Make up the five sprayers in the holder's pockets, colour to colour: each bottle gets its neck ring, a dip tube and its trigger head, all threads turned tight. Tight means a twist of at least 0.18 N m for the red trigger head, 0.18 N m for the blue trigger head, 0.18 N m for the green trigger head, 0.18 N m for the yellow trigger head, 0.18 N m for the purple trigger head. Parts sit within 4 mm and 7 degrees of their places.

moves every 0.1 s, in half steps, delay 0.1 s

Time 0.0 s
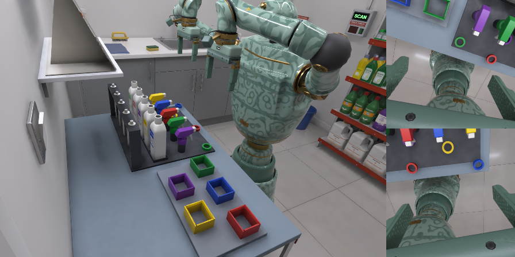C531 R500568520500600500445499583110e490539587 L530567441499600500444499583110e592528407

hold
R502494501 L502494501
R502484501e507480504 L502484501e509472510
R502470501e512462507 L502470501e515452516
R505458503e514452506 L505456503e514444519
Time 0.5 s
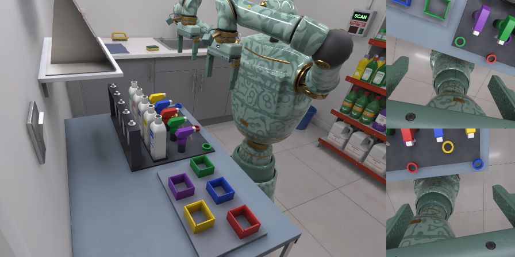C531 R500566520500600500445499583110e490537587 L530564441499600500444499583110e593525408

R505450503e514450504 L505448503e512444519
R500452500e514448504 L501452502e510446518
R500456500e514450504 L500456500e509448514
R500454500e512450505 L500456500e508452512
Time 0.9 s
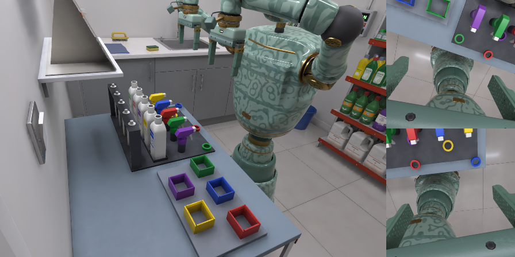C531 R500555520500600500445499583110e493526588 L530553441499600500444499583110e596513412

R500454500e511450503 L500454500e505454511
R502456499e511452503 L500456500e506452513
R500458500e511452503 L502456499e508452512
R500454500e511450503 L500454500e505456509
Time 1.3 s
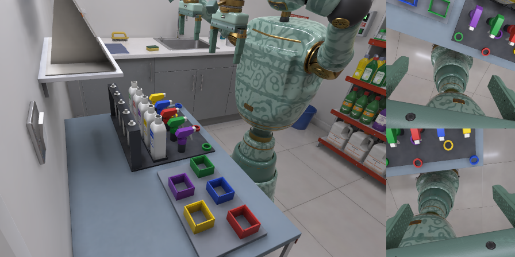C531 R500545520500600500445499583110e496514589 L530544441499600500444499583110e597502415

R502456499e509452503 L500456500e505454511
R500458500e509452503 L500458500e505452511
R500458500e509452503 L500458500e505456509
R500464500e507458502 L500466500e501464504
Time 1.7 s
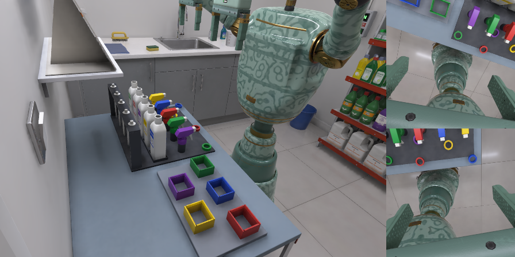C531 R500536520500600500445499583110e498504589 L530534441499600500444499583110e598491417

R500480500e503470503 L500480500e501474502
R498492499
hold
L500498500
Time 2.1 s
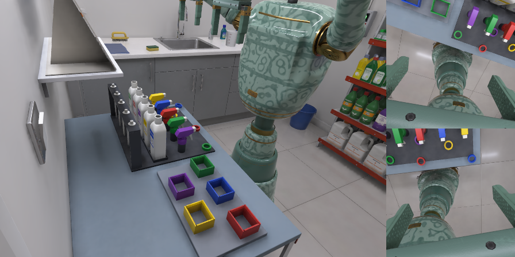C531 R500532520500600501445499583110e499497590 L530531441499600500444499583110e598486418

hold
hold
hold
L500498500 B502496498
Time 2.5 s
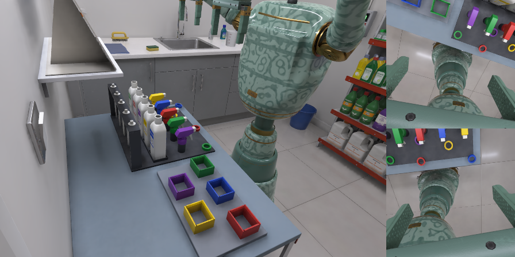C531 R500532520499600500445499583110e499497590 L530530441499600500444499583110e598486418

B507489493
B512482489
B516475485
B519469482
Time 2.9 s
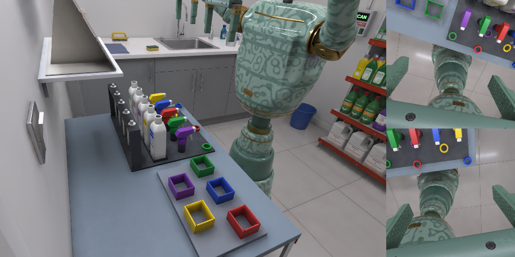C531 R494532525499600501447499585110e496497594 L522530445498600500446499584110e591486420

B521465479
B523462477
B524461476
B524462477
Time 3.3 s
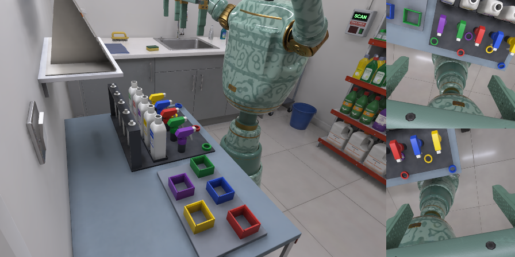C531 R477532541499600501453499588110e484497608 L500530460499600500452499588110e569486429

B522464478
B520467480
B517472483
B514478487
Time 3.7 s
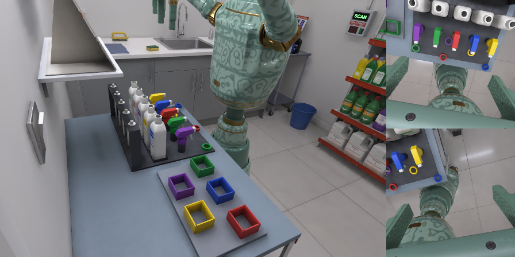C531 R462532558500600500458500591110e473497625 L479530475499600500458499591110e546486440

B509485491
B505493496
hold
hold
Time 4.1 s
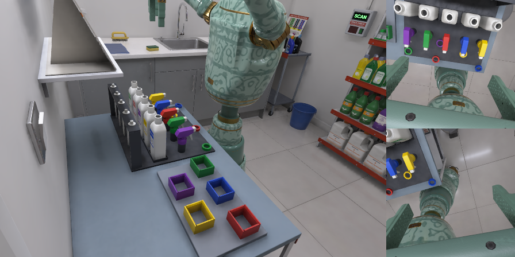C531 R456532564500600500460500592110e469497632 L472530481499600500460500592110e536486445

hold
hold
L500520487500500500460
L505544469500500500460
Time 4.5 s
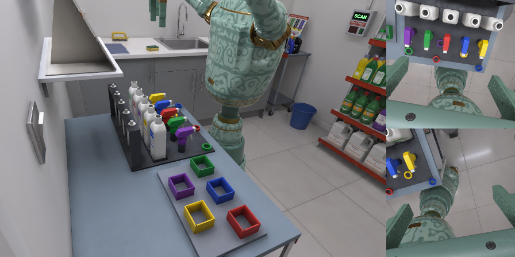C531 R457532563500600500460499592110e469497632 L472531480499600500460499592105e536486445

L510564451500498500460
L512574444500498500476
L511580442500498500500
L510580443499496498500
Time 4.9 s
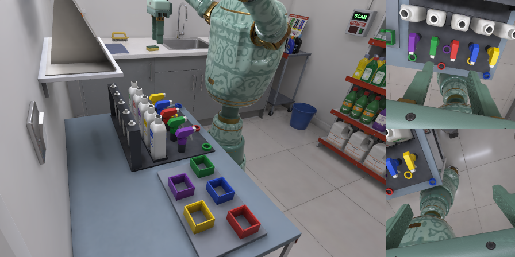C531 R457532563500600500460499592110e469497632 L474546469499600500459499591046e538494436

L510580443
L511580442500498500500
L511580440500496500500
L511578440
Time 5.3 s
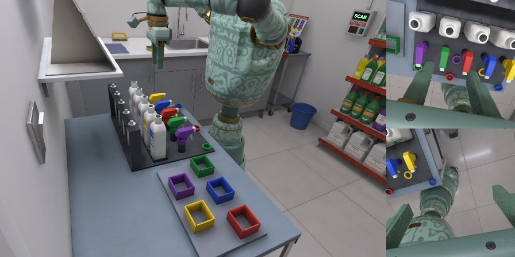C531 R457532563500600500460499592110e469497632 L476563456500600500457500590046e542505428

L511580442498496501500
L510580443
L510576445500498500500
L509568447500498500500
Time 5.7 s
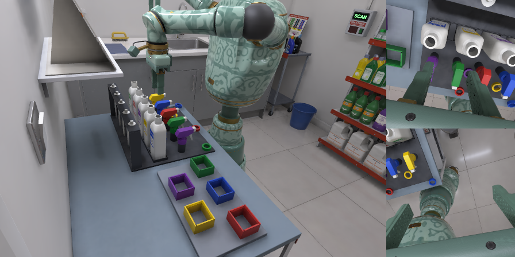C531 R457532563500600500460499592110e469497632 L478581443500600500455500589046e546516422

L508554458
L506536471
L502516487
hold
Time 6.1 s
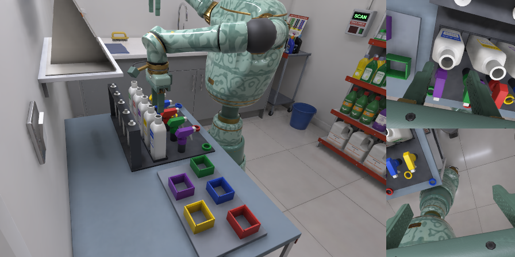C531 R457532563500600500460499592110e469497632 L479592435500600500454500589046e549524419

hold
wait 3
L502498501
hold
hold
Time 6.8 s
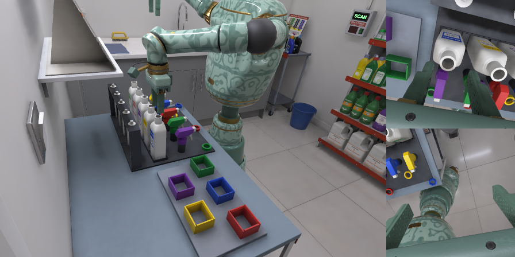C531 R457532563500600501460499592110e469497632 L479592435500600500454500589046e549524419

hold
L501518496
L500538494501500502500
L501544496
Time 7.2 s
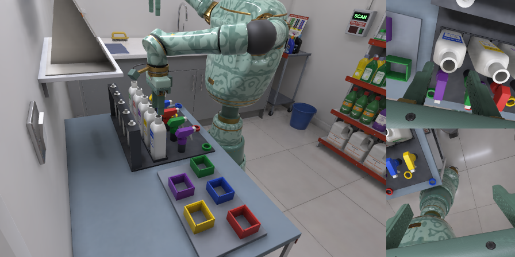C531 R457532563500600500460499592110e469497632 L479595434500600500454500589046e549525419

L502538499
L502530501
L501524502
L500514500
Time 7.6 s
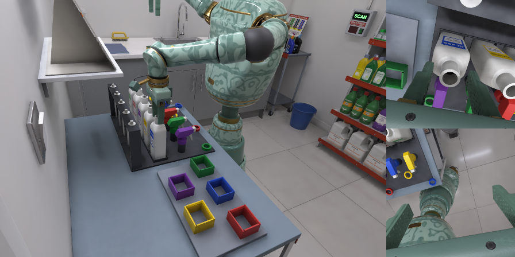C531 R457532563500600500460499592110e469497632 L479603434499600500454499589046e549529419

hold
hold
L501498502498500501492
hold
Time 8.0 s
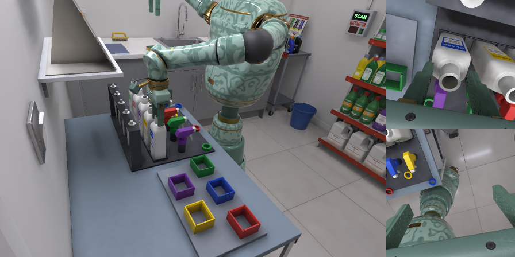C531 R457532563500600500460499592110e469497632 L479604434499600500454500589043e548530419

L500498500500500500492
L502500499
L502500499500500500492
hold
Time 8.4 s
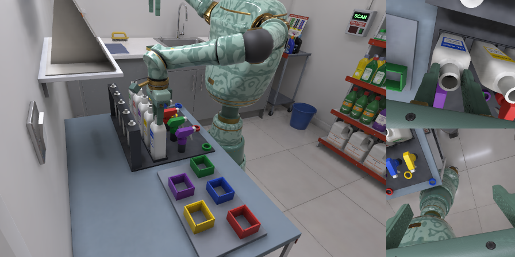C531 R457532563500600500460499592110e469497632 L479604434499600500454500589025e548530419

L500498500500500500492
hold
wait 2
L502472499
L507446496
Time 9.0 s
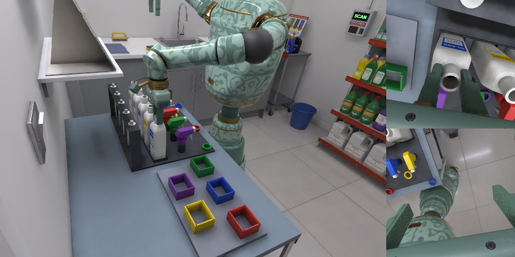C531 R457532563500600501460499592110e469497632 L479603434499600500454500589025e548530419

L526442484
L547450469
L568460450
L582474439
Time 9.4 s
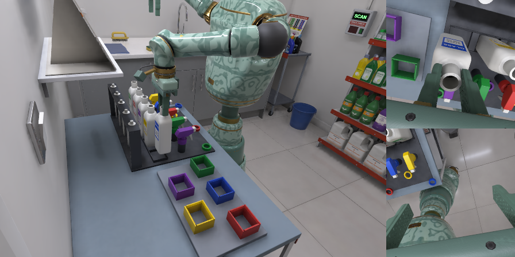C531 R457532563500600500460499592110e469497632 L486591429498600500454500589025e556525416

L586482434
L588484433501500498500
L588486433
L590488433499500496500
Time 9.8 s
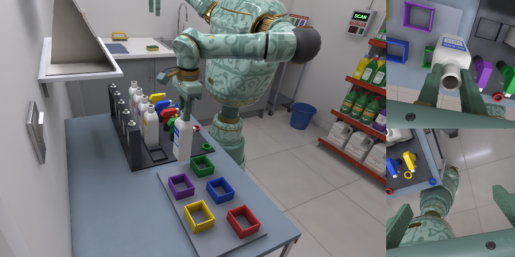C531 R457532563500600500460499592110e469497632 L505587414499600500454499589025e575526413

L590486433
L588488431499498498500
L586496434
L581504437
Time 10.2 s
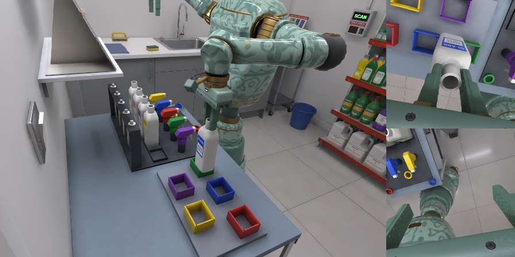C531 R457532563500600500460499592110e469497632 L524585399500600500453500588025e594529413

L563514453499500498500
L541520471
L519514486
hold
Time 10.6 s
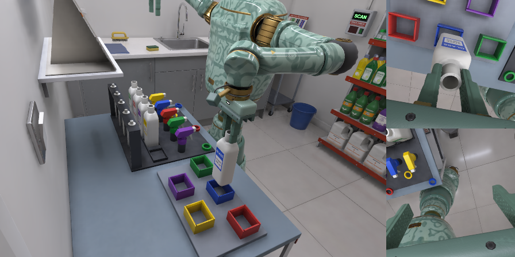C531 R457532563500600500460499592110e469497632 L536588390500600500453500588025e603531416

L500500500
hold
L500502500
L498512494
L497524490502502501500
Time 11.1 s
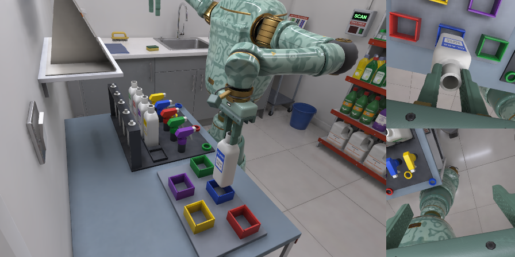C531 R457532563500600500460499592110e469497632 L536589390500600500453500588025e604532416

L498532492
L499534498
L501534502
L501532502
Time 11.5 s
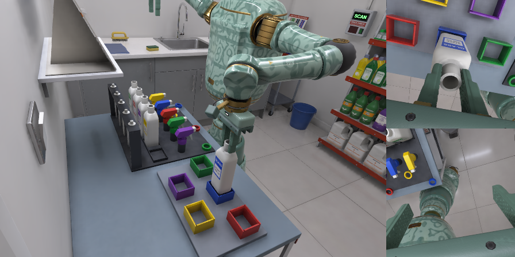C531 R457532563500600501460499592110e469497632 L535596388500600501454499589025e602532415

L500528500
L500524500
L501514502
hold
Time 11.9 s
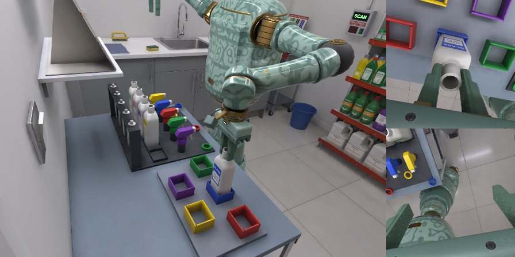C531 R457532563500600501460499592110e469497632 L535602388500600501454499589025e601533415

hold
hold
L500500500500500500521
hold
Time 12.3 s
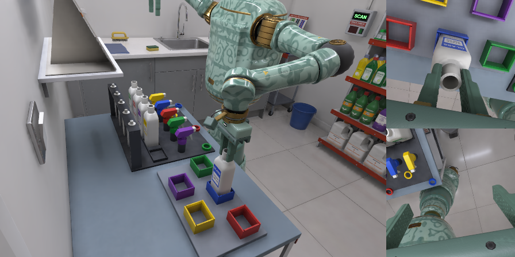C531 R457532563500600501460499592110e469497632 L535603389500600500454500589025e601533415

hold
hold
L501484502
L501458502
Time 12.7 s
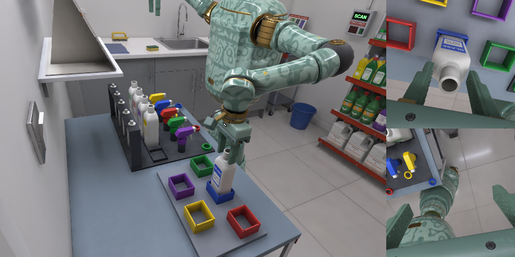C531 R457532563500600501460499592110e469497632 L535603389500600500454500589046e601533415

L492442509
L475442522
L456454541
L439468559e459482490
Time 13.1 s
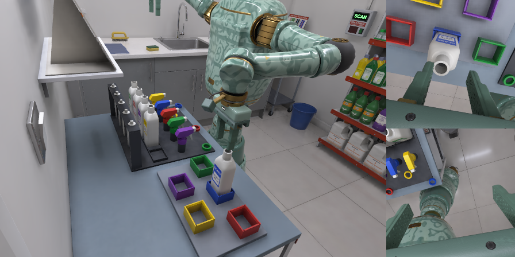C531 R457532563499600501460499592110e469497632 L532591392500600500454500589046e601532415

Re502496501 L428480570e445478490
L423486576e436478490
L423492576e431482492
L421494577e422478499
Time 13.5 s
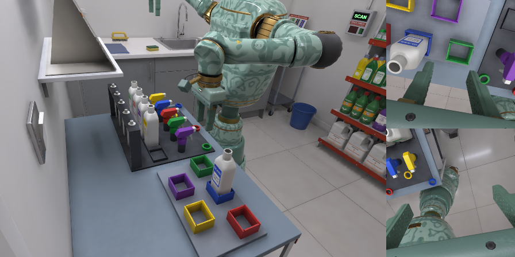C531 R457532563499600501460499592110e469496632 L516587407500600500454500589046e590528413

L423496576
L423494576
L425496575
L425498575
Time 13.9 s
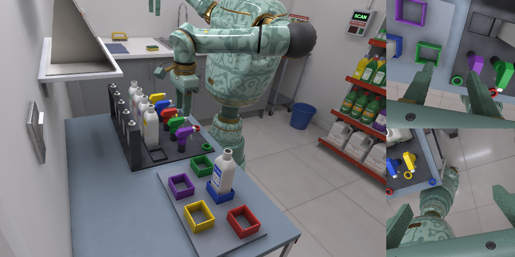C531 R457532563499600501460499592110e469496632 L499586424501600500454500589046e572523413

L423500576
L423502576
L424508574
L428516570499498502500
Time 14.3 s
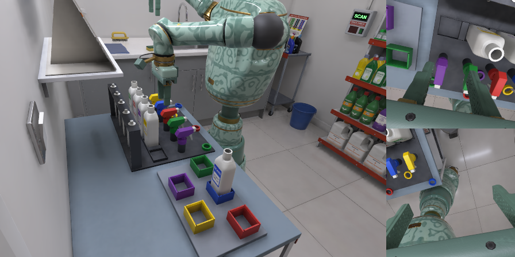C531 R457532563499600501460499592110e469496632 L482586441501600500454500589046e552520418

L440522558
L458526540
L477520522
L492508509
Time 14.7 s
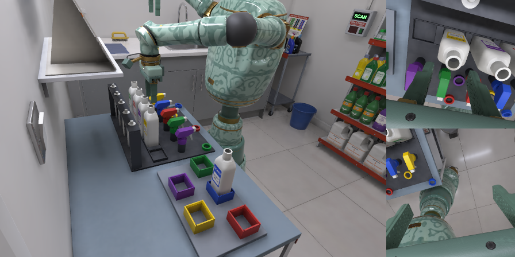C531 R457532563500600501460499592110e469496632 L470591452500600500453500588046e537522426

hold
L502500499
hold
hold
hold
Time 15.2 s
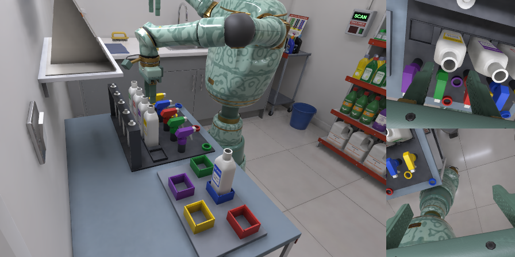C531 R457532563500600500460499592110e469496632 L469592453500600500453500588046e536523427

L501500498
hold
hold
hold
L502518499500502500500
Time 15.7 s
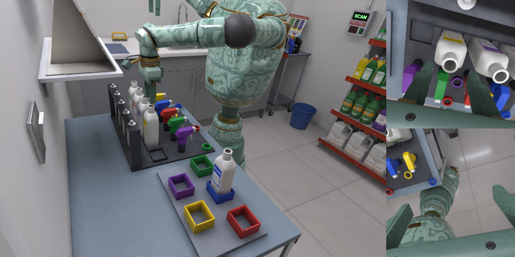C531 R457532563500600500460499592110e469496632 L470592452500600500453500588046e536523426

L502536501501502502500
L501540502
L502538499
L502532499
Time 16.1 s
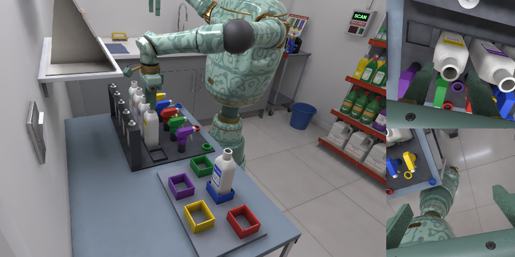C531 R457532563500600501460499592110e469496632 L470599452499600500454499589046e536527426

L502526499
L501514502
hold
hold
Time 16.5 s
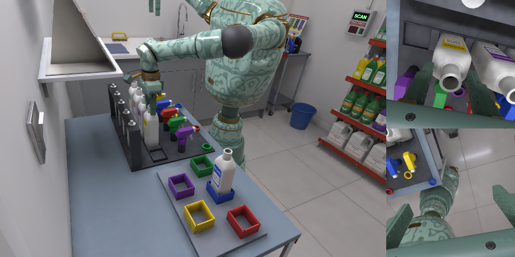C531 R457532563500600500460499592110e469496632 L470604452499600500454499589046e535530426

L500498500500500500492
hold
L500498500500500500492
hold
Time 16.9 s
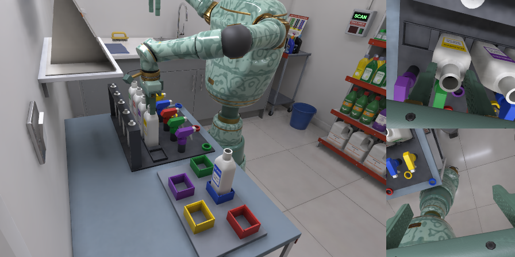C531 R457532563500600500460499592110e469496632 L470604452499600500454499589030e535530426

L502498501500500500492
hold
L500500500500500500492
hold
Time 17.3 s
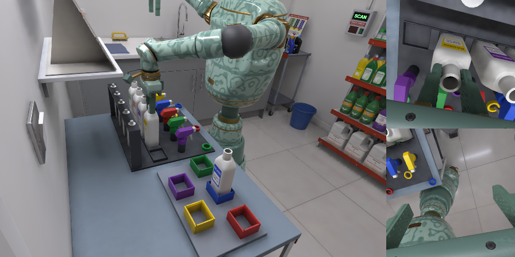C531 R457532563500600500460499592110e469496632 L470604452499600500454499589025e535530426

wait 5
L501500502
hold
hold
hold
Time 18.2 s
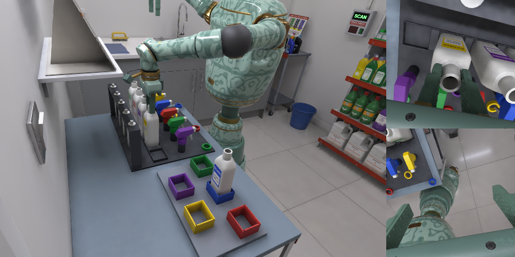C531 R457532563500600500460499592110e469496632 L470604452499600500454500589025e535530427

L502474499
L505450494
L514442477
L524448457
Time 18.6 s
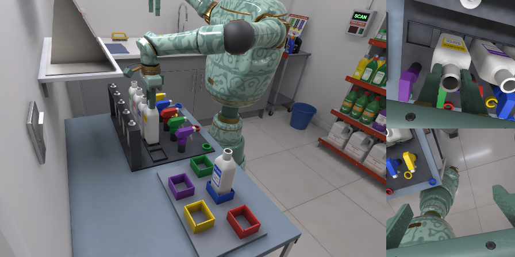C531 R457532563500600500460499592110e469496632 L470597451499600500454499589025e536527426

L536460433
L545472415e561488469
L551480409e566488471
L551484409e561500475
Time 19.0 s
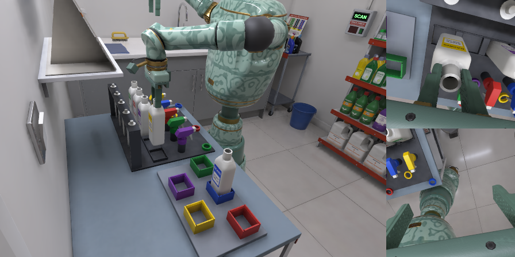C531 R457532563500600500460499592110e469497632 L479590436499600501454499589025e547523420

L550484409e558502478
L551490409
L550488405
L551490407499500498500
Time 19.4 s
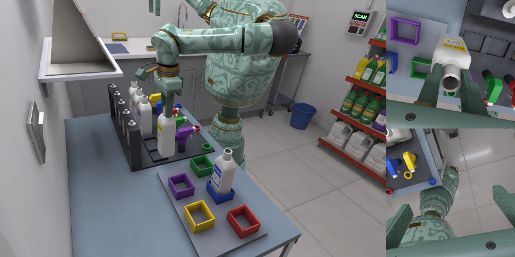C531 R457532563500600500460499592110e469497632 L490587415499600500454499589025e561523415

L549490408
L551490407
L551492407
L551494407
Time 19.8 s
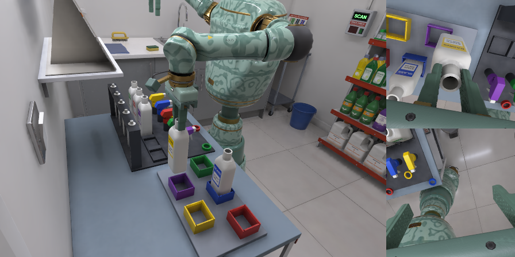C531 R457532563500600500460499592110e469497632 L501585394499600501454499589025e570525413

L549496408
L549498408
L548508412
L544516419e483504499
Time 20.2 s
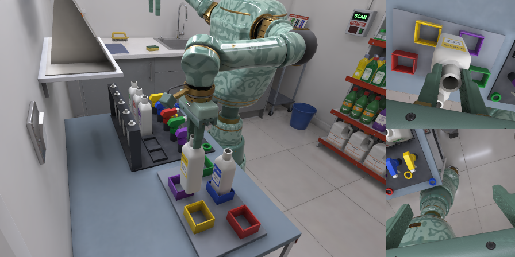C531 R457532563500600500460499592110e469497632 L512584374499600501454499589025e574527413

L534522439498500499500
L519522461
L507516483
L501504496
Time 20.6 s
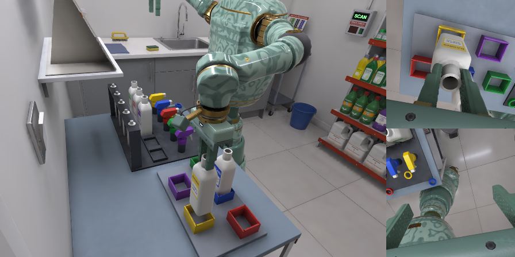C531 R457532563499600501460499592110e469496632 L518589362500600500454500589025e570529413

hold
hold
hold
hold
L498510501502500499500
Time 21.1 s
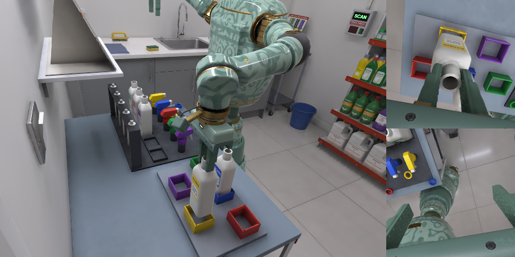C531 R457532563500600501460499592110e469496632 L518589362500600500454500589025e570529413

L498522501
L498530501
L500534500
L500534500
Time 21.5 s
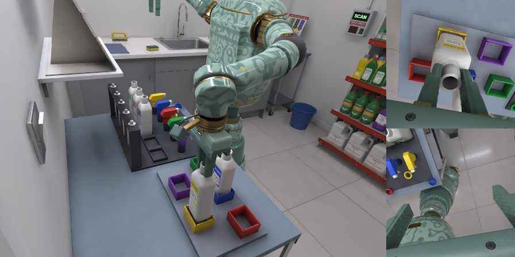C531 R457532563500600501460499592110e469496632 L518595362500600500454500589025e568531413

L501532502
L502528501
L502524499
L500514500
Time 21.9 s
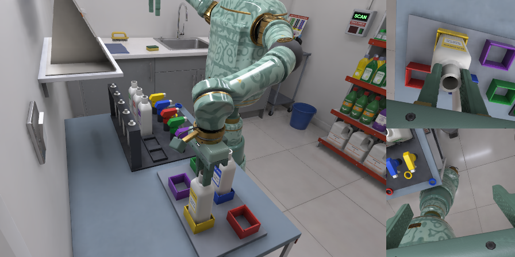C531 R457532563500600501460499592110e469496632 L518602362500600500454500589025e567534413

hold
hold
hold
L501502502501500502521
hold
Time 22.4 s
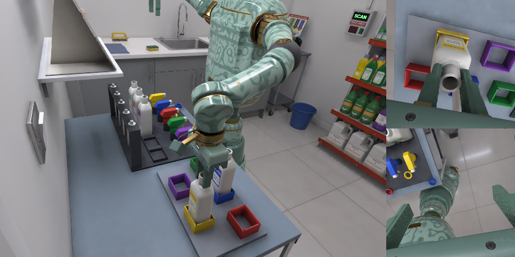C531 R457532563500600500460499592110e469496632 L518603362501600500454500589025e567535414

hold
L502498499
L502494499
L500472500
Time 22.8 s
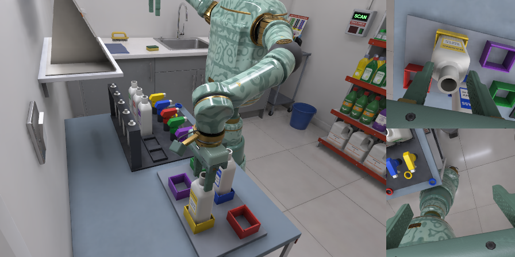C531 R457532563500600501460499592110e469496632 L518603362500600500454500589046e567535413

L499448504
L491442519
L483448539
L469460562
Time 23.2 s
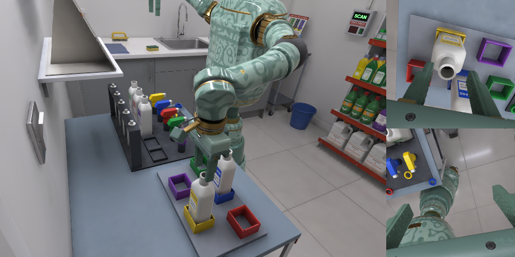C531 R457532563500600501460499592110e469496632 L517594364500600500454500589046e570531413

L458472582
L453484592e504480499
L452490594
L450492595
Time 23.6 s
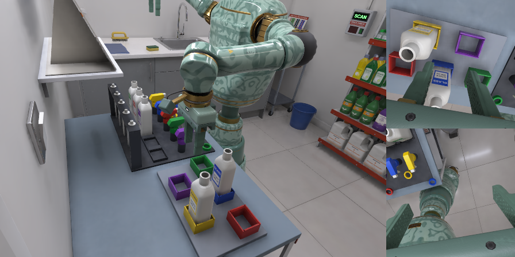C531 R457532563500600501460499592110e469496632 L509588380500600500454500589046e573527413

L450496595
L451498592
L450496595
L450496595
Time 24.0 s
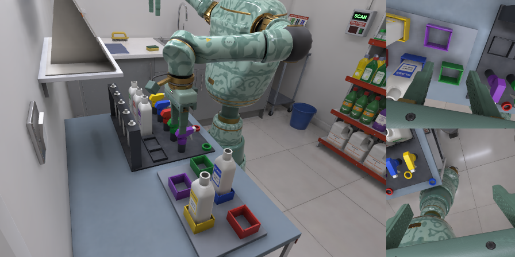C531 R457532563500600501460499592110e469496632 L498587400500600500454500589046e569525413

L450498595500500500500
L451498592
L451496592e443484518
L451496592e440484523
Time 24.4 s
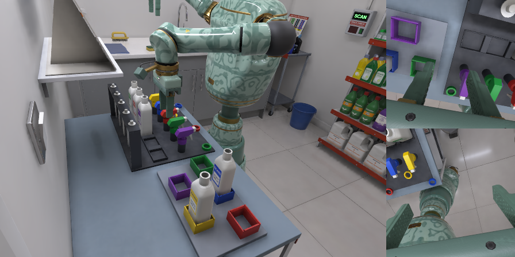C531 R457532563500600501460499592110e469496632 L487586421500600500454500589046e558523416

L451498592e437488526
L452498594e435488533
L451500592
L451502592
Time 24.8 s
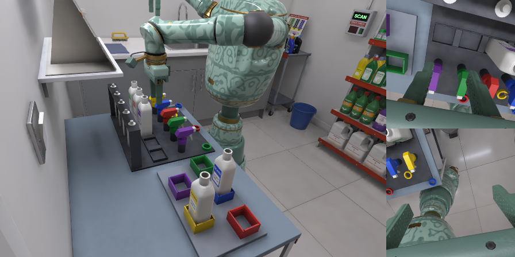C531 R457532563500600501460499592110e469496632 L476586442500600500454500589046e544520422

L451506592
L454512587
L458520580
L469524562
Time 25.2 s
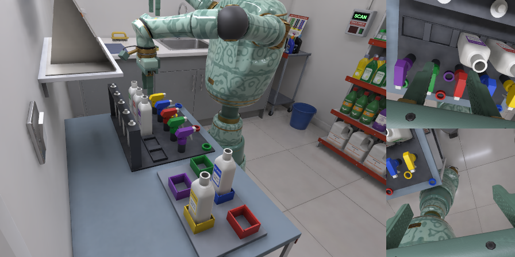C531 R457532563499600501460499592110e469496632 L465587462501600500454500589046e530519432

L481524539
L492514515
hold
hold
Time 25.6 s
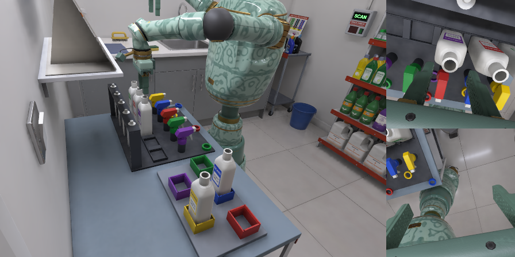C531 R457532563500600501460499592110e469496632 L460592471500600500454500589046e523522438

hold
hold
hold
L502518501
L503536503499500502500
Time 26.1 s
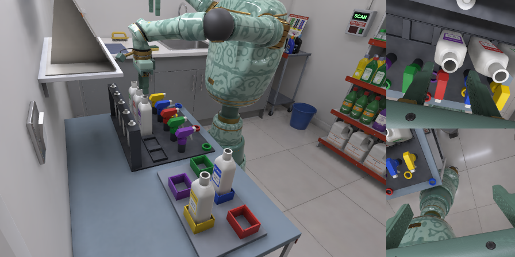C531 R457532563500600500460499592110e469496632 L460592471500600501454500589046e523522438

L502542501
L502538499
L500530500
L501524502
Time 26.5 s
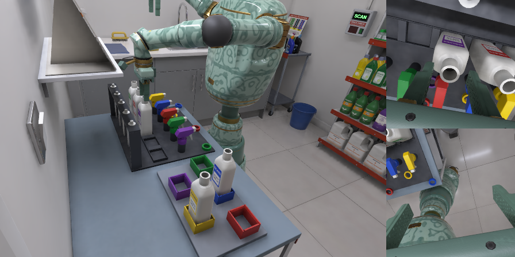C531 R457532563500600500460499592110e469496632 L460600471499600500454500589046e522527438

L502514501
hold
hold
L500500500500500500492
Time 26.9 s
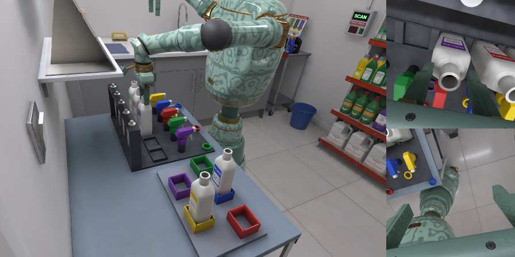C531 R457532563500600500460499592110e469496632 L460604471499600500454500589046e522529438

hold
L500498500500500500492
hold
L502498499501500502492
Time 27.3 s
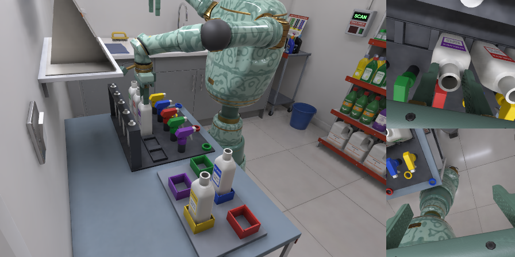C531 R457532563500600500460499592110e469496632 L460604471499600500454500589033e522529438

hold
L501500502500500500492
hold
hold
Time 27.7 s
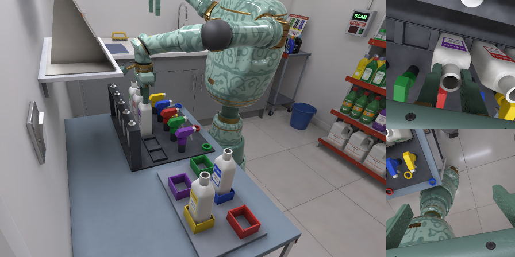C531 R457532563500600501460499592110e469496632 L460604471499600500454499589025e522529438

hold
L502500499
hold
hold
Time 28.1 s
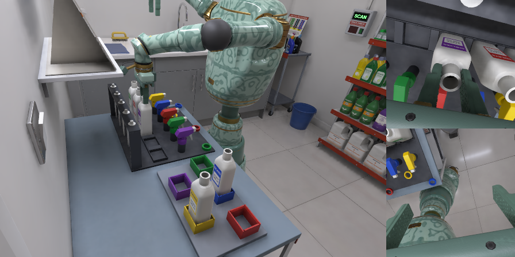C531 R457532563500600500460499592110e469496632 L460604471499600500454499589025e522529438

L502474499
L505448494
L514440477
L526446454
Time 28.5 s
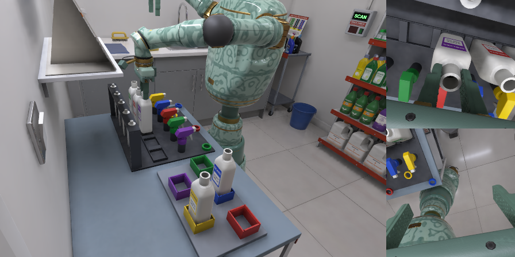C531 R457532563500600500460499592110e469496632 L461597470498600500454499589025e523526437

L537458430
L547470414
L551480407
L551484407499500498500
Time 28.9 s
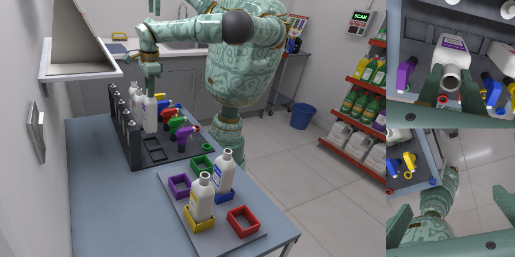C531 R457532563500600500460499592110e469496632 L469589454498600500454499589025e534521428

L551486407
L551488407
L550490405
L550490405
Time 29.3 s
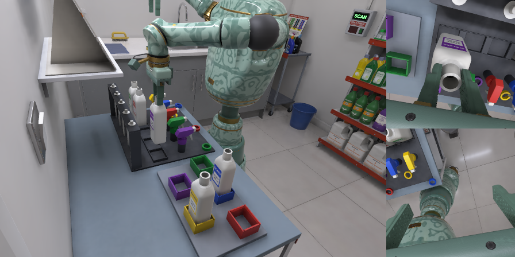C531 R457532563500600500460499592110e469496632 L481586433499600500454499589025e550522419

L551490407
L551490407e552502484
L550494405499498498500e546504488
L551498407e541506491
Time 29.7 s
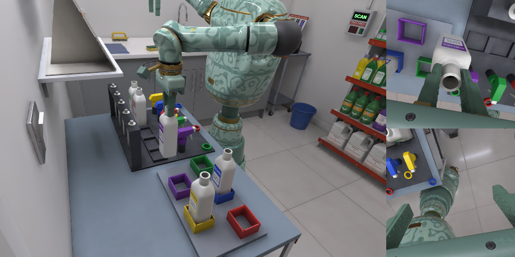C531 R457532563500600500460499592110e469496632 L492584412499600500454499589025e563523415

L550508409
L544514418
L535522437
L522522462
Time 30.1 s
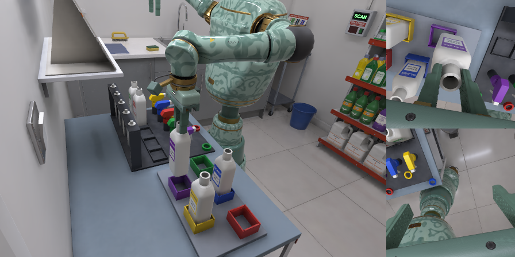C531 R457532563500600500460499592110e469496632 L502587393499600500453500588025e571525413

L509514483
L503502495500500500500
hold
hold
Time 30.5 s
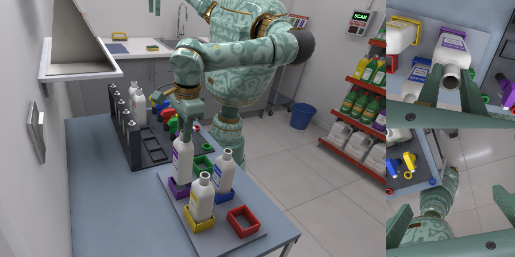C531 R457532563500600500460499592110e469496632 L504589390500600500453500589025e572527413

L501510504
L501524504
L501530502502502499500
L501532502
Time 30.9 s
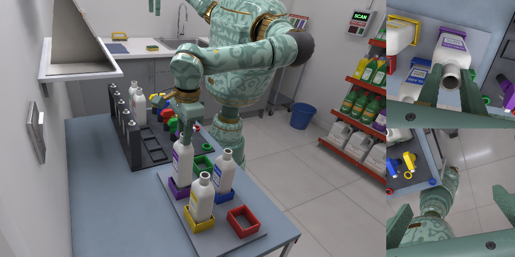C531 R457532563500600501460499592110e469496632 L504593390500600500454500589025e572528413

L502534501
L501534502
L501530502
L501524502
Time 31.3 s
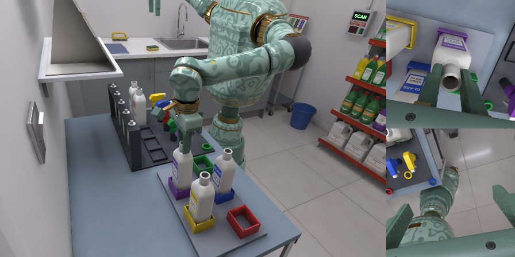C531 R457532563500600501460499592110e469496632 L504600390500600501454499589025e571531413

L500512500
hold
hold
hold
L501500502500500500521
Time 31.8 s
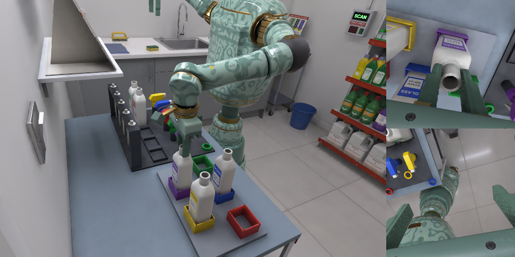C531 R457532563499600500460499592110e469496632 L504603390500600501454499589025e571532413

hold
hold
L500500500
L500484500
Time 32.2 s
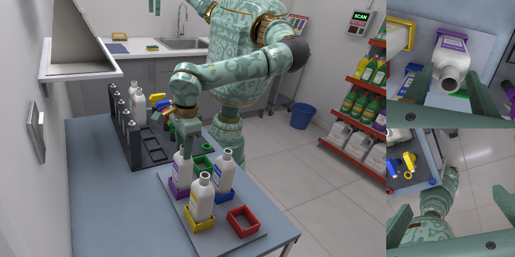C531 R457532563500600501460499592110e469496632 L504603390500600501454499589046e571532413

L501458502
L495444512
L487444527
L475454549e488474502
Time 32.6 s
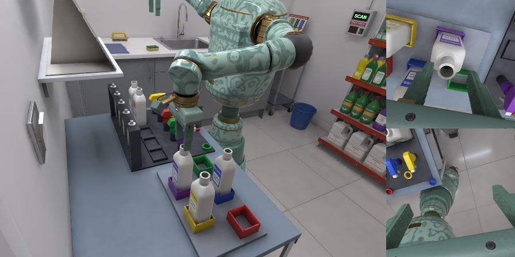C531 R457532563500600501460499592110e469496632 L503594392500600501454499589046e572529413

L462466572
L452478588
L450486595500500500500
L450492595
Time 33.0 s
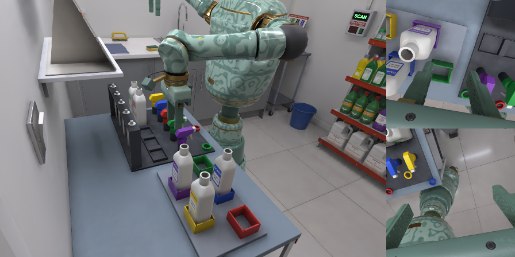C531 R457532563500600501460499592110e469496632 L494588408500600501454500589046e567525414

L452494594
L452496594500500500500
L450496595
L450496595
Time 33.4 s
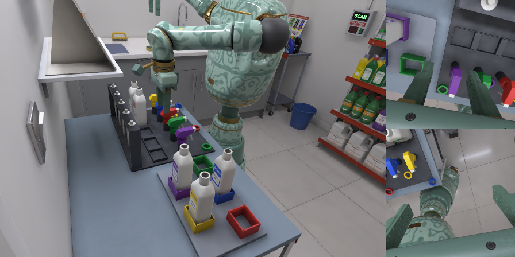C531 R457532563499600501460499592110e469496632 L483587429500600500454500589046e556522417

L451496592e434484531
L451496592e435482539
L450496595
L449498593
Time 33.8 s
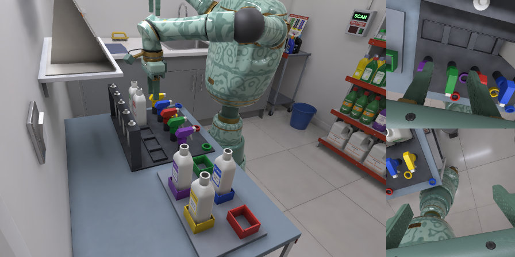C531 R457532563499600501460499592110e469496632 L472586450500600500454500589046e541519424

L450498595
L451500592
L451502592
L453508592499498502500
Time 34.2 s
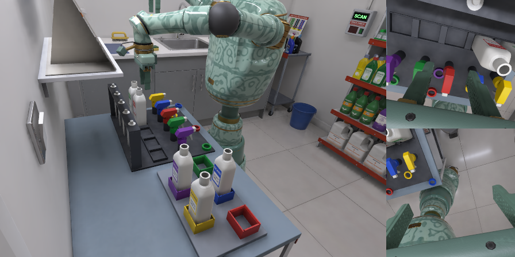C531 R457532563499600501460499592110e469496632 L461586470501600500454500589046e526518436

L454518587
L462524572
L475526549
L487520525
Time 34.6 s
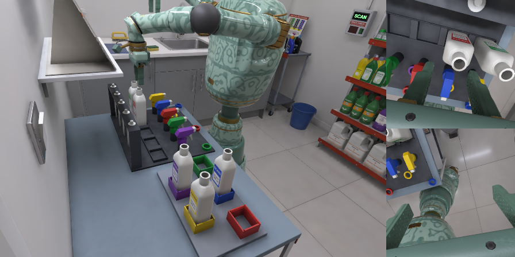C531 R457532563500600501460499592110e469496632 L452590488500600500453501588046e514521451

hold
L500500500
hold
hold
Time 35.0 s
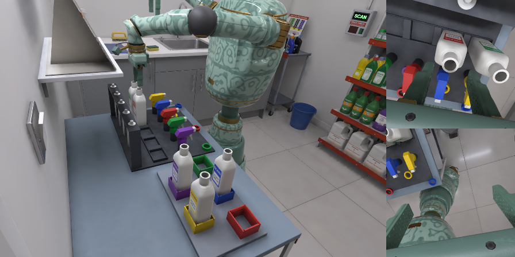C531 R457532563500600501460499592110e469496632 L451592490500600500453500588046e512523454

L502518501501502502500
L502538501
L502542499
L500536500
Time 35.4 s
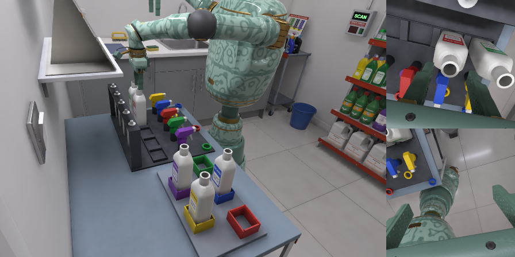C531 R457532563500600500460499592110e469496632 L451597490499600500454500589046e512525453

L501532502
L502526501
L502514499
hold
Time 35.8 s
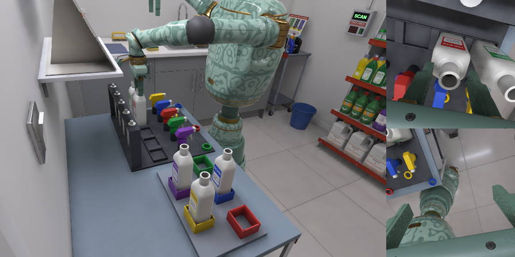C531 R457532563500600500460499592110e469496632 L451604490499600500454500589046e511530454

hold
L501498502500500500492
hold
L502498499501500502492
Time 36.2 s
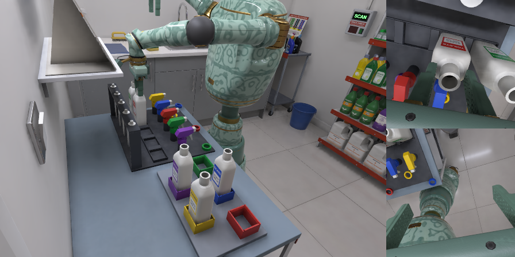C531 R457532563500600500460499592110e469496632 L451604490499600500454500589038e511530454

L502500499
L500500500500500500492
hold
L500498500500500500492
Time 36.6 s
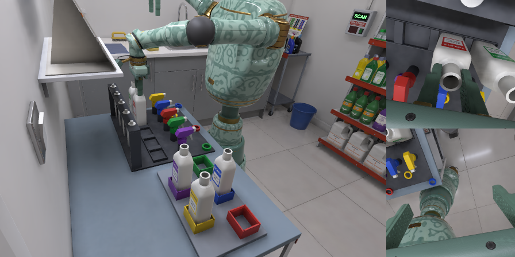C531 R457532563500600501460499592110e469496632 L451604490499600500454499589025e511530454

hold
hold
L502500501
hold
hold
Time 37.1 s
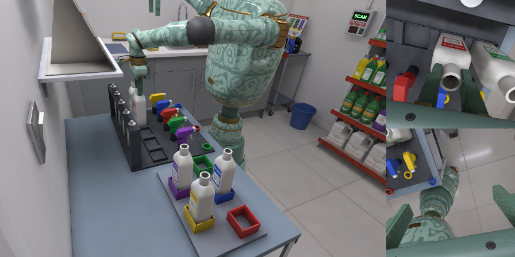C531 R457532563500600500460499592110e469496632 L451604490498600500454499589025e511530454

hold
L501472498
L505446494
L516434478
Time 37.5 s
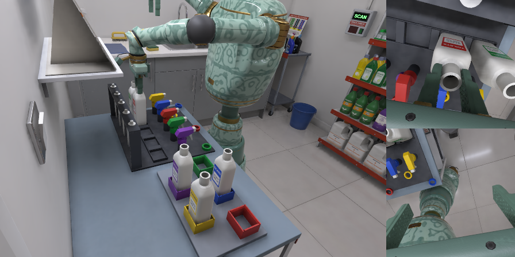C531 R457532563500600501460499592110e469496632 L451600490498600500454499589025e511529453

L531436459
L546442438
L554450425
L557458420
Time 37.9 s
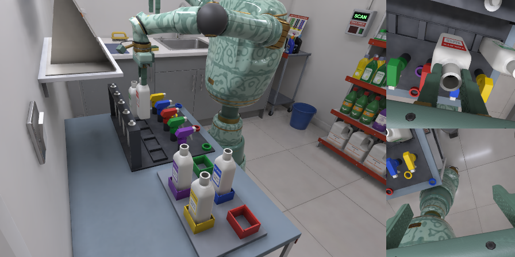C531 R457532563500600500460499592110e469496632 L458587479498600500454499589025e518520444

L558462417
L562464416
L562466416
L562468416
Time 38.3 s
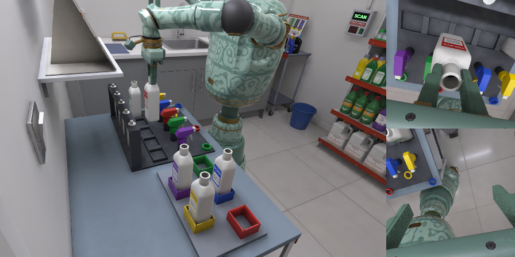C531 R457532563500600500460499592110e469496632 L471579462498600500454499589025e534515430

L562468416
L563468418
L565468417
L563468418
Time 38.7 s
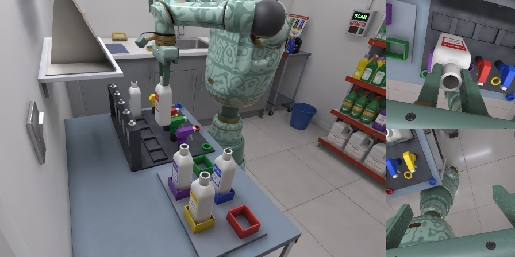C531 R457532563500600500460499592110e469496632 L484572444498600500454499589025e552513420

L565468417
L562468416
L562470416
L562470416
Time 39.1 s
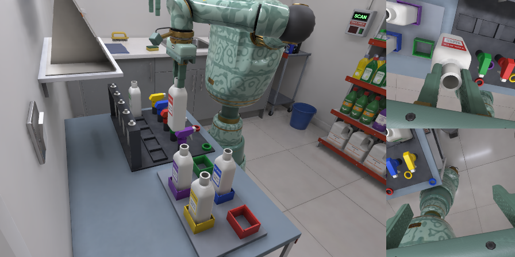C531 R457532563500600500460499592110e469496632 L498565425498600500454499589025e569514415

L562470416
L561472414
L558474411
L553478408499500498500
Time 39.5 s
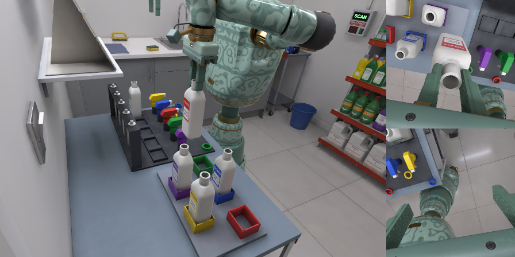C531 R457532563500600500460499592110e469496632 L511559407498600500454499589025e582517414

L550484405
L547490402e511498501
L547498402
L553508406
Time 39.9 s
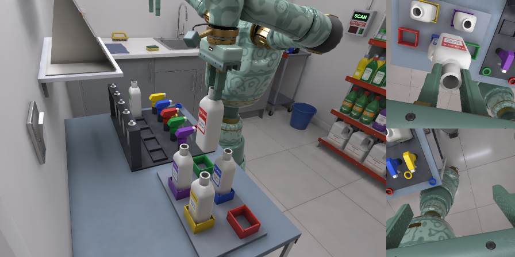C531 R457532563500600500460499592110e469497632 L521556386498600501454499589025e587519414

L559524413
L563542426
L565560445
L564578462499498498500
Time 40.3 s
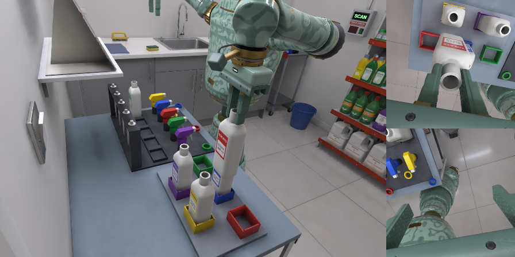C531 R457532563500600500460499592110e469497632 L534563369499600500454499589025e589522413

L557586476
L552588484
L546582486
L535564485
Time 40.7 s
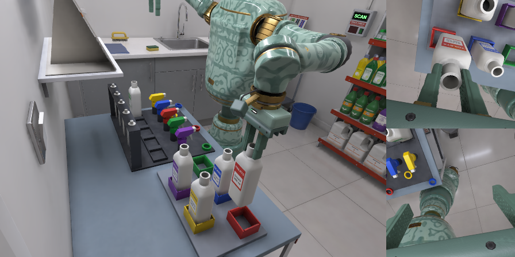C531 R457532563500600500460499592110e469497632 L546582364499600500454500589025e597529414

L524542484
L512520490
hold
L501498502
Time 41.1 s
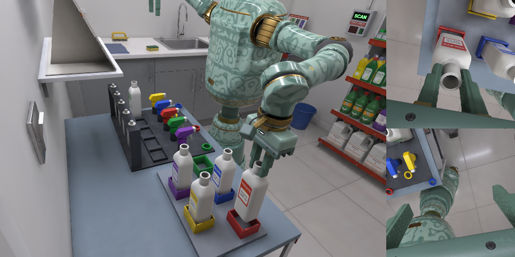C531 R457532563500600500460499592110e469497632 L550590361499600500454500589025e599531415

hold
L502500499
L501508498
L499520498501502502500
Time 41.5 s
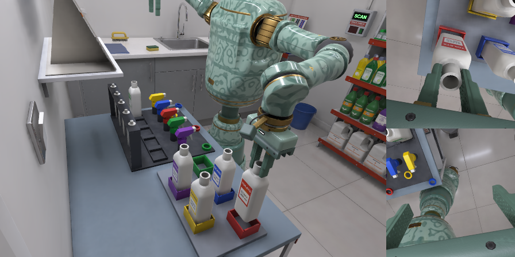C531 R457532563500600500460499592110e469497632 L550590361499600500454500589025e599531415

L500528500
L500530500
L500532500
L501534502
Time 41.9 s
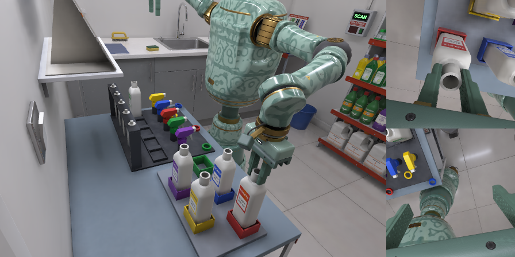C531 R457532563500600501460499592110e469497632 L550596361499600500454499589025e599532414

L501532502
L500524500
L500512500
hold
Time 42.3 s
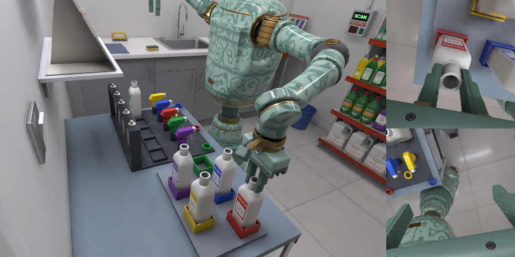C531 R457532563500600501460499592110e469497632 L550603361499600500454499589025e597533414

hold
hold
L502500501500500500521
hold
hold
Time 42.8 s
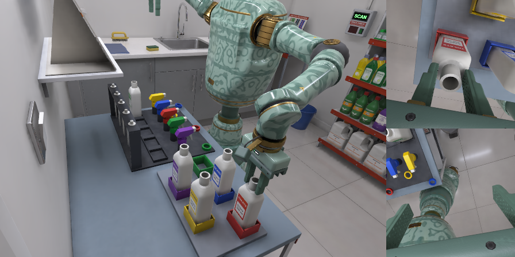C531 R457532563500600501460499592110e469497632 L550603361499600500454499589045e597533414

L500498500
L500494500
L498472501
L497448505
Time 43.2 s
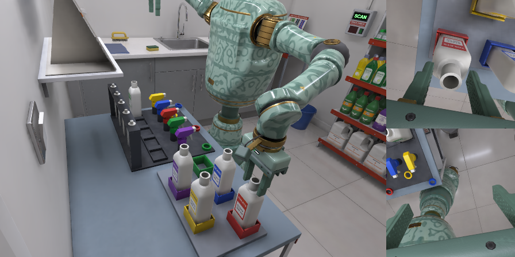C531 R457532563500600501460499592110e469497632 L550602361499600500454499589046e597533414

L489442518
L477450534
L459462557
L446474575
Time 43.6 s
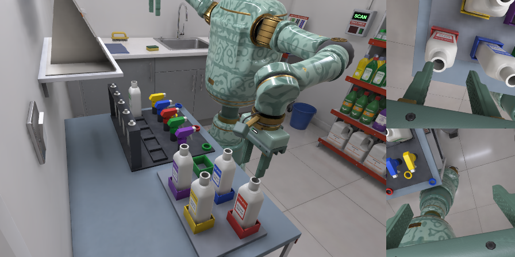C531 R457532563500600501460499592110e469497632 L546590366498600500454499589046e600531415

L438484584
L437490586
L437494588e477488493
Re502496501 L437498586e471484494
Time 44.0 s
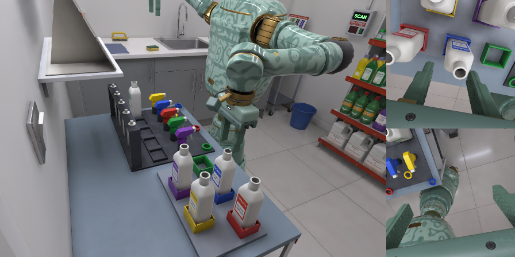C531 R457532563500600501460499592110e469497632 L533587384499600500454500589046e600531415

Re498506499 L435498587500500500500
L435498589
L437498588502500499500
L437498588
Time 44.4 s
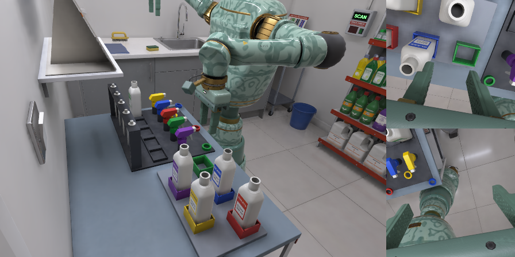C531 R457532563500600501460499592110e469497632 L519587403499600499454500589046e592528413

L437498586
L437498586
L437498586
L438498584e419478510
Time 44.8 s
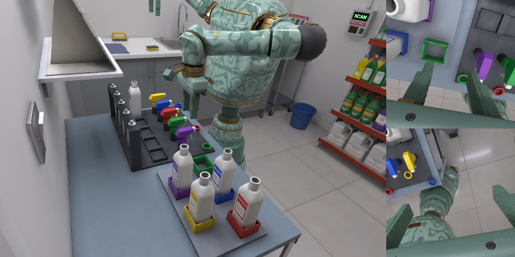C531 R457532563500600501460499592110e469497632 L505586422500600500454500589046e578524413

L437498586e417476515
L437496586e417476521
L439498586e416484526
L438498584
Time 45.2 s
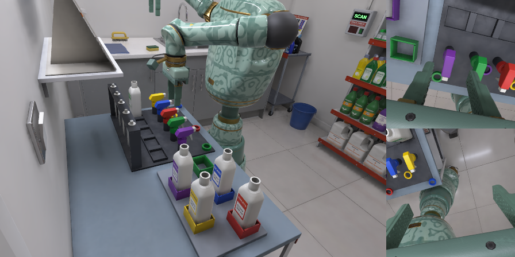C531 R457532563500600501460499592110e469497632 L491586441500600500454500589046e560519416

L437498586
L437498586500500500500
L437498586
L438498584
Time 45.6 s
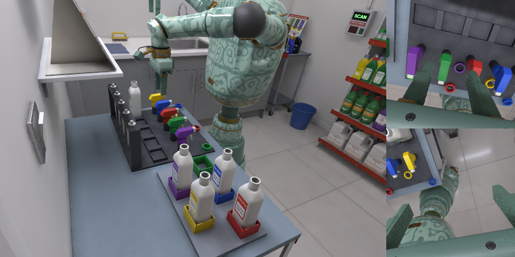C531 R457532563499600501460499592110e469497632 L477586460501600500454500589046e541516424

L436498585
L437498586
L439498586
L438500584
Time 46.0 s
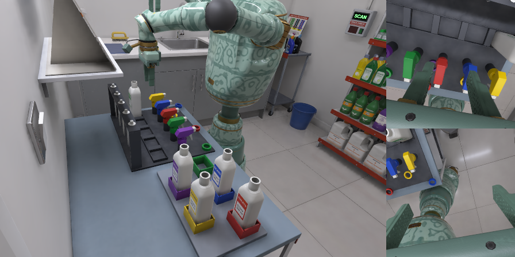C531 R457532563499600501460499592110e469497632 L463586479501600500454500589046e524516438

L436502585
L436506585
L439514581
L445520573
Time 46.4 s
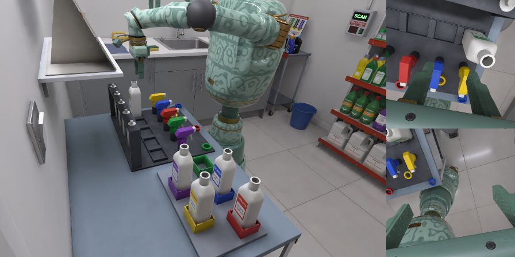C531 R457532563499600501460499592110e469497632 L449587498501600500454500589046e510519457

L458524555
L473524534
L487516512
hold
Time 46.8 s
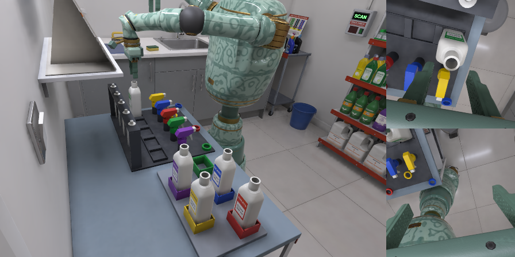C531 R457532563500600501460499592110e469497632 L441592509501600500454500589046e504525473

hold
hold
hold
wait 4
L502518499
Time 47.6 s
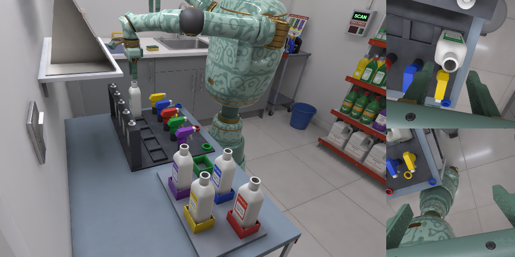C531 R457532563500600500460499592110e469497632 L441592509500600500454500589046e504526474

L502536499499500502500
L502540499
L502536499501500502500
L502532501
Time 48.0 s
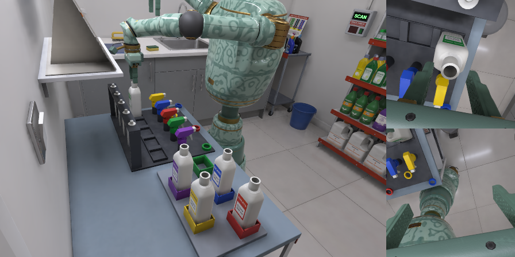C531 R457532563500600500460499592110e469497632 L441598508499600500454500589046e504529474

L502526501
L501514502
L500502500
hold
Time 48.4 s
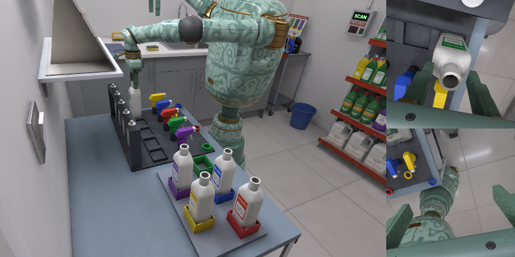C531 R457532563500600500460499592110e469497632 L441604509499600500454499589046e504533474

L502498499500500500492
hold
L500500500500500500492
hold
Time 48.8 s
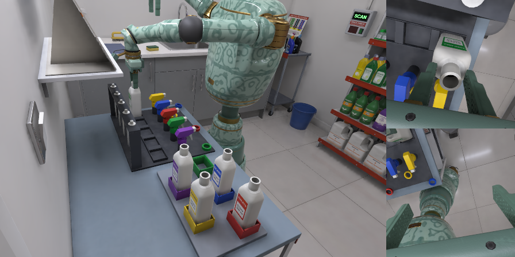C531 R457532563500600500460499592110e469497632 L441604509499600500454499589038e504533474

L500498500500500500492
L502498499
L502498501500500500492
hold
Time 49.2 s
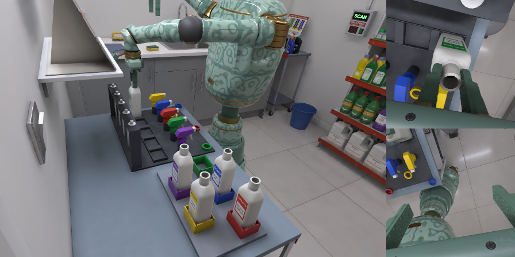C531 R457532563500600500460499592110e469497632 L441604509499600500454499589025e504533474

hold
L500500500
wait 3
L501472498
L505444494e506458486
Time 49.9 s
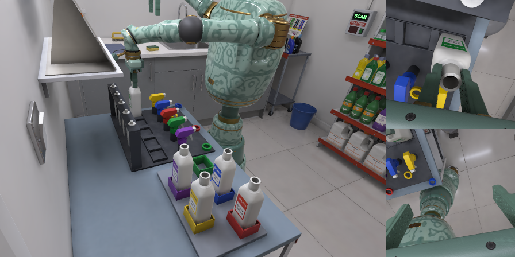C531 R457532563500600500460499592110e469497632 L441604509499600500454499589025e504533474

L518432476e514444462
L533436456
L545444436
L553450421
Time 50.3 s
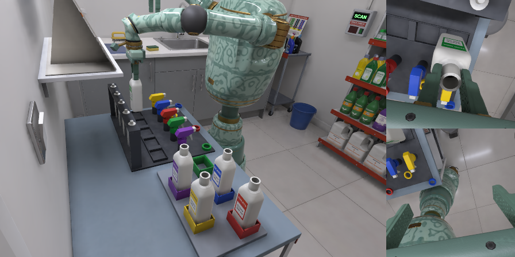C531 R457532563500600500460500592110e469497632 L445591504498600500454499589025e506523466

L558458415
L561462414
L562466416
L562468416
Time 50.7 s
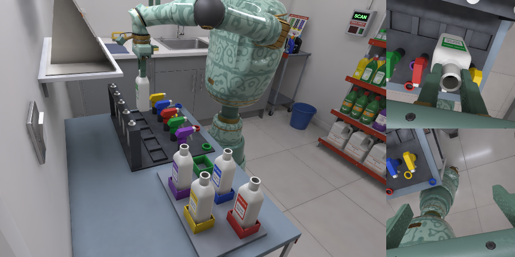C531 R457532563500600500460499592110e469497632 L457582486498600500454499589025e518514447

L565470413
L566472415
L569474418
L571476419
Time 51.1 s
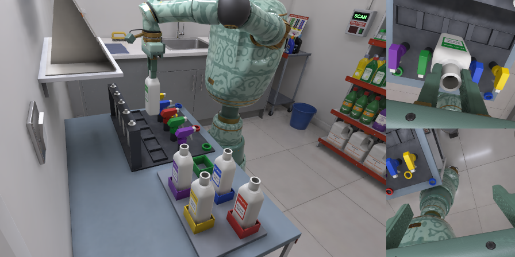C531 R457532563500600500460499592110e469497632 L470575468498600500454499589025e533511431

L574482421
L576488420
L578494420
L578498421
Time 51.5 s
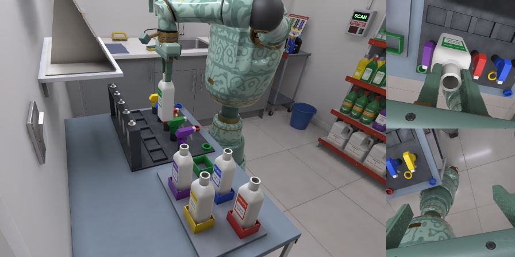C531 R457532563500600500460499592110e469497632 L486571450498600500454499589025e553511420

L579508423
L578522428499500496500
L577534430
L574544433
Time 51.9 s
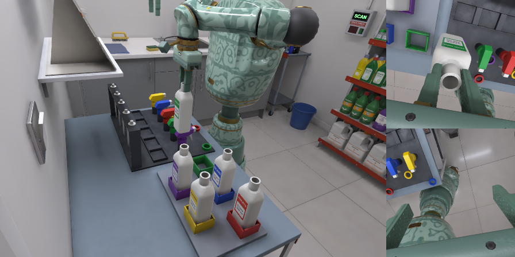C531 R457532563500600500460499592110e469497632 L503573434499600500454499589025e573517414

L569552437
L562556443
L545548457
L527534473
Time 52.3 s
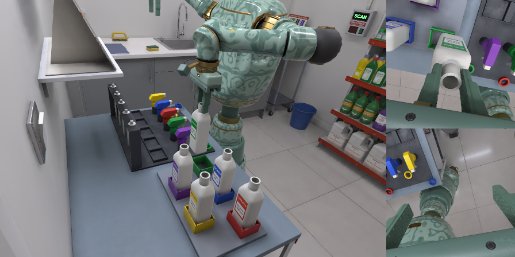C531 R457532563500600500460499592110e469497632 L518584420499600500454500589025e590526413

L513518488
hold
hold
hold
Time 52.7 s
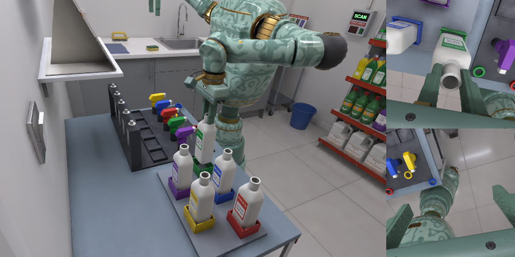C531 R457532563500600500460499592110e469497632 L521589416500600499454500589025e594528414

hold
hold
hold
L501498502
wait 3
L501512502
L501524504
L501530504501500502500
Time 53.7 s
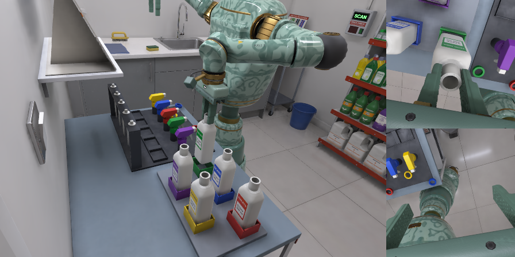C531 R457532563500600500460499592110e469497632 L521590416500600500454500589025e594528413

L501534502
L500534500
L500534500
L501530502
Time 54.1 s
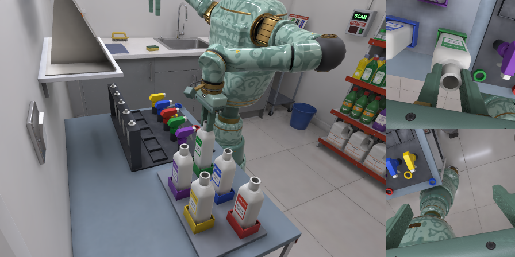C531 R457532563500600501460499592110e469497632 L521597417499600500454500589025e593530413

L502524501
L502512501
L500502500
L500500500
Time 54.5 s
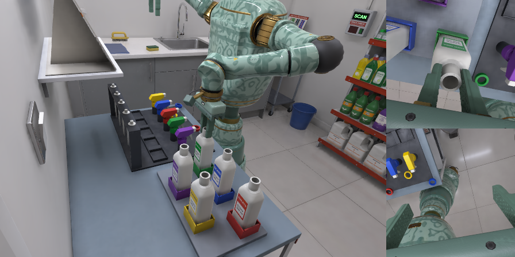C531 R457532563500600501460499592110e469497632 L521603417499600500454500589025e592531413

hold
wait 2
L500500500500500500521
hold
hold
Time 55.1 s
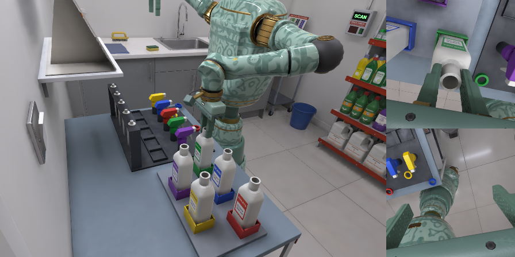C531 R457532563500600500460499592110e469497632 L521603417499600500454500589040e592531413

hold
L501484502
L501458502
L495446512501502502500
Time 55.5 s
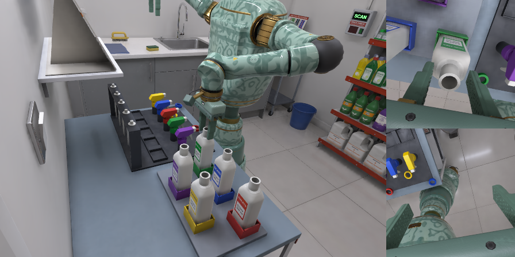C531 R457532563500600501460499592110e469497632 L521602417499600500454500589046e592530413

L488448529499504504500
Re499500498 L477464553499508509506e487484500
L465484578498512513500
L459502592496514516500
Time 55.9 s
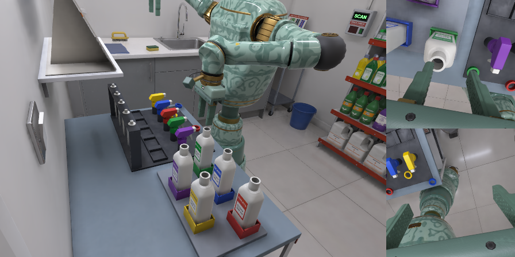C531 R457532563500600501460499592110e469497632 L518591423495600499457499590048e592528413

L457514599497514518500
L457520599497514518500
L457524599497514518500
L458524601497514518500e414494506
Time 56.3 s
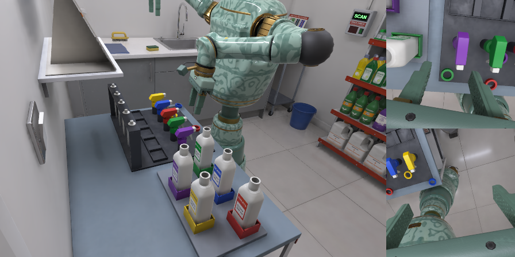C531 R457532563500600501460499592110e469497632 L509594444483599497467497594052e582526412

L458524603499514517500
L458526601499514517500
L460526600497514518500
L465526603497514518500
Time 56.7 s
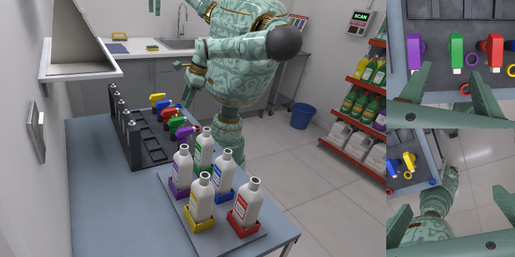C531 R457532563500600501460499592110e469497632 L500599465471596497477496597052e562526415

L469526604497514518500
L476528606498516520500
L485530607498516520500
L493540599498516520500
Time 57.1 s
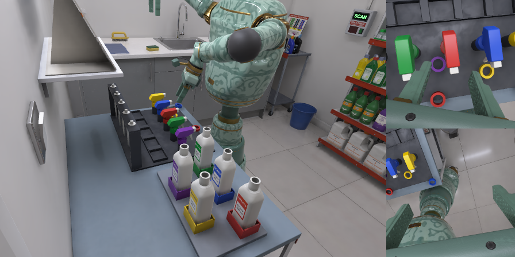C531 R457532563500600501460499592110e469497632 L493605488459591498489497599052e539532424

L498556580498516520500
L499570565499514517500e464580553
L498580553498512515500e477578549
L493576544499508511500e486570542
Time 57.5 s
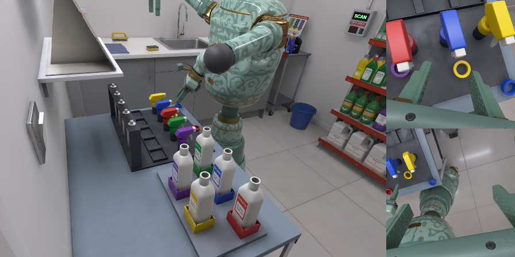C531 R457532563500600501460499592110e469497632 L492617506447585501500499600052e525547437

L488554535500504506500e488548535
L488530522
L495512510
hold
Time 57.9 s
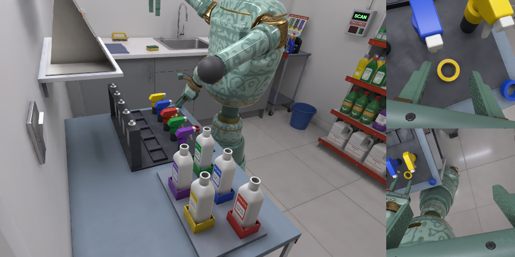C531 R457532563500600501460499592110e469497632 L490629513443582502504500600052e522558445

hold
hold
hold
L500518500
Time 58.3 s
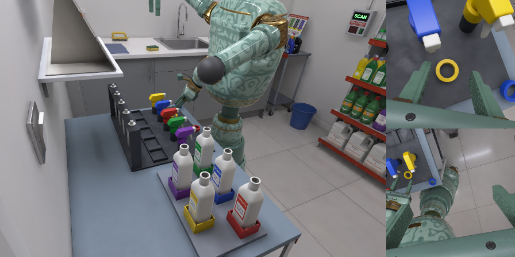C531 R457532563500600500460499592110e469497632 L490629514443582502504500600052e522558445

L498536499
L492542500
L487540500501502502500
L485530500e497508511
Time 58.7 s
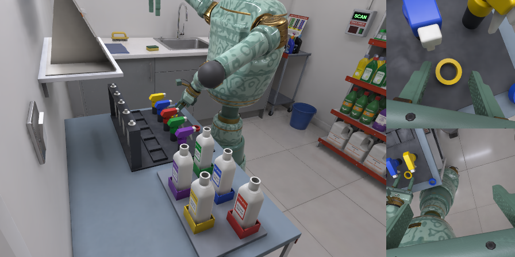C531 R457532563500600501460499592110e469497632 L488637514443582503504500600052e523562446

L488520502
L494510500
hold
hold
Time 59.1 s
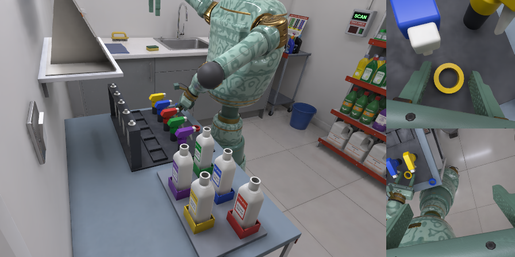C531 R457532563500600500460499592110e469497632 L486641514442582503505500600052e523563448

L500498500500500500492
hold
L500498500500500500492
hold
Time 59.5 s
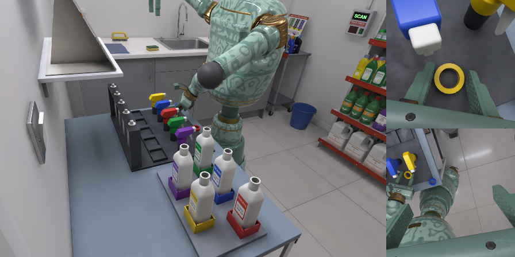C531 R457532563500600500460499592110e469497632 L486641513442582503505500600038e523563448

L502500501500500500492
hold
hold
hold
L514476498
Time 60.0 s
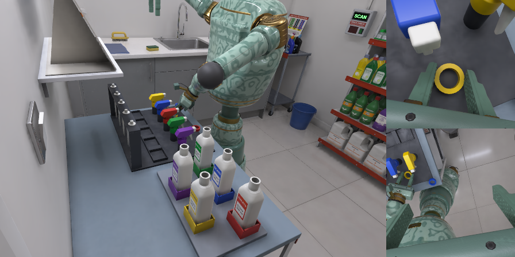C531 R457532563500600500460499592110e469497632 L486641514442582503505500600038e523563448

L527454494
L530438476500496500500e511468467
L529428460499494498500e516454455
L523418453501490496500e519442452
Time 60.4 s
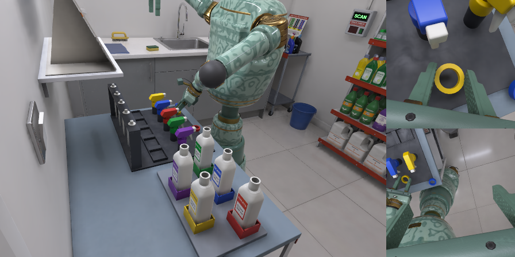C531 R457532563500600500460499592110e469497632 L491632511442582503504499600038e524560443

L511412453503486495500e517432455
L495414449502486493500
L483428445500484494500
L478444427502484493500
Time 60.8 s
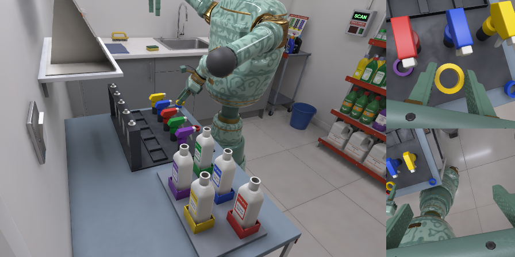C531 R457532563500600500460499592110e469497632 L493614501445584499495498600038e529545433

L481460410502482493500
L492470398502482493500
L501476395502482493500
L510478396502484493500e592470459
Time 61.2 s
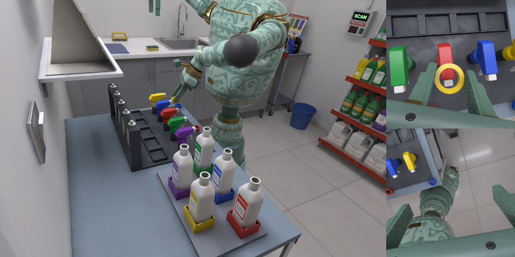C531 R457532563500600500460499592110e469497632 L490604482450587494482497598038e543534422

L517478399502484493500e592472467
L521478397502484493500
L521480397502484493500
L523480397502484493500
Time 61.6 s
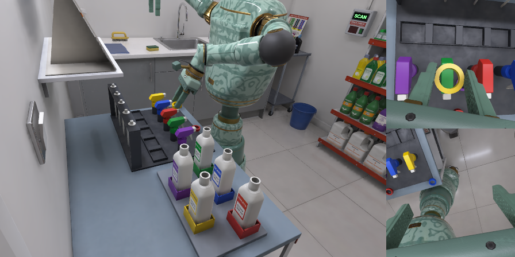C531 R457532563500600500460499592110e469497632 L493599460456589491470495595038e564529414

L523478397502484493500
L523478399501484491500
L524480401501484491500
L523480399502484493500
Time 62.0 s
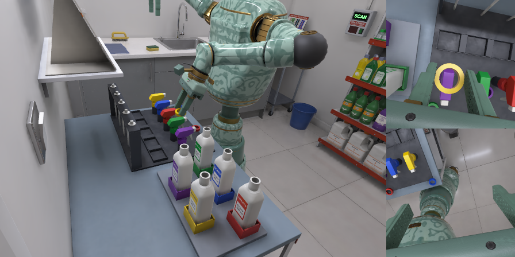C531 R457532563500600500460499592110e469497632 L498595437462592488459495591038e582528412

L523478399502484493500
L525478398500484494500
L523478399500484494500
L523478399502484493500
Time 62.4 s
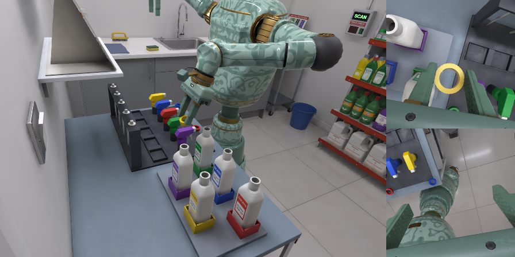C531 R457532563500600500460499592110e469497632 L503590414468594486448495585038e592529413

L523480399502484493500
L523480399502484493500e496490499
L523482399501484491500e487488498
L523484399500484492500e480490496
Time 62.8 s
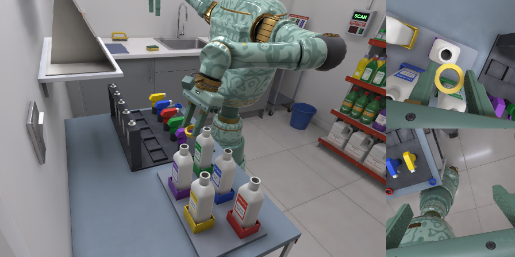C531 R457532563500600500460499592110e469497632 L508586392474595485438496579038e593528413

L523488399500482494500e471492494
L522496401500484494500e463492495
L522506408500488494500e456496495
L515516433499492496500e465500496
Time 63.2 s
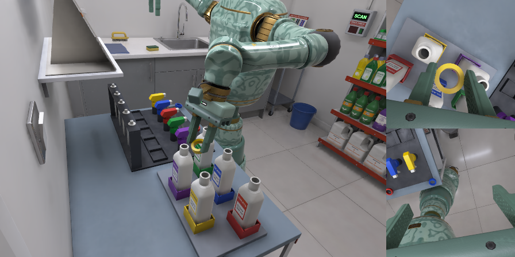C531 R457532563499600500460499592110e469497632 L513583370482597484429498570038e587526413

L507520456
L504514480
L503504495
hold
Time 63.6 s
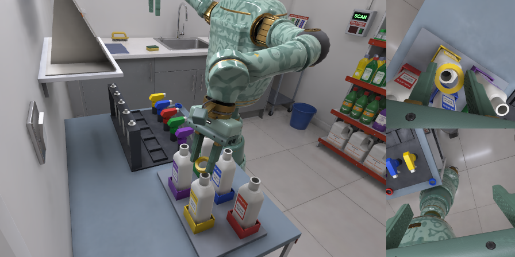C531 R457532563500600501460499592110e469497632 L515587359484597483426500568038e582527412

hold
L501512502
L503522503502500499500
L506526505
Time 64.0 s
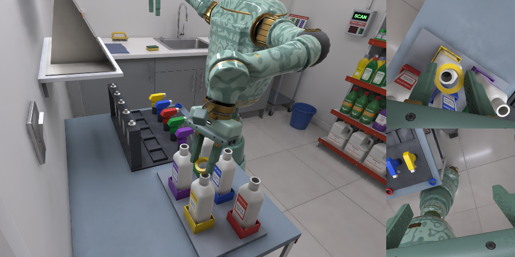C531 R457532563500600500460499592110e469497632 L515588359484597483426500568038e582527412

L506524505
L503518503
L503514503
L504506505
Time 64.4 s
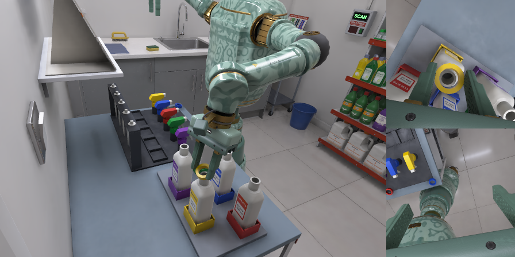C531 R457532563500600501460499592110e469497632 L516593359484597484427499568038e582529412

L506502506499498502500
L507500504490498509500
L505500503481500519500
L503500503476500524500
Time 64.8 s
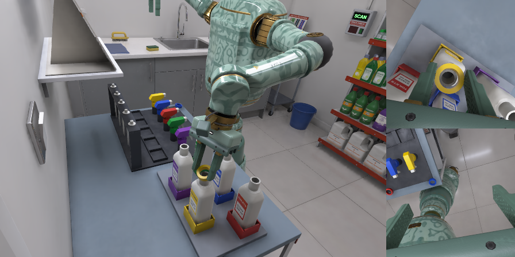C531 R457532563500600501460499592110e469497632 L517595360481596480426500567038e586529413

L503502503476500524500
L503502503475500522500
L501502504477500522500
L499506502486502515500
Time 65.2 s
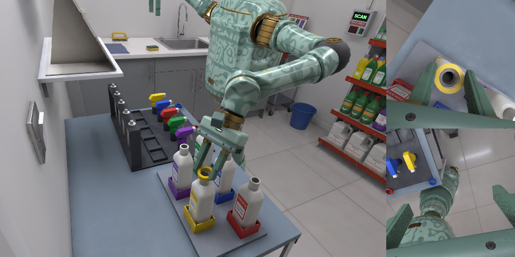C531 R457532563500600500460499592110e469497632 L518595361466586463426499567038e599532415

L499512498
L499518498
L500520500
L501518502
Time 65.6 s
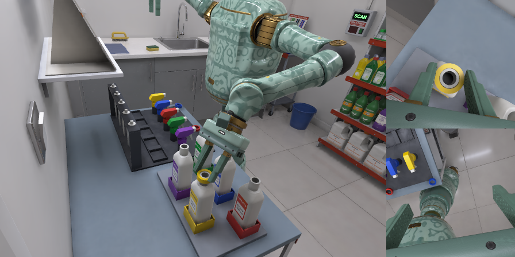C531 R457532563500600500460499592110e469497632 L517597361460582458427499568038e602533415

L501512502
hold
hold
hold
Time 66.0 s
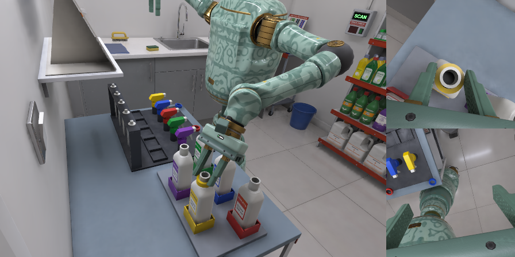C531 R457532563500600501460499592110e469497632 L517600361460582458427499568038e601533415

L502498499500500500514
hold
L500500500
hold
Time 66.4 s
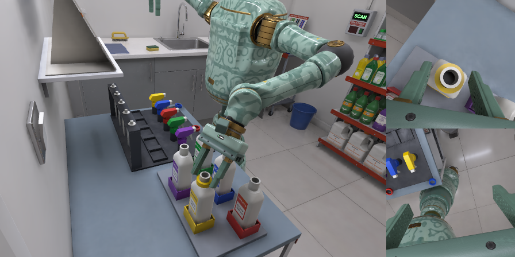C531 R457532563500600501460499592110e469497632 L518600361460582458427499568052e601533415

L501486502
L501462504
L503448516501500498500
L503450537503502495500
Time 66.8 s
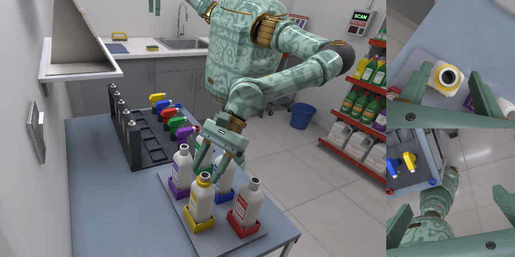C531 R457532563500600501460499592110e469497632 L518595362460582458427499568052e602533415

L500462563504504493500
L499476586507506489500
L498486603509508489500
L499496607509508489500
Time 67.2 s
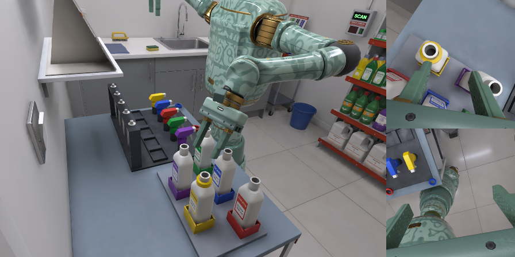C531 R457532563500600501460499592110e469497632 L518588377464586463429501570052e607533417

L500502609510508486500
L498502607510508486500
L498504609511510488500
L498508609509510489500
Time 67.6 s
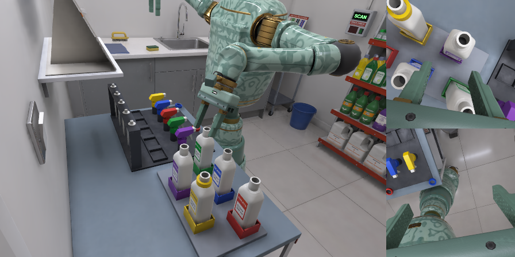C531 R457532563500600501460499592110e469497632 L517588400470591471433502575052e607532417

L498510609509508487500
L498514607510508486500
Re499500498 L497522606511508488500e448488487
L494532604511508488500
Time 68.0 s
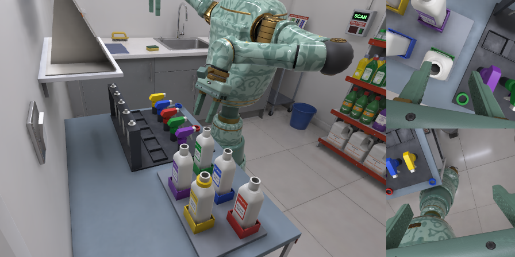C531 R457532563500600501460499592110e469497632 L517591424477595479439503579052e600532415

L495540600509508489500
L496550597510508486500
L496552595511508488500
L497554593509508489500
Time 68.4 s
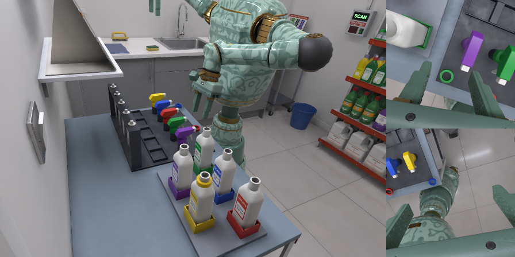C531 R457532563499600501460499592110e469497632 L516600445485598486443503582052e585530412

L499554592509508489500e408510505
L502554594511508488500e402514515
L503552591509508489500
L503554591509508489500
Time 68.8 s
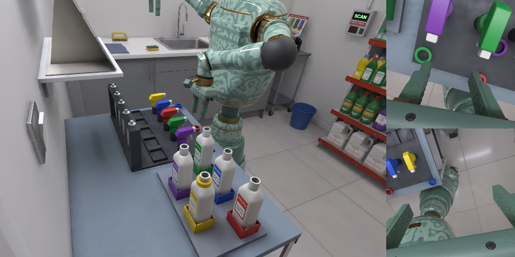C531 R457532563499600501460499592110e469497632 L515612465493600493449502586052e563532414

L502556587510508491500
L502556581508506493500
L502550566505504496500
L500540546503502497500
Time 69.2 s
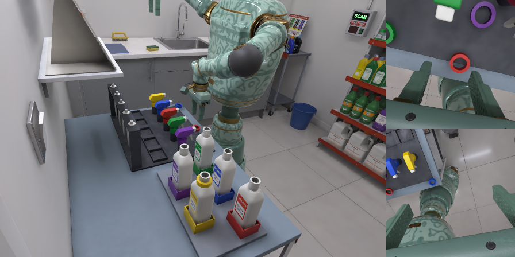C531 R457532563500600501460499592110e469497632 L516625484500600499453501588052e544541422

L499524525
L501510510
L501502502
hold
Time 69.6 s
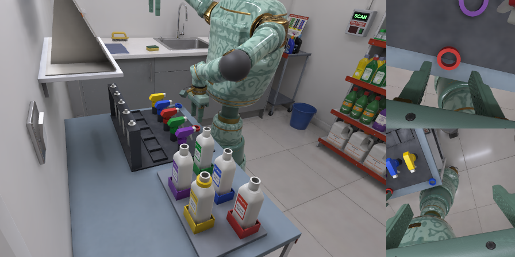C531 R457532563500600501460499592110e469497632 L516630489501600500454501589052e538547426

hold
L500498500
L500502500
L501518498
L503536497501500502500
L504544499
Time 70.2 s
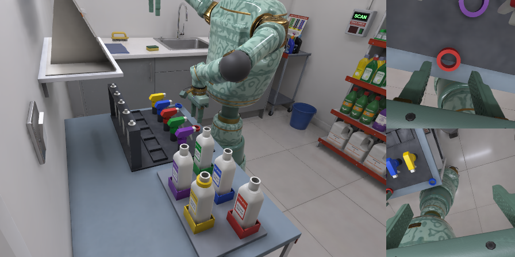C531 R457532563500600500460499592110e469497632 L516631489501600500454500589052e538548426

L504544499
L502536499
L502526499
L500512500
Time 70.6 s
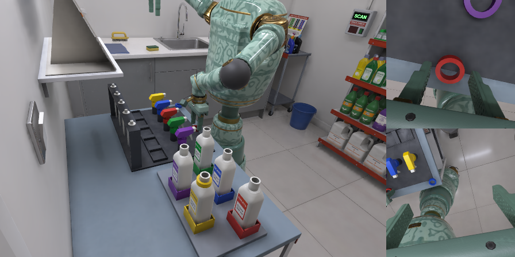C531 R457532563500600500460499592110e469497632 L516641488500600500454500589052e540554427

L500504500501500502500
hold
L502498499500500500492
hold
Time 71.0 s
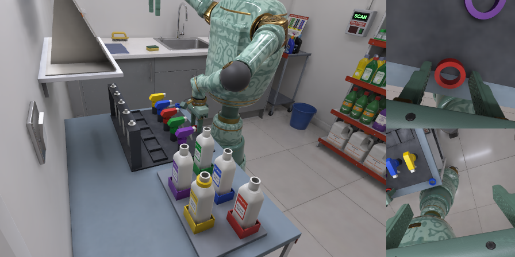C531 R457532563500600500460499592110e469497632 L516642488499600500454499589052e540556428

L500500500500500500492
hold
L501500502500500500492
hold
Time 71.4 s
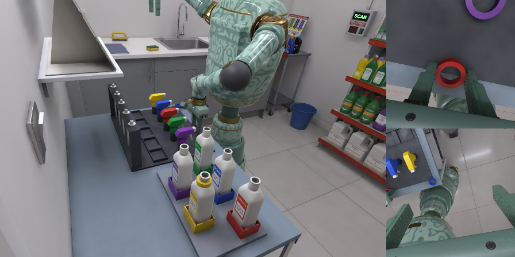C531 R457532563500600500460499592110e469497632 L516642488499600500454499589038e540555428

hold
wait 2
L500472500
L501446496
L507438477499500502500
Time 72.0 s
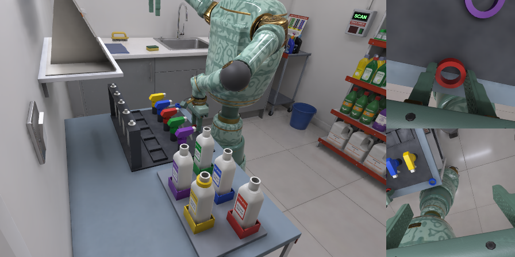C531 R457532563500600501460499592110e469497632 L516640488499600500454499589038e540554427

L513440454497500503500
L520448429497500505500
L524458409495500506500
L528466399495500506500
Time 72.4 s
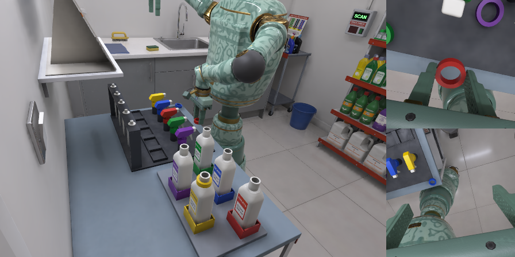C531 R457532563500600500460499592110e469497632 L518627479496600499454499589038e550544419

L530468399496500507500
L530468401494500508500
L530466401494500506500
L531462403494500506500
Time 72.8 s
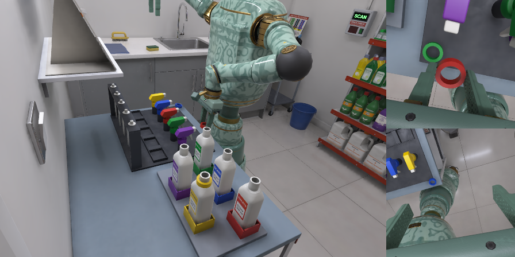C531 R457532563500600500460499592110e469497632 L524620457490599496454499589038e578537412

L534460406496500507500
L536456407496500507500
L537452411494500506500
L537452409494498506500
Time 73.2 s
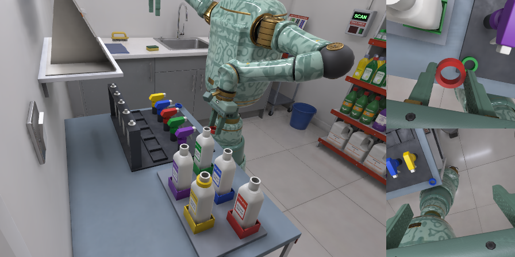C531 R457532563500600500460499592110e468497632 L532611436485599494454499589038e605535417

L532452408496498507500e576512542
L528454408496500507500e554516534
L523454405494500508500e539510526
L522456401494500506500e526504517
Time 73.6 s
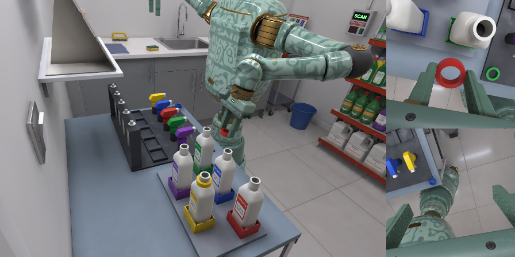C531 R457532563500600500460499592110e469497632 L539600416479597490454499589038e622536425

L518460402495500506500e513504509
L516462401496500507500e501508502
L513464400494500508500
L514468397494500508500
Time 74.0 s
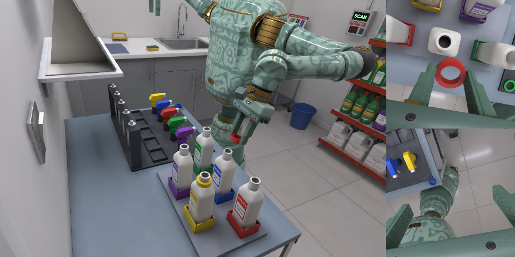C531 R457532563500600500460499592110e469497632 L543591394473596487454499589038e626538427

L514472395494500508500
L512484398494500508500
L512496404494500506500
L511510428
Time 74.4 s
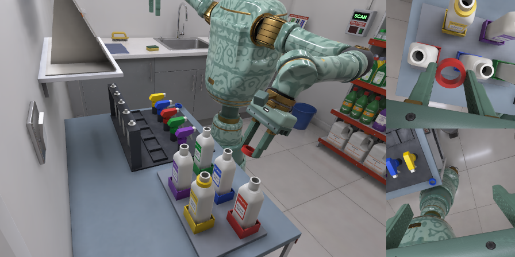C531 R457532563500600500460499592110e469497632 L547585371467593484454499589038e622536424

L509518453
L504514478498498501500
hold
hold
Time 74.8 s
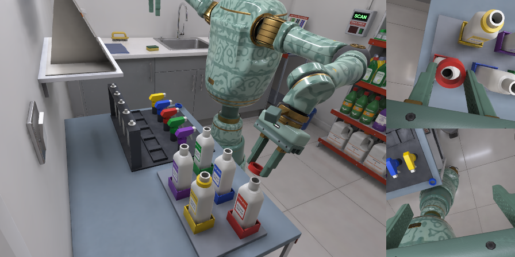C531 R457532563500600500460499592110e469497632 L549588360466592483454500589038e618535422

L501500502
hold
hold
L506510505e503510503
L513522509
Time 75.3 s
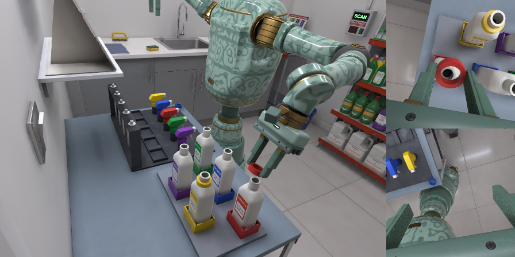C531 R457532563500600501460499592110e469497632 L549588360466592482454500589038e618535422

L515526508502500499500
L515524508
L507520504
L501514502
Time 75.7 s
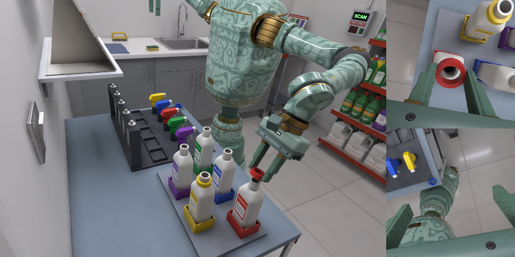C531 R457532563500600501460499592110e469497632 L551593361466593483454499589038e620537423

L496506499499500498500
L493502496
L495500497507500488500
L498502499513500475500
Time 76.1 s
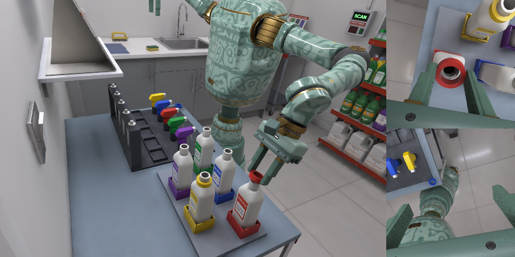C531 R457532563500600500460499592110e469497632 L551595361467593483454500589038e619537423

L498504499514500471500
L498504499514500471500
L499502498516500470500
L500502500514500471500
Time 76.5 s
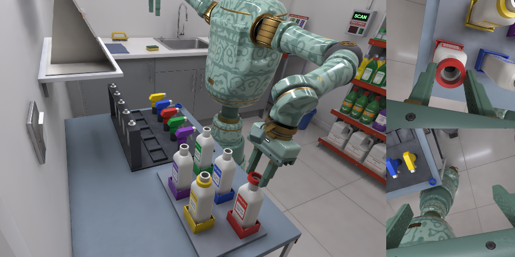C531 R457532563500600501460499592110e469497632 L550596361486599493454500589038e607533417

L501508502509500481500
L502514501
L504518501
L502518501
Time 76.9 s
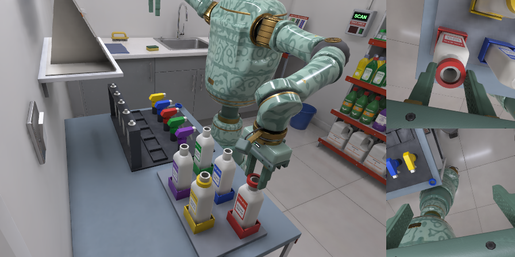C531 R457532563500600501460499592110e469497632 L550598361501600500454500589038e597532414

L501516502
L498512501
hold
hold
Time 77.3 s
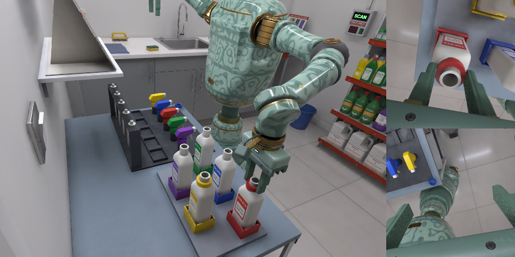C531 R457532563500600501460499592110e469497632 L550602361500600500454500589038e597532414

hold
hold
L500500500500500500514
hold
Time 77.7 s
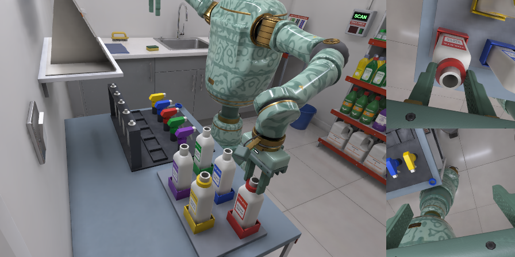C531 R457532563500600500460499592110e469497632 L550602361500600500454500589038e597532414

hold
L502498501
L502494501
L501472502
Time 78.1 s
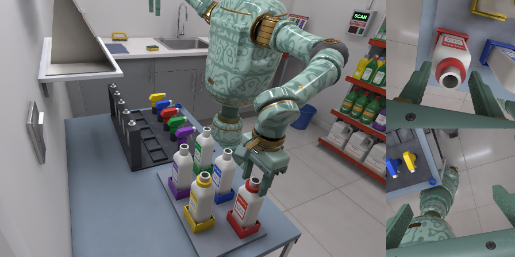C531 R457532563500600501460499592110e469497632 L550602361500600500454500589052e597532414

L498450507
L494446523
L489454545
L483472572499500502500
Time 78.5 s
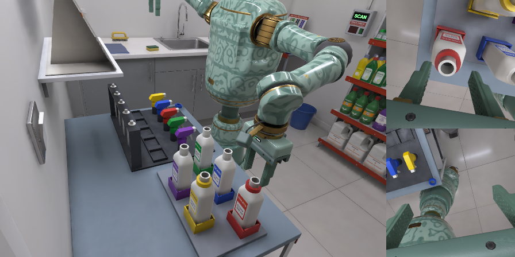C531 R457532563500600501460499592110e469497632 L550594363500600500454500589052e600531415

L476488593
L475498602
L474506606501500502500
L472512607
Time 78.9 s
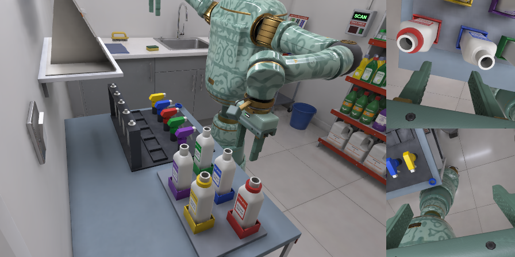C531 R457532563500600501460499592110e469497632 L545590381499600499454501589052e609533418

L472514607e511508507
L472516605502500501500e501506502
L469520604501500502500e491500499
L467522604e479496492
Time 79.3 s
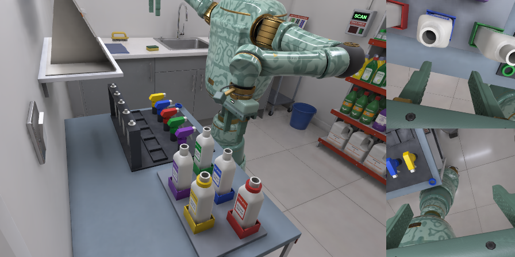C531 R457532563500600501460499592110e469497632 L539593404498600498454501589052e611534419

L465522603503500503500
L462522602
L462524600501500502500
L461526598
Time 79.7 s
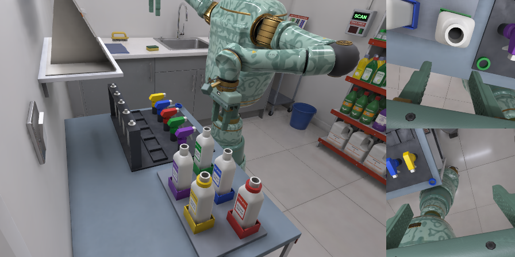C531 R457532563500600501460499592110e469497632 L531597426496600498454500589052e604533416

L462526600501502502500e413488483
L462526600501502504500e402486488
L461524598
L461524598501500502500
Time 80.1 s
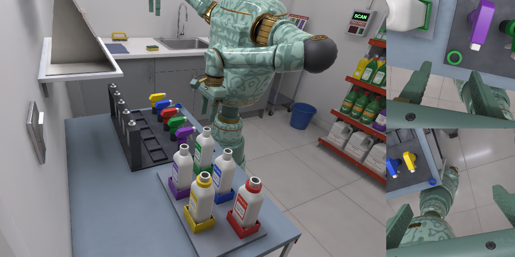C531 R457532563499600501460499592110e469497632 L522603448495600497454500589052e585530412

L462524600501500502500
L462524602501500504500
L464524601
L465524603501500502500
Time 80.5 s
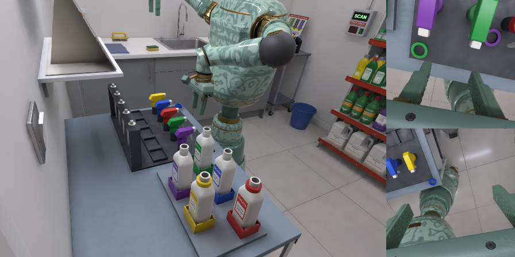C531 R457532563499600501460499592110e469497632 L514608469494600497454500589052e558530415

L464524601501500502500
L464524601501500504500
L467522602
L469522602501500502500
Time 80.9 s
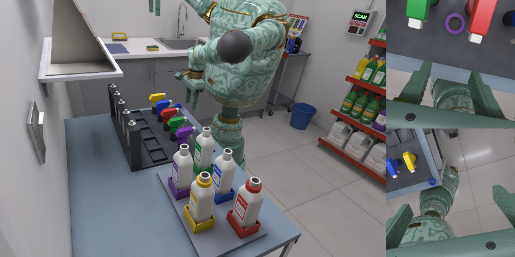C531 R457532563500600501460499592110e469497632 L506614491492600497454499589052e533534428

L469524602
L469524604501502504500
L472522605
L476522606501500502500
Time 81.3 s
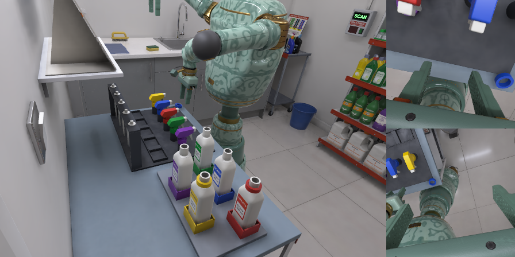C531 R457532563500600501460499592110e469497632 L499619513491600496454499589052e515539448

L480524605499500502500
L483528601
L486532592501500504500e485540586
L490532570
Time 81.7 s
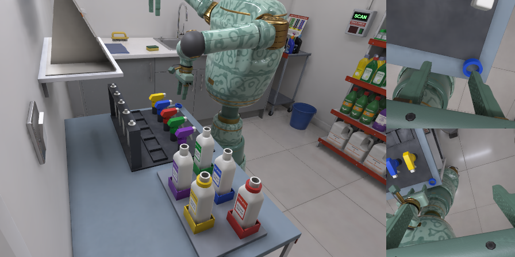C531 R457532563500600501460499592110e469497632 L495624535490599495454500589052e505544470

L491528545
L494518521
hold
hold
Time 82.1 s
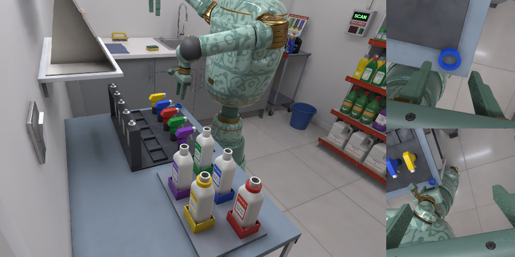C531 R457532563500600501460499592110e468497632 L493630546489599496454499589052e505550481

hold
L502520499501500498500
L502540499501500496500
L502548499502500493500
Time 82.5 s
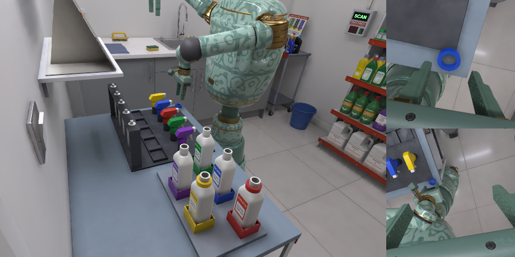C531 R457532563500600500460499592110e469497632 L493632546490599496454498589052e505552480

L502546501502500493500
L502540499
L502528499
L500514500
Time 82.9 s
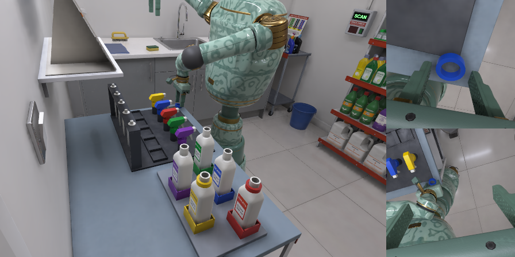C531 R457532563500600500460499592110e469497632 L493642546494600497454500589052e507559482

hold
hold
L502498499500500500492
hold
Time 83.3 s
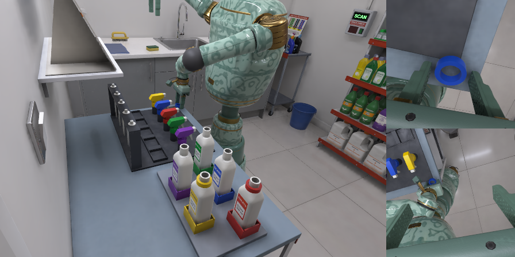C531 R457532563500600500460499592110e469497632 L493644546494600497454500589052e508561482

hold
L500498500500500500492
hold
L500500500500500500492
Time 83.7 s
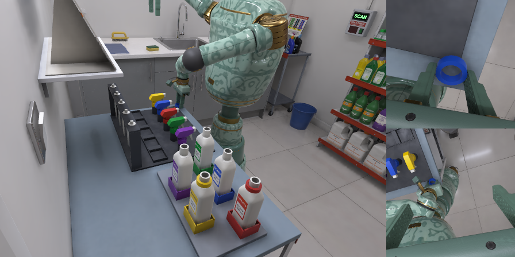C531 R457532563500600500460499592110e469497632 L493644546494600497454500589038e508560482

hold
hold
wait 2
L502474499
L503446497
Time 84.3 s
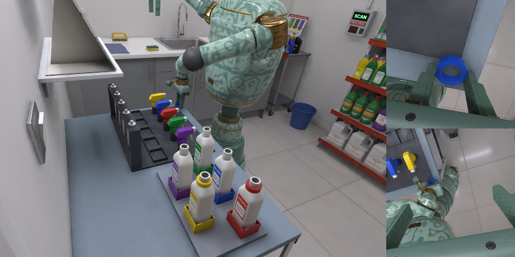C531 R457532563500600500460499592110e469497632 L493644546494600497454500589038e508560482

L507436481
L510438459500500500500
L513444433
L515452414498500501500
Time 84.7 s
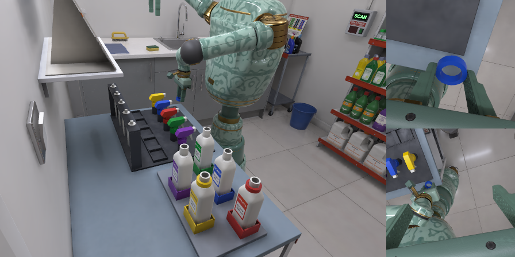C531 R457532563500600500460499592110e469497632 L494631541493600498454499589038e506551475

L517460405
L520464402498500501500
L521466399498500501500
L521468399496500501500e551468407
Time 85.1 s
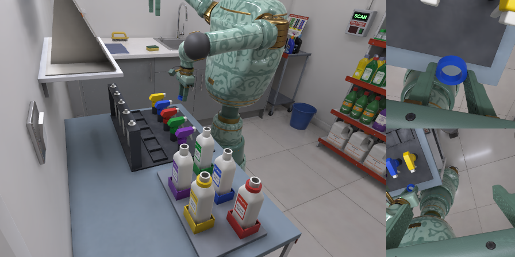C531 R457532563500600500460499592110e469497632 L498621522492600497454499589038e511542456

L524468401e560472410
L524468403498498501500
L524468401
L524470401498500501500
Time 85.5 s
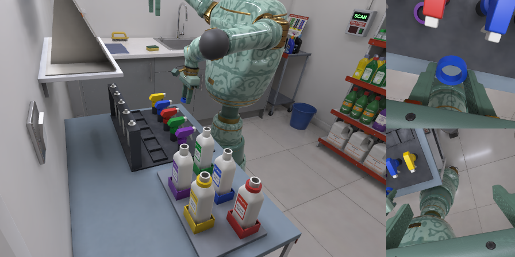C531 R457532563500600500460499592110e469497632 L502614500490599496454499589038e524535436

L524470401498500501500
L524470401496500501500
L526470400
L526468400498500501500
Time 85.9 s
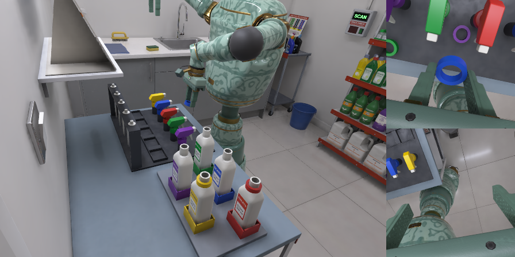C531 R457532563500600500460499592110e469497632 L507607479489599495454499589038e545529421

L526468402
L528470401498500501500
L528470401
L528468401496498501500
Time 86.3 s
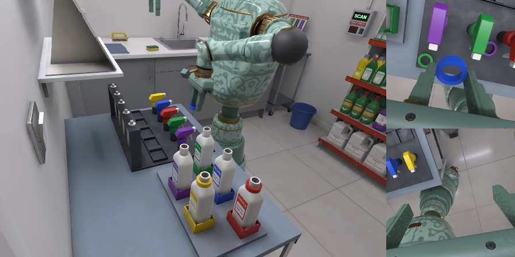C531 R457532563500600500460499592110e469497632 L513600457488599495454499589038e571527413

L530468401
L530468401498500501500
L530470401499500502500
L532472400
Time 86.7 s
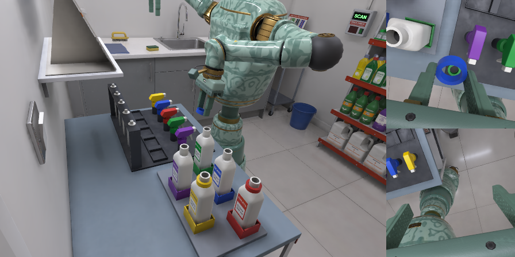C531 R457532563500600500460499592110e469497632 L519593436486599494454499589038e594530413

L530474401498500501500
L528476401498500501500
L530480399
L530484399496500501500
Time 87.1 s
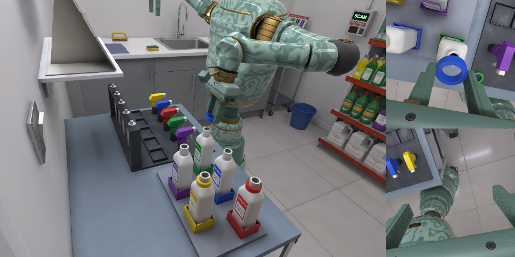C531 R457532563500600500460499592110e469497632 L525587414485599493454499589038e606532417

L527494404
L527504410
L521514431499498502500
L512520457
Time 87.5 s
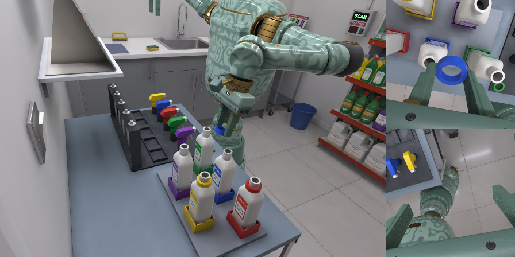C531 R457532563500600500460499592110e469497632 L532586393484598492455500589038e610533418

L506514479
hold
L500500500
hold
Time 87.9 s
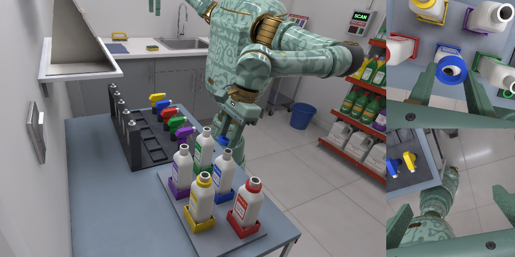C531 R457532563500600500460499592110e469497632 L533589387483598492454500589038e610533418

L502502501
L511510507
L520522511499500498500e518512511
L525526513e521516512
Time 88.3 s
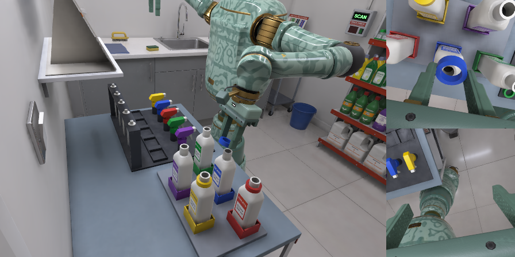C531 R457532563500600501460499592110e469497632 L535590388483598491454500589038e611534419

L522524512
L513520509
L505516503
L496506499
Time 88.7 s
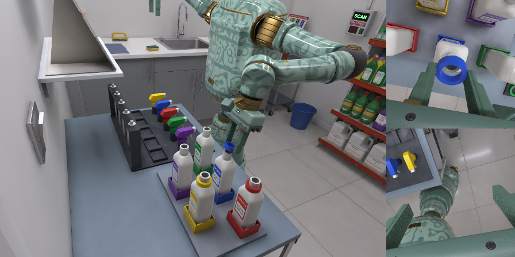C531 R457532563500600500460499592110e469497632 L538596390484598491454500589038e615536421

L493502496501500498500
L495502497507500488500
L498502499512500478500
L498500499514500471500
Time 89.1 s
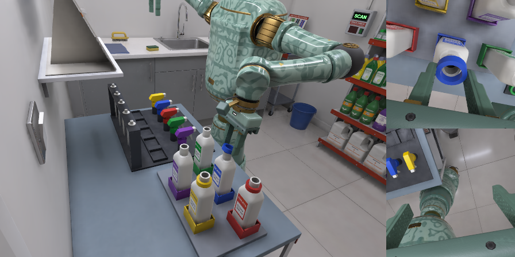C531 R457532563499600500460499592110e469497632 L537597390490599495454500589038e611535419

L498500499513500469500
L500502500514500471500
L500502500515500473500
L502506501509500483500
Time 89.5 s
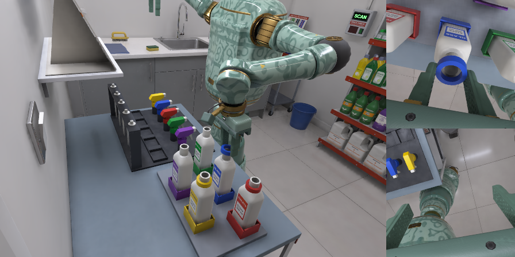C531 R457532563499600501460499592110e469497632 L537597389513599506454500589038e598531414

L503512503
L502518501
L502520501
L500516500
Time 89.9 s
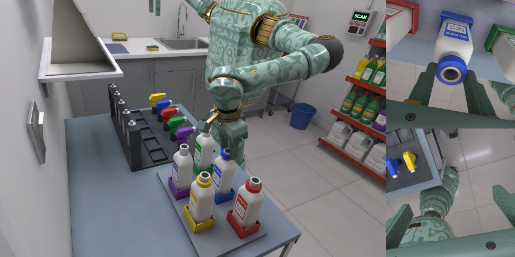C531 R457532563499600500460499592110e469497632 L537600390518598509454500589038e592530413

L500512500
hold
hold
hold
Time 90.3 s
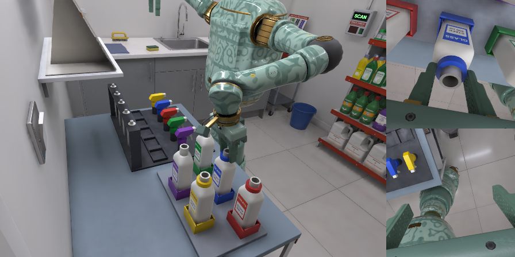C531 R457532563500600501460499592110e469497632 L537603389518598509454500589038e592531413

L500498500500500500514
hold
hold
hold
L501486502
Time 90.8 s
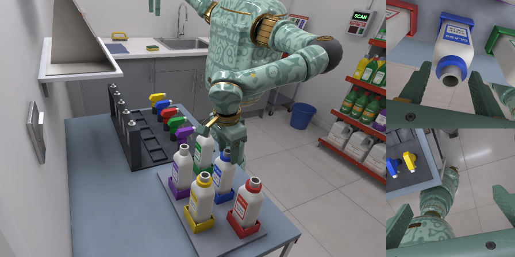C531 R457532563500600501460499592110e469497632 L537602389518598509454500589052e592531413

L501460504
L502446514499500502500
L504450528497500505500
L503468551496500507500
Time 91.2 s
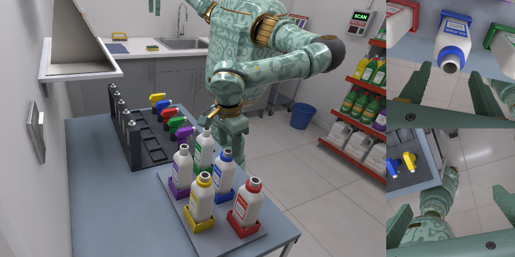C531 R457532563500600501460499592110e469497632 L537596391517598508454501589052e594530414

L502494575493500512500
L498518589492500515500
L495538594493500517500
L490550591495500516500
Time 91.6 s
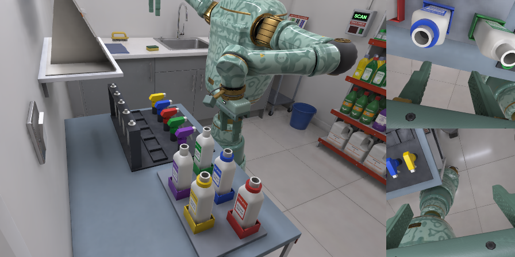C531 R457532563500600501460499592110e468497632 L538593406508600503454501589052e604532416

L488558590495500516500
L483562587494500514500
L482562585494500514500
L482564583494500514500
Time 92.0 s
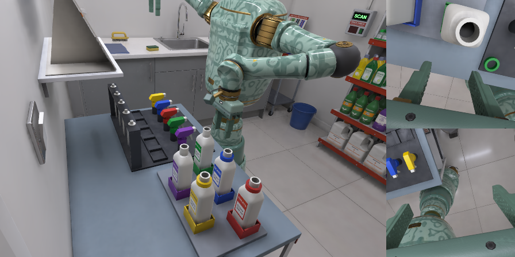C531 R457532563500600501460499592110e468497632 L535605425497600497454501589052e606534417

L479566582493500517500
L479566580495500516500
L482564579496500514500
L485556567497502509500
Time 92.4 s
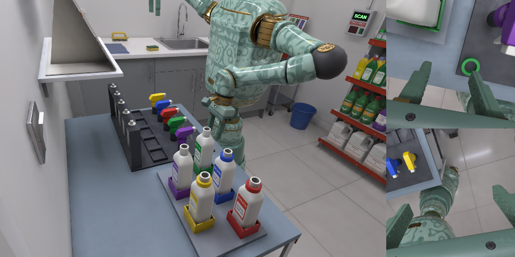C531 R457532563499600501460499592110e469497632 L530620442486599492453501588052e595536414

L490544549
L496528528501500502500
L500512513
hold
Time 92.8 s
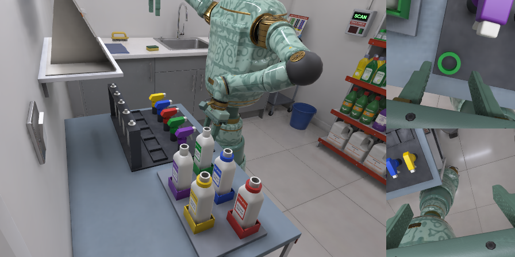C531 R457532563500600501460499592110e469497632 L528629453482598490454501589052e582541413

hold
hold
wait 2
L501500498
hold
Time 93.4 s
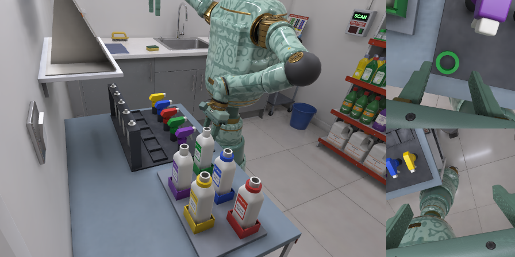C531 R457532563500600500460499592110e469497632 L528630453482598490454500589052e582541413

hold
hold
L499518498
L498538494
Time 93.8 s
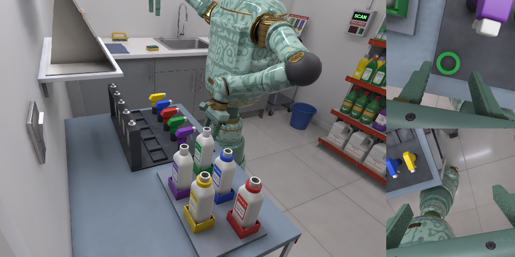C531 R457532563500600500460499592110e469497632 L528630453482598490454500589052e582541413

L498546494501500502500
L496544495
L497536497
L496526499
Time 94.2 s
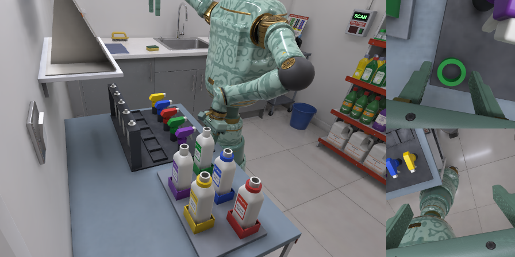C531 R457532563500600500460499592110e469497632 L527640452481598490454500589052e579545413

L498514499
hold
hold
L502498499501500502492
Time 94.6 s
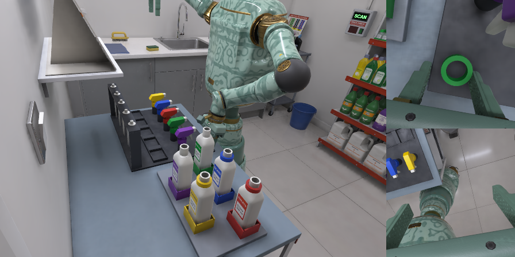C531 R457532563500600501460499592110e469497632 L526643452481598490454500589052e577547414

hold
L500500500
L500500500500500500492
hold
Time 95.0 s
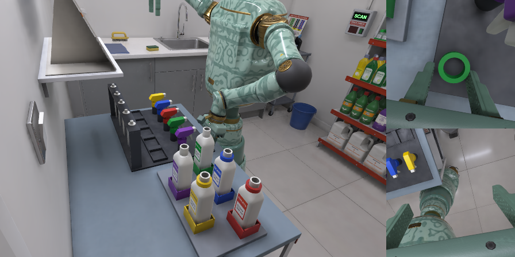C531 R457532563500600500460499592110e469497632 L526643452480598491454499589039e578547414

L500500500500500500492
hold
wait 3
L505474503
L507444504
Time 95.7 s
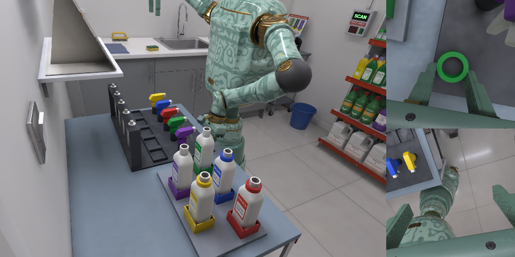C531 R457532563500600500460499592110e469497632 L526643451480598491454499589038e578547414

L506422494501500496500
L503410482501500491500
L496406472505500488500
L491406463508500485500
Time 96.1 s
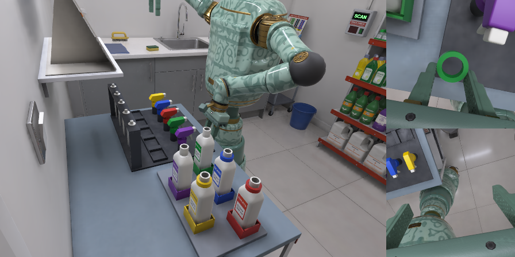C531 R457532563500600500460499592110e469497632 L528627450483598491454500589038e586540413

L486408456509500483500
L483408453509500481500
L480414450507500481500
L476416443507500483500
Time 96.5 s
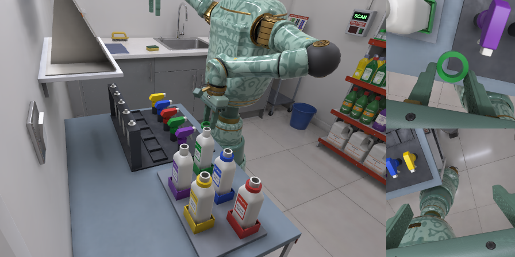C531 R457532563500600500460499592110e469497632 L525607441494600498454500589038e591533413

L474424435509502483500
L474434429509502483500
L475452424507500483500
L475472424506500486500
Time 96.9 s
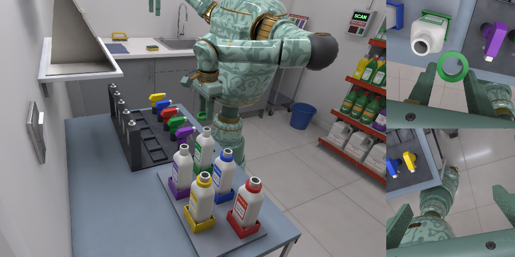C531 R457532563499600500460499592110e469497632 L520590427507600504454499589038e587528413

L479496439503500491500
L488512460
L496512480
L500504494
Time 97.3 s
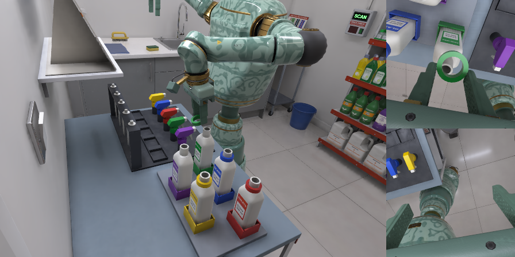C531 R457532563500600501460499592110e469497632 L515588414515599508454500589038e579527412

hold
hold
L510512505501500498500
L520524511
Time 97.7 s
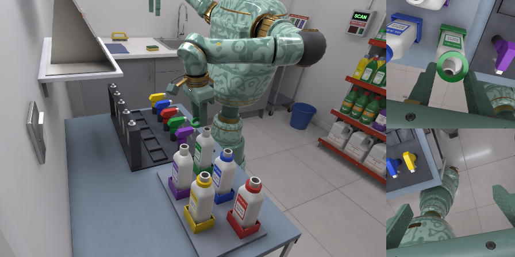C531 R457532563500600500460499592110e469497632 L515589413514599507454500589038e579527412

L524526511501500498500
L522524510501500498500
L512520507
L506514505
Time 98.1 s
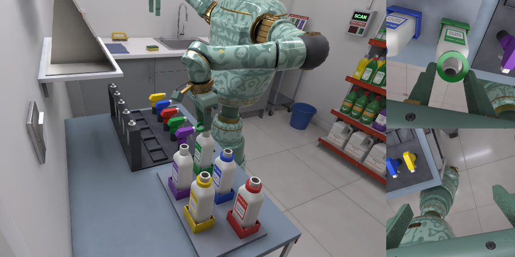C531 R457532563500600500460499592110e469497632 L520594415517598508454500589038e582529412

L505508503
L509504503498500501500
L507502504493500512500
L505504503487500525500
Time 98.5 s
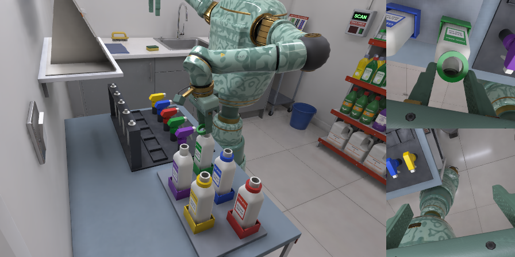C531 R457532563500600500460499592110e469497632 L521596416516598508454500589038e583530412

L504504501484500530500
L502504501484500530500
L501504502486500529500
L500504500485500527500
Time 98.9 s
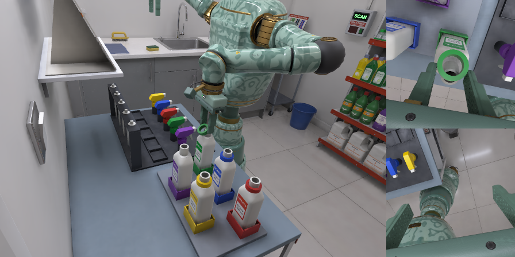C531 R457532563500600500460499592110e469497632 L521597416496600497454501589038e595532414

L500508500491500517500
L499514498
L499520498
L498522499
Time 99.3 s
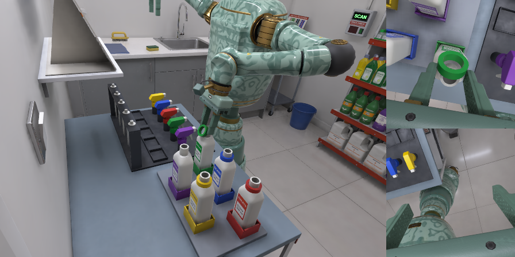C531 R457532563500600500460499592110e469497632 L521599416483598490454501589037e602533415

L502524501
L507528502
hold
hold
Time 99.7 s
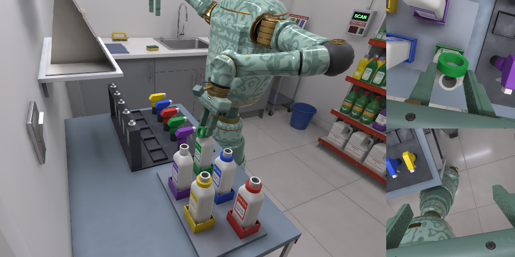C531 R457532564500600500460500592110e468497632 L520600416481597489454501589038e602533415

hold
L506506500
L506488500
L501470498
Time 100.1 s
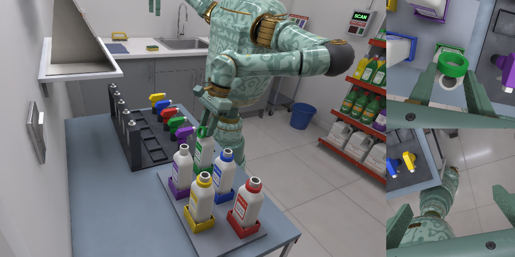C531 R457532563500600500460499592110e468497632 L521600416482598490454501589038e602533415

L498456499
L498458501
L498468501
L500482500
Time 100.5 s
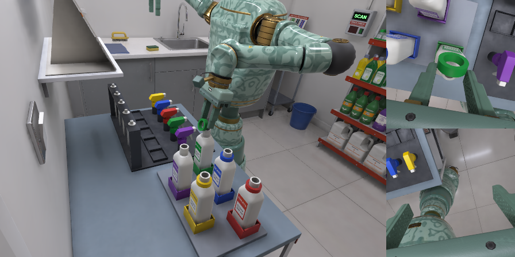C531 R457532563500600500460499592110e469497632 L521592416483598490454501589038e602532415

L500494500
L500498500
hold
L499500504
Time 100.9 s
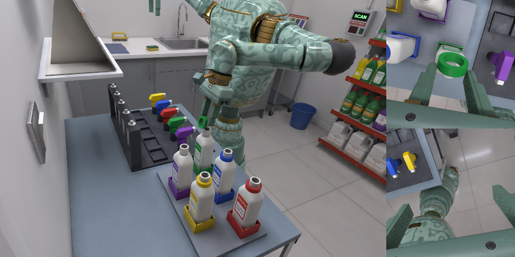C531 R457532563500600501460499592110e469497632 L520590416483598491454501589038e602532415

L489500526
L480502550499500502500
L477516568496500507500
L481536573494500514500
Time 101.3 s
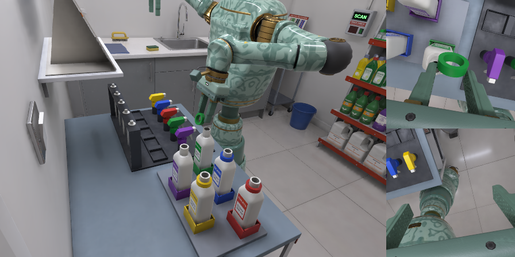C531 R457532563500600501460499592110e469497632 L517591423482598489454501589038e599532415

L493560565491500519500
L504578553490500522500
L515588535490500522500
L527594519489502524500
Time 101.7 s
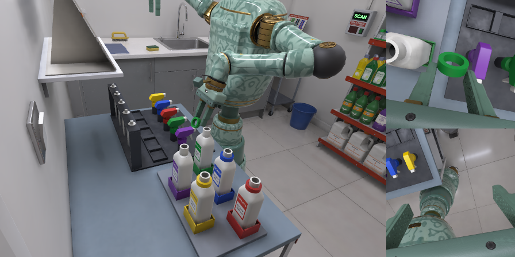C531 R457532563500600501460499592110e469497632 L516605436469593483453501588038e596534414

L535592512489502524500e514518504
L538586515488500522500
L530570530488500522500
L522554550488502522500
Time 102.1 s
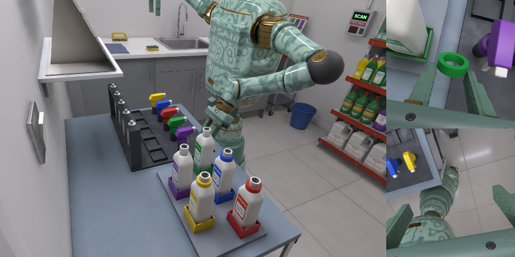C531 R457532563500600500460499592110e469497632 L523625440454585475453501588038e597539414

L506534567489502524500e455564503
L495520573490500522500
L494520554494498514500
L492524530498500507500
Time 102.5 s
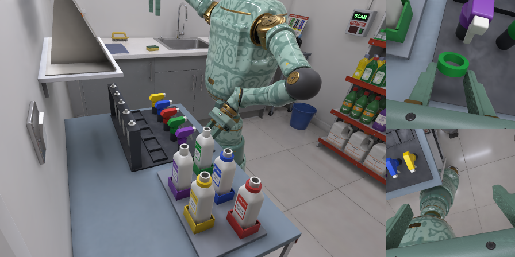C531 R457532563500600501460499592110e469497632 L524632454441574469454500589038e587552415

L495530512
L499530502
L502528499
L502524499500500500514
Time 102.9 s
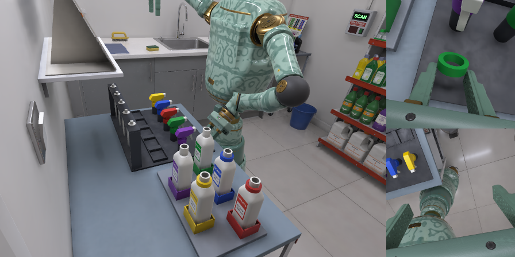C531 R457532563500600501460499592110e469497632 L523639456439573469454500589038e582559417

L500514500
L500504500
hold
hold
hold
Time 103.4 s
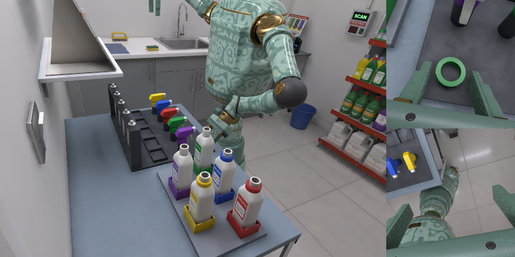C531 R457532563500600500460499592110e469497632 L523641456439573469454500589052e581561418

L498500499507500488500
L494500495513500475500e484468488
L493500496516500470500
L495502497516500470500
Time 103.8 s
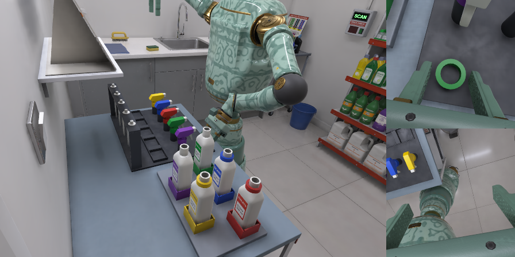C531 R457532563500600500460499592110e469497632 L522641455448581473454500589052e580558417

L497504497513500475500
L498504499509500483500
L498502501505500490500
hold
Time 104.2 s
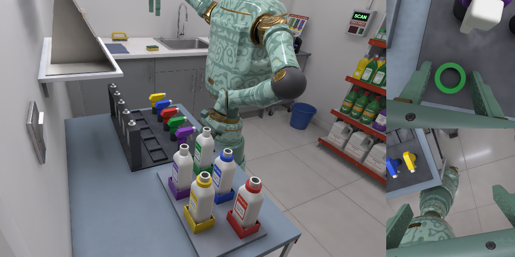C531 R457532563500600501460499592110e469497632 L521642455462591481454499589052e577553415

hold
L500500500498500501492
hold
L500498500500500500492
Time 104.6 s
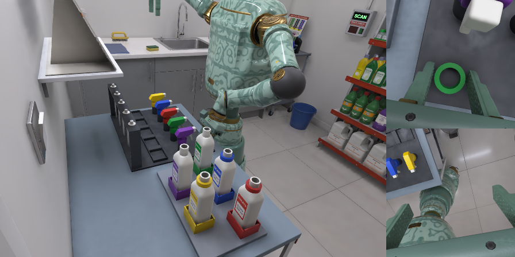C531 R457532563500600500460499592110e469497632 L521642455463591481454500589044e576553415

hold
L502500499500500500492
L502500499
hold
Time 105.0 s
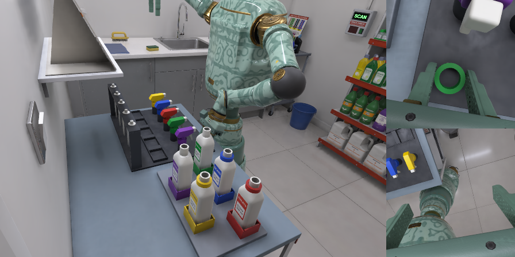C531 R457532563500600500460499592110e469497632 L521642455463591481454500589039e576553415

hold
L507476504
L514454506
L517450493502500499500
L515452474503500495500
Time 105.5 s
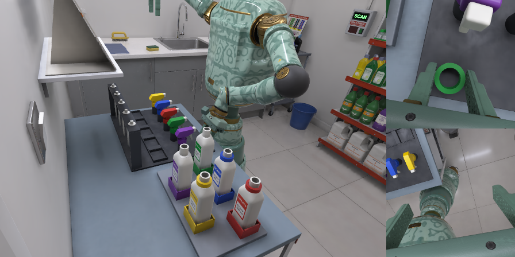C531 R457532563500600501460499592110e469497632 L523637455463591481454500589039e579551415

L512450452505500490500
L510444436506500486500
L508432439507500483500
L507420448507500483500
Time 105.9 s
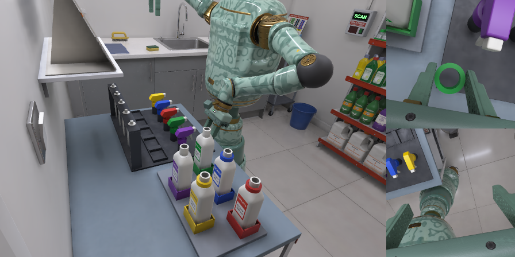C531 R457532563500600500460499592110e469497632 L526626446469594484454500589039e592541414

L504414459508500485500
L502410466506500486500
L496410466506500486500
L486414460506500486500
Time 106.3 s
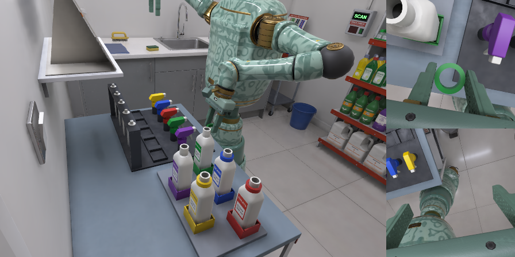C531 R457532563500600500460499592110e469497632 L527607436480597490454499589039e603534416

L476424451507500483500
L467436441507500483500
L464454436506500486500
L466476437503500489500e455486489
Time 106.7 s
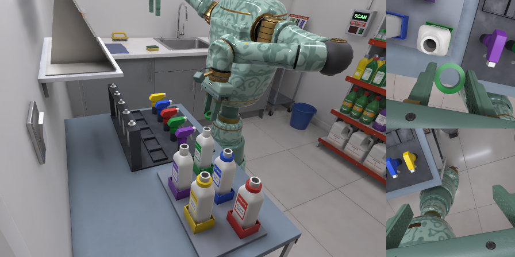C531 R457532563499600500460499592110e469497632 L522590426491599496454499589039e599532414

L476496449502500493500e466486492
L487510464e480494498
L495510483e494504500
hold
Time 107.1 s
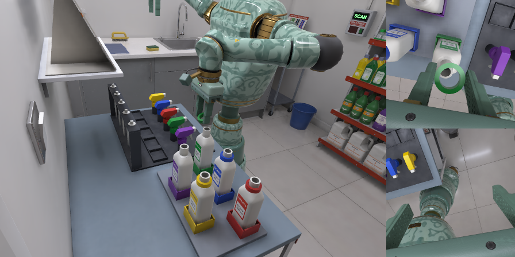C531 R457532563500600501460499592110e469497632 L517588415496600499454499589039e591529413

hold
hold
L500500500
hold
L504506501
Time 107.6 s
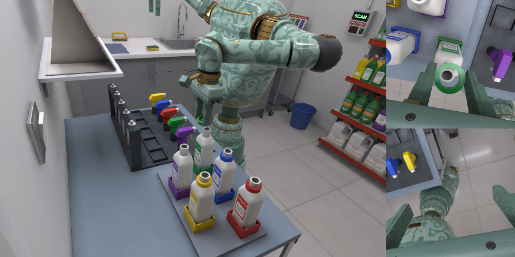C531 R457532563500600500460499592110e469497632 L516589414496600498454500589039e591530413

L510516505
L512524507
L512526507
L510524505
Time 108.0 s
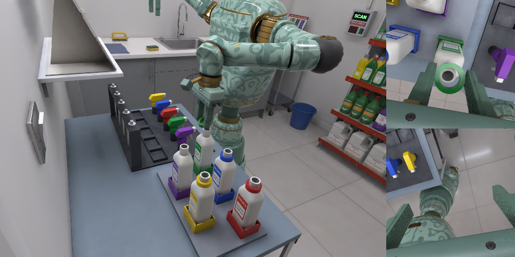C531 R457532563500600500460499592110e469497632 L518592415496600498454500589039e592531413

L505518503
L505510503
L507504504
L507500504495500506500
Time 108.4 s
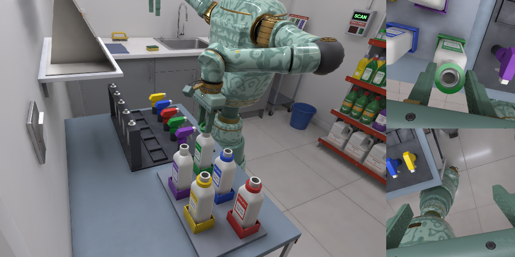C531 R457532563500600501460499592110e469497632 L519596415496600498454500589039e593532413

L505500503489500518500
L502502501485500527500
L502502501485500532500
L502502501484500530500
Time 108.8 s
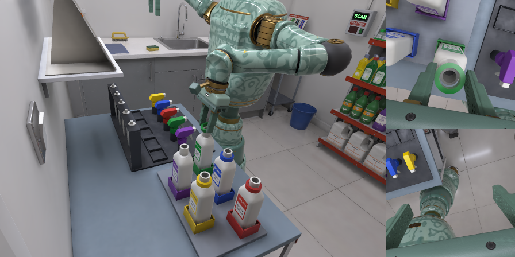C531 R457532563500600500460499592110e469497632 L520596416484598491454501589039e601533415

L502504501486500529500
L501506502490500522500
L498512501495500510500
L498520499
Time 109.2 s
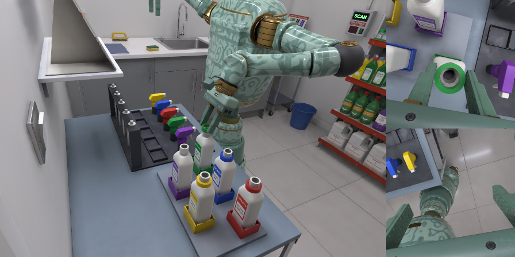C531 R457532563500600500460499592110e469497632 L521597416464591481454500589039e611533419

L500528500
L500528500
L500524500
L502520501
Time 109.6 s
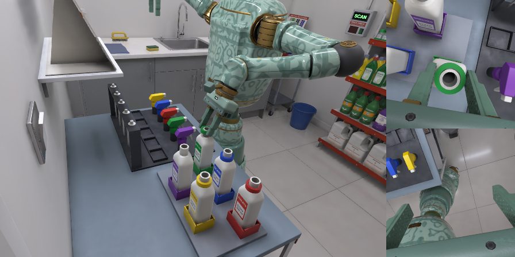C531 R457532563500600500460499592110e469497632 L520600416463591480454501589039e611534418

L502518499
hold
hold
hold
L500506500497500509500
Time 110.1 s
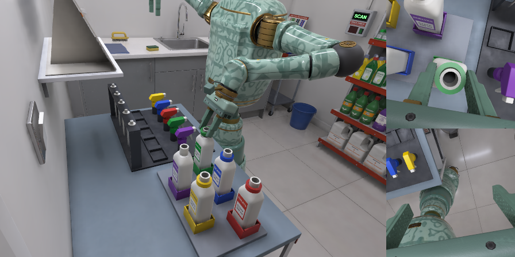C531 R457532563500600500460499592110e469497632 L520601416463591480454501589039e610534418

L500500500493500519500
L500498500490500522500
L500498500489500520500
L498502501493500512500
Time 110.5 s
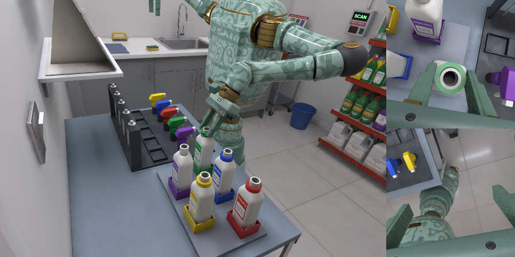C531 R457532563500600501460499592110e469497632 L520601416453585476454500589039e615534420

L498506501
L500510500
L500512500
hold
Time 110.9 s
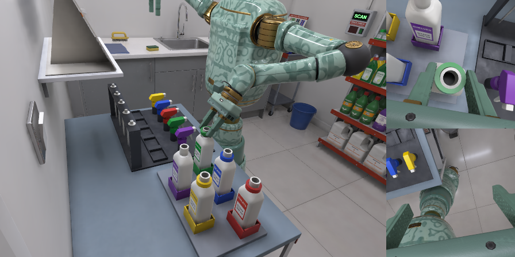C531 R457532563500600500460499592110e469497632 L520600416448581473454500589039e617534421

L502514499
hold
hold
L500514500503500497513
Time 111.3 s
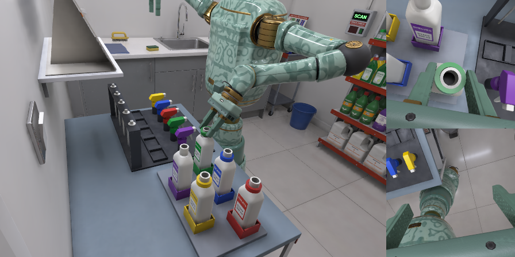C531 R457532563500600500460499592110e469497632 L520600416448581472454501589039e617534422

hold
hold
hold
L502494501
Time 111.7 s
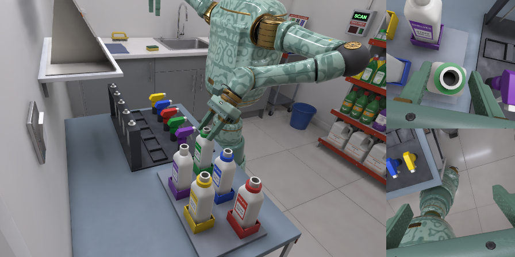C531 R457532563500600501460499592110e469497632 L520602416449582474454500589052e616534421

L502480501
L500468500
L500466500
L500472500
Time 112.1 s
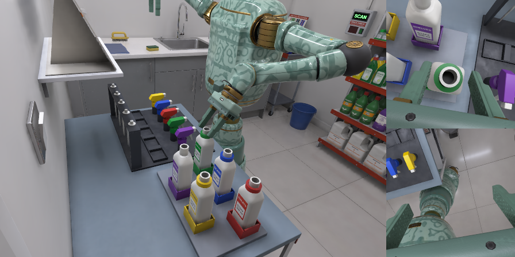C531 R457532563500600501460499592110e469497632 L520599416449582474454500589052e617533422

L500486500
L500496500
hold
hold
L477490501500500500492
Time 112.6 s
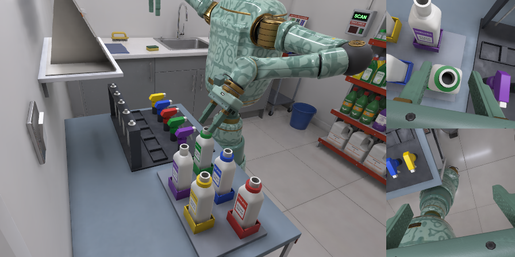C531 R457532563500600501460499592110e469497632 L520595416449582474454500589052e618533422

L452480500
L430476503501500498492
L416476507503500495500
L409476511503500495492
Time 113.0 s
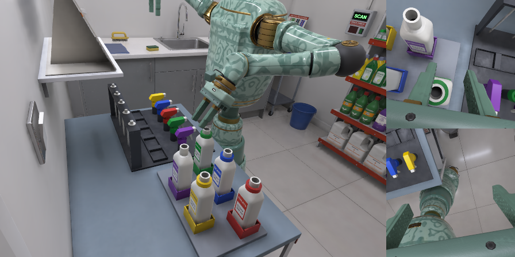C531 R457532563499600501460499592110e469497632 L511592416449582474454500589039e609533418

L409478516503500495500e394488476
L409480517503500495500e391482485
L407482518503500495500e391480494
L408488520502500493500
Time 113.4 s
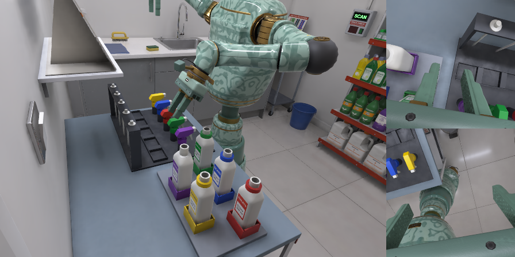C531 R457532563499600501460499592110e469497632 L491587419453585476454500589031e586531412

L409490517502500493500
L413498516503500495500
L421508514503500497500
L440516508
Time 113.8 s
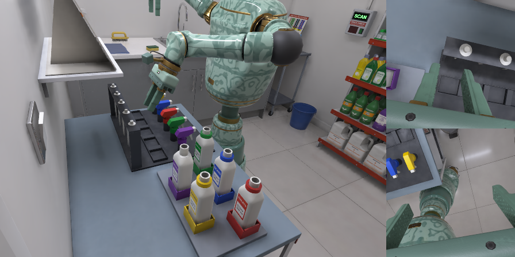C531 R457532563499600501460499592110e469497632 L471585423458588478454500589031e563528414

L463518503
L484510501
hold
hold
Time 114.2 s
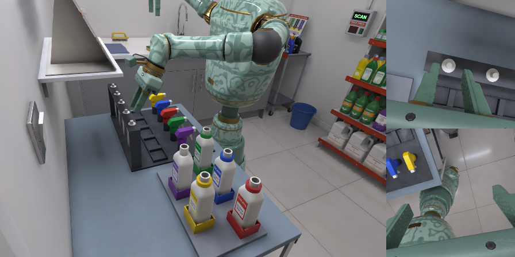C531 R457532563500600501460499592110e469497632 L461588424458588479454500589031e553530417

L502500499
L499504498
L497518497
L493532496
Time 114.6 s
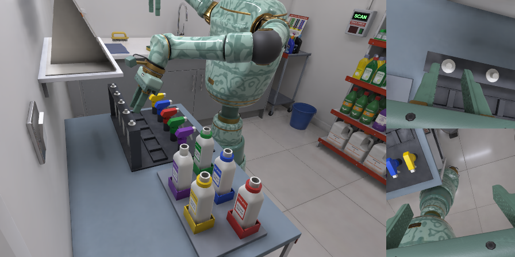C531 R457532563500600500460499592110e469497632 L461589424458588479454500589031e553530417

L489538493
L488538493
L488532495
L490522495
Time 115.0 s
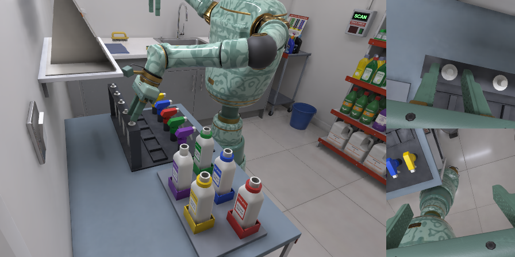C531 R457532563500600501460499592110e469497632 L458597423458588479454500589031e551534418

L495510497
hold
hold
L502498501500500500492
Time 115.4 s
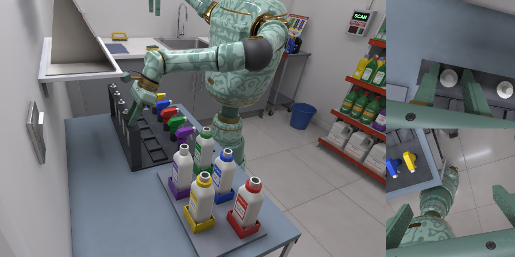C531 R457532563500600500460499592110e469497632 L457600422458588479454500589031e549535419

hold
L500500500500500500492
hold
L500498500500500500493
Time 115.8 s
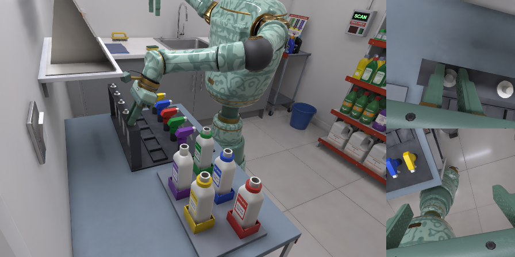C531 R457532563500600500460499592110e469497632 L457600422458588479454500589017e549535419

hold
L502498501500500500496
hold
L500500500500500500496
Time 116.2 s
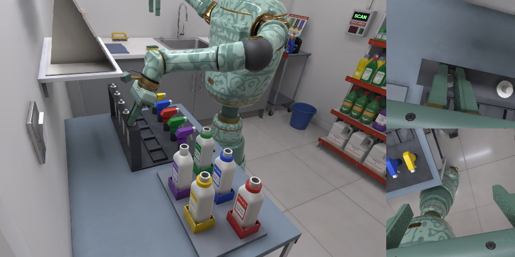C531 R457532563500600500460499592110e469497632 L457600422458588479454500589010e549535419

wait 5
L502498501
hold
hold
hold
L501472502e502480499
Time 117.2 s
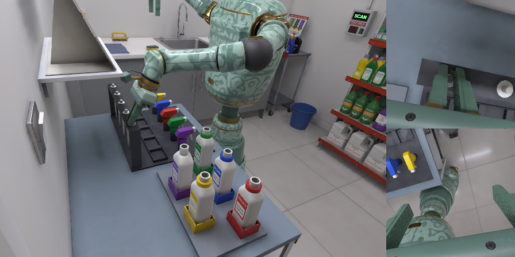C531 R457532563500600501460499592110e469497632 L457600422458588479454500589009e549535419

L501440502
L500414500
L500402500
L500394500
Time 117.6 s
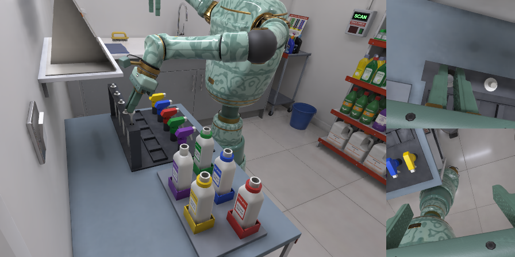C531 R457532563500600500460499592110e468497632 L457586422458588479454499589009e550530418

L500394500
L500400500
L504404499
L516420491
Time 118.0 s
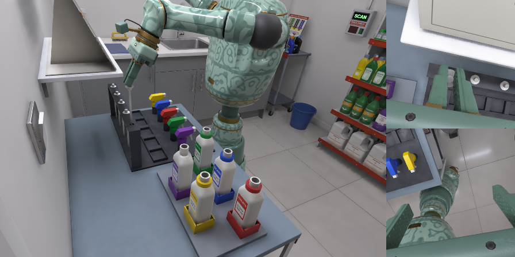C531 R457532563500600501460499592110e468497632 L457563422458588479454499589009e551521419

L533442479
L558458463
L577468451
L585480444
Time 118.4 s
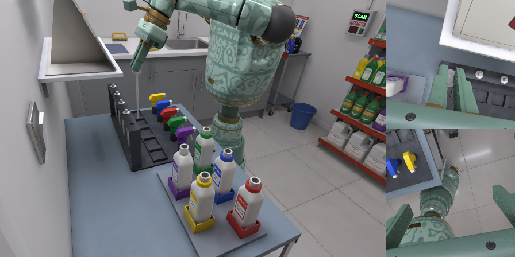C531 R457532563500600500460499592110e468497632 L467551416458588479454500589009e558516417

L587488442
L587492442
L586492440
L588492439
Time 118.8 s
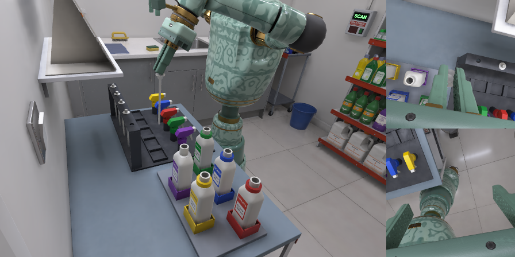C531 R457532563500600500460499592110e468497632 L486548404458588479454499589009e576519413

L588494439
L587494442
L587494442
L587494442
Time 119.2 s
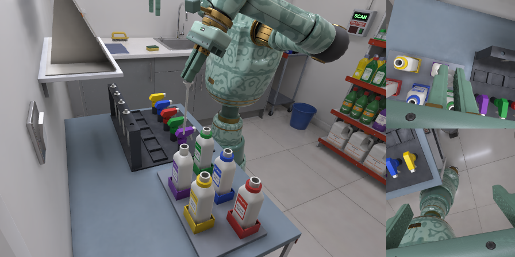C531 R457532563500600500460499592110e468497632 L505547391458588479454499589009e593524414

L586494440
L587494442
L587496442
L587498442e538522514
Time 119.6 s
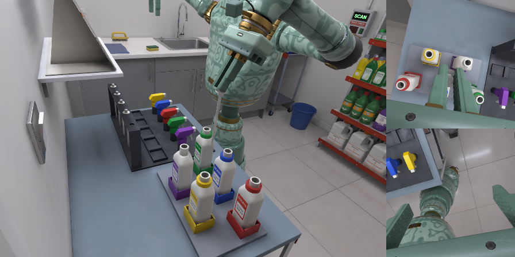C531 R457532563500600500460499592110e468497632 L524546377458588479454499589009e605528417

L586502440e533522511
Re500500500 L581510444e527522513
L575518450
L558522463498500501500
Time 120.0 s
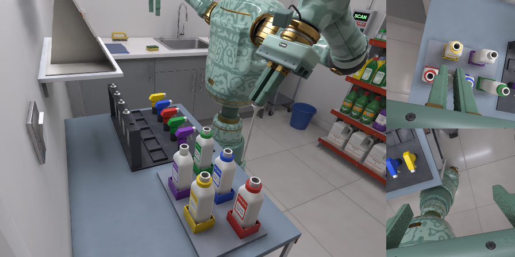C531 R457532563500600500460499592110e469497632 L542547365458588479454499589009e613533419

L537524476
L517514488
hold
hold
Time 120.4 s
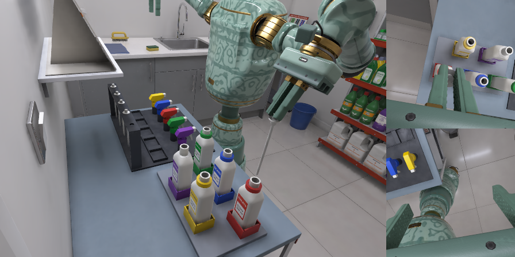C531 R457532563500600501460499592110e469497632 L549551360457588478454500589009e616535421

hold
L501510502
L500520500
L500528500
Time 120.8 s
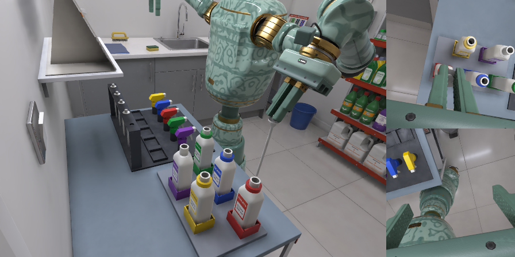C531 R457532563500600500460499592110e469497632 L549553360458588478454500589009e616535421

L500536500
L501542502
L501550502
L500566500
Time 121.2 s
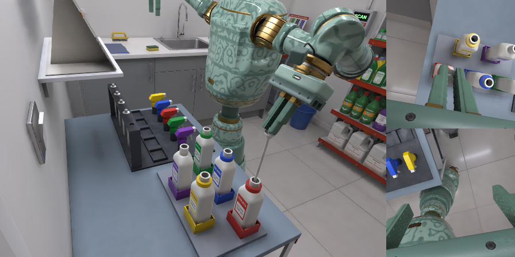C531 R457532563500600500460499592110e469497632 L549561360458588478454500589009e619537423

L500580500500500500500e514516510
L501586502e511520509
L501582502e506516505
L502564501
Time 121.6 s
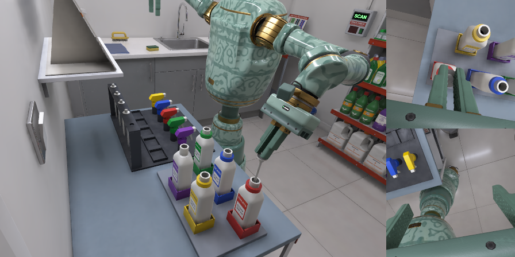C531 R457532563500600501460499592110e468497632 L549579360458588478454500589009e621540424

L502542501
L501520502
hold
hold
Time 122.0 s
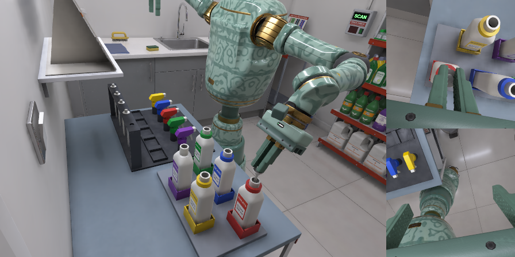C531 R457532563500600500460499592110e469497632 L549587360458588478454500589009e622541425

hold
L500512500
L500526500
L500526500
L500522500
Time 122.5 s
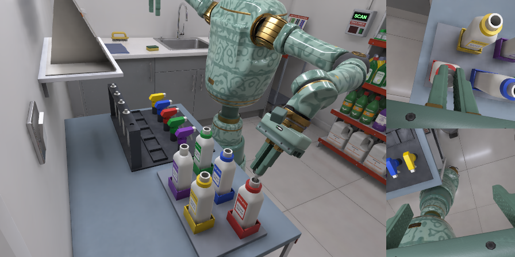C531 R457532563500600500460499592110e469497632 L549590360458588478454500589009e622541425

L500518500
L501514502
hold
hold
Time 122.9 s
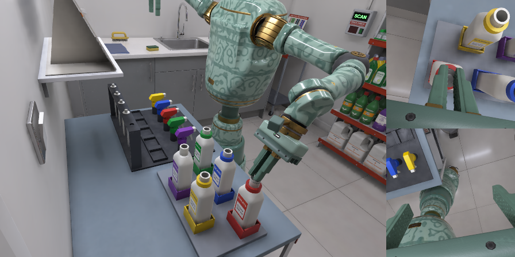C531 R457532563500600500460499592110e469497632 L549594360458588478454501589009e622541425

hold
L500498500500500500520
hold
L500500500
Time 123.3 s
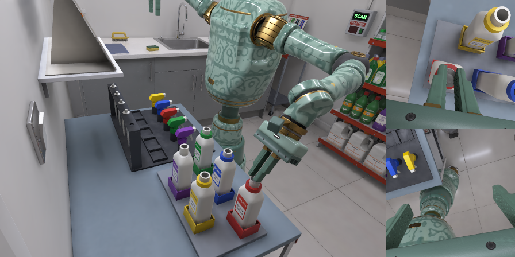C531 R457532563500600500460499592110e469497632 L549595360458588478454501589026e622541425

hold
L501486502
L499462504
L491452517501500498500e503504503
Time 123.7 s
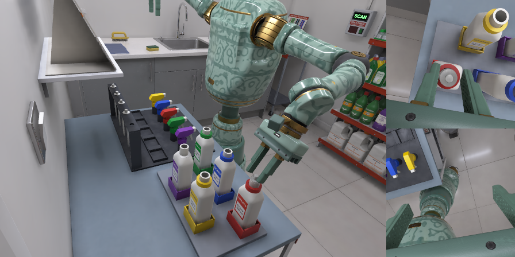C531 R457532563500600501460499592110e469497632 L549592360458588478454501589029e622541425

L480456537503500495500
L466470561504500493516
L456488582505500490500
L450500595505500490500
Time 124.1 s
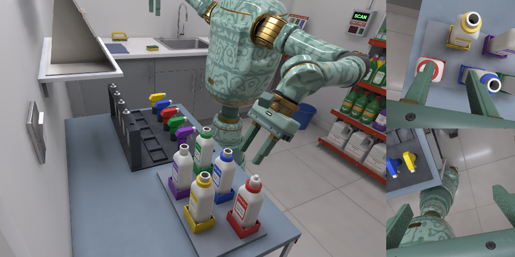C531 R457532563500600501460499592110e468497632 L543584370462590479454501589045e622540425

L448506597505500490500
L448508596505500490500e474492485
L448510596507500489500
L448512596507500489500
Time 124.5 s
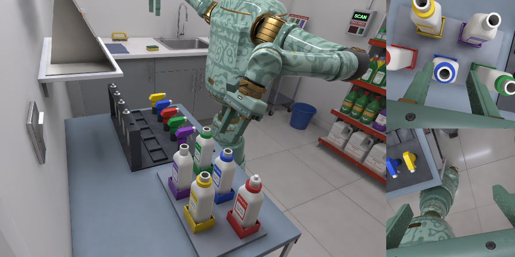C531 R457532563500600501460499592110e469497632 L532586391469593482453501588045e619538423

L448514597507502489500
L448512597506502492500
L450512597506500492500
L450514595507500489500
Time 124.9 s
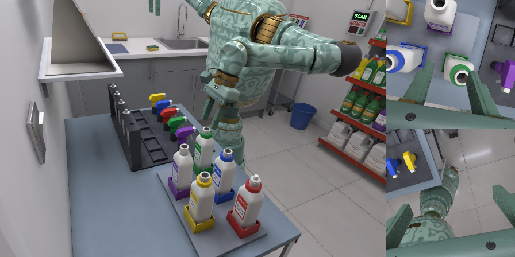C531 R457532563499600501460499592110e469497632 L520589412476596486454501589045e608533417

L448516596507500489500
Re500500500 L449518593505500490500e401472484
L451520592506500492500
L450522595506500492500
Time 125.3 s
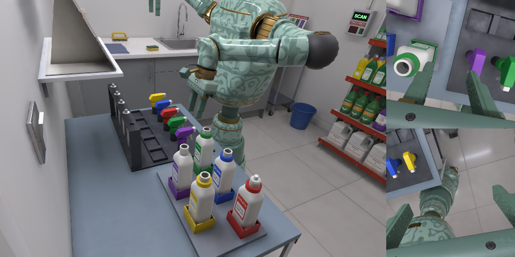C531 R457532563499600501460499592110e469497632 L509593433484598490454501589045e588528413

L452524594506500492500
L451524592506500492500
L451524592508500491500
L451526592507500489500
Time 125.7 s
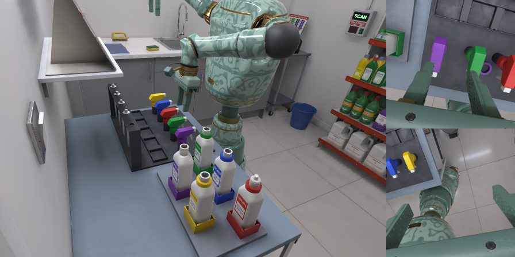C531 R457532563499600501460499592110e469497632 L498598454491599494453501588045e563525415

L450530591505500490500
L450534591506500492500
L455538585506500494500
L462538568505500496500
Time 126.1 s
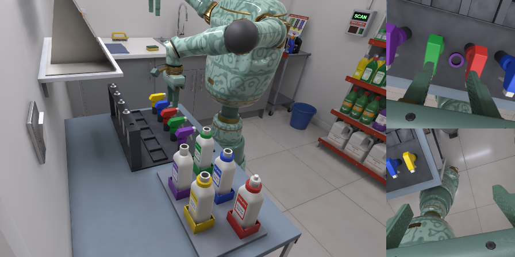C531 R457532563500600501460499592110e469497632 L487605474499600498453501588045e539526424

L475532547
L485522526
hold
hold
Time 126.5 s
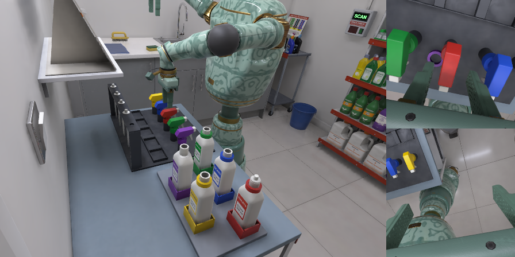C531 R457532563500600501460499592110e469497632 L482612483500600500453500588045e528531432

hold
L500500500
L502510499
L502530499
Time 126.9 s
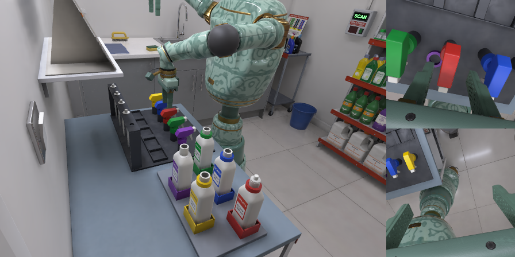C531 R457532563500600500460499592110e469497632 L482612483500600500453500588045e528531432

L502542499
L502542499
L502536499
L502530501
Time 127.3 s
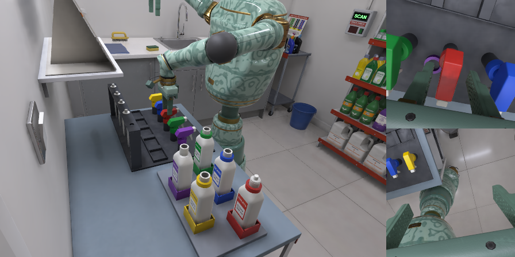C531 R457532563500600500460499592110e469497632 L482621483500600500453500588045e527537433

L502520501
hold
L500500500
L500500500500500500492
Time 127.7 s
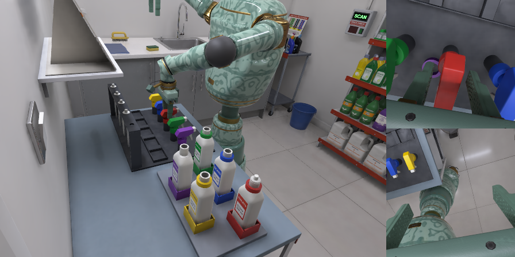C531 R457532563500600500460499592110e469497632 L483624483500600500453500588045e527540434

hold
L500498500500500500492
hold
L502498499500500500492
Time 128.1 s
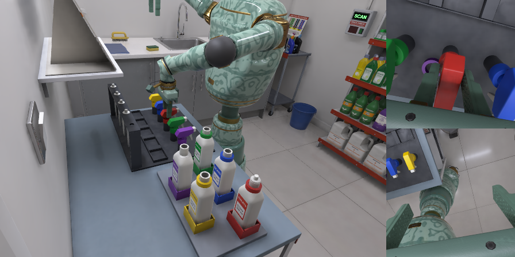C531 R457532563500600500460499592110e469497632 L482624483500600500453500588030e527540434

L502500499
L500500500500500500492
hold
hold
hold
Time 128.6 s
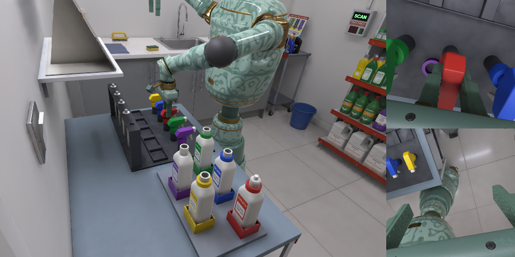C531 R457532563500600500460499592110e469497632 L482624483500600500453500588023e527540434

L502472499
L503442495
L510426478499500502500
L521422460497500505500
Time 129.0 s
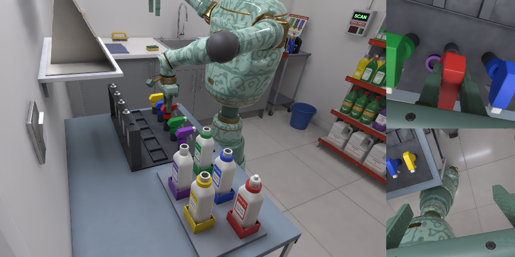C531 R457532563500600500460499592110e469497632 L483616482499600500453500589023e528536432

L532426440496498507500
L540434425494498508500
L545446415494498508500
L546454411494496508500
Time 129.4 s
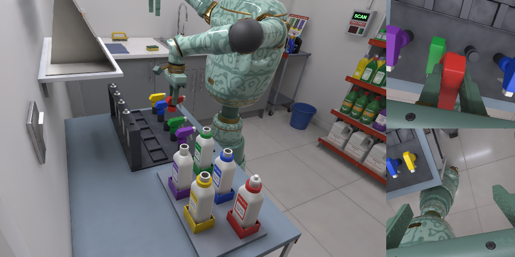C531 R457532563500600500460499592110e469497632 L490601468493600497453499588023e541525423

L547458408494496508500
L549460408494498508500
L551462407492498509500
L551464407492496509500
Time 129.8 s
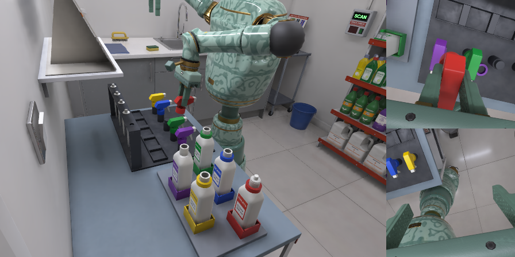C531 R457532563500600500460499592110e469497632 L500592448486599493451499587023e565523414

L549466408494496508500
L548466406494498508500
L548468404492498509500
L550472403492496509500
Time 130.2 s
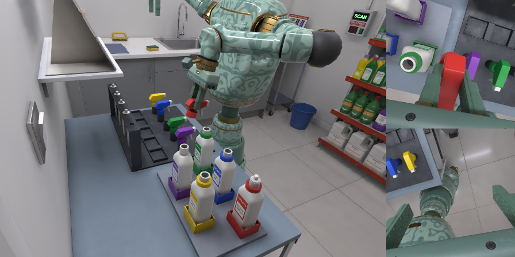C531 R457532563500600500460499592110e469497632 L511584427479597488449499586023e589527413

L549478401492496509500
L549486401492496509500
L549492401494498508500
L549494401494498508500e552528526
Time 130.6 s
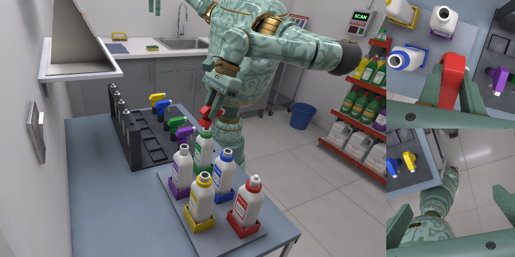C531 R457532563500600500460499592110e469497632 L522580406473595483447500585023e608532417

L552498403493496511500e545532524
L552504404493496511500e541528523
L556508410494498508500e531522520
L556510416494498506500
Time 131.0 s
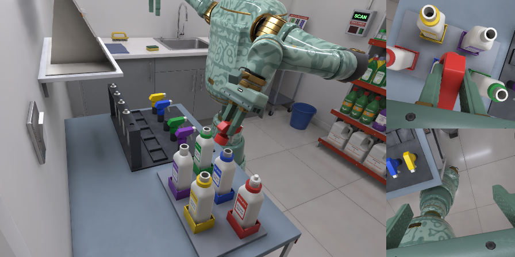C531 R457532563500600500460499592110e469497632 L533580384466592478446500584023e618538422

L548510439
L536506462498498501500
L519502481
hold
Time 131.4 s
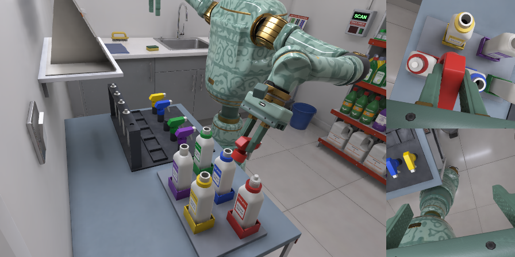C531 R457532563500600500460499592110e468497632 L543582372464590476445500583023e622541425

hold
hold
hold
L515500489
L530502476
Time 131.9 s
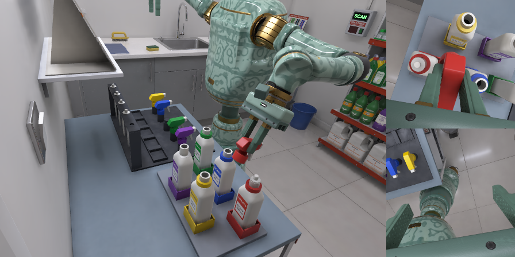C531 R457532563500600501460499592110e469497632 L543582372464590476445500583023e622541425

L537506472501500502500
L539508471e509512508
L535510472500502500500e506512506
L530512476502502499500e504510505
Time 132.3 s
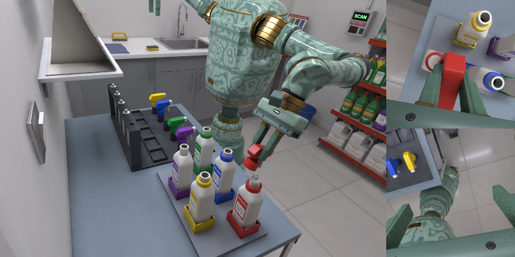C531 R457532563500600500460499592110e469497632 L550583366464590476445500583023e624543427

L517518486
L505522494
L499520498
L498514501
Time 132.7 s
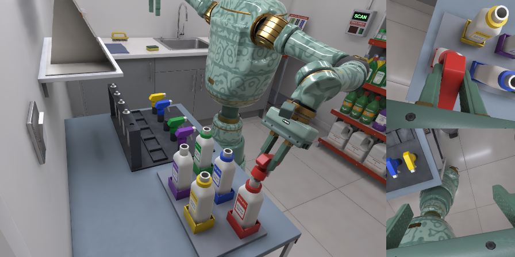C531 R457532563500600500460499592110e468497632 L554587363464590477446499584023e624544427

L496506499
L493500498
L493498496506500492500
L493500496513500481500
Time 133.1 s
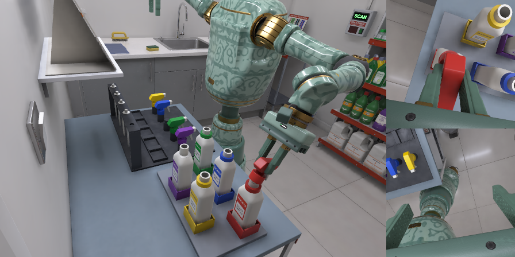C531 R457532563500600500460499592110e468497632 L553589362464590477446499584023e624543427

L493500496516500476500
L494500495515500474500
L494500495515500474500
L494504494516500476500
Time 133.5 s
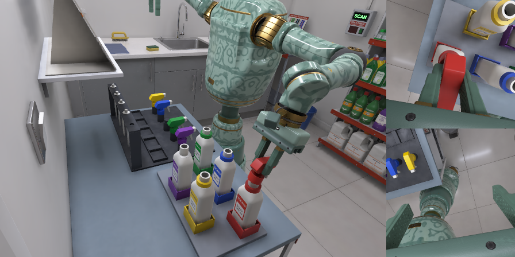C531 R457532563499600500460499592110e469497632 L551589361479597488445499584023e614536420

L494502495516500476500
L493502496514500477500
L495504497509500487500
L501504502
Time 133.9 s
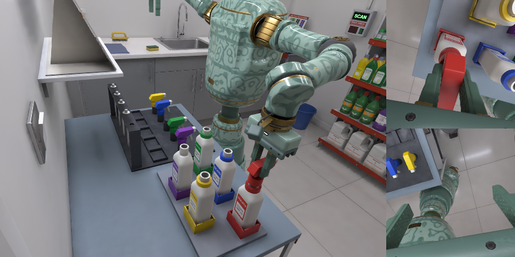C531 R457532563499600501460499592110e469497632 L550590360497600499445499584023e600530415

hold
L505504503502500499500
hold
hold
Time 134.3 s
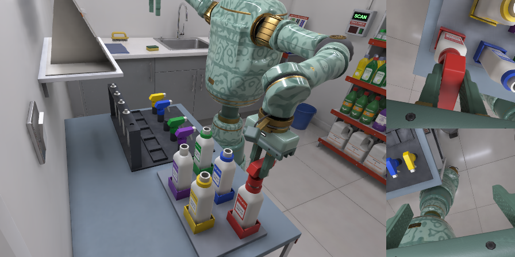C531 R457532563499600500460499592110e469497632 L550590360498600500445499584023e599530415

hold
hold
L502504501502502499500
L502502501502518499500
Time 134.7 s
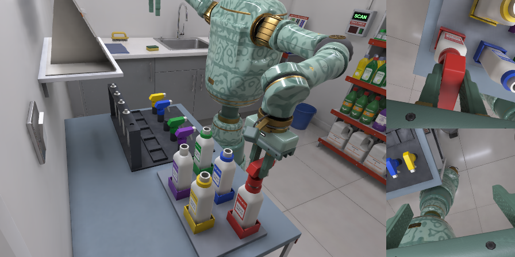C531 R457532563500600500460499592110e468497632 L550590360498600500445499584023e599530415

L502502501502540499500
L502502501502562499500
L502502501501578498500
L502502501501584498500
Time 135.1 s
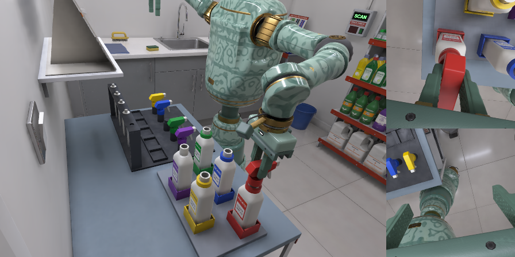C531 R457532563500600500460499592110e469497632 L550590360498600500470499595023e599530415

L504502501501584498500
L504502501499584498500
L504502501499582498500
L504502499499570498500
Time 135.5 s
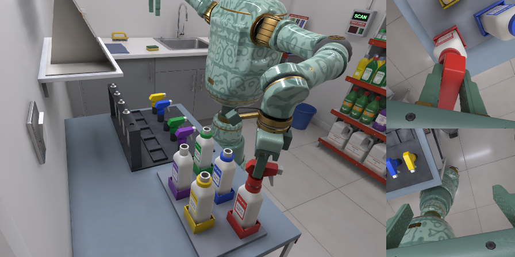C531 R457532563500600500460499592110e468497632 L550590361499600501532500595023e598530414

L504502499499552498511
L502502499499528498500
hold
hold
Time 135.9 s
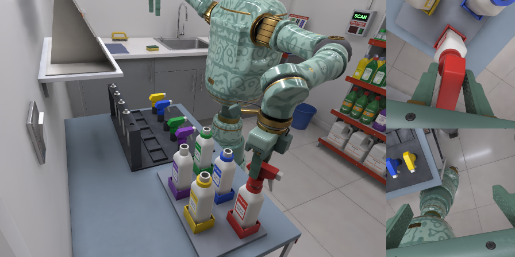C531 R457532563500600500460499592110e469497632 L550591361499600501566500575034e598530414

L502494499
L502478499498502501500
L500462500497500503500
L501456502498482501500
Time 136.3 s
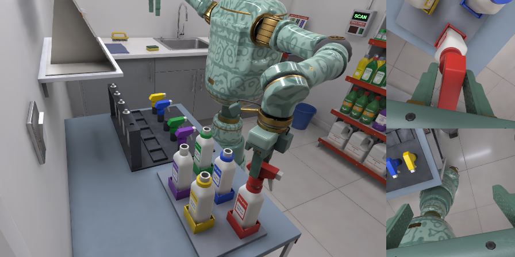C531 R457532563500600501460499592110e469497632 L550589360500600500567500574034e599530414

L505460503498458501492
L524476503494434502500
L546490507491414505500
Re499500498 L555500508490406507492e561530523
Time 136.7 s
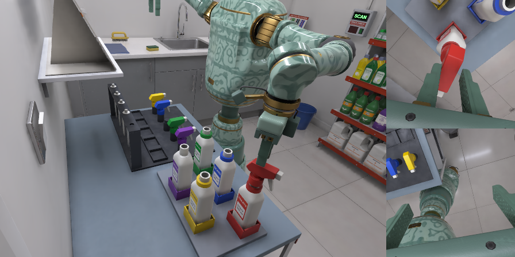C531 R457532563500600501460499592110e469497632 L552581361498600497542503591026e602530415

L549508508492406509500
L526524504496412507492
L510536499502422506500
L499528484501452504496
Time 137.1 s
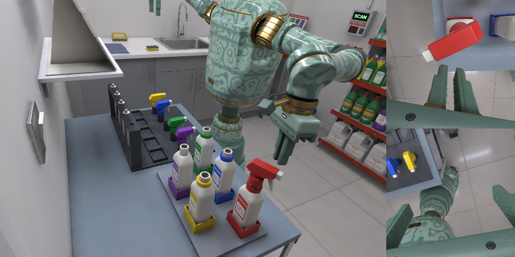C531 R457532563499600500460499592110e469497632 L562583362497599490474509596010e613536420

L496512466
L481502451500498500497
L463500447
L439500458
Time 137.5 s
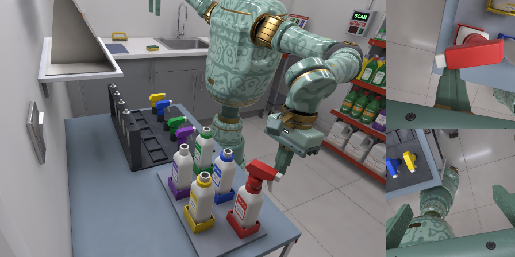C531 R457532563499600500460499592110e468497632 L560587355497600491454507588000e607533417

L420500479
L417498515
L429498547
L459498571
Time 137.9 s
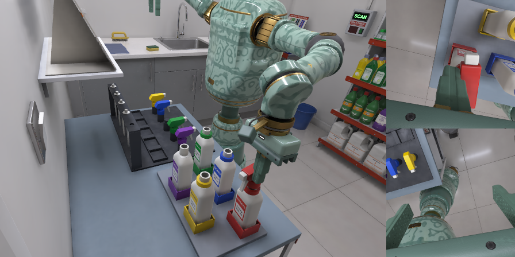C531 R457532563500600501460499592110e469497632 L545587351497600491454507588000e591528413

L492498584
L530498579
L559500563
L578500530e575538531
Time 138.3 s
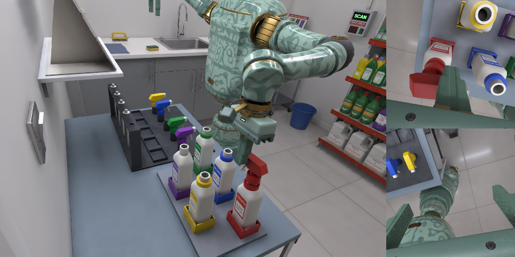C531 R457532563500600501460499592110e469497632 L542587367497599490454508588000e602531415

L586502494
L576502460
L553502434
L513502421
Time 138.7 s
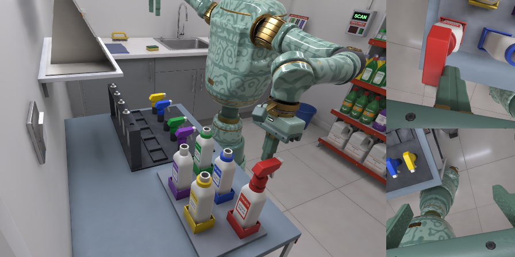C531 R457532563500600500460499592110e469497632 L558588367497599490454507588000e615537420

L479500419
L447500437e405458471
L424498465e407464476
Re500500500 L416498501e433474487
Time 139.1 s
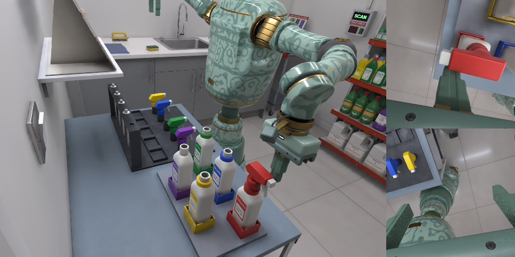C531 R457532563500600501460499592110e468497632 L556588351497600492454506589000e600530415

L423500534e474490496
L446498563e520504502
L479498580e550516507
L516498581e574526515
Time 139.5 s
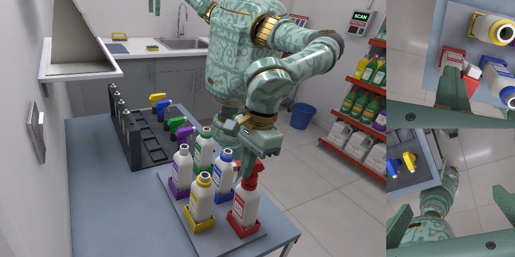C531 R457532563500600501460499592110e469497632 L540588357498600490454507588000e593527413

L549498571
L572500543
L584502508
L579502470
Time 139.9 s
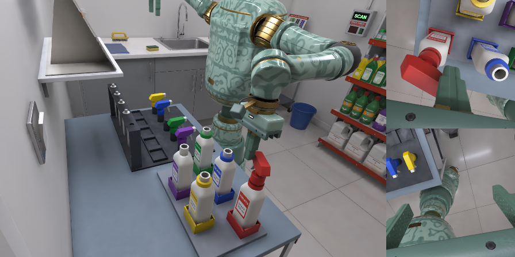C531 R457532563500600500460499592110e469497632 L548588371497599490454508588000e610534418

L564502443
L529502424
L493502416
L457500429
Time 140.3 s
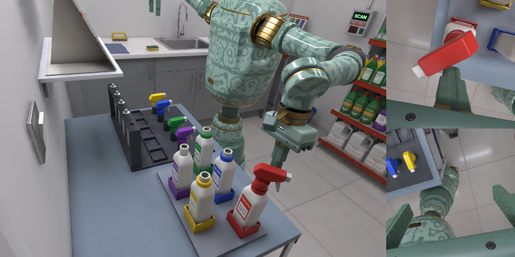C531 R457532563499600500460499592110e469497632 L561589360497600491454506589000e611535419

L431498452
L417498488
L415498522e453482491
L435498554e500492500
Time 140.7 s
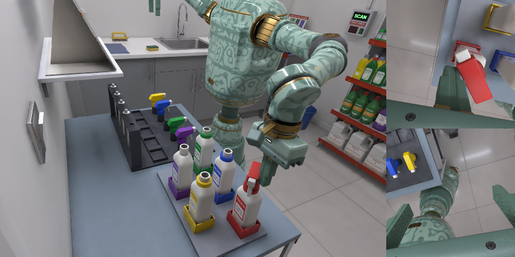C531 R457532563499600501460499592110e469497632 L548589350497600491454507589000e593528413

L465500576e535506506
L501500579
L526498571
L539500551
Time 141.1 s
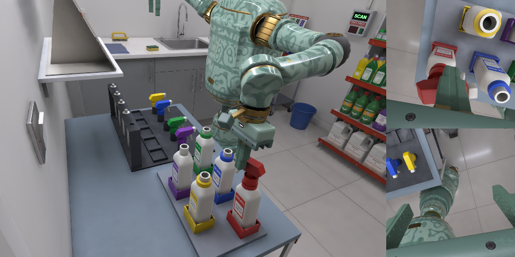C531 R457532563500600501460499592110e468497632 L540589364497599490454508588000e598529414

L540498529502498501500e550526518
L523482514502482501500e524516511
L506466500502464501540
L503464482505442503540
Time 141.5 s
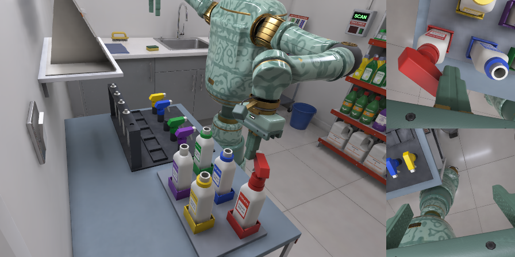C531 R457532563500600501460499592110e469497632 L547587372497599490449507586000e609534418

L509474468509424503538
L514488458511414503500
L516496455511410501500
L511500467506422500500
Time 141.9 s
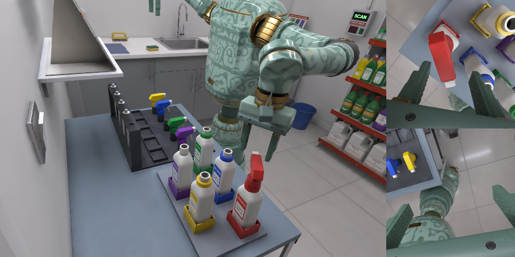C531 R457532563500600500460499592110e469497632 L548582366498600496412500548054e604531416

L507500481504440499500
L504500493502466499500
hold
hold
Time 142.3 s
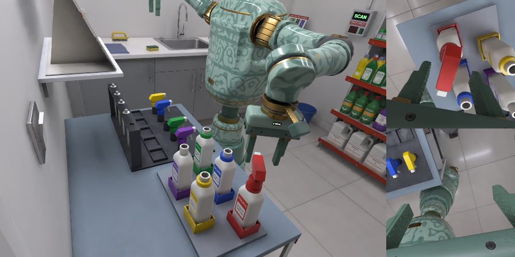C531 R457532563500600500460499592110e469497632 L550582361499600500400499504053e599529415

hold
hold
L501514502500506500500
L499528504500510500500
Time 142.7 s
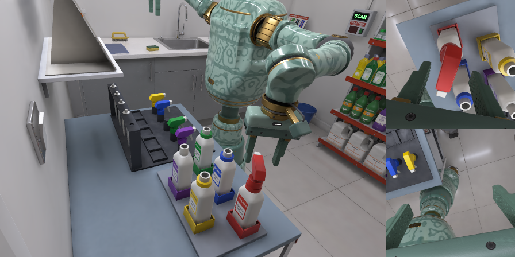C531 R457532563500600500460499592110e469497632 L550582361499600500400499504053e599529415

L501534504
L502534501
L501528502
L500522500498500501497
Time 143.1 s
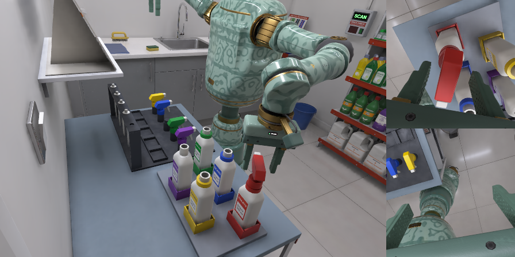C531 R457532563500600501460499592110e469497632 L550589361499600500400499508053e599531415

L500512500
L501504502500500500497
hold
L500498500500500500497
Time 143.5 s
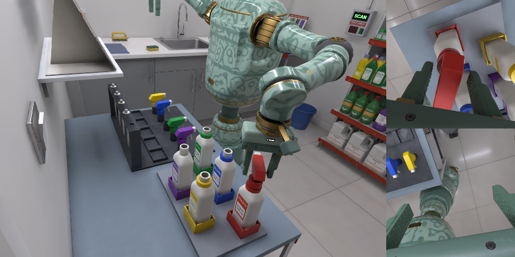C531 R457532563500600501460499592110e469497632 L550592361499600499400499508048e600531415

hold
L500498500500500500497
hold
L502500501500500500497
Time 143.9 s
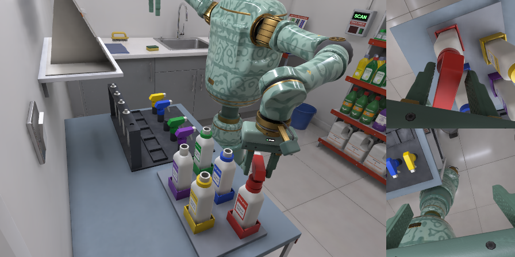C531 R457532563500600501460499592110e469497632 L550592361499600499400499508042e599531415

hold
L500498500500500500497
L500498500
L500500500500500500497
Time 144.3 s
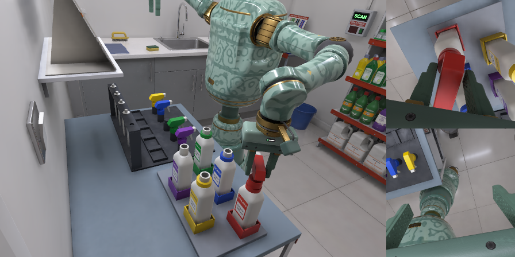C531 R457532563500600501460499592110e469497632 L550592361499600499400499508036e599531415

hold
L501498502500500500497
hold
L500498500500500500497
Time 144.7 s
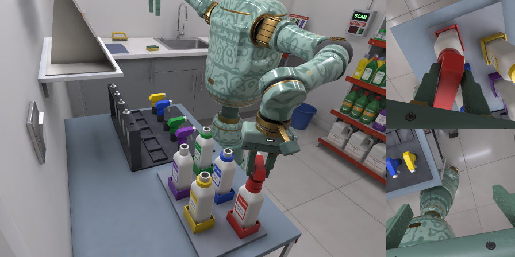C531 R457532563500600501460499592110e469497632 L550592361499600499400499508030e599531415

hold
L500500500500500500497
hold
L502500501500500500497
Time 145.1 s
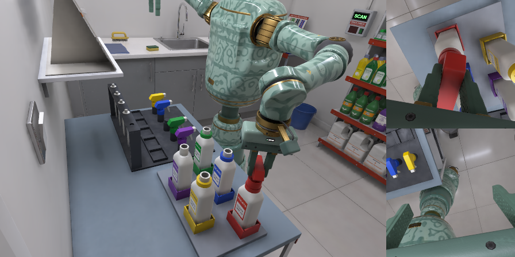C531 R457532563500600501460499592110e469497632 L550592361499600500400499508024e599531415

hold
L500498500500504500497
L500498500500524500500
L500500500500546500500
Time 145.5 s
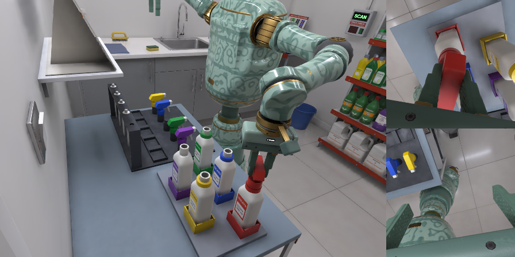C531 R457532563500600501460499592110e469497632 L550592361499600499400499510024e599531415

L500500500500572500500
L500500500501592502500
L500500500501600502500
L498500501500596500500
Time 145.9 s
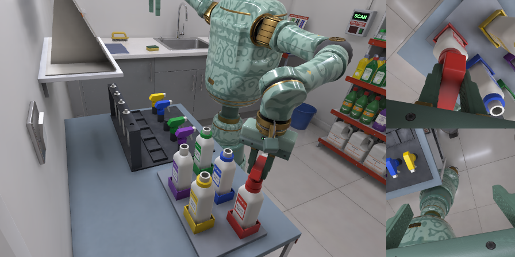C531 R457532563500600500460499592110e469497632 L550592361499600500418500557024e599531415

L499500502500580500500
L499500502501560502500
L500500500501536502500
L500500500500516500507
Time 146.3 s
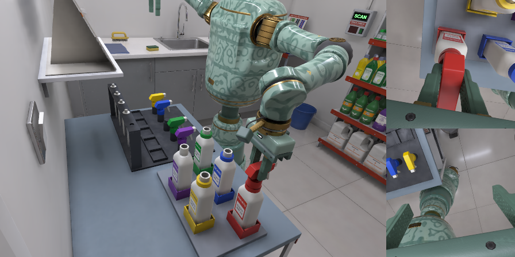C531 R457532563500600500460499592110e469497632 L550592361499600499463500593025e600532415

hold
hold
hold
hold
L498500501501502502520
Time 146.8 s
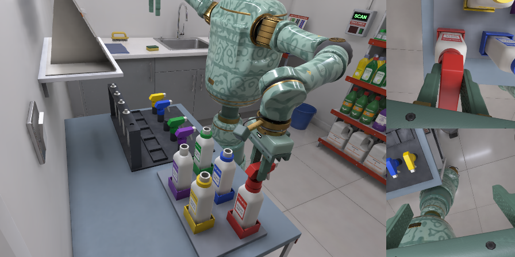C531 R457532563500600500460499592110e469497632 L550592361499600499469501595026e599532415

hold
L502498501500502500500
L502498501
L500484500
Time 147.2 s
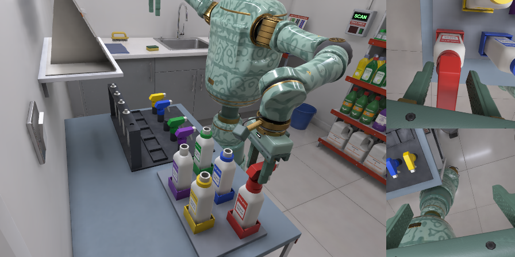C531 R457532563500600501460499592110e469497632 L550592361499600500470500595046e599532415

L500456500
L495440506
L484440515499500502500
L462452533497498505497
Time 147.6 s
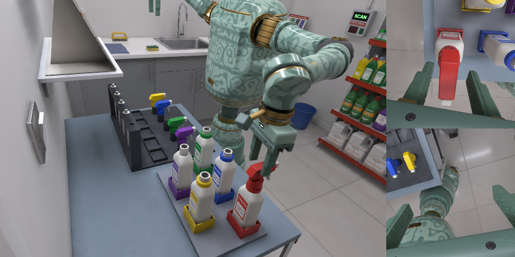C531 R457532563500600501460499592110e469497632 L550585361499600499470500595046e600531415

L440470550496496507500
L425486563497496511497
L417494571496496514497
L416500574495494512497
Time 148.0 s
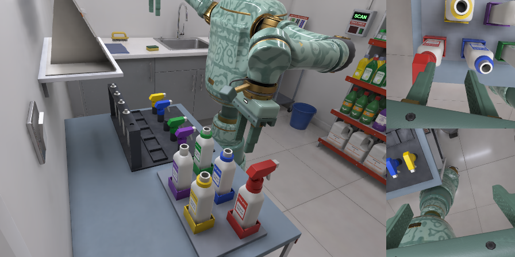C531 R457532563500600501460499592110e469497632 L538577371493600497468501595041e601530415

Re499500498 L414502575497494511497e477488494
L414504573497496511497
L415504572495496512497
L416508574496496514497
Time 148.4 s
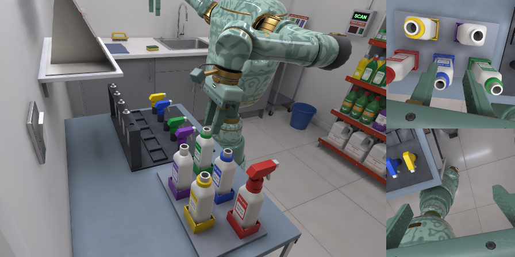C531 R457532563500600501460499592110e468497632 L519577387485599492464502593035e596528414

L415504572496496514496
L415504572495496512500
L415504572495496512500e441482499
L415506572497498511500e431482500
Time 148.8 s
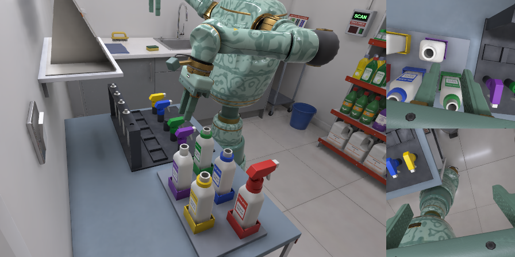C531 R457532563500600501460499592110e468497632 L500579403477596488461502592030e586526413

L415504572497498511500e426486504
L414506573496496514500e425484508
L415506572496496514500e420490512
L415506570495496512500e414490520
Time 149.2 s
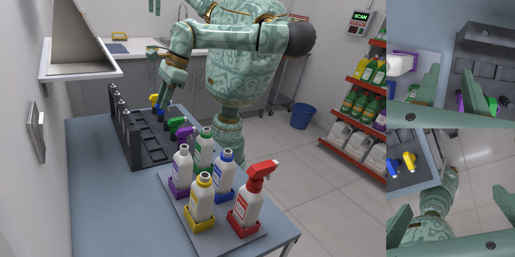C531 R457532563499600501460499592110e468497632 L481580419469594484458501591030e569522414

L415510570495496512500
L416514568495496512500
L417520563495496512500
L431524548497496509500
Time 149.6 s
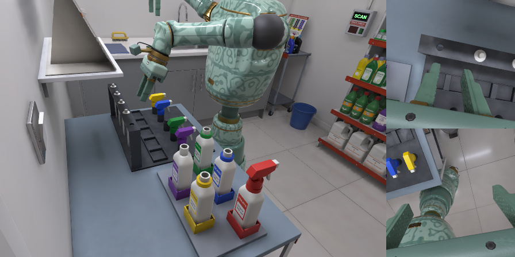C531 R457532563500600501460499592110e468497632 L463582435462590480455501589030e550521419

L451526532
L472520517499500502500
L489508505
L498500501
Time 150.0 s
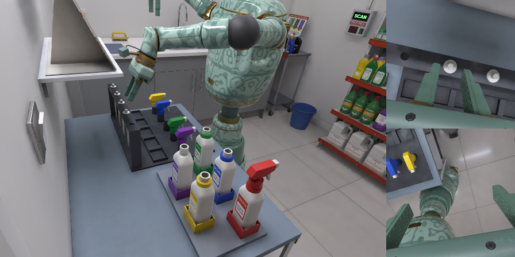C531 R457532563500600501460499592110e468497632 L451588443459589478453500589030e538524425

hold
hold
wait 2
L501500498
hold
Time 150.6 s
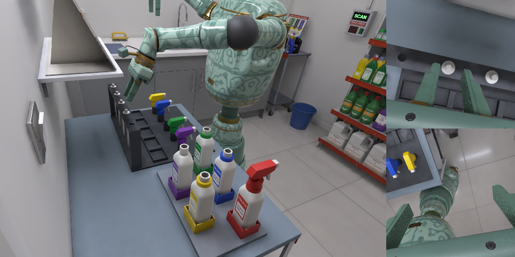C531 R457532563500600500460499592110e468497632 L451588443459588478454500589030e538524425

hold
hold
L498516501
L496536499
L493544496
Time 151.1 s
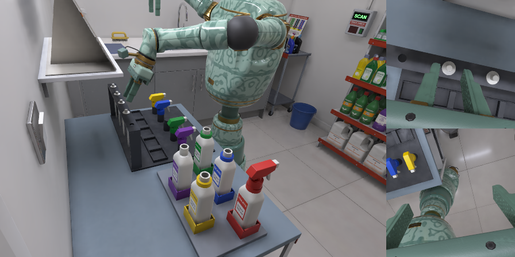C531 R457532563500600500460499592110e468497632 L451589442459588478454500589030e538525425

L490540495
L490532495
L491522497
hold
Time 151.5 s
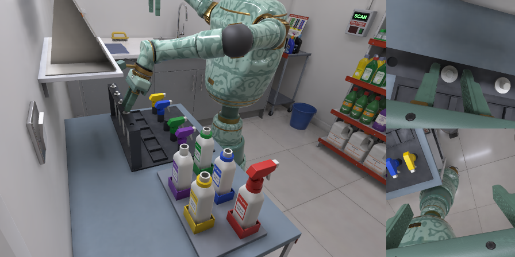C531 R457532563500600501460499592110e468497632 L448598441459588478454500589030e535530426

hold
L500498500
L500500500500500500492
hold
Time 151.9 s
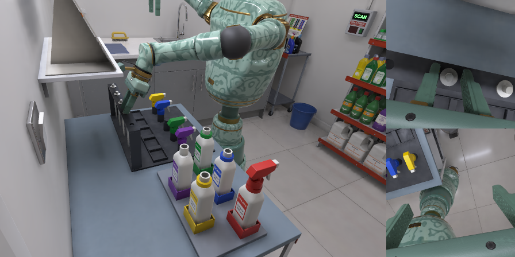C531 R457532563500600500460499592110e468497632 L448599441459588478454500589030e535531427

L500498500500500500492
hold
L502498501501500502494
hold
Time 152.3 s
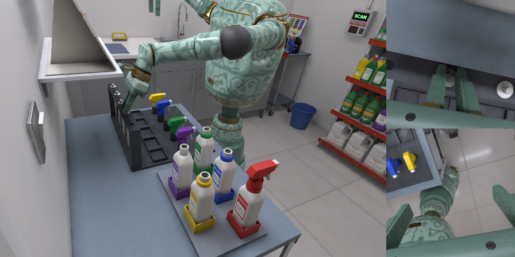C531 R457532563500600500460499592110e468497632 L448599441459588478454500589014e535531427

L502500499500500500496
hold
hold
hold
L500472500
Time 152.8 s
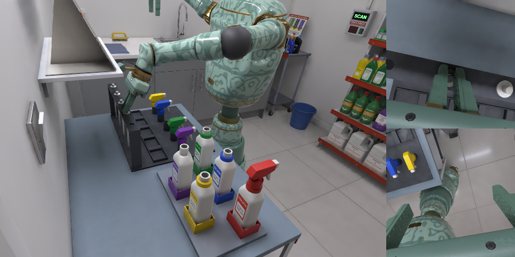C531 R457532563500600500460499592110e468497632 L448599441458588478454500589009e535531426

L500440500
L500412500e510452497
L502402501e510446499
L500394500e507446504
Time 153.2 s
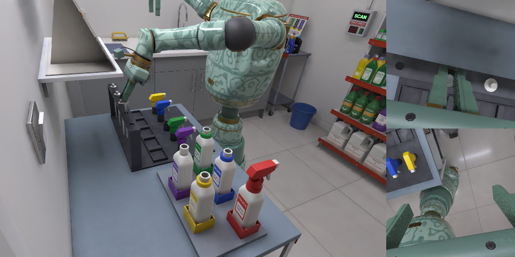C531 R457532563500600500460499592110e468498632 L448585441458588478454500589009e536525426

L500394500e506448506
L500398500
L504404499
L519422494500502500500
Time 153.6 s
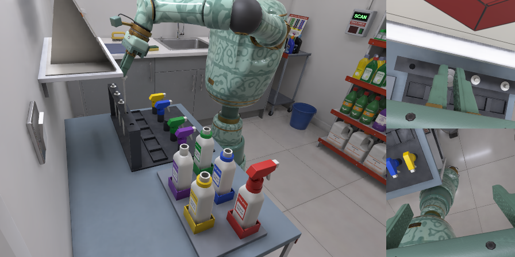C531 R457532563500600501460499592110e468497632 L448563441458588478454500589009e538514427

L538440488500504500500
L566456478500508500500
L587468471500510500500
L597478468500512500500
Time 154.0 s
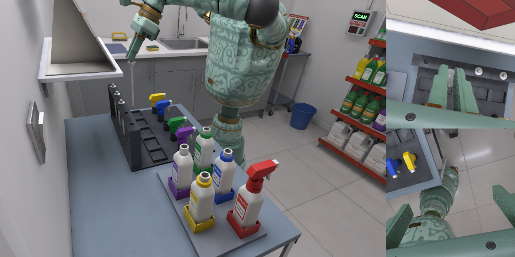C531 R457532563500600500460499592110e468497632 L459551437457588480458500591009e547508423

L601484467499512498500
L600490465499510498500
L601492467501510498500
L601492467501510498500
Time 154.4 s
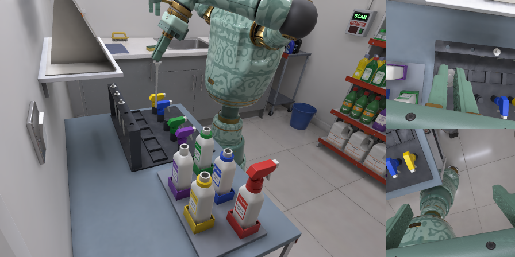C531 R457532563500600500460499592110e468497632 L480547430455588483466500594009e569512416

L601494467500510500500
L600498465500510500500
L600502465499512498500
L597510468499510498500
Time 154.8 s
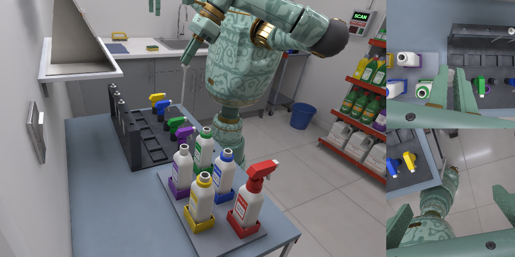C531 R457532563500600500460499592110e468497632 L502546423453587487473500596009e592521414

L589518470499508498500
L568522477
L544524486501502498500
L521516494
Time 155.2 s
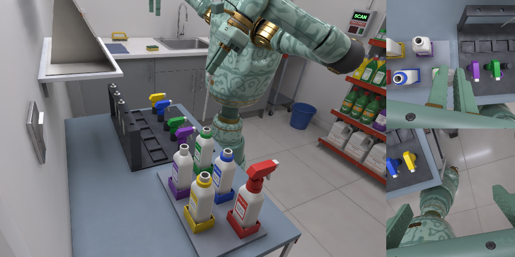C531 R457532563500600500460499592110e468497632 L519550417453588489478500598009e609532418

L506506498500500500500
hold
hold
L502510499
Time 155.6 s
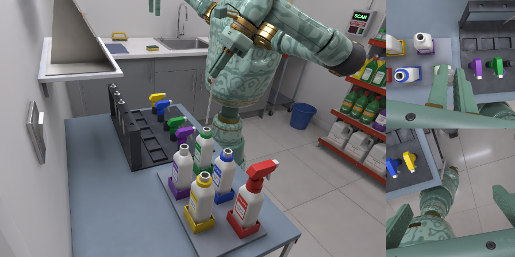C531 R457532563500600500460499592110e468497632 L520551417453588489479500598009e612533419

L500520500498500499500
L500528500
L501534502
L501542502
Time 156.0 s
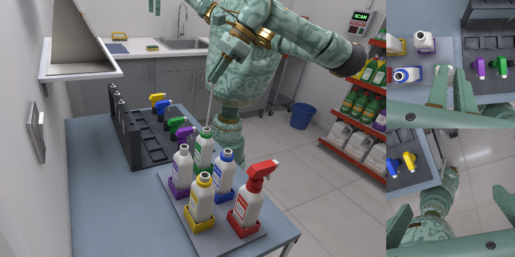C531 R457532563500600500460499592110e468497632 L520556416454588488479502598009e613534419

L500550500e513520509
L500566500
L500580500
L502586501
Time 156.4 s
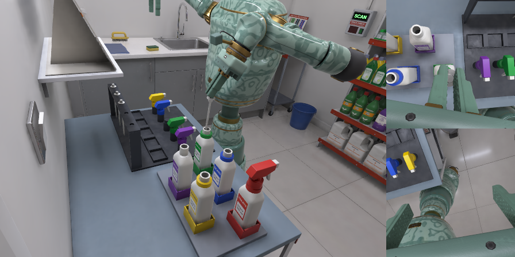C531 R457532563500600500460499592110e468497632 L520570416454588488479502598009e616538421

L502580501
L502564501
L500542500
L500520500
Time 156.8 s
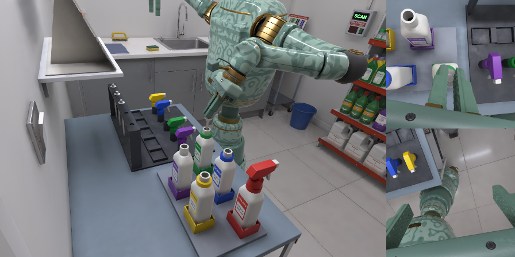C531 R457532563500600500460499592110e468497632 L520586416454588488479502598009e618539422

hold
L502500501
hold
hold
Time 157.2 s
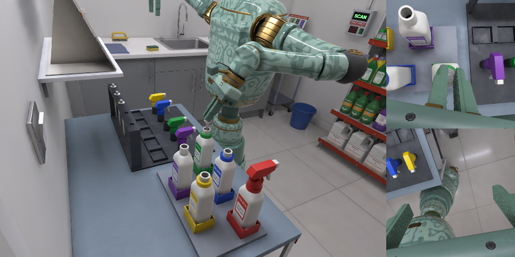C531 R457532563500600500460499592110e468497632 L520587416454588488479502598009e618539423

hold
L500512500e498508501
L499524498
L499524498
L500522500
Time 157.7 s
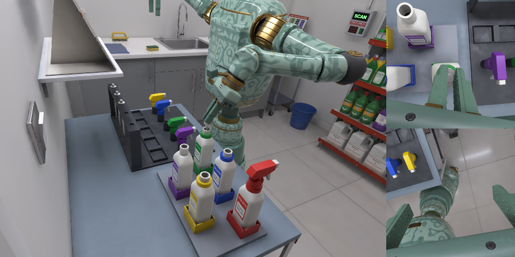C531 R457532563500600500460499592110e468497632 L520590416454588488479502598009e618540423

L501518502
L501514502
hold
hold
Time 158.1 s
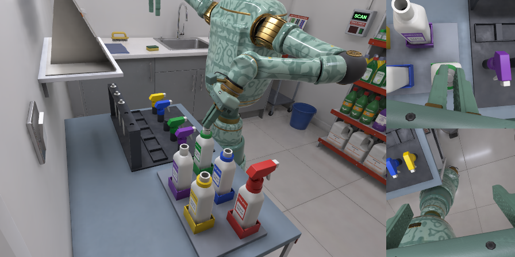C531 R457532563500600500460499592110e468497632 L520594416454588488479502598009e618540422

hold
L502500499500500500520
hold
hold
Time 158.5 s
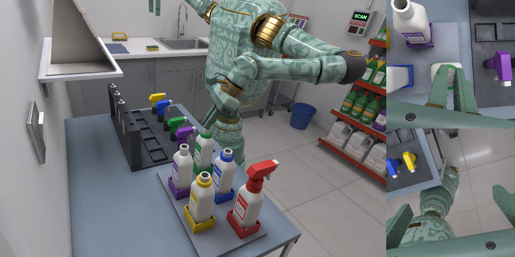C531 R457532563500600500460499592110e468497632 L520594416454588488479502598024e618540422

hold
L499486502
L499466502
L493458512501498498500
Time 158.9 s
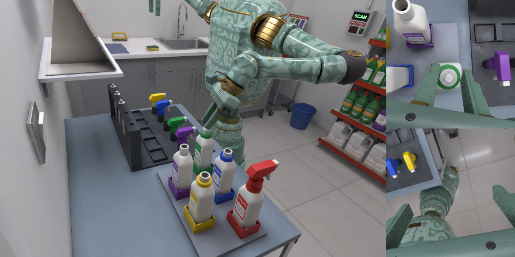C531 R457532563500600501460499592110e468497632 L520592416454588488479502598029e618540422

L485466526504496493500
L474484544506492486516
L463504562508488479500
L456520574507486477500
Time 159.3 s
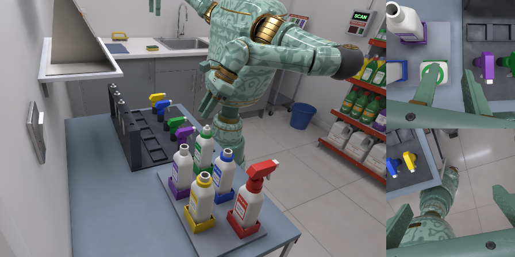C531 R457532563499600501460499592110e468497632 L516587423461592490474500597045e611536419

L455532579509486476500
L456538581509488476500
L457540578510488478500e366462499
L458544576510488478500
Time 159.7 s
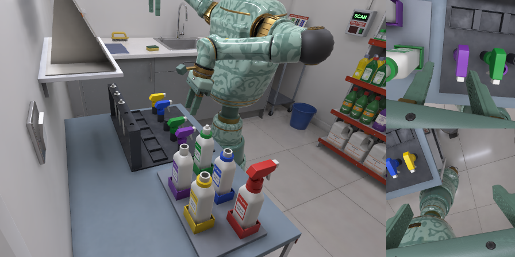C531 R457532563499600501460499592110e468497632 L506595441480598493465499594045e584526413

L458544574508488479500
L460546573509488481500
L462548568507490483500
L469544556505492488500
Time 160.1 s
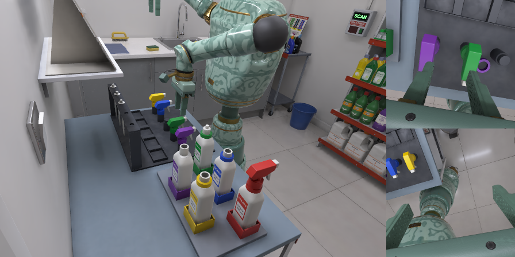C531 R457532563499600501460499592110e468497632 L496605457496600498456500590045e555522417

L478534538
L488520521502500501500
L496508507
hold
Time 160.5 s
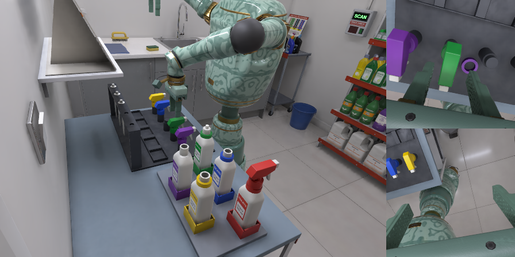C531 R457532563500600501460499592110e468497632 L492612464500600500454500589045e542525422

hold
hold
L500520500
L501540498
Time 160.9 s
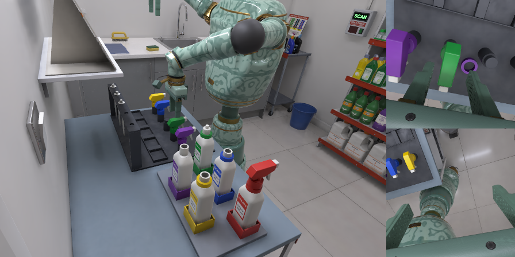C531 R457532563500600500460499592110e468497632 L492612464500600500454500589045e542525422

L501544498
L502538499
L500532500
L500528500
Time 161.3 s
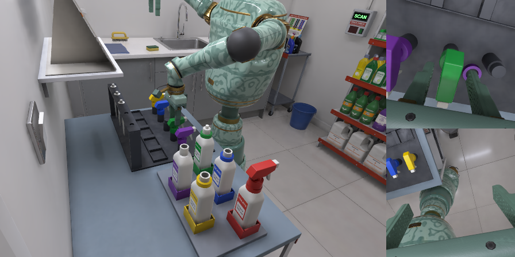C531 R457532563500600500460499592110e468497632 L492621464500600500454500589045e541531423

L502516501
hold
hold
L500498500500500500492
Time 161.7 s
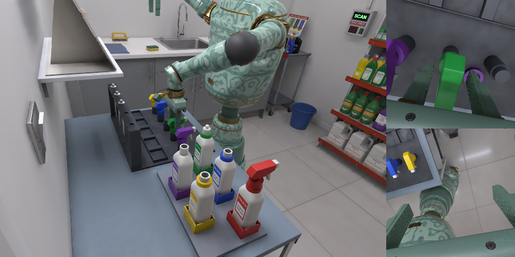C531 R457532563500600500460499592110e468497632 L492624464500600500454500589045e540533423

hold
hold
L502500499500500500492
hold
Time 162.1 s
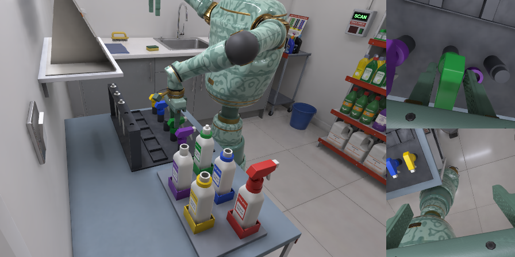C531 R457532563500600500460499592110e468497632 L492624464500600500454500589030e540533423

L500500500500500500492
hold
L500500500500500500492
hold
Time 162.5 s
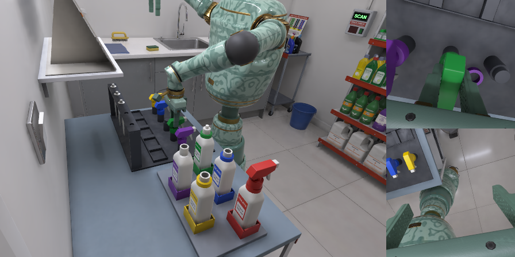C531 R457532563500600500460499592110e468497632 L492624464500600500454500589023e540533423

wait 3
L500474500
L501448498
L508430485497500505500
L515422473495498510500
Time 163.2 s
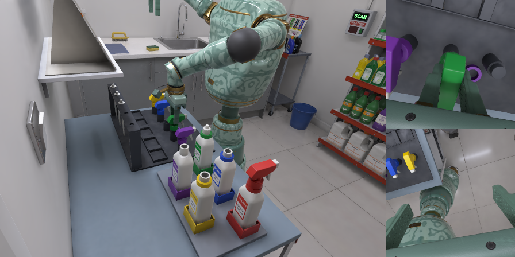C531 R457532563500600501460499592110e468497632 L492619463500600500454500589023e542530422

L522422456490494516500
L529424443488494521500
L531430436486494523500
L534434433486494523500
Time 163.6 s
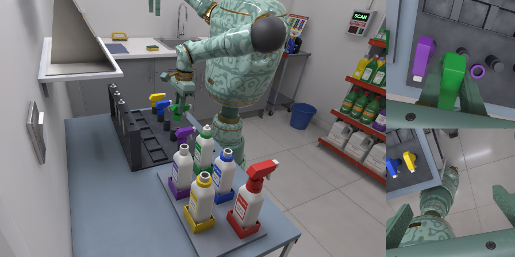C531 R457532563500600500460499592110e468497632 L496602454488599493451500587023e557522416

L537436430486494521500
L541440429484492522500
L544450432486492521500
L545458436489494518500
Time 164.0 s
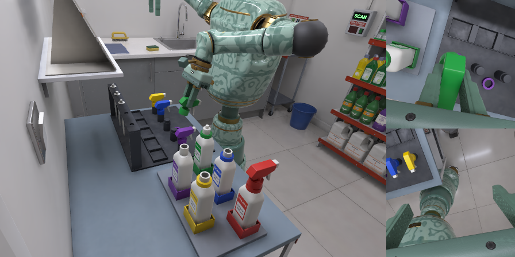C531 R457532563500600500460499592110e468497632 L505588439471594482447500585023e582522413

L541476450493498511500
L532492469
L516498485
hold
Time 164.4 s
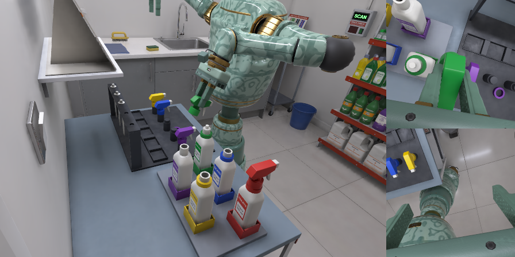C531 R457532563500600500460499592110e468497632 L513582429463590477445499584023e601530415

hold
hold
L518500490
L533502479
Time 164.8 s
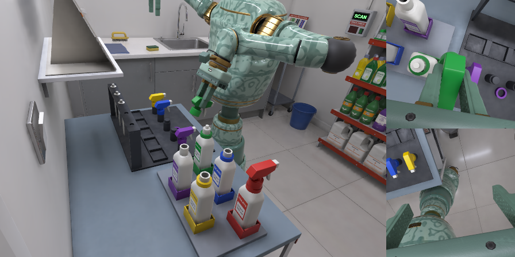C531 R457532563500600500460499592110e468497632 L514582428464590477445500584023e602531415

L540502473
L541504471
L536508474
L530514480e534530521
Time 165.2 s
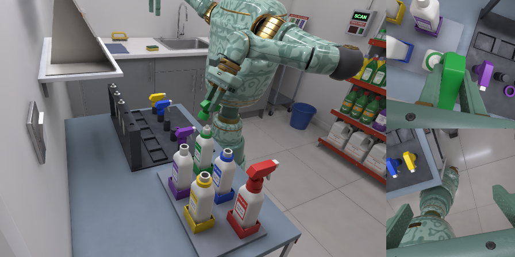C531 R457532563500600500460499592110e468497632 L522583422463590477445499584023e613537419

L517518488
L505522494
L499520498
L498514499
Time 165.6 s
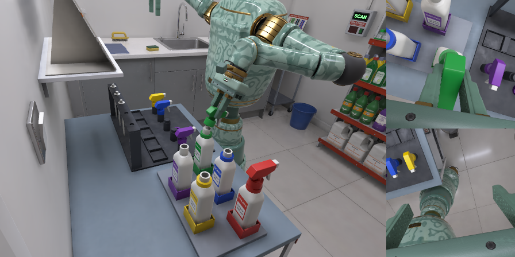C531 R457532563500600500460499592110e468497632 L526587419464590476445500584023e618541422

L496508499
L495502497502500499500
L494500495508500491500
L493500496513500481500
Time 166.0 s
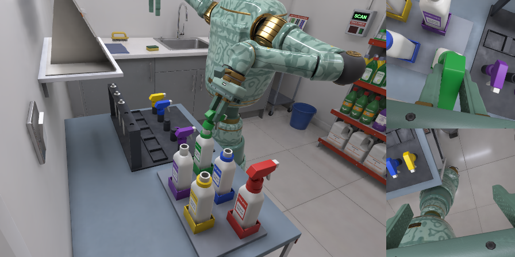C531 R457532563500600500460499592110e468497632 L525589419464590477445499584023e617540422

L493500496515500474500
L492500494515500474500
L493500496516500476500
L494500495514500477500
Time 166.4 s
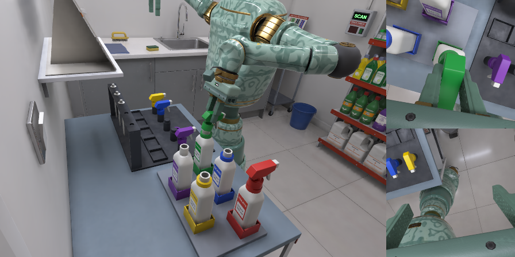C531 R457532563500600501460499592110e468497632 L523589417480597487445499584023e607533417

L494502495514500477500
L494502495514500479500
L498502499509500487500
L501502502
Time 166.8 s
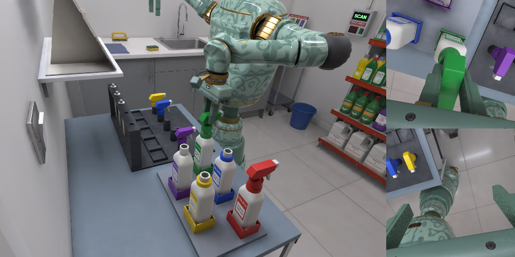C531 R457532563499600501460499592110e468497632 L522590417497600499445499583023e596528414

hold
hold
L502502499502500499500
hold
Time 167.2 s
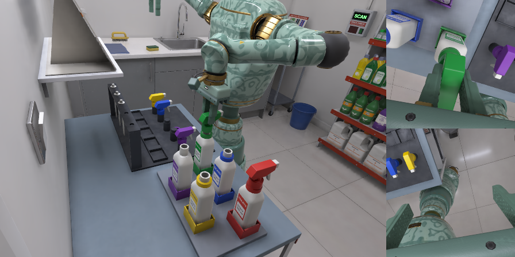C531 R457532563499600500460499592110e468497632 L522590417498600499445500583023e595527414

hold
hold
hold
hold
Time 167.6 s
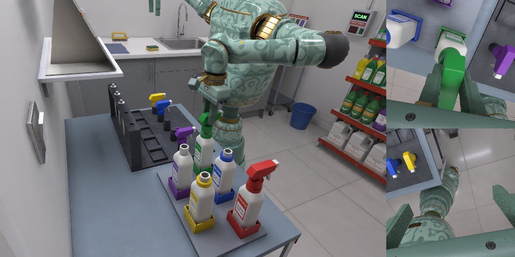C531 R457532563500600500460499592110e468497632 L522590417498600499445499583023e595527414

L501502502502504499500
L502502501502520499500
L502500501501540498500
L501500502501560498500
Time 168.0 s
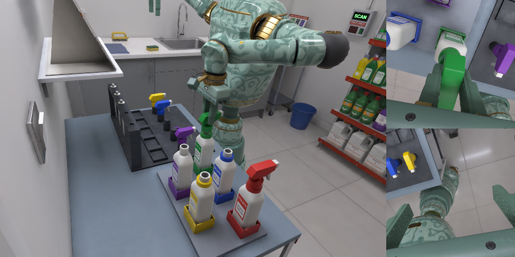C531 R457532563500600500460499592110e468497632 L522590417498600499450499587023e595527414

L501500502501576498500
L502500501499584498500
L502500499499584498500
L502502499501584498500
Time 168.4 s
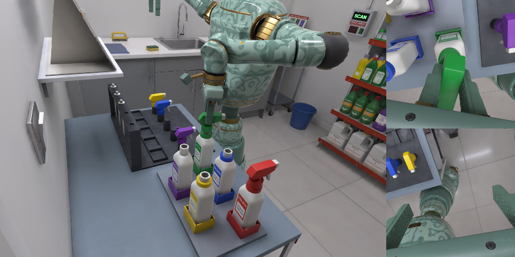C531 R457532563500600500460499592110e468497632 L522590417498600500501500600023e595528414

L502500499499582498500
L502500501499568498500
L502500499499550496511
L502500499499528496500
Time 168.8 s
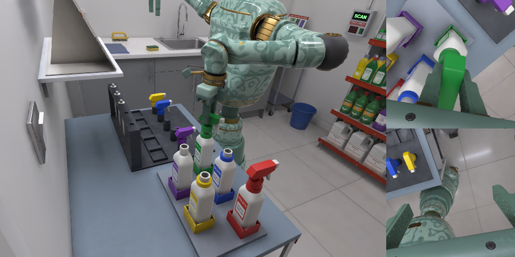C531 R457532563500600500460499592110e468497632 L522590417498600500557501582023e595529414

hold
L500500500500500500500
L500496500
L501478502498500501500
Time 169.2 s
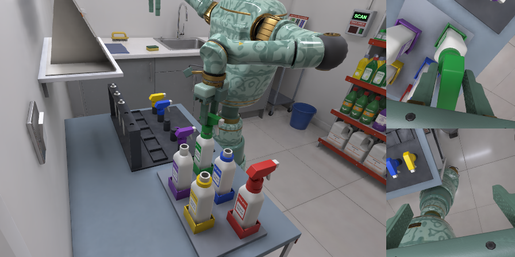C531 R457532563500600500460499592110e468497632 L522590417499600500567500575034e594529414

L501460502498498501500
L501456502500480500500
L504462501500458500492
L526476502500434500500
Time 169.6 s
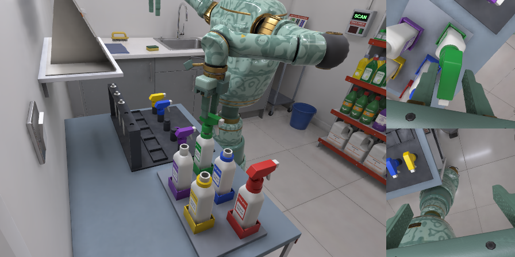C531 R457532563500600500460499592110e468497632 L522583417499600500562501579034e595528414

L546490507500414500492
L553500509500408500500
L549508508500406500492
L529524506500410500500
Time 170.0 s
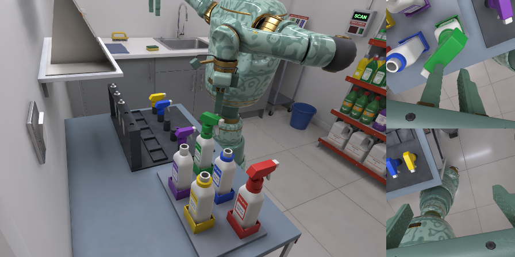C531 R457532563500600500460499592110e468497632 L530580418499600499508501600021e603530416

L508534500500422500495
L499526484500454500500
L496512466500484500497
L483504451
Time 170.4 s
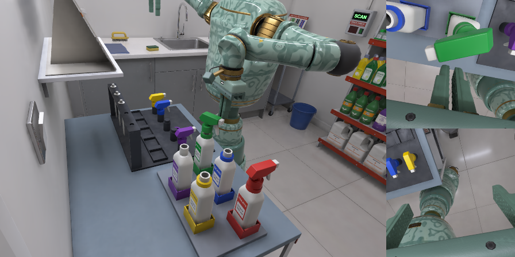C531 R457532563500600500460499592110e468497632 L533586417499600499455500589006e607532417

L465502446
Re499500498 L439500458500502500500e436470484
L420500479
L418496513
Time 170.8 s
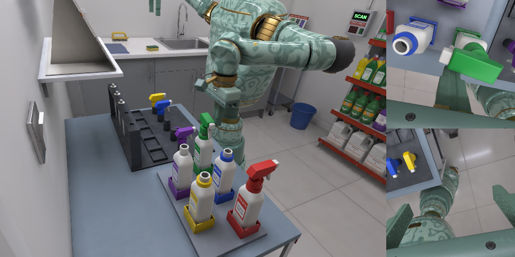C531 R457532563499600501460499592110e468497632 L526587407499600500454500589000e598529414

L431500548
L459498571
L492500584
L529498579
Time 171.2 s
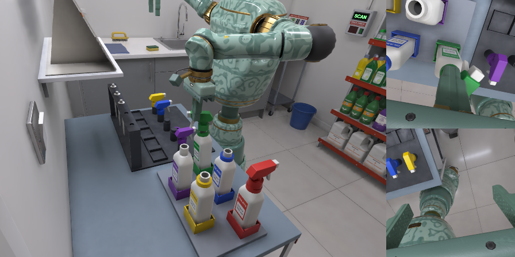C531 R457532563500600501460499592110e468497632 L511587415499600499454501589000e584523413

L559498561
L578500528
L584502495
L576502460
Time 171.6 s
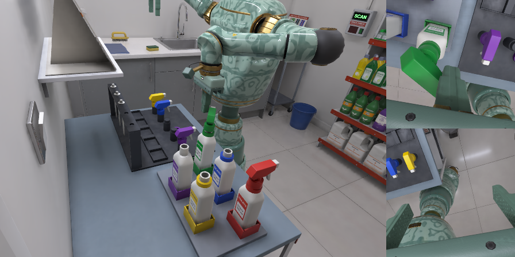C531 R457532563500600500460499592110e468497632 L521587427498600499454500589000e593527414

L553500434
L515500420
L481500418
L446500435499500498500
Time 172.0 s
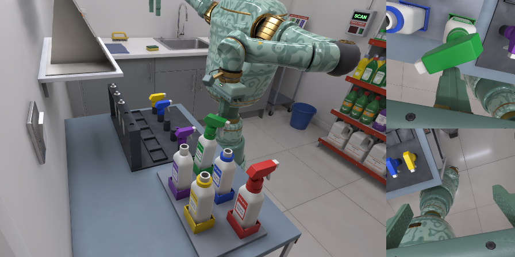C531 R457532563500600500460499592110e468497632 L532587415498600500454499589000e606532417

L424500463e418462484
L416500501e415460489
L421498535
L447498565
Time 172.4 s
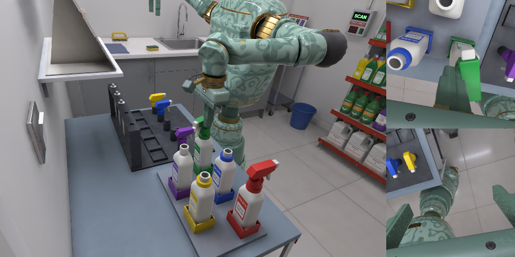C531 R457532563499600501460499592110e468497632 L518588407499600500454500589000e590525413

L477498580
L516498581
L549500571
L574500542
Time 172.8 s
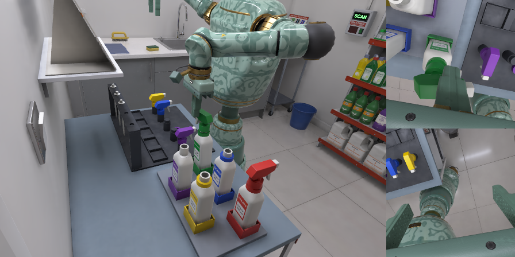C531 R457532563500600501460499592110e468497632 L512588422499600499454500589000e584523413

L585500510
L579500471
L562502443
L529502424
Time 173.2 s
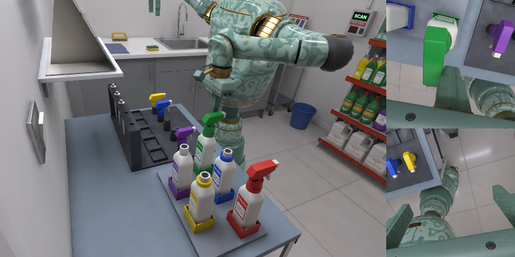C531 R457532563500600500460499592110e468497632 L529588425498600499454500589000e601530415

L494502414
L457500428
L432500450
L419498487e414456487
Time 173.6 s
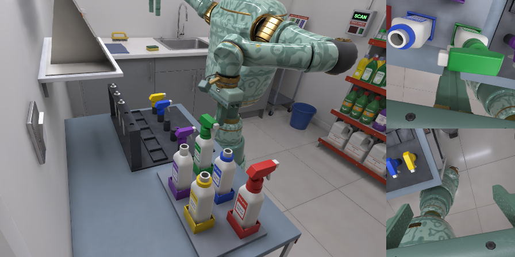C531 R457532563499600500460499592110e468497632 L528588408499600500454499589000e601530415

L417498523e415460490
L437498555e436472497
L465500576
L498498580
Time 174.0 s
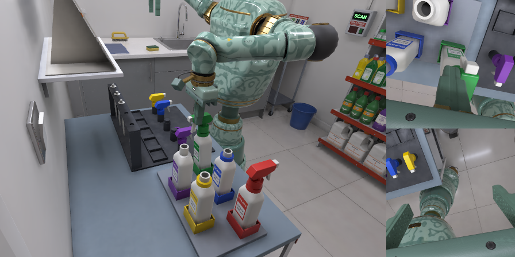C531 R457532563500600501460499592110e468497632 L512588412500600499454500589000e584523413

L526498571e516514499
L541500550e532520501
L541498531500496500500
L523482514500482500500
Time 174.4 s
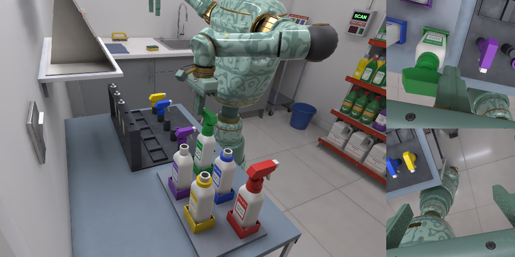C531 R457532563500600500460499592110e468497632 L516588426499600499454500589000e587524413

L504466501502464499540
L503466482502442499540
L508474466500424500535
L516486457500412500500
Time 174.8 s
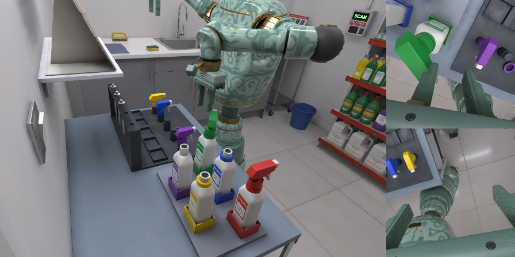C531 R457532563500600500460499592110e468497632 L518583427499600499432500574040e590524413

L516496457500410500500
L511500467500420500500
L507500481500440500500
L504500493498466501500
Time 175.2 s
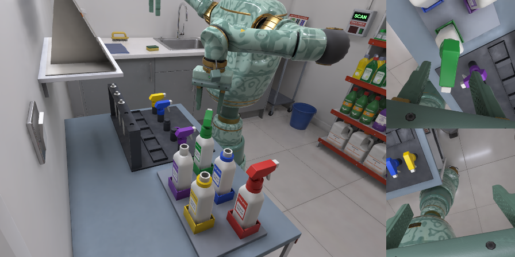C531 R457532563500600500460499592110e468497632 L521581418499600500402499518054e594525414

L501500498
hold
hold
hold
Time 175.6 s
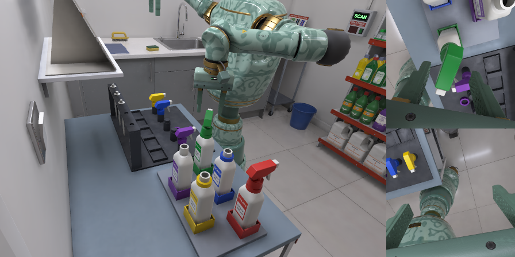C531 R457532563500600500460499592110e468497632 L522582417499600499400499503054e595526414

hold
hold
L501500502
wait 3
L501514502500510500500
L499528502502520499500
L499534502
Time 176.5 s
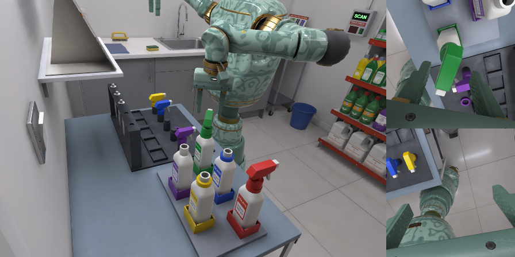C531 R457532563500600500460499592110e468497632 L522583417499600499400499506054e595526414

L500532500500504500500
L500528500
L500522500498500501497
L501514502
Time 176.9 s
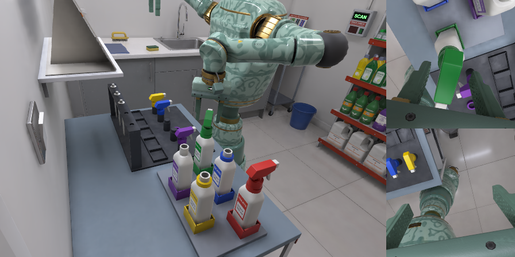C531 R457532563500600501460499592110e468497632 L521590417499600500401499513054e594527414

L502504501500500500497
hold
L500498500500500500497
hold
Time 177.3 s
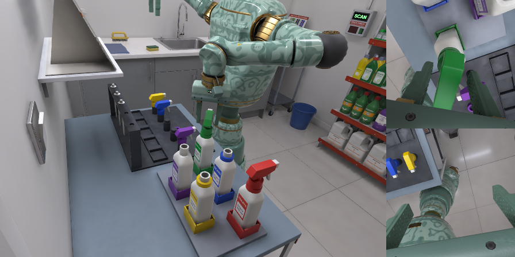C531 R457532563500600500460499592110e468497632 L521592417499600499401499513048e594527414

L500500500500500500497
hold
L502500501500500500497
hold
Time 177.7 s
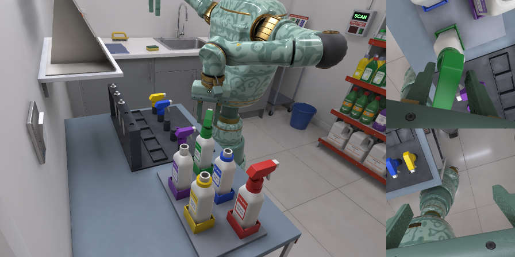C531 R457532563500600500460499592110e468497632 L521592417499600499401499513042e594527414

L500498500500500500497
hold
L500498500500500500497
hold
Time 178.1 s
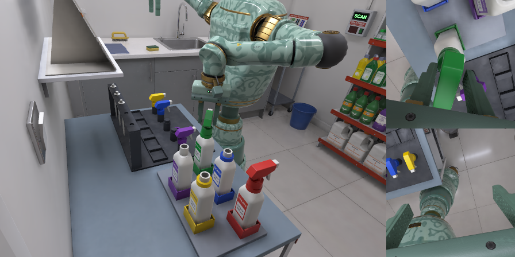C531 R457532563500600500460499592110e468497632 L521592417499600499401499513036e594527414

L501500502500500500497
hold
L500500500500500500497
hold
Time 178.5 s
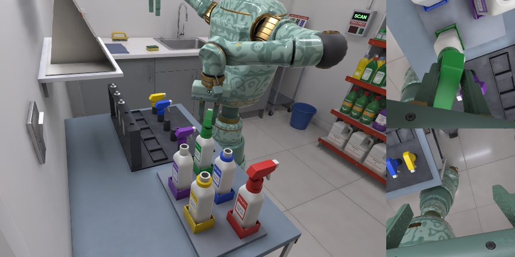C531 R457532563500600500460499592110e468497632 L521592417499600499401500513030e593527414

L502498499500500500497
hold
L501500502501500502497
hold
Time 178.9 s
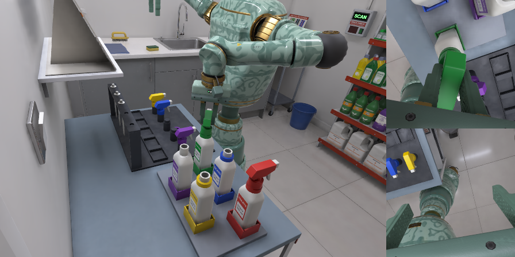C531 R457532563500600500460499592110e468497632 L521592417499600499401500513024e594527414

L500500500500504500500
L500500500500522500497
L500500500500544500500
L500500500500568500500
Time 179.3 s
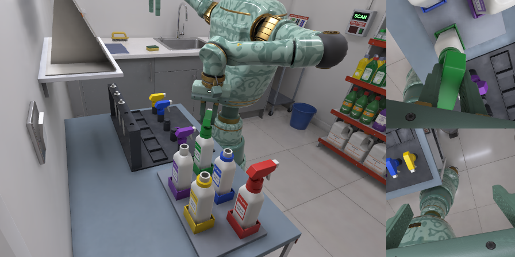C531 R457532563500600500460499592110e468497632 L521592417499600499402499520024e594528414

L500500500500588500500
L500500500500594500500
L500500500500592500500
L500500500500578500500
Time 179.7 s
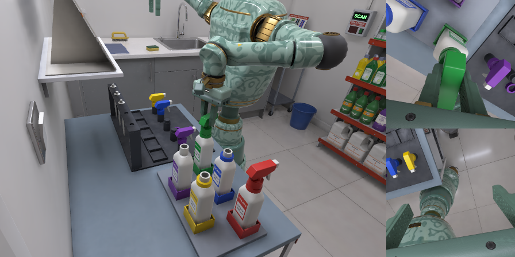C531 R457532563500600500460499592110e468497632 L522592417499600499431500572024e594528414

L498500501500558500500
L498500501500534500500
L499500502500514500507
hold
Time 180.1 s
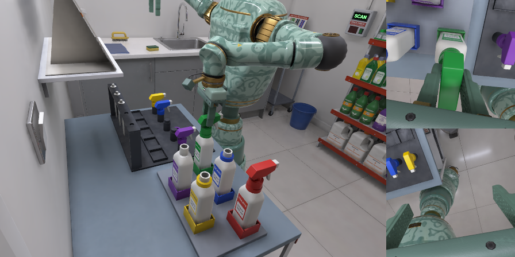C531 R457532563500600500460499592110e468497632 L521592417499600499466501594026e594529413

hold
hold
hold
L500500500502504501520
hold
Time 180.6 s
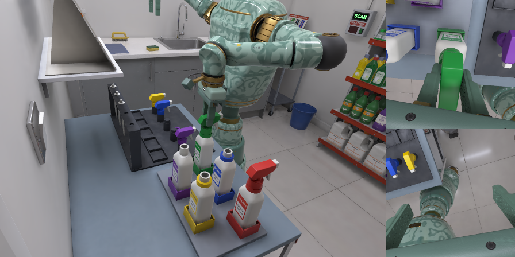C531 R457532563500600500460499592110e468497632 L521592417499600499468501595026e594529413

hold
hold
L501484502
L500458500
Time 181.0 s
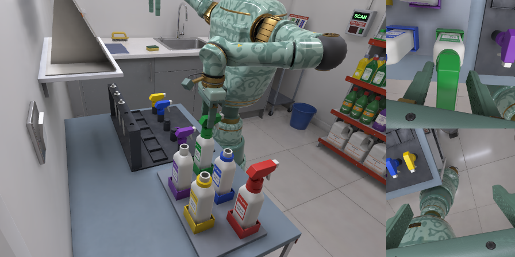C531 R457532563500600500460499592110e468497632 L521592417499600500469500595046e594529414

L498444507498500501500
L495444518e494480502
L485460538499502502506
L473482563499502504500
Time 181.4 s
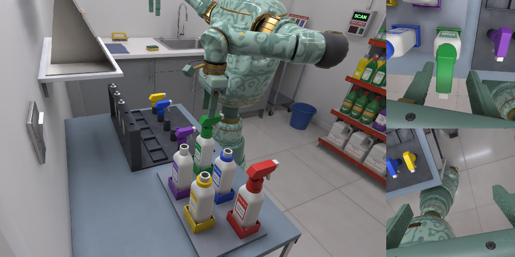C531 R457532563500600501460499592110e468497632 L521582419498600499469500595046e594526414

L466510581498502507500
L464534586498504507500
L466554586499504509500e441490499
L468564581499504509500
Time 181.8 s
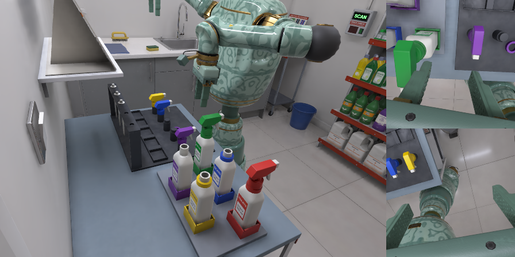C531 R457532563500600501460499592110e468497632 L514583435494600497471501596052e586524413

L469568576500504508500
L471570576500504508500
L470572574499504509500
L470574574499504509500
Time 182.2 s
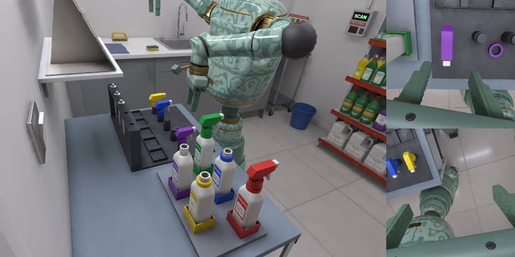C531 R457532563500600501460499592110e468497632 L507598452489599496474501596052e570524413

L470576574500504508500
L470576572500504508500
L469574570499504509500
L471574568
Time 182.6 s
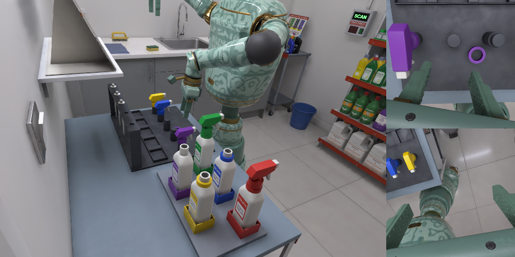C531 R457532563500600501460499592110e468497632 L500614468484599496476500597052e551532418

L473564556499502504500
L481548539
L488530522
L497512509
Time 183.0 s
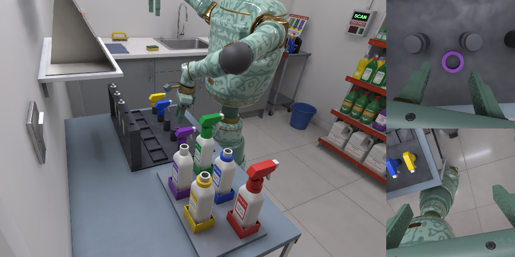C531 R457532563500600501460499592110e468497632 L495627480481598495478501598052e537542426

hold
hold
L500500500
L500510500501500502500
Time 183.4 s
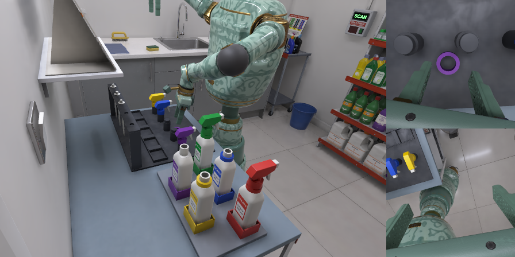C531 R457532563500600500460499592110e468497632 L494629481481598495478500598052e536543427

L501528498
L499540496501500502500
L497546497
L495540497501500502500
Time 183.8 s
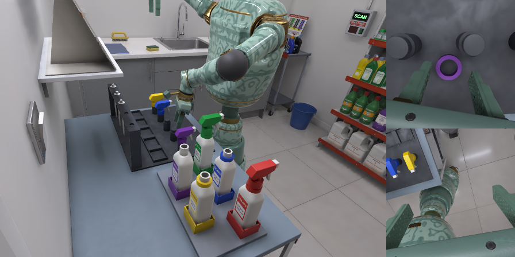C531 R457532563500600500460499592110e468497632 L494636481479598496478500598052e536547427

L496530499
L498518499
hold
L500500500
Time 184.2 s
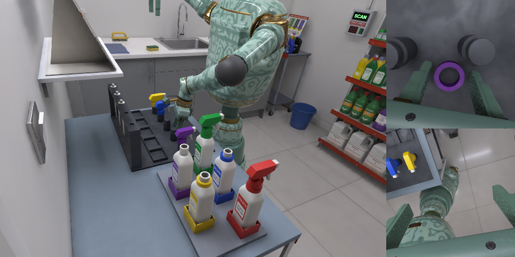C531 R457532563500600500460499592110e468497632 L493642480479598496478499598052e536552429

L500498500498500501492
hold
L501500502500500500492
hold
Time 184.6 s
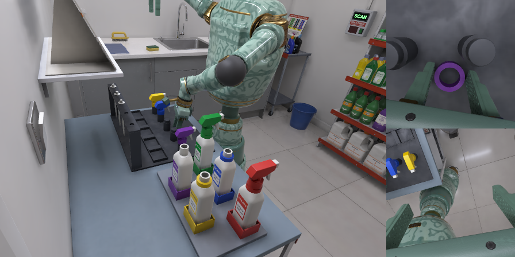C531 R457532563500600500460499592110e468497632 L493642480479598495478500598039e536552429

L500500500500500500492
hold
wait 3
L507474502e498478494
L513444500
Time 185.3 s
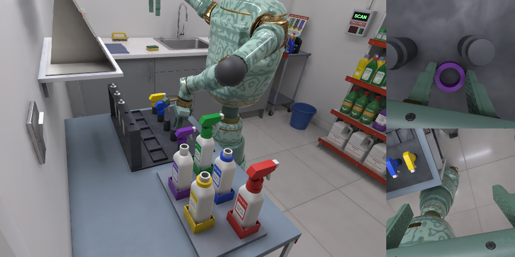C531 R457532563500600500460499592110e468497632 L493641480479598495478500598039e536552429

L517426493501498502500
L519418480499496504500
L515418454496494507500
L510424430495492510500
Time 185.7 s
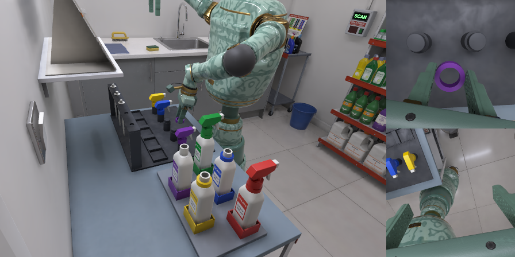C531 R457532563500600500460499592110e468497632 L496625477476597494476500597039e540542424

L506432417495492512500
L503440409495492510500
L502442405495492510500
L502444405495492512500
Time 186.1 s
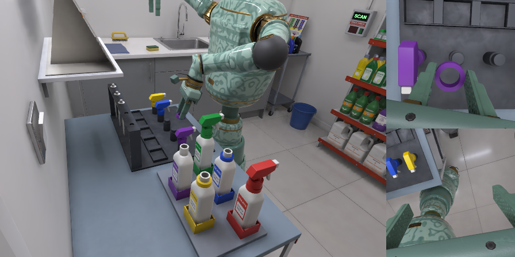C531 R457532563500600500460499592110e468497632 L497610459468594490471501596039e558533415

L502446403495492512500
L502450403495492510500
L502450403495492510500
L504450403495492510500
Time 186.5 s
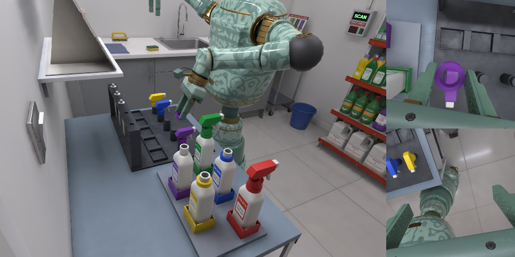C531 R457532563500600500460499592110e468497632 L498599437461591485465501594039e579530412

L507452400495490510500
L509456401495490512500
L512460398495492512500
L514466397495492512500
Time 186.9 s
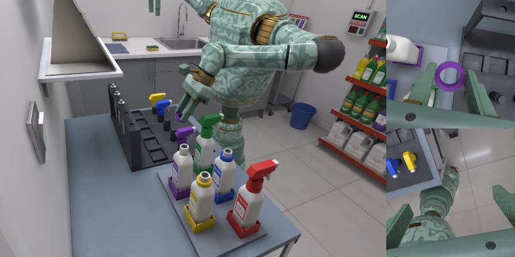C531 R457532563500600500460499592110e468497632 L500588416455587479459501591039e593530413

L515478399495492512500
L515492405497494509500
L513508427497496505500
L509518453
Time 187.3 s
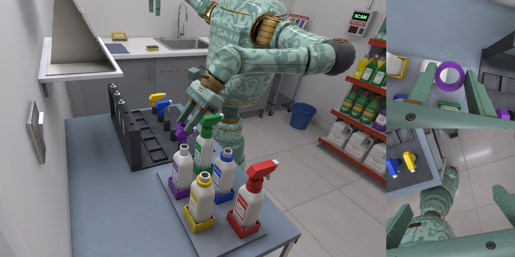C531 R457532563500600500460499592110e468497632 L503585394450583475455499589039e602532415

L504512480498498501500
L501502496
L501500502
hold
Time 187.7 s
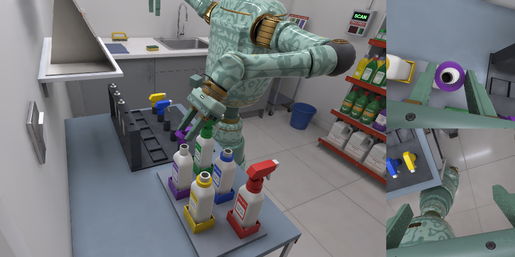C531 R457532563500600500460499592110e468497632 L503587390450582474454500589039e602532415

hold
hold
L503510503
L506522505
L507526504
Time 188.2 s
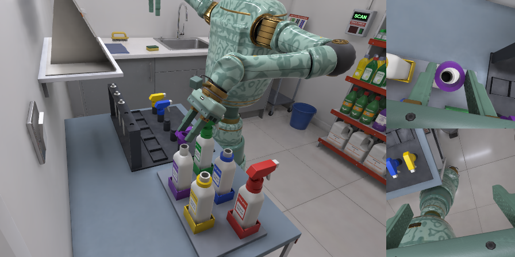C531 R457532563500600500460499592110e468497632 L504589390450582474454500589039e602532415

L507524504
L505520503
L500514500
L495506497
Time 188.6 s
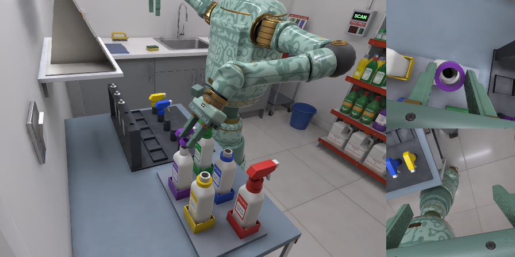C531 R457532563500600500460499592110e468497632 L505594391450582474454500589039e603533416

L493502496501500498500
L495502497506500486500
Re500500500 L498502499511500476500e455484489
L498502499514500471500
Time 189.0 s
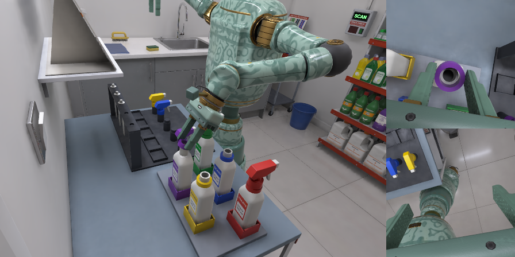C531 R457532563499600500460499592110e468497632 L504595390455586477454500589039e599533415

L498504499516500470500
L498506501516500470500
L500504500515500473500
L501508502509500483500
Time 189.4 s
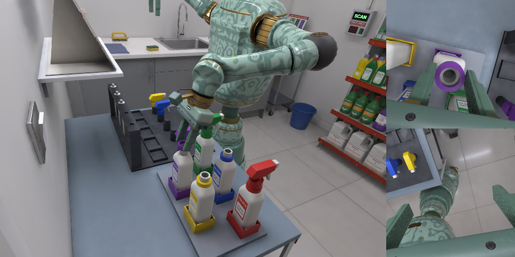C531 R457532563499600501460499592110e468497632 L503596390476596487454500589039e587529413

L502512501502500493500
L505520503
L502528501
L500524500
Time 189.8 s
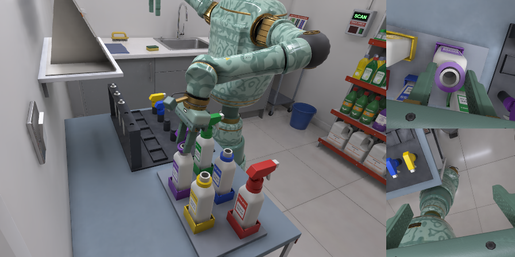C531 R457532563500600500460499592110e468497632 L503598390481598489454501589039e582528412

L502518499
L502514499
hold
hold
L500514500502500499513
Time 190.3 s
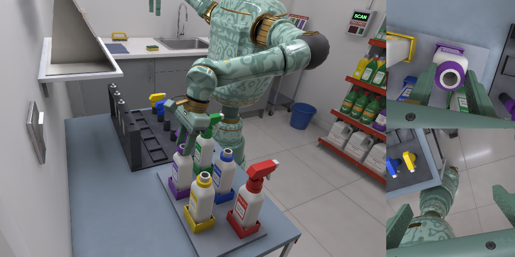C531 R457532563499600500460499592110e468497632 L503600390481598489454501589039e582529412

hold
hold
hold
L503492503
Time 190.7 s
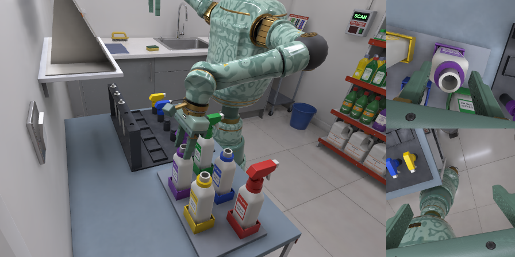C531 R457532563500600501460499592110e468497632 L503602390481598490454500589052e581529412

L501470502
L495448506
L482442522499500502500
L467448542497500505492
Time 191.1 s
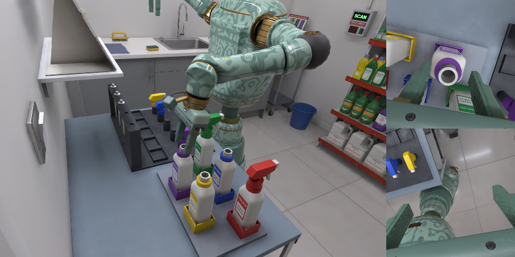C531 R457532563500600501460499592110e468497632 L503596390481598490454500589052e583528412

Re500500500 L448460562496500507500e471476502
L436472576496500507500
L431480582494500508492
L430486584495500510500
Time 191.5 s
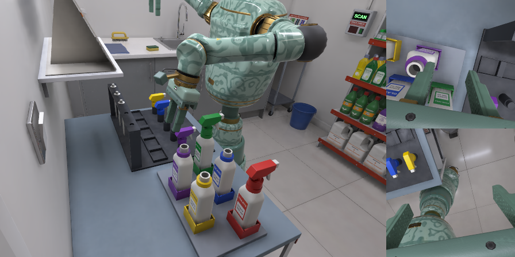C531 R457532563500600501460499592110e468497632 L492587403476596487454500589044e577523413

L430490584497500509494
L432492584497500509500
L432492584497500509500
L429492582496500507500e424480525
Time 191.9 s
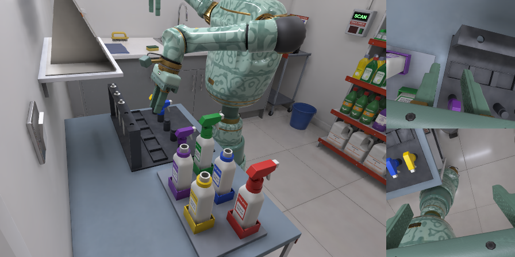C531 R457532563499600501460499592110e468497632 L477584421470594484454501589030e563520415

L430492584496500507500e420478533
L430494584497500509500e418482540
L429498582497500509500
L429498581497500509500
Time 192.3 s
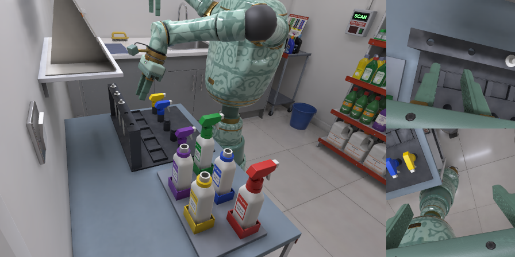C531 R457532563500600501460499592110e468497632 L461583440465592481454501589030e545516422

L430508580497500509500
L434514571497502509500
L449520551
L466522531499500502500
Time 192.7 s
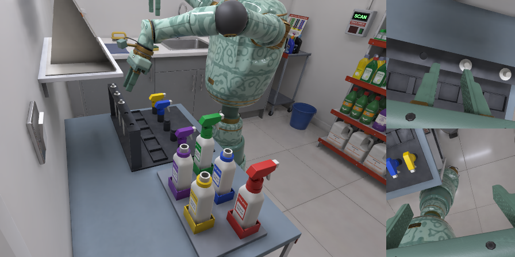C531 R457532563500600501460499592110e468497632 L446585457459589479454500589030e529517433

L483514514
hold
hold
hold
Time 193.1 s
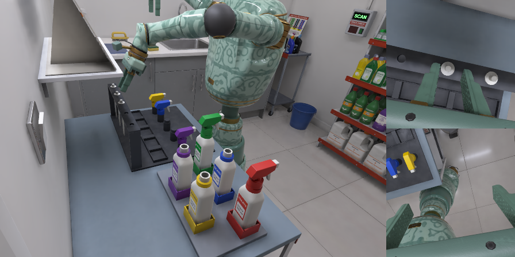C531 R457532563500600501460499592110e468497632 L441588461459588478454500589030e524519438

hold
L501500498
hold
hold
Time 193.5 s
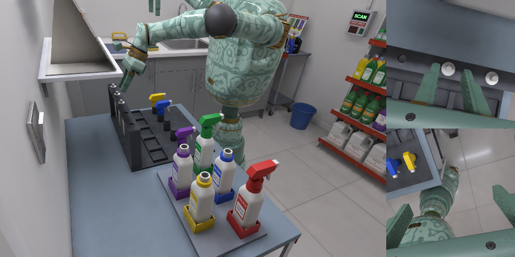C531 R457532563500600500460499592110e468497632 L441588461458588478454500589030e524519438

hold
L500518500
L498536501
L493542498
L490538495
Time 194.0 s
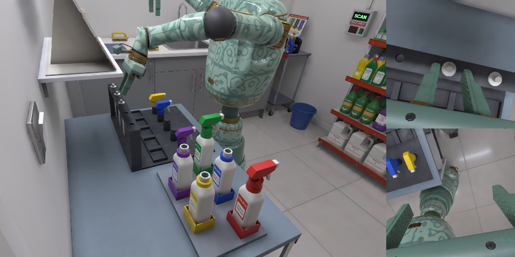C531 R457532563500600500460499592110e468497632 L441592461458588478454500589030e523522438

L490530495
L493522496
L496510499
hold
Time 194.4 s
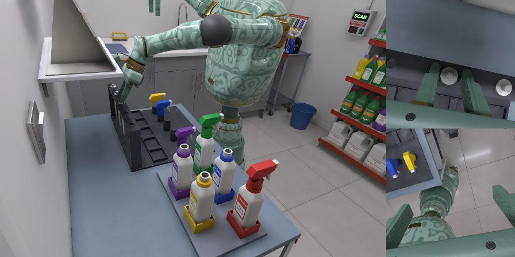C531 R457532563500600500460499592110e468497632 L438599460459588478454500589030e521527439

L502500499
L502500499500500500492
hold
hold
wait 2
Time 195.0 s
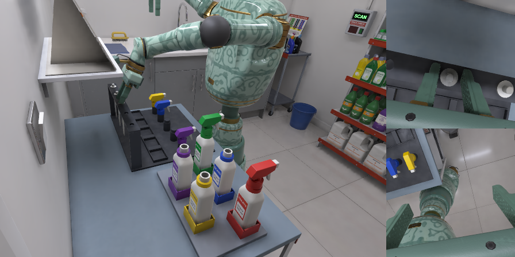C531 R457532563500600500460499592110e468497632 L438600460458588478454500589030e521527439

hold
L500498500500500500492
hold
L500498500500500500494
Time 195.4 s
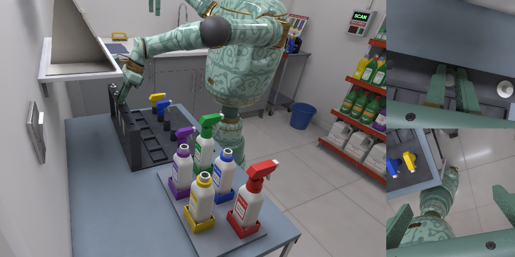C531 R457532563500600500460499592110e468497632 L438599460458588478454500589014e521527439

hold
L502500499500500500496
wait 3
L501470502
L501438502
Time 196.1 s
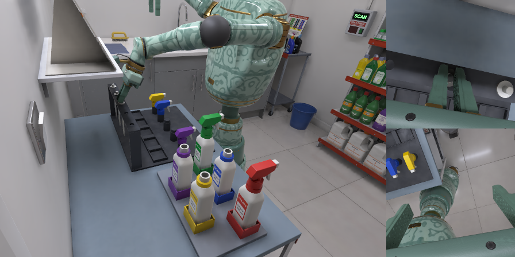C531 R457532563500600500460499592110e468497632 L438599460458588478454500589009e521527439

L500414500e511448496
L500400500e513442500
L500392500e513442502
L500392500e514446504
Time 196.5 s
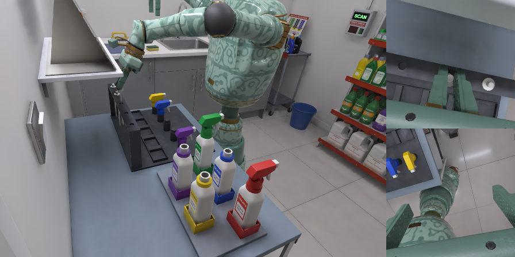C531 R457532563500600500460499592110e468497632 L438582460458588478454500589009e523517438

L502396499e512450507
L506406498e514454506
L517424486
L533444471
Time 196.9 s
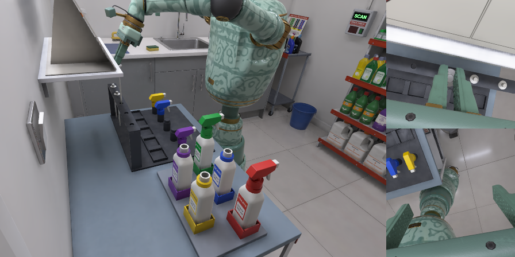C531 R457532563500600500460499592110e468497632 L439560460458588478454500589009e527506439

L553460448
L566472428
L569482418
L568488416
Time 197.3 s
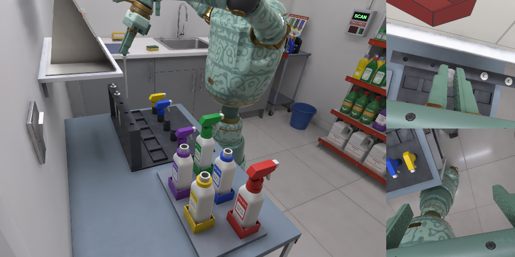C531 R457532563500600500460499592110e468497632 L449550449458588478454500589009e538502431

L568492416
L568494414
L568494414
L566494417500500500500
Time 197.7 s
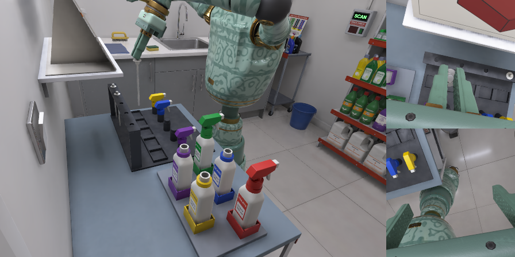C531 R457532563500600500460500592110e468497632 L464548431458588478454500589009e556506421

L568494414
L566494415
L566494415e567522488
L566496415e567520492
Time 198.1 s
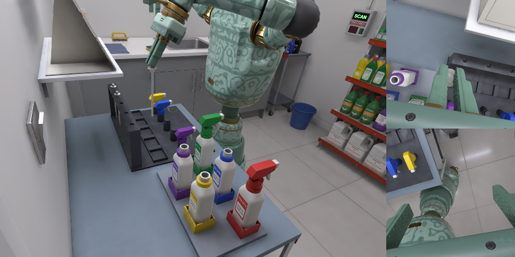C531 R457532563500600500460499592110e468497632 L478547412458588479454500589009e572512415

L566496417
L566494415
L566494415
L566496417
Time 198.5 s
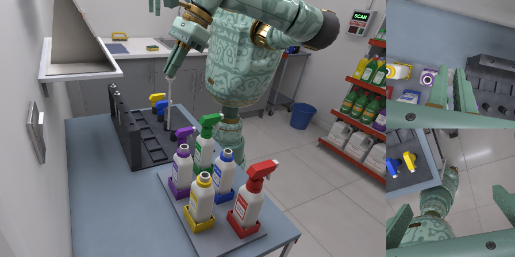C531 R457532563500600500460499592110e468497632 L493546393458588478454500589009e585517414

L566500417
L565502417
L563510420
L559518425
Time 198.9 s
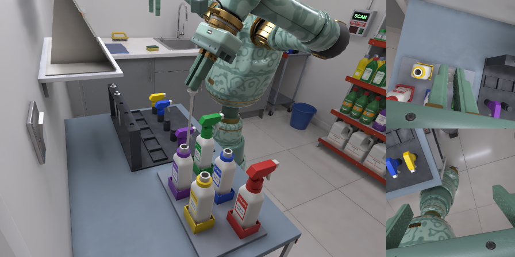C531 R457532563500600500460499592110e468497632 L507546374458588478454500589009e593522414

L546524444
L527524466
L512514486
L503504497
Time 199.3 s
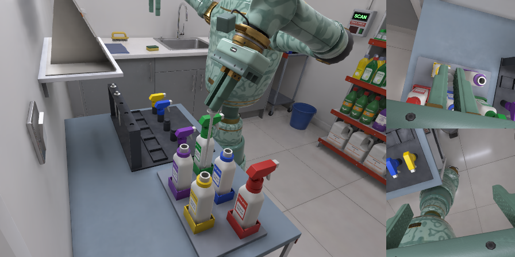C531 R457532563500600500460499592110e468497632 L517551362458588478454500589009e596525414

hold
hold
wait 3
L499498502
hold
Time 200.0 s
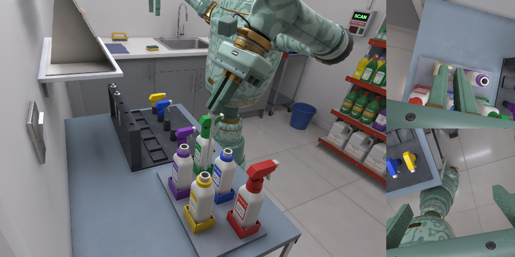C531 R457532563500600501460499592110e468497632 L518551361458588478454500589009e597525414

hold
hold
L502508501
L502518501
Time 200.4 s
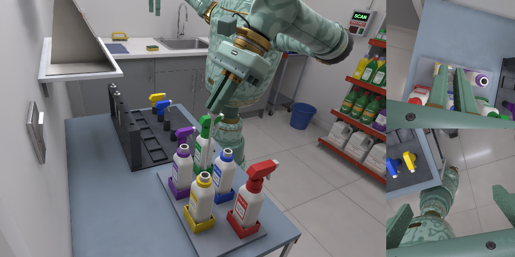C531 R457532563500600501460499592110e468497632 L517551362458588478454500589009e597525414

L502528499500502500500
L502536499
L502544501
L501550502
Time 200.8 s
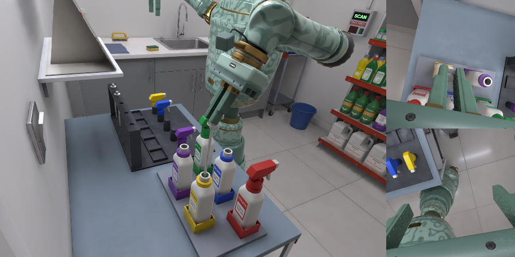C531 R457532563500600500460499592110e468497632 L518558361458588478454500589009e598527414

L500566500
L500580500
L500586500
L502580501
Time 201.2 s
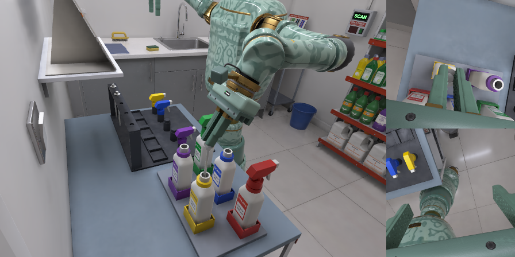C531 R457532563500600500460499592110e468497632 L517574361458588478454500589009e600529415

L502564501
L501540502
L501520502
hold
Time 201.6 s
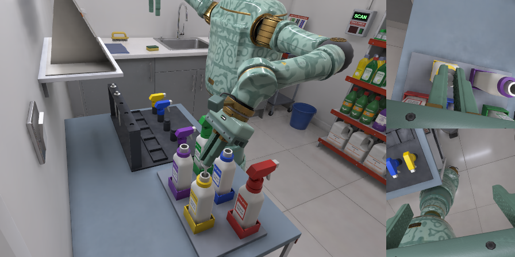C531 R457532563500600500460499592110e468497632 L517587361458588478454500589009e600531415

hold
L500498500
L500500500
L500512500
L501524502
L501526502
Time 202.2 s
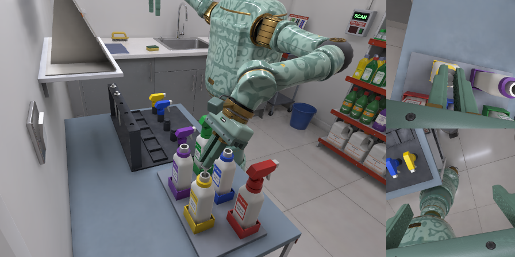C531 R457532563500600500460499592110e468497632 L517588361458588478454500589009e600532415

L502522499
L502516499
L501512502
L501508502
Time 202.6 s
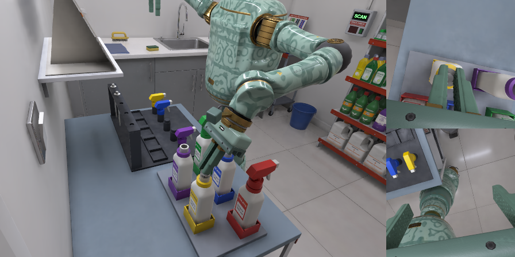C531 R457532563500600501460499592110e468497632 L517593361458588478454500589009e599532415

hold
hold
hold
L502498499500500500520
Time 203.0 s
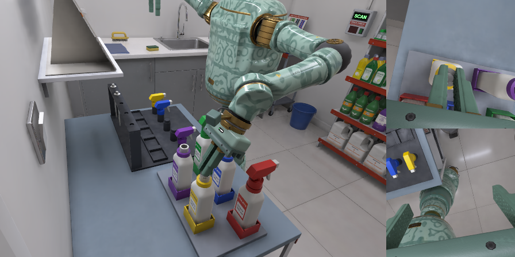C531 R457532563500600501460499592110e468497632 L517594362458588478454500589009e599532415

hold
hold
hold
L499486502
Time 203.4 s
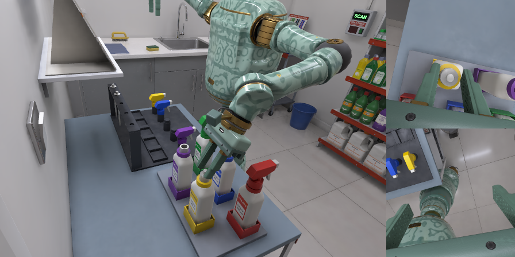C531 R457532563500600501460499592110e468497632 L517594361458588478454500589029e599532415

L497460505
L489448518
L473452540
L456462562
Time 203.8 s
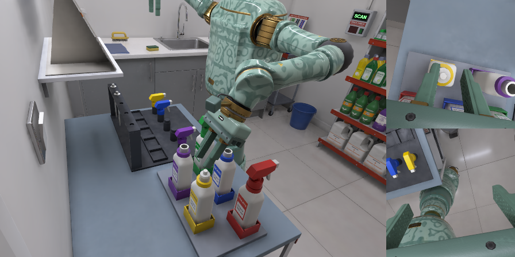C531 R457532563500600501460499592110e468497632 L516586364458588478454500589029e600532415

L443476580
L437486588
L436494591
L438496590500500500500
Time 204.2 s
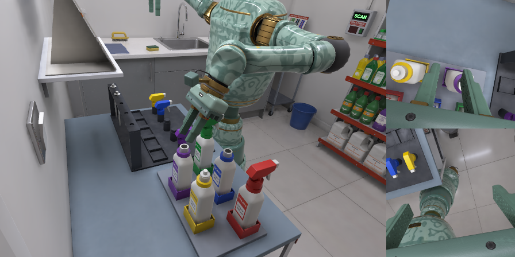C531 R457532563500600501460499592110e468497632 L503581382458588478454501589029e597530414

L436498593e450484493
L436498591e441480493
L436498591e436482495
L438500590e429486499
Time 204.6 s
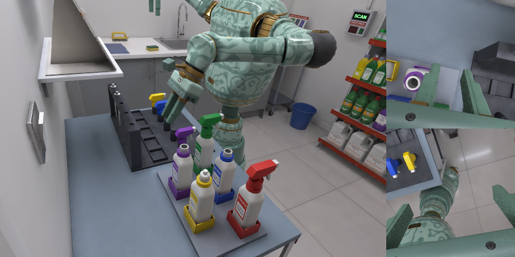C531 R457532563499600501460499592110e468497632 L489581402458588478454501589029e586527413

L438498590e424482505
L436496593
L438498590
L438498590
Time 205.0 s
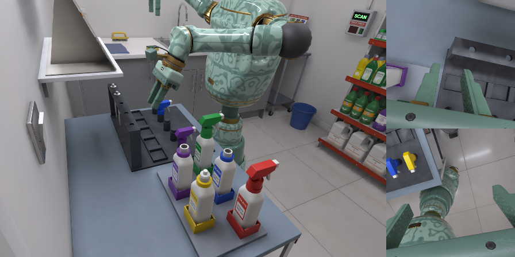C531 R457532563500600501460499592110e468497632 L475581422458588478454501589029e569524413

L436498591
L436500591
L436500593
L436498593e410486549
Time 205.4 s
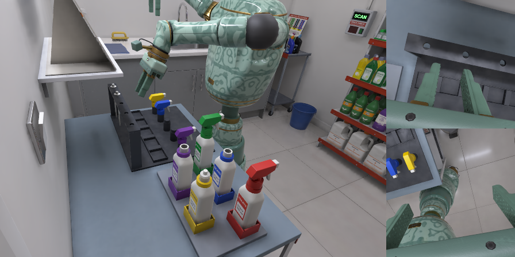C531 R457532563500600501460499592110e468497632 L461581442458588478454500589029e549521419

L436498591e414486560
L436500591
L437504588
L437510586
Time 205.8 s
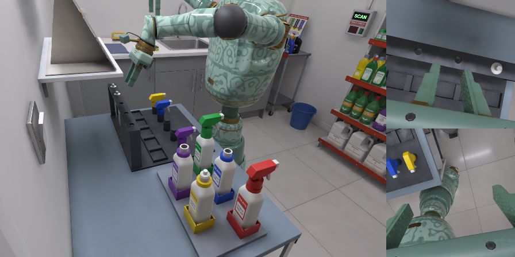C531 R457532563500600501460499592110e468497632 L446581462459588478454500589029e530519432

L437516582
L445522567
L459524544501500502500
L476520524
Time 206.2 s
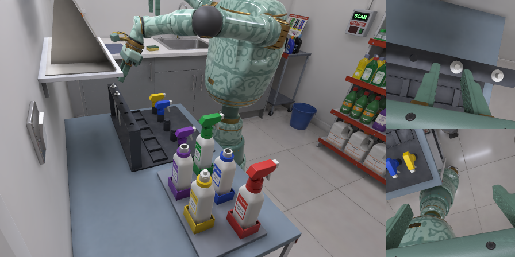C531 R457532563500600501460499592110e468497632 L434585478459589478454500589029e515522448

hold
hold
hold
hold
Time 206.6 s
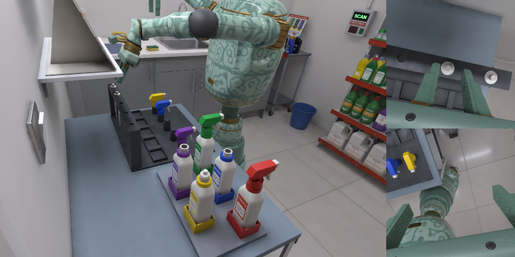C531 R457532563500600501460499592110e468497632 L432587480458588478454500589029e513524451

hold
hold
L501500498
hold
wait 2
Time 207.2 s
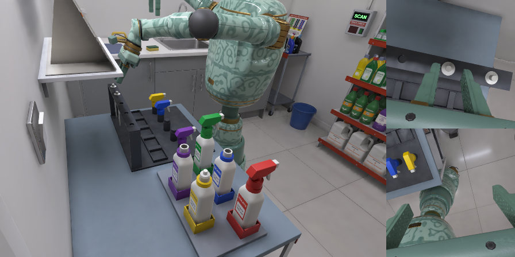C531 R457532563500600500460499592110e468497632 L431587480458588478454500589029e513524451

L500518500
L498536499
L493544498
L491542497
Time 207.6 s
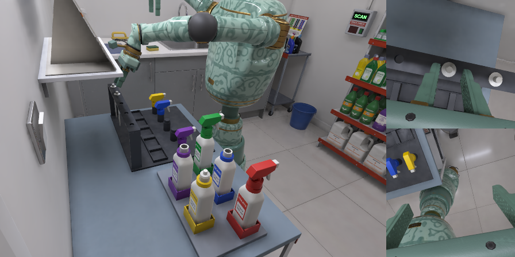C531 R457532563500600500460499592110e468497632 L431593480458588478454500589029e512527451

L490532495
L492522494
hold
L500502500
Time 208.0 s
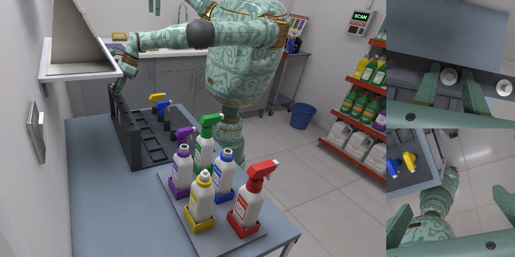C531 R457532563500600500460499592110e468497632 L429599478458588478454500589029e511532453

hold
L500500500500498500492
hold
L502498499500500500500
L502498499500502500492
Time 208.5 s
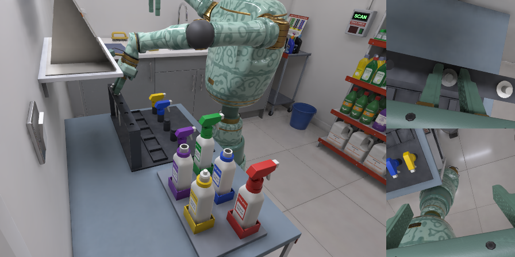C531 R457532563500600500460499592110e468497632 L429599478458588478453500588021e511533454

hold
L502500501500500500495
hold
L500500500500500500496
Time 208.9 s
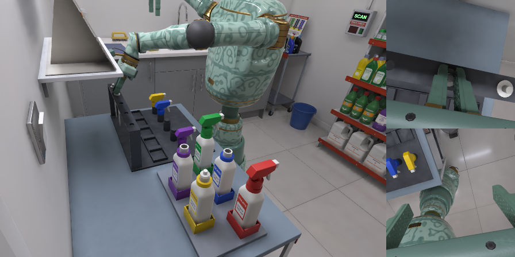C531 R457532563500600500460499592110e468497632 L429599478458588478454500589010e511532453

hold
hold
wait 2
L500470500e500476500
L500438500
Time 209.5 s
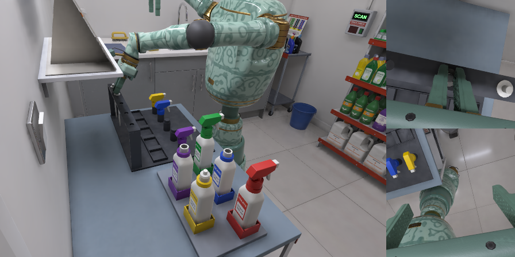C531 R457532563500600500460499592110e468497632 L429599478458588478454500589009e511533453

L502412499
L502398499
L500390500
L500392500
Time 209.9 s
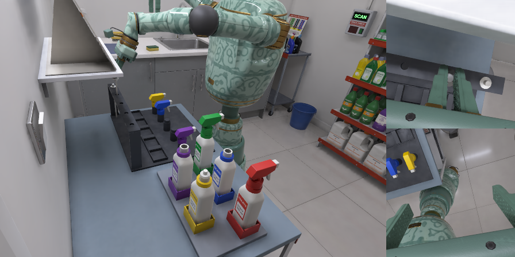C531 R457532563500600500460499592110e468497632 L429579478458588479454500589009e513522452

L500398500
L503404497
L519424486
L538444467
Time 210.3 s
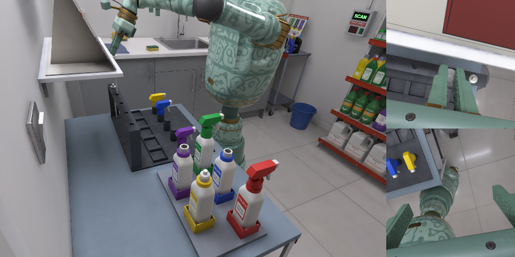C531 R457532563500600500460499592110e468497632 L430557478458588479454500589009e515511453

L554460446
L566472429e565476432
L571482419
L572488415
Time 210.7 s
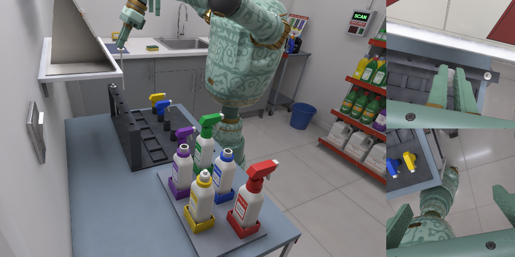C531 R457532563500600500460499592110e468497632 L442549465457588478454500589009e525505442

L572492413
L570494416
L568496416
L570496416
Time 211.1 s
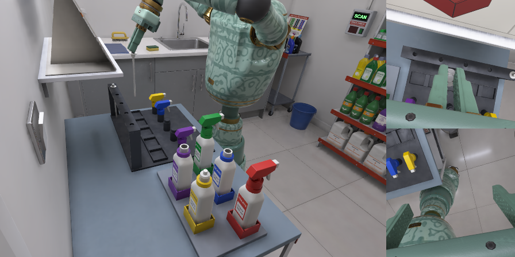C531 R457532563500600500460499592110e468497632 L457547447458588479454500589009e542506427

L570496416
L568494414
L570494414
L570496414
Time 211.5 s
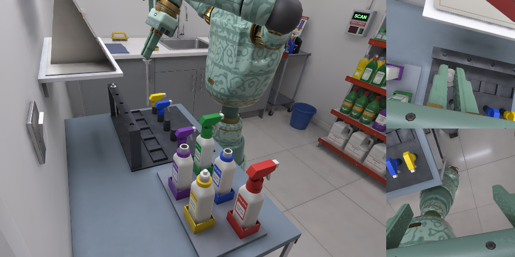C531 R457532563500600500460499592110e468497632 L472546428458588479454500589009e560510418

L568496416
L568496416
L568498416
L568502416
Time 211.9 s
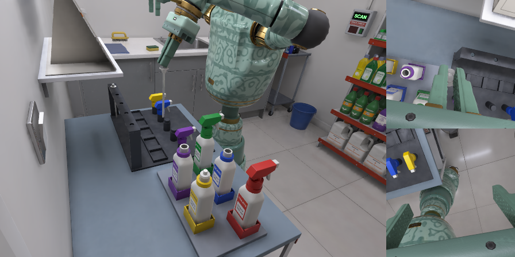C531 R457532563500600500460499592110e468497632 L487545410458588479454500589009e578516414

L565510419
L559518427
L546524446
L529524466
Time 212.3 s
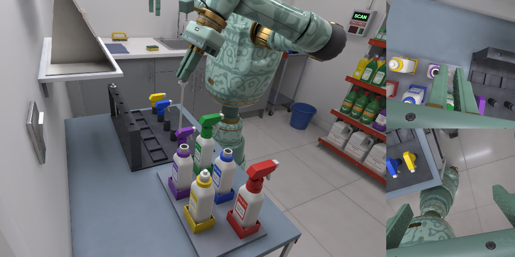C531 R457532563500600500460499592110e468497632 L501548393458588478454500589009e591523413

L514514483
L503504497
hold
hold
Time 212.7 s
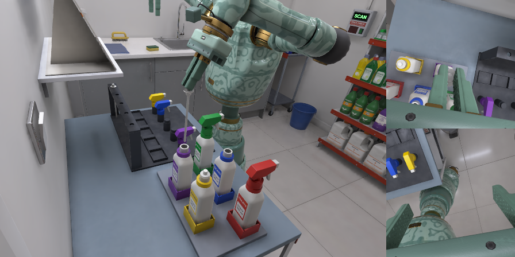C531 R457532563500600500460499592110e468497632 L503551389458588478454500589009e594525414

L501498502501500502500
hold
L502504499
L501514502498500499500
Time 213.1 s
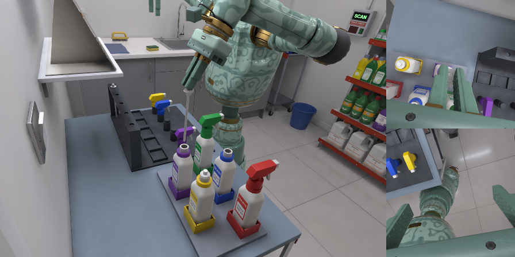C531 R457532563500600500460499592110e468497632 L503551390457588478454500589009e595525414

L501524502
L502532499
L502538499
L500544500
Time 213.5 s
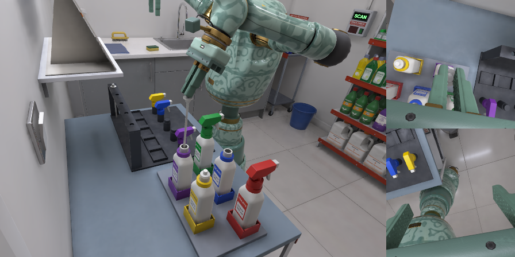C531 R457532563500600500460499592110e468497632 L503557389458588477454501589009e596526414

L501556502
L501574502
L500584500
L502586499
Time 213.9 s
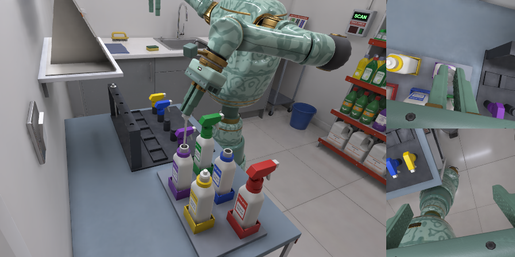C531 R457532563500600500460499592110e468497632 L503571389458588477454501589009e597529414

L502574501
L501554502
L501530502
hold
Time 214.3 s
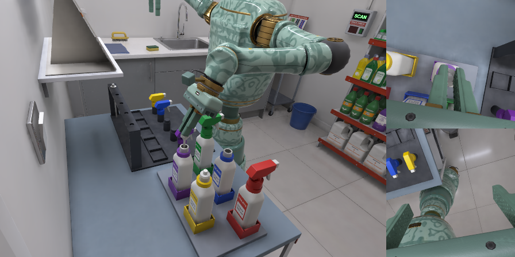C531 R457532563500600500460499592110e468497632 L503586389458588477454501589009e597531414

hold
hold
hold
L500514500
L500526500
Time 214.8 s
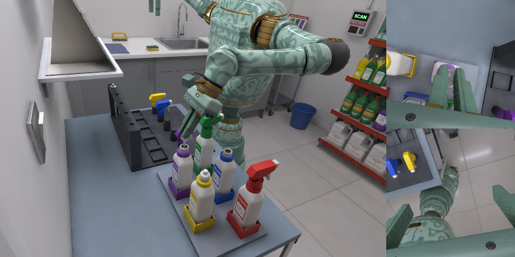C531 R457532563500600500460499592110e468497632 L503587389458588477454501589009e597532414

L500526500
L500522500
L502518499
L502514501
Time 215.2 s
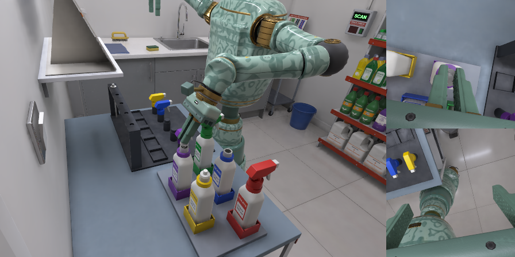C531 R457532563500600501460499592110e468497632 L503592389458588477454501589009e597532414

hold
L500502500
L500500500
hold
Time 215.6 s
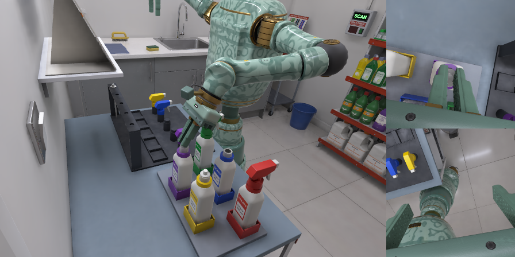C531 R457532563500600500460499592110e468497632 L503594389458588477454501589009e596533414

hold
hold
L500500500500500500520
hold
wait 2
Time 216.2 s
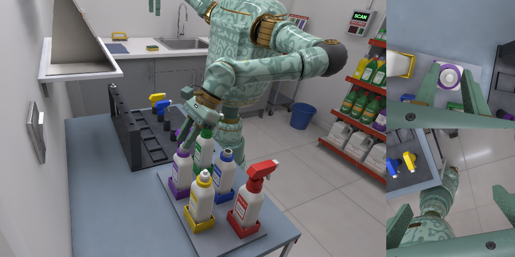C531 R457532563500600500460499592110e468497632 L503594389458588477454501589029e596533414

L501486502
L499462504
L492450515
L476450532
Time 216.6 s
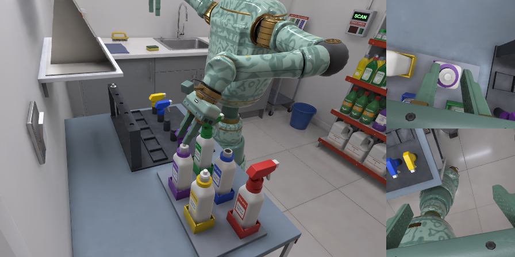C531 R457532563500600501460499592110e468497632 L503589390458588477454501589029e597532414

L460462554
L448476570
L441486581
L439492586
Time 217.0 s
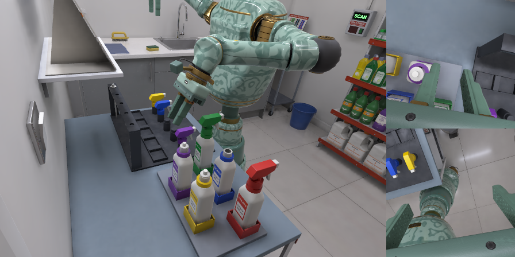C531 R457532563500600501460499592110e468497632 L493582403458588477454501589029e591531413

L440494585e424484498
L440496585
L439496586
L439498586
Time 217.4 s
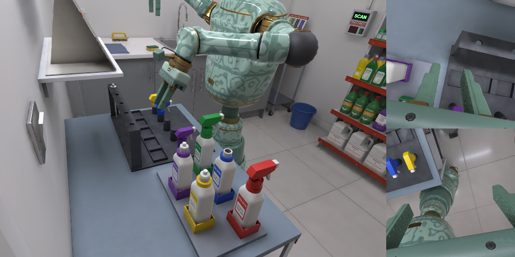C531 R457532563499600501460499592110e468497632 L480581422458588477454501589029e574528413

L440498585
L440498585
L440498585
L440500585
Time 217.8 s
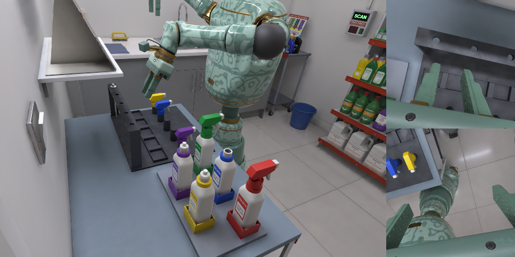C531 R457532563499600501460499592110e468497632 L466581440458588477454501589029e555526417

L440500585
L440498585e416486553
L440498585
L440498585502500501500
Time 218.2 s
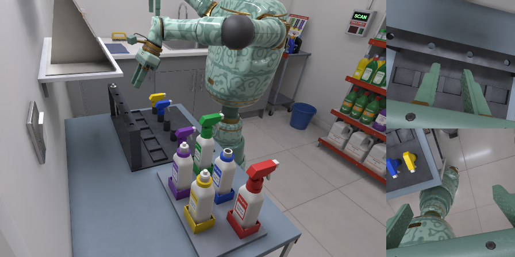C531 R457532563500600501460499592110e468497632 L453581459459588477454501589029e536524427

L440500585
L440498583
L438500584
L438504584
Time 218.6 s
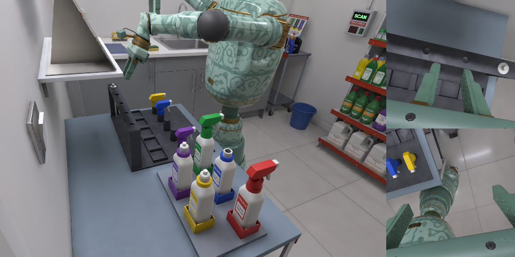C531 R457532563500600501460499592110e468497632 L439581478459588478454500589029e520523442

L439510580
L441516575
L449522560
L462524539
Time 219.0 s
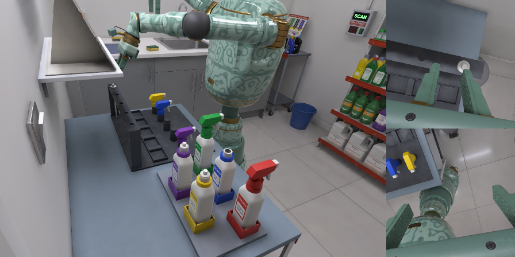C531 R457532563500600501460499592110e468497632 L426584495459589478454500589029e508527461

L477518520
hold
hold
hold
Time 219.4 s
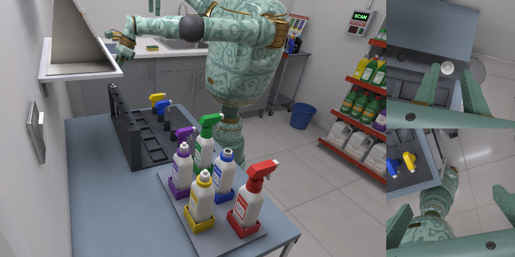C531 R457532563500600501460499592110e468497632 L422587499458588478454500589029e504531470

hold
L499518498
L497538497
L494544495
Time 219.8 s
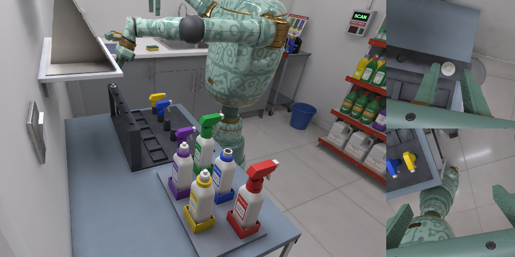C531 R457532563500600500460499592110e468497632 L422590499458588478454500589029e505532470

L492540494
L491534497
L493522496
L495512497
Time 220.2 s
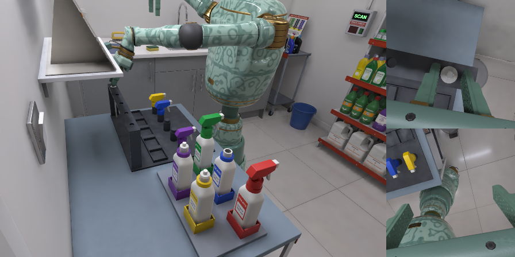C531 R457532563500600500460499592110e468497632 L420598498458588478454500589029e504538472

hold
hold
L502498501500500500492
hold
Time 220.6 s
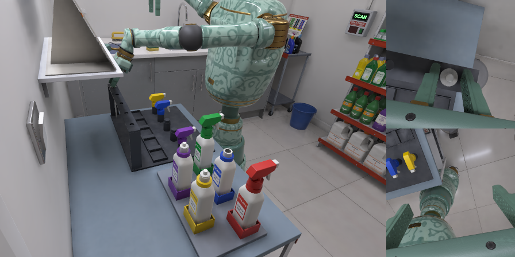C531 R457532563500600500460499592110e468497632 L419599497458588478454500589029e504539473

L502498499500500500492
hold
L500498500500500500493
hold
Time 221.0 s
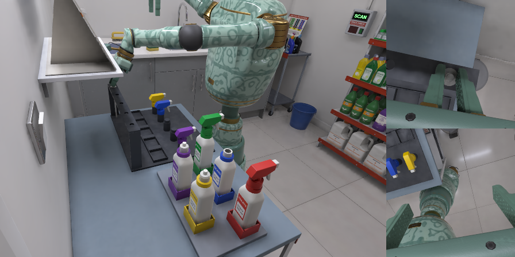C531 R457532563500600500460499592110e468497632 L419599497458588478454500589010e504539473

L501500502500500500496
hold
L502498499500500500497
L502498499500500500497
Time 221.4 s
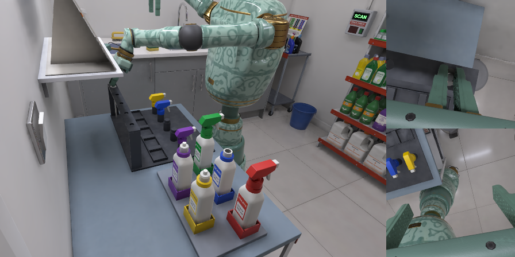C531 R457532563500600500460499592110e468497632 L419599497458588478454500589010e504539473

hold
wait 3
L500472500
L500440500e498462494
L500416500e501450491
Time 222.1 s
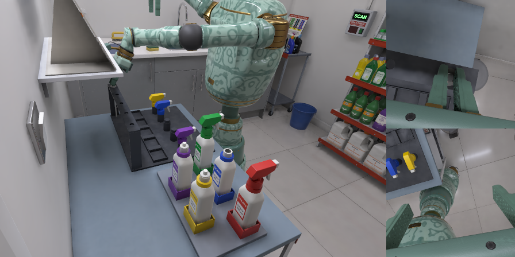C531 R457532563500600500460499592110e468497632 L419597497458588478454500589010e504538473

L502402499e502446493
L502392499e502442499
L499394498e504446505
L500398500e502448512
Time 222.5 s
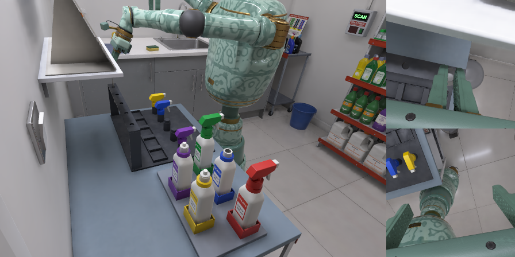C531 R457532563500600500460499592110e468497632 L419576497458588478454500589010e504526471

L504406499
L517422486
L534442473
L552460453
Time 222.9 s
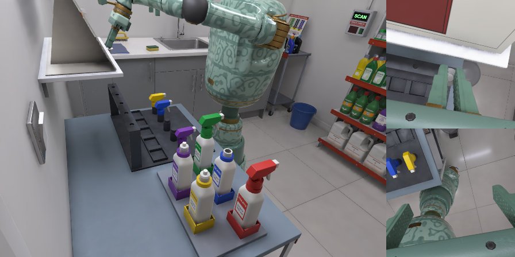C531 R457532563500600500460499592110e468497632 L421556496458588478454500589010e506515471

L568472435
L575484425
L576490422
L576494422
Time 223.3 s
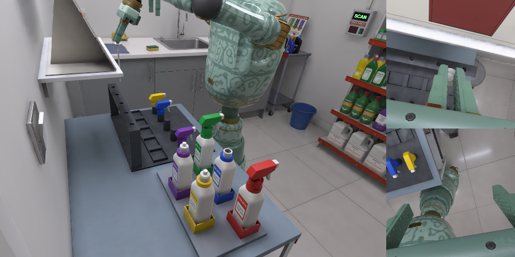C531 R457532563500600500460499592110e468498632 L434549484457588478454500589010e515510453

L575496423
L575498423
L576498422
L578496421
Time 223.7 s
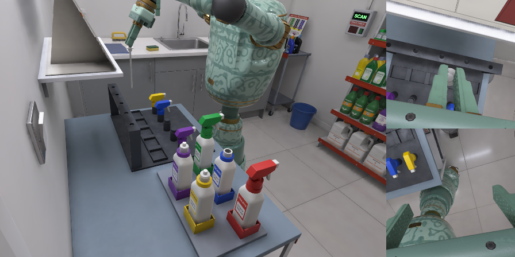C531 R457532563500600500460500592110e468498632 L450548467458588479454500589010e530509435

L576496422
L575498423
L575498423
L575498423
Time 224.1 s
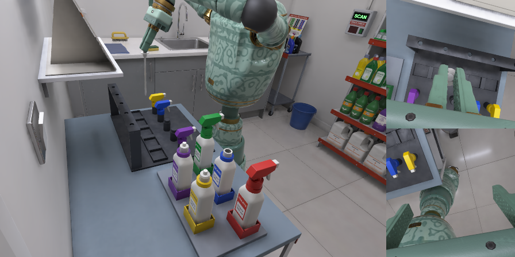C531 R457532563500600500460499592110e468498632 L466547450458588478454500589010e549511422

L576498422500500500500
L576498422
L576498422
L575498423
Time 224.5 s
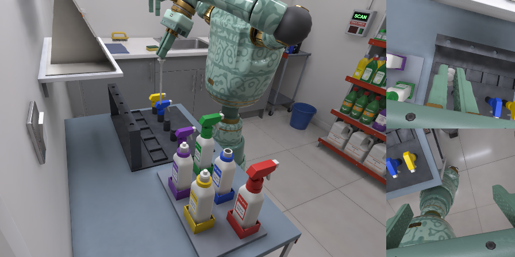C531 R457532563500600500460499592110e468498632 L483546433457588479454499589010e570516414

L575496425
L577496424
L578498426
L579498430
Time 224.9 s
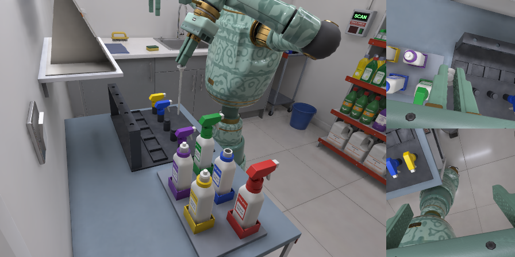C531 R457532563500600500460499592110e468498632 L499546416457588479454499589010e589523413

L582498433
L583500437
L586504438
L584512441
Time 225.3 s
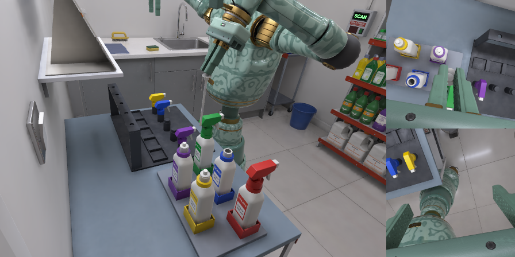C531 R457532563500600500460499592110e468498632 L517545401457588479454499589010e606529417

L578520447
L557524461
Re500498500 L534524475e523520514
L515516487
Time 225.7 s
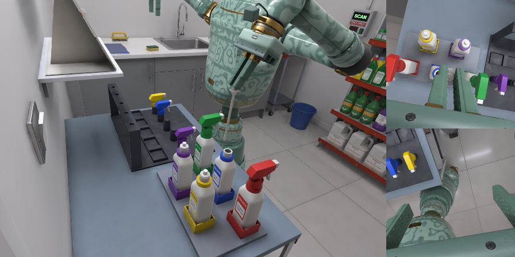C531 R457532563500600500460499592110e468498632 L533549390457588478454500589010e618534422

hold
hold
L501498502
hold
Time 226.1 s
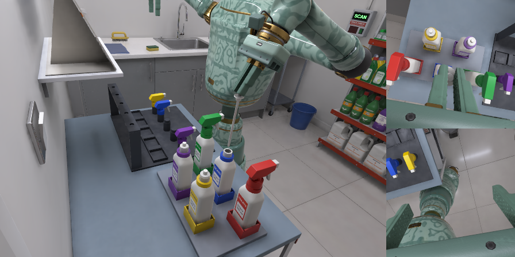C531 R457532563500600501460499592110e468497632 L535551388458588478454500589010e619536423

hold
hold
L501498502
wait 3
L501508502
L501518502498500499500
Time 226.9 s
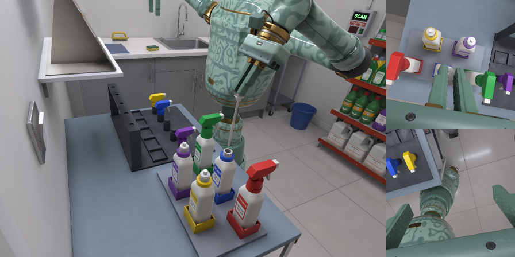C531 R457532563500600500460499592110e468497632 L535551388457588478454500589010e619536423

L502528501
L500536500
L500544500
L500550500
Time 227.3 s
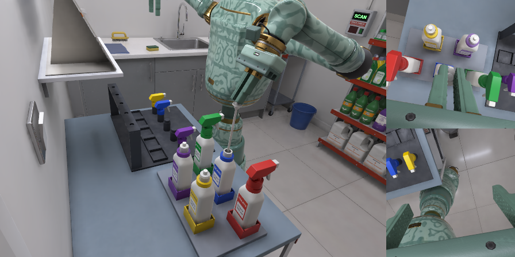C531 R457532563500600500460499592110e468497632 L535559388458588477454501589010e621537424

L502566501
L502582501e514518512
L501584502
L500580500
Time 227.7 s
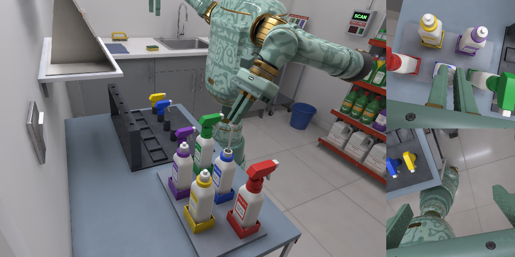C531 R457532563500600500460499592110e468497632 L535574388458588477454501589010e624539426

L500564500
L501542502
L502520501
hold
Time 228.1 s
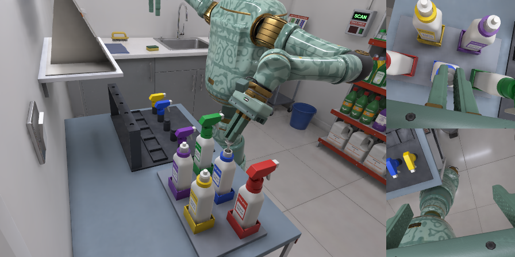C531 R457532563500600500460499592110e468497632 L535587388458588477454501589010e625540427

hold
hold
L500512500
L500524500
L501526502e501510502
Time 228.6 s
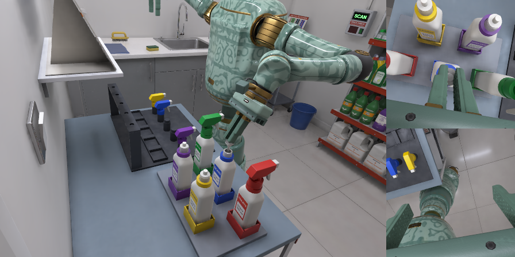C531 R457532563500600500460499592110e468497632 L535588388458588477454501589010e626540427

L502522501
L500518500
L500514500
hold
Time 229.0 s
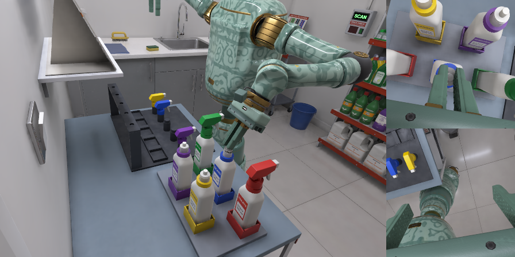C531 R457532563500600500460499592110e468497632 L535593388458588477454501589010e625541427

hold
L502500501
hold
L500500500500500500520
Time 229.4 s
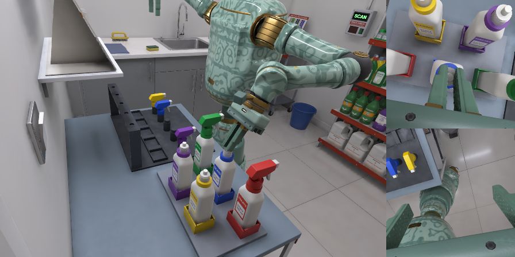C531 R457532563500600500460499592110e468497632 L535594388458588477454501589010e625541427

hold
hold
hold
L501494502
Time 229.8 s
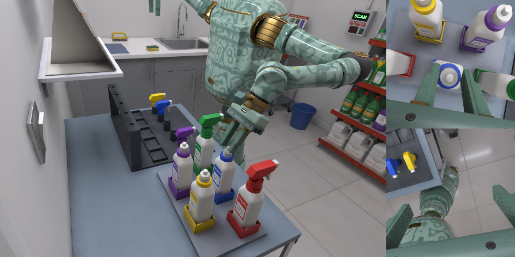C531 R457532563500600501460499592110e468497632 L535594388458588477454501589030e625541427

L499472502
L497450509502500499516
L484442530503500497500
L470444553503500495500
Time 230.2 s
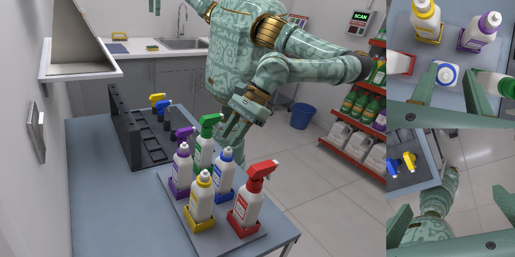C531 R457532563500600501460499592110e468497632 L534587390458588478454501589045e625540427

L460454573504500493500
L453466586505500490500e453482470
L451480592505500490500
L448490596505500490500
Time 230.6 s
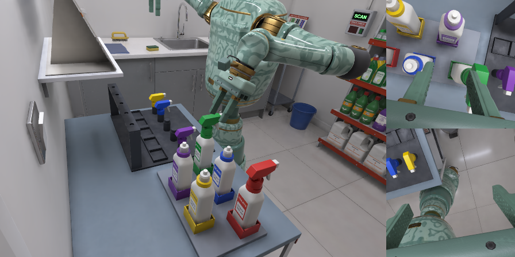C531 R457532563500600501460499592110e468497632 L525578407464591480454501589046e619536423

L450500595505500490500
L450506595506500492500
L448514597506500492500
L450518595506500492500
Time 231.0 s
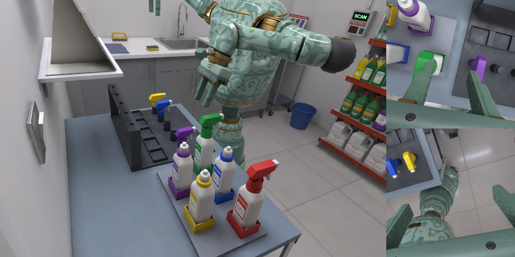C531 R457532563499600501460499592110e468497632 L514579428471594484454501589046e602530415

Re499500498 L451522592506500492500e388470489
L452524594506500492500
L449526593506500492500
L449528593506502492500
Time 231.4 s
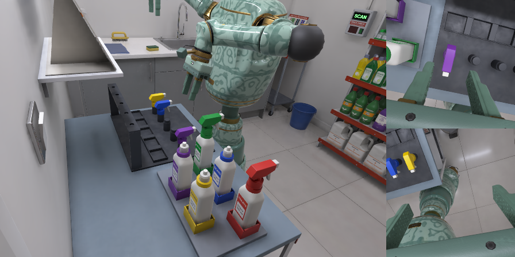C531 R457532563499600501460499592110e468497632 L503584448477597487454501589046e577524413

L449526593506502492500
L449526593506500492500
L451528592506500492500
L451526592506500492500
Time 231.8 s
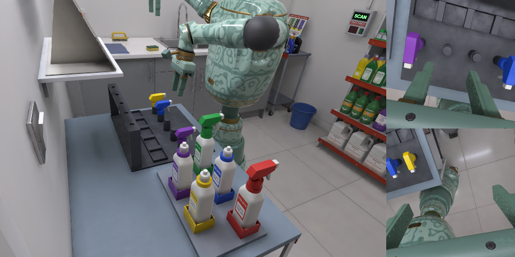C531 R457532563499600501460499592110e468497632 L492590469484598490454501589046e550522419

L449526593506500492500
L447528594506500494500
L449528593506500494500
L450528591506500492500
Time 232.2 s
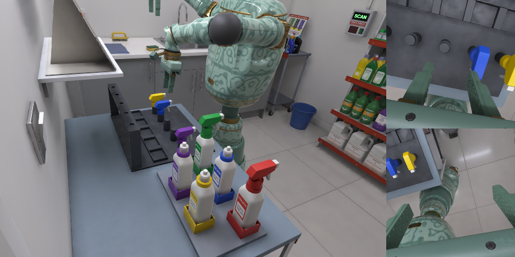C531 R457532563500600501460499592110e468497632 L481597489491599494454501589046e528524433

L450530591506500492500
L450532589506500494500
L451536586506500494500
L455540579506500494500
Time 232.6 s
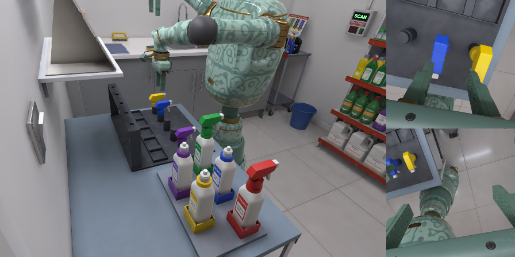C531 R457532563500600501460499592110e468497632 L470604509498600498454501589046e513529451

L466538559
L477530534
L488516514
L496504501
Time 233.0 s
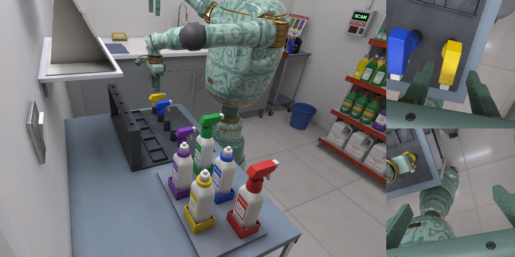C531 R457532563500600501460499592110e468497632 L464611521501600500454500589046e506537465

hold
hold
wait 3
L499500498
hold
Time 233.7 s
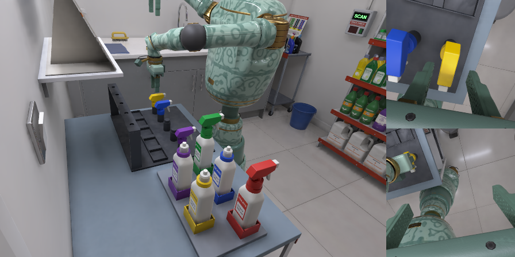C531 R457532563500600500460499592110e468497632 L463611521500600500454500589046e506537465

hold
hold
L502520499
L501540498502500499500
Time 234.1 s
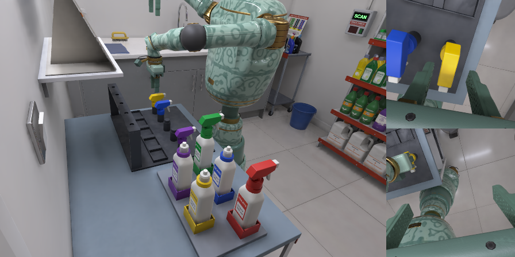C531 R457532563500600500460499592110e468497632 L463612520500600500454500589046e506537465

L502544499
L502540499
L502534499
L502528501
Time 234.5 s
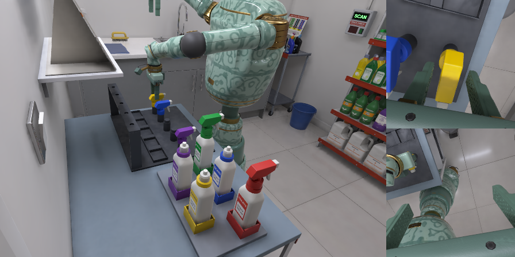C531 R457532563500600500460499592110e468497632 L463622520500600501454499589046e507543466

L500514500
hold
hold
L502498499500500500492
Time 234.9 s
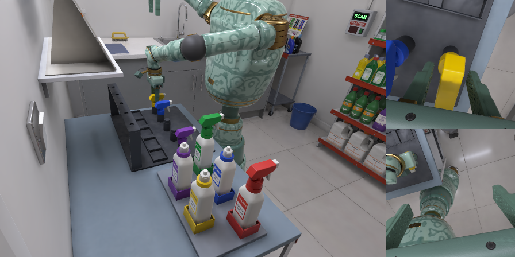C531 R457532563500600500460499592110e468497632 L463624520500600501454499589046e507546467

hold
hold
L501500502500500500492
hold
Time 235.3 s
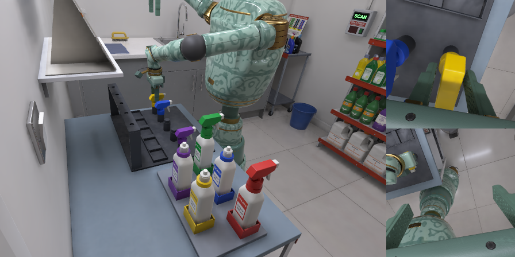C531 R457532563500600500460499592110e468497632 L463624520500600501454499589030e507546466

L500500500500500500492
hold
L502498499500500500492
hold
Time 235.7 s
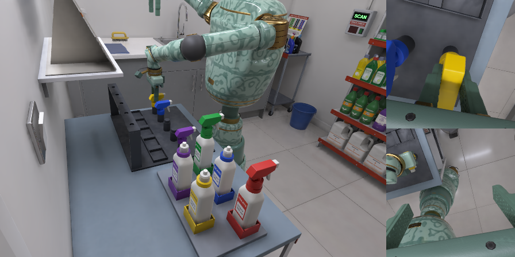C531 R457532563500600500460499592110e468497632 L463624520500600501454499589023e507546467

hold
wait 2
L500474500
L501446496
L504430480499498502500
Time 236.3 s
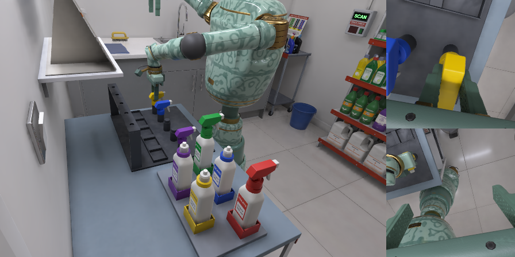C531 R457532563500600500460499592110e468497632 L463620520500600501454499589023e507545466

L511424461499498502500
L517428440497498505500
L522438422495498506500
L527452410494498506500
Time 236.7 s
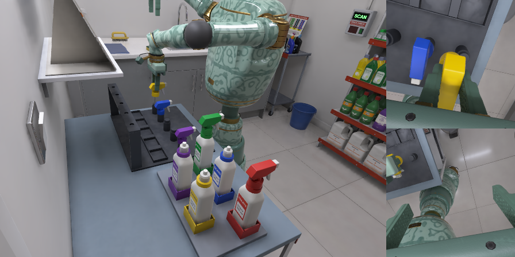C531 R457532563500600500460499592110e468497632 L466605510496600499453499588023e510533456

L529462403494498506500
L530470401495498506500
L530474401496498507500
L532476400494498506500
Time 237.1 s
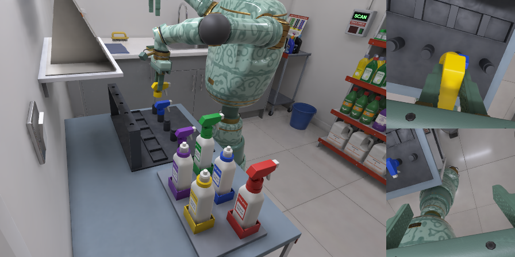C531 R457532563500600500460500592110e468497632 L472597489491599496452499588023e521526440

L532476400494498506500
L532478400495498506500
L530478401494498506500
L530478401494498506500
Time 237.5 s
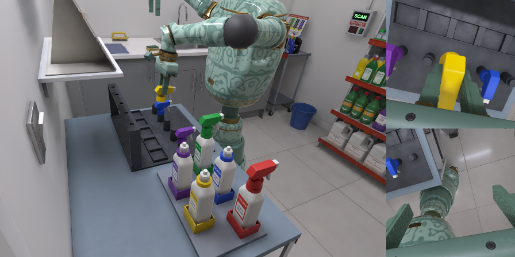C531 R457532563500600500460499592110e468497632 L479592467485599492451499587023e537523425

L530478401496498507500
L530478401496498507500
L533478402494498506500
L533478402494498506500
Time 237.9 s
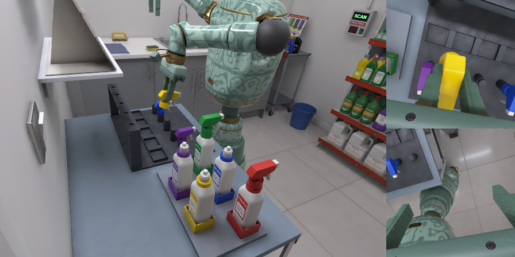C531 R457532563500600500460499592110e468497632 L485587446480597489450499586023e556523416

L530478401494496508500
L530478401494496508500
L531478403495498506500
L533478402495498506500
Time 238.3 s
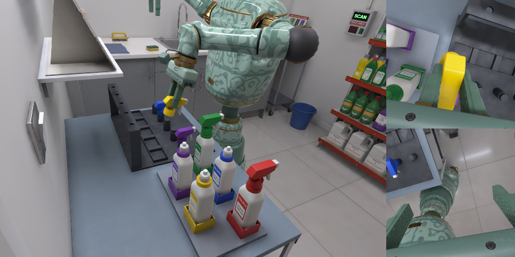C531 R457532563500600500460499592110e468497632 L492582424474595484448500585023e574526413

L531480405494498508500
L533484402494498508500
L535488401494498508500
L535494401494498508500
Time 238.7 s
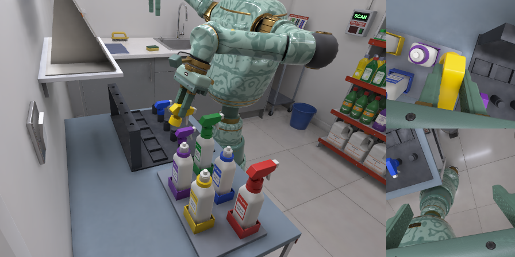C531 R457532563500600500460499592110e468497632 L499578402469593481447500585023e587528413

L533500402494498508500
L532510406495496506500
L533518417495498506500
L531516438
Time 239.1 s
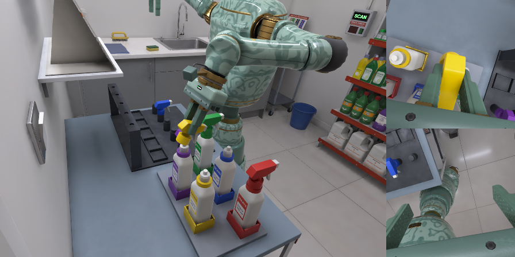C531 R457532563500600500460499592110e468497632 L507579381465591477445500584023e595530414

L528512462
L516504483
hold
hold
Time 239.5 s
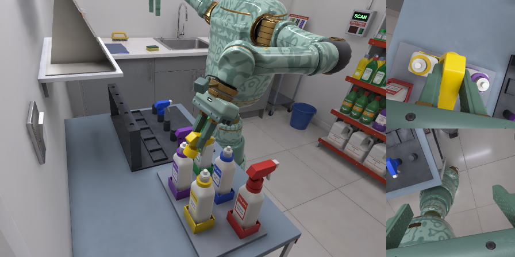C531 R457532563500600500460499592110e468497632 L511582373464590476446500584023e598531414

hold
hold
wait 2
L501500504
hold
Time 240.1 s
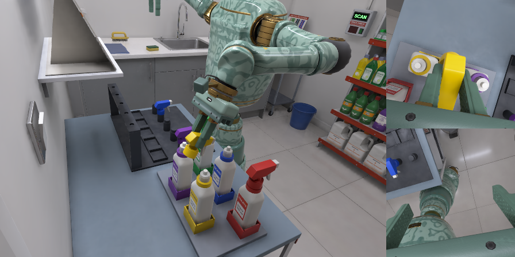C531 R457532563500600501460499592110e468497632 L511582373464590476446500584023e598531414

hold
hold
L515500489
L531502478
L539504471
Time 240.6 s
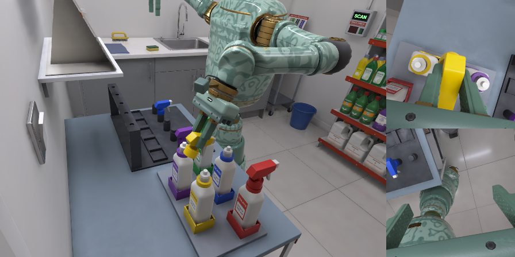C531 R457532563500600500460499592110e468497632 L512582373464590476446500584023e599531415

L539506471
L536508474
L529512479
L517518486
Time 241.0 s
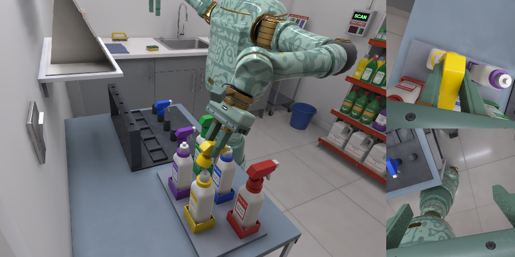C531 R457532563500600500460499592110e468497632 L521584367464590476446500584023e603532416

L505522494
L498520499
L498514501
L498508499
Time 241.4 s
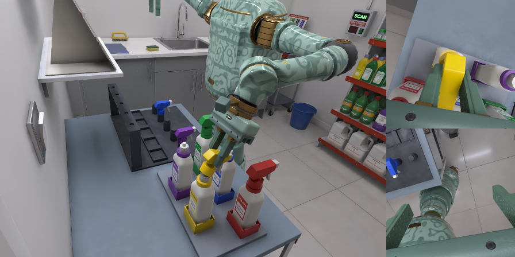C531 R457532563500600500460499592110e468497632 L522588365464590476445500584023e604532416

L495500497502500499500
L493498496508500491500
L492498494513500481500
L492500494516500476500
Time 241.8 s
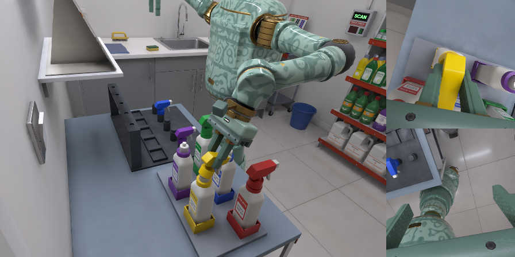C531 R457532563499600500460499592110e468497632 L521589364466592479446500584023e600532415

L493500496515500474500e431488488
L493502498515500474500
L494502495514500477500
L494504495516500476500
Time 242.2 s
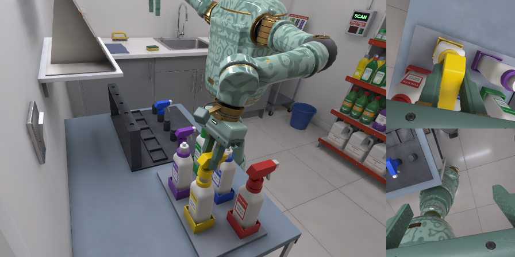C531 R457532563499600500460499592110e468497632 L520589363484598490446499584023e586530412

L494502495514500477500
L496502499
L501504502501500496500
hold
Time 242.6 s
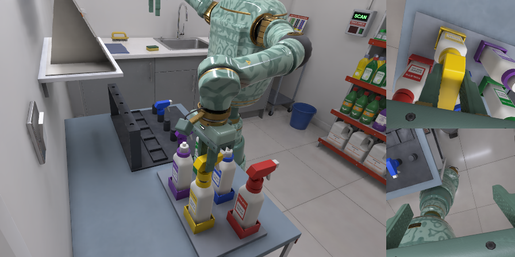C531 R457532563500600501460499592110e468497632 L518590362499600499446500584023e571530413

L504504501502500499500
hold
hold
hold
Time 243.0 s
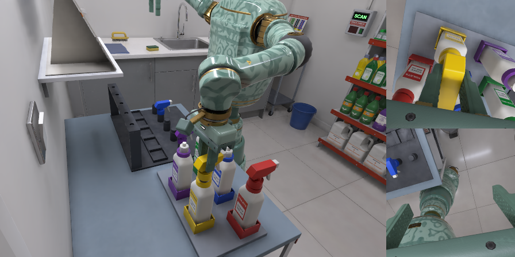C531 R457532563500600500460499592110e468497632 L518590362498600499446500584023e571530413

hold
hold
hold
L502502501501518498500
L502502501501542498500
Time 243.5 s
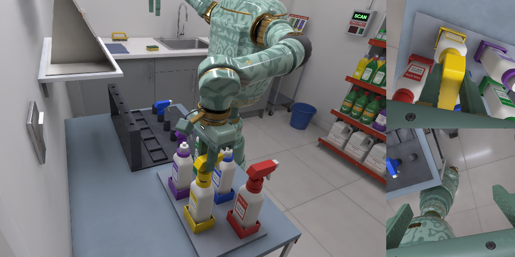C531 R457532563500600500460499592110e468497632 L518590362498600499447500585023e571530413

L504502501501562498500
L505502503501576498500
L504502501501584498500e499498502
L502502501499584498500
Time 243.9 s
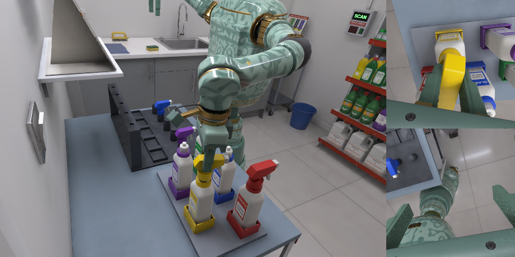C531 R457532563500600500460499592110e468497632 L518590362498600500494500600023e571531413

L502502501499584498500
L502502499499582498500
L504502499499568498500
L502502499499550498511
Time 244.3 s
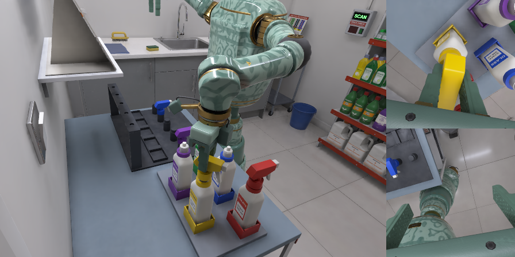C531 R457532563500600500460499592110e468497632 L518590362498600500553501585023e571531413

L502502499499528498500
hold
hold
L501494502
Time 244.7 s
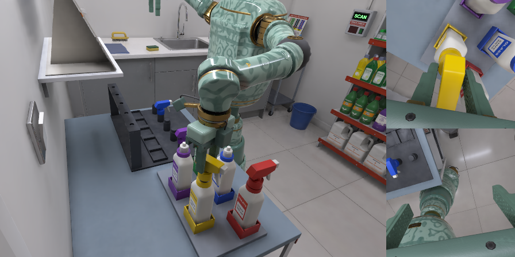C531 R457532563500600501460499592110e468497632 L519591362499600500567500574034e571532413

L501476502
L502460499498496501500
L502456499498480501500
L505460503499458502492
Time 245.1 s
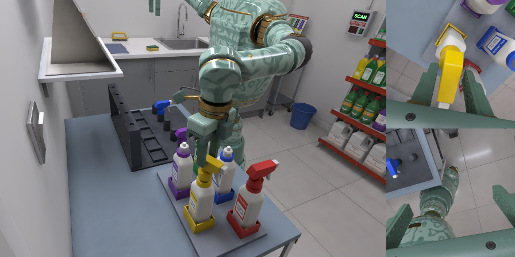C531 R457532563500600501460499592110e468497632 L519585362499600499565501576034e572531413

L526474504488434510500
L548490506478414517492
L555500508476406524500
L549508510481408527492
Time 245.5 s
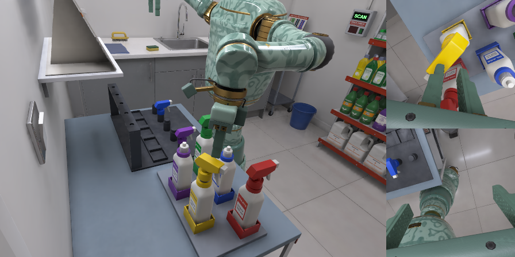C531 R457532563500600501460499592110e468497632 L525580363493599486516515598019e585529412

L527524506493414525500
L506534500504424520496
L499528482507454510500
L496514466503486503497
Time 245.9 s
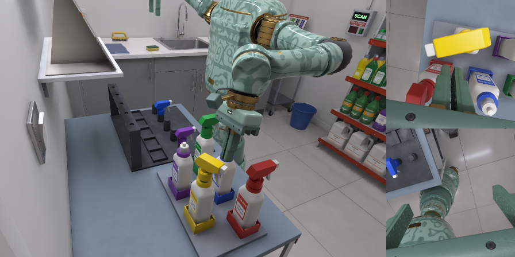C531 R457532563500600500460499592110e468497632 L530586364488597477456516588004e599531415

L483504453
L465500446500500500500e429490488
L437500459
L418496479
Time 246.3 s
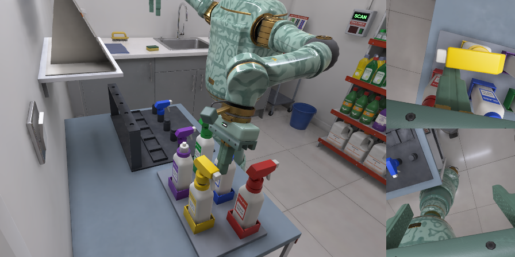C531 R457532563499600500460499592110e468497632 L525587353488597478453514587000e589531413

L417498515
L426498546
L457498572
L492498584
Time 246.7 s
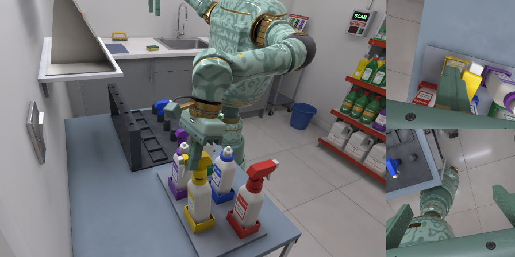C531 R457532563500600501460499592110e468497632 L509587358488597477453515587000e574530412

L530498579
L559500561
L580502530
L586502494
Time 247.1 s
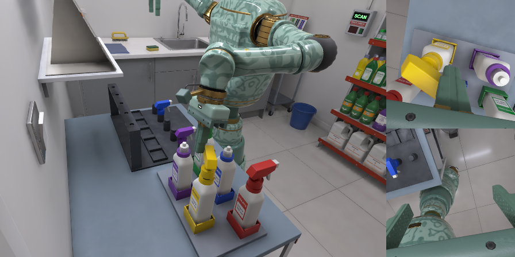C531 R457532563500600500460499592110e468497632 L516587373488597477453515587000e588530413

L575500458
L553500434
L516502422
L479500419
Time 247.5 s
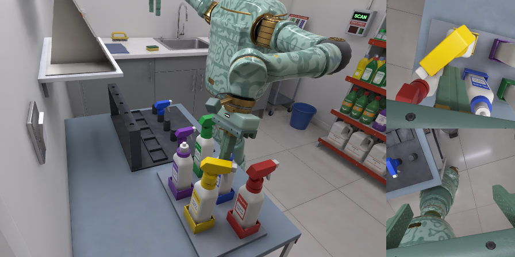C531 R457532563499600500460499592110e468497632 L530588363488597478453514587000e598531414

L447500437e408488486
L424500465
L416494501
L421496535
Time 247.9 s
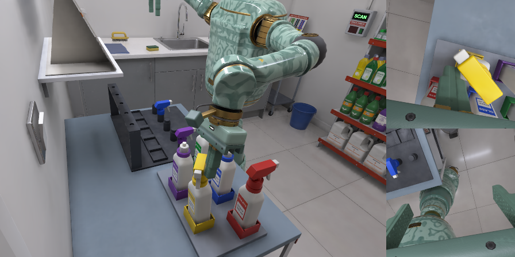C531 R457532563499600501460499592110e468498632 L518588352488597478453514587000e580530412

L444498563
L477500580
L515500583
L549500571
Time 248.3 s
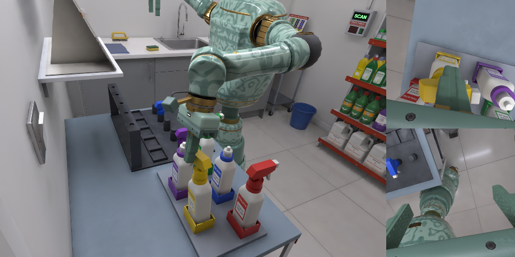C531 R457532563500600501460499592110e468498632 L508588366488597477453515587000e577529412

L574500542
L586500509
L579500470
L561502441
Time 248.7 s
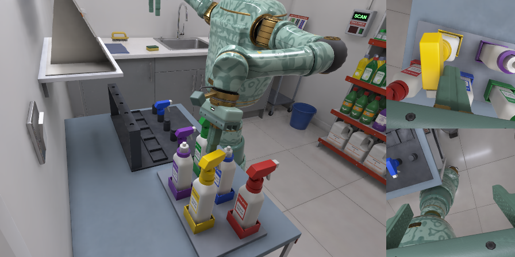C531 R457532563500600500460499592110e468498632 L524588372488597477453515587000e595531414

L527502425
L493500416
L457498429e414484487
L433500454
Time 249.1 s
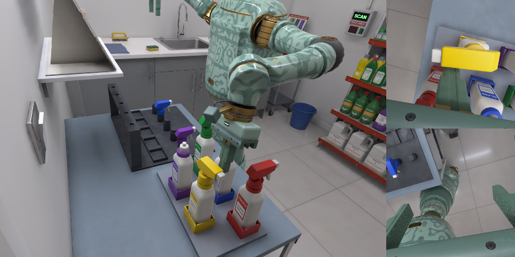C531 R457532563499600500460499592110e468498632 L527588356488597478453514587000e593531413

L419496487
L417498523
L435498555
L463500576
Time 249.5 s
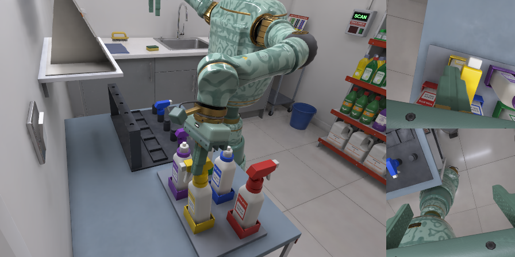C531 R457532563500600501460499592110e468497632 L510588355488597478453514587000e574529412

L499500580
L526500570
L541500552
L543498531500498500500
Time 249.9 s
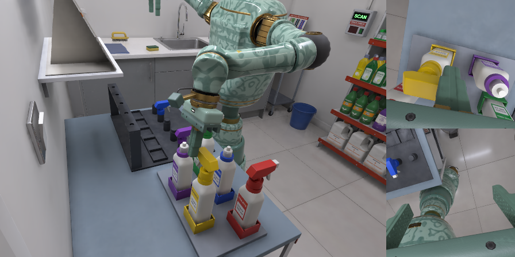C531 R457532563500600500460499592110e468497632 L511588371488597477453515587000e582529412

L525482513503484503500
L504466499506466506540
L503466482516442505540
L508474466526426502540
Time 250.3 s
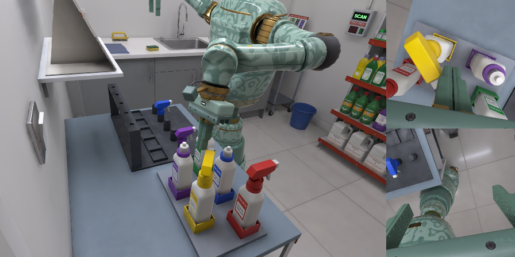C531 R457532563500600500460499592110e468497632 L515584373489597478437510577016e589529413

Re499500498 L512486459530414501523e441480499
L514496458529410498500
L511498469520422496500
L509500481511440496500
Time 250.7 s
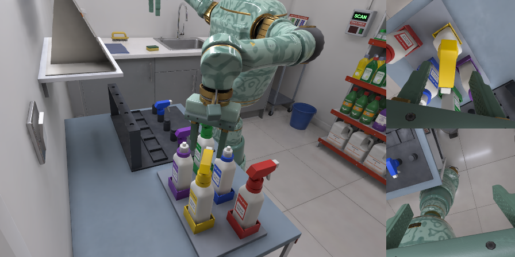C531 R457532563499600501460499592110e468497632 L518581364497600496403498525054e577525413

L505500490504466499500
hold
hold
hold
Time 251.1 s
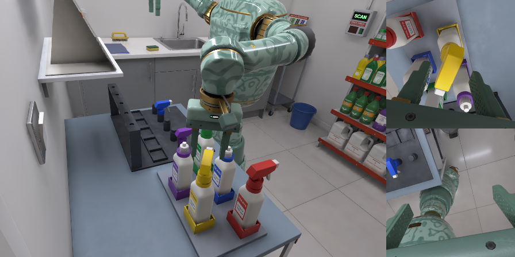C531 R457532563500600500460499592110e468497632 L519582362498600499400498503054e572525413

L499512502500514500500
L497524503500526500500
L498532501499520498500
L500534500500508500500
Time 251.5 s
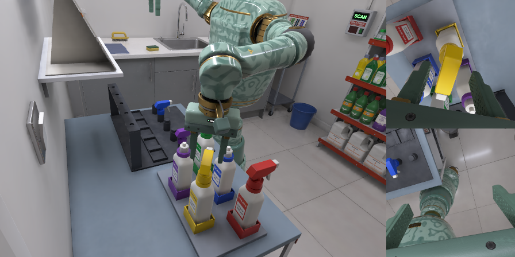C531 R457532563500600500460499592110e468497632 L518585363499600499401499515054e572526413

L501532502500502500500
L501524502500502500497
L500512500
L500504500500500500497
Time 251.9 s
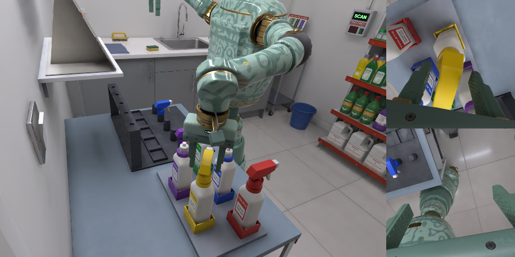C531 R457532563500600500460499592110e468497632 L518592363499600499402499517051e571529413

L500500500500500500497
L501498502500500500497
L501498502500500500497
L502498499500500500497
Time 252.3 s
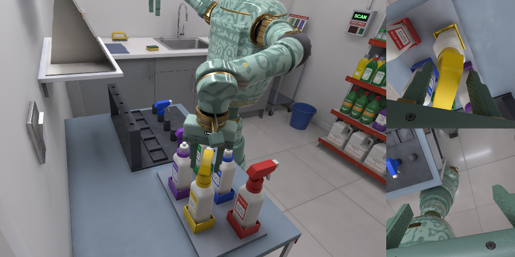C531 R457532563500600500460499592110e468497632 L518592363499600500402499517045e571529413

L502500499500500500497
L500500500500500500497
L501498502500500500497
L501498502500500500497
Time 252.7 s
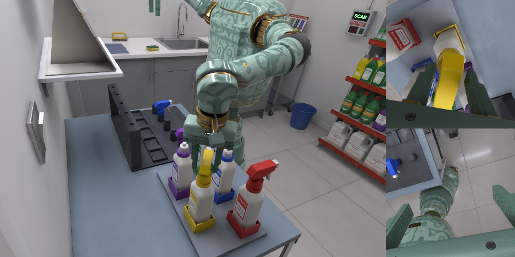C531 R457532563500600501460499592110e468497632 L518592363499600500402499517039e571529413

L500498500500500500497
L500500500500500500497
L500500500500500500497
L502498501500500500497
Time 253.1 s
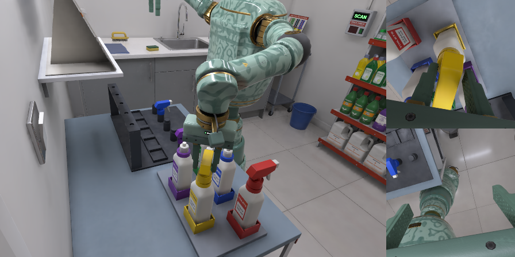C531 R457532563500600501460499592110e468497632 L518592363499600500402499517033e570529413

L502498501500500500497
L500498500500500500497
L500500500500500500497
L500500500500500500497
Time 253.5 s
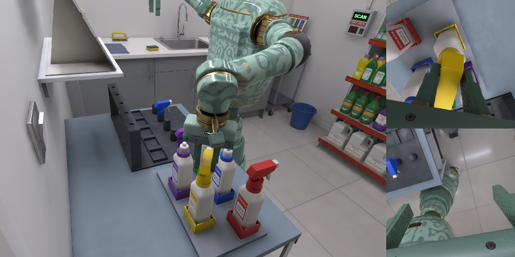C531 R457532563500600500460499592110e468497632 L518592363499600500402499517027e570529413

L501500502500500500497
L501498502500500500497
L502498499498500501497
hold
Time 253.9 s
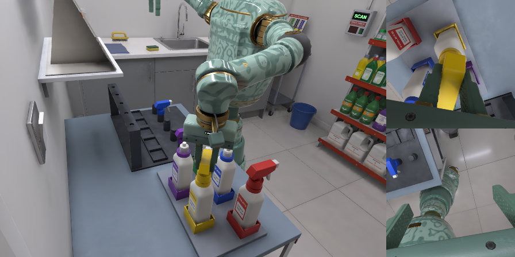C531 R457532563500600501460499592110e468497632 L518592363500600500402500517024e571529413

L500498500501500502497
L500498500501502502500
L498498501500520500500
L498498501500544500500
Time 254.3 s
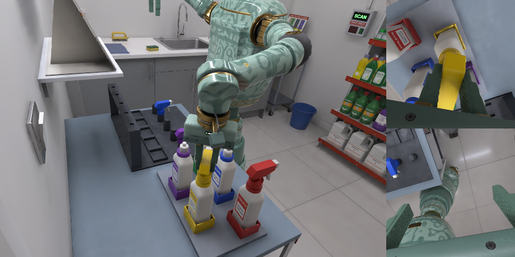C531 R457532563500600501460499592110e468497632 L518592363499600500402499520024e571529413

L499500502500568500500
L501500502501584502500e504500499
L500498500501590502500
L500498500501590502500
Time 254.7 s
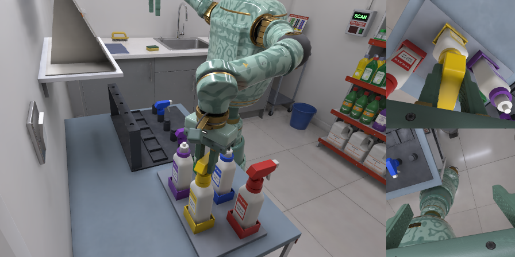C531 R457532563500600500460499592110e468498632 L518592363499600500426500567024e571530413

L500498500501576502500
L500500500500556500500
L499500502500532500500
L499500502500514500507
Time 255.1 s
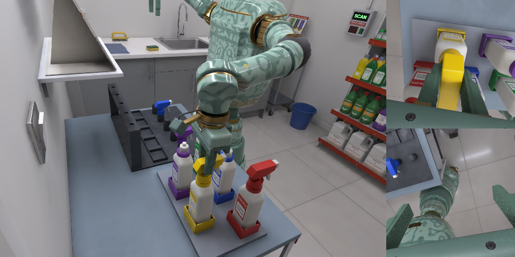C531 R457532563500600500460499592110e468498632 L518592362499600499466500594026e571531413

hold
hold
hold
hold
L501498502501504502520
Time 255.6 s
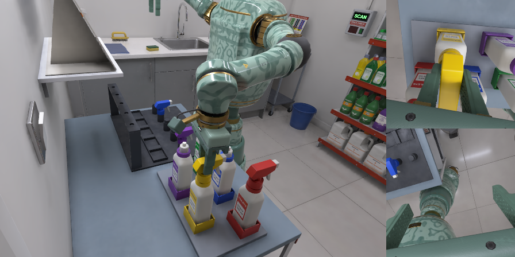C531 R457532563500600500460499592110e468498632 L518592363500600499468501595026e571531413

hold
hold
L502500499
L502486499
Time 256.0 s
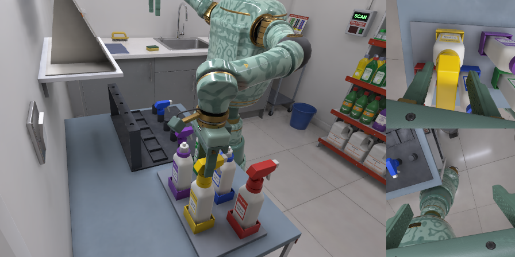C531 R457532563500600501460499592110e468498632 L518592363499600499470500595046e571531413

L500460500
L500444506
L498444515
L492458534499498498500
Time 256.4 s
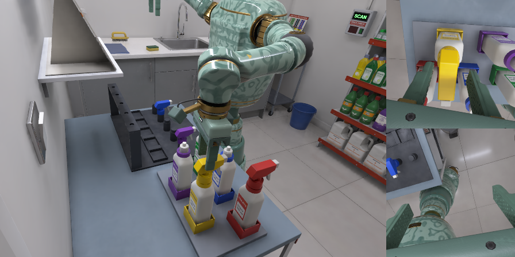C531 R457532563500600501460499592110e468498632 L518585363499600499470500595046e572529413

L484478557499494498500
Re501500502 L478496578500494500500e529490499
L475510589502494499500
L473522594502494499500
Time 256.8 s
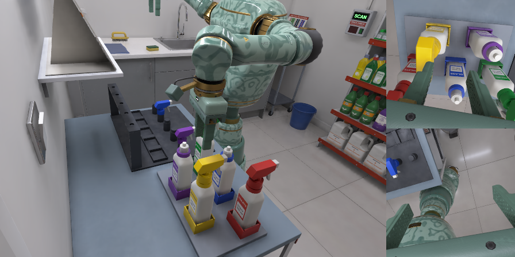C531 R457532563500600501460499592110e468498632 L515579375499600498467501594046e578526412

L473530596502494499500
L473532596502494499500
L474534594502494499500
L474536594502494499500
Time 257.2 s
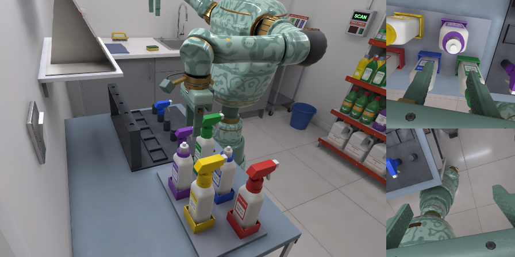C531 R457532563500600501460499592110e468497632 L509585395500600499463501593046e579527412

L476536593502494501500
L479538594e477498501
L483540593500496500500e473500502
L490540591500494500500e473506502
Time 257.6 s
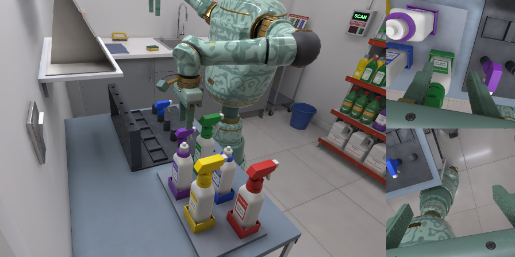C531 R457532563500600501460499592110e468497632 L503593415500600499459500591046e575527412

L497544593502494499500
L504546587502494499500
L506552580
L503548564501498502500
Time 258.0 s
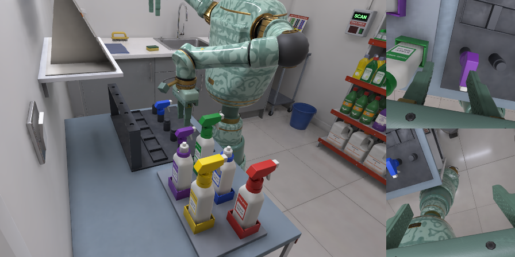C531 R457532563500600501460499592110e468497632 L502603435501600499455501589046e568529413

L501536546
L501522525
L501510510
hold
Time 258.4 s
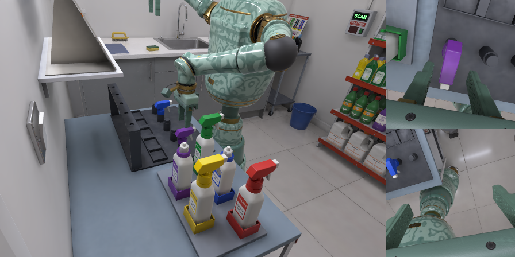C531 R457532563500600501460499592110e468497632 L502611446500600499454500589046e563533414

hold
L500498500
hold
hold
L499498498
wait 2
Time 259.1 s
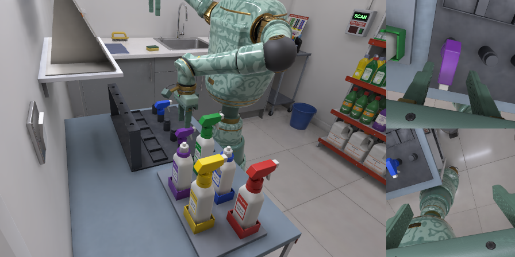C531 R457532563500600500460499592110e468497632 L502612446500600500454500589046e563533414

hold
L498520499
L496540495
L497544497
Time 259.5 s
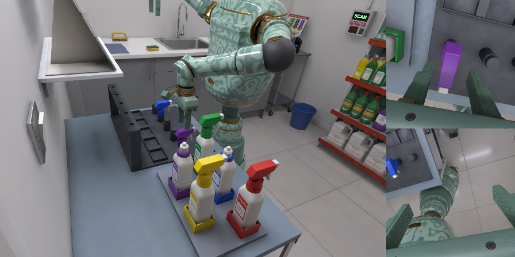C531 R457532563500600500460499592110e468497632 L502614445500600500454500589046e563534414

L500540500
L501534502500500500500
L502526499
L502514499
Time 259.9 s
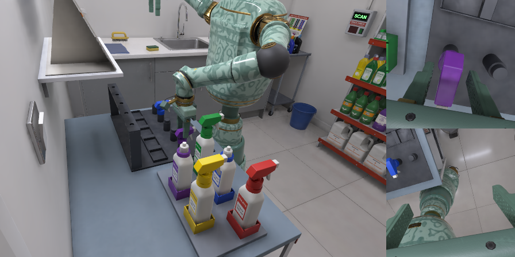C531 R457532563500600500460499592110e468497632 L501623445500600500454500589046e560538415

hold
hold
L500498500500500500492
hold
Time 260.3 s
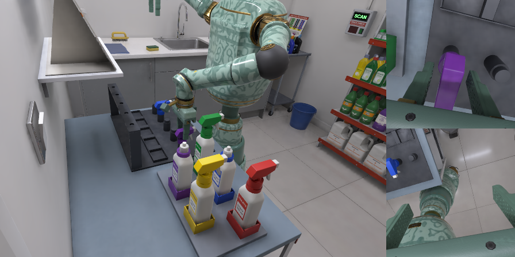C531 R457532563500600500460499592110e468497632 L502624445500600500454500589043e560539415

L500498500500500500492
hold
L501500502500500500492
hold
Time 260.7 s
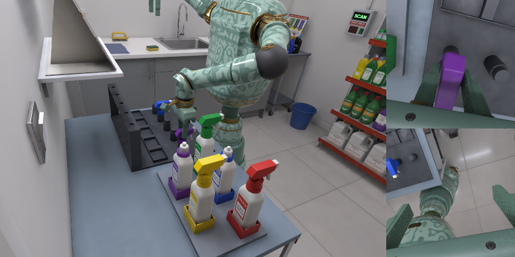C531 R457532563500600500460499592110e468497632 L501624445500600500454500589023e560539415

L500500500500500500492
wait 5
L502502499
hold
hold
L502476499
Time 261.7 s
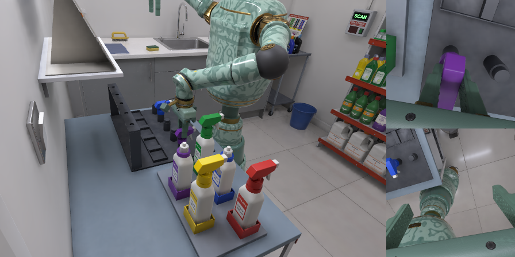C531 R457532563500600500460499592110e468497632 L501624445500600500454500589023e560539415

L499450496
L495432483497498505500
L489424466495496510500
L484424446490496516500
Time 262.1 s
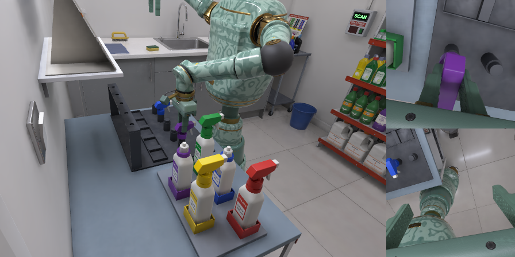C531 R457532563500600500460499592110e468497632 L501615443498600499453500589023e563535414

L479428431488496521500
L478434423488494521500
L478436421488494521500
L479436417486494523500
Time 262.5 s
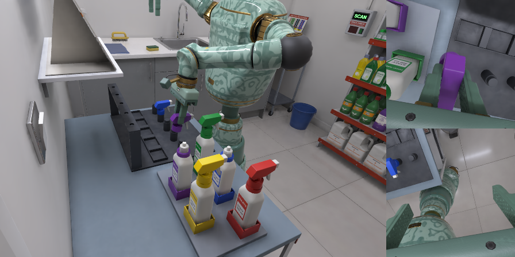C531 R457532563500600500460499592110e468497632 L497599429485598491450500587023e573530413

L482438415484494524500
L493444416486494523500
L503454422488494521500
L513472441491496513500
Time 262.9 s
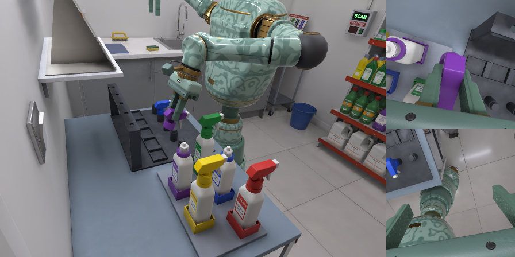C531 R457532563500600500460499592110e468497632 L493586411469593480446500584023e582529412

L520488463
L516496483
hold
hold
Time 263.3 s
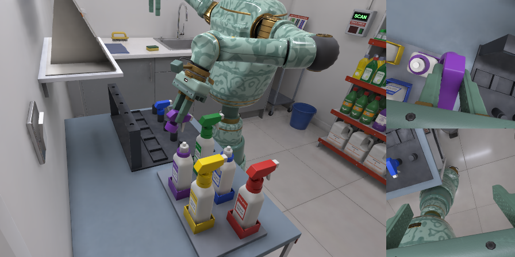C531 R457532563500600500460499592110e468497632 L497582401464590476445500584023e589530413

hold
hold
L515500489
L531502478
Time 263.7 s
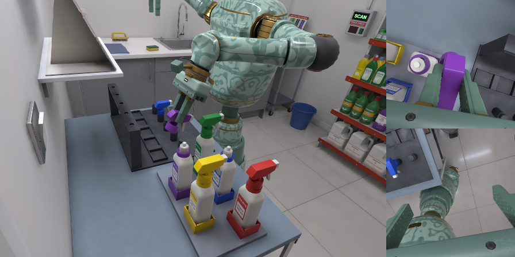C531 R457532563500600500460499592110e468497632 L497582401464590476445500584023e589529413

L539504471
L541506471
L538508474
L531512478500502500500
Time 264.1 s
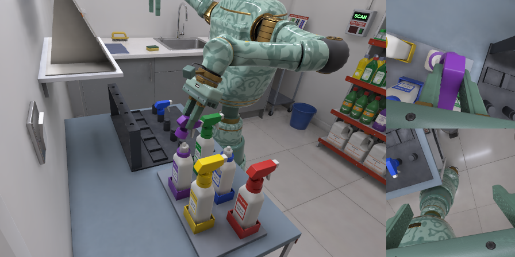C531 R457532563500600500460499592110e468497632 L505583395464590476445500584023e596531414

L515518487
L503522495
L498520499
L498514501
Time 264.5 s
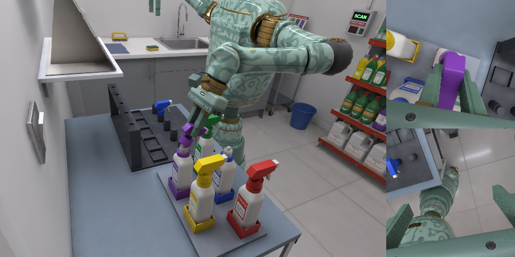C531 R457532563500600500460499592110e468497632 L508587392464590477446500584023e600532415

L498506499
L496502495502500499500
L494500495508500491500
L493500496513500481500
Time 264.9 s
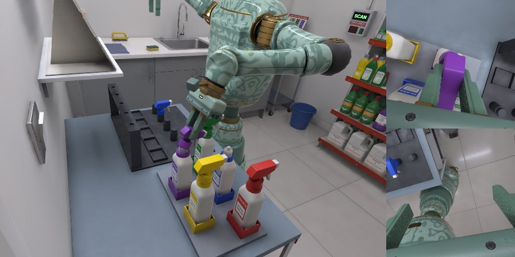C531 R457532563500600500460499592110e468497632 L507589392465591478446499584023e598532414

L491500497516500476500e445484490
L493500496515500474500e441482491
L494500495513500475500
L492502494516500476500
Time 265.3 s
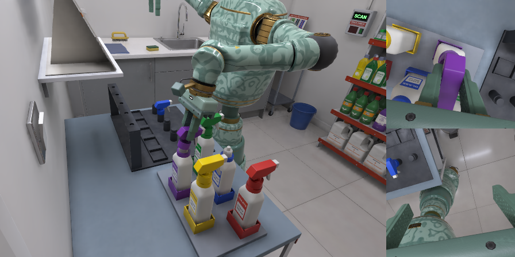C531 R457532563500600500460499592110e468497632 L505589391482598489446499584023e588529413

L492502494516500476500
L494504495514500479500
L498504499507500488500
L501502502
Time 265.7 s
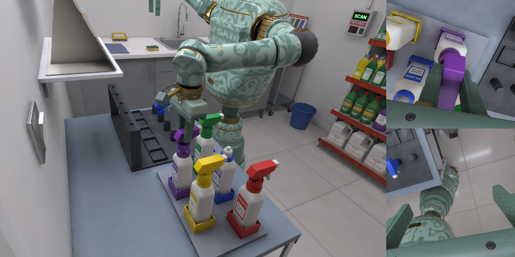C531 R457532563500600501460499592110e468497632 L504590390498600500446499584023e574528413

L505504503
hold
L502504501501500498500
hold
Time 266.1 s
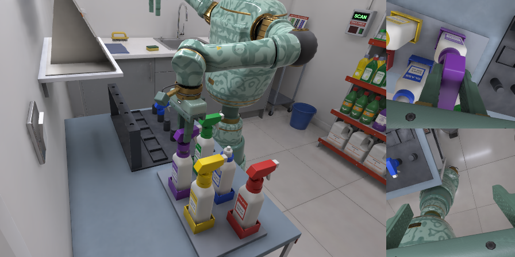C531 R457532563500600500460499592110e468497632 L504590390497600499446499584023e574527413

hold
L504502501501518498500
L504502501501540498500
L502502501501562498500
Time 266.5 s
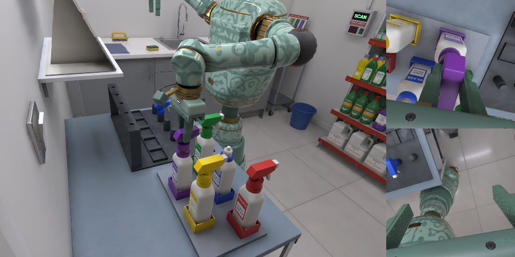C531 R457532563500600500460499592110e468497632 L504590390498600499454499589023e574528413

L502502501501578498500
L502502501501582498500
L502502501499584498500
L502502499499584498500e498502501
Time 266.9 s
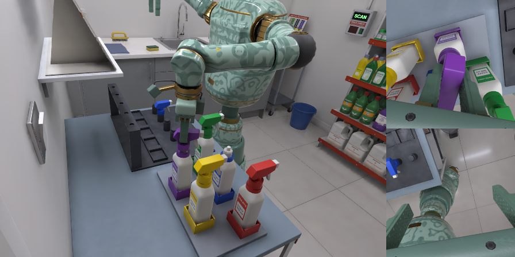C531 R457532563500600500460499592110e468497632 L504590390498600500509500600023e574529413

L504502499499582498500
L502502499499568496500
L502502499497550497511
L502502499498528499500
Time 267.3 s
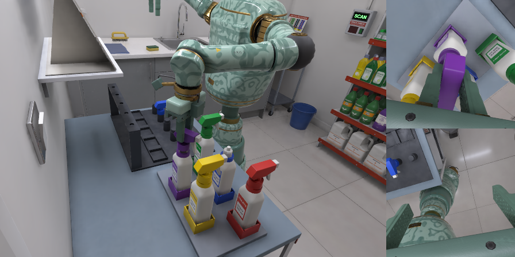C531 R457532563500600500460499592110e468497632 L504590390499600501560500580023e573530413

L504502499498510499500
hold
L500494500
L500478500500502500500
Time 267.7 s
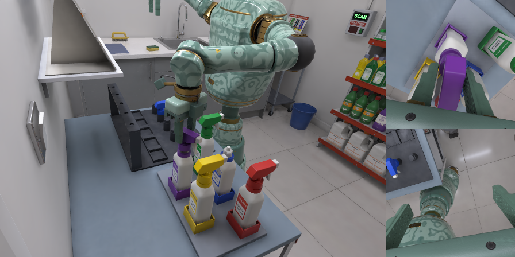C531 R457532563500600501460499592110e468497632 L504590390499600500567500574034e573531413

L502462499498500501500
L502456499498480501500
L504460501500458500492
L525476505500434500500
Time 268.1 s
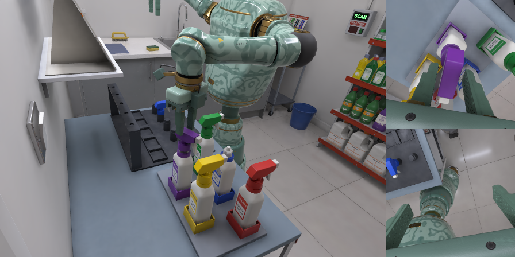C531 R457532563500600501460499592110e468497632 L504582390499600499559501581034e574529413

L547490509500414500492
L555500508500406500500
L548508506500404500492
L528524504500410500500e527500500
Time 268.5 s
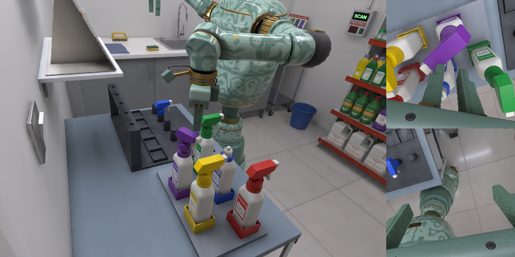C531 R457532563500600500460499592110e468497632 L514581391499600499499501600010e582527412

L508534500500422500496e508498498
L499526484500452500500
L496514466500482500497
L481504451
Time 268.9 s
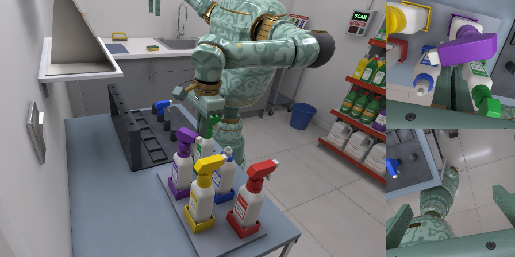C531 R457532563500600500460499592110e468498632 L516587389499600499454500589000e585528412

L465500446
L439500458500502500500
L419500481
L415498516
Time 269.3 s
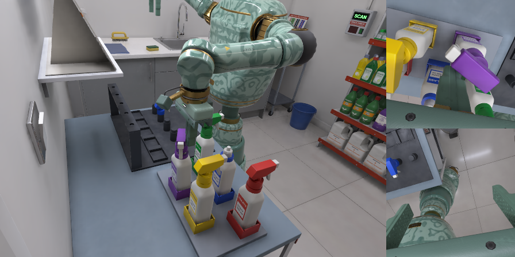C531 R457532563499600501460499592110e468497632 L506587379500600500454500589000e573527413

L429498547
L459498571
L492500584
L530498579e555488489
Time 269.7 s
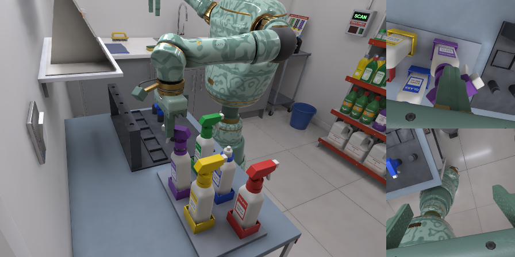C531 R457532563500600501460499592110e468497632 L493587390500600499454501589000e561527415

L561498561
L580500528
L586502494
L573502459
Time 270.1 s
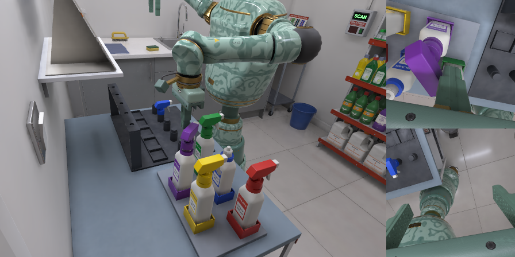C531 R457532563500600500460499592110e468497632 L506587400499600499454501589000e576526413

L552500432502500499500
L515500420
L481500418
L447500437
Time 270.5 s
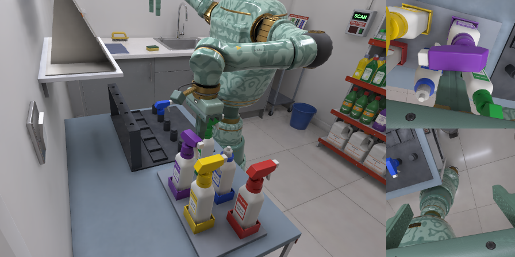C531 R457532563499600500460499592110e468497632 L514588386499600500454499589000e583528412

L424500465
L415498503
L419498537e435490514
L445500565
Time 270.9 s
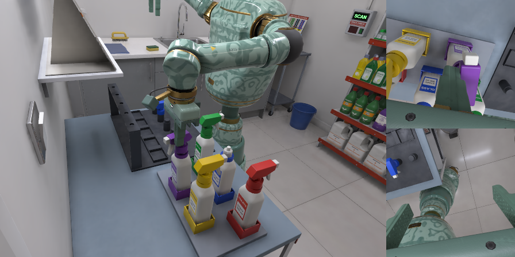C531 R457532563499600501460499592110e468497632 L499588381499600500454499589000e565528414

L477500580
L516498581
L549498571
L573500540
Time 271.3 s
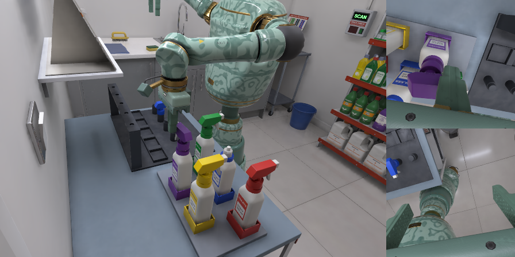C531 R457532563500600501460499592110e468497632 L496588397499600499454500589000e566526414

L586500507
L581500471
L561500441
L526500423
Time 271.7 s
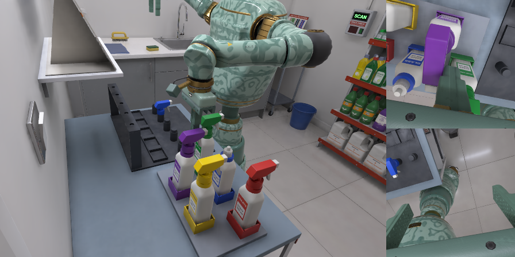C531 R457532563500600500460499592110e468497632 L513588396498600499454500589000e583527412

L493500416
L457500429
L431500454e403490505
L417500490
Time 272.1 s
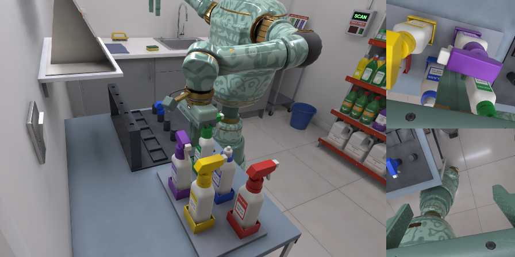C531 R457532563499600501460499592110e468497632 L509589380499600500454499589000e577528412

L417498523
L436498557
L463500576
L498498580
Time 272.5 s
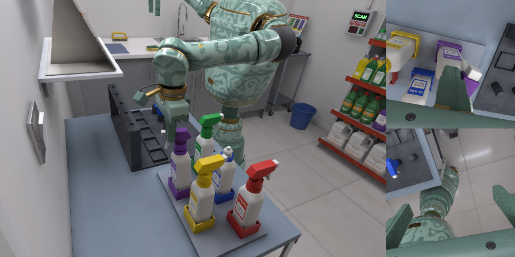C531 R457532563500600501460499592110e468497632 L494589387499600500454500589000e561526415

L526498571
L541500550
L543498531502496499500
L525482513502482499500
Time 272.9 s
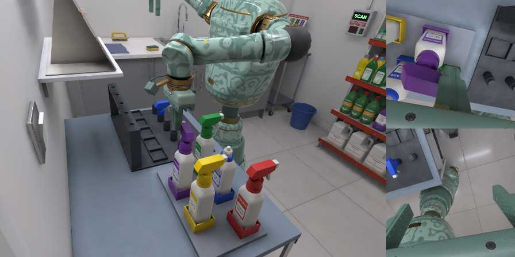C531 R457532563500600500460499592110e468497632 L499589400499600499454500589000e569526413

L506464498500464500540
L503464482500444500540
L509474468500426500540e499480502
L514486458502412499514
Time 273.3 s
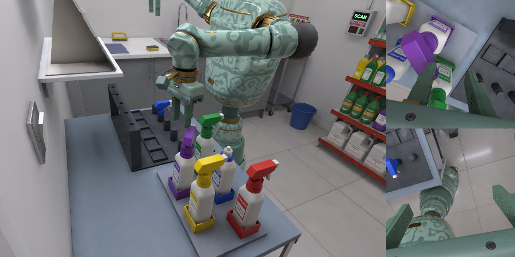C531 R457532563500600500460499592110e468497632 L501583399499600499427500569052e573523413

L516496457500410500500
L513500467500422500500
L507500481500440500500
L502500493500468500500
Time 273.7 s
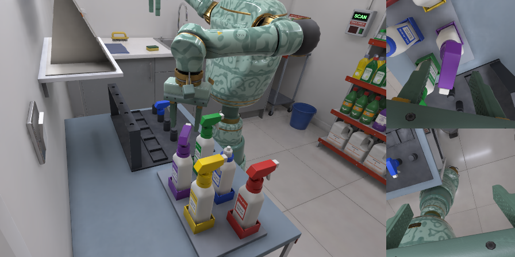C531 R457532563500600501460499592110e468497632 L504582391499600500401499514054e573521413

L501500498498490501500
hold
hold
hold
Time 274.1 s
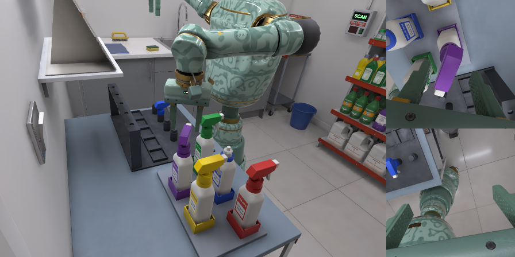C531 R457532563500600500460499592110e468497632 L504582390499600499400499505054e574521413

hold
L501514502500514500500
L499528502500524500500
L501534502500518500500
L501532502
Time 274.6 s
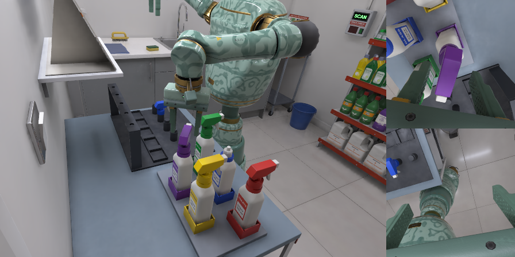C531 R457532563500600500460499592110e468497632 L504586390499600499401499515054e573522413

L500528500
L500524500500500500497
L500512500
L501504502500500500497
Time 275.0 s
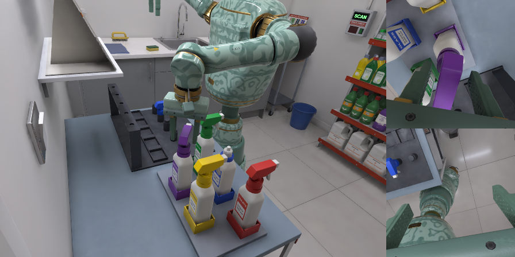C531 R457532563500600500460499592110e468497632 L504592390499600499401499517051e573525413

hold
L502498501500500500497
L502498499
L500498500500500500497
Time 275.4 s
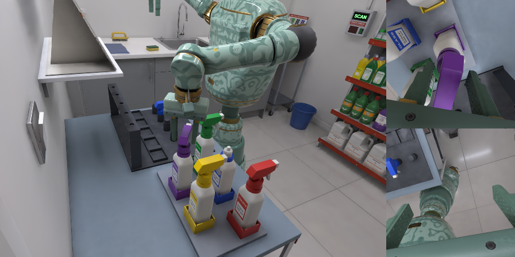C531 R457532563500600500460499592110e468497632 L504592390499600499401499517045e573525413

hold
L500500500500500500497
hold
L502498499500500500497
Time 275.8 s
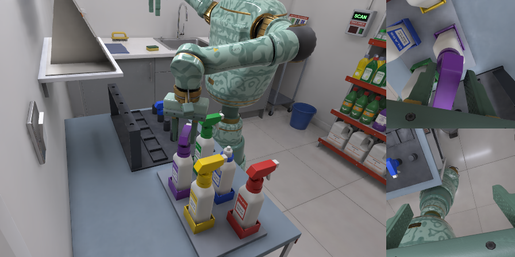C531 R457532563500600500460499592110e468497632 L504592390499600499401499517039e572525413

hold
L501498502500500500497
L501500502
L500500500500500500497
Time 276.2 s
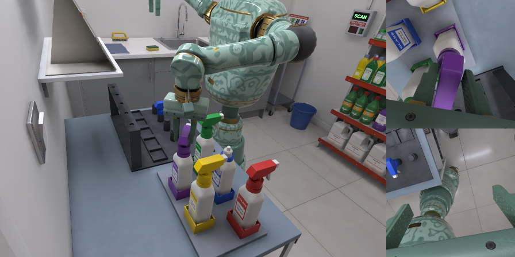C531 R457532563500600501460499592110e468497632 L504592390499600499401499517033e572525413

hold
L501498502500500500497
hold
L502500499500500500497
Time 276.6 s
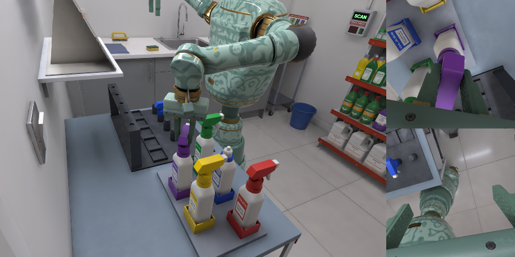C531 R457532563500600501460499592110e468497632 L504592390499600500401499517027e572525413

L502500499
L500500500500500500497
hold
L500500500500504500500
L500500500500522500497
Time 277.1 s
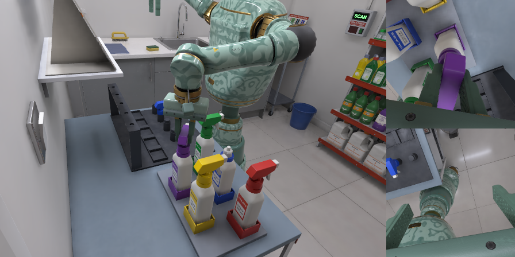C531 R457532563500600500460499592110e468497632 L504592390499600500401499517024e572525413

L501500502500544500500
L500500500500568500500e502500499
L500500500500586500500
L500500500500592500500
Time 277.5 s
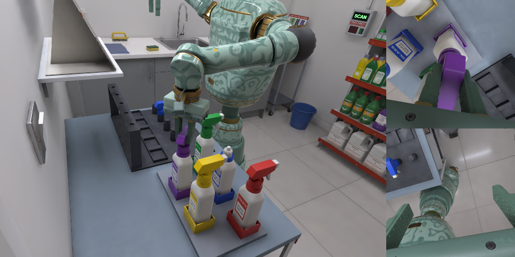C531 R457532563500600500460499592110e468497632 L504592390499600499411500546024e572525413

L500500500500590500500
L500500500500576500500
L500500500501558502500
L500500500501532502500
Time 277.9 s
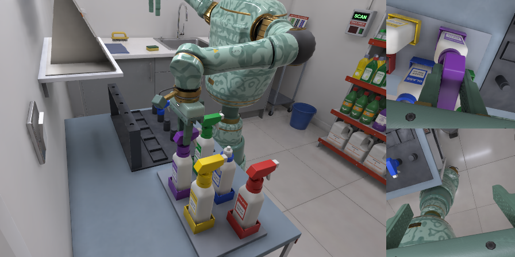C531 R457532563500600500460499592110e468497632 L504592390499600499457500590025e573527413

L501500502500514500507
hold
hold
hold
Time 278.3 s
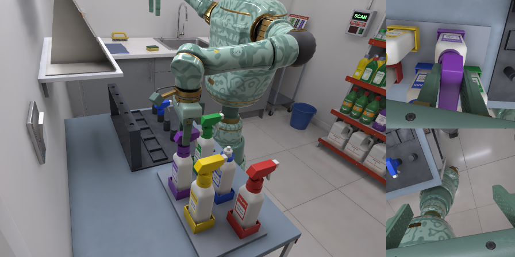C531 R457532563500600500460499592110e468497632 L504592390499600499469500595026e573528413

hold
L500500500500502500520
hold
hold
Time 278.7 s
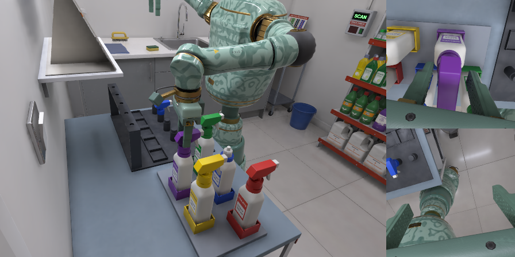C531 R457532563500600501460499592110e468497632 L504592390499600499470501595046e573528413

hold
L501484502
L500458500
L500442506
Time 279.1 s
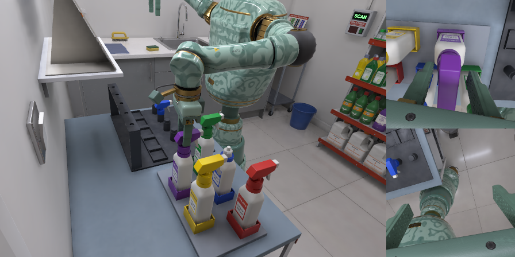C531 R457532563500600501460499592110e468497632 L504590390499600499470500595046e573527413

L497442518
L491458538500498500500e501476504
L482476564500496500500
L476496585502496499500
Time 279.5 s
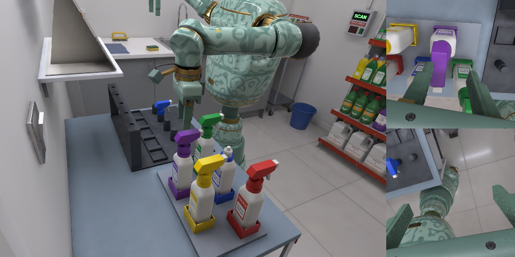C531 R457532563500600501460499592110e468497632 L502579396499600499469501595046e574523413

L473510596502496499500
L474518598500496500500
L474524598500494500500
L472526601502494499500
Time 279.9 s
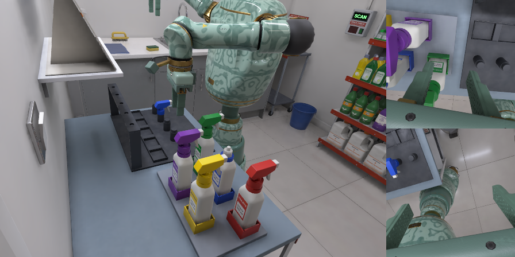C531 R457532563500600501460499592110e468497632 L497582417499600499466501594046e570521414

L472526601502496499500
L474526598500496500500
L474528598500496500500e441492518
L473528596502496499500
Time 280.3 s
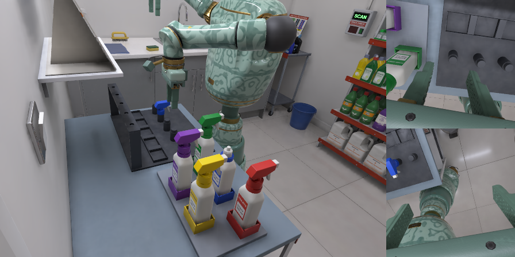C531 R457532563500600501460499592110e468497632 L490588439500600499462501593046e560521416

L473526596502496501500
L474528598501496502500
L474528598500496500500
L474528598500496500500
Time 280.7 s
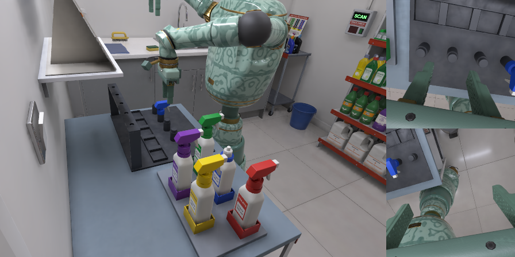C531 R457532563500600501460499592110e468497632 L484594460500600499459501591046e545520421

L473528596502494501500
L471530597
L473532596500496500500
L474534592500496500500
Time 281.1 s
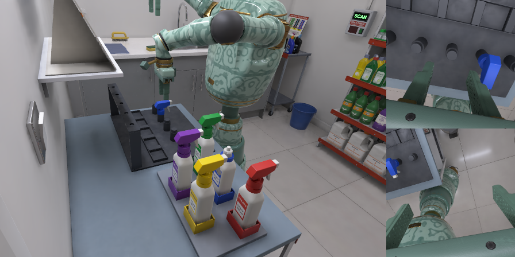C531 R457532563500600501460499592110e468497632 L478601482500600500456500590046e529522432

L475540587501496502500
L481540573
L488534548
L493522525
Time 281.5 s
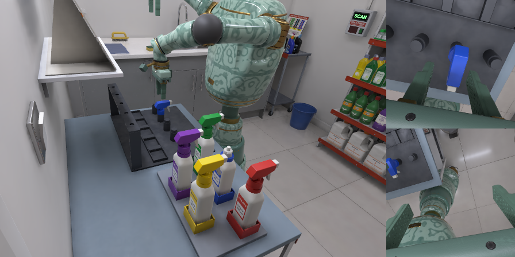C531 R457532563500600501460499592110e468497632 L473610499500600499454501589046e516527446

L497508509
hold
hold
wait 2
L502520499
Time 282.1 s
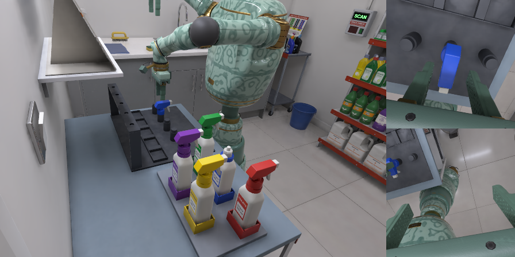C531 R457532563500600500460499592110e468497632 L473612501500600500454500589046e514530449

L504540501502498499500
L502544501
L502540499
L502534499
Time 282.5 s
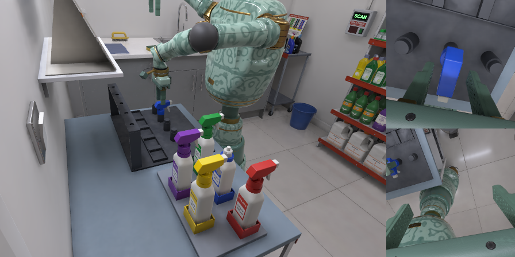C531 R457532563500600500460499592110e468497632 L473619501500600501453500588046e514534449

L501526502
L501514502
L500504500
L502500499
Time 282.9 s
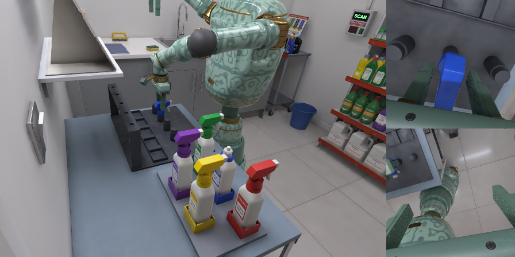C531 R457532563500600500460499592110e468497632 L473624501500600501453500588046e513538450

L502500499500500500492
hold
L500498500500500500492
hold
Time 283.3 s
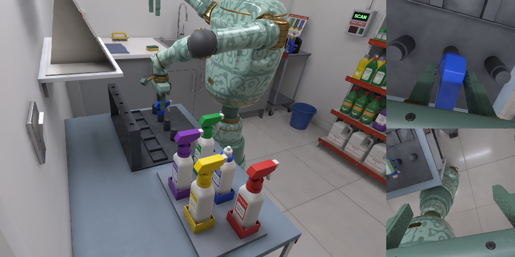C531 R457532563500600500460499592110e468497632 L473625501500600501453500588038e514538450

L501498502501500502492
hold
L502500499500500500492
hold
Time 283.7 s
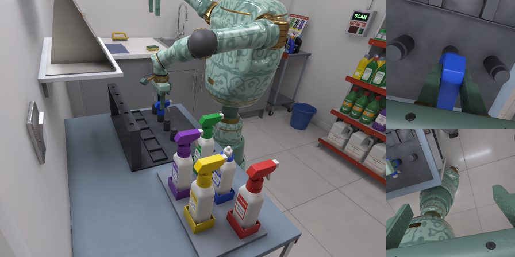C531 R457532563500600500460499592110e468497632 L473625501499600501453499588025e514538450

hold
hold
L499472498500500500492
L503442495
L512426478499500502500
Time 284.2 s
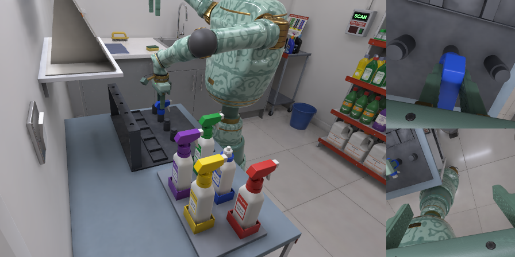C531 R457532563500600500460499592110e468497632 L473622501500600501453499588023e514537449

L524426457497500503500
L534430435495498506500
L543438422494498508500
L547444414494498508500
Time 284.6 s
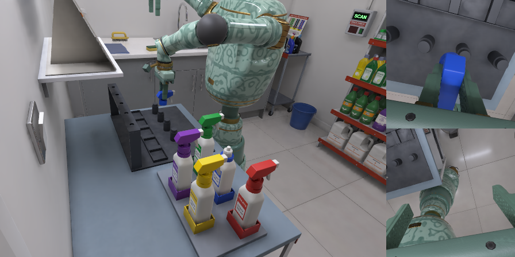C531 R457532563500600500460499592110e468497632 L477607492496600499453499588023e521525440

L548448412494496508500
L548452412494496508500
L548452412494498508500
L550452409492498509500
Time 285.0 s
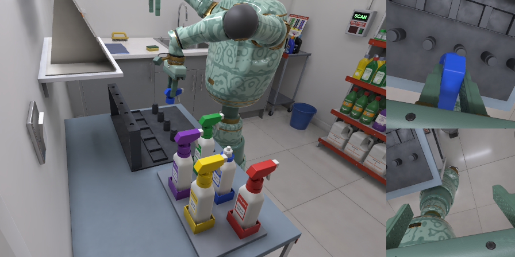C531 R457532563500600500460499592110e468497632 L488595474489599495451499587023e539517425

L550454409494498506500
L549452408494498506500
L549452408494496508500
L550454409492496509500
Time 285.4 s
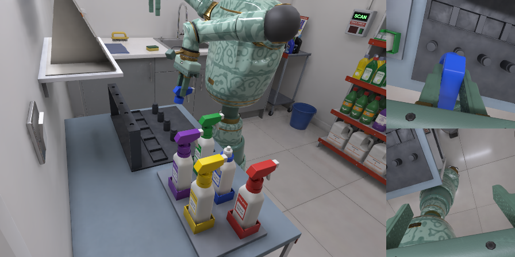C531 R457532563500600500460499592110e468497632 L498585454482598491450499587023e564515416

L550454409492498509500
L550456409494498508500
L549458408494496508500
L550464403492496509500
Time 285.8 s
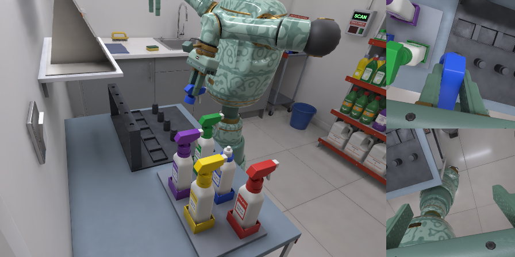C531 R457532563500600500460499592110e468497632 L509575434475596486448499586023e589522413

L550472405492496509500
L550492409492496509500
L546514419492496509500
L539544436494498508500e554552527
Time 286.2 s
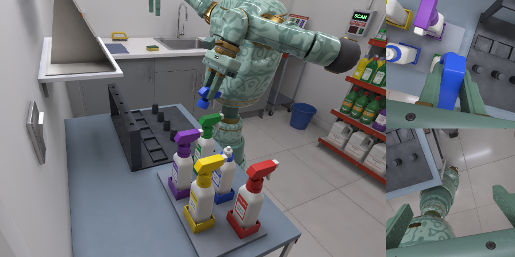C531 R457532563500600500460499592110e468497632 L519569414469593481446499584023e607532417

L533564450494498508500
L527556460
L526536469
L516516483
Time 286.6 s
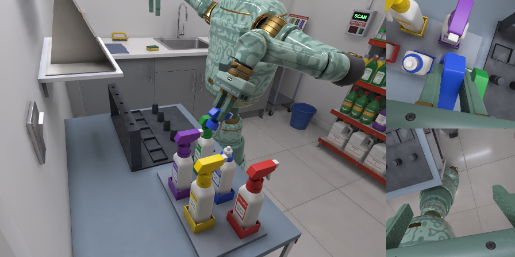C531 R457532563500600500460499592110e468497632 L527580402464591477445499584023e618542423

hold
hold
hold
hold
L515500489
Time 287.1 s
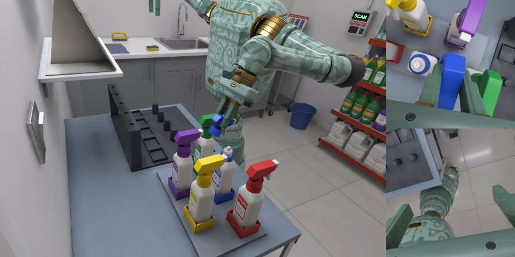C531 R457532563500600500460499592110e468497632 L529582400464590477445500584023e619543424

L531502478
L539504471501500502500
L541506471e524526522
L535510472e519526519
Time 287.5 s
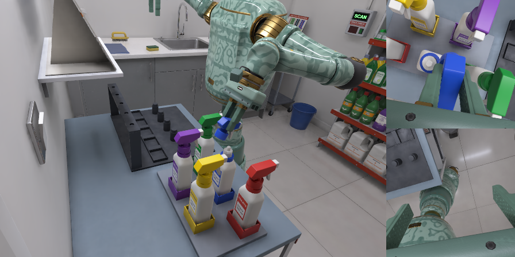C531 R457532563500600500460499592110e468497632 L534583396464590477445499584023e623546427

L529514479
L517520486
L503522495
L498520499
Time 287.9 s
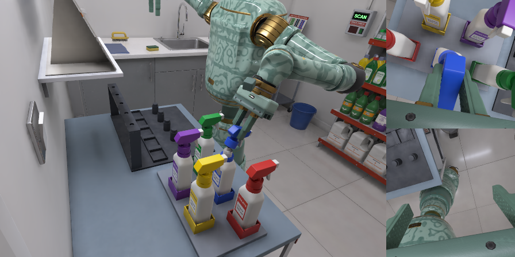C531 R457532563500600500460499592110e468497632 L540586391463590477445499584023e626550430

L498514501
L498506499
L494500495502500499500
L493500496507500489500
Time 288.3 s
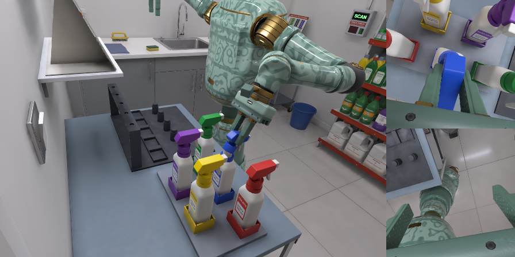C531 R457532563500600500460499592110e468497632 L539589391464590477445499584023e626550430

L493500496512500479500
L493498496514500477500
L493500496516500476500
L494502495516500476500
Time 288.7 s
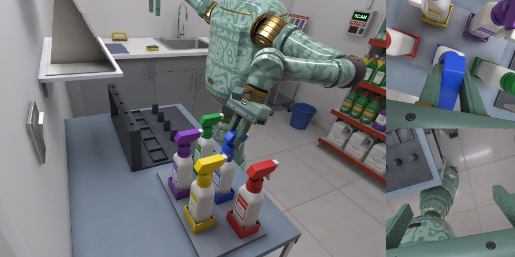C531 R457532563500600501460499592110e468497632 L538589390475595484445499584024e620542424

L494502495516500476500
L494502495516500476500
L494504495514500477500
L498504499509500487500
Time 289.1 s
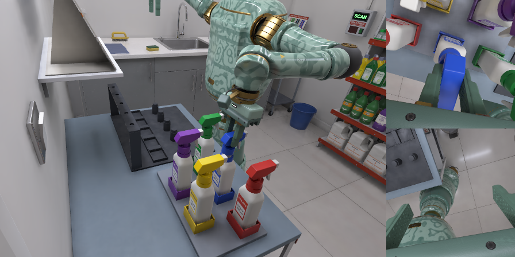C531 R457532563499600500460499592110e468497632 L536590389493600497445499583023e608534417

L502504501
hold
hold
hold
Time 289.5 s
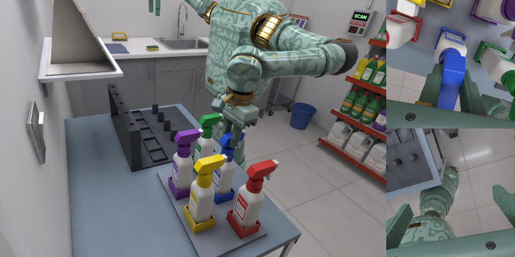C531 R457532563500600500460499592110e468497632 L536590388498600500445499583023e604532416

hold
L502504501501520498500
L502502501501542498500
L502502501501562498500
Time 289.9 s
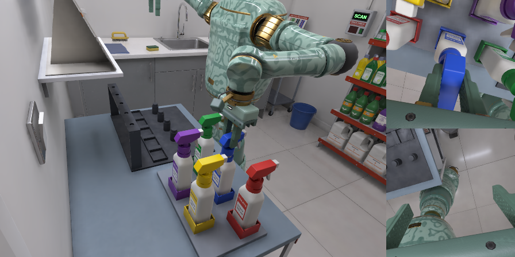C531 R457532563500600500460499592110e468497632 L536590388498600500450499586023e604532416

L502502501501576498500
L504502501501582498500
L504502501501584498500
L504502501499584496500
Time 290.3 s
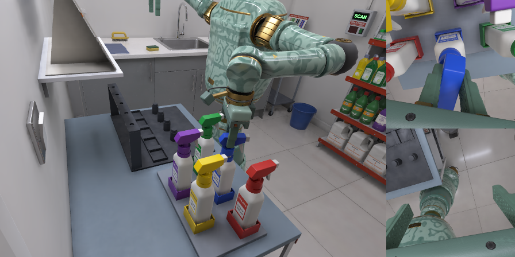C531 R457532563500600500460499592110e468497632 L536590389498600500501500600023e604532416

L504502499499582496500
L502502499499570496500
L502502499499552496511
L502502499499528498500
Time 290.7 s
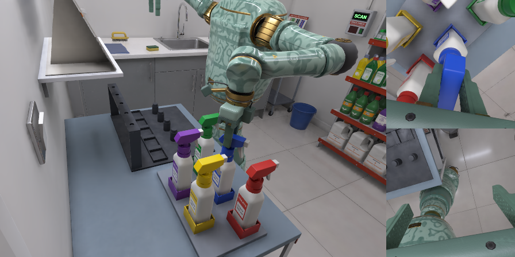C531 R457532563500600500460499592110e468497632 L536590389499600501556500583023e604532416

hold
L502500499
L500496500
L500478500498500501500
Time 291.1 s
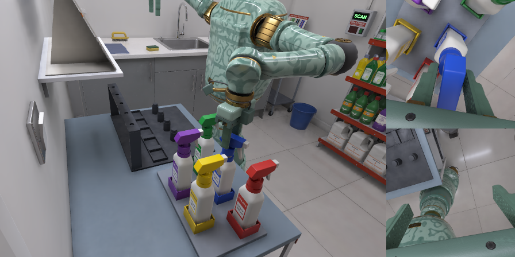C531 R457532563500600501460499592110e468497632 L536591388499600500566500575034e604532416

L500458500498498501500
L502454501498482501500
L505460503500460500492
L525476505500432500500
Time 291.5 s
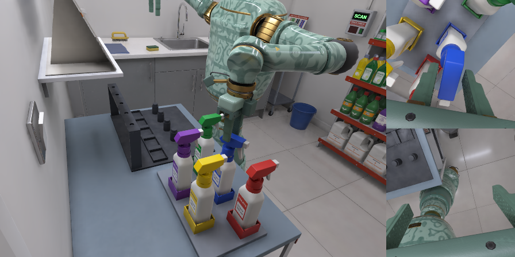C531 R457532563500600501460499592110e468497632 L536584389499600499562501578034e604531416

L546490507500414500492
L555500508500406500500e544528520
L549508508500406500492e539528519
L527524506500410500500e525520513
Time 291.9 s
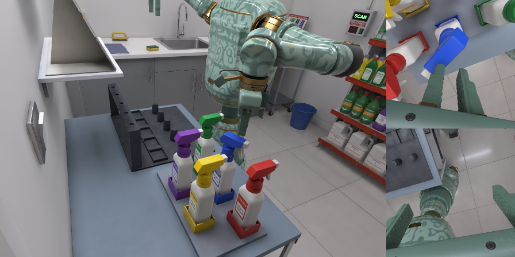C531 R457532563500600500460499592110e468498632 L544581390499600499507501600018e611535419

L506534500500422500496
L499526484500454500500
L495512464500484500497
L483504451
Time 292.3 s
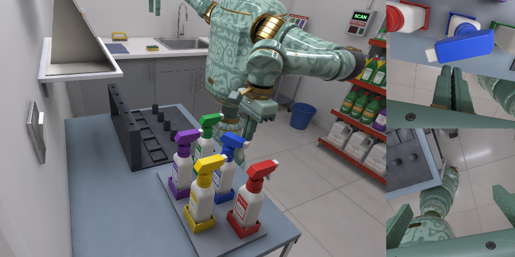C531 R457532563500600500460499592110e468497632 L548586389499600499455500589002e614537420

L465502446
L439500458
L421500480
L419498515
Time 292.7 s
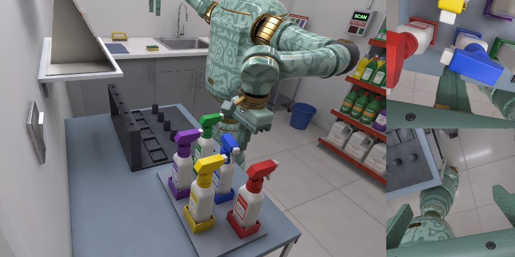C531 R457532563499600501460499592110e468497632 L540587378499600500454500589000e603531416

L430496545
L457498572
L490500585
L528498577
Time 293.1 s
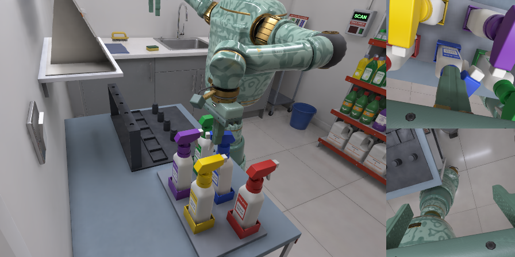C531 R457532563500600501460499592110e468497632 L525587387499600499454501589000e594528413

L559498561
L578500530
L586502494e572542530
L575502458
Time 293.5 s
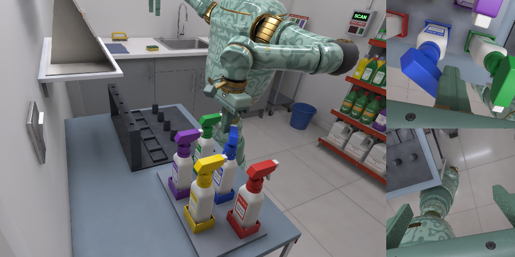C531 R457532563500600500460499592110e468497632 L536587399498600499454501589000e607533417

L553502434
L517502419
L481500418
L447500437
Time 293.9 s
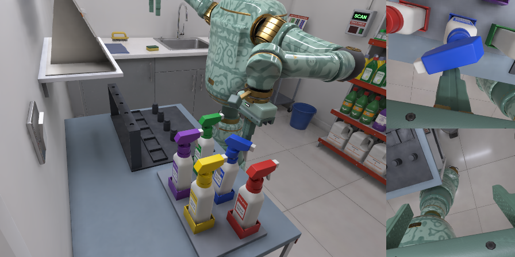C531 R457532563499600500460499592110e468498632 L547588387498600500454500589000e612536419

L426500464
L416498501e425464481
L421498535e445472492
L447498565e478490496
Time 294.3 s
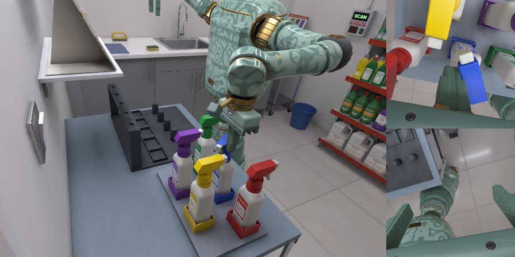C531 R457532563500600501460499592110e468497632 L533588378499600500454500589000e596528414

L479500580
L515498581
L547498571
L574500542
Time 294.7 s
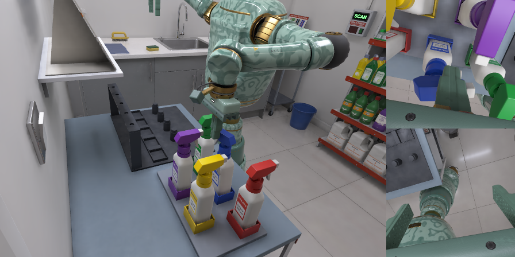C531 R457532563500600501460499592110e468497632 L527588394499600499454501589000e597529414

L586502509
L579500471
L562502443
L526502423
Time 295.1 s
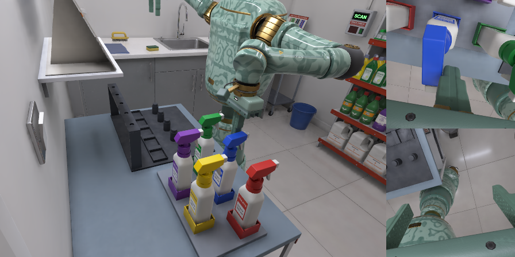C531 R457532563500600500460499592110e468497632 L543588397498600499454500589000e613536420

L493500416
L457500429
L433500452
L418500485
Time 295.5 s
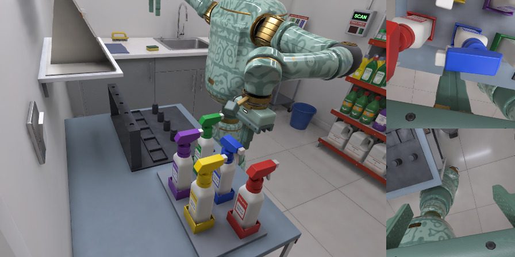C531 R457532563499600500460499592110e468497632 L543589380499600500454500589000e606533417

Re499500498 L417498521e435470486
L437498555
L465498576
L499500580
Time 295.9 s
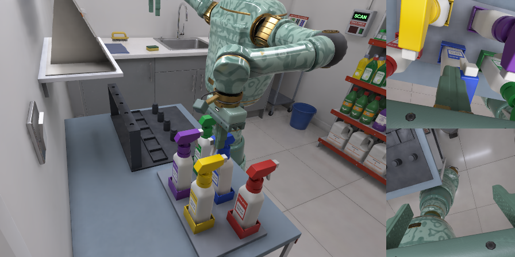C531 R457532563500600501460499592110e468497632 L527589383499600499454500589000e593527413

L524498570
L539498551
L541498531502498499500
L523482514502482499500
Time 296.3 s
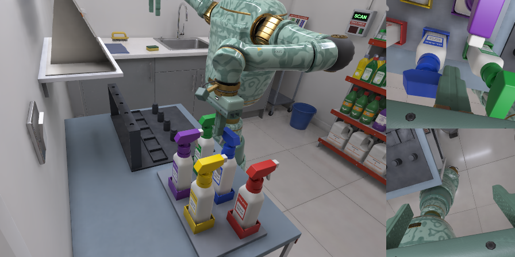C531 R457532563500600500460499592110e468497632 L530589398499600498454501589000e601530415

L504466501502464499540
L503466482500442500540
L510476465500424500540
L516486457500410500515
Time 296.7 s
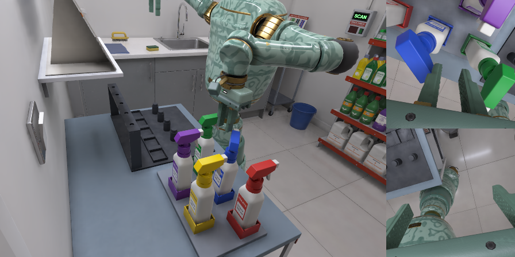C531 R457532563500600500460499592110e468497632 L533583398499600499432500574039e604531416

L516496457500408500500
L511500467500420500500
L507500481500440500500
L504500493500468500500
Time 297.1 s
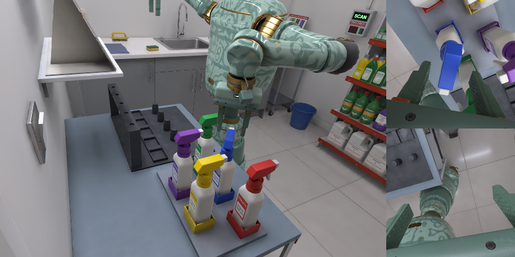C531 R457532563500600500460499592110e468497632 L536582390499600500402499518054e604531416

L501500498500490500500
hold
hold
hold
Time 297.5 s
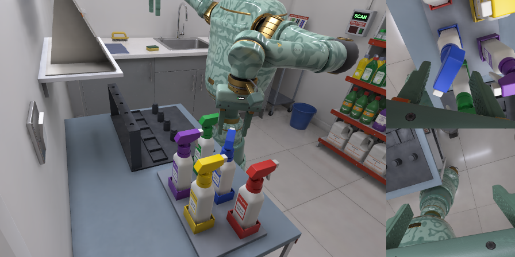C531 R457532563500600500460499592110e468497632 L536582388499600500400499503054e604531416

hold
hold
L501500502500504500500
L499510502500518500500
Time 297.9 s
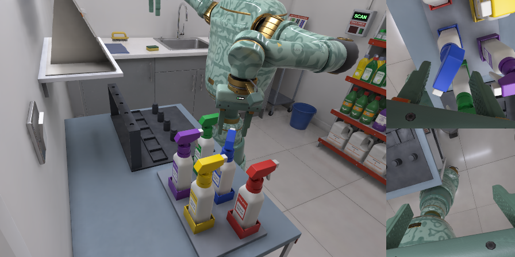C531 R457532563500600500460499592110e468497632 L536582388499600500400499503054e604531416

L497520505500530500500
L499528502500526500500
L501534502500516500500
L500534500500508500500
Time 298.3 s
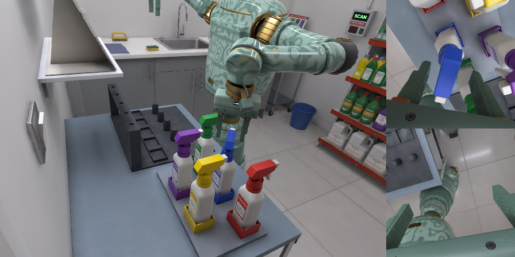C531 R457532563500600500460499592110e468497632 L536587389499600500402499521054e604531416

L500528500498504501497
L502516499
L501506502500500500497
L501500502
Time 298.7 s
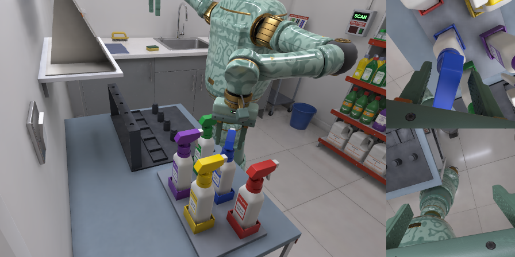C531 R457532563500600500460499592110e468497632 L536592389499600499403499523048e604532416

L500498500500498500497
hold
L500498500500500500497
hold
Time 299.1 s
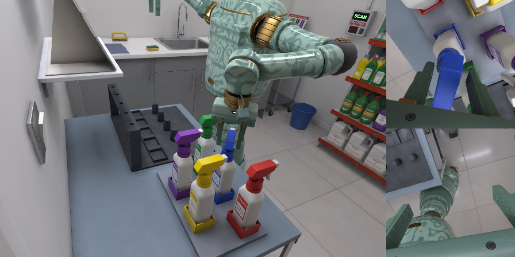C531 R457532563500600500460499592110e468497632 L535592389499600499403499523042e603532416

L501500502500500500497
hold
L502500499500500500497
hold
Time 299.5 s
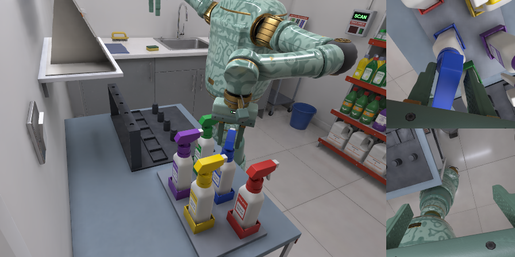C531 R457532563500600500460499592110e468497632 L535592389499600499403500523036e603532416

L500498500501500502497
hold
L501500502500500500497
hold
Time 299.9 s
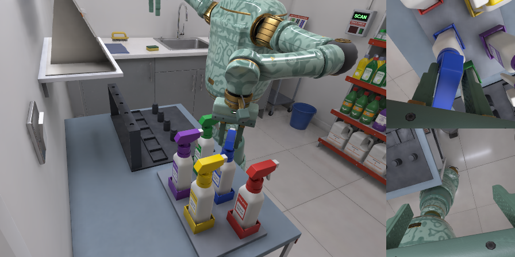C531 R457532563500600500460499592110e468497632 L535592389499600500403499523030e604532416

L500500500500500500497
L500498500
L502498499500500500497
hold
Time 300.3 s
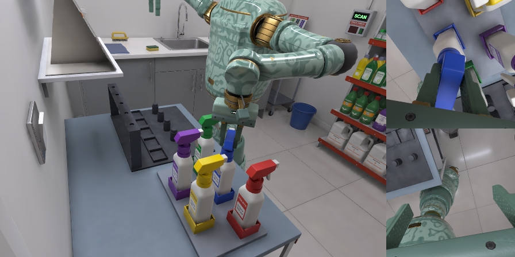C531 R457532563500600501460499592110e468497632 L535592389499600500403499523024e603532416

L501500502500500500497
hold
L501498502500504500497
L500500500500520500500
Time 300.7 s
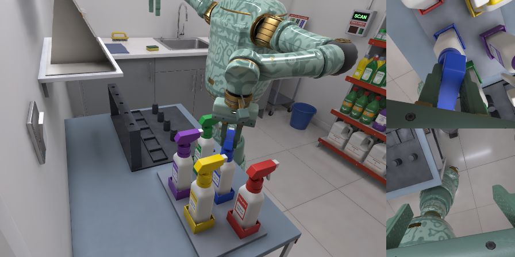C531 R457532563500600500460499592110e468497632 L536592389499600499403499523024e604532416

L500500500500540500500
L500500500500562500500
L500500500500578500500
L500500500500586500500
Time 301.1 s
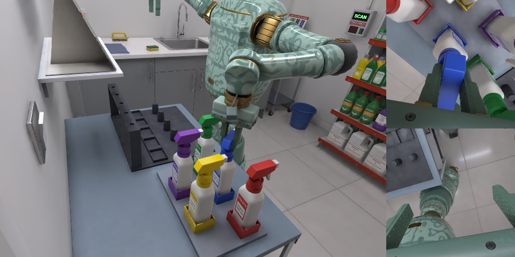C531 R457532563500600500460499592110e468497632 L536592389499600499417500556024e603532416

L500500500500584500500
L500500500500570500500
L500500500500554500500
L501500502500532500500
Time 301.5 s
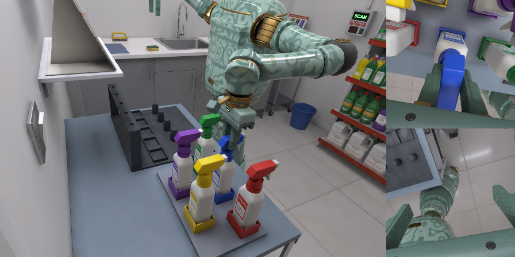C531 R457532563500600500460499592110e468497632 L536592389499600499460500592025e604532416

hold
hold
L498500501501504502520
hold
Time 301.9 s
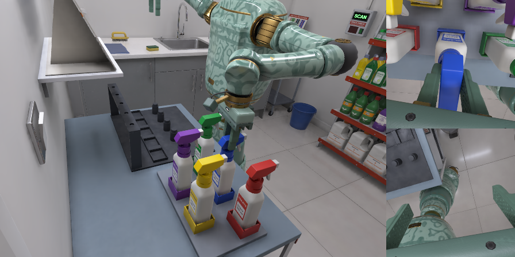C531 R457532563500600500460499592110e468497632 L536592389499600499467501595026e604532416

hold
hold
L502494501
L502470501
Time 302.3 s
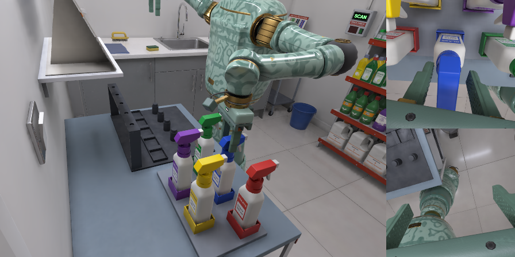C531 R457532563500600501460499592110e468497632 L535592389499600499469500595046e604532416

L499442502
L496420514
L492408528499500498524
L487408540
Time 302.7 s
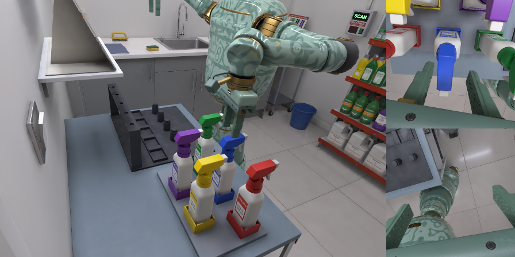C531 R457532563500600501460499592110e468497632 L535579391498600499469500595046e604531416

L485416546
L488436541
L490458530
L495480516
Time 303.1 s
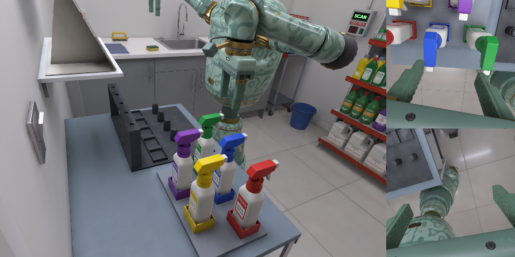C531 R457532563500600501460499592110e468497632 L532563400499600499469501595070e602528415

hold
hold
hold
hold
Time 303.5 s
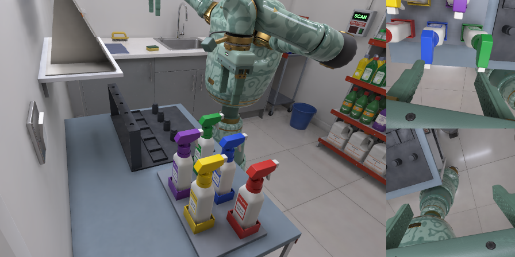C531 R457532563500600501460499592110e468497632 L532561401499600499469500595070e601527415

hold
hold
hold
hold
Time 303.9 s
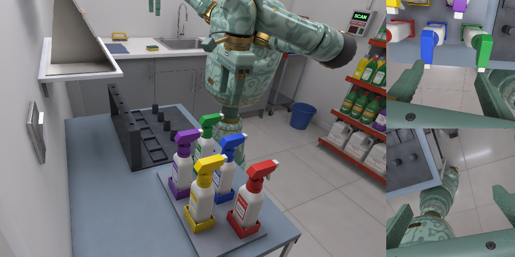C531 R457532563500600500460499592110e468497632 L532561401499600499469500595070e600527415

hold
hold
hold
hold
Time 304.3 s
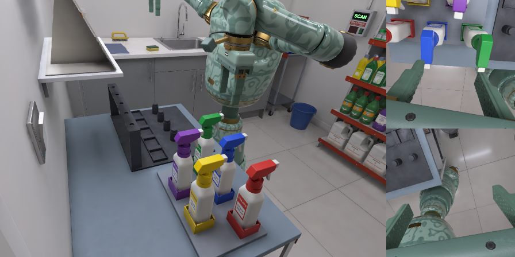C531 R457532563500600500460499592110e468497632 L532561401499600499469500595070e600527415

done
